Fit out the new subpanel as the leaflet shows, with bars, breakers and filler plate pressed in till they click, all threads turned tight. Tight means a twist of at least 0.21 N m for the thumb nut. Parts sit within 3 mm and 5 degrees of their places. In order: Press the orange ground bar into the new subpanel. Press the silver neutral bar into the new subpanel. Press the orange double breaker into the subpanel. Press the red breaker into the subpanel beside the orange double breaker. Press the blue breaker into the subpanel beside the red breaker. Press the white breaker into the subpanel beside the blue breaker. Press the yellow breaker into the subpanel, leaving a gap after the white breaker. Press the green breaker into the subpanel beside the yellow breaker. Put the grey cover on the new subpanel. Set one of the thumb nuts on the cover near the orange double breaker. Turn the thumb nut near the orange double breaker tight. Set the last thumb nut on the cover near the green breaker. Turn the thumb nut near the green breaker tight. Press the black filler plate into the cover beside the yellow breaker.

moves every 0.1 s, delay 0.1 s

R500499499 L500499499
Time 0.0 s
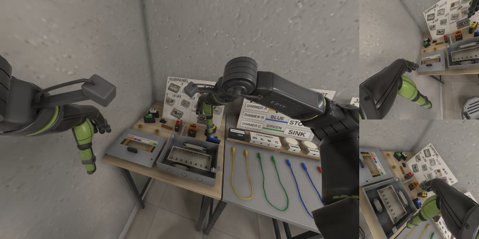C538 R518574341499600500479500598096t515488623i521606624m504606625r487607622l472604602e595553307 L448560299499600500521500402096t515512623i521394624m504394625r487393622l472396602e380527260 E488538

B500499505
B501498517
B503496534
B504494550
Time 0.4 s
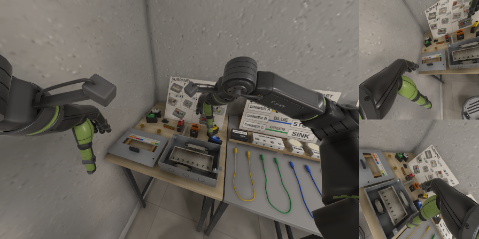C538 R518574341499600500479500598096t515488623i521606624m504606625r487607622l472604602e596553306 L448560299499600500521500402096t515512623i521394624m504394625r487393622l472396602e380527261 E488538

B505492561
B505492567
B506492569
B505492566
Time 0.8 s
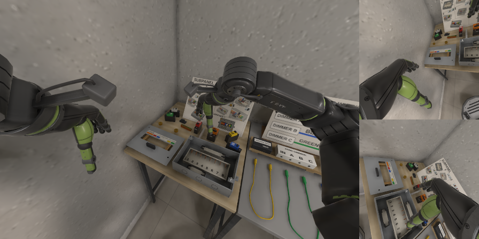C538 R518574341499600500479500598096t515488623i521606624m504606625r487607622l472604602e597553304 L448560299499600500521500402096t515512623i521394624m504394625r487393622l472396602e380527262 E488538

B504493558
B503494546
B503496531
B501498514
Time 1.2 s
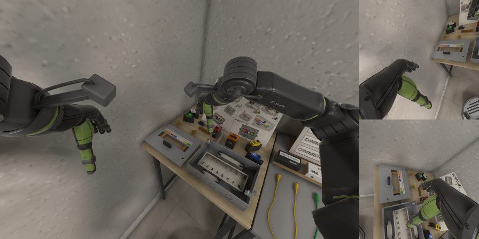C538 R518574341499600500479500598096t515488623i521606624m504606625r487607622l472604602e596553306 L448560299499600500521500402096t515512623i521394624m504394625r487393622l472396602e380527261 E488538

hold
hold
hold
hold
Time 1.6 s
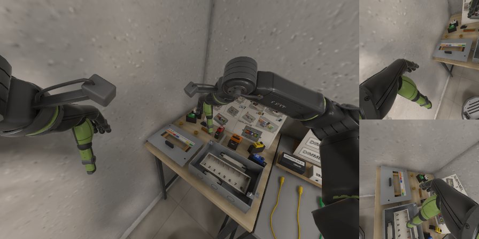C538 R519574341499600500479500598096t515488623i521606624m504606625r487607622l472604602e595553308 L448560299499600500521500402096t515512623i521394624m504394625r487393622l472396602e380527260 E488538

hold
hold
R499499498
R497500496498500502500
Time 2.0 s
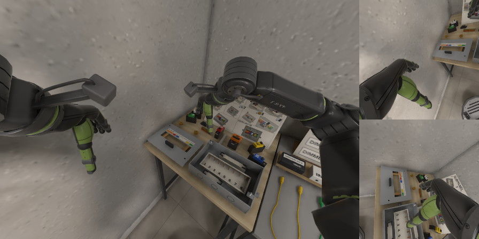C538 R518574341499600500479500598096t515488623i521606624m504606625r487607622l472604602e595553307 L448560299499600500521500402096t515512623i521394624m504394625r487393622l472396602e380527259 E488538

R494502494496499504500
R491504493494499506500e502501499
R488505491492500508500e502500499
R484505487489500511500e501500499
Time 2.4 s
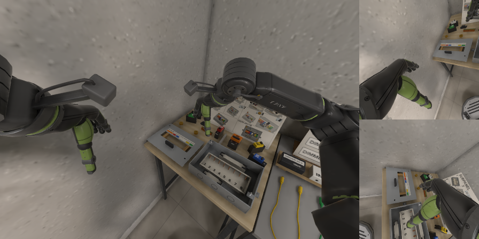C538 R515575339493599493478505597096t515488623i521606624m504606625r487607622l472604602e595553307 L448560299499600500521500402096t515512623i521394624m504394625r487393622l472396602e380527260 E488538

R481506484487500513500e501502499
R478504482484501516500e503502498
R476502479481502518500e503503498
R475498478478504520500e502503498
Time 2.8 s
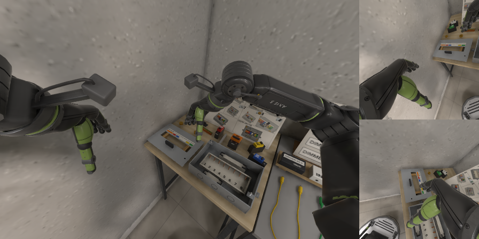C538 R506578331472592472476521595096t515488623i521606624m504606625r487607622l472604602e596554307 L448560299499600500521500402096t515512623i521394624m504394625r487393622l472396602e380527260 E488538

R473494478476505521500e503504498
R472488479473507523500e502503498
R473481481469510524500e504504497
R474475486466513525500e505503496
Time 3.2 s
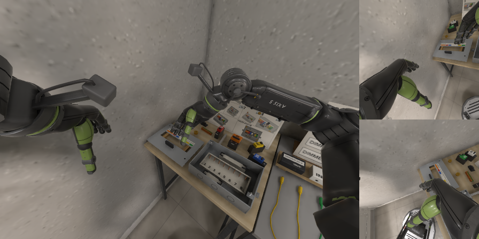C538 R493573322443563446473547584096t515488623i521606624m504606625r487607622l472604602e597555306 L448560299499600500521500402096t515512623i521394624m504394625r487393622l472396602e380527260 E488538

R476469493463515526500e503503497
R480463502460517526500e505505496
R485461514458519526500e504505497 Le500499500
R491462526456521525500e504505496 Le499501500
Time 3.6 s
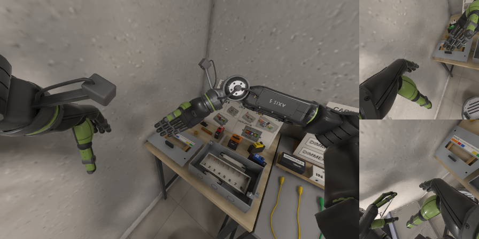C538 R482557321417502444465576555096t515488623i521606624m504606625r487607622l472604602e599556305 L448560299499600500521500402096t515512623i521394624m504394625r487393622l472396602e380527260 E488538

R498464539453523525500e505505497
R505469550451525525500e505505497
R514479560449527525500e505505496
R524492567448528524500e505504496
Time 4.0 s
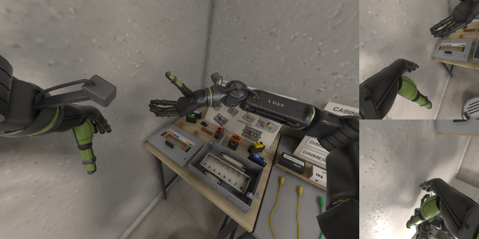C538 R482541341416446495446583511096t515488623i521606624m504606625r487607622l472604602e601558303 L448560299499600500521500402096t515512623i521394624m504394625r487393622l472396602e380527260 E488538

R533506571448529523500e504504496
R540518570448529523500e504505496
R540513560449527526500e502499498
R534498545452524531500
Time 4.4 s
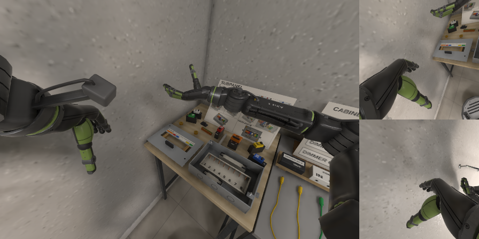C538 R499545375451448569418555484096t515488623i521606624m504606625r487607622l472604602e603560301 L448560299499600500521500402096t515512623i521394624m504394625r487393622l472396602e380527259 E488538

R528489533454522534500
R525490523456520535500e495490504
R523494515458519535500e496488503
R521499509460519535500e496488503
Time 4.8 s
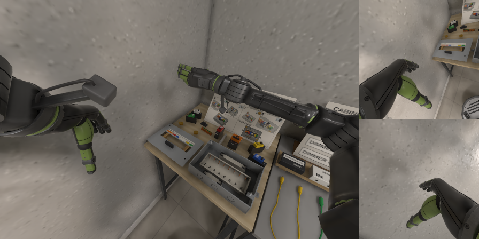C538 R513545390494495600400498494096t515488623i521606624m504606625r487607622l472604602e602558302 L448560299499600500521500402096t515512623i521394624m504394625r487393622l472396602e380528260 E488538

R518504503462518534500e496492503
R515505498465518532500e496492503
R514519496465519529500e496493503
R513533495464521524500e494497505
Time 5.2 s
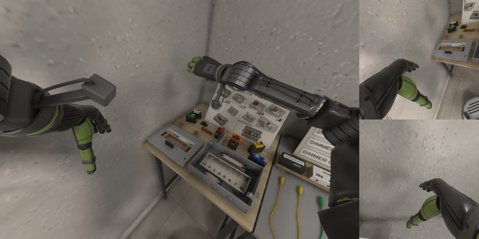C538 R521549390508550586415458532096t515488623i521606624m504606625r487607622l472604602e600553303 L448560299499600500521500402096t515512623i521394624m504394625r487393622l472396602e380527259 E488538

R512539493464521520500e494498505
R510537488467521517500e494499505
R508532485471520514500e495498504
R507527483474518512500
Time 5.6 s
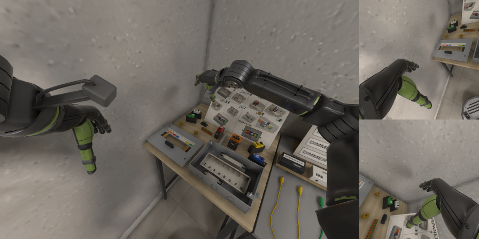C538 R526567385508588547444465575096t515488623i521606624m504606625r487607622l472604602e598552305 L448560299499600500521500402096t515512623i521394624m504394625r487393622l472396602e380527259 E488538

R505522482477517510500
R504517482480515507500
R503514485483513505500
R502510487486510504500
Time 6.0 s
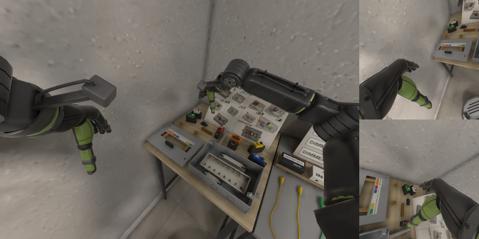C538 R528577377503599515468487594096t515488623i521606624m504606625r487607622l472604602e596552306 L448560299499600500521500402096t515512623i521394624m504394625r487393622l472396602e379527259 E488538

R501507489490507502500
R501504492494505501500
R501502495497503501500e499495500
Re499496500
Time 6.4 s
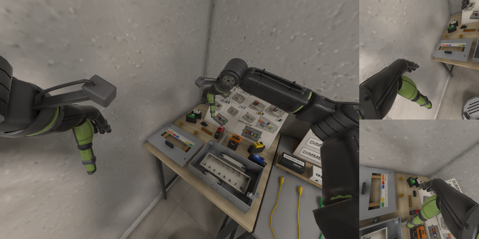C538 R528581373500600501478499598096t515488623i521606624m504606625r487607622l472604602e595552307 L448560299499600500521500402096t515512623i521394624m504394625r487393622l472396602e380527259 E488538

hold
R499498499500500500500
hold
hold
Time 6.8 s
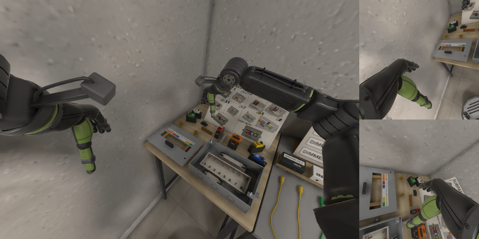C538 R528580373500600500479500598096t515488623i521606624m504606625r487607622l472604602e595550307 L448559299499600500521500402096t515512623i521394624m504394625r487393622l472396602e380527259 E488538

Rr500498500
Ri501500500m501500500r500475500l501490505
Ri502500500m502500500r501445484l504460505
Rr502440459l507437484
Ri502500500r502460446l506447458
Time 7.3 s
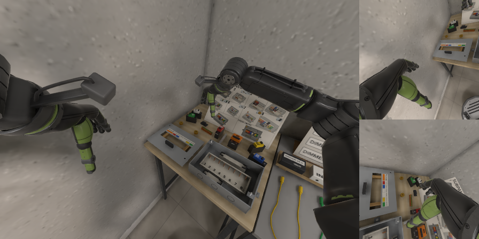C538 R528580373500600500479500598096t515488623i522605624m505606625r488580621l473591608e595550307 L448560299499600500521500402096t515512623i521394624m504394625r487393622l472396602e380527259 E488538

Rl502474457
Rl501496471
Rl500501489
R501501500500501500500t500506501i500491501m500493500r500500498 L497502499
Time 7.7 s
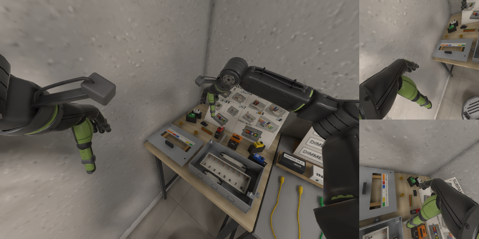C538 R528580373500600500479499598096t515488623i524605624m506606625r490540568l478539565e595550307 L448560299499600500521500402096t515512623i521394624m504394625r487393622l472396602e380527259 E488538

R502507503499505500500t500512501i500485501m500488500 L488516499497500500500
R504516508498511499500t500513501i500486501m500488500l501500499 L477534499494500499500
R506527515496518499500t500513500i500489500m500488500 L466555498491500499500
R508537522495525500500t500512500i500489500m500488500 L459571495488499499500e471547469
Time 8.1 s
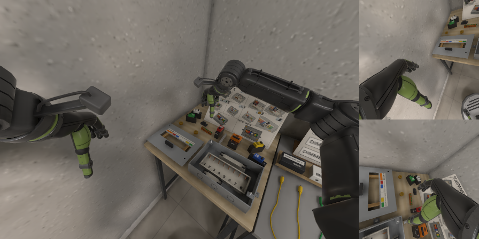C538 R529584375500600499486501599081t515498624i524592626m506596625r490540566l478539560e594551308 L443567299499600495521496402096t515512623i521394624m504394625r487393622l472396602e375533257 E488538

R510546527494531501500t500513500i500489500m500488500 L459579489487499499500e475544462
R513550529493534501500t500513500i500489500m500488500 L465580483488499499500e481539461
R515553529493535502500t500511500i500488500m500488500 L471580478488500499500e486535463
R515551529495534503500t500510500i500489500m500488500 L475580474489500499500
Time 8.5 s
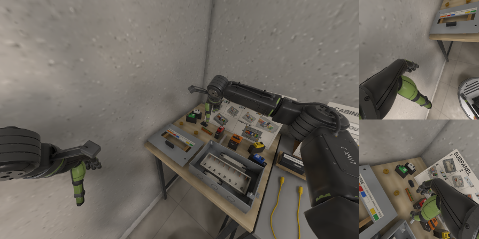C538 R534603386496599489529511595053t515513624i524579626m506582625r490540566l479539560e585557314 L427600294501597477522477405096t515512623i521394624m504394625r487393622l472396602e365552242 E488538

R513545526496531503500t500509500i500494500m501493500 L479580470489499499500
R511537520497525503500t500502500i500496500m501495500 L483580467489499500500
R507529512498516502500t500503500m500497500 L487579464490499500500
R505522506499509501500t500503499i500496499m500497499 L491579461490499499500e501519495
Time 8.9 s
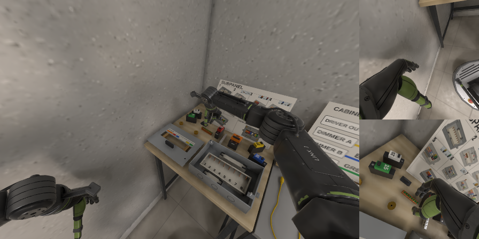C538 R539623397486598485566521572032t515523624i524569626m507571625r490540566l479539560e569566320 L417635281503592460521460411096t515512623i521394624m504394625r487393622l472396602e363564229 E488538

R502512502t501518495i499491497m499492497r500500498l500500498 L494579458490499499500e503520503
R501503501501501500500t500507499i499497499m500496499r501500500l500500499 L496578456491499500500e505525508
Rt501514496i499494498m500493498r500500498l500500498 L499576454491499500500e508531511
R501499499t499491503i501506502m500504502r500500501l500500501 L501576452491499500500e511536512
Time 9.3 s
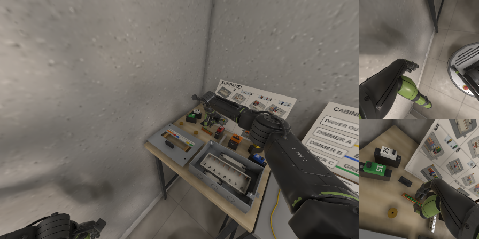C538 R540629399484598486572522566014t516534622i523562624m506564623r490540565l479539559e564569320 L414669262504584446522447418096t515512623i521394624m504394625r487393622l472396602e364574230 E488538

Rr500500501 L503574451492499500500e515540512
L505573450492499499500e519544510
L507573449492500499500e525549507
L509572448493500500500e531552503
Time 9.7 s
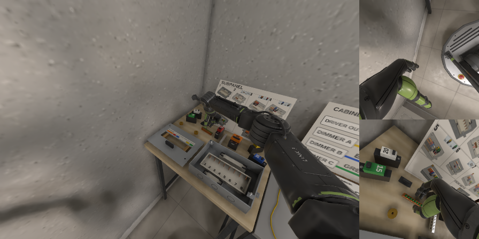C538 R540629399484598486572522566026t515527624i524567626m506567625r490540566l478539559e564569320 L415702240505576435521436426096t515512623i521394624m504394625r487393622l472396602e370591235 E488538

L510571446493499500500e537553499
L510569447493499500500e543553494
L510560452494499501500e544547490
L509551458496500501500
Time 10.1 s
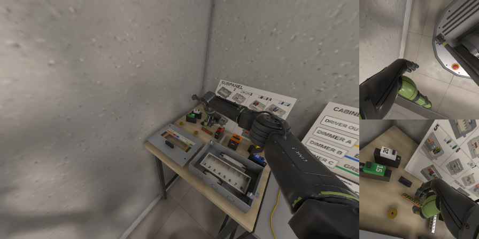C538 R540629399484598486572522566027t515526625i524568626m506568625r490540566l478539560e564569321 L419732217506567426520427435096t515512623i521394624m504394625r487393622l472396602e386613235 E488538

L507546463496500501500e547536480
L506540467496500500500e549531480
L505531473e548525482
L502518486500500501500e531514488
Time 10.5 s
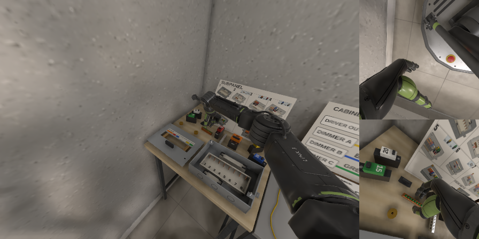C538 R540629399484598486572522566027t515526625i524568626m506568625r490540566l478539560e564569321 L424752200507561421520422441096t515512623i521394624m504394625r487393622l472396602e406629228 E488538

hold
hold
hold
hold
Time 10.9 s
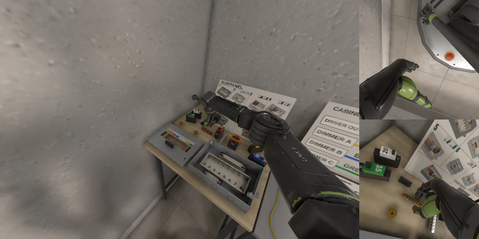C538 R540629399484598486572522566027t515526625i524568626m506568625r490540566l478539560e564569321 L424756197507561421520422441096t515512623i521394624m504394625r487393622l472396602e414633225 E488538

hold
R501498498
R501497497 L499499500
hold
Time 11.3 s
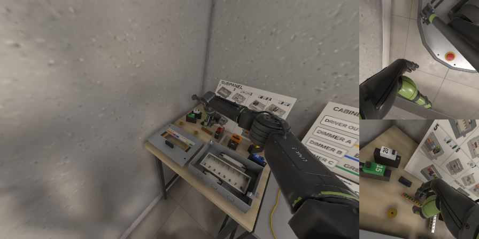C538 R540629399484598486572522566027t515526625i524568626m506568625r490540566l478539560e564569321 L424756197506561421520422441096t515512623i521394624m504394625r487393622l472396602e414633225 E488538

R500498499
hold
hold
R499508502
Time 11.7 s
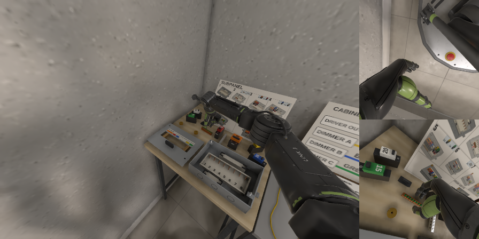C538 R540629399484598486572522566027t515526625i524568626m506568625r490540566l478539560e565569321 L424756197506561421521422441096t515512623i521394624m504394625r487393622l472396602e414633225 E488538

R498517504t500507500i500494500m500495500
R498521503
R500518501t500507500i500494500m500495500
R500511499t500506500i500493500m500495500
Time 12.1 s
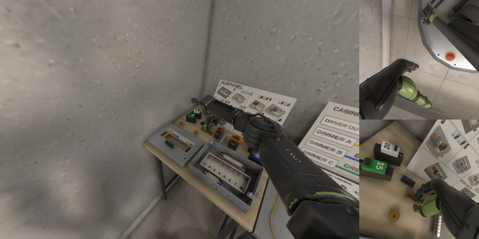C538 R539636401484598486572522566017t515531625i524563626m506564625r490540566l478539560e561572321 L424756197506561421521422441096t515512623i521394624m504394625r487393622l472396602e414633225 E488538

Rt500505500i500494500m500495500
Rt500505500i499499500m500495500
Rt500503499i499499499m500499499
Rt501508497i499494498m500498498
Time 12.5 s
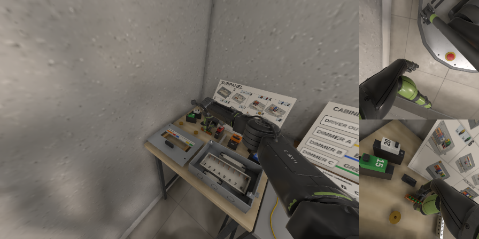C538 R539638401484598486572522566011t515534625i524560626m506560626r490540566l478539560e560574321 L424756197506561421521422441096t515512623i521394624m504394625r487393622l472396602e414633225 E488538

Rt502513495i499491497m500495497r500500497l501500497
Rt502516494i499490497m500492497
Rr500500497
R500496499r500500497l501501497
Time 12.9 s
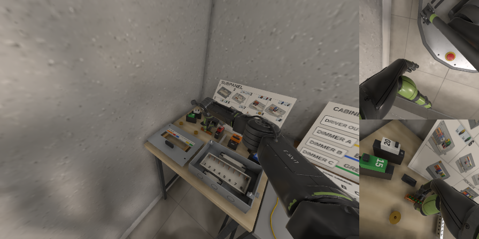C538 R539638401484598486572522566009t515536624i525558626m506560625r490540563l479539557e560574321 L424756197506561421521422441096t515512623i521394624m504394625r487393622l472396602e414633225 E488538

R500484499r500500497
R500469497t502514496e510483501
R497458485500497500500r500500497l500500498
R493455470500494500500
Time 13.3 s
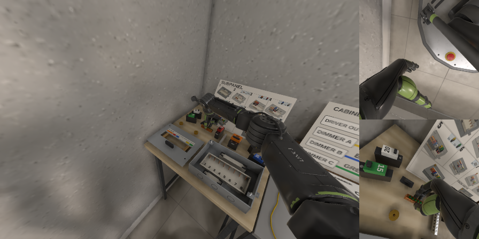C538 R539630400484598486572521566008t515536624i525558626m507560626r490540560l479540554e562570321 L424756197506561421521422441096t515512623i521394624m504394625r487393622l472396602e414633225 E488538

R489465457500492500500
R487479449500490500500r500501498l500501498
R485488443500488500500e535494486
R483489439499486501500e530494486
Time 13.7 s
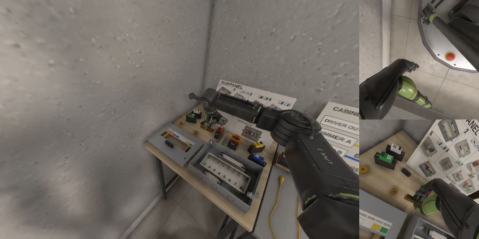C538 R534617381486598485562520575009t515536624i525558626m507560626r491541558l479540552e578564317 L424756197506561421521422441096t515512623i521394624m504394625r487393622l472396602e414633225 E488538

R482489435499486501500r499501499l500501499e525496487
R481489434499486500500e519496489
R482489435499486500500
R482489435499486500500m499492496r500502499
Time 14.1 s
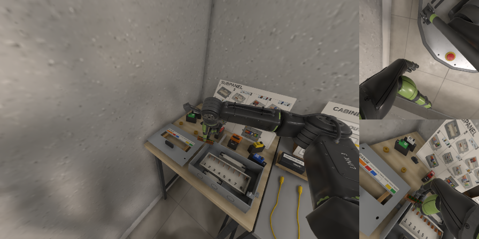C538 R527613354490598483546520587009t515536624i525558626m507560626r490542556l478542551e590562311 L424756197506561421521422441096t515512623i521394624m504394625r487393622l472396602e414633225 E488538

R484490441499488500500
R487492453499490500500
R491495470499493500500
R495497486
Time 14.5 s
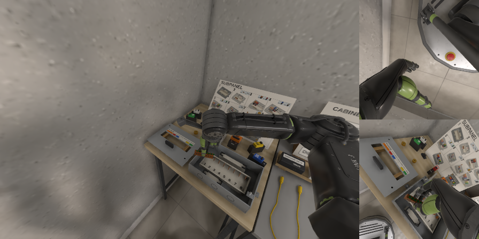C538 R521610332493598481531520593008t515535625i525558626m506559625r490543556l478542551e592562310 L424756197506561421521422441096t515512623i521394624m504394625r487393622l472396602e414633225 E488538

hold
R500499499
hold
hold
hold
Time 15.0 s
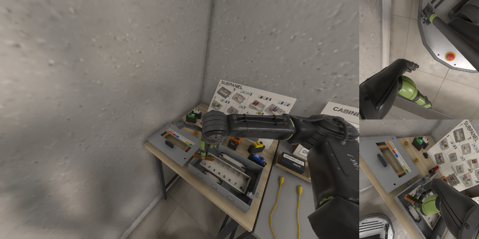C538 R520610330493598480530521593008t515535625i525558626m506559625r490543556l478542551e592562310 L424756197506561421521422441096t515512623i521394624m504394625r487393622l472396602e414633225 E488538

hold
R499500500
hold
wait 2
B501502496
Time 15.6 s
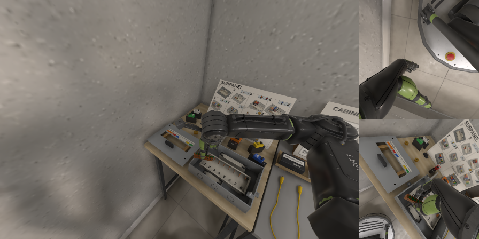C538 R520610330493598480530521593008t515535625i525558626m506559625r490543556l478542551e592562310 L424756197506561421521422441096t515512623i521394624m504394625r487393622l472396602e414633225 E488538

B502508484
B505517467
B508525452
R496498499500500500500 B510531440
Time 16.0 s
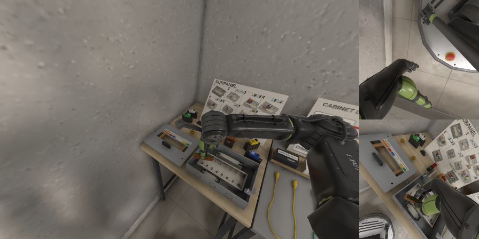C538 R519610330493598480530521593008t515535625i525558626m506559625r490543556l478542551e590562312 L423756197506561421521422441096t515512623i521394624m504394625r487393622l472396602e414633224 E488538

B511534433
B512535431
B511533434
L501499500 B509529442
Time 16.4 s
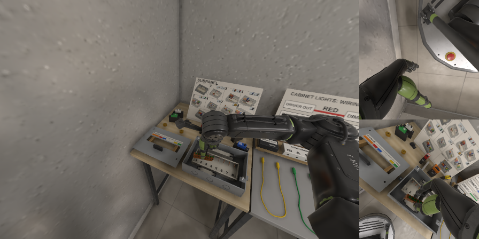C538 R520610330493598480530521593008t515535625i525558626m506559625r490543556l478542551e592562313 L424757197506561421520422441096t515512623i521394624m504394625r487393622l472396602e416633223 E488538

B507522454
B505515469
B503507486
hold
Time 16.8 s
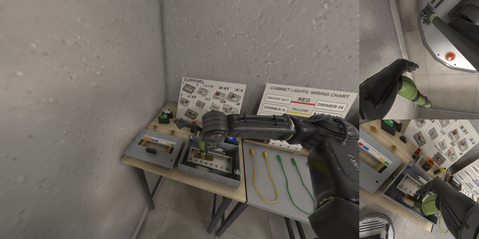C538 R521610330493598480530521593008t515535625i525558626m506559625r490543556l478542551e593562310 L425757197507561421520422441096t515512623i521394624m504394625r487393622l472396602e415633225 E488538

hold
hold
hold
hold
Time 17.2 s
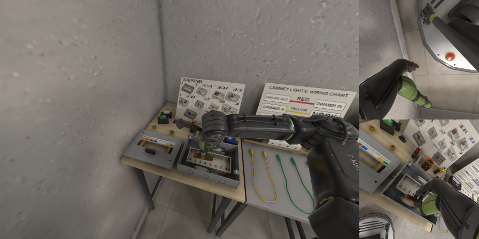C538 R520610330493598480530521593008t515535625i525558626m506559625r490543556l478542551e592562310 L424756197506561421521422441096t515512623i521394624m504394625r487393622l472396602e413633225 E488538

R500508500
R502517500
R504526500500501500500
R504530501
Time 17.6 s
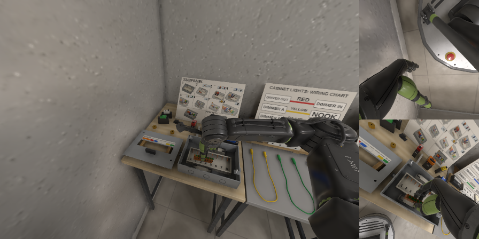C538 R521615331493598480530521593008t515535625i525558626m506559625r490543556l478542551e593564310 L424756197506561421521422441096t515512623i521394624m504394625r487393622l472396602e414633225 E488538

R502527500
R501518500
R500509500
R500504499
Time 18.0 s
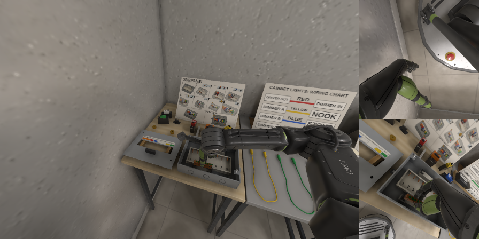C538 R522625331493598480531521593008t515535625i525558626m506559625r490543556l478542551e593569308 L424756197506561421521422441096t515512623i521394624m504394625r487393622l472396602e414633225 E488538

hold
hold
hold
R500500498503502498500
R499501497506504497500
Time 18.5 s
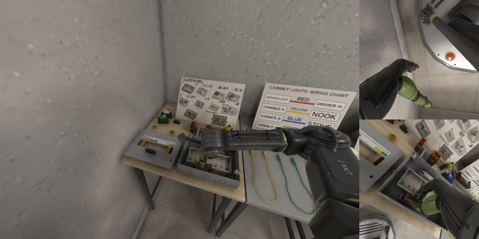C538 R522626331493598480531521593008t515535625i525558626m506559625r490543556l478542551e593570308 L424756197506561421521422441096t515512623i521394624m504394625r487393622l472396602e414633225 E488538

R498502496507504497500
R499502496506504498500
R500505497504502499500
R500509499e498502501
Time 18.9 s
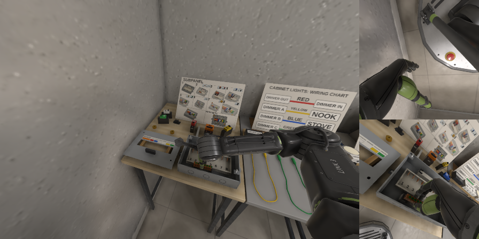C538 R521627330496599489537511592008t515535625i525558626m506559625r490543556l478542551e590572310 L424756197506561421521422441096t515512623i521394624m504394625r487393622l472396602e414633225 E488538

R500509500
R500507500
R500504499
hold
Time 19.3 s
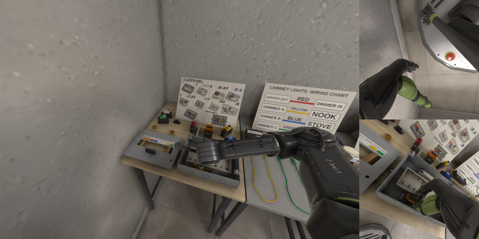C538 R521631330496600491537510592008t515535625i525558626m506559625r490543556l478542551e590573310 L424756197506561421521422441096t515512623i521394624m504394625r487393622l472396602e414633225 E488538

hold
R500503499t505527488i496485494m499487494r500499501l500500501
Rt507542475i495477489m499479488
Rt509549467i494473486m499476485r500500501
R501504499r500501500
R501507499i496472485l500500499
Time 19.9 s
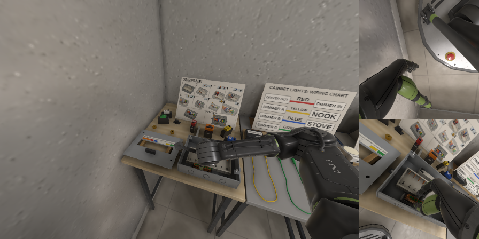C538 R521631331496600492537509592007t514537624i522558626m505559625r490542557l478542552e590573311 L424756197506561421521422441096t515512623i521394624m504394625r487393622l472396602e414633226 E488538

R501510499r500500499
R501513499
R501515499
R501511499
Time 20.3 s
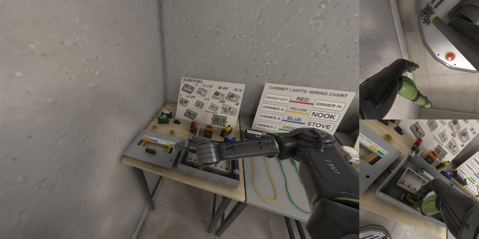C538 R521632331496600493537508592006t514537624i524557625m505558624r490543556l478542551e590573311 L424757198506562421521422441096t515512623i521394624m504394625r487393622l472396602e414633226 E488538

R501505499
R501500499
R501496499
R500495499
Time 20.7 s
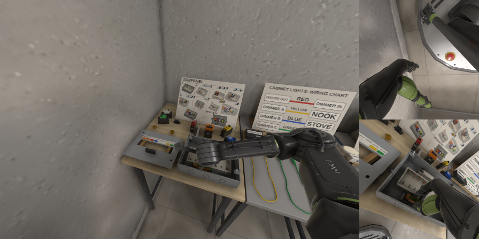C538 R521631331496600492537509592006t514536624i524557625m505558624r490543556l478542551e590573310 L424756197506561421520422441096t515512623i521394624m504394625r487393622l472396602e414633225 E488538

hold
hold
R500497499t504528487i497486494m500488494
R500499499t499500500i500499500m500499500
Rt500498500i500502500m500502500
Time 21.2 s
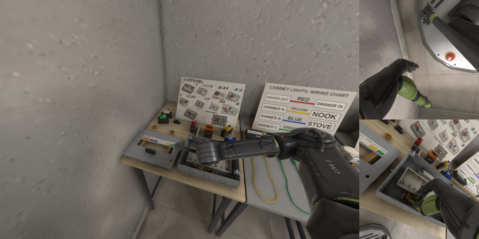C538 R521631330496600491537510592007t514536624i524557625m506558624r490543556l478542551e589573310 L424756197506561421521422441096t515512623i521394624m504394625r487393622l472396602e414633225 E488538

R500498500t500499500i500501500m500501500
R500491503499497499500t500499499i500502499m500502499
R500484508499493498500t500496500i500504500m500504500
R500484518499485496500t501491499i500509500m500508500r500498503l500499501
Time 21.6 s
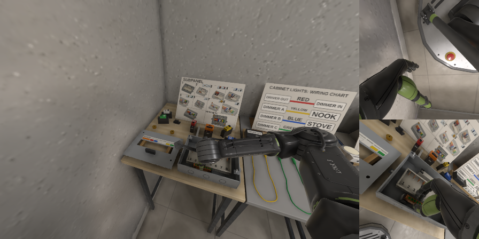C538 R521629331497599490534510593012t514533624i524559625m506561624r490543556l478542551e590572310 L424756197506561421521422441096t515512623i521394624m504394625r487393622l472396602e414633225 E488538

R500489528498477494500t501492500m500506501r500498507l501498505e504482500
R500490538497469492500t501495500r500499505l501499504
R499488545497463490500t500499501r500499503l501498504
R499486548499460489500t500501500r500500502l501499505
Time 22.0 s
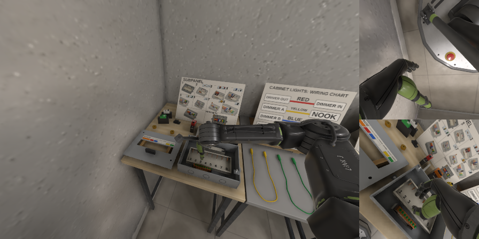C538 R521624345511599488499512599028t515525624i524568625m506567625r490541562l478540555e591566310 L424756197506561421521422441096t515512623i521394624m504394625r487393622l472396602e414633225 E488538

R499486548501458489500t500501500m501501500
R499486547503457489500r500500502
R500487547505457489500r500500502
R500487546506458490500r500500502e492491505
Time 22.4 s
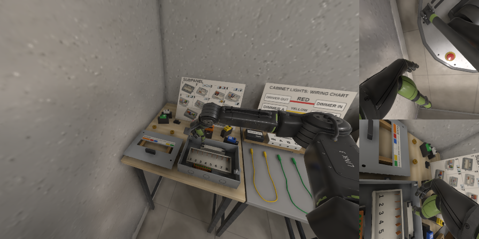C538 R522618366531595503444516581027t515526624i524568625m506568625r490541564l479539559e589561312 L424756197506561421521422441096t515512623i521394624m504394625r487393622l472396602e414633225 E488538

R501488543507460492500
R501492537507466494500r500500501
R501500529506472495500
R501516519504480497500
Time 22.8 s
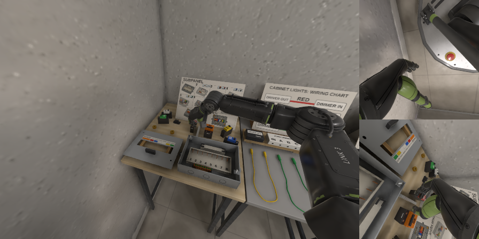C538 R522614384532590529412518543028t515526624i524568625m507568625r490541565l479539559e586559314 L424756197506561421521422441096t515512623i521394624m504394625r487393622l472396602e414633225 E488538

R501530511503488498500
R500535504502494499500
R500530500501498500500
R500518498
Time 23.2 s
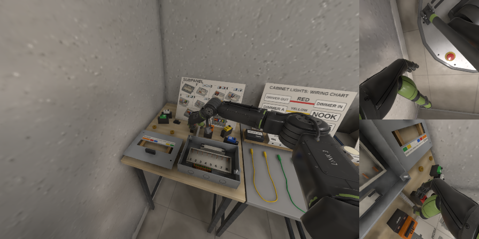C538 R522626390529588537406519529028t515526624i524568625m507568625r490541566l479539559e583565315 L424756197506561421521422441096t515512623i521394624m504394625r487393622l472396602e414633225 E488538

hold
R500499499
hold
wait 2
R501509499500500501500e500500500
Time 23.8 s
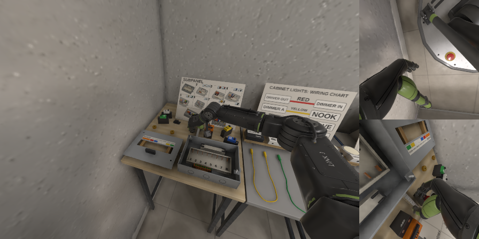C538 R522629389529588537406519529028t515526624i524568625m507568625r490541566l479539559e583567315 L424756197506561421521422441096t515512623i521394624m504394625r487393622l472396602e414633225 E488538

R501519500t500504500i500495500m500496500e498505500
R501521500
R500518499t500504500i500495500m500496500
R500511499t500504500i500495500m500496500
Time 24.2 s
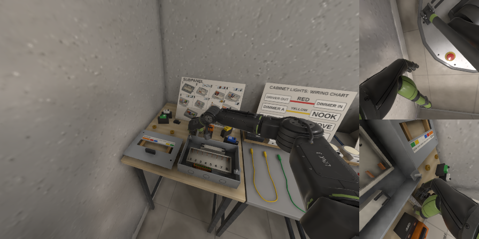C538 R522635390529588537406518529022t515528624i524564625m507566625r490541566l479539559e582569315 L424756197506561421521422441096t515512623i521394624m504394625r487393622l472396602e413633225 E488538

R500503499i500495500m500496500
Rt500503500i500495500m500496500
Rt500504500i500495500m500496500
Rt500499500i499500500m500496500
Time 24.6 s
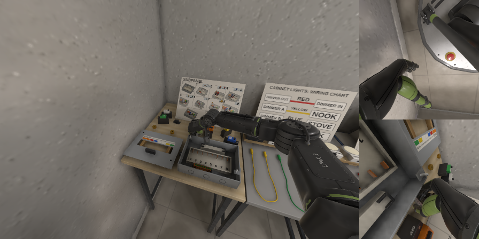C538 R522638390529588537406518529014t515531624i524559626m507561625r490541566l479539559e582571315 L424756197506561421521422441096t515512623i521394624m504394625r487393622l472396602e413633225 E488538

Rm500495500
Rm500495500
Ri500501500m500495500
Rt500507498i500497499m499499499
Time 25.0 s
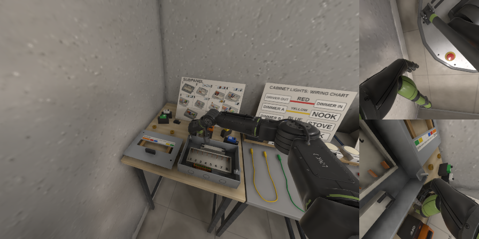C538 R523638390529588537406518529013t515530624i523559625m507556625r490541566l479539559e581571315 L424756197506561421521422441096t515512623i521394624m504394625r487393622l472396602e413633225 E488538

Rt501513497i500495498m499498498r500500498l500501498
R500496499t502518495i499492498m499496497r500500497l501500497
R501483499t502515496i499494498m500494497
R501468498500499501500t502513496i499493497r500500497l501500497
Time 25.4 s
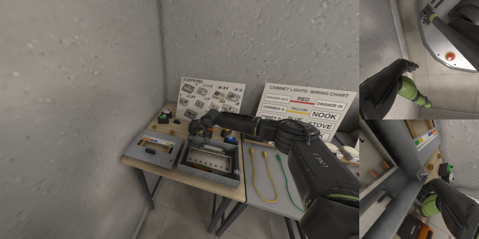C538 R523638390529588537406518529009t515533624i524558625m506557625r490541564l479539558e582571315 L424756197506561421521422441096t515512623i521394624m504394625r487393622l472396602e413633225 E488538

R505456493500492501500i499492497m500492496r499500497
R510455486500483500500l500500498
R517467478501472500500i498493498r500500497l500500498
R522483471500463500500
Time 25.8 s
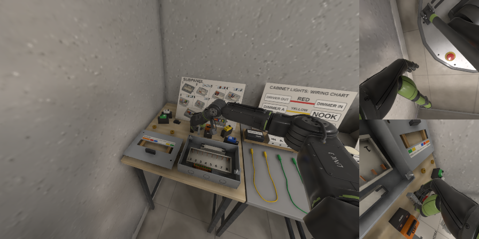C538 R525623387523588540403517518009t515534624i524557625m507557625r490540561l479539555e588565312 L424756197506561421521422441096t515512623i521394624m504394625r487393622l472396602e414633225 E488538

R525492468500458500500r500501497l500501498
R526492467500455500500e520502484
R526492466500454500500e515500487
R526492466500454500500r500501499l500501499e510500491
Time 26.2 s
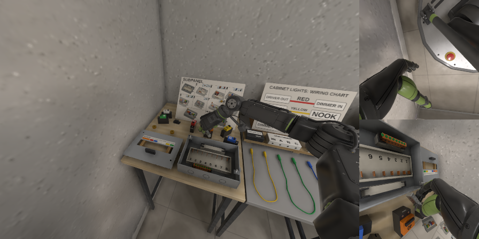C538 R533617375497588548409518462009t515534624i523557625m507557625r490541558l479540553e599565304 L424756197506561421521422441096t515512623i521394624m504394625r487393622l472396602e413633225 E488538

R524493469500457500500e505500496
R522494472500461500500e502499499
R517504478499469500500r499501499l500501499e499502501
R512515484499478500500e499505500
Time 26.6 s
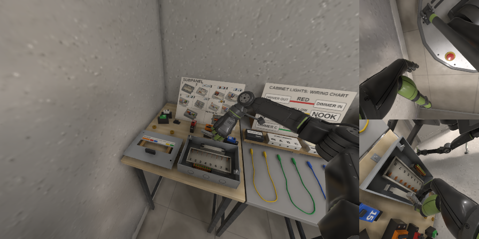C538 R543615361469587538449519416009t515534624i523557625m507557625r490542557l478541552e602565301 L424756197506561421521422441096t515512623i521394624m504394625r487393622l472396602e414633225 E488538

R506525491499488500500
R502527496
R500518498500499499500
R500507499
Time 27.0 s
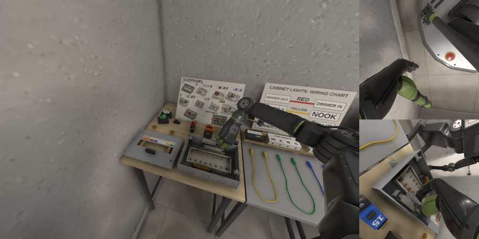C538 R546624357462587530467518407009t515534624i523557625m507557625r490542556l478542551e602569302 L424756197506561421521422441096t515512623i521394624m504394625r487393622l472396602e414633225 E488538

hold
R499499499
hold
hold
R500500501498499502500
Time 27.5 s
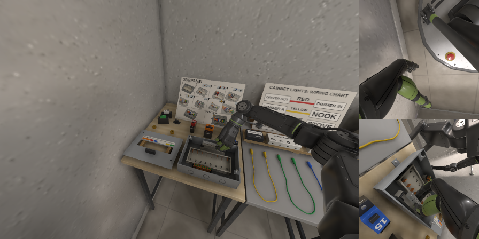C538 R546626357463588530468519407009t515534624i523557625m507557625r490542556l478542551e601569302 L424756197506561421521422441096t515512623i521394624m504394625r487393622l472396602e414633225 E488538

R500501503495498503500
R500501504493497503500
R499501504494498503500
R500504502496499502500
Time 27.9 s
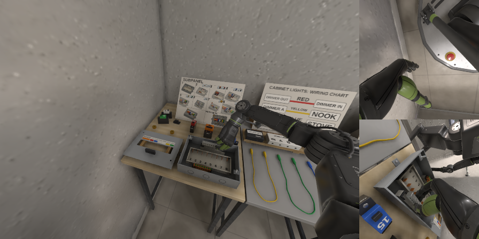C538 R546627358459588524470511405009t515534624i523557625m507557625r490542556l478542551e598571305 L424756197506561421521422441096t515512623i521394624m504394625r487393622l472396602e414633225 E488538

R500508499
R500509498
R500507498501500500500
R499504499
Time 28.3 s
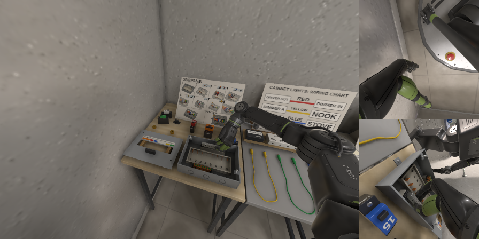C538 R546630358457588520471507405008t515534624i523557625m507557625r490542556l478542551e595573306 L424756197506561421521422441096t515512623i521394624m504394625r487393622l472396602e414633225 E488538

hold
hold
Rt504525491i498487495m498487493r500500501l501500501
Rt507540479i496479490m498479487
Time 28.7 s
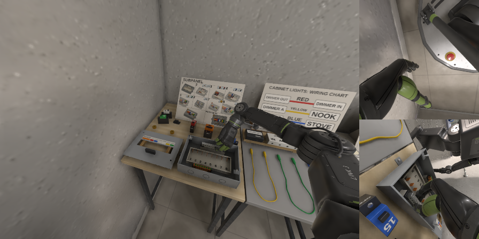C538 R546631359457588521471509405008t514533624i523557625m507556625r490542556l478542551e596573306 L424756197506561421521422441096t515512623i521394624m504394625r487393622l472396602e414633225 E488538

Rt508547470i495474486m498475483
R499504499t509548470i494474486r500501499
R500507499t508548469m499475484l500500499
R499510499
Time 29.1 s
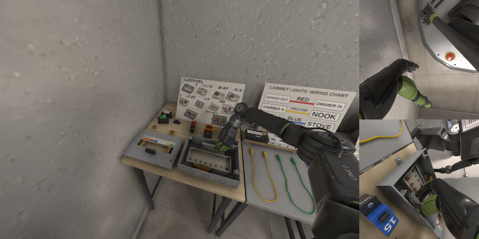C538 R546631359457588521470509405006t515534624i524556625m506555624r490543557l479542552e596573306 L424756197506561421521422441096t515512623i521394624m504394625r487393622l472396602e414633225 E488538

R499513499i494474486
R499514499t508548468i495475487m499476485
R499510499
R499505499
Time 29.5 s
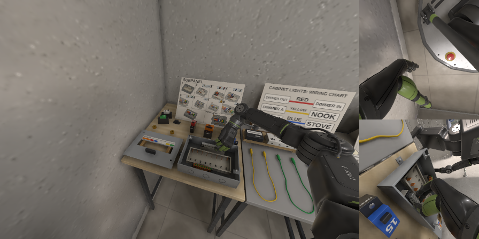C538 R546632360456587522470509405006t514534624i523555625m505555624r490543556l478542551e595574307 L424757198506562421521422441096t515512623i521394624m504394625r487393622l472396602e414633226 E488538

R498500499
R498496499e500495501
R498495499
hold
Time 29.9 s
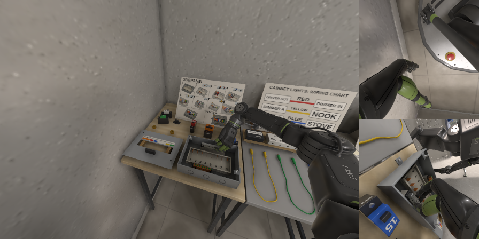C538 R546631358457588520471508405006t514534624i523556625m505555625r490543556l478542551e595573306 L424756197506561421521422441096t515512623i521394624m504394625r487393622l472396602e414633225 E488538

hold
R498497498t503527488i498486494m500487493
R498498499t499500500i500499500m500499500
Rt500498500i500502500m499502500
R499497499t499500500i499501500m499501500
R499486500500502500500t499499499i499503500m499502500
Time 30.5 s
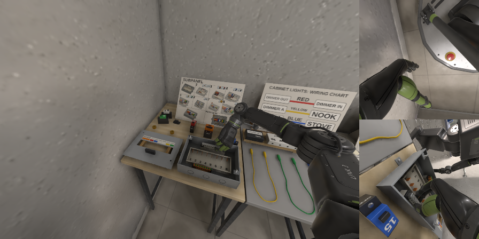C538 R546631358457588521471508405010t515532624i523557625m506556625r490543556l478542551e595573306 L424757197506561421521422441096t515512623i521394624m504394625r487393622l472396602e414633225 E488538

R499475502499505499500t499498499i500505500m500504500
R499477505499514498500t500486499i500517500m500517500r500498503l501498502
R498486508498524497500t500479500i501522500m500524500r500497504l500499503
R497492511497534496500t500483501i501519500m501521500r500498506l501498506e512494492
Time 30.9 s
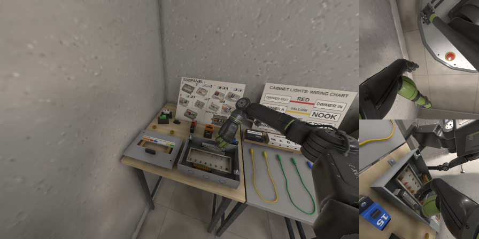C538 R546624360460589524461508408019t515528624i523563625m505562625r490543556l478541551e598570305 L424757197506561421521422441096t515512623i521394624m504394625r487393622l472396602e414633225 E488538

R496493514496540495500r500499503e513492490
R495492515495543496500r500500502l500499502e512492490
R494492516494544497500r500500502l500500502e509493492
R495492517494544498500e507491494
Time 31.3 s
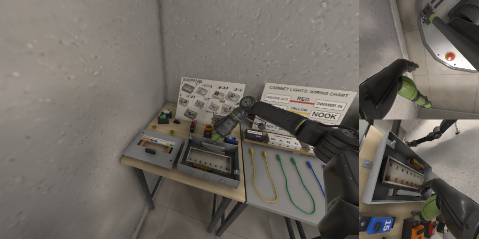C538 R545621366483592534419507442056t514511624i524582625m506582625r490540562l479539557e602567301 L424756197506561421521422441096t515512623i521394624m504394625r487393622l472396602e413633225 E488538

R495492518494544499500r500500502
R496492518494544500500r500500502l501500502
R496492518494544501500r500500502
R496492518495544502500r500500502
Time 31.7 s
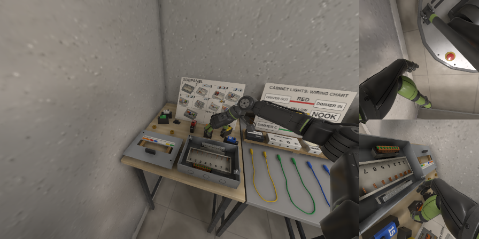C538 R544618374506596528400505502056t514511625i524582625m506583625r490540564l478539558e604563300 L424756197506561421521422441096t515512623i521394624m504394625r487393622l472396602e414633225 E488538

R496491519495544503500
R497492519496544504500e491488509
R497492518496545505500e489488510
R498492518497545506500e486491512
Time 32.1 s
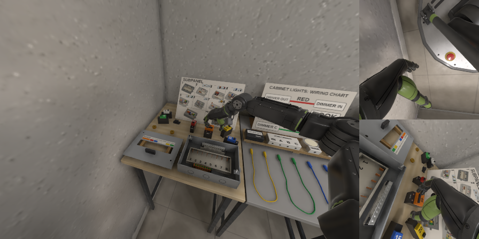C538 R543616382515598513421504561056t514511625i524582625m506583625r490540566l479539560e601559303 L424756197506561421521422441096t515512623i521394624m504394625r487393622l472396602e414633225 E488538

R499492518498544506500
R499492518500544506500
R498492518501544506500
R498493516501540506500
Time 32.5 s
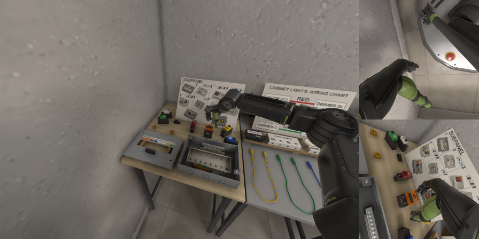C538 R543613389510599500474502596056t514511625i524582625m506583625r490540566l479539560e594557308 L424756197506561421521422441096t515512623i521394624m504394625r487393622l472396602e414633225 E488538

R499495513501535505500e477496513
R500499509502527504500
R499503506502519502500
R500513502501511501500
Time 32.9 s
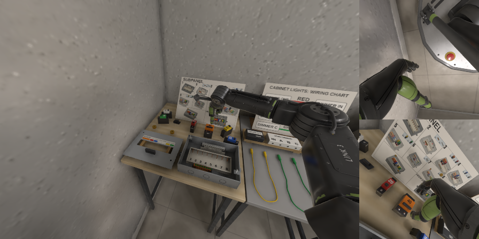C538 R542611395502600499524501597056t514511625i524582625m506583625r490540566l479539560e585556314 L424756197506561421521422441096t515512623i521394624m504394625r487393622l472396602e413633225 E488538

R499519500
R501514499500501500500
R500505499
hold
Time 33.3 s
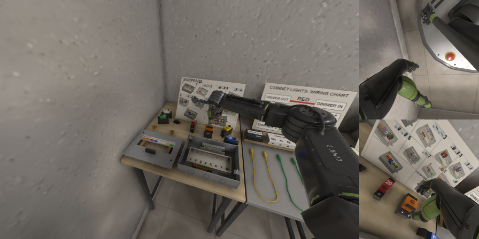C538 R542617396501600499534501594056t514511625i524582625m506583625r490540566l479539560e583559315 L424756197506561421521422441096t515512623i521394624m504394625r487393622l472396602e413633225 E488538

hold
hold
R500509498501501501500
R500520497502501502500t501505500i500495500m500495500
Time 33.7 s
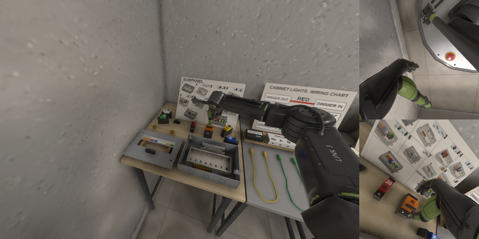C538 R542618397501600499534500594056t514511625i524582625m506583625r490540566l479539560e583559315 L424756197506561421521422441096t515512623i521394624m504394625r487393622l472396602e413633225 E488538

R501524497
R500519498i500495500m500495500
R500511499t500504500i500495500m500495500e497502501
Rt500504500i500495500m500495500
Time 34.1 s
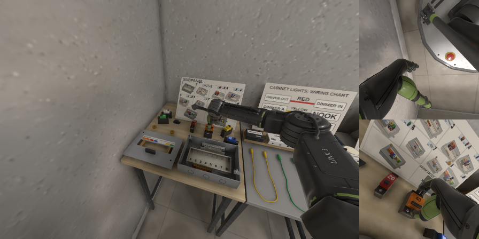C538 R542627396499600501535500594047t515516625i524577625m506578625r490540566l479539560e583563315 L424756197506561421521422441096t515512623i521394624m504394625r487393622l472396602e413633225 E488538

Rt500504500i500495500m500495500
Rt500504500i500495500m500495500
Rt500499500i500500501m500495500
Rt500506499i500498499m500498499
Rt501513497i499495498m500496498r500500497l500500497
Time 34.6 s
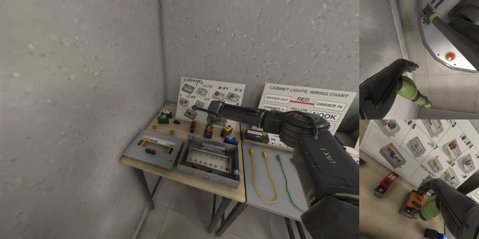C538 R542628396499600501535500594040t515518625i524573626m506572626r490540566l479539560e582563315 L424757197506561421521422441096t515512623i521394624m504394625r487393622l472396602e414633225 E488538

Rt501520496i499492498m500494498
Rt501518497m500493498r500500497l501500497
Rt501517497i499491499m500492498r500500497l501501498
R500496499m499491498l501501498
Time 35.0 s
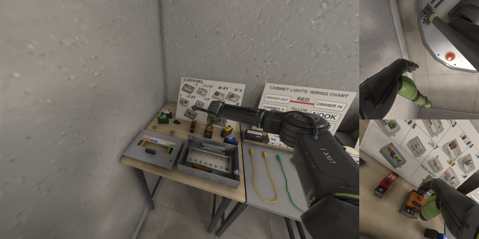C538 R542628396499600501535500594037t515520624i524572625m506573625r490540563l479539557e583563315 L424757197506561421521422441096t515512623i521394624m504394625r487393622l472396602e414633225 E488538

R500485499r500500497l500500498
R499472497r500500497l500500498
R493459488
R486454477r500501497l500501498
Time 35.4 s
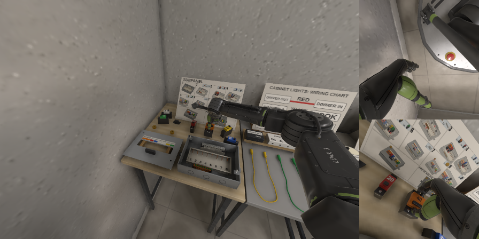C538 R542623395499600501535500594037t515520624i523572625m506572625r490540560l479540554e583561314 L424757197506561421521422441096t515512623i521394624m504394625r487393622l472396602e414633225 E488538

R478464463500499500500e508482495
R472479453e506486496
R470489448499499500500r500501499l500501498
R469492448
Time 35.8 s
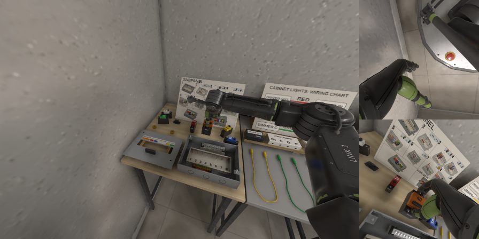C538 R533609382499600501534499594037t515520624i523572626m506572625r490541557l478541552e587554313 L424756197506561421520422441096t515512623i521394624m504394625r487393622l472396602e414633225 E488538

R469494447500499500500
R469496448r499501499
R473506456499499500500e487500507
R480518466499499500500e488505507
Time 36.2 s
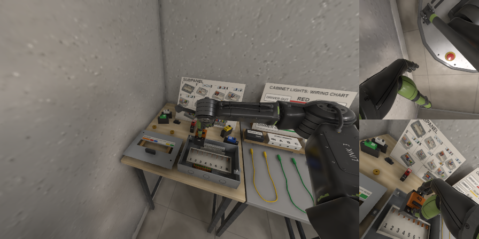C538 R521607360499600502533499594037t515520624i523572626m506572625r490542557l478542551e586553313 L424756197506561421521422441096t515512623i521394624m504394625r487393622l472396602e414633225 E488538

R489525481e492511505
R496526492e496513503
R499517498e498508501
hold
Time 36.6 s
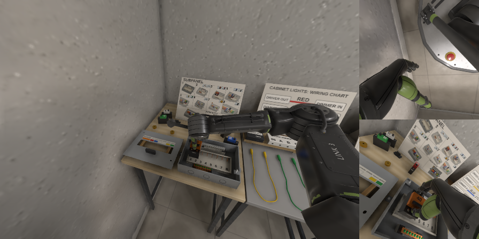C538 R515617351500600501532499595037t515520624i523572626m506572625r490542556l478542551e582557316 L424757197506561421521422441096t515512623i521394624m504394625r487393622l472396602e414633225 E488538

hold
hold
hold
R500501499500499500500t500517496m500492497r500501500
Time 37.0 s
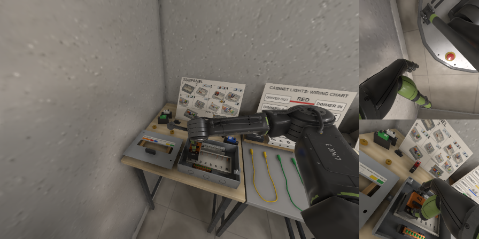C538 R515618351499600501532500595037t515520624i523572626m506572625r490542556l478542551e582558316 L424757197506561421521422441096t515512623i521394624m504394625r487393622l472396602e414633225 E488538

R499504499500498500500
R499511498
R500515498
R500516499
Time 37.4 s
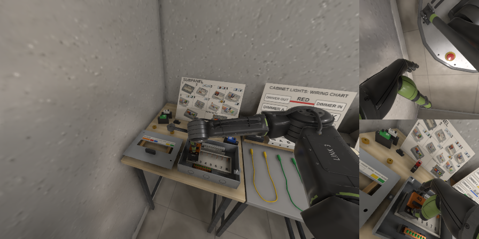C538 R515621351499600500530500595037t515520624i523572625m506572625r490543556l478542551e582559316 L424757197506561421521422441096t515512623i521394624m504394625r487393622l472396602e414633225 E488538

R500514499
R500515498
R501516497
R501510498
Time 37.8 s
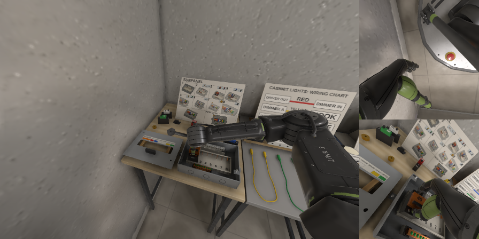C538 R514626352499600502531499595037t514520624i523572625m506572625r490543556l478542551e581562317 L424757197506561421521422441096t515512623i521394624m504394625r487393622l472396602e414633226 E488538

R501504498499499499500
R501498499e499495501
R501493499
R500493498
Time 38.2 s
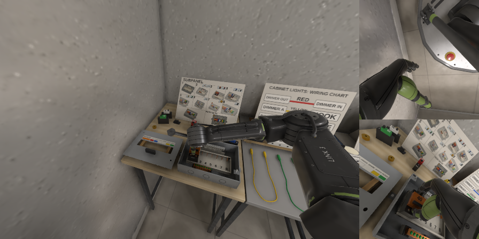C538 R515625351499600501530499595037t514520624i523572625m506572625r490543556l478542551e581561316 L424756197506561421520422441096t515512623i521394624m504394625r487393622l472396602e414633225 E488538

hold
hold
R500497499t501508499i500495499m500496499
R500499499t500499500i500499500m500499500
Rt500498500i500502500m500502500
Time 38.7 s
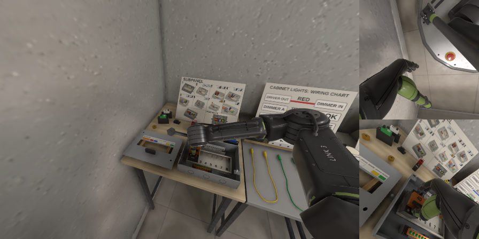C538 R515625350500600501530499595038t515520624i524573626m506573625r490543556l478542551e581561316 L424756197506561421521422441096t515512623i521394624m504394625r487393622l472396602e413633225 E488538

R500497499t500499500i500501500m500501500
R501485504t500498500i500502500m500502500
R502474512500501500500t500496500i500505500m500504500
R503475533500502500500t500493500i500508500m500508500r500500503l500499501
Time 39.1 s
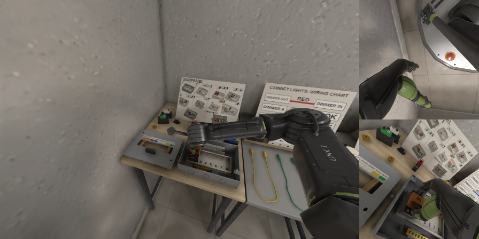C538 R515622352499600501530499595042t515518624i524574626m506575625r490543556l478542551e582560316 L424756197506561421521422441096t515512623i521394624m504394625r487393622l472396602e414633225 E488538

R504484554499502499500r500499504l501498505e489491505
R505489565499502499500r501496505l500498504e484493507
R505490567500502500500t500499500r500498506l501499506e479497508
R505491567r500500504e474500509
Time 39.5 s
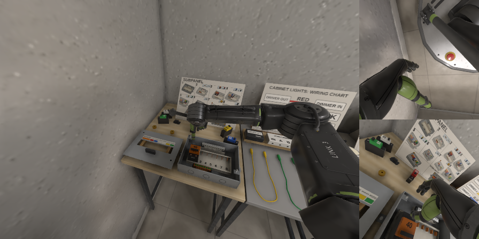C538 R516615372500600500532500595056t515511624i524582626m506582626r490542560l478540554e578556318 L424757197506561421521422441096t515512623i521394624m504394625r487393622l472396602e414633225 E488538

R505492565501502500500r500501503l501499504e467502510
R505495558501502500500r500500502l500500502e462504510
R504500548501502500500
R503511529r500499501l500500501
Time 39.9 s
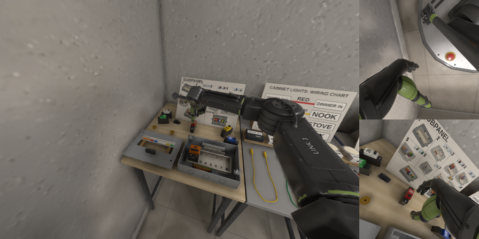C538 R518611399499600499535501594056t515511624i524582626m506582625r490541565l479539559e564556321 L424756197506561421520422441096t515512623i521394624m504394625r487393622l472396602e414633225 E488538

R501519512
R501515502
hold
R500500499
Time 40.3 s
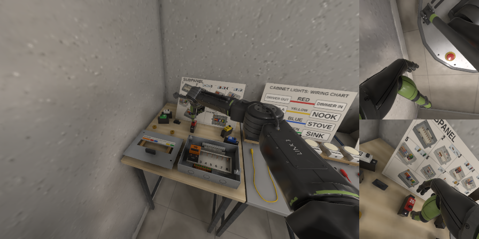C538 R519617407499600500536500593056t515511624i524582626m506583625r490540566l479539560e557561322 L424756197506561421520422441096t515512623i521394624m504394625r487393622l472396602e414633225 E488538

hold
hold
hold
R500510499
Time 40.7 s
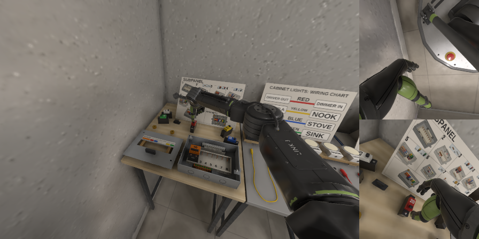C538 R519617407499600500536500593056t515511624i524582626m506583625r490540566l479539560e557561323 L424756197506561421521422441096t515512623i521394624m504394625r487393622l472396602e414633225 E488538

R500521499t500505500i500496500m500495500
R500525499
R500520499t500505500i500495500m500495500
R500512499t500504500i500495500m500495500
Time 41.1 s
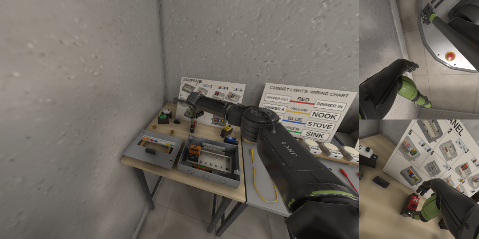C538 R519625407500600500536500593050t515514624i524580626m506579626r490540566l479539560e555565322 L424756197506561421521422441096t515512623i521394624m504394625r487393622l472396602e414633225 E488538

Rt500504500i500494500m500495500
R501499499t500504500i500494500m500495500
Rt500504500i500494500m500495500
Rt500501500i500498500m500499500
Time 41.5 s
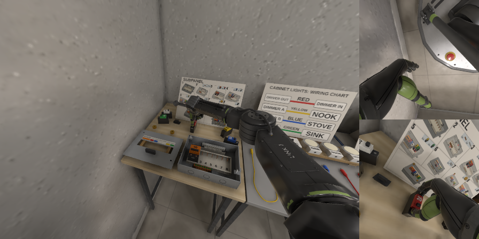C538 R519628407499600500536500593041t515518624i524574626m506574626r490540566l479539560e555567322 L424756197506561421521422441096t515512623i521394624m504394625r487393622l472396602e414633225 E488538

Rt501507499i500496499m500497499r500500499l500500499
Rt501514497i499494498m500494497r500500497l501500497
Rt502518496i499492498m500492497
Ri499492498r500500497
Rt501518497i499490498m500491498r500500497l501501497
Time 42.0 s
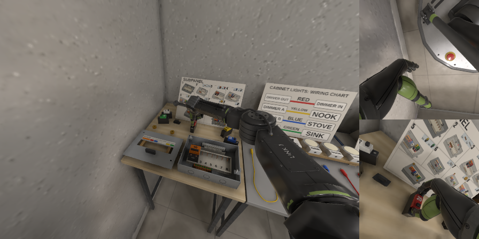C538 R519628407499600500536500593037t515520624i524572625m506572625r490540563l479539557e555567322 L424756197506561421521422441096t515512623i521394624m504394625r487393622l472396602e414633225 E488538

R501498499
R501497499r500500497
Rr500500497l500500498
hold
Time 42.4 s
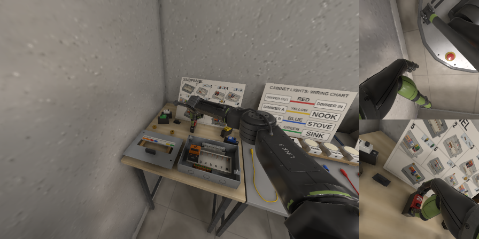C538 R519628407499600500536500593037t515520625i524572625m506572625r490540560l479540555e555567322 L424756197506561421521422441096t515512623i521394624m504394625r487393622l472396602e414633225 E488538

Rt501518496r500501498l500500498
hold
R501491499
R501479499r499501499l500501499
R501463496e507479501
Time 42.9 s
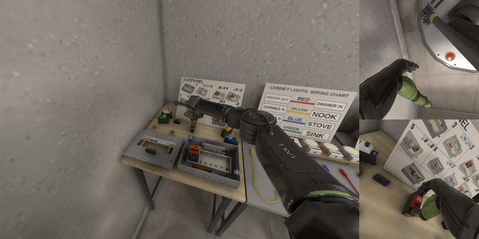C538 R519627407500600500536500593037t515520624i524572625m506572625r491541558l479540552e555566322 L424756197506561421521422441096t515512623i521394624m504394625r487393622l472396602e414633225 E488538

R501450491e512472500
R502447479r500501499l500501499e522471497
R505457463499499500500e534476493
R507470450e542482488
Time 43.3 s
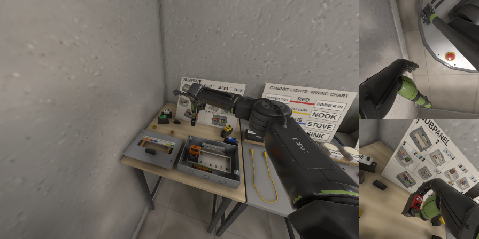C538 R519609403499600501536499593037t515520624i524572625m506572625r490541557l478541552e562556322 L424757197506561421521422441096t515512623i521394624m504394625r487393622l472396602e414633225 E488538

R508481443500499501500e542487486
R507488440500498501500e538491485
R507490439e535494484
R507490439499499500500e529495485
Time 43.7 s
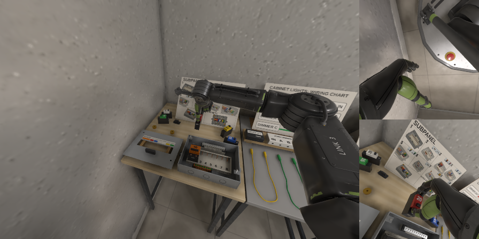C538 R522599381499600501534499594037t515520624i524572625m506572625r490542556l478542551e580549316 L424756197506561421521422441096t515512623i521394624m504394625r487393622l472396602e414633225 E488538

R507492438499499500500e525495485
R506501443e521498487
R505515454498499500500
R503528469
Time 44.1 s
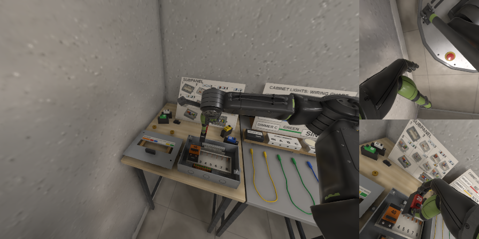C538 R525597356499600502533499595037t515520624i524572625m506572625r490542556l478542551e591548310 L424756197506561421520422441096t515512623i521394624m504394625r487393622l472396602e414633225 E488538

R501538483499499500500
R500538493
R500534498
R499523499
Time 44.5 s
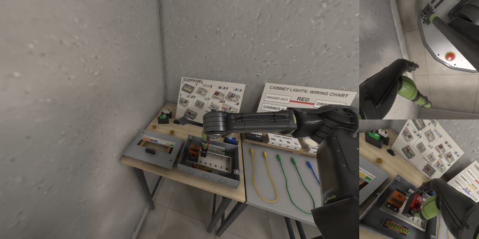C538 R526612347499600501532500595037t515520624i524572625m506572625r490542556l478542551e593554309 L424756197506561421521422441096t515512623i521394624m504394625r487393622l472396602e414633225 E488538

R499510499
hold
hold
hold
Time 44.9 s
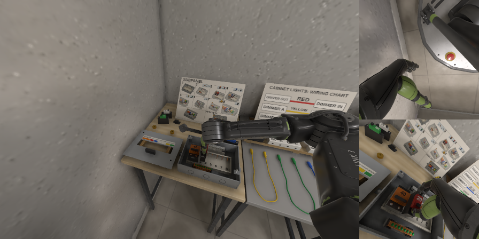C538 R526618347499600500532500595037t515520624i524572625m506572625r490542556l478542551e593558310 L424756197506561421521422441096t515512623i521394624m504394625r487393622l472396602e414633225 E488538

R496503501499500499500
R492508502498501499500
R494513502e490503506
R497516500e495504503
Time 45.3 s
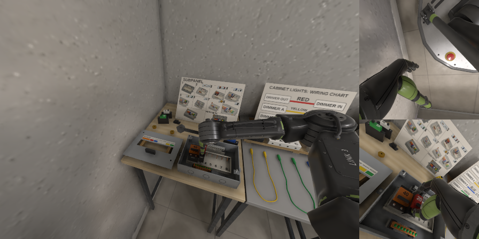C538 R524621348500600498532501595037t515520624i524572625m506572625r490542556l478542551e590559311 L424756197506561421521422441096t515512623i521394624m504394625r487393622l472396602e414633225 E488538

R500516499
R500515498
R500514498
R500518498
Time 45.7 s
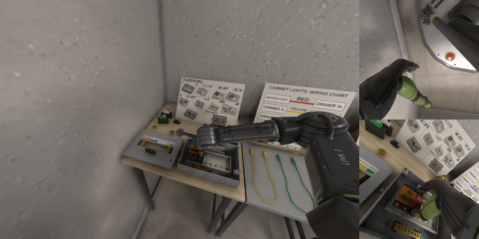C538 R523626349500600500533500594037t514519624i524571625m506572625r490542556l478542551e589561313 L424757198506561421521422441096t515512623i521394624m504394625r487393622l472396602e414633226 E488538

R500513498
R500507498
R500501498
R500496498
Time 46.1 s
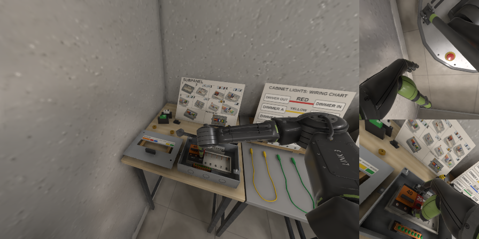C538 R523626349500600500533501594037t514519624i524571625m506572625r490542556l478542551e589561312 L424756197506561421521422441096t515512623i521394624m504394625r487393622l472396602e414633226 E488538

R500495498
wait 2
R500498499t501509499i499495499m500495499
R500499499t500499500i500499500m500499500
Rt500498500i500502500m500502500
R500497499t500499500i500501500m500501500
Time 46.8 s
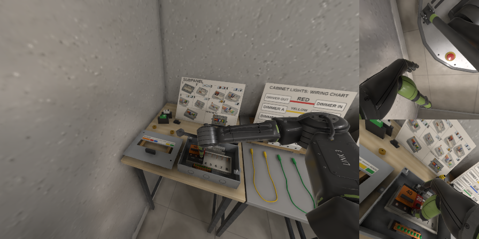C538 R524625348500600499532501595039t514518624i524572626m507572626r490542556l478542551e589561312 L424756197506561421521422441096t515512623i521394624m504394625r487393622l472396602e414633225 E488538

R501486499500498500500t500498500i500503500m500503500
R505475502500495500500t500496500i500505500m500505500e509485494
R516478507500487499500t500493500i500509500m500509500r500499502l500499501
R526489512500477499500t501495500r500499506l501498505
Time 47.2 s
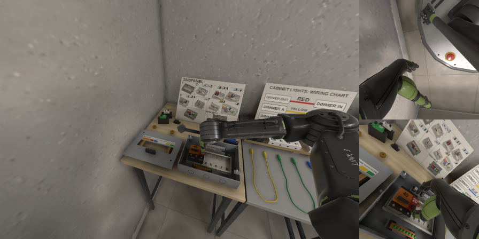C538 R525619349500600499527501596047t514515624i524576626m507577626r490542556l478542551e591558311 L424756197506561421521422441096t515512623i521394624m504394625r487393622l472396602e414633225 E488538

R536496516500469500500r500499505l500498504
R541497519500464501500i500501500m500501500l501498504
R540497519500465501500r500500502l501498503e532496462
R535497517500469500500r500500502l501499503
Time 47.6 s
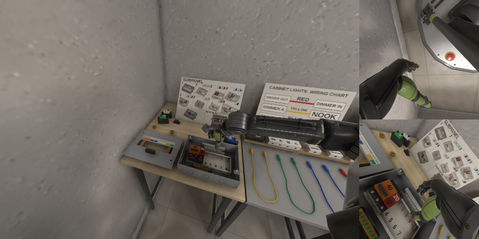C538 R540617356501600499481502598056t515511624i524582626m507583626r490541561l479539556e608557296 L424756197506561421521422441096t515512623i521394624m504394625r487393622l472396602e414633225 E488538

R532497516501471500500r500500502
R530497515501472500500r500500502
R530497515500473500500r500500502l500501501
R529497515500473500500r500500502
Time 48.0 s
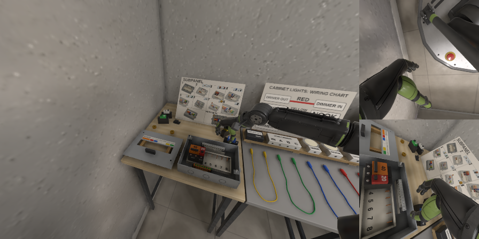C538 R554616363501600500443501582056t515511624i524582626m507583626r490541564l479538558e615556287 L424756197506561421521422441096t515512623i521394624m504394625r487393622l472396602e413633225 E488538

R528498514500474500500l500501501
R526498513500475500500l500500501
R518503509500480500500
R510508505501487500500
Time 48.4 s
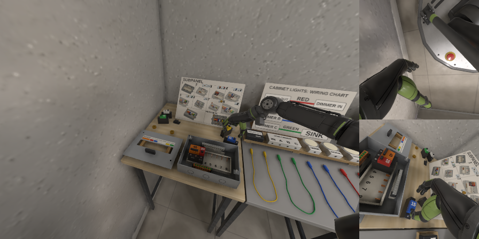C538 R566615370500600500417500556056t515511624i524582626m507583626r490541566l479539559e613557289 L424756197506561421521422441096t515512623i521394624m504394625r487393622l472396602e413633225 E488538

R504507502
hold
R499499499500500500500
hold
hold
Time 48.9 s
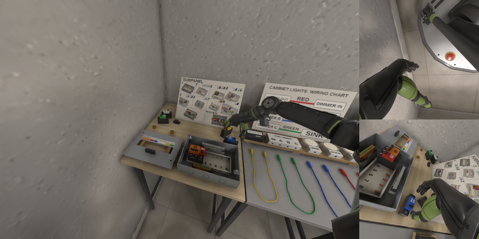C538 R568618371500600501413500550056t515511624i524582626m507583626r490541566l479539560e612559291 L424756197506561421521422441096t515512623i521394624m504394625r487393622l472396602e413633225 E488538

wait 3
R499499499
hold
hold
R498509499
R498519499500500501500t500505500i500495500m500494500
R498522499
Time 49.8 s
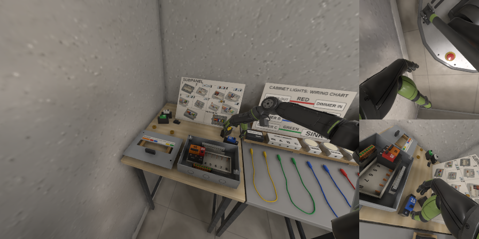C538 R567620371500600501413500550056t515511624i524582626m507583626r490541566l479539560e612559291 L424756197506561421521422441096t515512623i521394624m504394625r487393622l472396602e413633225 E488538

R499518499t500505500i500495500m500494500
R499510499t500504500i500495500m500494500e499500502
R499503499t500504500i500495500m500494500
Rt500504500i500494500m500494500
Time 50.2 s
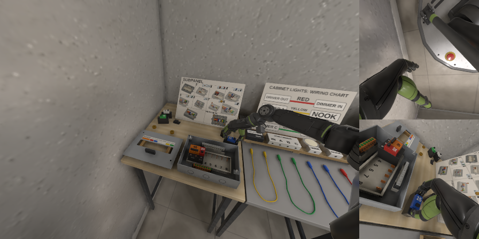C538 R567628371499600500413499550045t515516624i524576626m507575626r490541566l479539560e611562292 L424756197506561421521422441096t515512623i521394624m504394625r487393622l472396602e413633225 E488538

Rt500499500i500494500m500494500
Ri500494500m500499499
Rt500507499i500498499m500497498l500500499
Rt501516498i499497499m500495498r500500497l501500498
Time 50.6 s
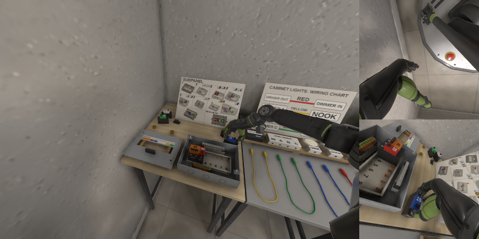C538 R567628371499600500413499550040t515515625i524570626m507570626r490541566l479539560e611561292 L424756197506561421521422441096t515512623i521394624m504394625r487393622l472396602e413633225 E488538

Rt502522496i499495498m499492497l501500497
Rt501519496i499493498r500500497
Rt501519496i499491498m499490497r500500497l501500497
R499496499t501518496r500500497
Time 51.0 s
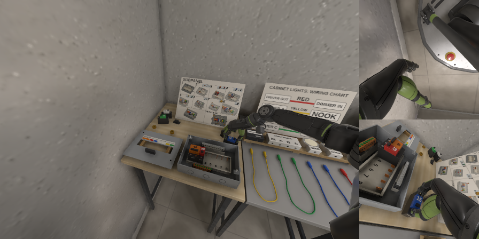C538 R567628371499600500413499550037t515519624i524571625m506571625r490541563l479539557e611561292 L424756197506561421521422441096t515512623i521394624m504394625r487393622l472396602e413633225 E488538

R499483499l501500498
R499467499500501500500r500500497l500500498
R496450498500504500500
R491444494500509500500
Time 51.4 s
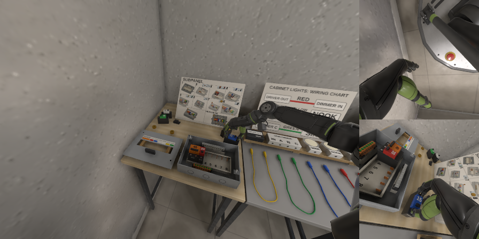C538 R567621370499600500414499550037t515519624i523571625m506571625r490540560l480539554e611559291 L424756197506561421521422441096t515512623i521394624m504394625r487393622l472396602e413633225 E488538

R483460488500518499500m500490497r500501498l500501498
R475482482500526499500
R471496480500530500500
R471501480500531501500r499501499l500501499e503494494
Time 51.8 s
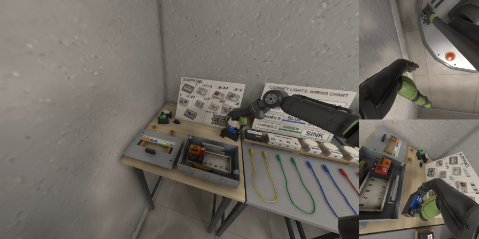C538 R561606366500600500428500569037t515519624i523571625m506571625r491541558l479540552e615555286 L424756197506561421521422441096t515512623i521394624m504394625r487393622l472396602e413633225 E488538

R471503481500530501500
R470503480500531500500
R469504479499533500500t500518496r500501499l500501499e488505520
R468504480500534501500e483512527
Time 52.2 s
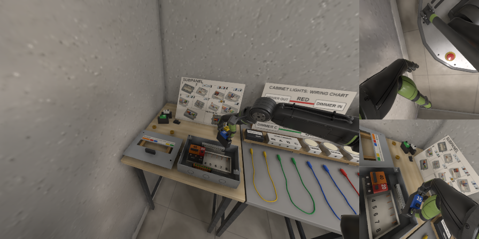C538 R549608358500600500465500594037t515519624i523571625m506571625r490542557l478541551e615553286 L424756197506561421521422441096t515512623i521394624m504394625r487393622l472396602e413633225 E488538

R468504479500534501500e474512534
R469504480500533500500e468506538
R475507484500527500500e468503534
R482511488500519500500
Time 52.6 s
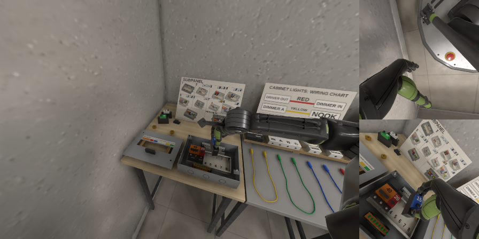C538 R536610349499600499513501599037t515519624i523571625m506571625r490542556l478542550e605557299 L424756197506561421521422441096t515512623i521394624m504394625r487393622l472396602e413633225 E488538

R491517493500510500500
R497520496500504500500
R500513498
R501504499
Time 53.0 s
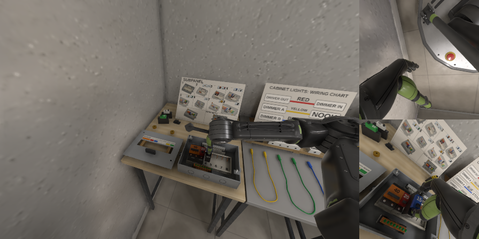C538 R531617345499600500531500595037t515519624i523571625m506571625r490542556l478542550e598560306 L424756197506561421521422441096t515512623i521394624m504394625r487393622l472396602e414633225 E488538

hold
hold
R499499500
R498502501
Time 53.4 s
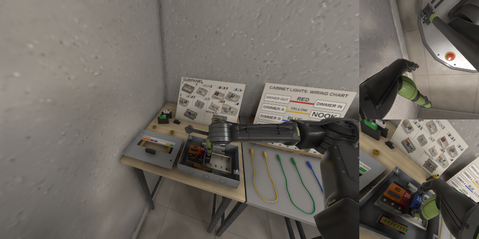C538 R531618345499600500531500595037t515519624i523571625m506571625r490542556l478542550e598561306 L424756197506561421521422441096t515512623i521394624m504394625r487393622l472396602e414633225 E488538

R496506503
R497512502
R498517500
R500517499
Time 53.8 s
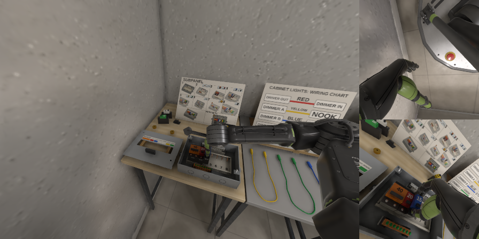C538 R530623347499600500531501595037t515519624i523571625m506571625r490543556l478542550e597562307 L424756197506561421521422441096t515512623i521394624m504394625r487393622l472396602e414633225 E488538

R500514499
R500514498
R501518498
R501513499e498503501
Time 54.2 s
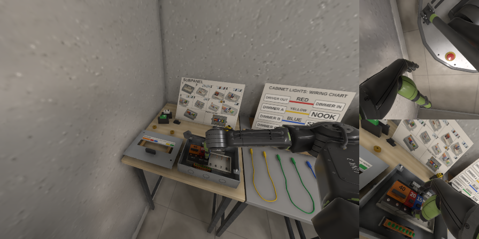C538 R530626348499600501532499595037t513518624i523570625m506570625r490543556l478542550e596565308 L424757198506562421521422441096t515512623i521394624m504394625r487393622l472396602e414633226 E488538

R501507499e499498501
R501500499
R501495498
R500495498
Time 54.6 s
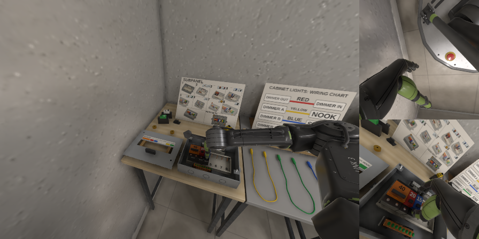C538 R530626347499600500531501595037t514518624i523570625m506570625r490543556l478542550e596564307 L424757197506561421521422441096t515512623i521394624m504394625r487393622l472396602e414633225 E488538

R500495499
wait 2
R500497499t501514498i499493499m500493498
R500498499t500505500i500498500m500498500
Rt500499500i500501500m500501500
R500497499
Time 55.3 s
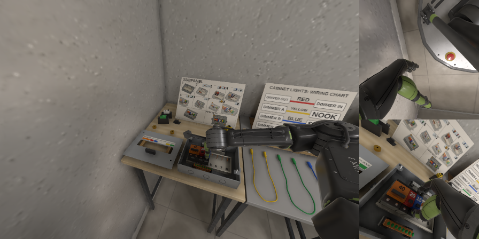C538 R530625346499600500531500595038t514518624i523570625m506571625r490543556l478542550e596564307 L424756197506561421521422441096t515512623i521394624m504394625r487393622l472396602e414633225 E488538

R501486500500499500500t500498500i500503500m500503500
R503475501500496499500t500496500i500504500m500504500
R509476505500486499500t500493500i500510500m500511500r500500503l501498502
R516485509500476500500t501495500m500509500r500499504l500498505
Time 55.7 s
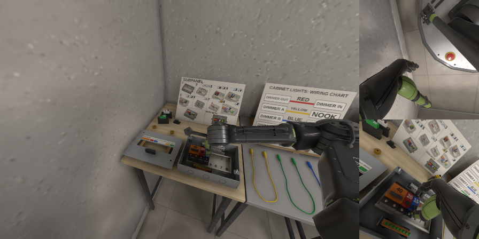C538 R530620347500600500529500596043t514515624i524573625m506574626r490543556l478542550e598562306 L424756197506561421521422441096t515512623i521394624m504394625r487393622l472396602e414633225 E488538

R523490513500468500500t501498500r500498507l500499504
R526491515500462500500r500499504l500499506
R525491516500462500500r500500504e524491467
R523491515500465500500r500500502l501499504
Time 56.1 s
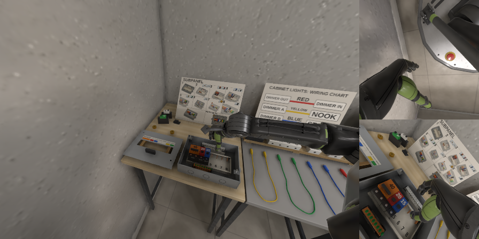C538 R539615352500600500485500599056t515511624i524582625m506582626r490541562l478540555e610559293 L424756197506561421521422441096t515512623i521394624m504394625r487393622l472396602e414633225 E488538

R521492514501468500500r500500502
R519493513501470500500r500500502
R516494511501475500500r500500502
R511495507501482500500r500499501
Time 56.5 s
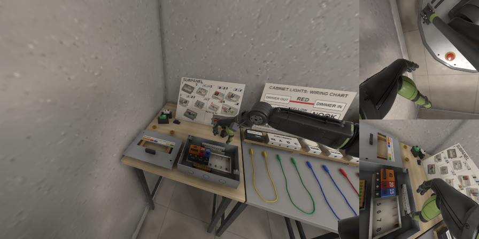C538 R548612359500600500441499581056t515511624i524582625m506582626r490541565l479539559e615557286 L424757197506561421521422441096t515512623i521394624m504394625r487393622l472396602e414633225 E488538

R506497503500489500500r500499501
hold
R499499499500498499500
hold
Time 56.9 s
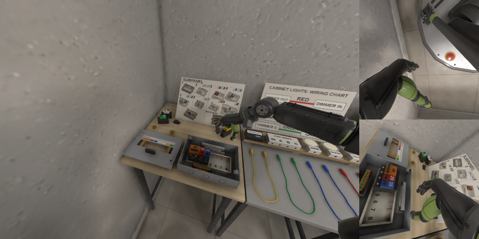C538 R551610361499600501427499569056t515511624i524582625m506582626r490540566l479539559e615557286 L424757197506561421521422441096t515512623i521394624m504394625r487393622l472396602e414633225 E488538

hold
hold
B503499504
B512499516
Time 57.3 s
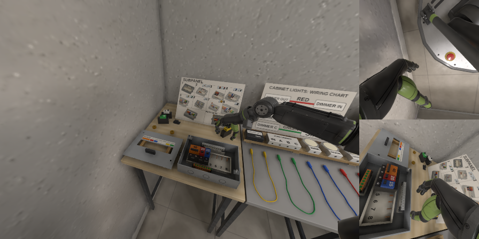C538 R551610361500600501427499568056t515511624i524582625m506582626r490540566l479539559e615557286 L424757197506561421521422441096t515512623i521394624m504394625r487393622l472396602e414633225 E488538

B526498533
B538498548
B548498560
B553499567
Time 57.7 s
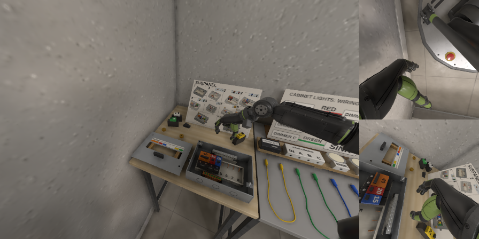C538 R551610362500600502427499568056t515511624i524582625m506582626r490540566l479539559e616558283 L423757199506562421521422441096t515512623i521394624m504394625r487393622l472396602e414633226 E488538

B555499569
B551499565
R499497497 B545498558
B536498546
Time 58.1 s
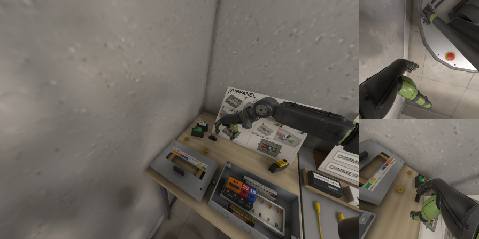C538 R551611360500600501427500568056t515511624i524582625m506582626r490540566l479539559e617557280 L423756196506561421521422441096t515512623i521394624m504394625r487393622l472396602e414633223 E488538

B524499531
B510500513
hold
hold
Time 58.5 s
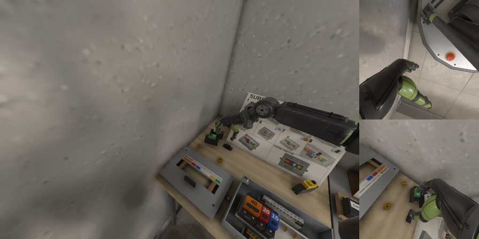C538 R552611359500600501427500568056t515511624i524582625m506582626r490540566l479539559e616557284 L424756195506561421520422441096t515512623i521394624m504394625r487393622l472396602e414633223 E488538

hold
hold
hold
hold
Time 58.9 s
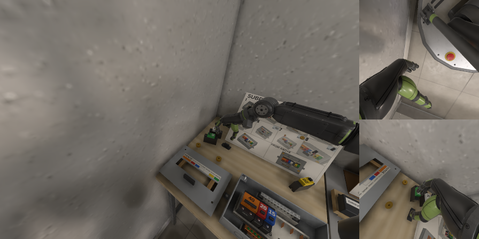C538 R551610361500600501427499568056t515511624i524582625m506582626r490540566l479539559e615557286 L424757197506561421521422441096t515512623i521394624m504394625r487393622l472396602e414633226 E488538

hold
hold
E499500
E484501
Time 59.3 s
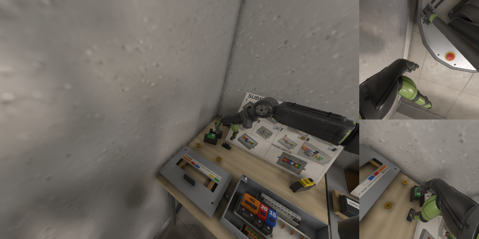C538 R551610361500600501427499568056t515511624i524582625m506582626r490540566l479539559e615557286 L424757197506561421521422441096t515512623i521394624m504394625r487393622l472396602e414633225 E488538

E457503
E429504
E417505
E429504
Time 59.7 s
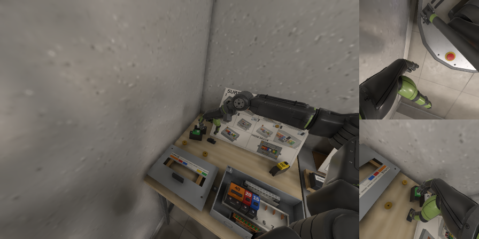C539 R526610369500600501415499553056t515511624i524582625m506582626r490540566l479539559e602557307 L431756184521561424531422446096t515512623i521394624m504394625r487393622l472396602e416633210 E477538

E456503
hold
hold
hold
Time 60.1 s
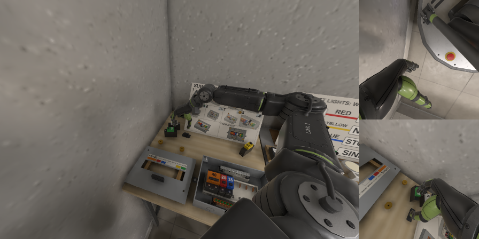C539 R497610372500600501407499536056t515511624i524582625m506582626r490540566l479539559e585557327 L440756172535561429541422453096t515512623i521394624m504394625r487393622l472396602e421632195 E466539

hold
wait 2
R495501509500496500500
R491503520500492500500
R485506534500487500500
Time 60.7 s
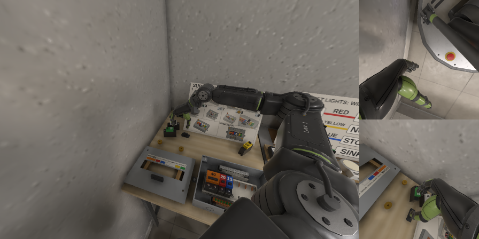C539 R496610374499600501406499533056t515511624i524582625m506582626r490540566l479539559e583557328 L440756172536561430541422453096t515512623i521394624m504394625r487393622l472396602e421632195 E466539

R482507543500483500500
R481507542499483500500
R483506538500484500500
R488507529501487500500
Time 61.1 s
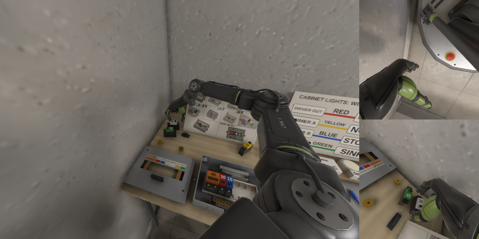C539 R489613390499600499401499512056t515511624i524582625m506582626r490540566l479539559e566560337 L441756172536561429541422453096t515512623i521394624m504394625r487393622l472396602e421632194 E466539

R493511519501492500500
R497510510501496500500
hold
R500500501
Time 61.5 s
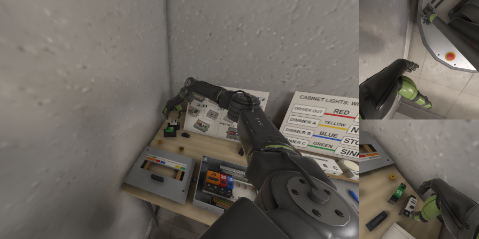C539 R485617399499600500400499498056t515511624i524582625m506582626r490540566l479539559e550564341 L441756172536561429541422453096t515512623i521394624m504394625r487393622l472396602e421632194 E466539

R501499500
hold
hold
R500508499
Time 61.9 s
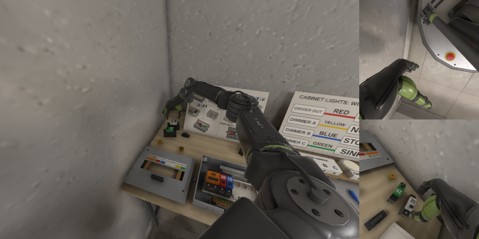C539 R485618400499600500400499498056t515511624i524582625m506582626r490540566l479539559e549564341 L441756172536561429541422453096t515512623i521394624m504394625r487393622l472396602e421632194 E466539

R501517499t500505500i500495500m500495500
R501521499e497508499
R500518500t500505500i500495500m500495500e496505499
R500510499t500504500i500495500m500494500
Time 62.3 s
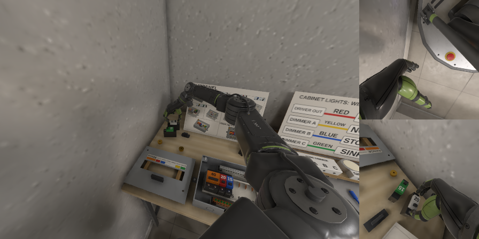C539 R486625400499600500400499498048t515515624i524578625m506578626r490540566l479539559e549567341 L441756172536561429541422453096t515512623i521394624m504394625r487393622l472396602e421632194 E466539

R500503498501500500500t500504500i500495500m500494500
Rt500504500i500495500m500494500
Rt500504500i500495500m500494500
Rt500501500i500499500m500499500
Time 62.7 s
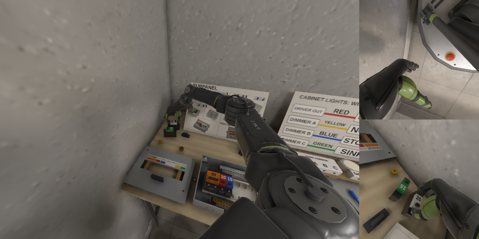C539 R486627400499600501400499498040t515518625i524573626m506573626r490540566l479539559e549568341 L441756172536561429541422453096t515512623i521394624m504394625r487393622l472396602e421632194 E466539

Rt500508498i500497499m500497498r500500499l500501499
Rt501515497i499495498m500494497r500500497l500500498
Rt501518496i499492498m500492497l501500497
Rr500500497l501500497
Rt501517497i499491499m499491498r500500497
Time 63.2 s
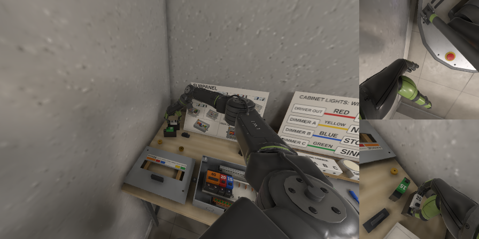C539 R486627400499600501400499498037t515520624i523572625m507572625r490540564l479539557e549568340 L441756172536561429541422453096t515512623i521394624m504394625r487393622l472396602e421632194 E466539

R500495499r500500497l501500498
R500485499r500500497l500500498
R500473498500501500500
R500459494500505500500r500500497l500500498
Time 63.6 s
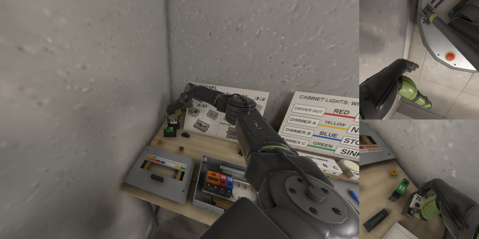C539 R485623400499600501400499498037t515519624i523572626m506571625r490540560l479539554e549567340 L441756172536561429541422453096t515512623i521394624m504394625r487393622l472396602e421632194 E466539

R501452487500511499500
R502462478500519499500
R503477471500525500500r499501499l500501499e542480487
R503486466500528500500
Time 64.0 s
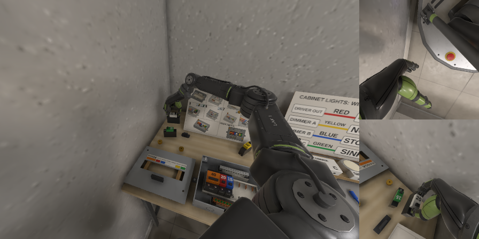C539 R486608393500600501402500519037t515519624i523571626m506571625r491540558l479539553e560558339 L441756172536561429541422453096t515512623i521394624m504394625r487393622l472396602e421632194 E466539

R502487464499530501500
R501488463499531501500r500501499l500501499
R501488463499531500500
R501487463499531500500
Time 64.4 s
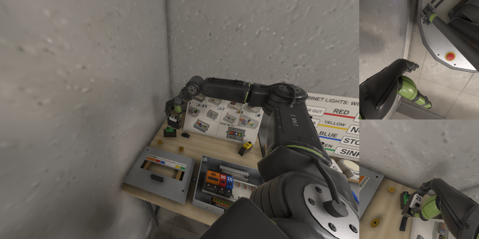C539 R488603379500600500419500559037t515519624i523571626m506571625r490541557l478540552e575552333 L441756172536561429541422453096t515512623i521394624m504394625r487393622l472396602e421633194 E466539

R501488467500529500500r500502499l500501499
R501490471500526500500
R501492478500520500500
R501494485500514500500
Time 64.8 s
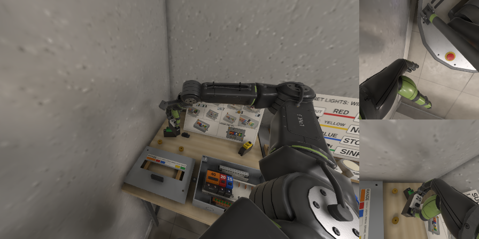C539 R488599366500600500448500586037t515519624i523571626m506571625r490543556l478542551e577550331 L441756172536561430541422453096t515512623i521394624m504394625r487393622l472396602e421632195 E466539

R500496492499507500500e497494501
hold
hold
hold
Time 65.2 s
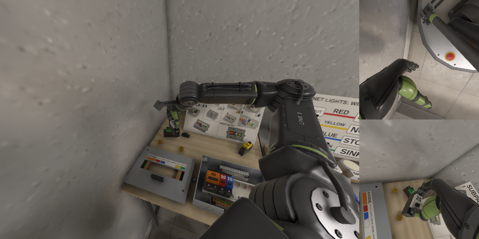C539 R489598363500600499457500590037t515519624i523571626m506571625r490543556l478542551e576548332 L441756172536561429541422453096t515512623i521394624m504394625r487393622l472396602e421632195 E466539

hold
B494501492
B483502478
R502498497501501500500 B469503461
B458505446
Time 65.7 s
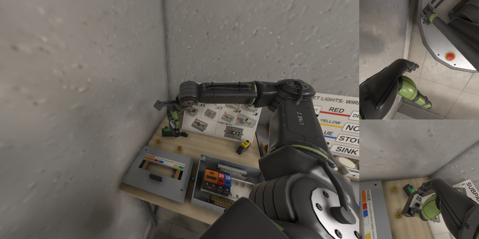C540 R489599362500600499456501590037t515519624i523571626m506571625r490543556l478542551e577548330 L441756171536561429541422454096t515512623i521394624m504394625r487393622l472396602e422632193 E466539

B450507436
B447508432
R496498499 B448508432
B452507437
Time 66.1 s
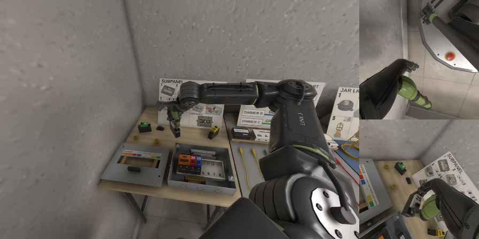C539 R489598362499600500457500590037t515519624i523571626m506571625r490543556l478542551e575548331 L440756172536562430542422453096t515512623i521394624m504394625r487393622l472396602e420633194 E466539

B459506446
B469504460
Rt500517496 B482502476
hold
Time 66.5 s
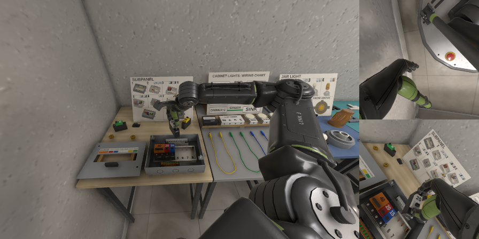C539 R488598363499600500457500590037t515519624i523571626m506571625r490543556l478542551e575548333 L440756173536562430542422453096t515512623i521394624m504394625r487393622l472396602e420633196 E466539

hold
hold
hold
hold
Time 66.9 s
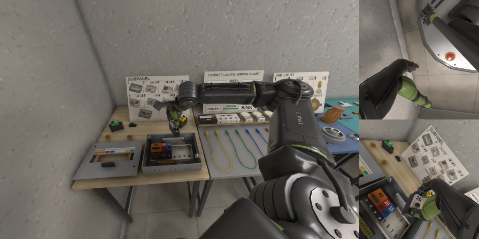C539 R488599363500600499457500590037t515520624i523571626m506572626r490543556l478542551e576548331 L441756172536561429541422453096t515512623i521394624m504394625r487393622l472396602e421632194 E466539

hold
hold
hold
hold
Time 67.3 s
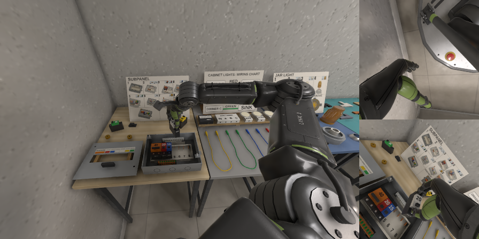C539 R489598363500600500457500590037t515520624i523571626m506572626r490543556l478542551e575548332 L441756172536561430541422453096t515512623i521394624m504394625r487393622l472396602e421632195 E466539

R500497494500505500500
R502495487500510500500
R503493480500516501500
R503495475500520501500
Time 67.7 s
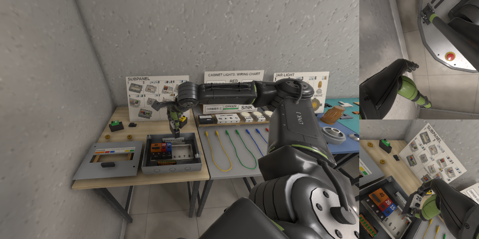C539 R489598360500600500464500593037t514520624i523571626m506572626r490543556l478542551e575548332 L441756172536561429541422453096t515512623i521394624m504394625r487393622l472396602e421632194 E466539

R502507475500519500500
R502522480500515500500
R501534488500509500500e489507506
R501539495499504500500
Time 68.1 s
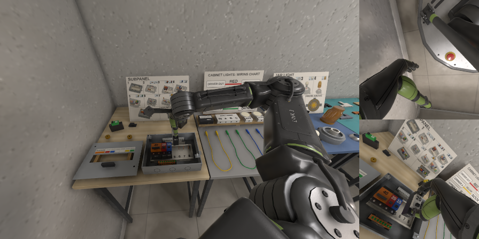C539 R490601351499600500489500599037t514520624i523571626m506572626r490543556l478542551e570548335 L441756172536561430541422453096t515512623i521394624m504394625r487393622l472396602e421632195 E466539

R500536498
R500529499
R500516499
R500505499
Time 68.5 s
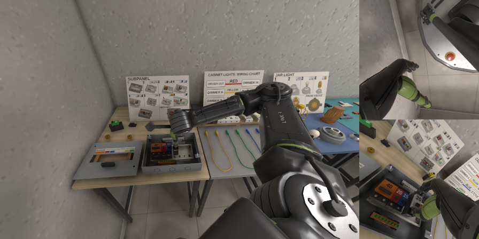C539 R490616350499600499493501600037t514519624i523571626m506572626r490543556l478542551e567553336 L441756172536561429541422453096t515512623i521394624m504394625r487393622l472396602e421632194 E466539

R500499499
hold
hold
R497501500501501501500
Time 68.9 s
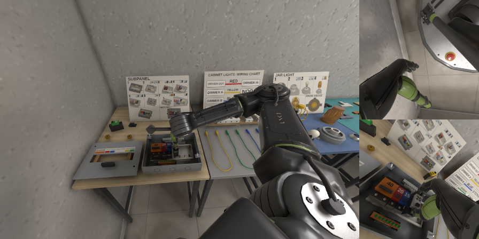C539 R490618350499600499493501600037t514519624i523571626m506572626r490543556l478542551e567553337 L441756172536561430541422453096t515512623i521394624m504394625r487393622l472396602e421632195 E466539

R495505500502501501500
R496511500
R498516499
R499517499
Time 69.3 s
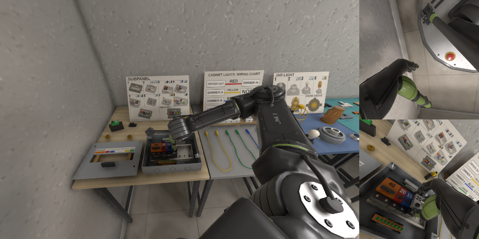C539 R489622350498600501494499600037t514519624i523571626m506572626r490543556l478542551e565555337 L441756172536561430541422453096t515512623i521394624m504394625r487393622l472396602e421632195 E466539

R500515499t502517497
R501514499
R502517499e497505501
R501513499e498502501
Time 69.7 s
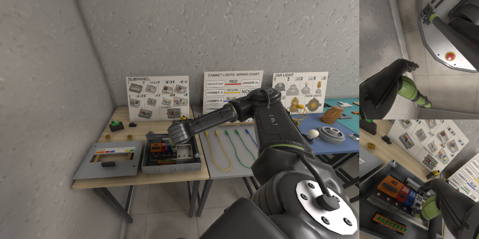C539 R488625351497600502494498600037t514519624i523571625m506571625r490543556l478542551e564557339 L440756173536562430541422453096t515512623i521394624m504394625r487393622l472396602e420632196 E466539

R501506499e499500500
R501500499e500499500
R501495499e501497500
R501495499
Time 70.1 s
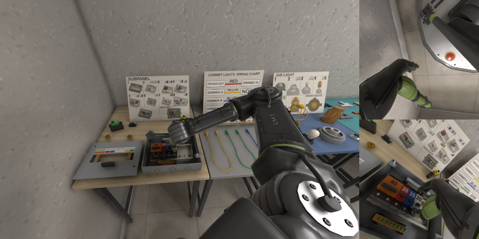C539 R489625350498600501494499600037t514520624i523571626m506572625r490543556l478542551e564556338 L441756172536561429541422453096t515512623i521394624m504394625r487393622l472396602e421632194 E466539

hold
R500496499
hold
Rt501513498i500494499m500493498
R500497499t500504499i500498499m500498499
R500498499t500499500i500501500m500501500
Rt500497500i500503500m500503500
R500496499t500495500i500505500m500505500
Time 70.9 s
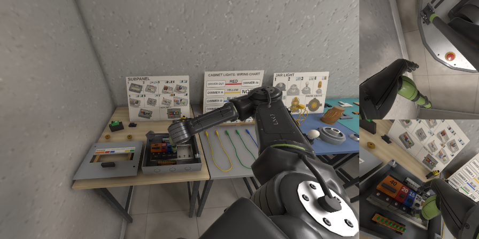C539 R489625350498600501494499600040t514518624i524573626m506573626r490543556l478542551e564556338 L441756172536561429541422453096t515512623i521394624m504394625r487393622l472396602e421633195 E466539

R501484500500501500500t501493500i500509500m500509500r500500503l500499504
R502472506500503500500t501495500i500506500m500506500r500499504l500499503
R505471526500509497500i500505500m500505500r500498507l501498506
R509478546500515495500t500499500r500499504l500499503
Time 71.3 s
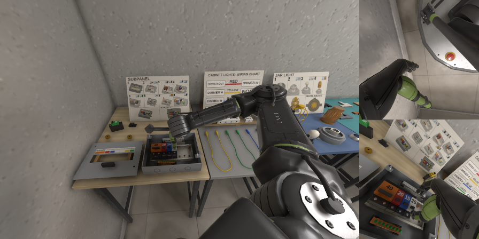C539 R489617353498600501497499600054t515512624i524580626m506581626r490542559l478541554e565554337 L441756172536561430541422453096t515512623i521394624m504394625r487393622l472396602e421633195 E466539

R510489559499519494500r500501503e485491504
R511498565498521493500r500500502l500500502e476495507
R512502566498522493500e471499508
R513503564498522493500e466502508
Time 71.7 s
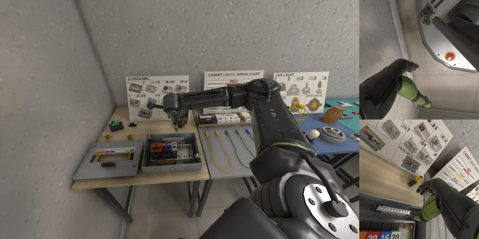C539 R494613378507600497526501597056t515511624i524582626m506582626r490541564l478540557e560551339 L441756172536561430541422453096t515512623i521394624m504394625r487393622l472396602e421632195 E466539

R512502557498519494500r500500502l501500502e463504507
R510502551498517495500r500500502e461505505
R509503543499515495500r500499501
R507508532500511496500r500499501
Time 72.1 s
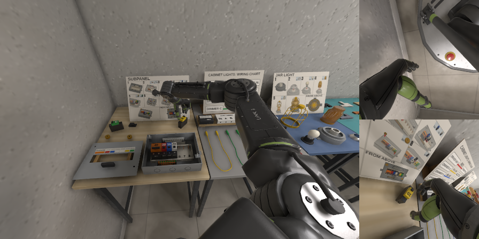C539 R499614402513599490551502586056t515511624i524582626m506582626r490541566l479539559e544552341 L441756172536561429541422453096t515512623i521394624m504394625r487393622l472396602e421632194 E466539

R504511521500507498500
R502507509
R501502502
R501499499
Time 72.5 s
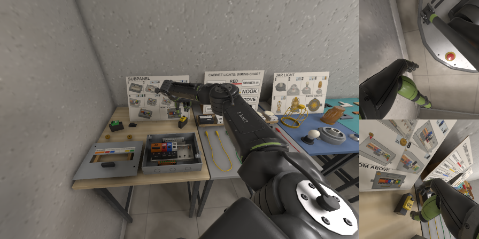C539 R501617409514598488559501581056t515511624i524582626m506582626r490540566l479539559e533556342 L441756172536561429541422453096t515512623i521394624m504394625r487393622l472396602e421632194 E466539

hold
hold
R500509499500500499500
R500520498500500498500t500505500i500495500m500494500
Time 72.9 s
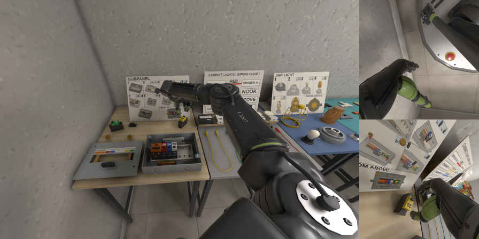C539 R501618410515598488559501581056t515511624i524582626m506582626r490540566l479539559e533556342 L441756172536561429541422453096t515512623i521394624m504394625r487393622l472396602e421632194 E466539

R500523498
R500519499t500505500i500495500
R501511499t500504500i500494500m500494500
Rt500504500i500494500m500494500
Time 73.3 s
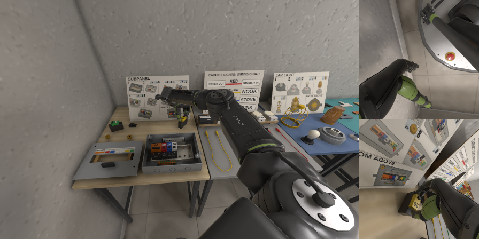C539 R501627409517598488559500581046t515516624i524577626m506577626r490540566l479539559e531561341 L441756172536561429541422453096t515512623i521394624m504394625r487393622l472396602e421632194 E466539

Rt500504500i500494500m500494500
Rt499500500i500494500m500494500
R500499499t500502500i500498500m500498499
Rt501510499i500496499m500496498r500500498l500500499
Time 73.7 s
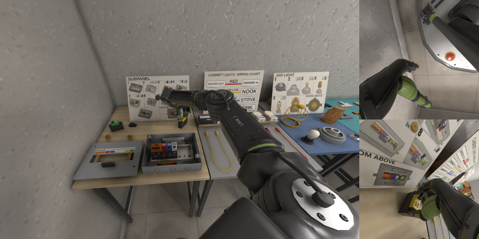C539 R501627410516598488559500581040t515516625i524571626m506571626r490540566l479539559e531561341 L441756172536561430541422453096t515512623i521394624m504394625r487393622l472396602e421632194 E466539

Rt502518497i499495498m500494497r500500497l500500497
Rt502520496i499493498m500492497
R500496499t501519496i499491498m500490497r500500497
R500484499i499490498r500500497l501501498
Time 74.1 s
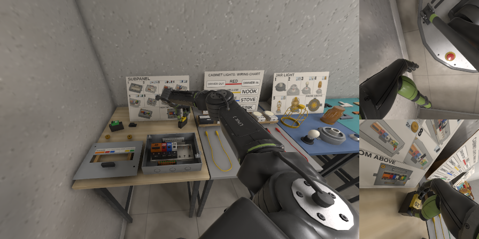C539 R501627409516598488559500581037t515519624i524571625m506571625r490540563l479540557e531561341 L441756172536561429541422453096t515512623i521394624m504394625r487393622l472396602e421632194 E466539

R501469498500498500500l501501498
R501457494500492500500r500500497l501501498e519475501
R500455489500484500500r500500497l500500498e530472499
R501470483500473499500e542479497
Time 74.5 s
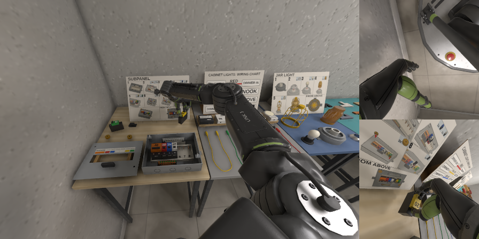C539 R501614408517598490552500586037t515519624i524571625m507571625r491540560l479541555e536555342 L441756172536561429541422453096t515512623i521394624m504394625r487393622l472396602e421632194 E466539

R501488479500464499500r500501497l500500498e550489494
R500496476500459500500e552495491
R500498474500457500500e553499487
R500497473500455500500r499501499l500501499e549502485
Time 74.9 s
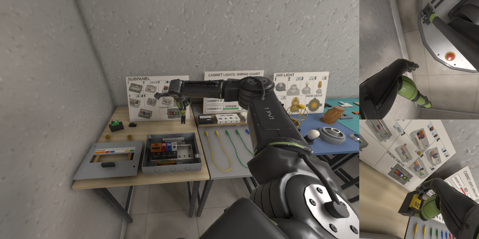C539 R501609400521598501501499600037t515519624i524571625m507571625r491541557l479541552e555549339 L441756172536561429541422453096t515512623i521394624m504394625r487393622l472396602e421632194 E466539

R500497473500455500500e547504482
R501497473499455500500e542505481
R501497474499456499500r500502499l500501499
R501496475500456499500
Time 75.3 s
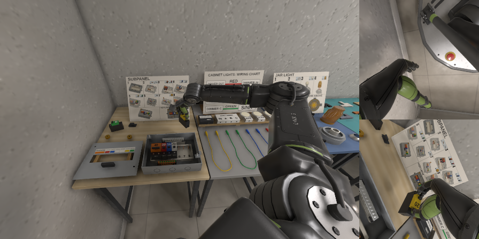C539 R501609389517598514439499579037t515519624i524571625m507571625r490542557l478542552e575551333 L440756172536561429541422453096t515512623i521394624m504394625r487393622l472396602e421632194 E466539

R501497476500457500500
R501498476499458500500
R501497477499459500500
R501497478499459500500
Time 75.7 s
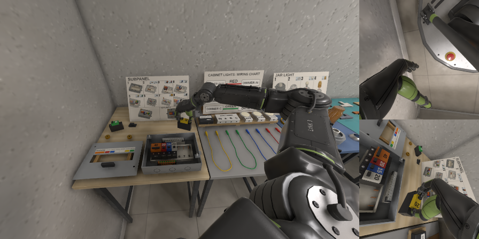C539 R501608379506597523404499528037t515519624i524571625m507571625r490543556l478542551e585553326 L440756172536561430541422453096t515512623i521394624m504394625r487393622l472396602e421632195 E466539

R501497477499458499500
R501498477499457499500
R501498476499455499500e489498508
R500497476499454499500e485497511
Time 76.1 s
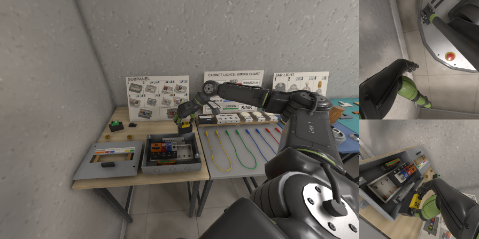C539 R502607370492597523406500467037t515519624i524571625m507571625r490543556l478542551e586555325 L440756172536561429541422453096t515512623i521394624m504394625r487393622l472396602e421632195 E466539

R500496476499455499500e481497513
R500497476499455499500e478498514
R500497476499455499500e476498515
R500497478499457498500e475498514
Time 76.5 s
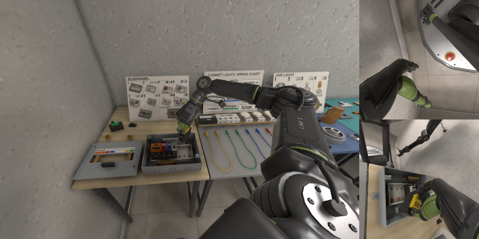C539 R502606360480597514447502415037t515519624i524571625m507571625r490543556l478542551e580554330 L441756172536561429541422453096t515512623i521394624m504394625r487393622l472396602e421632194 E466539

R500497480499460498500e476498512
R500503483499467499500e480500510
R499513487499476499500e485503507
R500523491500486499500e489506505
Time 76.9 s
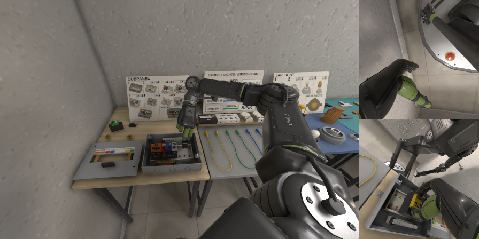C539 R502607352477597502497502400037t515519624i524571625m507571625r490543556l478542551e571553335 L441756172536561430541422453096t515512623i521394624m504394625r487393622l472396602e421633194 E466539

R500530495500494499500
R500523498500498500500
R500510499
hold
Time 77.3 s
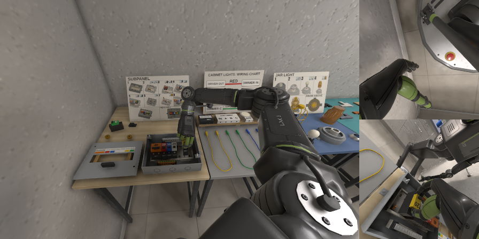C539 R502618350478597500507502400037t515519624i524571625m507571625r490543556l478542551e568557336 L441756172536561429541422453096t515512623i521394624m504394625r487393622l472396602e421632194 E466539

R500498499
hold
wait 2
R498500499499500499500
R497503498498501499500
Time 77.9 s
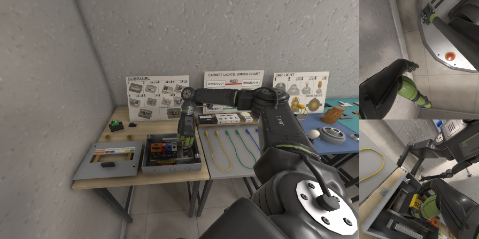C539 R502618350478597500507502400037t515519624i524571625m507571625r490543556l478542551e568557336 L441756172536561429541422453096t515512623i521394624m504394625r487393622l472396602e421632194 E466539

R497510498
R499516499
R500517499
R500514499
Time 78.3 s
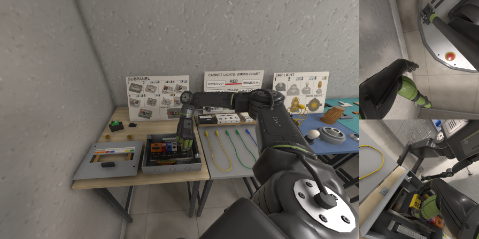C539 R501623350479598499506500400037t515519624i524571625m507571625r490543556l478542551e566559337 L441756172536561429541422453096t515512623i521394624m504394625r487393622l472396602e421632194 E466539

R500514499
R500517500
R500513501
R499506501500499499500
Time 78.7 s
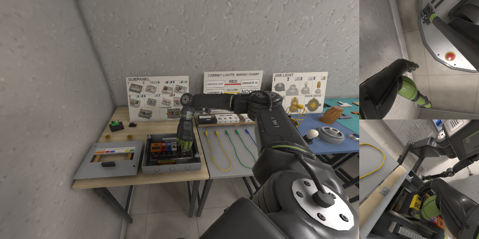C539 R501625351478598499506500400037t514517624i523569624m507569625r490543556l478542551e565560338 L440756173536562430542422453096t515512623i521394624m504394625r487393622l472396602e421633196 E466539

R499500501e499496500
R499495501
R500494500
hold
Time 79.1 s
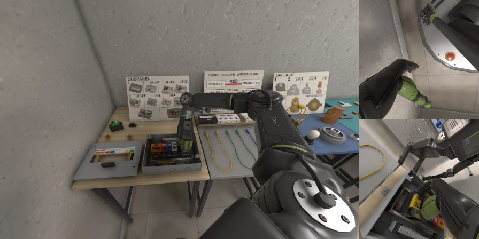C539 R501624350479598498507499400037t515518624i524570625m507570625r490543556l478542551e565559337 L441756172536561429541422453096t515512623i521394624m504394625r487393622l472396602e421633194 E466539

hold
R499497499t500509499i499495499m500495499
R499498499t499500500i500499500m500499500
R500499499t500498500i500502500m500502500
R499497499500501500500t500499500i500501500m500501500
R498486500500502500500t500498500i500502500m500502500
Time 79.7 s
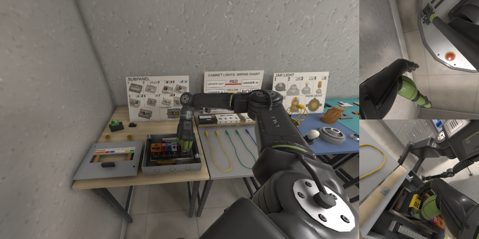C539 R501624350479598498506500400041t515516625i524572626m507572626r490543556l478542551e565559337 L441756172536561429541422453096t515512623i521394624m504394625r487393622l472396602e421633195 E466539

R496475503500504500500t500496500i500504500m500504500
R488476512500512500500t500494500i500510500m500511500r500498504l501498503
R478483521500521499500t500496500r500499503l501497504
R469487529500529499500m499506499r500498507l500498504e483494505
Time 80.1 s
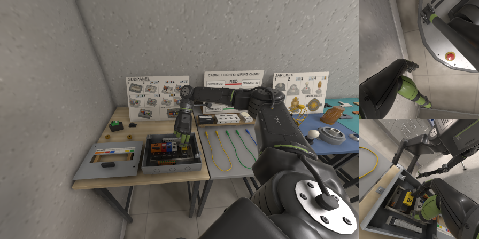C539 R497616354478598501493499400052t515512625i524579626m507579626r490542558l479541552e565557337 L441756172536561430541422453096t515512623i521394624m504394625r487393622l472396602e421633195 E466539

R464488533501534500500r500500504e483493505
R466488532501532500500r500500504l500500502e485495504
R471490526501527500500r500500502e487497503
R479492519501520501500r500500502l500500502e491497502
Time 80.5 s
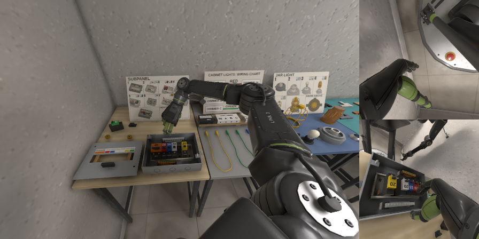C539 R484611368482598509450499413057t515511625i524582626m506582625r490541563l478540556e558555339 L441756172536561430541422453096t515512623i521394624m504394625r487393622l472396602e421633194 E466539

R487494513501514501500r500500502
R494497506501507500500r500500502l500500502
Rr500499501
Rr500499501
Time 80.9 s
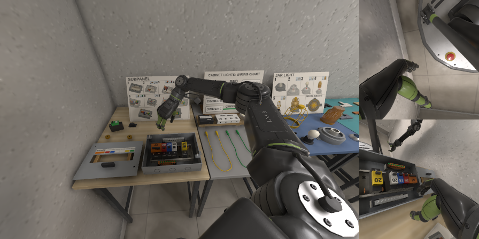C539 R479609373484598513436500423057t515511625i524582626m506582625r490541565l478540558e555554340 L441756172536561429541422453096t515512623i521394624m504394625r487393622l472396602e422633195 E466539

Rl501500501
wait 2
Rl500499501 B503500505
B513501518
B525502536
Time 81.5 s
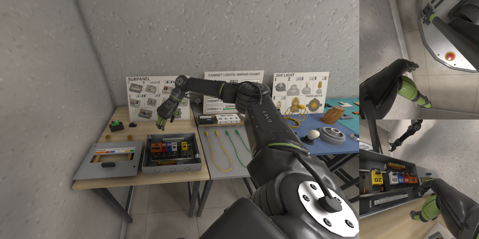C539 R479609373484598513436500423057t515511625i524582626m506582625r490540566l479539559e554554340 L441756172536561430541422453096t515512623i521394624m504394625r487393622l472396602e421633195 E466539

B536504551
B543505560
B544505561
B539504554
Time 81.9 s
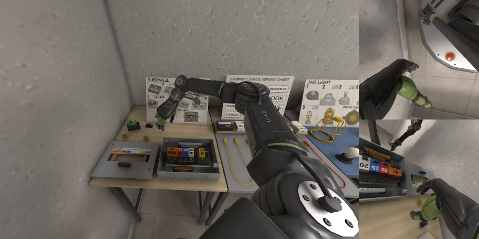C539 R478610373483598513436500423057t515511625i524582626m506582625r490540566l479539560e553554341 L440756173536561429542422453096t515512623i521394624m504394625r487393622l472396602e420633195 E466539

B529503541
B516502524
hold
hold
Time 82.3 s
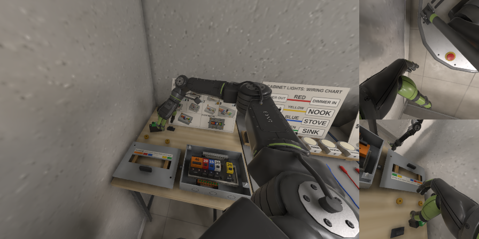C540 R480610372484598513436500423057t515511625i524582626m506582625r490540566l479539560e557554338 L442756171536561429541422453096t515512623i521394624m504394625r487393622l472396602e423633192 E466539

hold
hold
hold
hold
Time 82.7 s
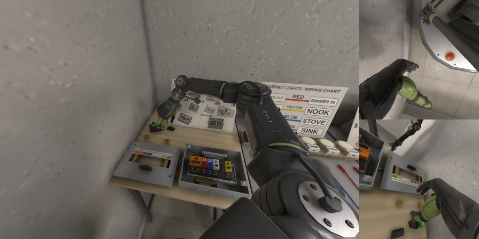C539 R479609373483598513436500423057t515511625i524582626m506582625r490540566l479539560e554554341 L440756173536561430542422453096t515512623i521394624m504394625r487393622l472396602e421633195 E466539

hold
hold
hold
R496500504500505500500
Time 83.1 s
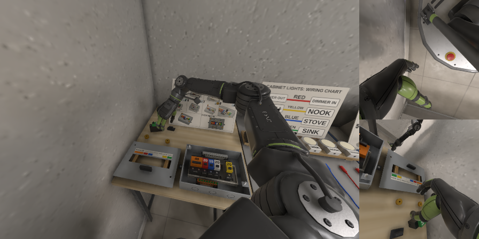C539 R479610373484598513436500423057t515511625i524582626m506582625r490540566l479539560e555554340 L441756172536561429541422453096t515512623i521394624m504394625r487393622l472396602e422633194 E466539

R489502510500510500500
R482503517500517500500
R477504523500523500500
R471506528500529500500
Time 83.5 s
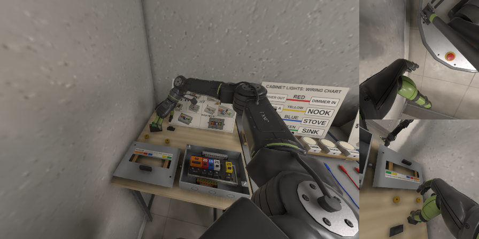C539 R474611377486598515426499433057t515511625i524582626m506583625r490540566l479539560e552555341 L441756172536561429541422453096t515512623i521394624m504394625r487393622l472396602e421633195 E466539

R467507532501533500500e474498503
R469506530501531500500e473496501
R475504525501525500500e474497501
R484508516501517500500
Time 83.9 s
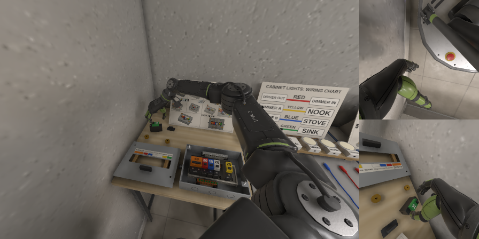C539 R462614390494598519404499471057t515511625i524582626m506583625r490540566l479539560e541555342 L441756172536561429541422453096t515512623i521394624m504394625r487393622l472396602e422633195 E466539

R491510509501510501500
R497509504501505501500
hold
R500499499
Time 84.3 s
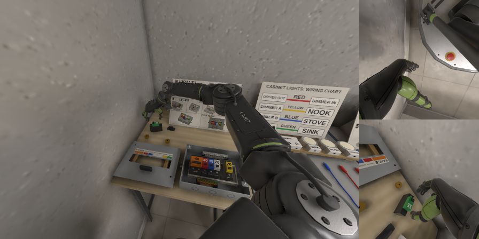C539 R457618396497598520401499489057t515511625i524582626m506583625r490540566l479539560e536556342 L441756172536561430541422453096t515512623i521394624m504394625r487393622l472396602e422633194 E466539

hold
hold
R501508499501500500500
R502518499t500505500i500495500m500495500
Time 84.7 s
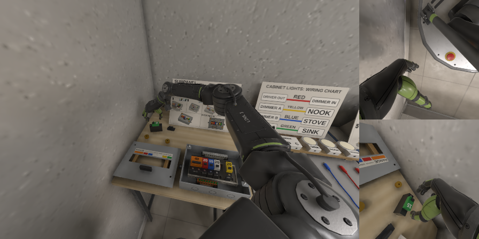C539 R457618396497598520401499489057t515511625i524582626m506583625r490540566l479539560e536556342 L441756172536561429541422453096t515512623i521394624m504394625r487393622l472396602e422633194 E466539

R502522499501500500500
R501518499i500495500
R500511499t500504500i500495500m500495500
Rt500504500i500495500m500495500
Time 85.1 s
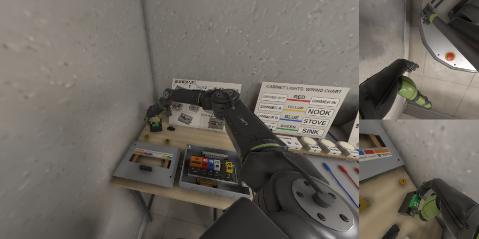C539 R458627396497598521401499489047t515515625i524577626m506578625r490540566l479539560e535561342 L441756172536561429541422453096t515512623i521394624m504394625r487393622l472396602e422633194 E466539

Rt500504500i500494500
Rt500499500i500494500m500495500
Ri500494500m500495500
Ri500499500
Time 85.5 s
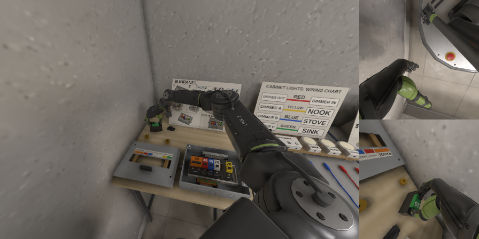C539 R458627396497598521401499489041t515517625i524572626m506572625r490540566l479539560e535562342 L441756172536561430541422453096t515512623i521394624m504394625r487393622l472396602e422633195 E466539

Rt500502500i500498500m501500500
Rt500511499i500497499m500499499r500500499l500500499
Rt501517497i499493498m500496498r500500497l501500497
Rt501520496i499491498m500493498
R504493498500498500500m500492498r500500497l501501497
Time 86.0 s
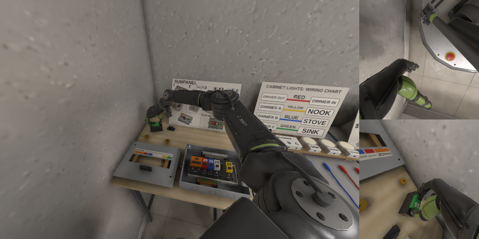C539 R458627396497598521401499489038t515517625i524570626m506571625r490540565l479539559e535562342 L441756172536561429541422453096t515512623i521394624m504394625r487393622l472396602e422633194 E466539

R511482495500495500500i499489498m500491498r500500497l501501497
R525471491500489500500e525485500
R542466486500481500500r500500497l500500498e538484498
R553466482500475500500m499491497r500500497l500500498e543488494
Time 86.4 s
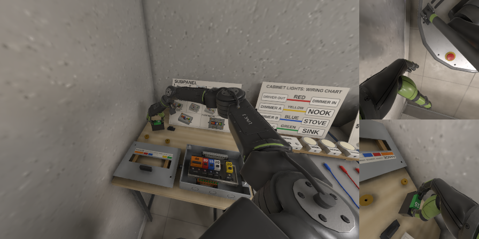C539 R463621394495598521402499480037t515518624i524570626m507570625r490540561l479540555e542558342 L441756172536561429541422453096t515512623i521394624m504394625r487393622l472396602e422633194 E466539

R557466481500473500500e541491493
R558465480499473500500t502518496r500501497l500501498e536491492
R557464480499472500500e531490491
R556465481499472500500e526492491
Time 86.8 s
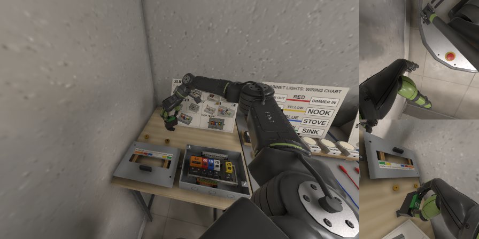C539 R485607386487597519416499446037t515518624i524569626m506570625r491540558l479540553e559554339 L441756172536561429541422453096t515512623i521394624m504394625r487393622l472396602e422633195 E466539

R555465481499473499500e522492491
R549469483499476499500r499501499l500501499e518492491
R538476486499481499500e512494494
R524485491499488499500e507495495
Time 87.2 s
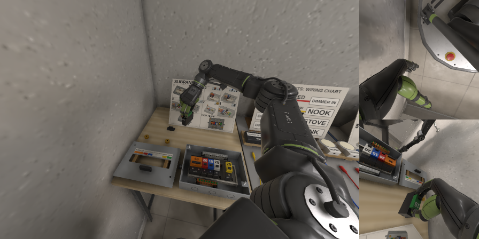C539 R508594379481597513443500418037t515518624i524569626m506570625r490541557l479541552e570550335 L441756172536561429541422453096t515512623i521394624m504394625r487393622l472396602e421633195 E466539

R510492495
Rr500502499
hold
hold
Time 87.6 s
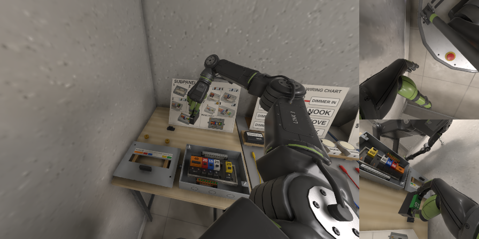C539 R514590376480597510452499412037t515518624i524569626m506570625r490542556l478542551e572549334 L440756172536561429542422453096t515512623i521394624m504394625r487393622l472396602e421633194 E466539

hold
R500498499 B497501500
B487502499
B473505499
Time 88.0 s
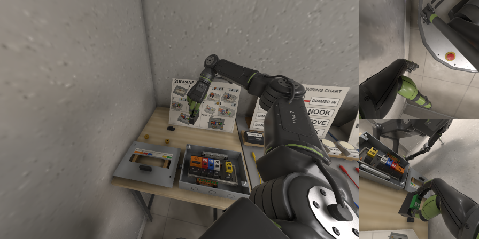C539 R514590376480598510452499413037t515518624i524569626m506570625r490543556l478542551e571549334 L441756172536561429541422453096t515512623i521394624m504394625r487393622l472396602e421632194 E466539

B460507498
B450510498
B443511497
B440512497
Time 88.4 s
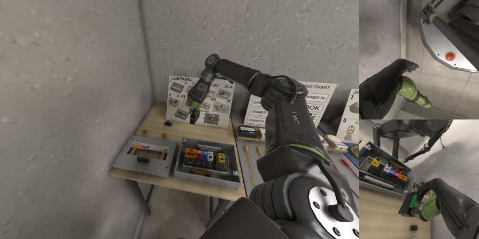C540 R515590375480598510452499412037t515518624i524569626m506570625r490543556l478542551e573549332 L441756171536561429541422453096t515512623i521394624m504394625r487393622l472396602e422633193 E466539

B441511497
R498501501500500500500 B446510497
B454509498
B464507498
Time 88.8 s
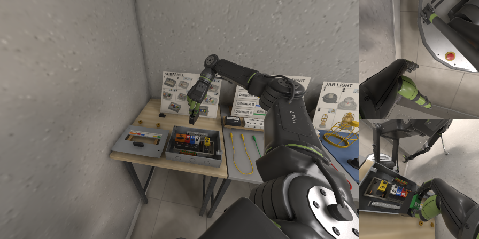C539 R514590377480597510452500413037t515518624i524569626m506570625r490543556l478542551e571549335 L440756173536561430541422453096t515512623i521394624m504394625r487393622l472396602e421633195 E466539

B476504499
B490502500
hold
hold
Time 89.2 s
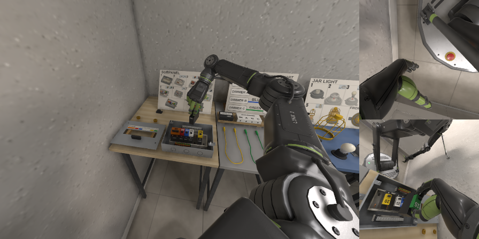C539 R514590377480597511452500413037t515518624i524569626m506570625r490543556l478542551e570549336 L440756174536562430542422453096t515512623i521394624m504394625r487393622l472396602e420633197 E466539

R499499501
hold
hold
hold
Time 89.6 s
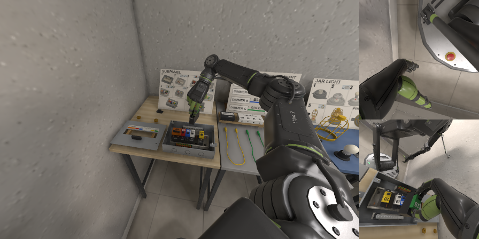C539 R514590376480598510452499413037t515518624i524569626m506570625r490543556l478542551e572549333 L441756172536561429541422453096t515512623i521394624m504394625r487393622l472396602e421632194 E466539

hold
hold
hold
R508500495500496500500
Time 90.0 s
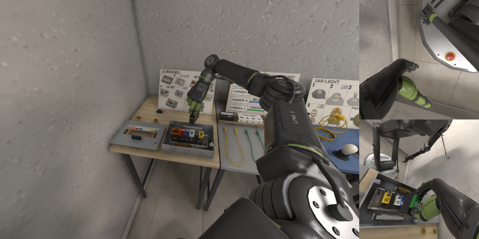C539 R514590377480597510452499413037t515518624i524569626m506570625r490543556l478542551e571549334 L441756172536561429541422453096t515512623i521394624m504394625r487393622l472396602e421633194 E466539

R519503491500490500500
R532508486500485500500
R538514484500481500500
R534523486500483500500
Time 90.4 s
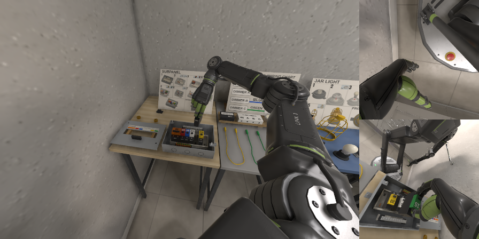C539 R522592374479597508463500407037t515518624i524569626m506570625r490543556l478542551e575550332 L441756172536561429541422453096t515512623i521394624m504394625r487393622l472396602e421633194 E466539

R523532489500488500500
R512537493499493499500
R505538496e500507500
R500534498
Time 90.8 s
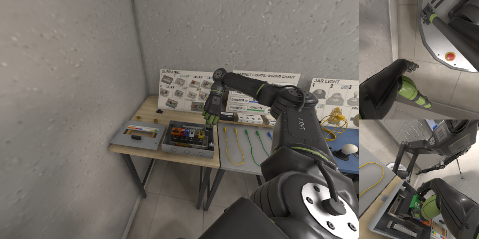C539 R532606369478597504481500402037t515518624i524569626m506570625r490543556l478542551e580555330 L440756172536561430541422453096t515512623i521394624m504394625r487393622l472396602e421633195 E466539

R499528499
R500516499
R500504499
hold
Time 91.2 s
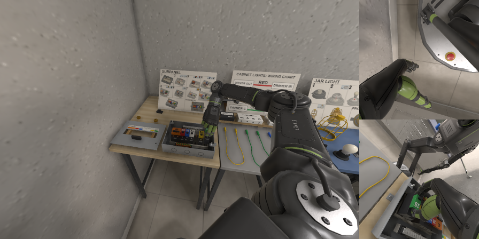C539 R533618369478598503482499402037t515518624i524569626m506570625r490543556l478542551e579558330 L440756172536561429541422453096t515512623i521394624m504394625r487393622l472396602e421633194 E466539

hold
hold
R497501499500499501500
R494504499
R495510499
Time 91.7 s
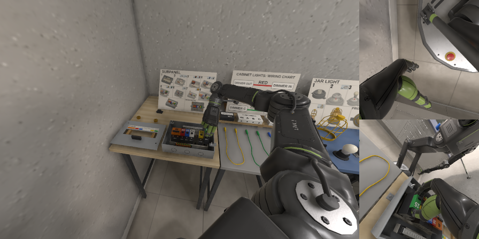C539 R532619369477597503482499402037t515518624i524569626m506570625r490543556l478542551e579558330 L440756172536561429541422453096t515512623i521394624m504394625r487393622l472396602e421633195 E466539

R498515499499500500500
R500516499
R500514499
R500514499501500500500
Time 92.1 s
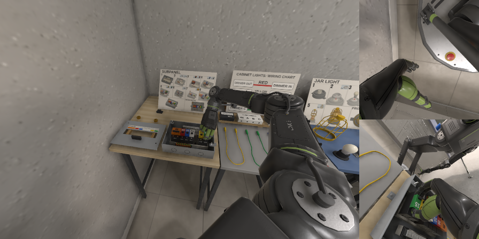C539 R531624369477597502482498402037t515518624i524569626m506570625r490543556l478542551e577560332 L441756172536561430541422453096t515512623i521394624m504394625r487393622l472396602e421633195 E466539

R500518499
R500513501
R500506502
R500500502
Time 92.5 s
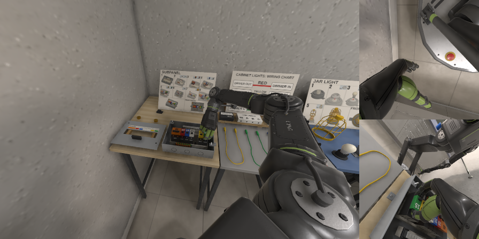C539 R531625370477597502482498402037t514515624i524567625m506567624r490543556l478542551e577561333 L441756173536562430541422453096t515512623i521394624m504394625r487393622l472396602e421633196 E466539

R500495501
R499495500
R499495499
Rt501518497i498489497m500491497
hold
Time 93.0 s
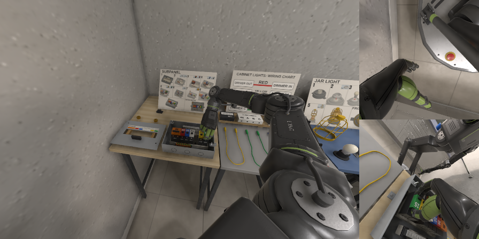C539 R531624369477597502483498402037t515518624i524569626m506570625r490543556l478542551e577560331 L440756172536561429541422453096t515512623i521394624m504394625r487393622l472396602e421633194 E466539

Rt500514498i499492498m500493498
R499497499t500505499i500497499m500498499
R500499499t500499500i500501500m500501500
Rt500497500i500503500m500503500
R500496499t500495500i500505500m499505500
R499484499t500492500i500512500m499511500r500498504l500500503e503493499
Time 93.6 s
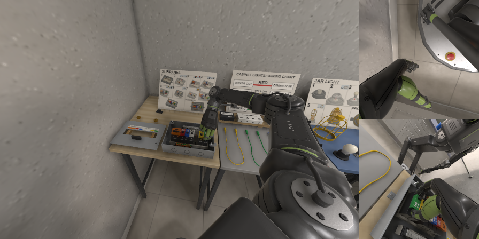C539 R531624369477597503482498402042t515515624i524572626m507572625r490543556l478542551e577560331 L440756172536561430541422453096t515512623i521394624m504394625r487393622l472396602e421633195 E466539

R497473499500503499500t500495500i500508500m500507500l500499503e503489498
R487471498499512499500t500489500i500515500m500514500r500498507l501498506
R476477498498522499500t500494500l500499504
R464487498497531499500i500508500r500500503
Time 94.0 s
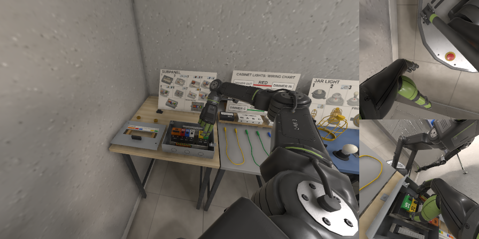C539 R528614369478598504471498404064t515506624i524585626m506584626r490541561l479540556e579557331 L440756172536561430541422453096t515512623i521394624m504394625r487393622l472396602e421633195 E466539

R457496497496538499500i500502499r500500502l500500502
R453501497496542500500r500500502
R452502497496543501500r500499503e507498493
R451502497496544502500r500500502l501500501e506496496
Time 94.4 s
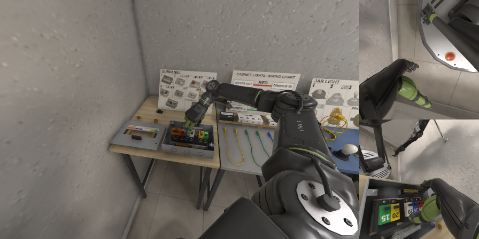C539 R510613368484598509425493435071t515504624i524590625m506590625r490541564l478540558e581557329 L441756172536561429541422453096t515512623i521394624m504394625r487393622l472396602e421633195 E466539

R452502497497543502500r500500501e503496498
R458502497498538502500e499495500
R464501498498532503500l500499501e494491503
R468500498499528503500
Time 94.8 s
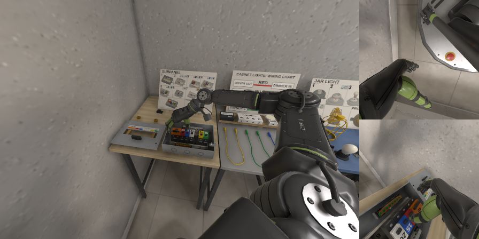C539 R491614368488599511401489488071t515504624i524590625m506590625r490541566l479540559e582555329 L441756172536561429541422453096t515512623i521394624m504394625r487393622l472396602e421633195 E466539

R471500498499525503500
R474500497499523503500
R476501497499522502500e483494509
R476500498499521502500e482503510
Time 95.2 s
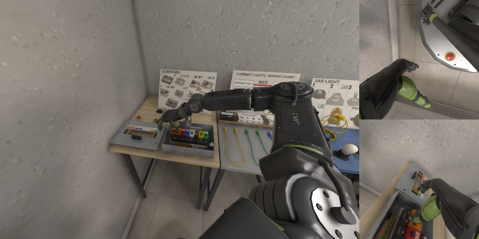C539 R480614367489598513404486524071t515504624i524590625m506590625r490541566l479539560e577550331 L441756172536561429541422453096t515512623i521394624m504394625r487393622l472396602e421632195 E466539

R473500498499524503500e481513511
R470501499500527503500e473521514
R467501499500530503500e465522515
R461500499500535504500
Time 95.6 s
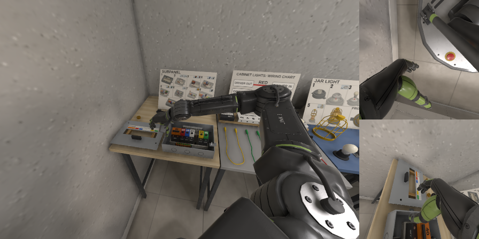C539 R468616367491598515419484557071t515504624i524590625m506590625r490541566l479539560e568554336 L441756172536561430541422453096t515512623i521394624m504394625r487393622l472396602e421633195 E466539

R455500498501540505500
R451500498502543505500
R451501498503544504500e410509501
R455501497503540503500
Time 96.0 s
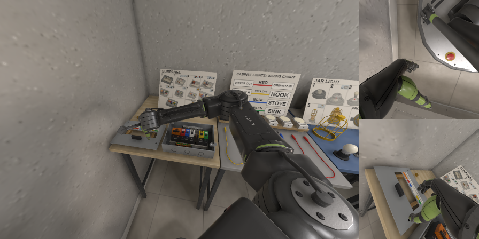C539 R450616367495598520465480591071t515504624i524590625m506590625r490541566l479539560e541561342 L441756172536561429541422453096t515512623i521394624m504394625r487393622l472396602e421632194 E466539

R461501497503535502500
R471504498502528502500
R479507498502520501500
R489514499501512501500
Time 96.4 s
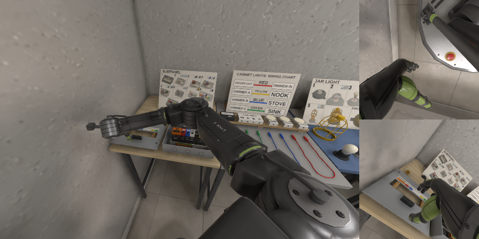C539 R435618366502597523511477597071t515504624i524590625m506590625r490541566l479539560e509566336 L441756172536561430541422453096t515512623i521394624m504394625r487393622l472396602e422632195 E466539

R496519500501505500500
R501515500
R501506500
hold
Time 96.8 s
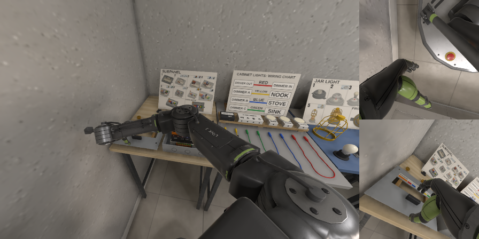C539 R432624366504597524518476595071t515504624i524590625m506590625r490541566l479539560e501570332 L441756172536561430541422453096t515512623i521394624m504394625r487393622l472396602e421632195 E466539

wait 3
R502499500
R503499500
R503499500
hold
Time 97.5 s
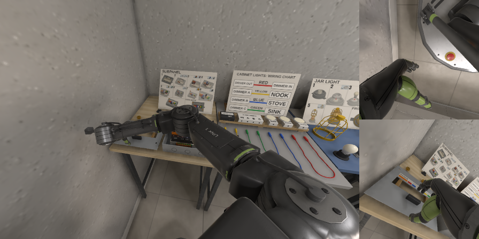C539 R433624366504597524518476595071t515504624i524590625m506590625r490541566l479539560e502571332 L441756172536561430541422453096t515512623i521394624m504394625r487393622l472396602e421632195 E466539

hold
R503510501e499503499
R504520501t500506500i500494500m500495500e499508498
R504523501500500501500e499510498
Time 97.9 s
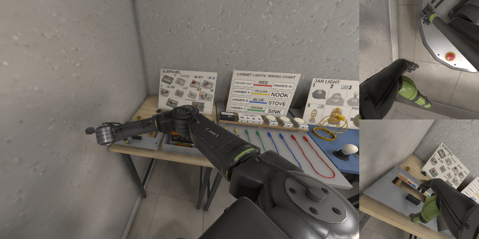C539 R433626367504597524518476595071t515504624i524590625m506590625r490541566l479539560e502571332 L441756172536561430541422453096t515512623i521394624m504394625r487393622l472396602e422633195 E466539

R502520500i500494500m500495500
R501511500t500505500i500494500m500495500
R501503499t499500500i500494500m500495500
Ri499500500m500495500
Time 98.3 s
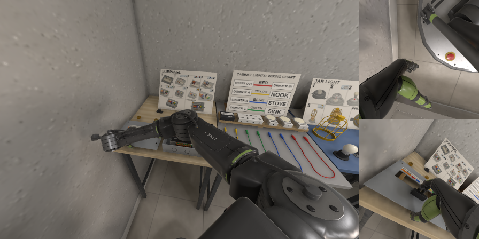C539 R434635367503597524518476595060t515509624i524584625m506584625r490541566l479539560e502575331 L441756172536561430541422453096t515512623i521394624m504394625r487393622l472396602e422633195 E466539

Rt500506500i499498500m500498499
Rt501516499i499494500m500496499r500500498l500501498
Rt502524497i499489499m500492498r500500497l501500497
Rt502523497m500490498
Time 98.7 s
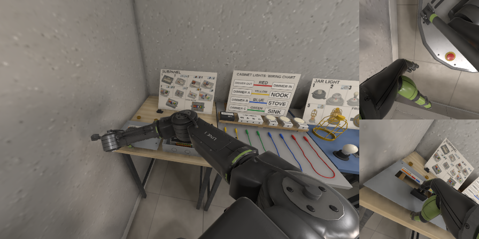C539 R434635367503597524518476595058t515510624i523583625m506583625r490541565l478539559e502575331 L441756172536561430541422453096t515512623i521394624m504394625r487393622l472396602e422633195 E466539

Rt502523497i499487499m500488498r500500497l501501497
R502497501r500500497l501501497
R502485500
R502470500t501523497r500500497l500500498
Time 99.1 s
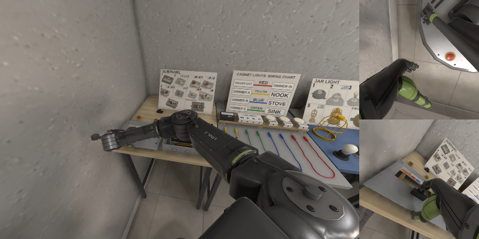C539 R434634367504597523518476596057t515511624i524582625m506582625r490541561l479540555e502575331 L441756172536561430541422453096t515512623i521394624m504394625r487393622l472396602e422633195 E466539

R508452500
R518444497r500501497l500500498e518471513
R536454495e533475517
R552473493501501500500e547486517
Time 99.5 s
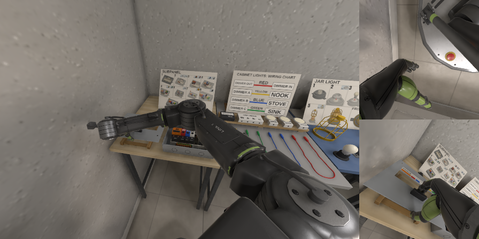C539 R439616366503597523518476596057t515510624i524582626m506582626r490541558l479540553e507567335 L441756172536561430541422453096t515512623i521394624m504394625r487393622l472396602e422633194 E466539

R562491492r499501498l500501499e555495515
R565497492e558497511
R565501491501500500500e559500506
R564501491e559500501
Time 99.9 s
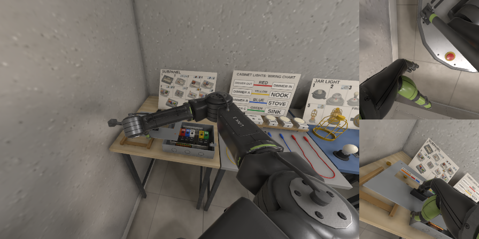C539 R464612362503597524519476595057t515510624i524582626m506582626r490542556l478541552e529563341 L441756172536561429541422453096t515512623i521394624m504394625r487393622l472396602e422633194 E466539

R564501490e560499496
R564501490e562497491
R563501491e561498485
R559501491e559499480
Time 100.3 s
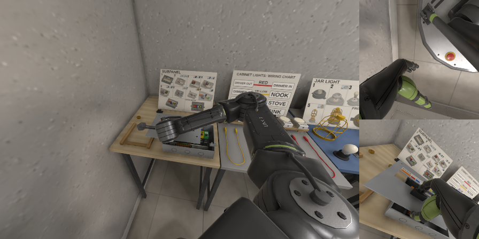C539 R491614359502597524519476595057t515510624i524582626m506582626r490542556l478541552e555562340 L441756172536561429541422453096t515512623i521394624m504394625r487393622l472396602e421633194 E466539

R543505493e542499483
R524508495
R510506497
R503501499502501500500
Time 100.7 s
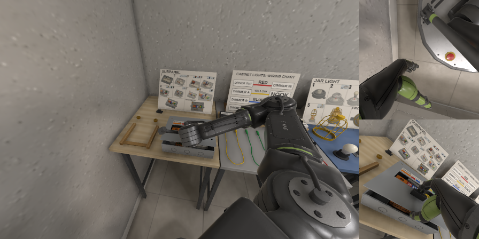C539 R507617357502597524519476595057t515510624i523582626m506582626r490542556l478541552e574562333 L440756172536561429541422453096t515512623i521394624m504394625r487393622l472396602e420632195 E466539

hold
R500498499502500499500
hold
hold
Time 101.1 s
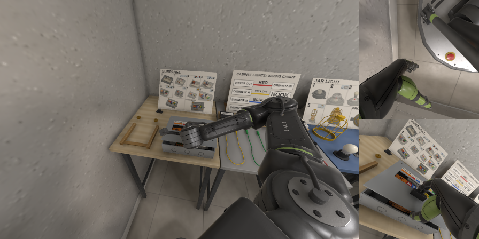C539 R508617357503597525519475595057t515510624i523582626m506582626r490542556l478541552e575562333 L441756172536561429541422453096t515512623i521394624m504394625r487393622l472396602e421632195 E466539

hold
hold
hold
R498497498
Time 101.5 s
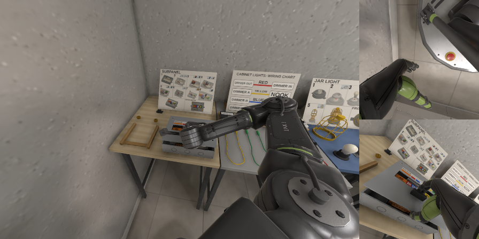C539 R508617357503597525519475595057t515510624i523582626m506582626r490542556l478541552e575562333 L441756172536561429541422453096t515512623i521394624m504394625r487393622l472396602e421632195 E466539

hold
hold
hold
R498500497502500500500t503524497i500488499r500501499l500501499
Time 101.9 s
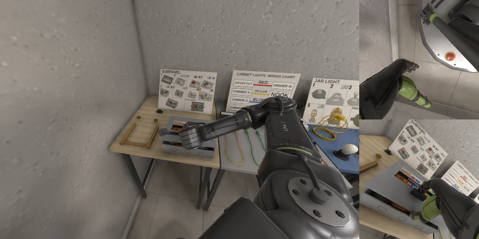C539 R507617356503597525519475595057t515510624i523582626m506582626r490542556l478541552e575563333 L441756172536561429541422453096t515512623i521394624m504394625r487393622l472396602e421632195 E466539

R497503495503500500500
R498505495
R499504497
R500504499
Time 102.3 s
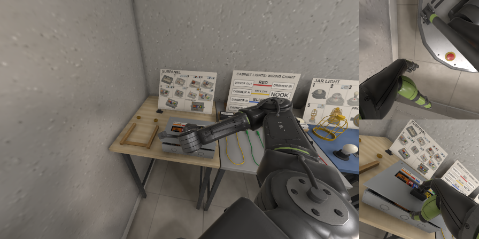C539 R507620355503596526519473595057t516510624i524582626m506582626r490543555l478542551e573564334 L441756172536561429541422453096t515512623i521394624m504394625r487393622l472396602e421632195 E466539

R500504499
hold
hold
R500498499
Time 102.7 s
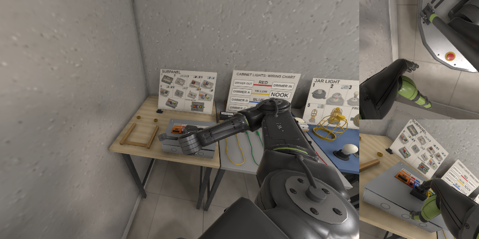C539 R507622356503596527519473595057t516511624i524582626m506582626r490543555l478542551e573565334 L441756172536561429541422453096t515512623i521394624m504394625r487393622l472396602e421632194 E466539

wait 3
R501498500
R502498501
R502497502
hold
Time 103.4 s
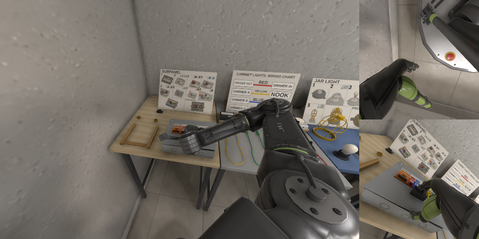C539 R507622356503596526519474595057t515510624i524582626m506582626r490543555l478542551e573565333 L441756172536561429541422453096t515512623i521394624m504394625r487393622l472396602e421632195 E466539

hold
hold
R500502499501499503500
R500508498500499505500t501518498i499492499m499492498
Rt500506500i500497500m500497500
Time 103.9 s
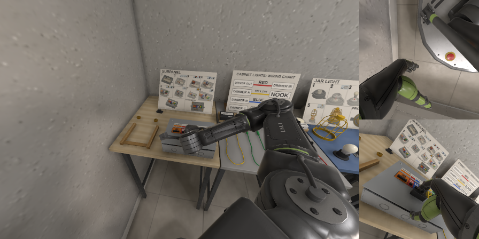C539 R507622356501596526519474595057t515510624i524581626m506581626r490543555l478542551e575565333 L441756172536561430541422453096t515512623i521394624m504394625r487393622l472396602e421632195 E466539

Rt500499500i500501500m500501500
R500498498t500497500i500503500m500503500
Rt500496500i500505500m500505500
hold
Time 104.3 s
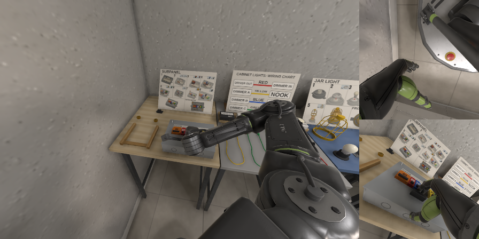C539 R507624356498597526519475595061t515507624i524583626m506583626r490543555l478542551e576565332 L441756172536561429541422453096t515512623i521394624m504394625r487393622l472396602e421632195 E466539

R500500499t500498500i500503500m500503500r500499502l500499501
Rt500501500
Rt500501500r500500505l501498505
Ri499500500r500499504l501499504
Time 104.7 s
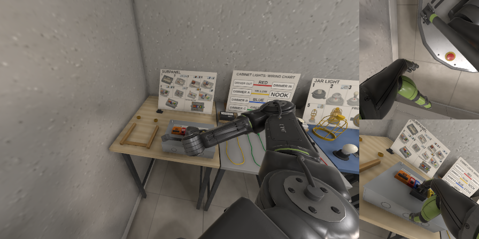C539 R507624356498596526519475595067t515505624i524587626m506587626r490542557l478541551e576566332 L441756172536561430541422453096t515512623i521394624m504394625r487393622l472396602e421632195 E466539

R500497500r500499507l501498506
R499484500500499500500
R498470501499497500500t500506500i500496500m500494500r500499505l500499504
R493468508498488500500t500512500i500490500m500488500
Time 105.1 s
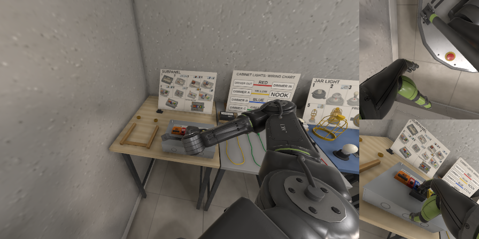C539 R507622356498597526519475595067t515506624i524587626m506587626r490541564l479539557e576565332 L441756172536561430541422453096t515512623i521394624m504394625r487393622l472396602e421632195 E466539

R487475515497477499500m500488500
R480487522496466498500t500510500i500490500m500494500
R476495526495459498500t500503500m500495500
R476499527495459497500t500502500e510492493
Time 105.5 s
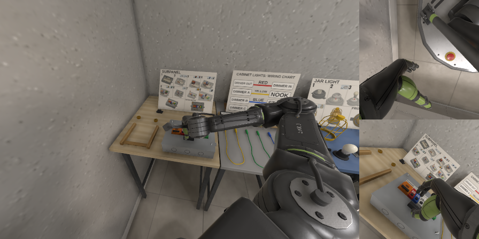C539 R501612362493598520488479597044t515517625i524577626m506576626r490540566l478539560e584560328 L441756172536561430541422453096t515512623i521394624m504394625r487393622l472396602e421632195 E466539

R477499526496461497500i500497499m500497499e499491501
R477499524497464497500t500509499i500495499m500495498r500500498l501501499e491492506
R479499521498467497500t500502500i500500499m500500499r500501500l501500500e485494511 Le497501499
R481499519499470497500i500501500m500501500r500501500e480495513
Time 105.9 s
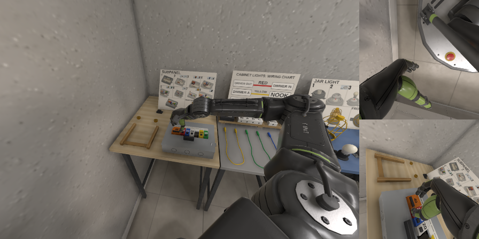C539 R491612372489599508436487576036t515520624i524571625m506572625r490540566l478539559e584557327 L441757172536561430541422453096t515512623i521394624m504394625r487393622l472396602e422633195 E466539

R482499519499470497500r500500501
R481498520499470496500
R480499519500469496500
R479499518500469496500e458516517
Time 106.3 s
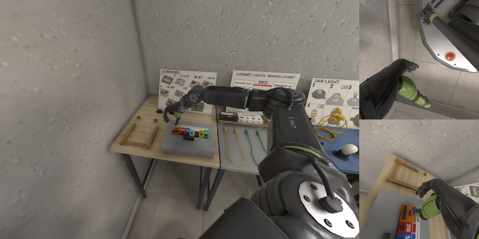C539 R484611381492600502409492542036t515521625i524573625m506572625r490540566l479539560e574556334 L440756172536561430542422453096t515512623i521394624m504394625r487393622l472396602e421633195 E466539

R480499518500469496500
R484499514501473496500
R488498510502481498500
R494499505501489499500
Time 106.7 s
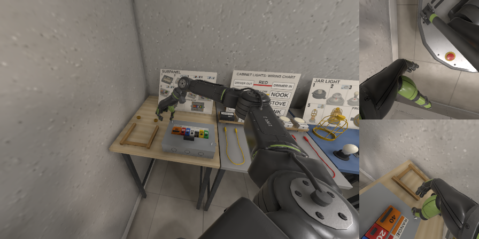C539 R476611388498600500400498499037t515521625i524573625m506573625r490540566l479539560e554561340 L441756172536561429541422453096t515512623i521394624m504394625r487393622l472396602e421632194 E466539

hold
R501498500
hold
hold
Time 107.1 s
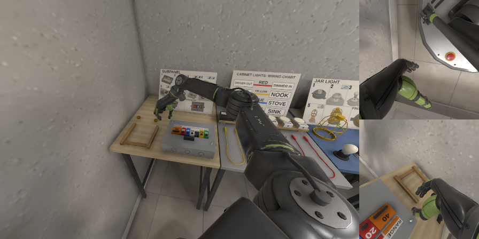C539 R474611390499600500401499489037t515521625i524573625m506573625r490540566l479539560e549561341 L441756172536561430541422453096t515512623i521394624m504394625r487393622l472396602e421632194 E466539

hold
B501500500
B508500500
B521499501
B535498501
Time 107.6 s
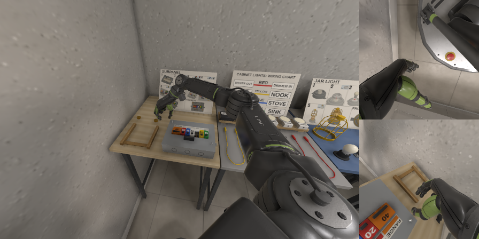C539 R474610390498600500401499489037t515521625i524573625m506573625r490540566l479539560e548561342 L440756173536561430542422453096t515512623i521394624m504394625r487393622l472396602e421633195 E466539

R496503505500500499500 B545498501
B551498501
B551498502
B546499502
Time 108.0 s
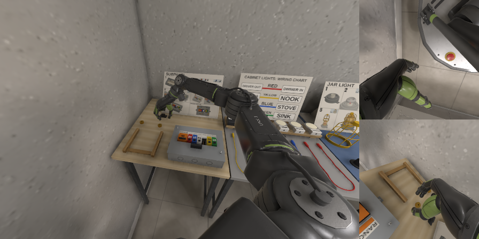C539 R474611390499600501401499489037t515521625i524573625m506573625r490540566l479539560e548561341 L441756172536561429541422453096t515512623i521394624m504394625r487393622l472396602e421632195 E466539

B538499501
B526499500
B512499500
hold
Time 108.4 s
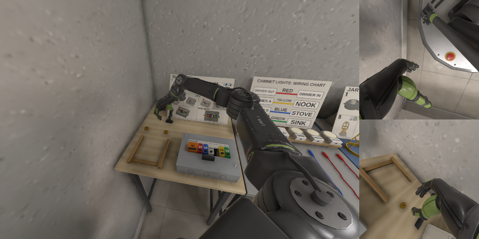C540 R475611389499600501401499489037t515521625i524573625m506573625r490540566l479539560e551561340 L442756171536561429541422453096t515512623i521394624m504394625r487393622l472396602e422632193 E466539

hold
hold
hold
hold
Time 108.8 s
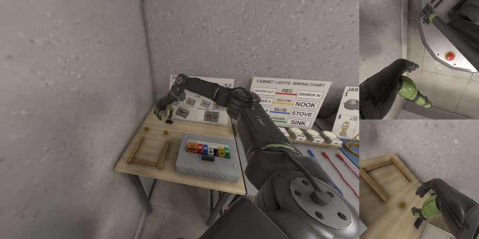C539 R474610390499600501401499489037t515521625i524573625m506573625r490540566l479539560e549561342 L441756172536562430542422453096t515512623i521394624m504394625r487393622l472396602e421633195 E466539

hold
hold
hold
R501498498
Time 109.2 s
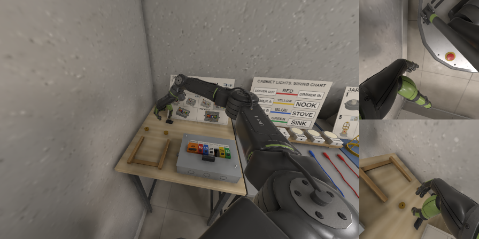C539 R474611390499600501401499489037t515521625i524573625m506573625r490540566l479539560e549561341 L441756172536561429541422453096t515512623i521394624m504394625r487393622l472396602e421632194 E466539

R500499499
R500508498
R500519497
R500531496
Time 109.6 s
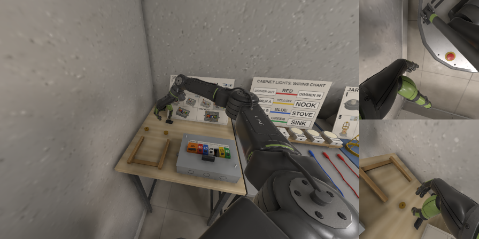C539 R474612390499600501401499489037t515521625i524573625m506573625r490540566l479539560e549562341 L441756172536561429541422453096t515512623i521394624m504394625r487393622l472396602e421632195 E466539

R500538495499499501500
R500536496
R500527497
R499514498
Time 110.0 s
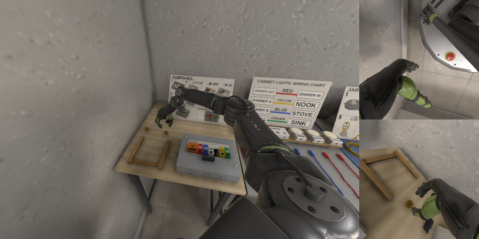C539 R474627389499600500401499488037t515521625i524573625m506573625r490540566l479539560e548569340 L441756172536561429541422453096t515512623i521394624m504394625r487393622l472396602e421632194 E466539

hold
R500499499
hold
hold
hold
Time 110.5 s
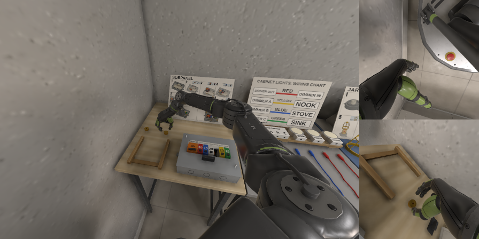C539 R474631388498600500401498488037t515521625i524573625m506573625r490540566l479539560e547571340 L441756172536561429541422453096t515512623i521394624m504394625r487393622l472396602e421632194 E466539

R501507500
R501515500500501499500t500506500i500496500m500496500e495504500
R501518499
R500515499t500506500i500496500m500496500
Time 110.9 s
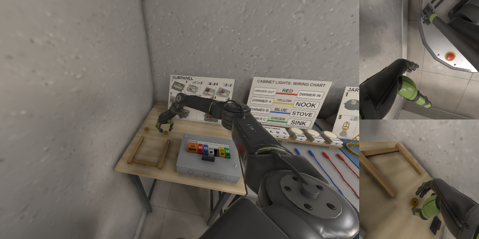C539 R474635389499600500401499489032t515523625i524571625m506571625r490540566l479539560e546573340 L441756172536561429541422453096t515512623i521394624m504394625r487393622l472396602e421632194 E466539

R500509498t500505500i500496500m500496500
R500502499t500505500i500496500m500496500
Rt500505500i500496500m500496500
Rt500499500i500501500m500498500
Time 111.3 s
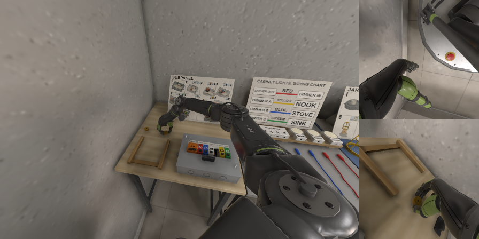C539 R474639389499600500401499489023t515529625i524567625m506566625r490540566l479539560e545574340 L441756172536561429541422453096t515512623i521394624m504394625r487393622l472396602e421632194 E466539

Rt500506498i500498499m500498499r500500499
Rt501513496i499495499m500495498r500500497l500500498
Rt502518494i499492498m500493497
R500499499i499492498r500500497l501500497
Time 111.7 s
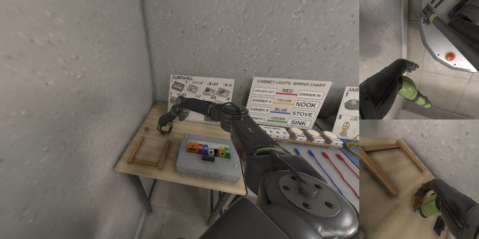C539 R474639389499600500401499489021t515530624i524566625m506566625r490540565l479539559e545575340 L441756172536561429541422453096t515512623i521394624m504394625r487393622l472396602e421632194 E466539

Rt501516495i499491497m500492497r500500497l501501497
Rr500500497
R500497499r500500497l500500498
R502490497500497500500r500500497l500500498
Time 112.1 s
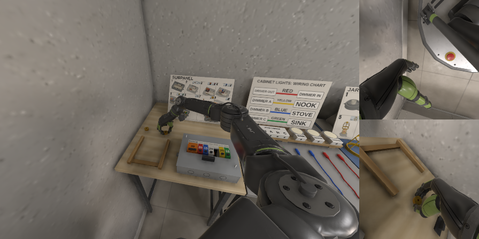C539 R474639389499600500401499489020t515531624i524566625m507565625r490540561l479540555e545575340 L441756172536561429541422453096t515512623i521394624m504394625r487393622l472396602e421632194 E466539

R506482495500493500500
R512480491500486500500r500501497l500501498
R517481487500478500500
R524481483500470500500
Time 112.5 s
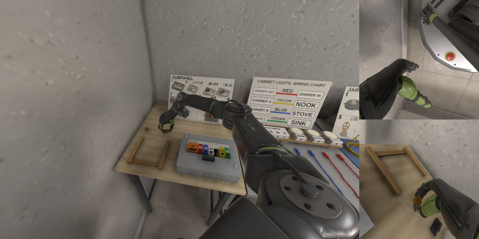C539 R478633386499600500403499474020t515531624i524566625m507565625r490540558l479540553e547572340 L441756172536561429541422453096t515512623i521394624m504394625r487393622l472396602e421632194 E466539

R528479480500464500500t502515495r499501499l500501499e503489501
R531477478500460500500
R532475477499459500500
R531476477499460500500r500501499l500501499
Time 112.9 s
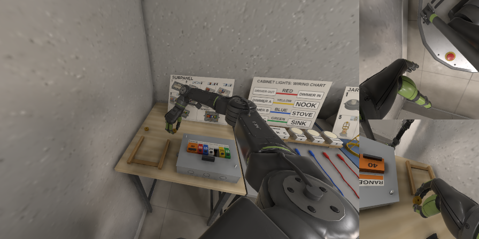C539 R490624378499600501430500429020t515531624i524566625m507565625r490541557l478541552e549569340 L441756172536561429541422453096t515512623i521394624m504394625r487393622l472396602e421632194 E466539

R530477478499462499500
R525480481500467499500e506489500
R520485485500474499500e506490500
R513494490499483499500
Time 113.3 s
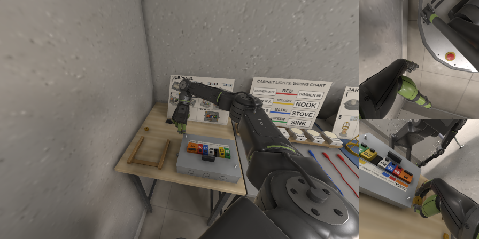C539 R501616370499600501474501403020t515531624i524566625m507565625r490542556l478542551e553565340 L441756172536561429541422453096t515512623i521394624m504394625r487393622l472396602e421633195 E466539

R508503493499490499500
R503504496500495500500
R502502498500498500500
hold
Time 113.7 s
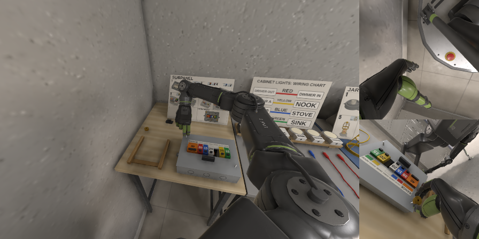C539 R504617368499600500488500401020t515531624i524566625m507565625r490542556l478542551e554564340 L441756172536561429541422453096t515512623i521394624m504394625r487393622l472396602e421632194 E466539

hold
hold
R500502499
R500506500
R500508500
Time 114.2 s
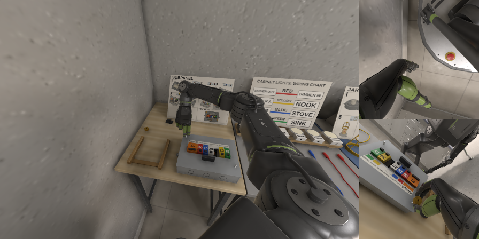C539 R505618368499600500488500401020t515531624i524566625m507565625r490542556l478542551e554564340 L441756172536561429541422453096t515512623i521394624m504394625r487393622l472396602e421633195 E466539

R499508499
R499508498
R500509499
R500505499
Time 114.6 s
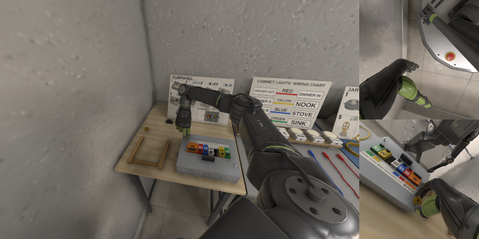C539 R504622368499600500488500401020t515531624i524566625m507565625r490542556l478542551e553566340 L441756172536561429541422453096t515512623i521394624m504394625r487393622l472396602e421633194 E466539

hold
hold
R501502499500522500500
R501503499500544500500e536502491
R502502499500554500500
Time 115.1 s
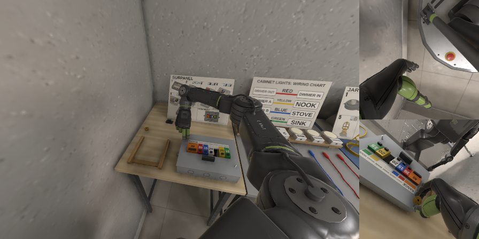C539 R504623368499600500477500403019t515531624i524565624m507564624r490542556l478542551e556567340 L441756172536561430541422453096t515512623i521394624m504394625r487393622l472396602e421633195 E466539

R502502499500556500500t503516496r500501500e551496481
R502502499500556500500
R501502498500555501500
R501502498500552501500
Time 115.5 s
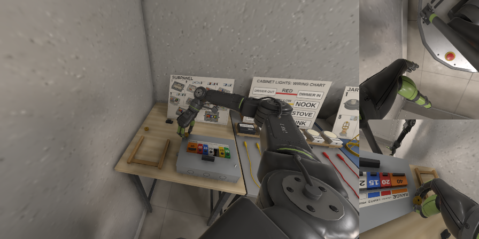C539 R504623368500600500414500448019t515531624i524565624m507564624r490543556l478542551e575565333 L441756172536561429541422453096t515512623i521394624m504394625r487393622l472396602e421632195 E466539

R501502498500547500500
R501502498499543500500
R500502498500539500500
R500502498500537500500
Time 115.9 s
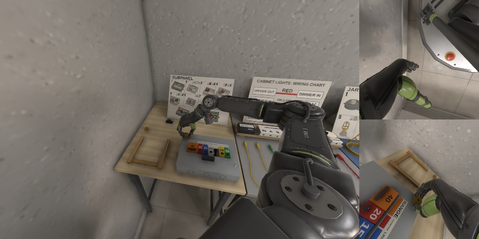C539 R505623368500600500401500516019t515531624i524565625m507565624r490543556l478542551e588563324 L441756172536561430541422453096t515512623i521394624m504394625r487393622l472396602e420632195 E466539

R500502498500536500500
R499502498500536500500
R499501498500536500500e498498502
R499501498500538500500
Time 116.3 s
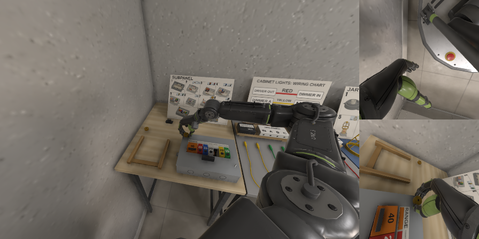C539 R505623368499600500423500563019t515531624i524565625m507565624r490543556l478542551e591562321 L440756172536561430541422453096t515512623i521394624m504394625r487393622l472396602e420632195 E466539

R499501498500543500500
R498501498500547500500
R498501499500551500500
R498500499500554500500
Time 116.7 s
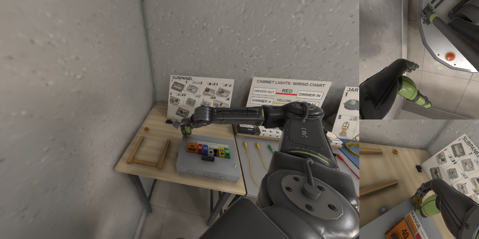C539 R504623367499600499473500596019t515531624i524566625m507565625r490543556l478542551e586564326 L440756172536561430541422453096t515512623i521394624m504394625r487393622l472396602e421633195 E466539

R498500500500555500500e453511525
R498500500500552499500
R498500499500533499500
R499500499500513499500t503512496i499494499m499495498
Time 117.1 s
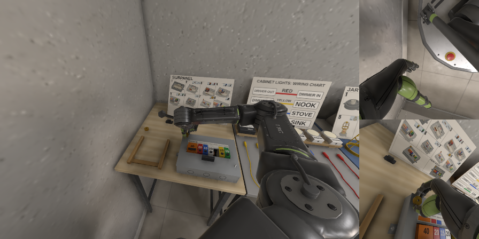C539 R504623367498600500547501588019t515531624i524565625m507565625r490543556l478542551e568568336 L441756172536561430541422453096t515512623i521394624m504394625r487393622l472396602e421633195 E466539

R500500500500502500500t501504499i500498499m500498499
R501500501500495500500t500499500i500501500m500501500
R500500501500477500500t500497500i500503500m501503500
R500500501500458500500i500503500
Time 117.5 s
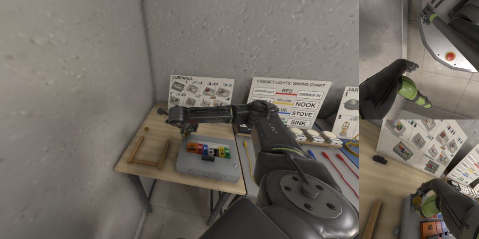C539 R504623368499600500554501584021t515529624i524566624m506565624r490543556l478542551e566569336 L441756172536561430541422453096t515512623i521394624m504394625r487393622l472396602e421632195 E466539

R500500500500448500500i500502500
R501499499500446500500i500498500e543487476
R501498499501447501500
R500498499501449501500
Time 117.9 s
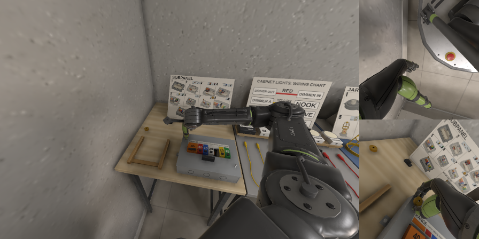C539 R504624368500600499489501599027t515526624i524568625m507568625r490543556l478542551e582565329 L441756172536561430541422453096t515512623i521394624m504394625r487393622l472396602e421632195 E466539

R500499499500454501500
R500499500500460501500t500498500i500501500r500499502l500499501
R499499501500464501500r500498503l501498503
R499499500500465501500i500502500r500497504l500499503
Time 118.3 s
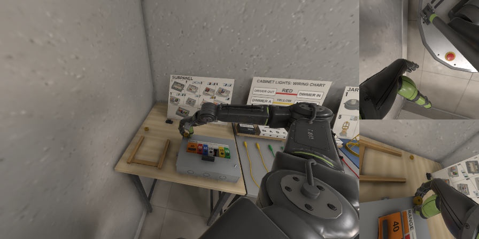C539 R504624367500600499429500570025t515527624i524566625m507568625r490543556l478542551e591562322 L440756172536561430541422453096t515512623i521394624m504394625r487393622l472396602e421632195 E466539

R500498500500465500500r500499506l501498505
R500499500501464500500m499501501
R499499499500461501500i499501501r500500504l500500503
R499499498500458501500l500500502e481504515
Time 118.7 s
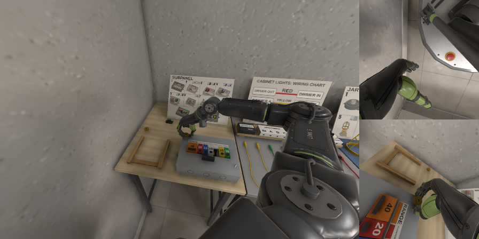C539 R504623368500600500403500526028t515525624i524568625m507568625r490540563l479539556e589563323 L440756172536561430541422453096t515512623i521394624m504394625r487393622l472396602e421632195 E466539

R498499499500454500500r500500502l500500502
R499499499501449500500r500500502
R499499499500446500500
R499499499500445500500l501500501e452506523
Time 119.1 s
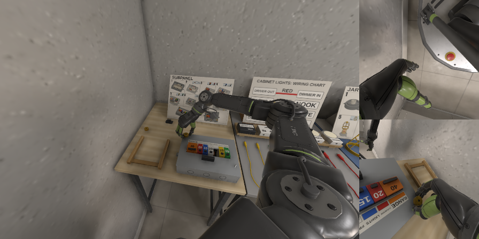C539 R504623368499600500408499460029t515525624i523569626m506569626r490540565l478539559e578566330 L440756172536561429541422453096t515512623i521394624m504394625r487393622l472396602e421632195 E466539

R499499499500445500500
R500499499501446500500e452499517
R500499498501454499500t500504500i500494500m500495500
R500498499501473499500
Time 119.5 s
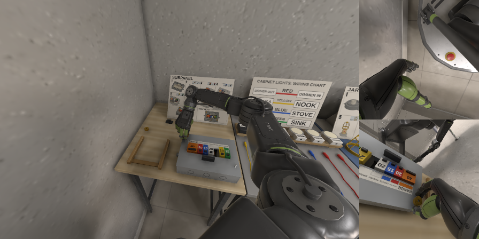C539 R504624367498600499465499406029t515525624i523569626m506569626r490540566l479539560e559567338 L441756172536561429541422453096t515512623i521394624m504394625r487393622l472396602e421632194 E466539

R501499499500490499500t500504500i500494500m500494500
R501499499t500499500i500496500m500494500
Rt500502499i500498499m500499499
Rt500509498i500495498m500497498r500500499l500500499
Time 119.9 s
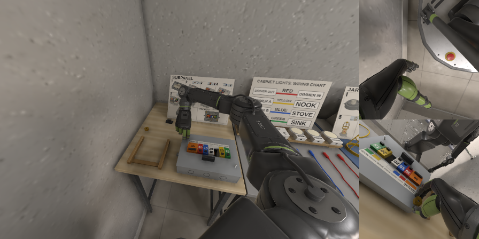C539 R504623367499600499488499401022t515526625i523564626m506564626r490540566l479539560e553567340 L441756172536561430541422453096t515512623i521394624m504394625r487393622l472396602e421632194 E466539

Rt501516496i499493498m500495497r500500497l500500497
Rt501513497i499494498
R500498499500501500500t501513497i499493498m500494498r500500497
R500497499501518500500r500500497l501501498
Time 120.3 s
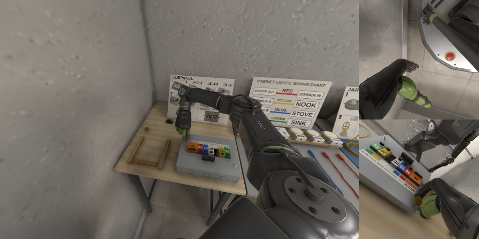C539 R504623367499600499488499401020t516528624i524563625m506564625r490540564l479539557e553567340 L441756172536561429541422453096t515512623i521394624m504394625r487393622l472396602e421632194 E466539

R500496499501540500500l501501498
R500496499501552500500t501514496i498492498m500492497r500500497l501501498e546497486
R500497500500555501500t501516495r500500497l500500498e549493482
R500497500500555501500i498491497m499491496l500500498
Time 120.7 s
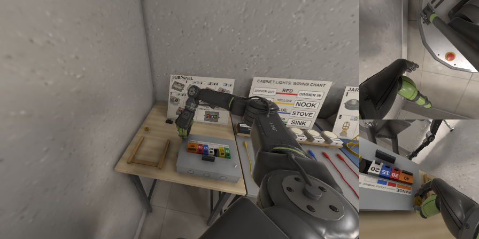C539 R504623367500600500436500423020t515529624i524563626m507564626r490540561l479540555e564567337 L441756172536561429541422453096t515512623i521394624m504394625r487393622l472396602e421632194 E466539

R500497500501555501500t502516495m499491496r500501497l500500498
R499497500501552500500l500501498
R499496500501547501500
R500496500501543501500
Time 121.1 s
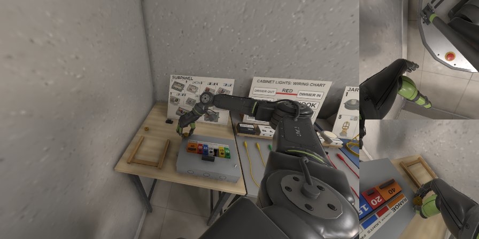C539 R504623368500600500401500490019t515529624i524563625m506564625r490541557l479541552e583564328 L441756172536561429541422453096t515512623i521394624m504394625r487393622l472396602e421632195 E466539

R500496500501540501500r499501499l500501499
R500496500500537500500
R499496500500536500500
R499496500500536500500r500501499
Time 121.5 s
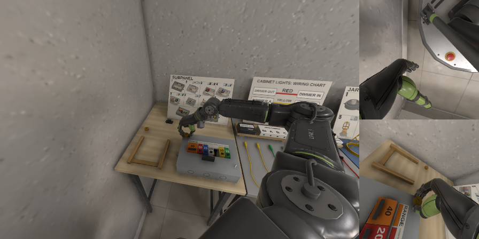C539 R504623368500600499411500545019t516529624i524563625m506564625r490542557l478542551e590562322 L441756172536561429541422453096t515512623i521394624m504394625r487393622l472396602e421632194 E466539

R499496500501537501500
R499496500501539500500
R499496500500544500500
R499496500500548500500e477505518
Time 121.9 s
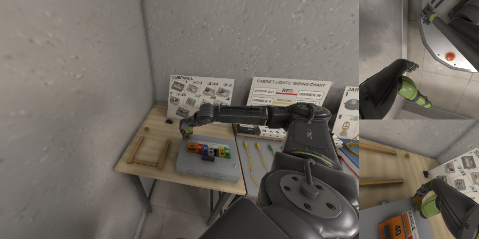C539 R504624368500600500448500586019t516529624i524563625m506563625r490542556l478542551e590563322 L440756172536561429541422453096t515512623i521394624m504394625r487393622l472396602e421632194 E466539

R499495500501552500500e468506523
R499495500501554500500e460508525
R500495500500556500500e455510524
R500495500500552500500e456509520
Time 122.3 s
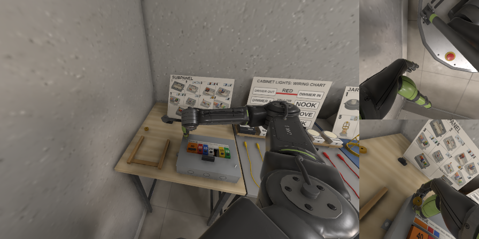C539 R504624368498600500522500598020t515528624i524562625m506563625r490542556l478542551e577566331 L441756172536561429541422453096t515512623i521394624m504394625r487393622l472396602e421632194 E466539

R500496500500533499500
R500496499t502513497i499494499m500494498
R500496499500501500500t501504499i500498499m500498499
R500496499500495500500t501499500i500501500m500501500
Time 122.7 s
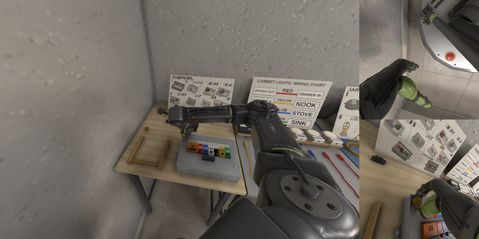C539 R505623368499600500558500582020t515528624i523562626m506563625r490542556l478542551e566569336 L441756172536561429541422453096t515512623i521394624m504394625r487393622l472396602e421632194 E466539

R500497499500477500500t500497500i500504500m500503500
R500499499500457500500t500497500i500505500m500504500
R501500498500447500500t500497500
R502500498500445499500
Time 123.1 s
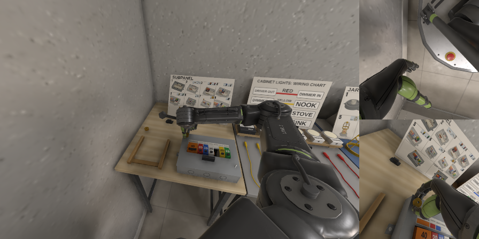C539 R504622368499600501519500598027t515524624i524566625m506567625r490542556l478542551e573567333 L441756172536561429541422453096t515512623i521394624m504394625r487393622l472396602e421632195 E466539

R501500498500447499500i500502500m500501500r500500501l500500501
R500501498499449500500t500501500m500501500r500500503l500498504
R500501498499454500500r500499504l500499503
R500500499500460501500i500501500r500498507l501498505
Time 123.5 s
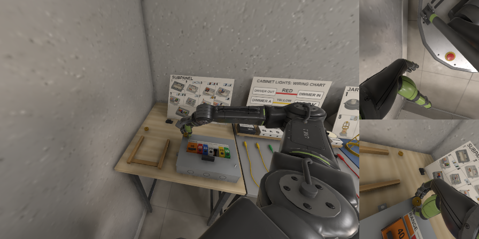C539 R504622368500600500446500584030t515524624i524568625m506568625r490542558l478541553e588564324 L440756172536561430541422453096t515512623i521394624m504394625r487393622l472396602e420632195 E466539

R500500499500463501500r500499504l500500503e505494496
R500500500500464500500r500500504l500500503
R500499500500464500500r500500502l500500502
R499500499500463500500r500500502
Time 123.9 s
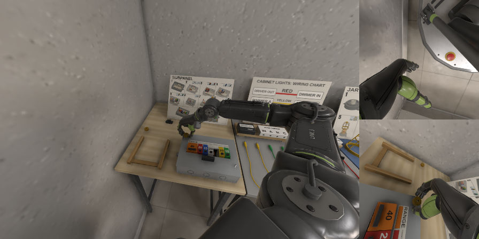C539 R504623368500600500410500544029t516524624i524569625m506568625r490541563l478540557e591562322 L440756172536561430542422453096t515512623i521394624m504394625r487393622l472396602e421633195 E466539

R499500499500460500500r500500502
R499499499500457500500r500500502l500500501
R499499499500453501500r500499501
R499499499500449500500
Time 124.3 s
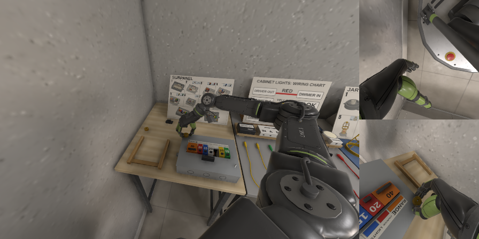C539 R504623368500600500401500486029t516524624i524569625m506569625r490541566l478540558e585564326 L441756172536561430541422453096t515512623i521394624m504394625r487393622l472396602e421633195 E466539

R499499499500447500500l501499501e458504524
R499499499500446500500
R499498499500445500500
R500499499501445499500
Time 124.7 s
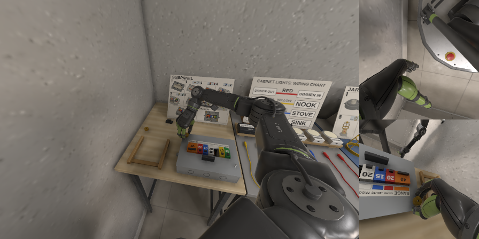C539 R504623368498600500440499420029t516524624i524569625m506569625r490540566l479539560e569566335 L441756172536561429541422453096t515512623i521394624m504394625r487393622l472396602e421632194 E466539

R500498499501455499500t499505500i500495500m500495500
R500498499501475499500
R501499499501491499500t500505500m500495500
Rt500499500i500499500m500495500
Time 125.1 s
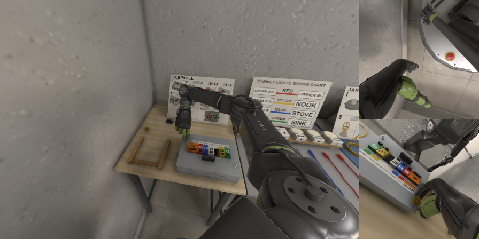C539 R504622368498600500488500401023t515528625i524566626m506564625r490540566l479539560e554567340 L441756172536561429541422453096t515512623i521394624m504394625r487393622l472396602e421632194 E466539

Rt500501500m500499500
Rt501508498i499496499m500497498r500500499l500500499
Rt502515496i499493498m500495497r500500497l500500497
R501500499500510499500t502516496i499492498m500493497l501500497e506498499
R501500499500531499500t501512497i499494498m500495498r500500497
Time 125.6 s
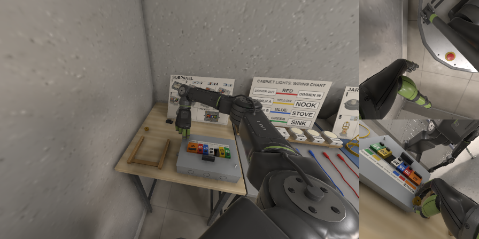C539 R504623368499600500488500401020t515529624i524565625m506563625r490540565l479539559e553567340 L441756172536561429541422453096t515512623i521394624m504394625r487393622l472396602e421632195 E466539

R501500499500548500500t502512497i499494498m500495498r500500497l501501497
R501500498500555500500t503514496i499493498m500494498e549499483
R501500499500556500500t504516495i499492498m500493497r500500497
R501500499500556501500m500492497r500500497l500500498
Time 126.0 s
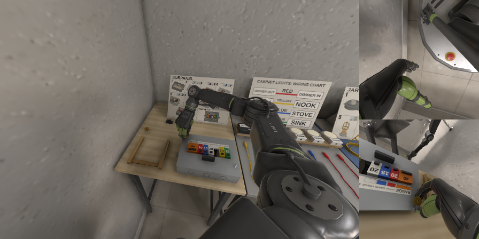C539 R504623368500600500435500424019t513529624i524564625m506563625r490540561l479540555e567567336 L441756172536561430541422453096t515512623i521394624m504394625r487393622l472396602e422633195 E466539

R500499499501554501500l500500498
R500499498501550500500r500501497l500500498
R500499498500547500500
R500499498500543501500
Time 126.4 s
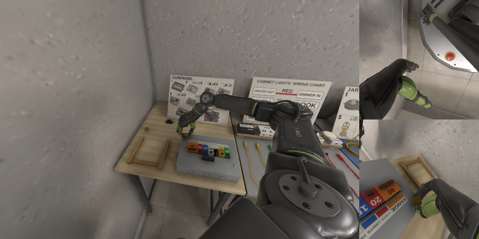C539 R504623368501600500400501492019t514530624i524565625m506563625r491540558l479540553e584565327 L441756172536561430541422453096t515512623i521394624m504394625r487393622l472396602e421633195 E466539

R500499498501538501500r499501499l500501499
R499499498501536500500
R499499499500536500500e503495499
R499499499500536500500i498491497r500502499l500501499
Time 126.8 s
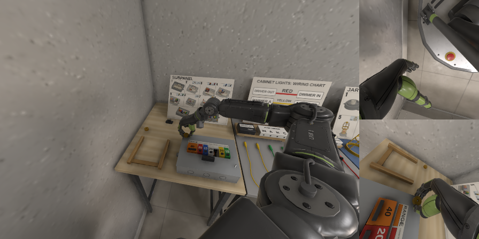C539 R504623368500600500412500548019t514530624i524565625m506563625r490541557l479541551e591563322 L441756172536561430541422453096t515512623i521394624m504394625r487393622l472396602e421633195 E466539

R499499499500537500500
R499499499501542500500
R499498499501547500500
R498498500500551500500
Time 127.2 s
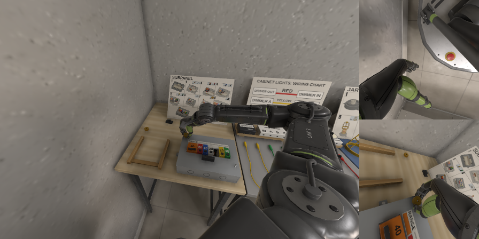C539 R505623368500600499451501587019t515530624i524565625m506563625r490543556l478542551e589563324 L441756172536561430542422453096t515512623i521394624m504394625r487393622l472396602e421633195 E466539

R498498500500554500500
R499498500501555500500
R499498500501555499500
R499498500500540499500
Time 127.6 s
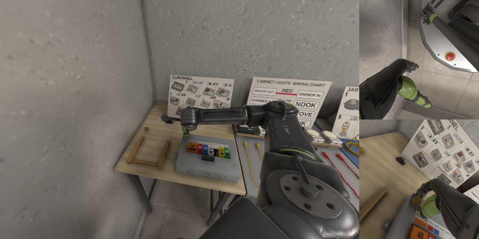C539 R505623368499600500526501597019t514529624i523564625m506562625r490543556l478542551e574567333 L440756172536561430541422453096t515512623i521394624m504394625r487393622l472396602e421633195 E466539

Rt504515496i499493498m499494498e483499507
Rt502507498i500497499m500497499
R500498500500498500500t501499500i500501500m500501500
R499498500499483500500t500497500i500503500m501503500
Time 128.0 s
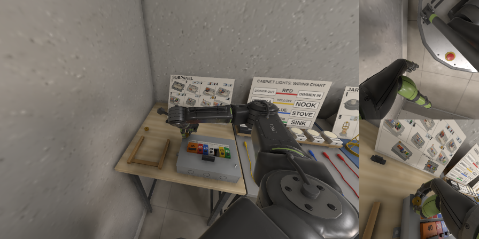C539 R505623368499600500557500582020t514529624i523564625m506562625r490543556l478542551e565569337 L441756172536561429541422453096t515512623i521394624m504394625r487393622l472396602e421632195 E466539

R499498500499462500500t500497500i500504500m500504500
R500499500500449500500
R501499498500446500500i500501500
R501499498500447500500i500499500
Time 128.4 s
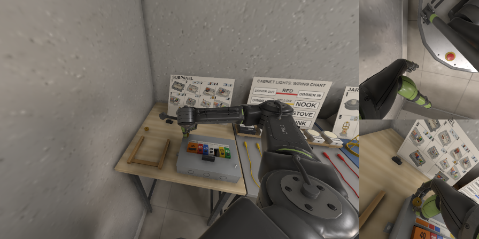C539 R504623368500600499515501599027t514525624i524568625m506566625r490543556l478542551e576566332 L441756172536561429541422453096t515512623i521394624m504394625r487393622l472396602e421632194 E466539

R500500498500448501500m500501500
R500500499499452501500i500500501m500502500r500499502l500499501
R500499500499458501500i500501500r500498506l501498505
R499499500500463501500t501500500r500499505l500498504
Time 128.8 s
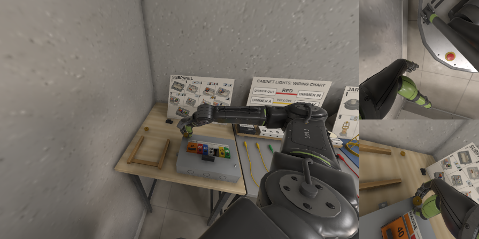C539 R504623368500600499443501582028t514525624i524567625m506567625r490543556l478542551e589563323 L440756172536561430541422453096t515512623i521394624m504394625r487393622l472396602e420632195 E466539

R499499500500464501500i500501500r500499503l501499506
R500499500500464500500r500498503l500499504
R500499500500464500500r500498504l501499504e493499507
R499500499500461500500r500499503l500500502
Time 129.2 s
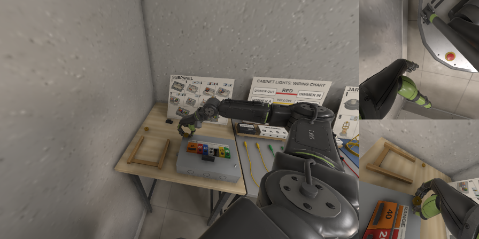C539 R504623368500600499409500542029t515525624i524569625m506568625r490540561l479539557e590563322 L441756172536561430541422453096t515512623i521394624m504394625r487393622l472396602e420632195 E466539

R498499499500458501500r500500502
R499500498500454501500r500501501l500500501
R499499499500450500500r500501501
R499499499500447500500r500501501
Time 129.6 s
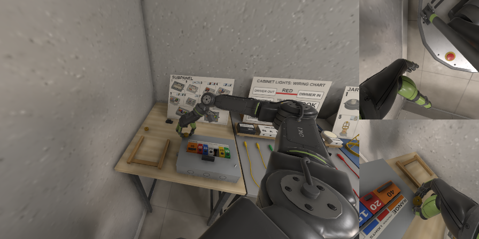C539 R504623368500600500402500482029t515525624i524569625m506568625r490539565l478539559e583564328 L441756172536561429541422453096t515512623i521394624m504394625r487393622l472396602e420632195 E466539

R499499499500446500500e454505523
R500499498500446500500
R500498499500445499500
R500499499500450499500t500504500i500495500m500495500e457499512
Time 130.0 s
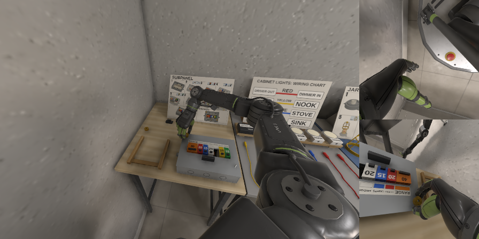C539 R504623368499600500443499418029t515525624i524569625m506568625r490540566l478539560e565567336 L441756172536561430542422453096t515512623i521394624m504394625r487393622l472396602e421632194 E466539

R500499499500469499500
R501498499501487499500t500504500i500495500
R501499499t500499500i500494500m500495500
Ri500494500m500501500
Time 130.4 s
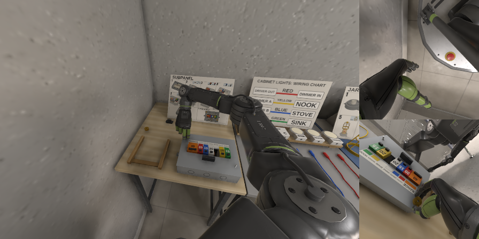C539 R505623367499600499488499401023t515527624i524564626m506565625r490540566l478539560e554567340 L441756172536561429541422453096t515512623i521394624m504394625r487393622l472396602e421632194 E466539

Rt500502500i500499500m500499500
Rt500510498i499497498m500497498r500500499l500500499
R500499500500505500500t501515496i498494497m500493497r500500497l501500497
R499499499500525500500t501512497m500494498
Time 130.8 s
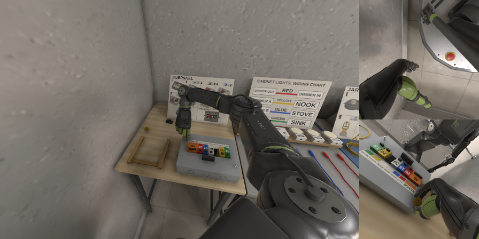C539 R504623368500600500488500401022t515527624i524563626m506564625r490540566l478539560e553567340 L441756172536561430541422453096t515512623i521394624m504394625r487393622l472396602e421632195 E466539

R499499499501544500500i499493498m500493498r500500497l501501497
R499499499501553501500r500500497l501501497e547497485
R500499499501555501500t500512497i499492498
R500499500500555500500t500514496m499492497r500500497l500500498
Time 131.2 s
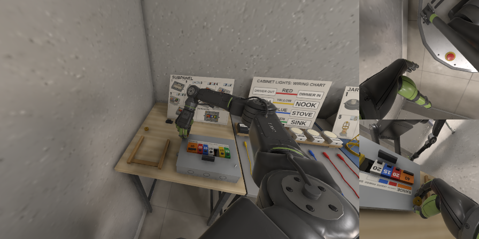C539 R504623368500600500439500421020t516528624i524562625m507564625r490540562l479540556e566567336 L440756172536561430542422453096t515512623i521394624m504394625r487393622l472396602e421632195 E466539

R499499500500554500500t501516496i498492498r500500497l500500498
R499499500500550501500i498491497m499491496l500500498
R500499500501546501500r500501498l500501498
R500499501501542500500t501511497i499494498m500494498r499501498l500501498
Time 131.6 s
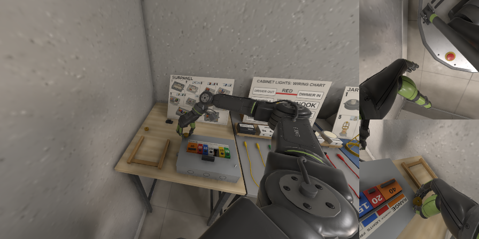C539 R504623368500600500401500486019t515528624i524562625m506563625r491540559l479540553e584565327 L440756172536561430541422453096t515512623i521394624m504394625r487393622l472396602e421633195 E466539

R500499501500539500500t501512497
R500499500500537500500t501514496i499493498m500493497r499501499l500501499
R500499500500536500500t501513496
R500499500500536500500t501512497i499493498m500493497r500502499e501496500
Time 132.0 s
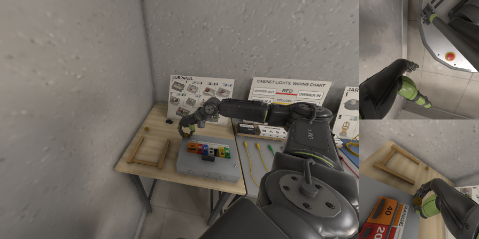C539 R504623368500600500410500543020t515528624i524562625m506564625r490541557l478541551e591563322 L441756172536561430541422453096t515512623i521394624m504394625r487393622l472396602e421633195 E466539

R500498500500537500500t501511497i499494498
R500498500500540500500t502512497
R500498500500545500500
R500498500501550500500
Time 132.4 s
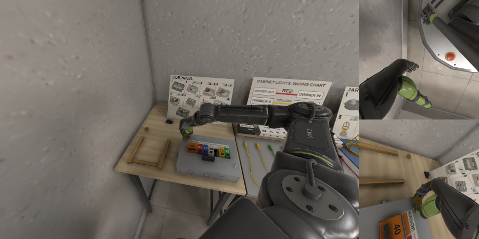C539 R504624367499600499446500584020t515529624i524562625m507564625r490543556l478542551e589563323 L441756172536561429541422453096t515512623i521394624m504394625r487393622l472396602e421633195 E466539

R499498500501553500500t501513497i499492498m499491497
R500498500500555500500t501515496
R500498500500555500500t502516495i498492497m499491496
R500498499500547499500t502517495
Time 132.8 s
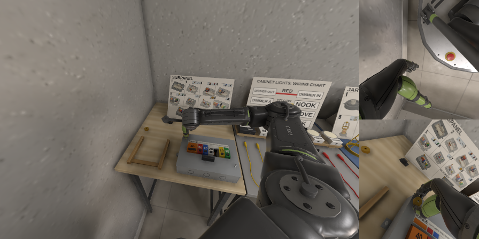C539 R504624368498600500518500598019t515528624i524561625m506563625r490543556l478542551e576567332 L441756172536561429541422453096t515512623i521394624m504394625r487393622l472396602e421633195 E466539

R500497499500526499500t502515496i498494498m500492497
Rt501509498i500496499m500495498
Rt500501500i500499500m500499500
R501498499500490500500t500498500i500501500m500501500e508494498
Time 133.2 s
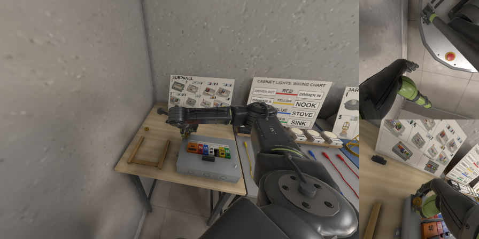C539 R504624368499600500557500582020t515528624i524562625m506564625r490543556l478542551e565571336 L441756172536561429541422453096t515512623i521394624m504394625r487393622l472396602e421633194 E466539

R500498499500470500500t500496500i500503500m500504500
R500498498500453500500t500496500i500504500m500504500
R501499498500447500500
R501500499500446500500t500500499i500504500m500502500r500499502l500499501
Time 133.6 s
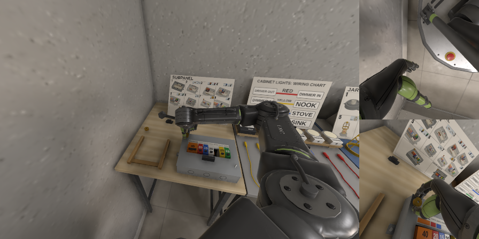C539 R504623368499600500523500597027t515524625i524565625m506567625r490543556l478542551e575567333 L441756172536561429541422453096t515512623i521394624m504394625r487393622l472396602e421632195 E466539

R500500499500447500500t500501500r500497503l500499504
R500500498500450501500r500498506l500499503
R500499499500456501500r500499504l501499505
R500499500500461501500l500500503
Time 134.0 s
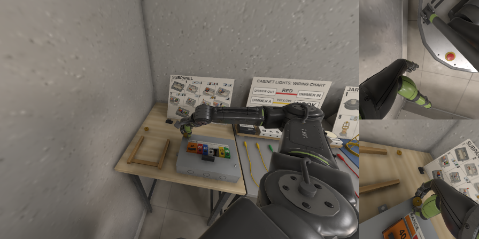C539 R504623368500600499449501586030t515524624i524568625m506569626r490540559l478540554e588564324 L440756172536561430541422453096t515512623i521394624m504394625r487393622l472396602e420632195 E466539

R500499500500463500500r500501504l500500503
R500500500500464500500l500500502
R500500500500464501500r500500502e495498505
R500500499500463501500r500500502
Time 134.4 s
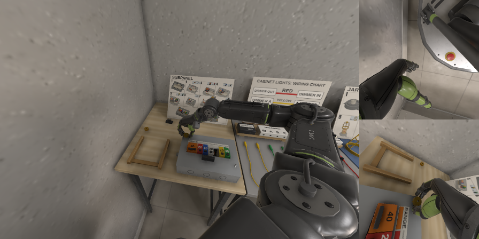C539 R504623368500600499411500546030t515524625i524569625m506569626r490541564l478540558e591563322 L440756172536561430541422453096t515512623i521394624m504394625r487393622l472396602e421632195 E466539

R499498499500459500500r500499501l501500501
R499499498500456500500
R498499498500452500500
R499499499500448500500l500499501
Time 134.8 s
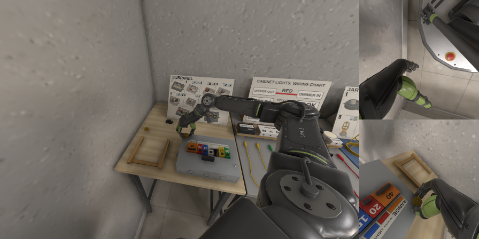C539 R504623368500600500401500490030t515524625i524569625m506569626r490540566l479540559e584564327 L440756172536561430541422453096t515512623i521394624m504394625r487393622l472396602e421633195 E466539

R499499499500446500500e455507524
R499499499500445500500
R500499499501445500500
R500499499501446499500t500503500i500497500m500497500e453498515
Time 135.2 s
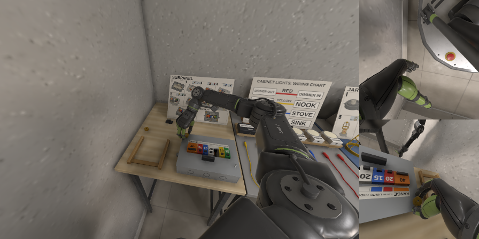C539 R504623368499600500437499423030t515524625i524569625m506569626r490540566l479539560e567568336 L441756172536561429541422453096t515512623i521394624m504394625r487393622l472396602e421633195 E466539

R500498499500461499500t500506500i500495500m500495500
R500498499500481499500i500495500m500495500
Rt500506500i500495500m500495500
R502499499501499499500t500500499i500499500m501495500
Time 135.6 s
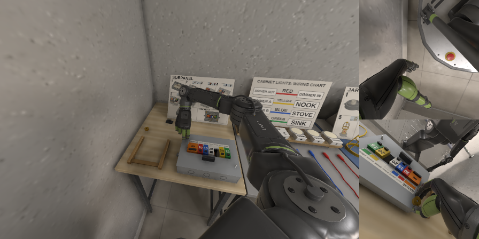C539 R504623367499600499487499401023t515527625i524565626m506565626r490540566l478539560e554567340 L441756172536561429541422453096t515512623i521394624m504394625r487393622l472396602e422633195 E466539

Rt501503499i499498499m501499499
Rt502510497i499495498m500497498l500500499
Rt502517496i499492498m499494497r500500497l501500497
R501499499500516500500
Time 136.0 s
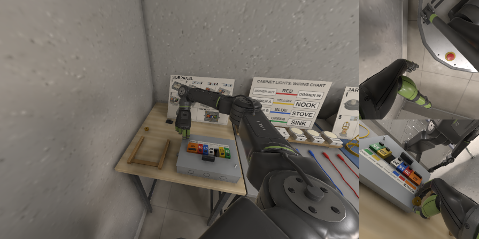C539 R504623367499600500488500401021t515528624i524564625m506563625r490540566l478539560e553567340 L441756172536561429541422453096t515512623i521394624m504394625r487393622l472396602e421633195 E466539

R501499499501537500500t502514497m500494498r500500497
R502499499501551500500t502515496i498492498m500494498r500500497l501501497
R501499499500555500500t503516495i498491497m500493497e548496483
R501499499500555501500t504518495m500492497r500500497
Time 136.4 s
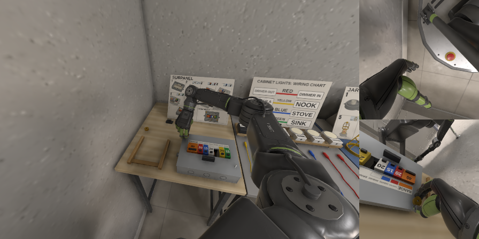C539 R504623368500600501446501416019t513529624i524564626m506563625r490540562l479539556e564568337 L441756172536561429541422453096t515512623i521394624m504394625r487393622l472396602e421633194 E466539

R501499499501555501500i498490497r500500497l500500498
R500499499501553500500t505518495l500500498
R500499499500550501500r500501497l500500498
R500499499500545501500
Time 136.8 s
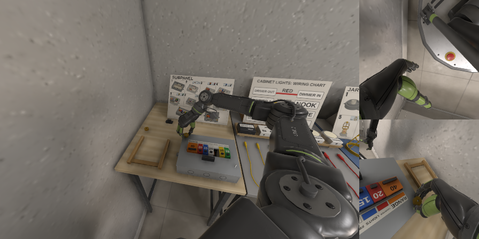C539 R504623368501600500402501479019t513530624i524564626m506563625r490540559l479540553e582565328 L441756172536561429541422453096t515512623i521394624m504394625r487393622l472396602e421632195 E466539

R500499499500540500500l500501499
R500499499501537500500
R500499499501536500500r499501499l500501499
R499499499501536500500
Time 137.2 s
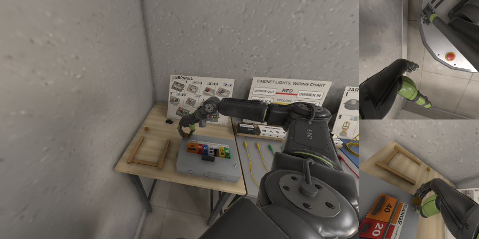C539 R504623368500600500408500539019t514530624i524564626m506563625r490541557l479541552e590563322 L441756172536561430541422453096t515512623i521394624m504394625r487393622l472396602e421632195 E466539

R499499499500537501500e498498502
R499499499500539501500r500502499l500501499
R499498499500543500500
R499498500500548500500
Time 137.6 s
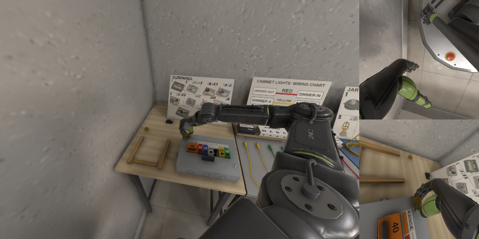C539 R504624368499600500441500581019t514530624i524564626m506563625r490542556l478541551e590563322 L440756172536561430542422453096t515512623i521394624m504394625r487393622l472396602e421633195 E466539

R499498500500552500500
R499498500501555500500
R499498500500556500500
R499498500500552500500e454509521
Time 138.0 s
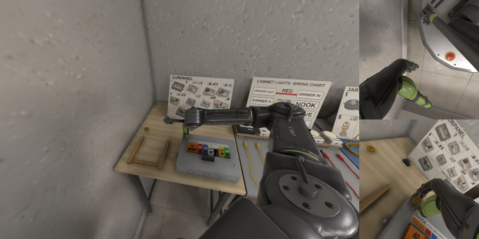C539 R505624368499600500511500599019t515529625i524564626m506562625r490543556l478542551e578567331 L441756172536561430541422453096t515512623i521394624m504394625r487393622l472396602e421633195 E466539

R499498500500533499500
Rt503514496i499492497m500494497
Rt502505499i500497499m500498499
R500498500500495500500t501499500i500501500m500501500
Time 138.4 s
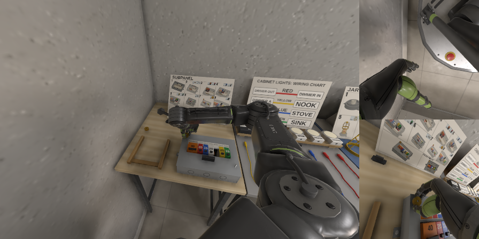C539 R505623368499600501557500582019t514529625i524564626m506562625r490543556l478542551e566569336 L441756172536561429541422453096t515512623i521394624m504394625r487393622l472396602e421632195 E466539

R500498500500475500500t500497500i500504500m500503500
R499498500499454500500t500496500i499506500m500505500
R500499499499444500500t501497500m500506500r500498504l500498504
R501499499500443500500t501498499i499502500m500504500l500499503
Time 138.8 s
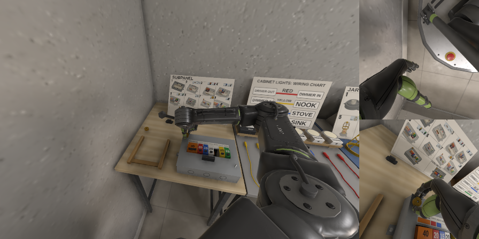C539 R504623368499600500526500597026t514525625i524567625m506565625r490543556l478542551e574568333 L441756172536561429541422453096t515512623i521394624m504394625r487393622l472396602e421632195 E466539

R501499498501447500500t501500499r500498507l501498506
R500500498500451500500i500499500r500500504
R499500499500456500500t500501500r500500503l500500503
R499500500500461501500r500500502l500500502
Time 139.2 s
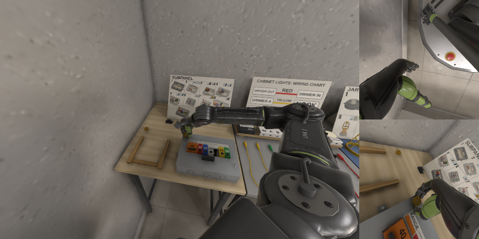C539 R504623368500600500450500587030t515524624i523569625m506569625r490541562l479540556e588564324 L440756172536561430541422453096t515512623i521394624m504394625r487393622l472396602e420632195 E466539

R500499500500464501500r500500502l500500502
R500499500500465501500r500500502
R499499500500464500500r500500502
R499499500500464500500e490500509
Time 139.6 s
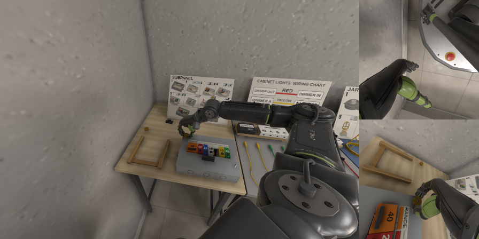C539 R504623368499600500412499548029t515525624i524569625m506569625r490541564l478540559e591563321 L441756172536561430541422453096t515512623i521394624m504394625r487393622l472396602e420632195 E466539

R499499499500463500500r500499501l501499501
R500499499500458500500
R499500498499452499500
R499499499500448500500
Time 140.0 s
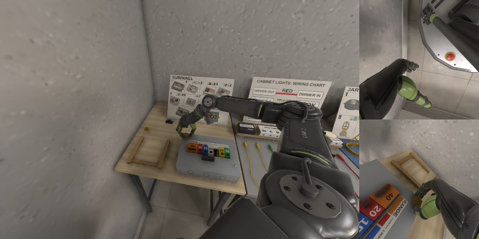C539 R505623368500600500400500494029t515525624i524569625m506569625r490540566l479539560e585564326 L440756172536561430542422453096t515512623i521394624m504394625r487393622l472396602e421632195 E466539

R499499499500444500500
R499500499500442500500e449505524
R499499499500442499500i500498500m500499500
R500498499500456499500t500504500i500495500m500495500
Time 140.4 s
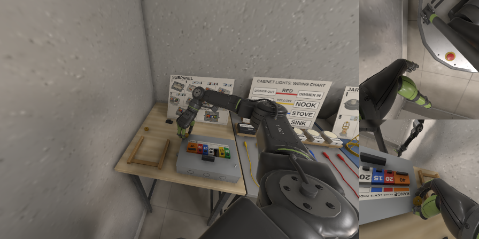C539 R504623368499600500435499424029t515525624i524569625m506569625r490540566l479539560e567568335 L441756172536561429541422453096t515512623i521394624m504394625r487393622l472396602e421632195 E466539

R500498498500478499500i500495500
R501499499501493499500t500504500i500495500m500495500
R501499499t500499500i500494500m500495500
Rt500501500i500498500m500499500
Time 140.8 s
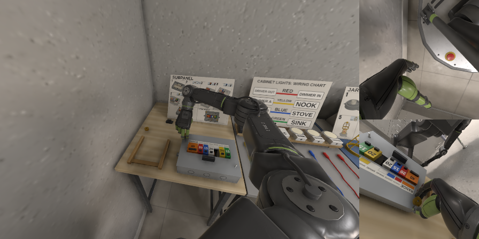C539 R505623368499600500471500404023t515527624i524564626m506565626r490540566l479539560e558568339 L441756172536561429541422453096t515512623i521394624m504394625r487393622l472396602e421632195 E466539

Rt501508498i499496498m500496498r500500499l500501499
Rt501516496i499495498m500494497r500500497l500500497
R500499500500514500500t502518495i499493497m500492496l501500497
R500499499500535500500i499492498r500500497l501500497e530498491
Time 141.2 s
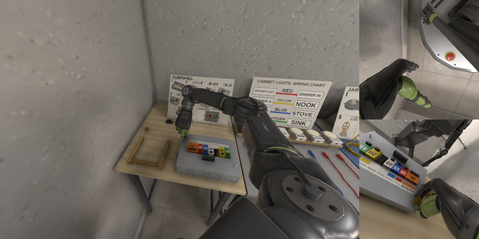C539 R504623368500600500469500405020t515529624i524563625m506564625r490540564l479539558e557568339 L441756172536561429541422453096t515512623i521394624m504394625r487393622l472396602e421632195 E466539

R500499499500549500500i498491497m500491496r500500497l501501497
R500498499501553501500m500491497
R500499499501554501500r500500497l500500498
R499499499500553501500t501516495r500500497l500500498e542489477
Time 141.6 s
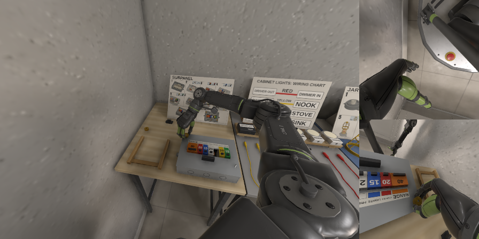C539 R504623368500600500415500447019t515529624i524563625m507564625r490540561l479540555e572568333 L441756172536561429541422453096t515512623i521394624m504394625r487393622l472396602e421633195 E466539

R499498500500550501500
R499498500501544501500
R500498500501540500500i499492498r500501498l500501498
R500498500500538500500t505516495m499490496
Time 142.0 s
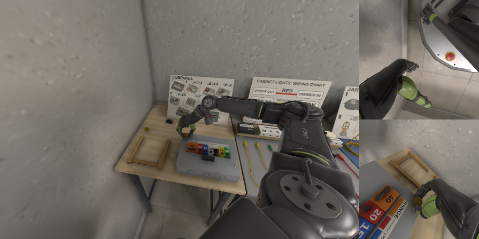C539 R504623368500600500401500513019t512529624i524562625m507565626r490540558l479540553e587564325 L441756172536561430541422453096t515512623i521394624m504394625r487393622l472396602e421632195 E466539

R500498501500537500500
R500498501500535500500t508516496r499501499l500501499
R500498501500523501500
R500498501501510501500t510516496r499502499
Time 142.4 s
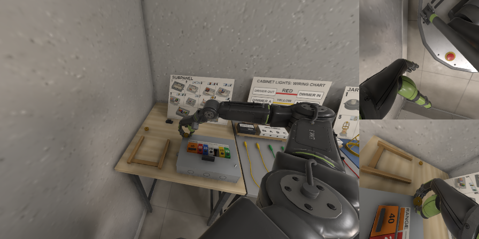C539 R504623367499600500420500559018t510530624i525561625m506565626r490541557l478541551e591562322 L441756172536561430541422453096t515512623i521394624m504394625r487393622l472396602e421632195 E466539

hold
hold
R501498501500502499500t512516496m499489496
R502498500500504499500t512525491i497489496m499485494l500500501
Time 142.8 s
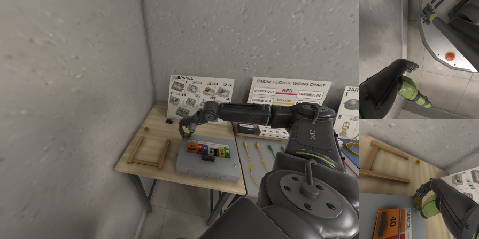C539 R504623367499600500422499563018t511530624i525561625m506565626r490543556l478542551e591562321 L441756172536561430541422453096t515512623i521394624m504394625r487393622l472396602e421632195 E466539

R502498500500512500500t513532486i496484494m499481491
R501498500500520500500t512532486
R501498499500525500500i496483493
R501498500500527500500t513531486l500500499
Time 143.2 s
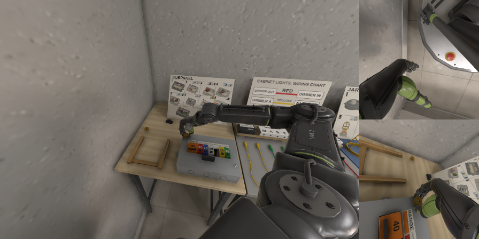C539 R504623367499600500436499576017t512531623i525561625m506565626r490543556l478542551e591563321 L441756172536561430541422453096t515512623i521394624m504394625r487393622l472396602e421632195 E466539

R501498500500527500500m500480490
R500497500500527499500e486500512
R500497500500528499500
R500497499500528500500t516531486m498479490
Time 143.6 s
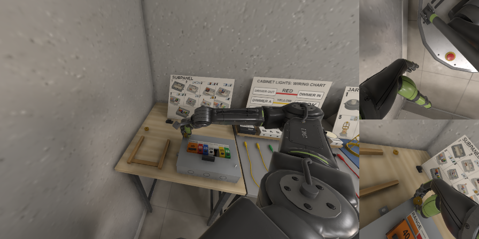C539 R504623367499600500468499595017t510532623i526561625m508565626r490543556l478542551e587564325 L441756172536561430541422453096t515512623i521394624m504394625r487393622l472396602e421632195 E466539

R501497499500528500500
R501497499499527500500t518532485
R501497499499527500500
R501497499500528500500
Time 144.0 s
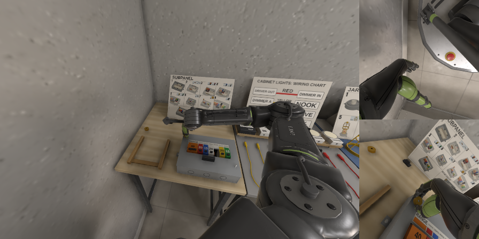C539 R504623367499600500506500600017t510532623i526560625m508566626r490543556l478542551e580566330 L441756172536561429541422453096t515512623i521394624m504394625r487393622l472396602e421632194 E466539

R501497499500528500500t520532485i494483493m497478489
R501497499500526500500
R499498498500517500500
Rt520534484i497480492m500485493
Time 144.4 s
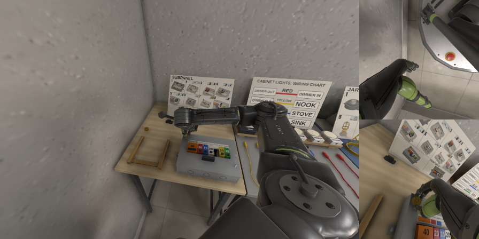C539 R505623367499600501541500591016t510531624i524563626m505561624r490543556l478542551e571568334 L441756172536561429541422453096t515512623i521394624m504394625r487393622l472396602e421632194 E466539

hold
hold
R497498500499497500500t515526490i496484494m500490496
R498498502499493500500t505509498i497494499m500497499
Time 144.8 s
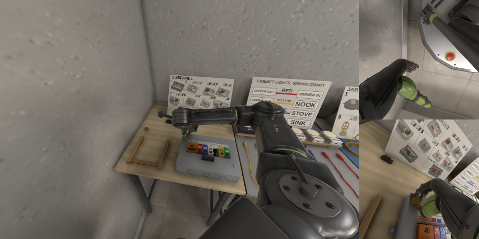C539 R505623367499600501543499590016t512531624i526563626m506561624r490543556l478542551e569569335 L440756172536561430541422453096t515512623i521394624m504394625r487393622l472396602e421632195 E466539

R497498501499493500500t499499500i499501500m499501500
R497498501500491500500t500497500i499504500m500504500
R497499500500477501500t500496500i500506500m500506500
R497500500499461501500t503493500i499508500m501511501r500500503l501499504
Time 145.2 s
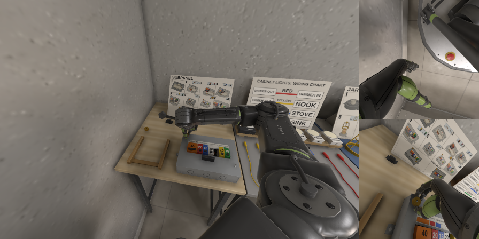C539 R505623368499600501530500595023t510527624i525565626m505563624r490543556l478542551e572568334 L441756172536561430541422453096t515512623i521394624m504394625r487393622l472396602e421632195 E466539

R499500498499453500500t505494500i499505500r500499504l501499503e535487480
R501499498500455500500t505506501i499493500m501497501r500498510l501498509
R501499497501472501500t503507500i499493499m501496500
R500500496i500493499m501495500l501499505
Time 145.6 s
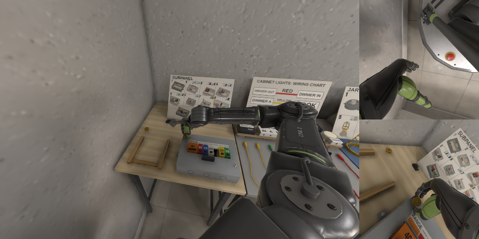C539 R504623368499600500470500595028t514525625i524567626m506569626r490541563l478540557e585564327 L440756172536561430541422453096t515512623i521394624m504394625r487393622l472396602e421633195 E466539

R499500496500500500500t500502500m500495500
Ri500499500m500499500
R499499498499502500500t501512496i499493498m500494497r500500499l500500499
R499499498499504500500t503525491i498487496m499488495r500500497l500500497
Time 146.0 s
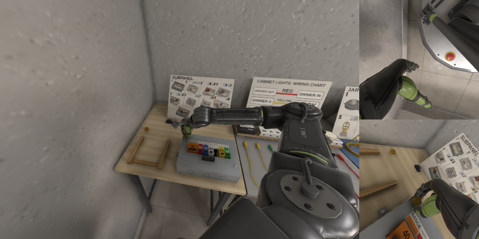C539 R505623367499600500468499595023t515528625i524565626m506566626r490541566l479539560e587564325 L441756172536561429541422453096t515512623i521394624m504394625r487393622l472396602e421633195 E466539

R499499498500510500500t504533485i497482493m499483492l501500497
R499499499500516500500t504531487r500500497
R499499499500522500500t503524491i497485495m500486494r500500497l501501497
R499498499500525500500t504521492i497487496m500488495
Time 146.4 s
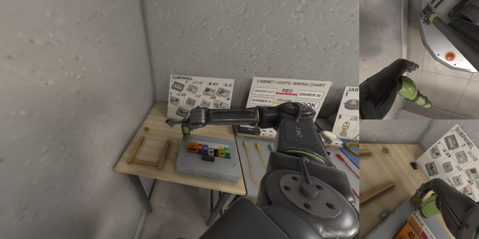C539 R504623367499600500485500599018t514532624i525564625m506565625r490541563l479539557e584565327 L441756172536561430541422453096t515512623i521394624m504394625r487393622l472396602e421633195 E466539

R499498499500526500500r500500497
R500498499500527499500t507525490i497486495m500486494r500501497l500500498
R500498499500527499500t510528489i497485495m499484494l500500498e476502513
R501498499500527500500t512531486i497484494m499482492r500501497l500500498
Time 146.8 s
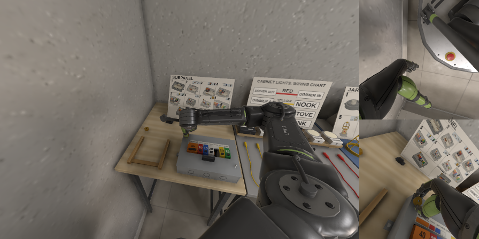C539 R504623367499600500523500597017t508532623i525563625m507566625r490541559l479540554e576567332 L441756172536561429541422453096t515512623i521394624m504394625r487393622l472396602e421632194 E466539

R501498498500527500500t514531487l500501498
R500498498500525500500t515531487i496484494r500501498
R499498498499516499500t517531487
hold
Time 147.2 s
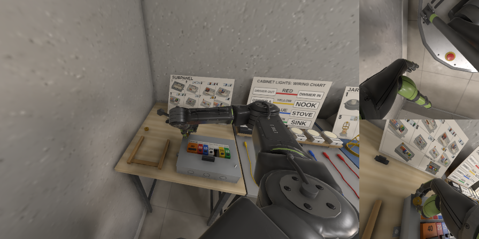C539 R504623367499600501556500583015t505533622i525561625m507565625r490542557l478541552e566569336 L441756172536561429541422453096t515512623i521394624m504394625r487393622l472396602e421632194 E466539

R500498497500501500500t520531486r500501499l500501499
hold
Rt522531486i497484494
R500498498t517524491i497487496m499486495
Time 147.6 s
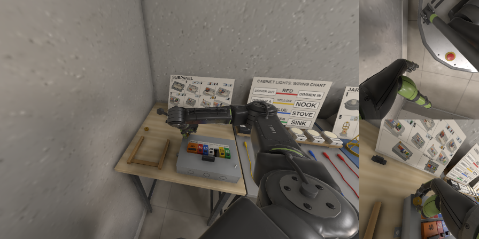C539 R504623367499600501557500582016t506533623i524562625m507565625r490543556l478542551e565569336 L441756172536561429541422453096t515512623i521394624m504394625r487393622l472396602e421632194 E466539

R500498499499497500500t506508498i499496498m499495498
R501498501499493500500t499499500i499501500m500501500
R501498501500493500500t499497500i500503500m500503500
R500497500500495501500t500500499i500501500m500501500
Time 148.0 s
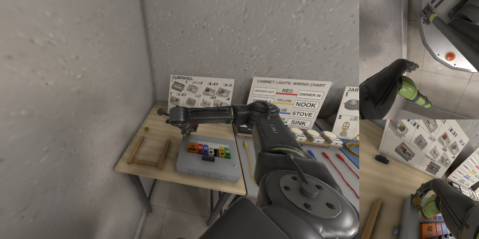C539 R504623368499600500552501586019t505530623i524563625m506565625r490543556l478542551e566569336 L441756172536561429541422453096t515512623i521394624m504394625r487393622l472396602e421633195 E466539

R494492502500494501500t500499500i500502500m500503500
R486488506500492500500t503491500i500508500m500508500r500499502l500499502
R471493514500485500500t508490501m500506500r500497504l500499503
R457502520500477500500t508492501i499506500r500498506l501498506
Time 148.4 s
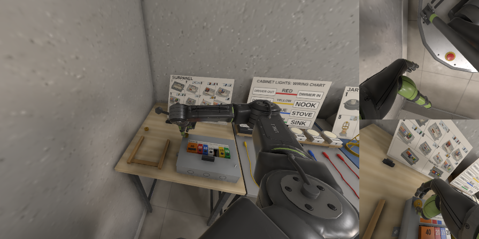C539 R500620370499600500542501591030t506525623i525568625m507571625r490542557l478541551e566568336 L441756172536561430541422453096t515512623i521394624m504394625r487393622l472396602e421633195 E466539

R448506524501472500500t506497501r500499503l501499503e470501509
R444507525501470500500t503500501i499501500r500500502l501497504e469501508
R443507525501470500500r500500502l501499503e466502507
R443508525501470500500t501501500l500499504e465504505
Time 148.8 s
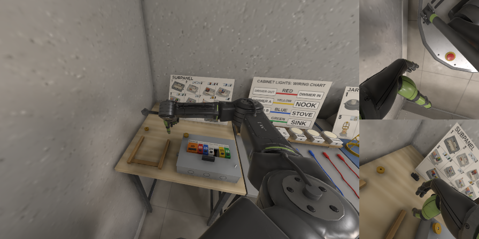C539 R478623380499600499503501600038t514520624i524572625m507573625r490540561l479539556e555569339 L441756172536561430541422453096t515512623i521394624m504394625r487393622l472396602e421633195 E466539

R443508526501469501500r500500502l500500502e461503504
R444507526501469501500r500500502l500500501e460505501
R448506524501472501500t501500500r500500502e456504499
R455507520501476501500r500500502e457506496
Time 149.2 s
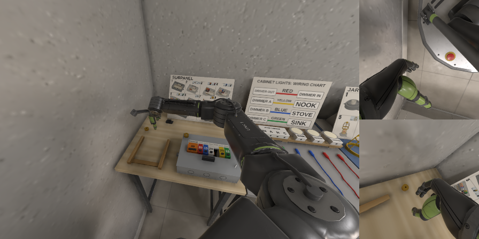C539 R454626392499600499460501592037t514521624i523573625m507573625r490540564l479539559e538570341 L441756172536561429541422453096t515512623i521394624m504394625r487393622l472396602e421632195 E466539

R468509514501482501500
R482512507501489501500
R493508503
R498503501
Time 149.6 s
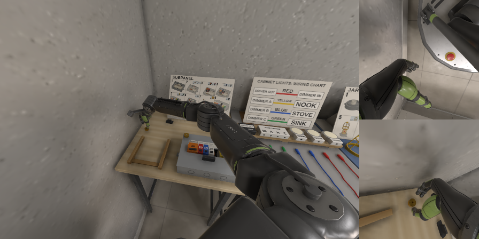C539 R443631397499600500440500580037t515521624i523573625m507573625r490540566l479539559e524573339 L441756172536561430541422453096t515512623i521394624m504394625r487393622l472396602e422632194 E466539

R501500500500500500500
hold
hold
hold
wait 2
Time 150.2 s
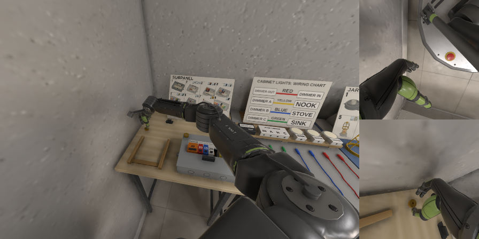C539 R442631397499600500440500580037t515521624i523573625m507573625r490540566l479539559e522573339 L441756172536561429541422453096t515512623i521394624m504394625r487393622l472396602e421632195 E466539

R502499499
hold
hold
hold
R501507500
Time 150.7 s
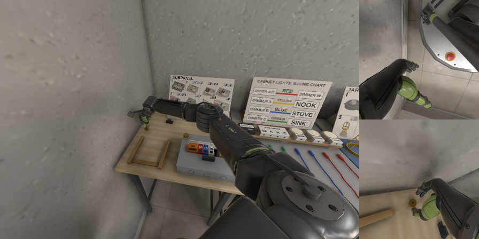C539 R442631397499600500440500580037t515521624i523573625m507573625r490540566l479539559e523573339 L441756172536561430541422453096t515512623i521394624m504394625r487393622l472396602e421632195 E466539

R501515500t500504500i500496500m500495500
R501518499
R501515499t500504500
R501509499t500504500i500496500m500495500
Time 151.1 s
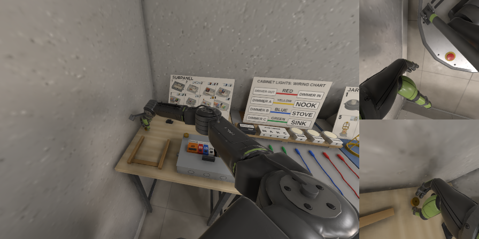C539 R443637397499600499440500580030t515524624i523569625m507569625r490540566l479539559e522576338 L441756172536561430541422453096t515512623i521394624m504394625r487393622l472396602e421632194 E466539

R500502500i500496500m500495500
Rt500503500
Rt500504500i500496500m500495500
R501499499t500499500i500496500m499500500
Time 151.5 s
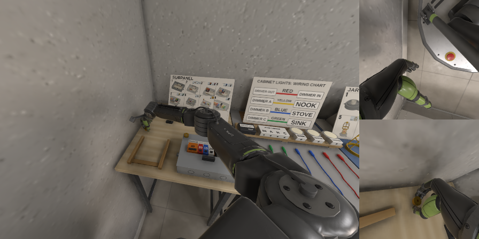C539 R443639398499600500440500580024t515527624i523566625m507565625r490540566l479539559e521577338 L441756172536561430541422453096t515512623i521394624m504394625r487393622l472396602e421632195 E466539

Rt500501500i500501500m500499500
Rt500508498i500499499m500497498r500500499
Rt501515496i499496498m500494497r500500497l501501498
Rt501513497m500494498
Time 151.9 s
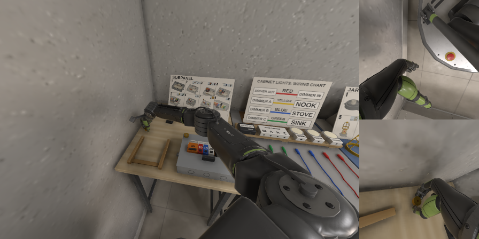C539 R443639398499600500440500580022t515527624i524565625m506564625r490540565l479539559e521577338 L441756172536561430541422453096t515512623i521394624m504394625r487393622l472396602e421632195 E466539

Ri499494499r500500497l501501497
R501497499500499500500m500494498r500500497
R503489497500497500500l500500498
R505481495500493500500t501512497r500500497l500500498
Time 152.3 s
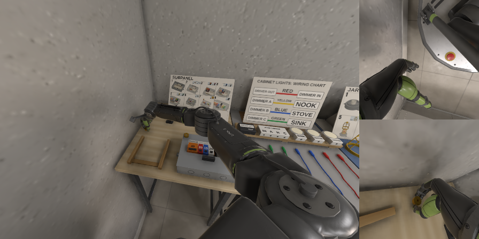C539 R443639397499600500439500579021t516528624i523565625m507564625r490540561l479540556e521577338 L441756172536561430541422453096t515512623i521394624m504394625r487393622l472396602e421632195 E466539

R510479490500486500500i499494498m499493497l500500498
R517480484500478501500t501513496r500500497l500501498
R523479479500471501500t501514496i499493498l500501498
R527477475500465500500t501516495m500492497r500501498l500501498e538492503
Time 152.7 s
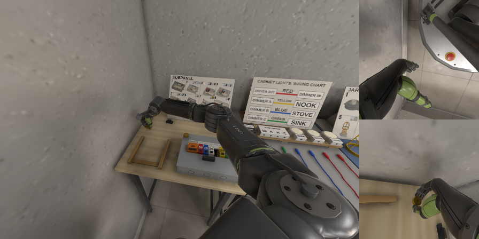C539 R448631392499600500422499562020t516529624i523564625m506563625r490540559l479540553e531575340 L441756172536561430541422453096t515512623i521394624m504394625r487393622l472396602e422632194 E466539

R529474472500461500500i499492498l500501498
R529472472499459500500r499501499
R529473472499460500500r499501499l500501499
R527475473499462500500
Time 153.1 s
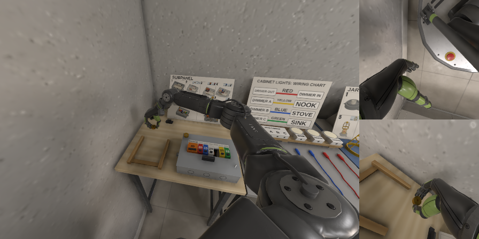C539 R460620381499600500401499510020t516529624i523565625m506563625r490541557l478541551e546572340 L441756172536561429541422453096t515512623i521394624m504394625r487393622l472396602e421632195 E466539

R524478476499466500500
R519481480499472500500t500515496r500501499
R514486486499480500500
R510491490500487500500
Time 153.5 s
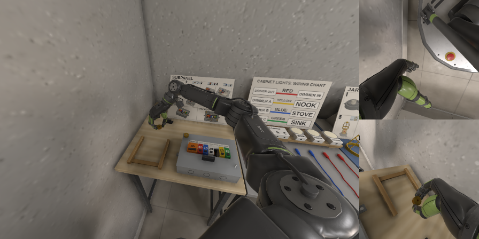C539 R469612372499600500406499465020t516529624i523564625m506563625r490542556l478542551e551571340 L441756172536561429541422453096t515512623i521394624m504394625r487393622l472396602e421632195 E466539

R505495494500494499500
R501497497499498499500
hold
hold
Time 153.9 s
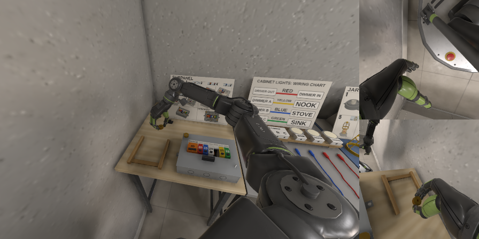C539 R471610370499600500410499457020t515529624i523564625m506563625r490543556l478542551e551570340 L441756172536561429541422453096t515512623i521394624m504394625r487393622l472396602e421632195 E466539

hold
hold
B499500496
R501499499 B496498485
B492496468
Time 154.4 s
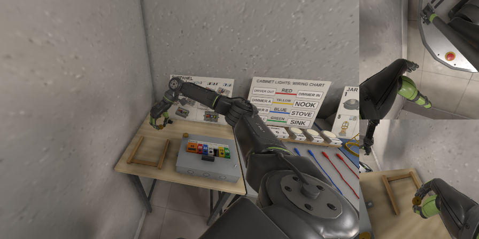C539 R471610370499600499410499457020t515529624i523564625m506563625r490543556l478542551e550570340 L441756172536561429541422453096t515512623i521394624m504394625r487393622l472396602e421632194 E466539

B488494452
B484493440
B482493433
B482493431
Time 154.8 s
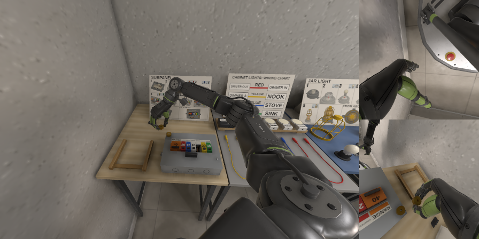C539 R472610370499600499409499457020t515529624i523564625m506563625r490543556l478542551e548570341 L441756172536561430541422453096t515512623i521394624m504394625r487393622l472396602e421632193 E466539

B483493434
B484493441
B487495452
B491496466
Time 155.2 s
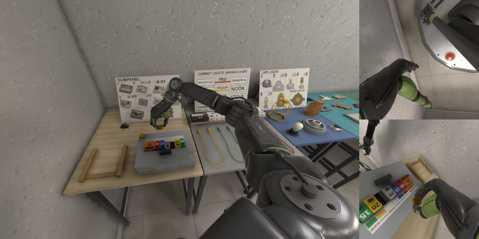C539 R471610370499600499409499458020t515529624i523564625m506563625r490543556l478542551e548570341 L441756172536561429541422453096t515512623i521394624m504394625r487393622l472396602e421632194 E466539

B496498483
hold
hold
hold
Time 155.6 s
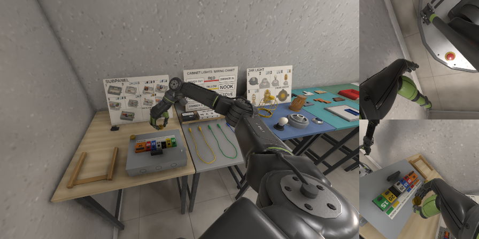C539 R471610370499600499409499457020t515529624i523564625m506563625r490543556l478542551e551570340 L441756172536561429541422453096t515512623i521394624m504394625r487393622l472396602e421632195 E466539

hold
hold
R504499495500495500500
R507500492500490500500
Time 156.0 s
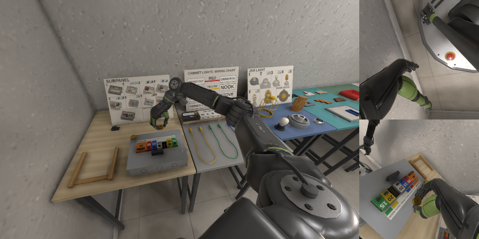C539 R471610370499600499410499457020t515529624i523564625m506563625r490543556l478542551e551570340 L441756172536561429541422453096t515512623i521394624m504394625r487393622l472396602e421632195 E466539

R512500487500483500500
R517501483500477500500
R521501477500470499500
R525501473500464499500
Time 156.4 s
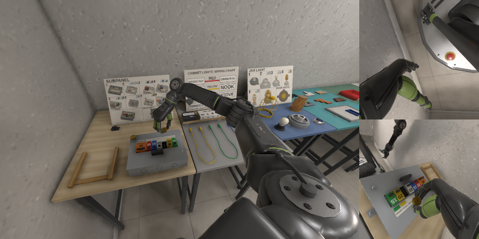C539 R477611364499600500426499433020t515529624i523564625m506563625r490543556l478542551e551571340 L441756172536561429541422453096t515512623i521394624m504394625r487393622l472396602e421632194 E466539

R528502471500461500500e503499500
R529502470500459500500
R528502471500460499500
R526502473500463499500e505495500
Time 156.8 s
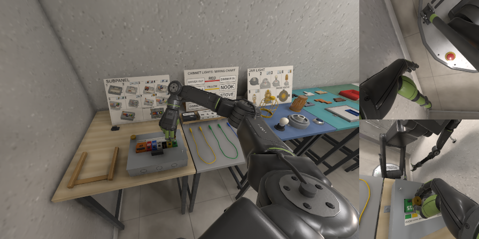C539 R489613353499600501475500403020t515529624i523564625m506563625r490543556l478542551e553571339 L441756172536561430541422453096t515512623i521394624m504394625r487393622l472396602e421632195 E466539

R522501477500468499500e507489500
R518501482500475500500e506486501
R512505487500483500500e505491500
R507509492500491500500e501500500
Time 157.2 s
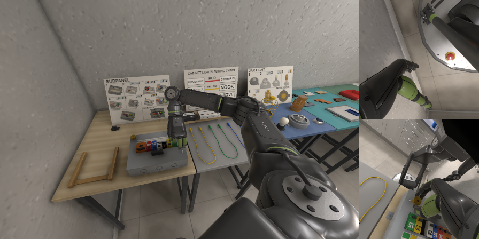C539 R497614344499600501517501401020t515529624i523564625m506563625r490543556l478542551e556568339 L441756172536561429541422453096t515512623i521394624m504394625r487393622l472396602e421632195 E466539

R503507496500496499500
R501503498
R500500499
R500499499500500500500
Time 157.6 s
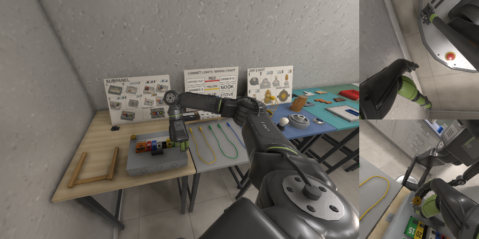C539 R498617343500600501523501403020t515529624i523564625m506563625r490543556l478542551e557568339 L441756172536561429541422453096t515512623i521394624m504394625r487393622l472396602e421632195 E466539

hold
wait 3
R499499499t502516496m500493498
hold
hold
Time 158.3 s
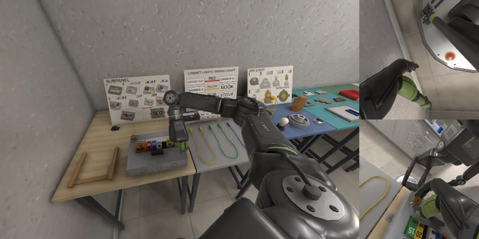C539 R498617343500600501523501403020t515529624i523564625m506563625r490543556l478542551e556568339 L441756172536561429541422453096t515512623i521394624m504394625r487393622l472396602e421632195 E466539

hold
R500502500499500500500
R500506500
R501508500
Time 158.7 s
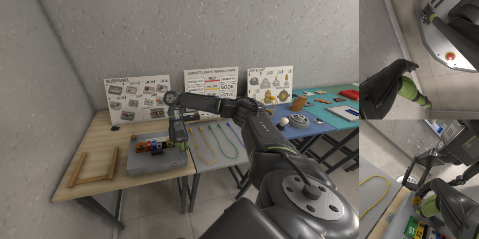C539 R498618343500600500523500403020t516529624i523564625m507563625r490543556l478542551e556568339 L441756172536561430541422453096t515512623i521394624m504394625r487393622l472396602e421632195 E466539

R501508499
R500508499
R500508499
R500505499
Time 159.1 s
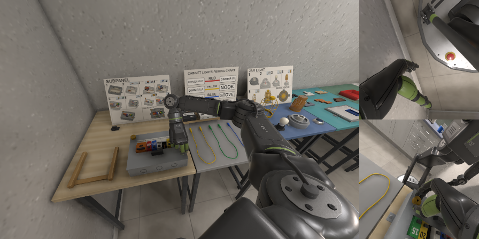C539 R498622343500600500523500403020t516529624i523564625m507563625r490543556l478542551e556570339 L441756172536561429541422453096t515512623i521394624m504394625r487393622l472396602e421632195 E466539

R500501499500500501500
R500500499
hold
hold
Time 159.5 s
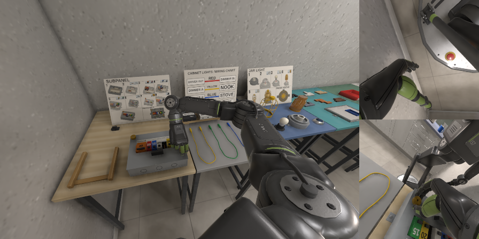C539 R498623343499600500523500403020t516529624i523564625m507563625r490543556l478542551e556571339 L441756172536561430541422453096t515512623i521394624m504394625r487393622l472396602e421632195 E466539

R500501499500522500500
R501501500499544500500
R502501500499554500500t500516495m499493497e542496486
R501501499500555500500
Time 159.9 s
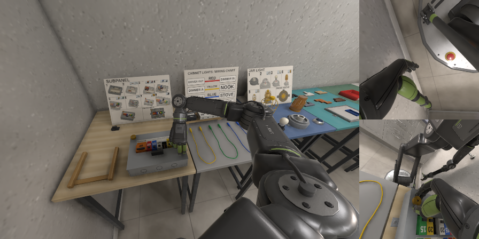C539 R498623343499600499483499401020t516529624i523564625m507563625r490543556l478542551e562571337 L441756172536561430541422453096t515512623i521394624m504394625r487393622l472396602e421632195 E466539

R501501499500556500500
R501501499499556500500
R501500500499556500500
R500500500500555500500
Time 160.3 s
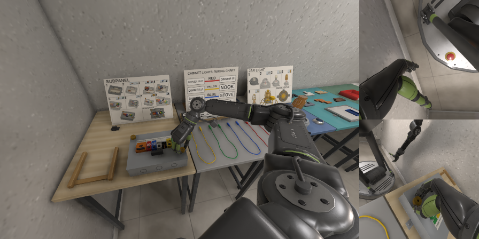C539 R498623343500600499417499444020t514529624i523564625m506563625r490543556l478542551e580568329 L441756172536561430541422453096t515512623i521394624m504394625r487393622l472396602e421632195 E466539

R500500499500549500500
R500500499500542500500
R500500499500539500500
R500500499500538500500
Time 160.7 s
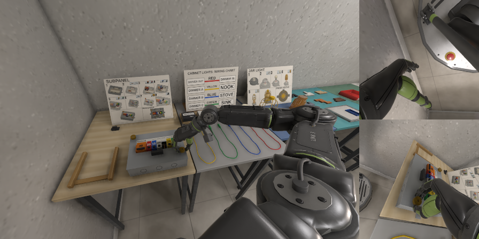C539 R499623343500600499400500509020t514529624i523564625m506564625r490543556l478542551e592564321 L441756172536561430541422453096t515512623i521394624m504394625r487393622l472396602e421632195 E466539

R500500499500537500500
R500500499500537500500
R500500499500539500500
R499499499500542500500
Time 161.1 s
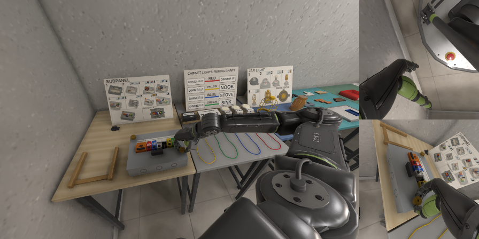C539 R499623343499600499420500560020t514529624i523564625m506564625r490543556l478542551e594564319 L441756172536561430541422453096t515512623i521394624m504394625r487393622l472396602e421632195 E466539

R499499500499546500500t503515495
R499499500499550500500
R499499499500554500500e452520530
R499499499500556499500
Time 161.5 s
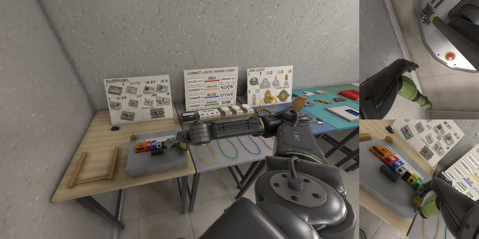C539 R499623343497600499476500597020t514529624i523564625m506564625r490543556l478542551e584570326 L440756172536561430541422453096t515512623i521394624m504394625r487393622l472396602e421632195 E466539

R499498499500544498500
R499498499500522498500
Rt502508498i500496499m500496499
R500498500499499500500t501500500i500501500m500499500
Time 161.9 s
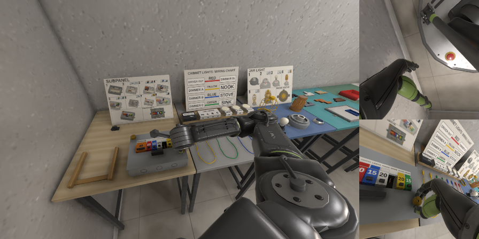C539 R499623343498600500526500597020t514529624i523564625m506564625r490543556l478542551e568577334 L441756172536561429541422453096t515512623i521394624m504394625r487393622l472396602e421632195 E466539

R499498500499486500500t500498500i500502500m500502500
R499498500500466500500t500497500i500504500m500503500e533482488
R500499500500451500500i500503500
R501499499500446500500
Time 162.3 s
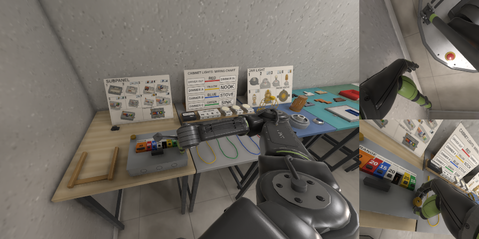C539 R498623343498600499493501600026t514525624i524567625m506566625r490543556l478542551e574573332 L441756172536561429541422453096t515512623i521394624m504394625r487393622l472396602e421632195 E466539

R501499499501448500500m500502500r500499502l500499502
R501499499501452501500i500501500r500499504l501498503
R500500499500455501500r500497505l501498506
R500500500500459501500t501500500r500499506l500499503
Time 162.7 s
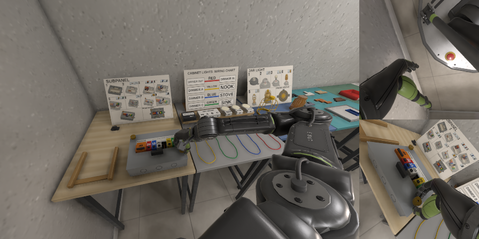C539 R498623343499600499428500569028t514525624i524568625m506568625r490541559l478540553e591565321 L440756172536561430541422453096t515512623i521394624m504394625r487393622l472396602e420632195 E466539

R499500500500462501500
R500499500500464500500r500500504l500500502
R499499500500463500500r500500502
R499500500500463500500r500500502
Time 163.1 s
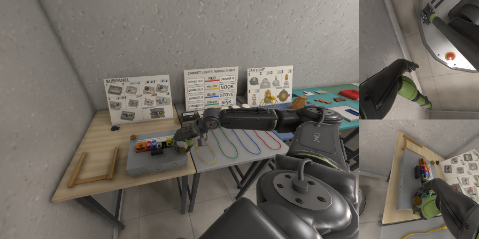C539 R499623343499600499402500520029t515525624i524569625m506568626r490540564l478540557e594563319 L440756172536561430541422453096t515512623i521394624m504394625r487393622l472396602e420632195 E466539

R499500500500461501500l500500502
R499499499500454501500r500500501e478506518
R499499499500448500500
R499499499501446500500
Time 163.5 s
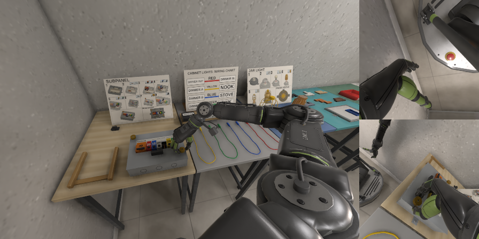C539 R498623343499600499409499459029t515525624i524569625m506568626r490540566l478540559e588566324 L440756172536561430542422453096t515512623i521394624m504394625r487393622l472396602e421633195 E466539

R499500499500446500500l501499501
R500499499500445500500
R500499499501445500500e455505520
R500499499501445500500
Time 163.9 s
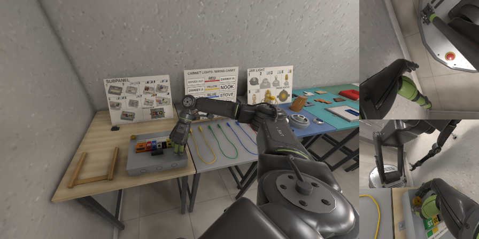C539 R498623343499600499466498406029t515525624i524569625m506568626r490540566l479539560e571571334 L441756172536561429541422453096t515512623i521394624m504394625r487393622l472396602e421633195 E466539

R500499499501450500500t500504500i500496500m500495499
R500499499501469499500m500495499
R501499500501488499500i500496500m500495500
Rt500498500i500495500m500496500
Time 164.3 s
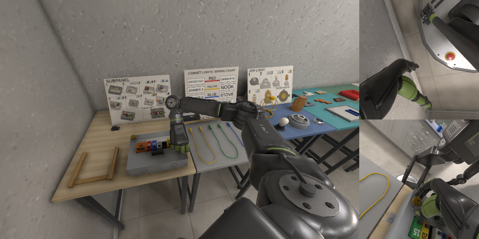C539 R499623343499600499523500403023t515527624i524566625m506564625r490540566l479539560e557571339 L441756172536561429541422453096t515512623i521394624m504394625r487393622l472396602e421632195 E466539

R501499499t500499500i500499500m500501500
Rt500507499i499497499m500498499r500500499l500500499
Rt501514497i499495498m500495498r500500497l500500497
Rt501517495i499492497m500493497l501500497
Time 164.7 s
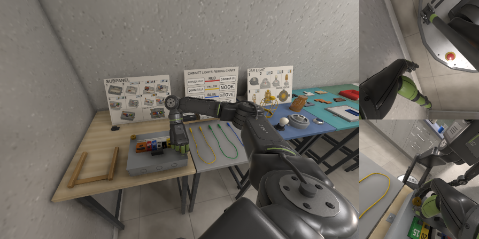C539 R499623343499600500524500403022t515528624i524565625m506564625r490540566l479539559e556571339 L441756172536561430541422453096t515512623i521394624m504394625r487393622l472396602e421632195 E466539

Rm500493497r500500497
R500499499500514500500t501516496i499491498m500492497r500500497l501501497e509497498
R500499499500536499500t501510498i499494499m500495499
R501498500500550499500r500500497
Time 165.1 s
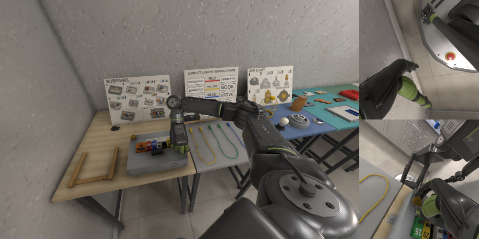C539 R499623343500600500509500400019t515529624i524564625m506563625r490540562l479539556e558571338 L441756172536561430541422453096t515512623i521394624m504394625r487393622l472396602e421633195 E466539

R501499500500555500500m500495498r500500497l500500498
R500499499500555500500t502512497i498493498m500493498l500500498e546493480
R500499499500555500500t503514496i498492497m500493497r500501497l500500498
R500499500501555500500t503516495i498491497m500492496l500501498
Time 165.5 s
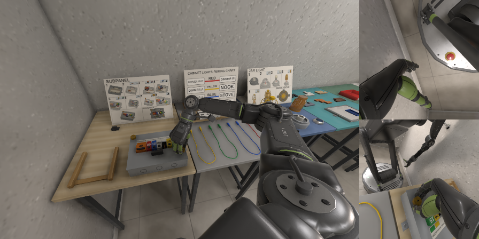C539 R498623343501600499435500424020t514529624i524564625m506563625r490540559l479540553e574570332 L441756172536561429541422453096t515512623i521394624m504394625r487393622l472396602e421632195 E466539

R500499500501555500500
R500499500501550501500m500492497r499501499
R500499499501544501500l500501499
R500499499501539500500
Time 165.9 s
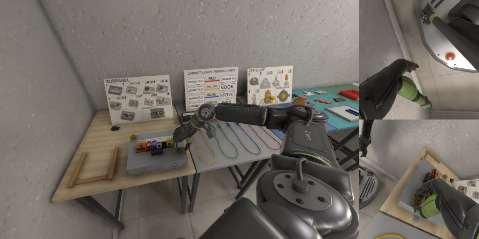C539 R498623343500600499400500490019t515529624i524564625m506563625r490541557l479541551e589565323 L441756172536561430541422453096t515512623i521394624m504394625r487393622l472396602e421632195 E466539

R500499499500537500500r500502499
R499498499500537500500
R499498499500537500500
R499498500500539500500
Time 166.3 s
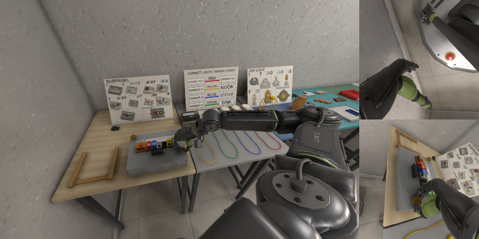C539 R499623343500600499410500544019t514529624i524564625m506563625r490543556l478542551e594563319 L441756172536561430541422453096t515512623i521394624m504394625r487393622l472396602e421632195 E466539

R499498500500542500500
R499498500500546500500e478510519
R499498500500550500500
R499498500500553500500
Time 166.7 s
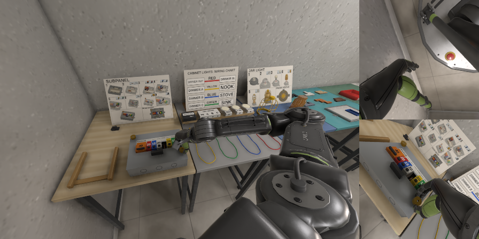C539 R499623343499600499453501588019t515529624i524564625m506563625r490543556l478542551e589566323 L441756172536561429541422453096t515512623i521394624m504394625r487393622l472396602e420632195 E466539

R499498500500555499500
R499497500500549499500
R499497500501529499500
Rt503511497i499495498m500495498
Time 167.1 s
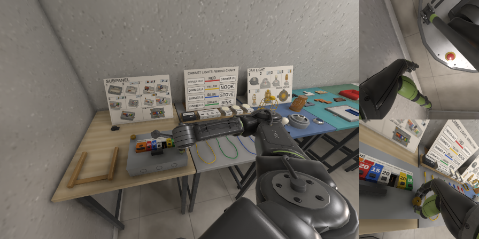C539 R499623343498600500523501597019t514529624i523564625m506563625r490543556l478542551e570575333 L441756172536561429541422453096t515512623i521394624m504394625r487393622l472396602e421632195 E466539

R499497500500500499500t501503500i500499500m500499500
R499498500499492499500t501499500i500502500m500502500
R499498500499472500500t500497500i500504500m500504500
R499498500500454500500
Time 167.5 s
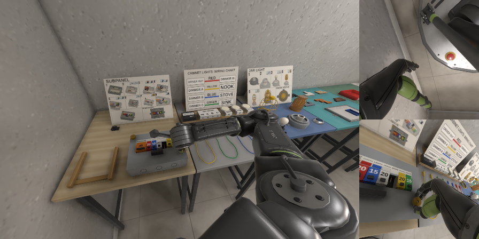C539 R498623343499600499517501599023t514527624i523565625m506564625r490543556l478542551e568576334 L441756172536561430541422453096t515512623i521394624m504394625r487393622l472396602e420632195 E466539

R501499499500447500500
R502500498500447500500
R501500499500450501500
R500500499500454501500m500502500r500498502l500499502
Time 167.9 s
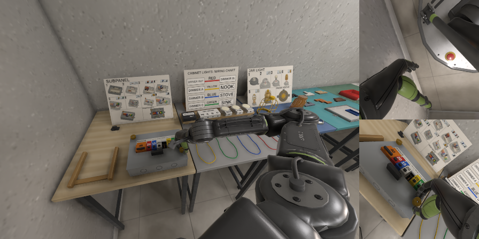C539 R498623343500600499445501583028t514525624i523568625m506567625r490543556l478542551e587568325 L440756172536561430541422453096t515512623i521394624m504394625r487393622l472396602e420632195 E466539

R500500500500458500500t501500500r500499504l500499503
R500500500500461500500i500501500r500497505l501498506
R500500500499462501500r500499506l500500504
R500499501499462501500r500500504l500500502
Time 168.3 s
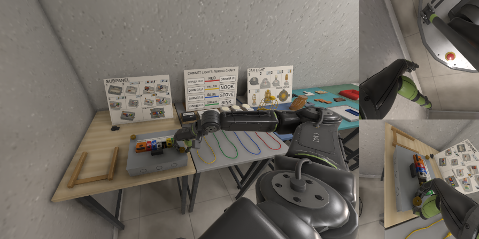C539 R499623343500600499407501536029t515525624i523568625m506569625r490541560l478540555e594564319 L441756172536561430541422453096t515512623i521394624m504394625r487393622l472396602e420632195 E466539

R499499500500461501500r500501504l500500502
R499499499500460501500r500500502e486503513
R499500499500455500500r500500502
R499499500500449500500l500500502
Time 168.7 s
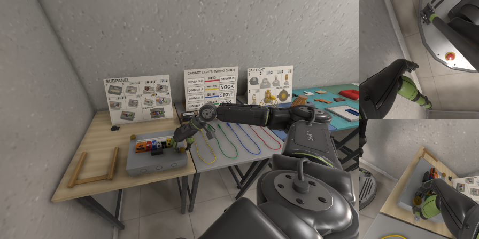C539 R499622343500600499402499480029t515525624i523569625m506569625r490541565l478540558e590565322 L441756172536561430541422453096t515512623i521394624m504394625r487393622l472396602e420632195 E466539

R499500499500446500500r500500501
R499499499500445501500l501500501
R499499499500445500500
R500499499500445500500l501499501e455504520
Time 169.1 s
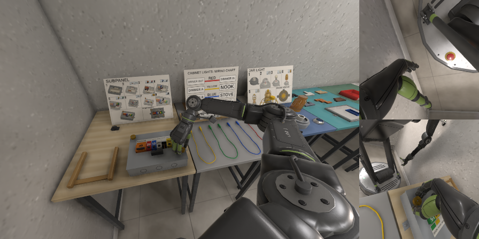C539 R499622343499600499446499416029t515525624i523569625m506569625r490541566l478540559e576569331 L441756172536561429541422453096t515512623i521394624m504394625r487393622l472396602e420632195 E466539

R500499499501445500500
R500499499501449500500t500504500i500496500m500495500
R500499499501467499500
R500499499501486499500t500504500m500495500
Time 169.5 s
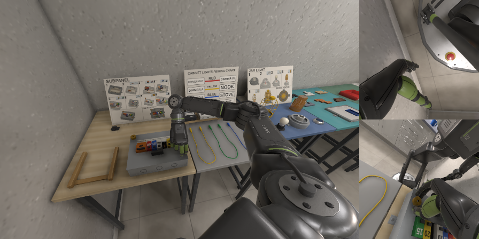C539 R499623343499600499518499402026t515526624i523567625m506567625r490541566l479539560e559571338 L441756172536561430541422453096t515512623i521394624m504394625r487393622l472396602e421632195 E466539

Rt500499500i500496500m500495500
Rt500503499i500499500m500498499
Rt501510497i500497499m500496498r500500498l500500498
Rt501517495i499495498m500494497r500500497
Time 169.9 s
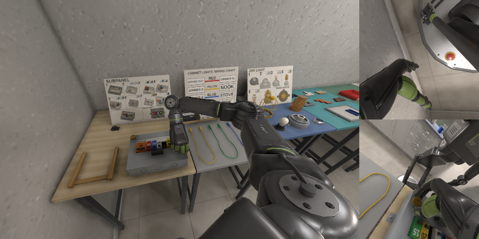C539 R498622343500600500523500403023t515527624i524565625m506564625r490541566l479539560e556572339 L441756172536561430541422453096t515512623i521394624m504394625r487393622l472396602e421632195 E466539

Rt501518495i499494498m500493497l501500497
Rt501516496i499493498r500500497l501501497
R501499499500512500500m499492497r500500497
R501500499500533499500l501500497
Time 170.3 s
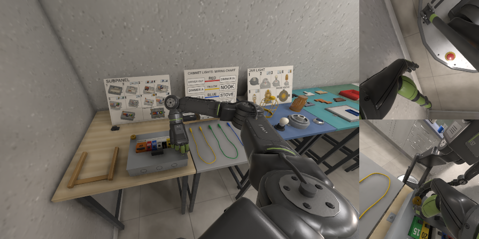C539 R499623343500600500522500402020t515529624i524564625m506564625r490541562l479539556e556572339 L441756172536561429541422453096t515512623i521394624m504394625r487393622l472396602e421632195 E466539

R501500499500549499500r500500497l500500498e536496489
R501500499500554500500
R501500499501555500500r500501497l500500498
R500500499501555500500
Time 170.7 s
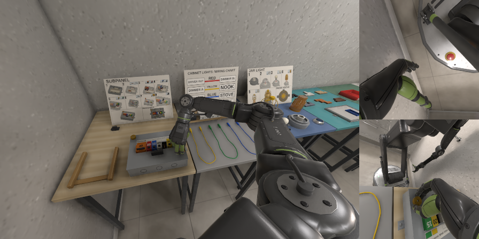C539 R499623343501600499454500411020t515529624i524564625m506564625r490540559l479540554e569571335 L441756172536561430541422453096t515512623i521394624m504394625r487393622l472396602e421632195 E466539

R500500499501555500500
R500500499500555501500r499501498l500501499
R500499500500551501500
R500499500501544500500
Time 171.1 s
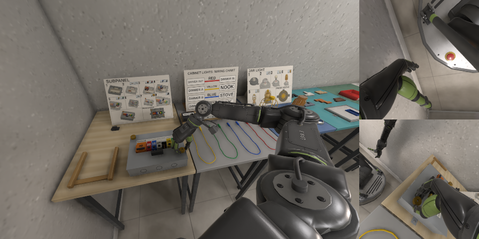C539 R499623343500600499404500472020t515529624i524564625m506564625r490542557l479540552e586567325 L441756172536561430541422453096t515512623i521394624m504394625r487393622l472396602e421632195 E466539

R499500500501540500500
R499500500500538500500t502513497i499494499m500493498r500501499l500501499
R499499500500537500500
R499499500500537500500t502515496i499494498m500493497
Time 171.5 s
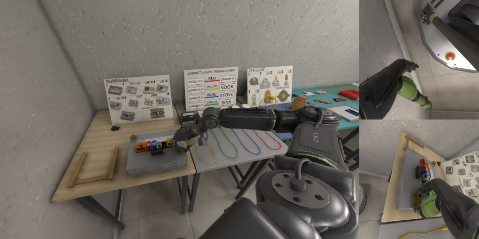C539 R499623343500600499405500530020t515529624i524564625m506564625r490542556l478541551e593564319 L441756172536561430541422453096t515512623i521394624m504394625r487393622l472396602e421632195 E466539

R499499500500539500500t502513496i499495498
R499499500500542500500t501511497m500494498
R499499501501545500500e478511518
R499499501501549500500t502513496m500493497
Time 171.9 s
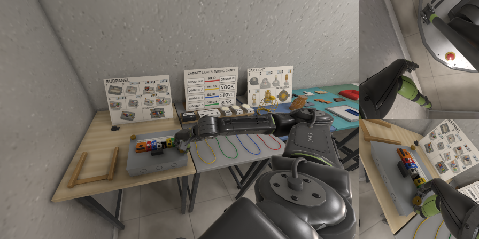C539 R499623343500600499437501577020t515529624i524564625m506564625r490543556l478541551e592566321 L441756172536561430541422453096t515512623i521394624m504394625r487393622l472396602e421632195 E466539

R499498501500553500500t502515496i499494499m500492497
R499499501500555500500t502516495i499493498
R499499501500551499500
R499498501500531499500i499494498
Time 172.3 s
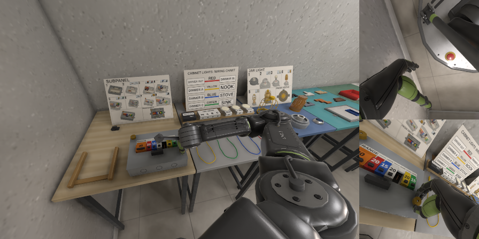C539 R499623343499600499508501600020t515529624i524564625m506563625r490543556l478541551e575574331 L441756172536561430541422453096t515512623i521394624m504394625r487393622l472396602e421632195 E466539

Rt501512497i499496499m500495498
Rt501503499i500499500m500498499
R500499501500494500500t501499500i500502500m500501500
R500499501500474500500t501497500i500504500m500503500e526484492
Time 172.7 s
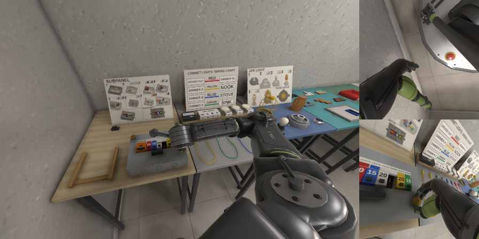C539 R499623343499600500525500597022t514527624i524564625m506564625r490543556l478541551e567578334 L441756172536561430541422453096t515512623i521394624m504394625r487393622l472396602e421632195 E466539

R500499500500455500500
R501499499500447500500i500502500m500503500
R501500499500446500500
R501499499500450500500m500502500r500499501l500499501
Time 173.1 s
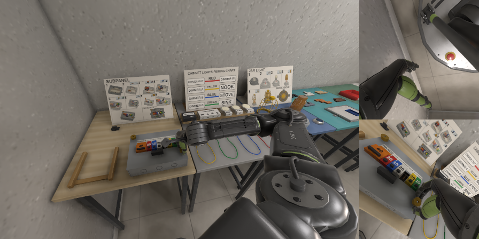C539 R499623343500600499463501593027t516525624i524567625m506567625r490543556l478541551e582570328 L441756172536561430541422453096t515512623i521394624m504394625r487393622l472396602e421632195 E466539

R500499499499454500500i500501500r500497503l501498503
R499500499499457501500r500498506l501498505
R499500500500460502500
R500499500500462501500r500500503
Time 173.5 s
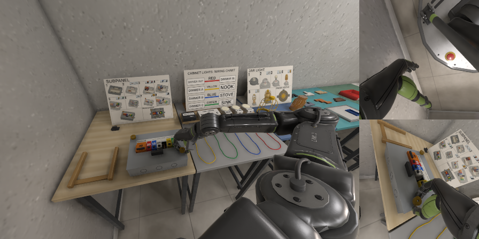C539 R499623343501600499413501550028t516525624i524568625m506569625r490540560l479539555e593564320 L441756172536561430541422453096t515512623i521394624m504394625r487393622l472396602e421632195 E466539

R500499501500462501500r500500502l500500502
R499499500500461501500r500500502
R499499500500460500500i500501501r500500502l500500502
R499499499499455500500r500500502
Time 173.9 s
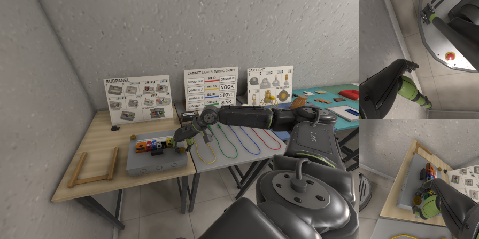C539 R499623343500600500400500496029t516525624i524568625m506569625r490540563l478539557e592564320 L440756172536561430541422453096t515512623i521394624m504394625r487393622l472396602e421632195 E466539

R499500499499449500500r500500502l501500502e471510522
R499499499500446501500r500500502
R499499500500446501500
R499499499500446500500r500500501
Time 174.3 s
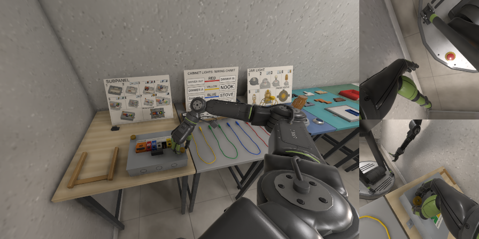C539 R499623343500600499429499430029t516525624i524569626m506569625r490540565l479539559e581569329 L440756172536561430541422453096t515512623i521394624m504394625r487393622l472396602e421633195 E466539

R499499499500445500500e454505521
R500499499501445499500
R500499499501448499500t499504500i500494500m500495500
R500499499500465499500
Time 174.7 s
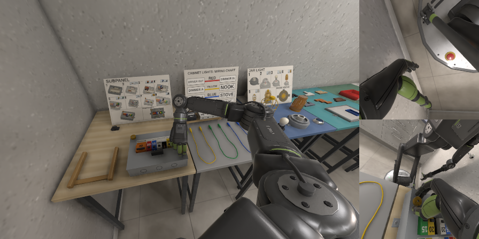C539 R499623343500600499501499400029t516525624i524569626m506569625r490540566l479539559e563571337 L441756172536561429541422453096t515512623i521394624m504394625r487393622l472396602e421632195 E466539

R500499500500485499500t500504500i500493499m500495500
R501499500501496500500t500499500i500498499m500495500
Rt500505499i499495499m500497499
Rt501512497i499493498m500495497r500500497l500500498
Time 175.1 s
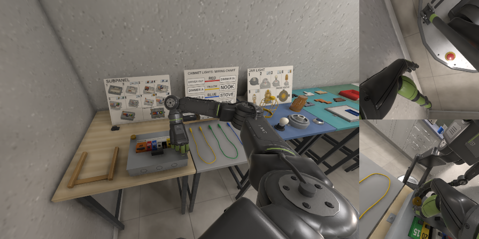C539 R499623343500600499524499403023t515527624i524564626m506564626r490540566l479539559e556572339 L441756172536561430541422453096t515512623i521394624m504394625r487393622l472396602e421632195 E466539

Rt502518495i499491497m500493496
R500500500500503500500i499491497r500500497l501500497
R501500500500520500500t501516495i498490497m500491497r500500497l501501497
R501499499501541500500r500500497e529498492
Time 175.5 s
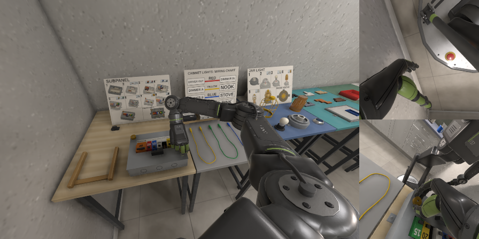C539 R499623343500600499519499402019t515530624i524563625m506564625r490540563l479539557e556572339 L441756172536561430541422453096t515512623i521394624m504394625r487393622l472396602e421632195 E466539

R501499499501552500500r500500497l500500498
R500499500500555500500t502515496r500500497l500500498
R500499500500556501500e546491479
R500499500501556501500r500501497l500501498
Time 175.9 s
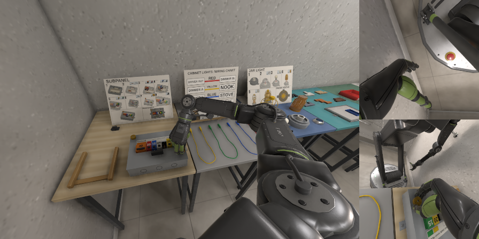C539 R499623343501600499447500415019t514530624i524563625m506564625r490540559l479540554e571571334 L441756172536561430541422453096t515512623i521394624m504394625r487393622l472396602e421632195 E466539

R500500500501556500500
R500499500500555500500
R500499500500549501500t503516495r500501499l500501499
R500499500500542501500
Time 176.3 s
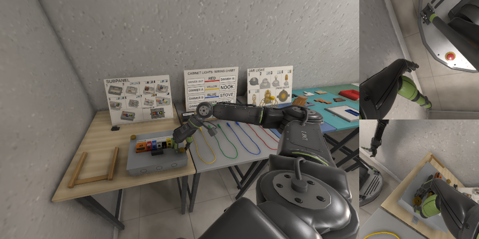C539 R499623343500600499402500479019t515530624i524563625m506564625r490541557l479541552e588566324 L441756172536561430541422453096t515512623i521394624m504394625r487393622l472396602e421633195 E466539

R500499500500539500500
R500499500501538500500r499501499l500501499
R500499500501537500500
R500499500500537500500
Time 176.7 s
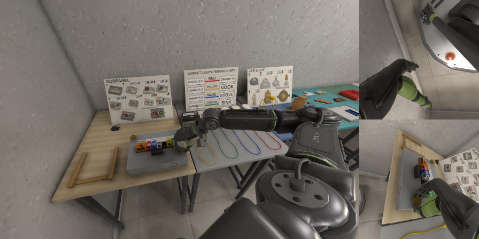C539 R499623343500600500406500535019t516530624i524564625m506564625r490542556l478542551e594564319 L441756172536561430541422453096t515512623i521394624m504394625r487393622l472396602e421633195 E466539

R500499500500540500500
R499498500500543500500
R499498501500547501500
R499498501500551501500e464520525
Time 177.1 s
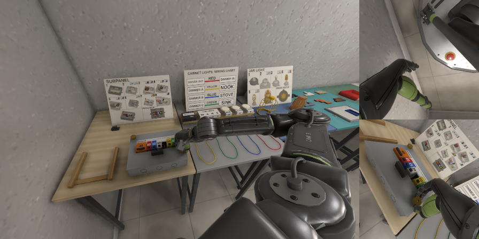C539 R499623343500600499442501582019t516529624i524563625m506564625r490542556l478542551e591566321 L441756172536561430541422453096t515512623i521394624m504394625r487393622l472396602e421633195 E466539

R500498501500554500500
R499498501500555499500
R499498500500543499500e454518519
R500498500500522499500
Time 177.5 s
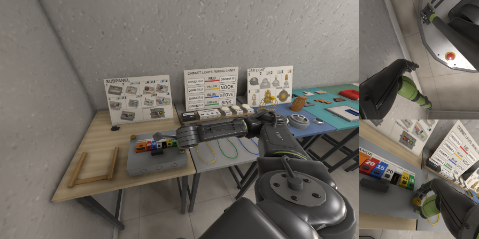C539 R499623343498600500515501599019t515529624i524563625m506563625r490542556l478542551e573576332 L441756172536561430541422453096t515512623i521394624m504394625r487393622l472396602e421632195 E466539

R500498500t501508498i499496499m500496498
R500498500500499500500t501500500i500501500m500499500
R500498500500486500500t501498500i500502500m500502500
R500498500500466500500t501496500i500504500m500504500
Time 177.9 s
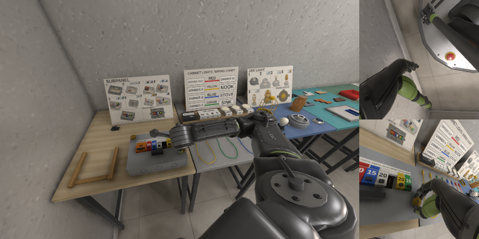C539 R499623343499600500523500597022t515527624i524563626m506563625r490542556l478542551e568578334 L441756172536561430541422453096t515512623i521394624m504394625r487393622l472396602e421632195 E466539

R500499499500451500500i500504500
R501500499500446500500
R501500498500447500500
R500499499500451500500t499501500i500502500m500501500r500499502l500499502
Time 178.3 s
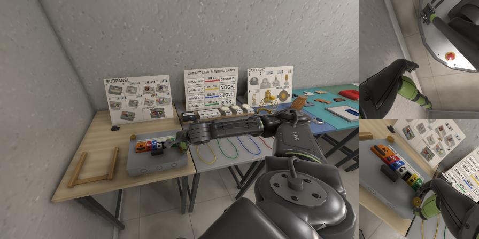C539 R499623344500600499456500590029t516524624i524567625m506567625r490542556l478542551e584570326 L440756172536561430541422453096t515512623i521394624m504394625r487393622l472396602e421632195 E466539

R500500499500455500500i500501500m500502500r500499504
R499500500500459501500r501497505l501498505
R499500500499461501500m500501500r500499506l501497504
R500499500499462501500l501498505
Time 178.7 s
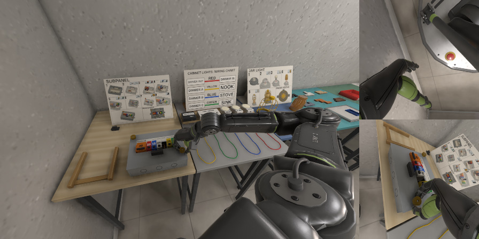C539 R499623343500600500411500545029t515524624i524569625m506569625r490540560l478540554e594564319 L441756172536561430541422453096t515512623i521394624m504394625r487393622l472396602e421632195 E466539

R500499500500462501500r500501503l500499504
R499499500500462501500r500500502
R499499500500459500500r500500502e485505514
R499500499500452500500r500500502l501500501
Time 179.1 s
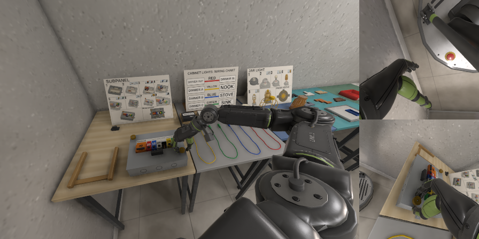C539 R499623343500600499400500491029t515524624i524569625m506569625r490540564l478539559e592565321 L440756172536561430541422453096t515512623i521394624m504394625r487393622l472396602e421632195 E466539

R499499499500447500500
R499499499500446500500
R499499499500445500500
R499500499500445500500e457507521
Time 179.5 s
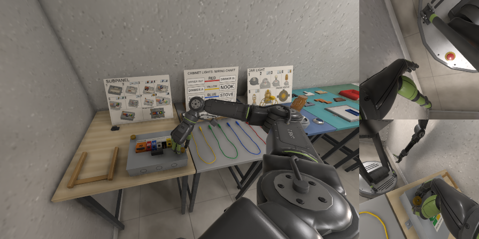C539 R499623343500600500435500424029t515524624i524569625m506569625r490540566l479539560e579570329 L441756172536561429541422453096t515512623i521394624m504394625r487393622l472396602e421632195 E466539

R500499499500446500500
R500499499501446500500
R500499499501453499500t500505500i500495500m500495500
R500499499501473499500
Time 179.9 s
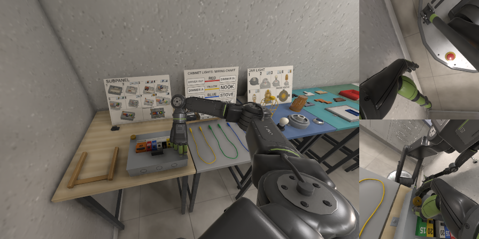C539 R499623343499600499508499400029t515525624i524569625m506569625r490540566l479539560e562572337 L441756172536561429541422453096t515512623i521394624m504394625r487393622l472396602e421632195 E466539

R501499499500490499500i500495500m500495500
Rt500499500i500499500m500495500
Rt500506499i499497499m500498499l500500499
Rt501513497i499494498m500496498r500500497l500500498
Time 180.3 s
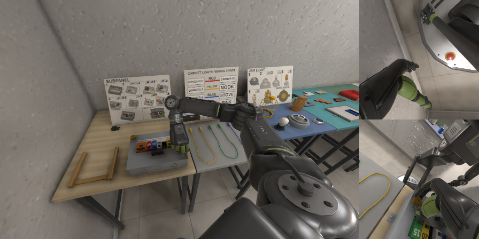C539 R499623343500600499524499403023t515526625i524565626m506564626r490540566l479539560e556573339 L441756172536561430541422453096t515512623i521394624m504394625r487393622l472396602e421632195 E466539

R500500500t502519494i499492497m500494496l501500497
R500500500501509500500t502515495i499493498m500494497r500500497
R500500499501529500500t502515496i499492498m500493498r500500497l501501497e521496495
R501499498501547500500m500492498r500500497
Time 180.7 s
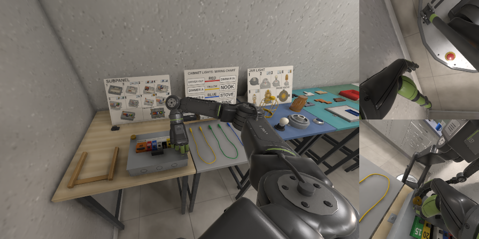C539 R499623343500600500514500401020t515529624i524564625m506564625r490540563l479539557e557573338 L441756172536561429541422453096t515512623i521394624m504394625r487393622l472396602e421632195 E466539

R501499499500554500500t502516496i498491498l500500498
R500500499500555501500t502517495m499492497r500500497l500500498
R500500499501555501500l500500498
R500500499501555500500t503517495r500501497l500501498e543487476
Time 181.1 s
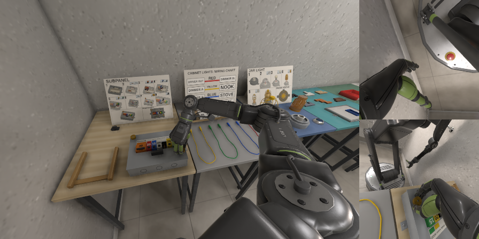C539 R499623343500600500439500420020t515529624i524564626m506564625r490540560l479539554e573571333 L441756172536561430541422453096t515512623i521394624m504394625r487393622l472396602e421632195 E466539

R500500500500555500500
R500499500500552501500
R500499500501545501500i499491497r499501498l500501499
R500500500501540500500
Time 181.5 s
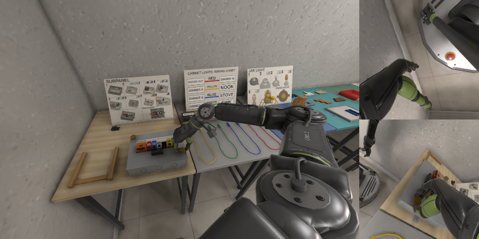C539 R499623343500600500401500486020t515529624i524564626m506564625r490541558l479540552e589566323 L440756172536561430541422453096t515512623i521394624m504394625r487393622l472396602e421633195 E466539

R500500500500538500500
R499499500500537500500t502517495r500502499l500501499
R499499500500537500500
R499499500500538500500
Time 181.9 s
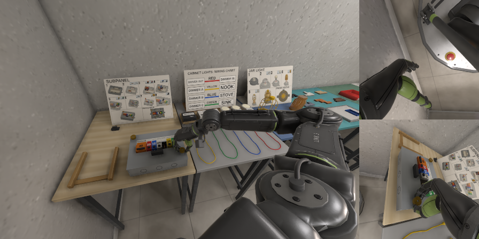C539 R499623343500600500408500540020t515529624i524564625m506563625r490543556l478542551e594564319 L441756172536561430541422453096t515512623i521394624m504394625r487393622l472396602e421633195 E466539

R499499500500541500500
R499498501500544501500
R499498501501549501500
R499498501501553500500e458522528
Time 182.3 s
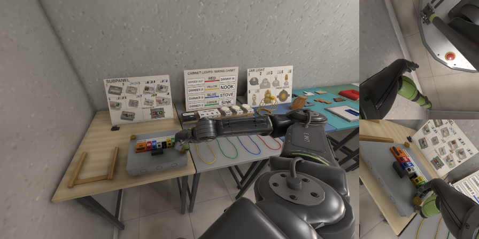C539 R499623343499600499448500585020t515529624i524564625m506563625r490543556l478542551e590567322 L441756172536561430541422453096t515512623i521394624m504394625r487393622l472396602e421633195 E466539

R499498501500555500500
R499498501500553500500
R500498501500535499500
R500498501500514499500t502514496i499493498m500495498
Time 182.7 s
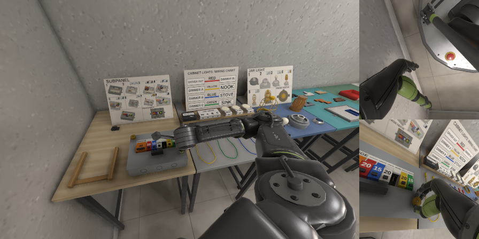C539 R499623343498600500520500598020t515529624i524563625m506563625r490543556l478542551e571577332 L441756172536561430541422453096t515512623i521394624m504394625r487393622l472396602e421632195 E466539

Rt501506498i500498499m500498499
R500498501500496500500t500499500i500501500m500501500
R500499501500476500500t500497500i500503500m500503500
R500499500500455499500t500497500i500505500m500504500
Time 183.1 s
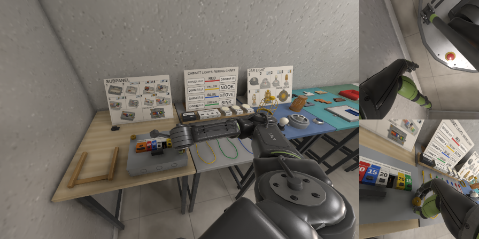C539 R499623343499600501520500598023t515526624i524564625m506564625r490543556l478542551e568579333 L441756172536561430541422453096t515512623i521394624m504394625r487393622l472396602e421632195 E466539

R501499499500444499500i500504500
R501499498499441500500m500502500
R500499498500447501500m500501500r500499501l500499501
R499499499500454501500m500501500r500498504l500498504
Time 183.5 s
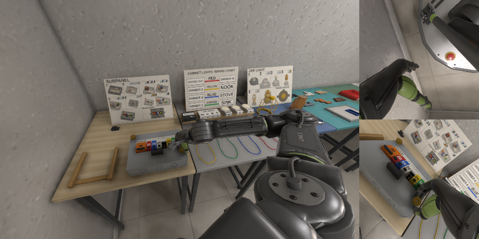C539 R499623343500600500444500583029t515524624i524568625m506567625r490543556l478542551e587569324 L440756172536561430541422453096t515512623i521394624m504394625r487393622l472396602e421632195 E466539

R499500500500458500500t500501500r500499503l500499503
R499500501500461501500m501501500r500498506l501498505
R499499500499463501500r500500504l501500503
R500499500500463501500r500500504l500500503
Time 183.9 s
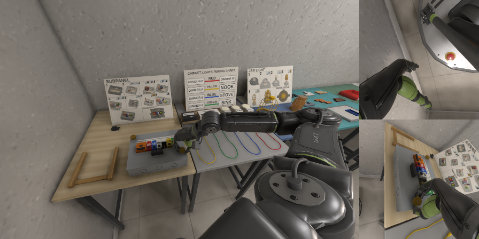C539 R499623343500600500407500537029t515525624i524568625m506568625r490541561l478540555e594564319 L441756172536561430541422453096t515512623i521394624m504394625r487393622l472396602e421632195 E466539

R500499500500461500500r500500503l500500502
R500500500500459500500r500500502
R498499499500457500500r500500502l501500501e480507517
R499499499500451500500r500500501l501500501
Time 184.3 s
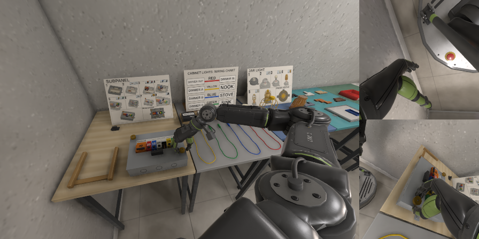C539 R499623343500600500402500480029t515525624i524568625m507568625r490541564l478540558e591566322 L441756172536561430541422453096t515512623i521394624m504394625r487393622l472396602e421632195 E466539

R499499499500444500500r500499501
R499500499499441500500r500499501
R499499499500441500500l500499501e453509524
R499499499500441499500
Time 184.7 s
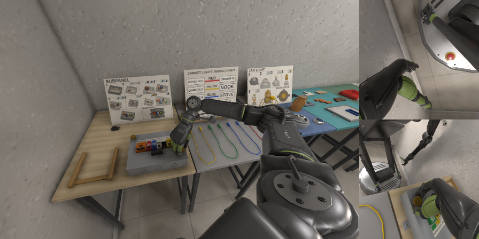C539 R499623343499600500447499415029t515525624i524568625m507568625r490540566l479540559e576571331 L441756172536561429541422453096t515512623i521394624m504394625r487393622l472396602e421632195 E466539

R500499499500445499500t500505500i500496500m500496500
R500499499500464499500
R501499500501485499500t500505500i500496500m500495500
Rt500499500i499500500m500498500
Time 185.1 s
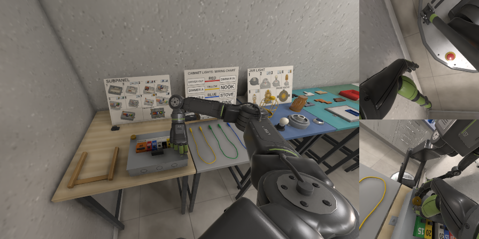C539 R499623343500600499508499400023t515528625i524566625m507566625r490540566l479539560e560573337 L441756172536561429541422453096t515512623i521394624m504394625r487393622l472396602e421632195 E466539

Rt500506498i499497499m500497499r500500499l500500499
Rt501513496i499495498m499494497r500500497l501501498
Rt502518495i499492498m499492497l501500497
R500499499500503500500r500500497l501501497
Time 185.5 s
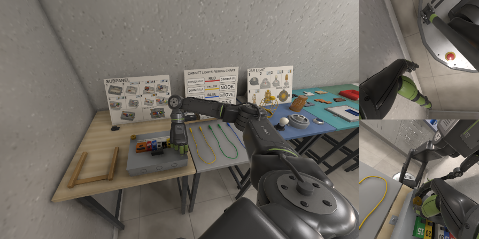C539 R499623343500600500509500400020t515530624i524564625m506565625r490540564l479539558e559573338 L441756172536561430541422453096t515512623i521394624m504394625r487393622l472396602e421632195 E466539

R500499498500521500500m500492497r500500497
R500500498500541500500t501515495r500500497l501500498e532496490
R500499498500550501500r500500497l500500498
R500499498500551501500r500500497l500500498
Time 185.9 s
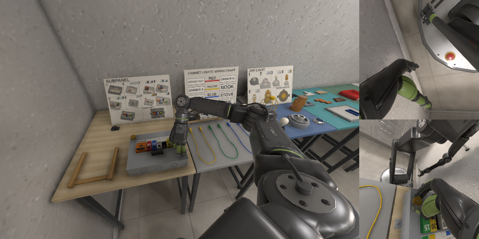C539 R499623343501600500470500405019t515530624i524564625m506565625r490540561l479540555e565572336 L441756172536561429541422453096t515512623i521394624m504394625r487393622l472396602e421632195 E466539

R500499499500552500500
R500499499500552500500r500501497l500501498
R500499499500551500500
R499499499501550500500
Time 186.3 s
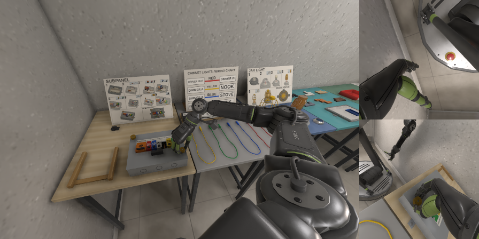C539 R499623343500600499412500452019t514530624i524564625m506565625r490540558l479540553e582569327 L441756172536561430541422453096t515512623i521394624m504394625r487393622l472396602e420632195 E466539

R499499500501546500500r499501499l500501499
R499499500500541501500
R499498500500533501500
R499498500500519501500t503515496m500492497r500502499l500501499
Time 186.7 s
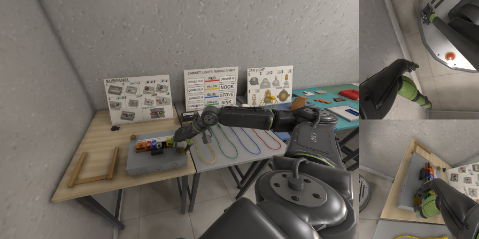C539 R499623343500600499401500513019t514530624i524564625m506565625r490541557l478541552e593565320 L440756172536561430541422453096t515512623i521394624m504394625r487393622l472396602e420632195 E466539

hold
hold
R500499500500501499500
R502499500500504499500t505524491i498489496m500488495
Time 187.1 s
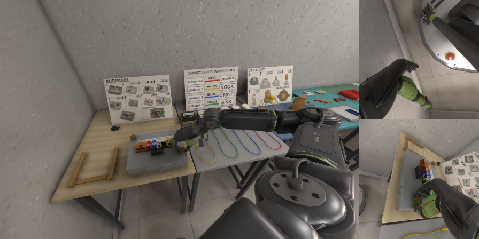C539 R499623343499600499403499524019t513530624i524564625m506565625r490543556l478542551e594564319 L440756172536561430541422453096t515512623i521394624m504394625r487393622l472396602e420632195 E466539

R502499499500511500500t506532487i497485495m499484493
R501499499500519500500i497484494m499483492
R501499499500524499500t507531487
R500499499500526499500
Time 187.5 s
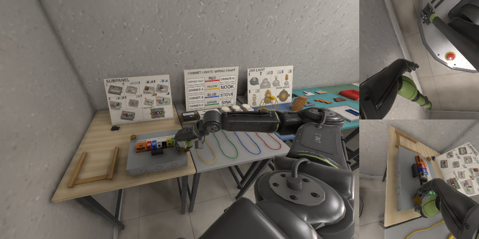C539 R499623343499600499409499542018t513532624i524564625m505565625r490543556l478542551e595564318 L441756172536561430541422453096t515512623i521394624m504394625r487393622l472396602e420632195 E466539

R500498499500527500500e495501505
R500498500500527500500
R500498500500527500500
R500498500500527500500
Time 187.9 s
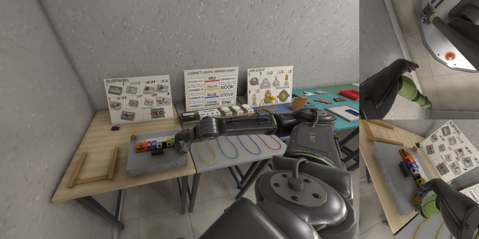C539 R499624342499600499432500573017t512532624i525563625m506565625r490543556l478542551e593565320 L441756172536561430541422453096t515512623i521394624m504394625r487393622l472396602e421633195 E466539

R500498500500527500500
R501498500500527499500t512530487m500482492
R501498500500527499500
R500498499500526500500t514530486i496484494e475510515
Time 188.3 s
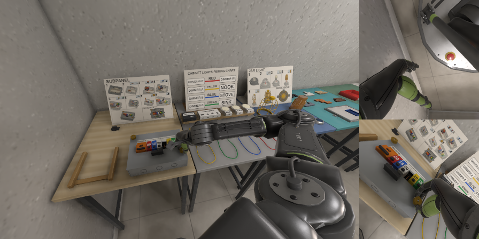C539 R499624343499600500464500593017t509532623i525563625m507565625r490543556l478542551e586570325 L441756172536561430541422453096t515512623i521394624m504394625r487393622l472396602e421633195 E466539

R499498498500526500500
R499498498500525499500t516531486
R500498498500516499500
Rt519531486
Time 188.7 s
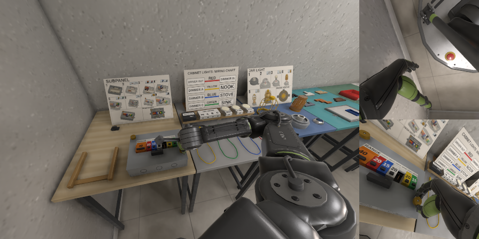C539 R499623342499600500499500600017t507532623i523563625m508565625r490543556l478542551e576575330 L441756172536561429541422453096t515512623i521394624m504394625r487393622l472396602e421632195 E466539

R500498498499502500500
hold
Rt521531485m497482491
R500498498t517524491i498488496m498486494
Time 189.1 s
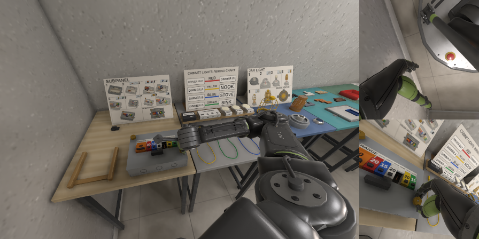C539 R499623342499600500501500600017t507532623i523563625m508565625r490543556l478542551e574575331 L441756172536561429541422453096t515512623i521394624m504394625r487393622l472396602e421632195 E466539

R500498500500497500500t506508498i499496499m500495498
R500499501500494500500t499499500i500501500m502501500
R500499501500494500500t499497500i500503500m501504500
R500497500500495500500t500496499i500505500m501506500
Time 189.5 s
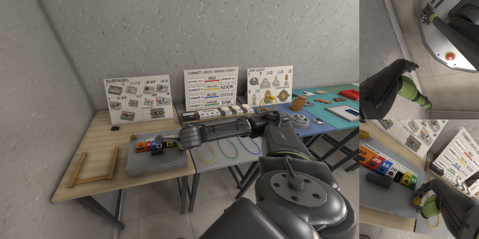C539 R499623343499600500495500600020t507530623i524564625m508565625r490543556l478542551e576575331 L441756172536561430541422453096t515512623i521394624m504394625r487393622l472396602e421632195 E466539

R500488500t504492500i500508500m500508500r500498504l501498503
R500479500t506493501i500505501m499503501r500499504l501497504
R500474499t506496501r500498507l500498504
R500475499r500500504
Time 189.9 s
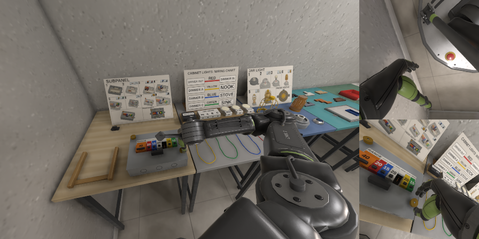C539 R499618343499600500491500600034t511522624i524571625m507572625r490542559l479540554e577572330 L441756172536561430541422453096t515512623i521394624m504394625r487393622l472396602e421632195 E466539

R499484500r500500504l500500502
R499494500t501501501r500500502
Rr500500502l501500502
Rr500500502
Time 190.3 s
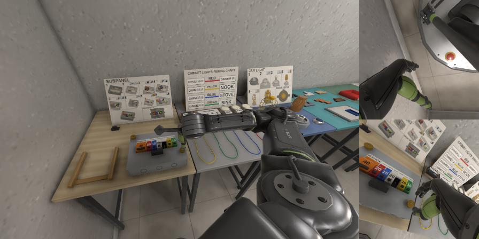C539 R499612343499600500491500600034t514523624i524571626m507571626r490541564l478540556e577570331 L441756172536561430541422453096t515512623i521394624m504394625r487393622l472396602e421632195 E466539

Rt501500500r500500502l500500502
R500499499r500499501l500500502
Rt501499500i500502500m499499499
Rt500492501i498510501m499491494
Rt500479501i496523501m498480479
Rt500470499i495529499m500474461
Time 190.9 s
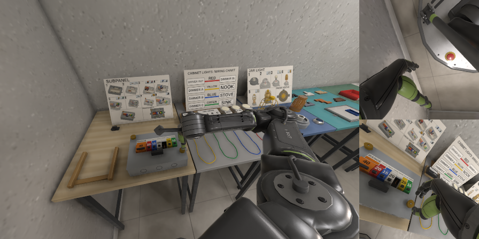C539 R499612343499600500491500600035t515521625i524574626m506569624r490540566l478540559e577570331 L441756172536561430541422453096t515512623i521394624m504394625r487393622l472396602e421632195 E466539

Rt500472498i494524497m501482461
Ri495513496
Rm500500487
Rm500500493
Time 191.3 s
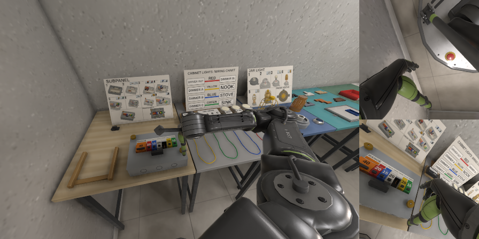C539 R499612343499600500491500600068t515490623i517604624m506543581r490540566l478540559e577570331 L441756172536561430541422453096t515512623i521394624m504394625r487393622l472396602e421632195 E466539

Rt500499500
hold
hold
hold
hold
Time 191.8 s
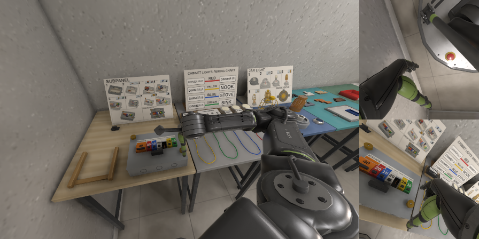C539 R499612343499600500491500600070t515488623i516602625m506543574r490540566l478540559e577570331 L441756172536561430541422453096t515512623i521394624m504394625r487393622l472396602e421632195 E466539

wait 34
R497492503500497500500t500517501i499489500
R492487507500494500500
R484490515500487500500t500515501
R475498523500480499500t500512500i500490500e495495504
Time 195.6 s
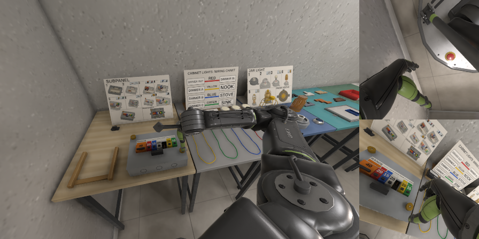C539 R496609345499600500485500599050t515502624i515591625m506543574r490540566l478540559e577569331 L441756172536561430541422453096t515512623i521394624m504394625r487393622l472396602e421632195 E466539

R468502530500474500500t500514500i500488500e493498504
R463503534500471500500t500513500i500488500e488502506
R465503532501472501500t500504500i500491500
R470502528501476501500t500502500
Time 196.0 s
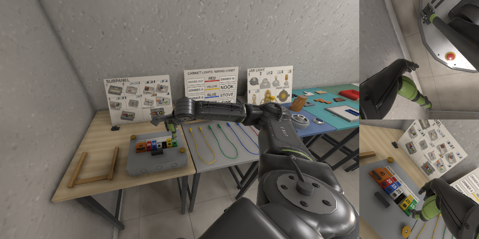C539 R483610358500600499449501586030t515516624i515579625m506543574r490540566l478540559e573569333 L441756172536561430541422453096t515512623i521394624m504394625r487393622l472396602e421633195 E466539

R479501520501483501500t500501500
R485500513501488501500t500503500
R493500506t501506499i501491498m500500499
R498499501500498500500t501500500i500498500m500501500
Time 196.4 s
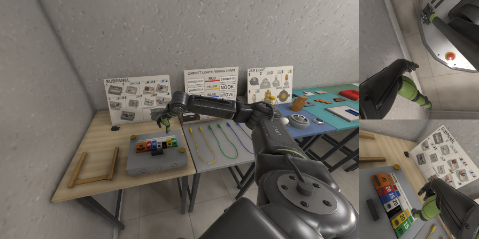C539 R474611366499600499430500572027t515518624i515576626m506543574r490540566l478540559e567570335 L441756172536561429541422453096t515512623i521394624m504394625r487393622l472396602e421633195 E466539

R500499499t501500500i500501500
Rt500498501m500500501
Ri500502500
hold
B501500501
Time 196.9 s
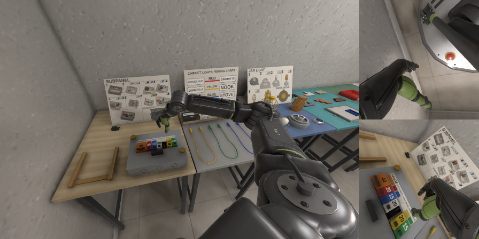C539 R474611366499600499430500571026t515518625i515575625m506544575r490540566l478540559e566570336 L441756172536561430541422453096t515512623i521394624m504394625r487393622l472396602e421633195 E466539

B508499509
B521497524
B535495540
B546494551
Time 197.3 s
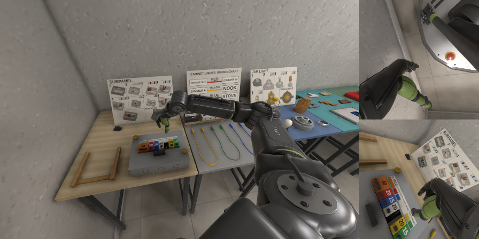C539 R474610367499600500430499572026t515518625i515575625m506543575r490540566l478540559e565571338 L440756174535562430542422453096t515512623i521394624m504394625r487393622l472396602e420633197 E466539

B551494556
B550494555
B542495548
B531496535
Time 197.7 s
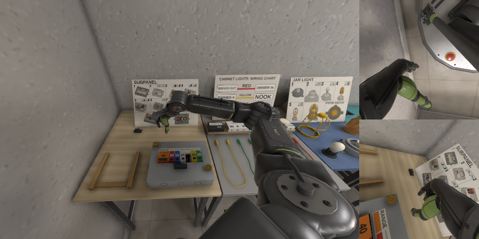C540 R474611366499600499430501571026t515518625i515575625m506543575r490540566l478540559e567570334 L441756171536561429541422453096t515512623i521394624m504394625r487393622l472396602e421632193 E466539

B516498519
hold
hold
hold
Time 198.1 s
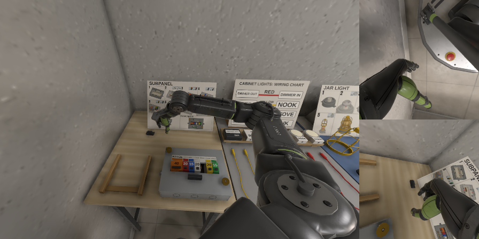C540 R475611365500600499430500572026t515518625i515575625m506543575r490540566l478540559e568570334 L442756171536561429541422453096t515512623i521394624m504394625r487393622l472396602e423633193 E466539

hold
hold
hold
hold
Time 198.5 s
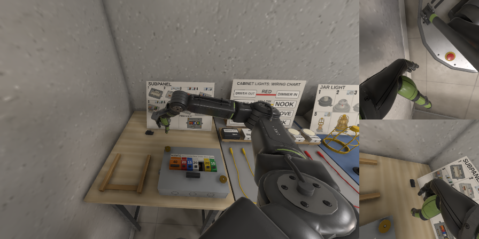C539 R474611367499600499430500572026t515518625i515575625m506543575r490540566l478540559e566570336 L441756172536561430541422453096t515512623i521394624m504394625r487393622l472396602e421633195 E466539

hold
R500499499500499500500
R495502504500496500500
R488507510500491500500
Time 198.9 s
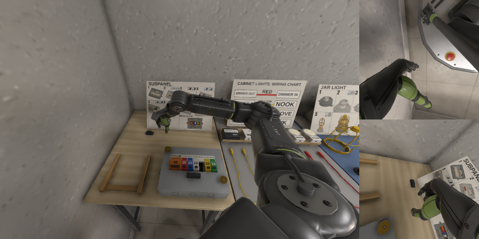C539 R474611367499600499430500571026t515518625i515575625m506543575r490540566l478540559e566570336 L441756172536561430541422453096t515512623i521394624m504394625r487393622l472396602e421633195 E466539

R478513517500484500500
R471517524500478500500
R466520529501474500500
R464521531501472501500
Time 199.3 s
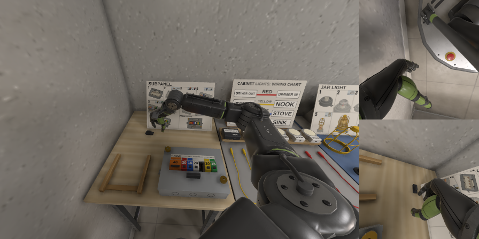C539 R466616374500600498416501554026t515518625i515575625m506543575r490540566l478540559e558573338 L441756172536561430541422453096t515512623i521394624m504394625r487393622l472396602e421633195 E466539

R466519529501474501500
R470517525501478501500
R479516516501484501500
R488516508501490500500
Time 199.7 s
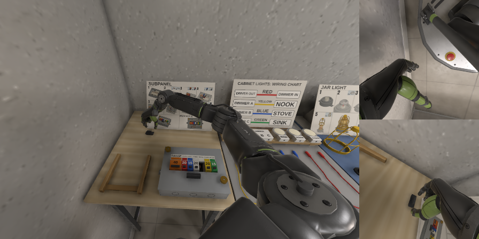C539 R452625386499600499402500520026t515518625i515575625m506543575r490540566l478540559e536577339 L441756172536561429541422453096t515512623i521394624m504394625r487393622l472396602e421633195 E466539

R496511504501495500500
hold
hold
hold
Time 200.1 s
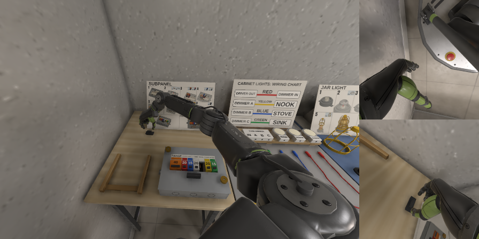C539 R448630389499600499401499510026t515518625i515575625m506543575r490540566l478540559e527579338 L441756172536561430541422453096t515512623i521394624m504394625r487393622l472396602e422633195 E466539

hold
R501506500499500501500
R501513500t500507499i500495500
R501516500499500501500
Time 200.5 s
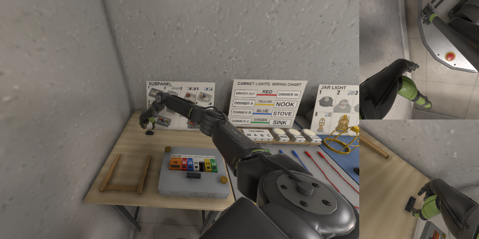C539 R448631389499600499401499510026t515518625i515575625m506543575r490540566l478540559e527579338 L441756172536561430541422453096t515512623i521394624m504394625r487393622l472396602e422633195 E466539

R501513499
R501508499t500504500i500495500
R500502499i500495500
Rt500503500i500495500
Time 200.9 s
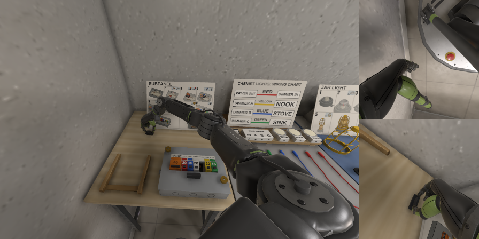C539 R448637389498600498401498510017t516525624i515570625m506543575r490540566l478540559e526582337 L441756172536561429541422453096t515512623i521394624m504394625r487393622l472396602e422633195 E466539

Rt500503500i500495500
Rt500502499i500497499
Rt500506498i501493498m500500498r500500499l501500499
Rt500511497i501490497m500500497r500500497l501500497
hold
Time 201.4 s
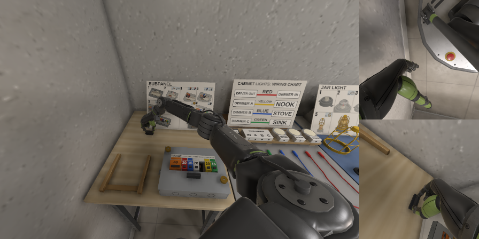C539 R448637389498600498401498510013t515526624i515566625m506543574r490540566l479540559e525582337 L441756172536561430541422453096t515512623i521394624m504394625r487393622l472396602e422633195 E466539

Rt501511498i501490498m500500497r500500497
Ri501490497m500500497r500500497l500500498
R501499499m500500497l500500498
R502499499m500500497r500500497l500500498
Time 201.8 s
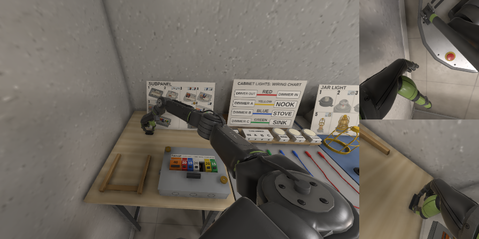C539 R448637389498600498401498510012t515528624i515566625m506544570r490540562l479540556e525582337 L441756172536561430541422453096t515512623i521394624m504394625r487393622l472396602e422633195 E466539

Rm500500497r500500497l500501498
hold
Rm500500497r500501498l500501498
hold
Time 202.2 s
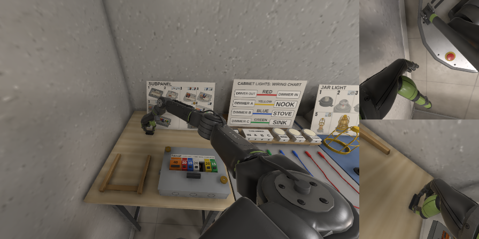C539 R449637389498600498401498510012t515527624i515566625m506544566r490540558l479541553e526582337 L441756172536561430541422453096t515512623i521394624m504394625r487393622l472396602e422633195 E466539

hold
R500498499m500501498r499501499l500501499
R500490499
R501477499
R507463494500497500500m500501499r500501499
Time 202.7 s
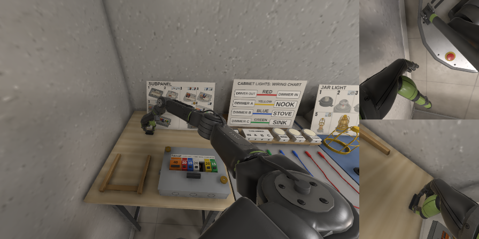C539 R449636389498600498401498510013t515527624i515566625m506544564r490541557l478542551e526582337 L441756172536561429541422453096t515512623i521394624m504394625r487393622l472396602e422633195 E466539

R516454486500490500500e525481508
R527459475500482500500
R539473464500475500500
R546486457500471500500
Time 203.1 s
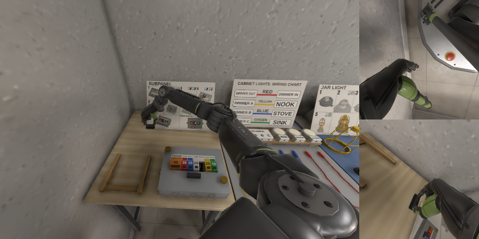C539 R455619383498600499400498496013t515527624i515566625m506545563r490542556l478542551e537576340 L441756172536561429541422453096t515512623i521394624m504394625r487393622l472396602e421632195 E466539

R548491455500469500500
R548491455499468500500e538498494
R548491455499468500500e536495493
R548491454499468500500e535495491
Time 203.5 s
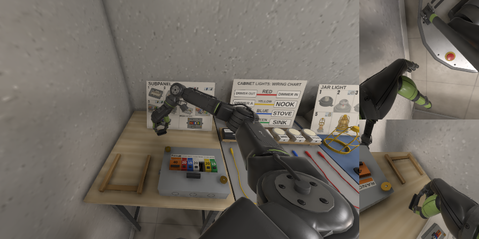C539 R474614365499600499411498454013t515527624i515566625m506545563r490542556l478542551e555576338 L441756172536561429541422453096t515512623i521394624m504394625r487393622l472396602e421633195 E466539

R548491453499468500500e534496489
R548491454500468500500e531494489
R547491455500468500500e530492488
R547491455499468500500
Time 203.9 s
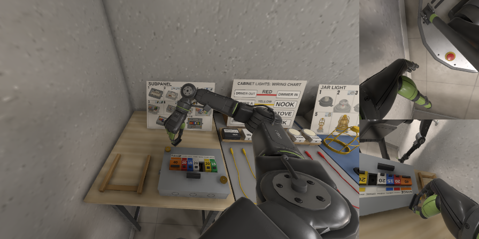C539 R494611346499600500441499419013t515527624i515566625m506545563r490542556l478542551e570574333 L441756172536561429541422453096t515512623i521394624m504394625r487393622l472396602e421633195 E466539

R546491456499469499500
R541494461499472499500
R532499469499478500500
R521507479499486500500
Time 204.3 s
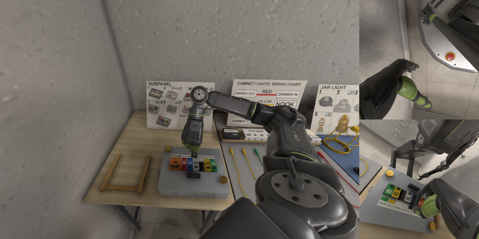C539 R513608329499600501481500402013t515527624i515566625m506545563r490542556l478542551e582570328 L441756172536561430541422453096t515512623i521394624m504394625r487393622l472396602e421633195 E466539

R510515489499493500500
R503516496
R499510499
R499504500
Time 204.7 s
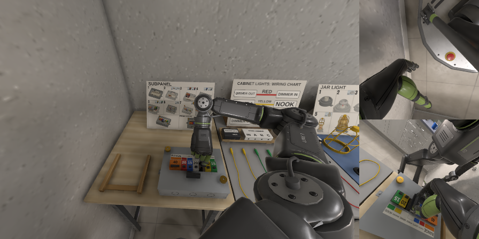C539 R519613323499600500494500400013t515527624i515566625m506545563r490542556l478542551e586569325 L440756172536561430541422453096t515512623i521394624m504394625r487393622l472396602e421633195 E466539

R499501499500499500500
hold
hold
hold
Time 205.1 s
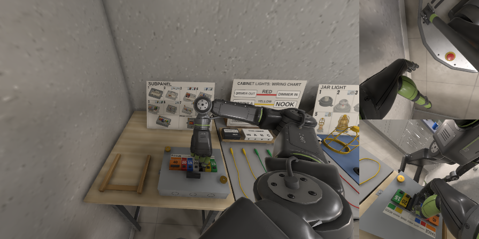C539 R519614323499600499495499400013t515527624i515566625m506545563r490542556l478542551e586570325 L441756172536561430541422453096t515512623i521394624m504394625r487393622l472396602e421633195 E466539

hold
hold
R499499500
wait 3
R499503499500499498500
R498508499499499496500
R498514499499499497500
R499517499
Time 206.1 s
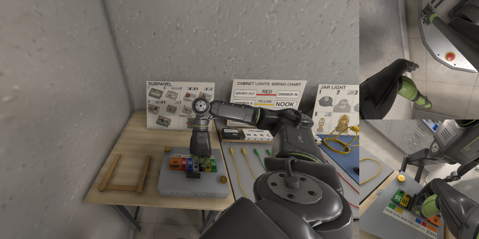C539 R519616323501600499496499400013t515527624i515566625m506545563r490542556l478542551e584571326 L441756172536561430541422453096t515512623i521394624m504394625r487393622l472396602e421633195 E466539

R500517499
R500516499
R499515499t500511497i502490498r500501499
R500514500
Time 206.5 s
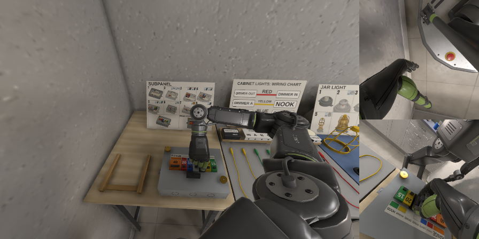C539 R519623323502600498496498400013t516527624i515565625m506545563r490542556l478542551e584573326 L441756172536561430541422453096t515512623i521394624m504394625r487393622l472396602e421633195 E466539

R500510500
R500505500
R500499500
R500495500
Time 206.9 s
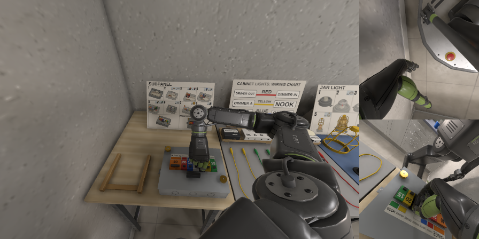C539 R519623324502600499496499400013t516527624i516565625m506545563r490543556l478542551e584574326 L441756173536561430541422453096t515512623i521394624m504394625r487393622l472396602e421633196 E466539

R500495500
Rt500510498i501489497
R499497499
hold
Rt500507498i501492498
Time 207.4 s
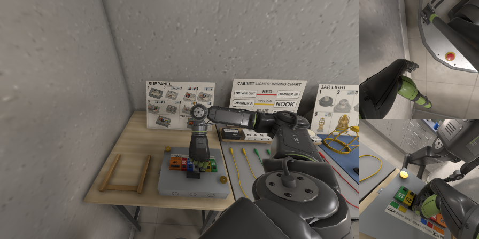C539 R519623323502600498496499400013t516527624i515566625m506545563r490543556l478542551e584573326 L440756172536561430541422453096t515512623i521394624m504394625r487393622l472396602e421633195 E466539

R499498499t500503499i500497499
R499499499t500499500i500501500
Rt500497500i500504500
R499497500t500495500i500505500
R499486500t500496500
R500474501t500495500i500505500m500499503r500498502l500499502e500490502
R504462506t499485500i500516500m500498507r500499504
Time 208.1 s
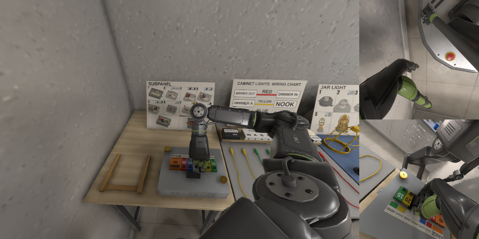C539 R519620323502600499496499400021t516522624i515571625m506545563r490543556l478542551e584573326 L441756172536561430541422453096t515512623i521394624m504394625r487393622l472396602e421633195 E466539

R509456513t499485500i500516500m500498507r500497505l501498506
R517455522m500499507r500499506l500499503
R521459529m500500505r500500504
R519469526r500500504l500500502e503480501
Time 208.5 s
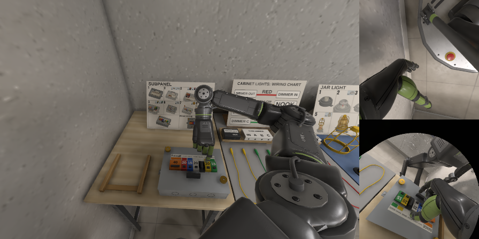C539 R523603329502600499496499400042t515508624i515586625m506543570r490540561l478540556e585567326 L441756172536561430541422453096t515512623i521394624m504394625r487393622l472396602e421633195 E466539

R514478519500500499500r500500502e504474501
R509486511m500500501r500500502e503479500
R503493504r500500502l500500502e501490501
Re500496500
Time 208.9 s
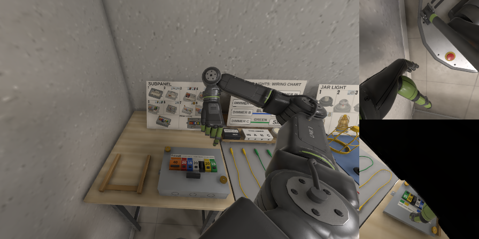C539 R529593337502600498496498400044t515506624i515587625m506543573r490540565l478540558e586559326 L440756172536561430542422453096t515512623i521394624m504394625r487393622l472396602e421633195 E466539

Rl501500501
Rl501499501
hold
hold
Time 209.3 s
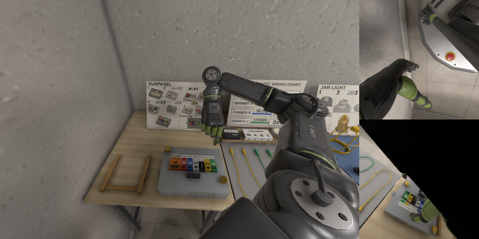C539 R530593338502600498496499400044t515506624i515587625m506543574r490540566l479540559e586558326 L441756172536561430541422453096t515512623i521394624m504394625r487393622l472396602e421633195 E466539

hold
hold
hold
hold
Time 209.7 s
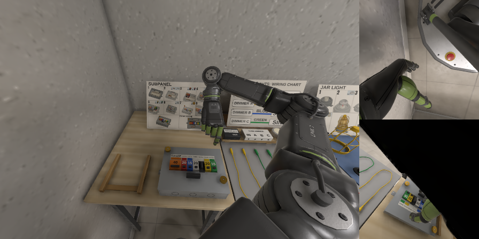C539 R529593338502600499496499400044t515506624i515587625m506543574r490540566l479539560e586558326 L441756172536561430541422453096t515512623i521394624m504394625r487393622l472396602e421633195 E466539

hold
hold
hold
hold
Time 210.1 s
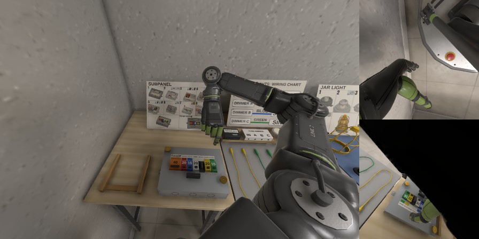C539 R529593338502600499496499400044t515506624i515587625m506543574r490540566l479539560e586558326 L441756172536561430541422453096t515512623i521394624m504394625r487393622l472396602e421633195 E466539

done
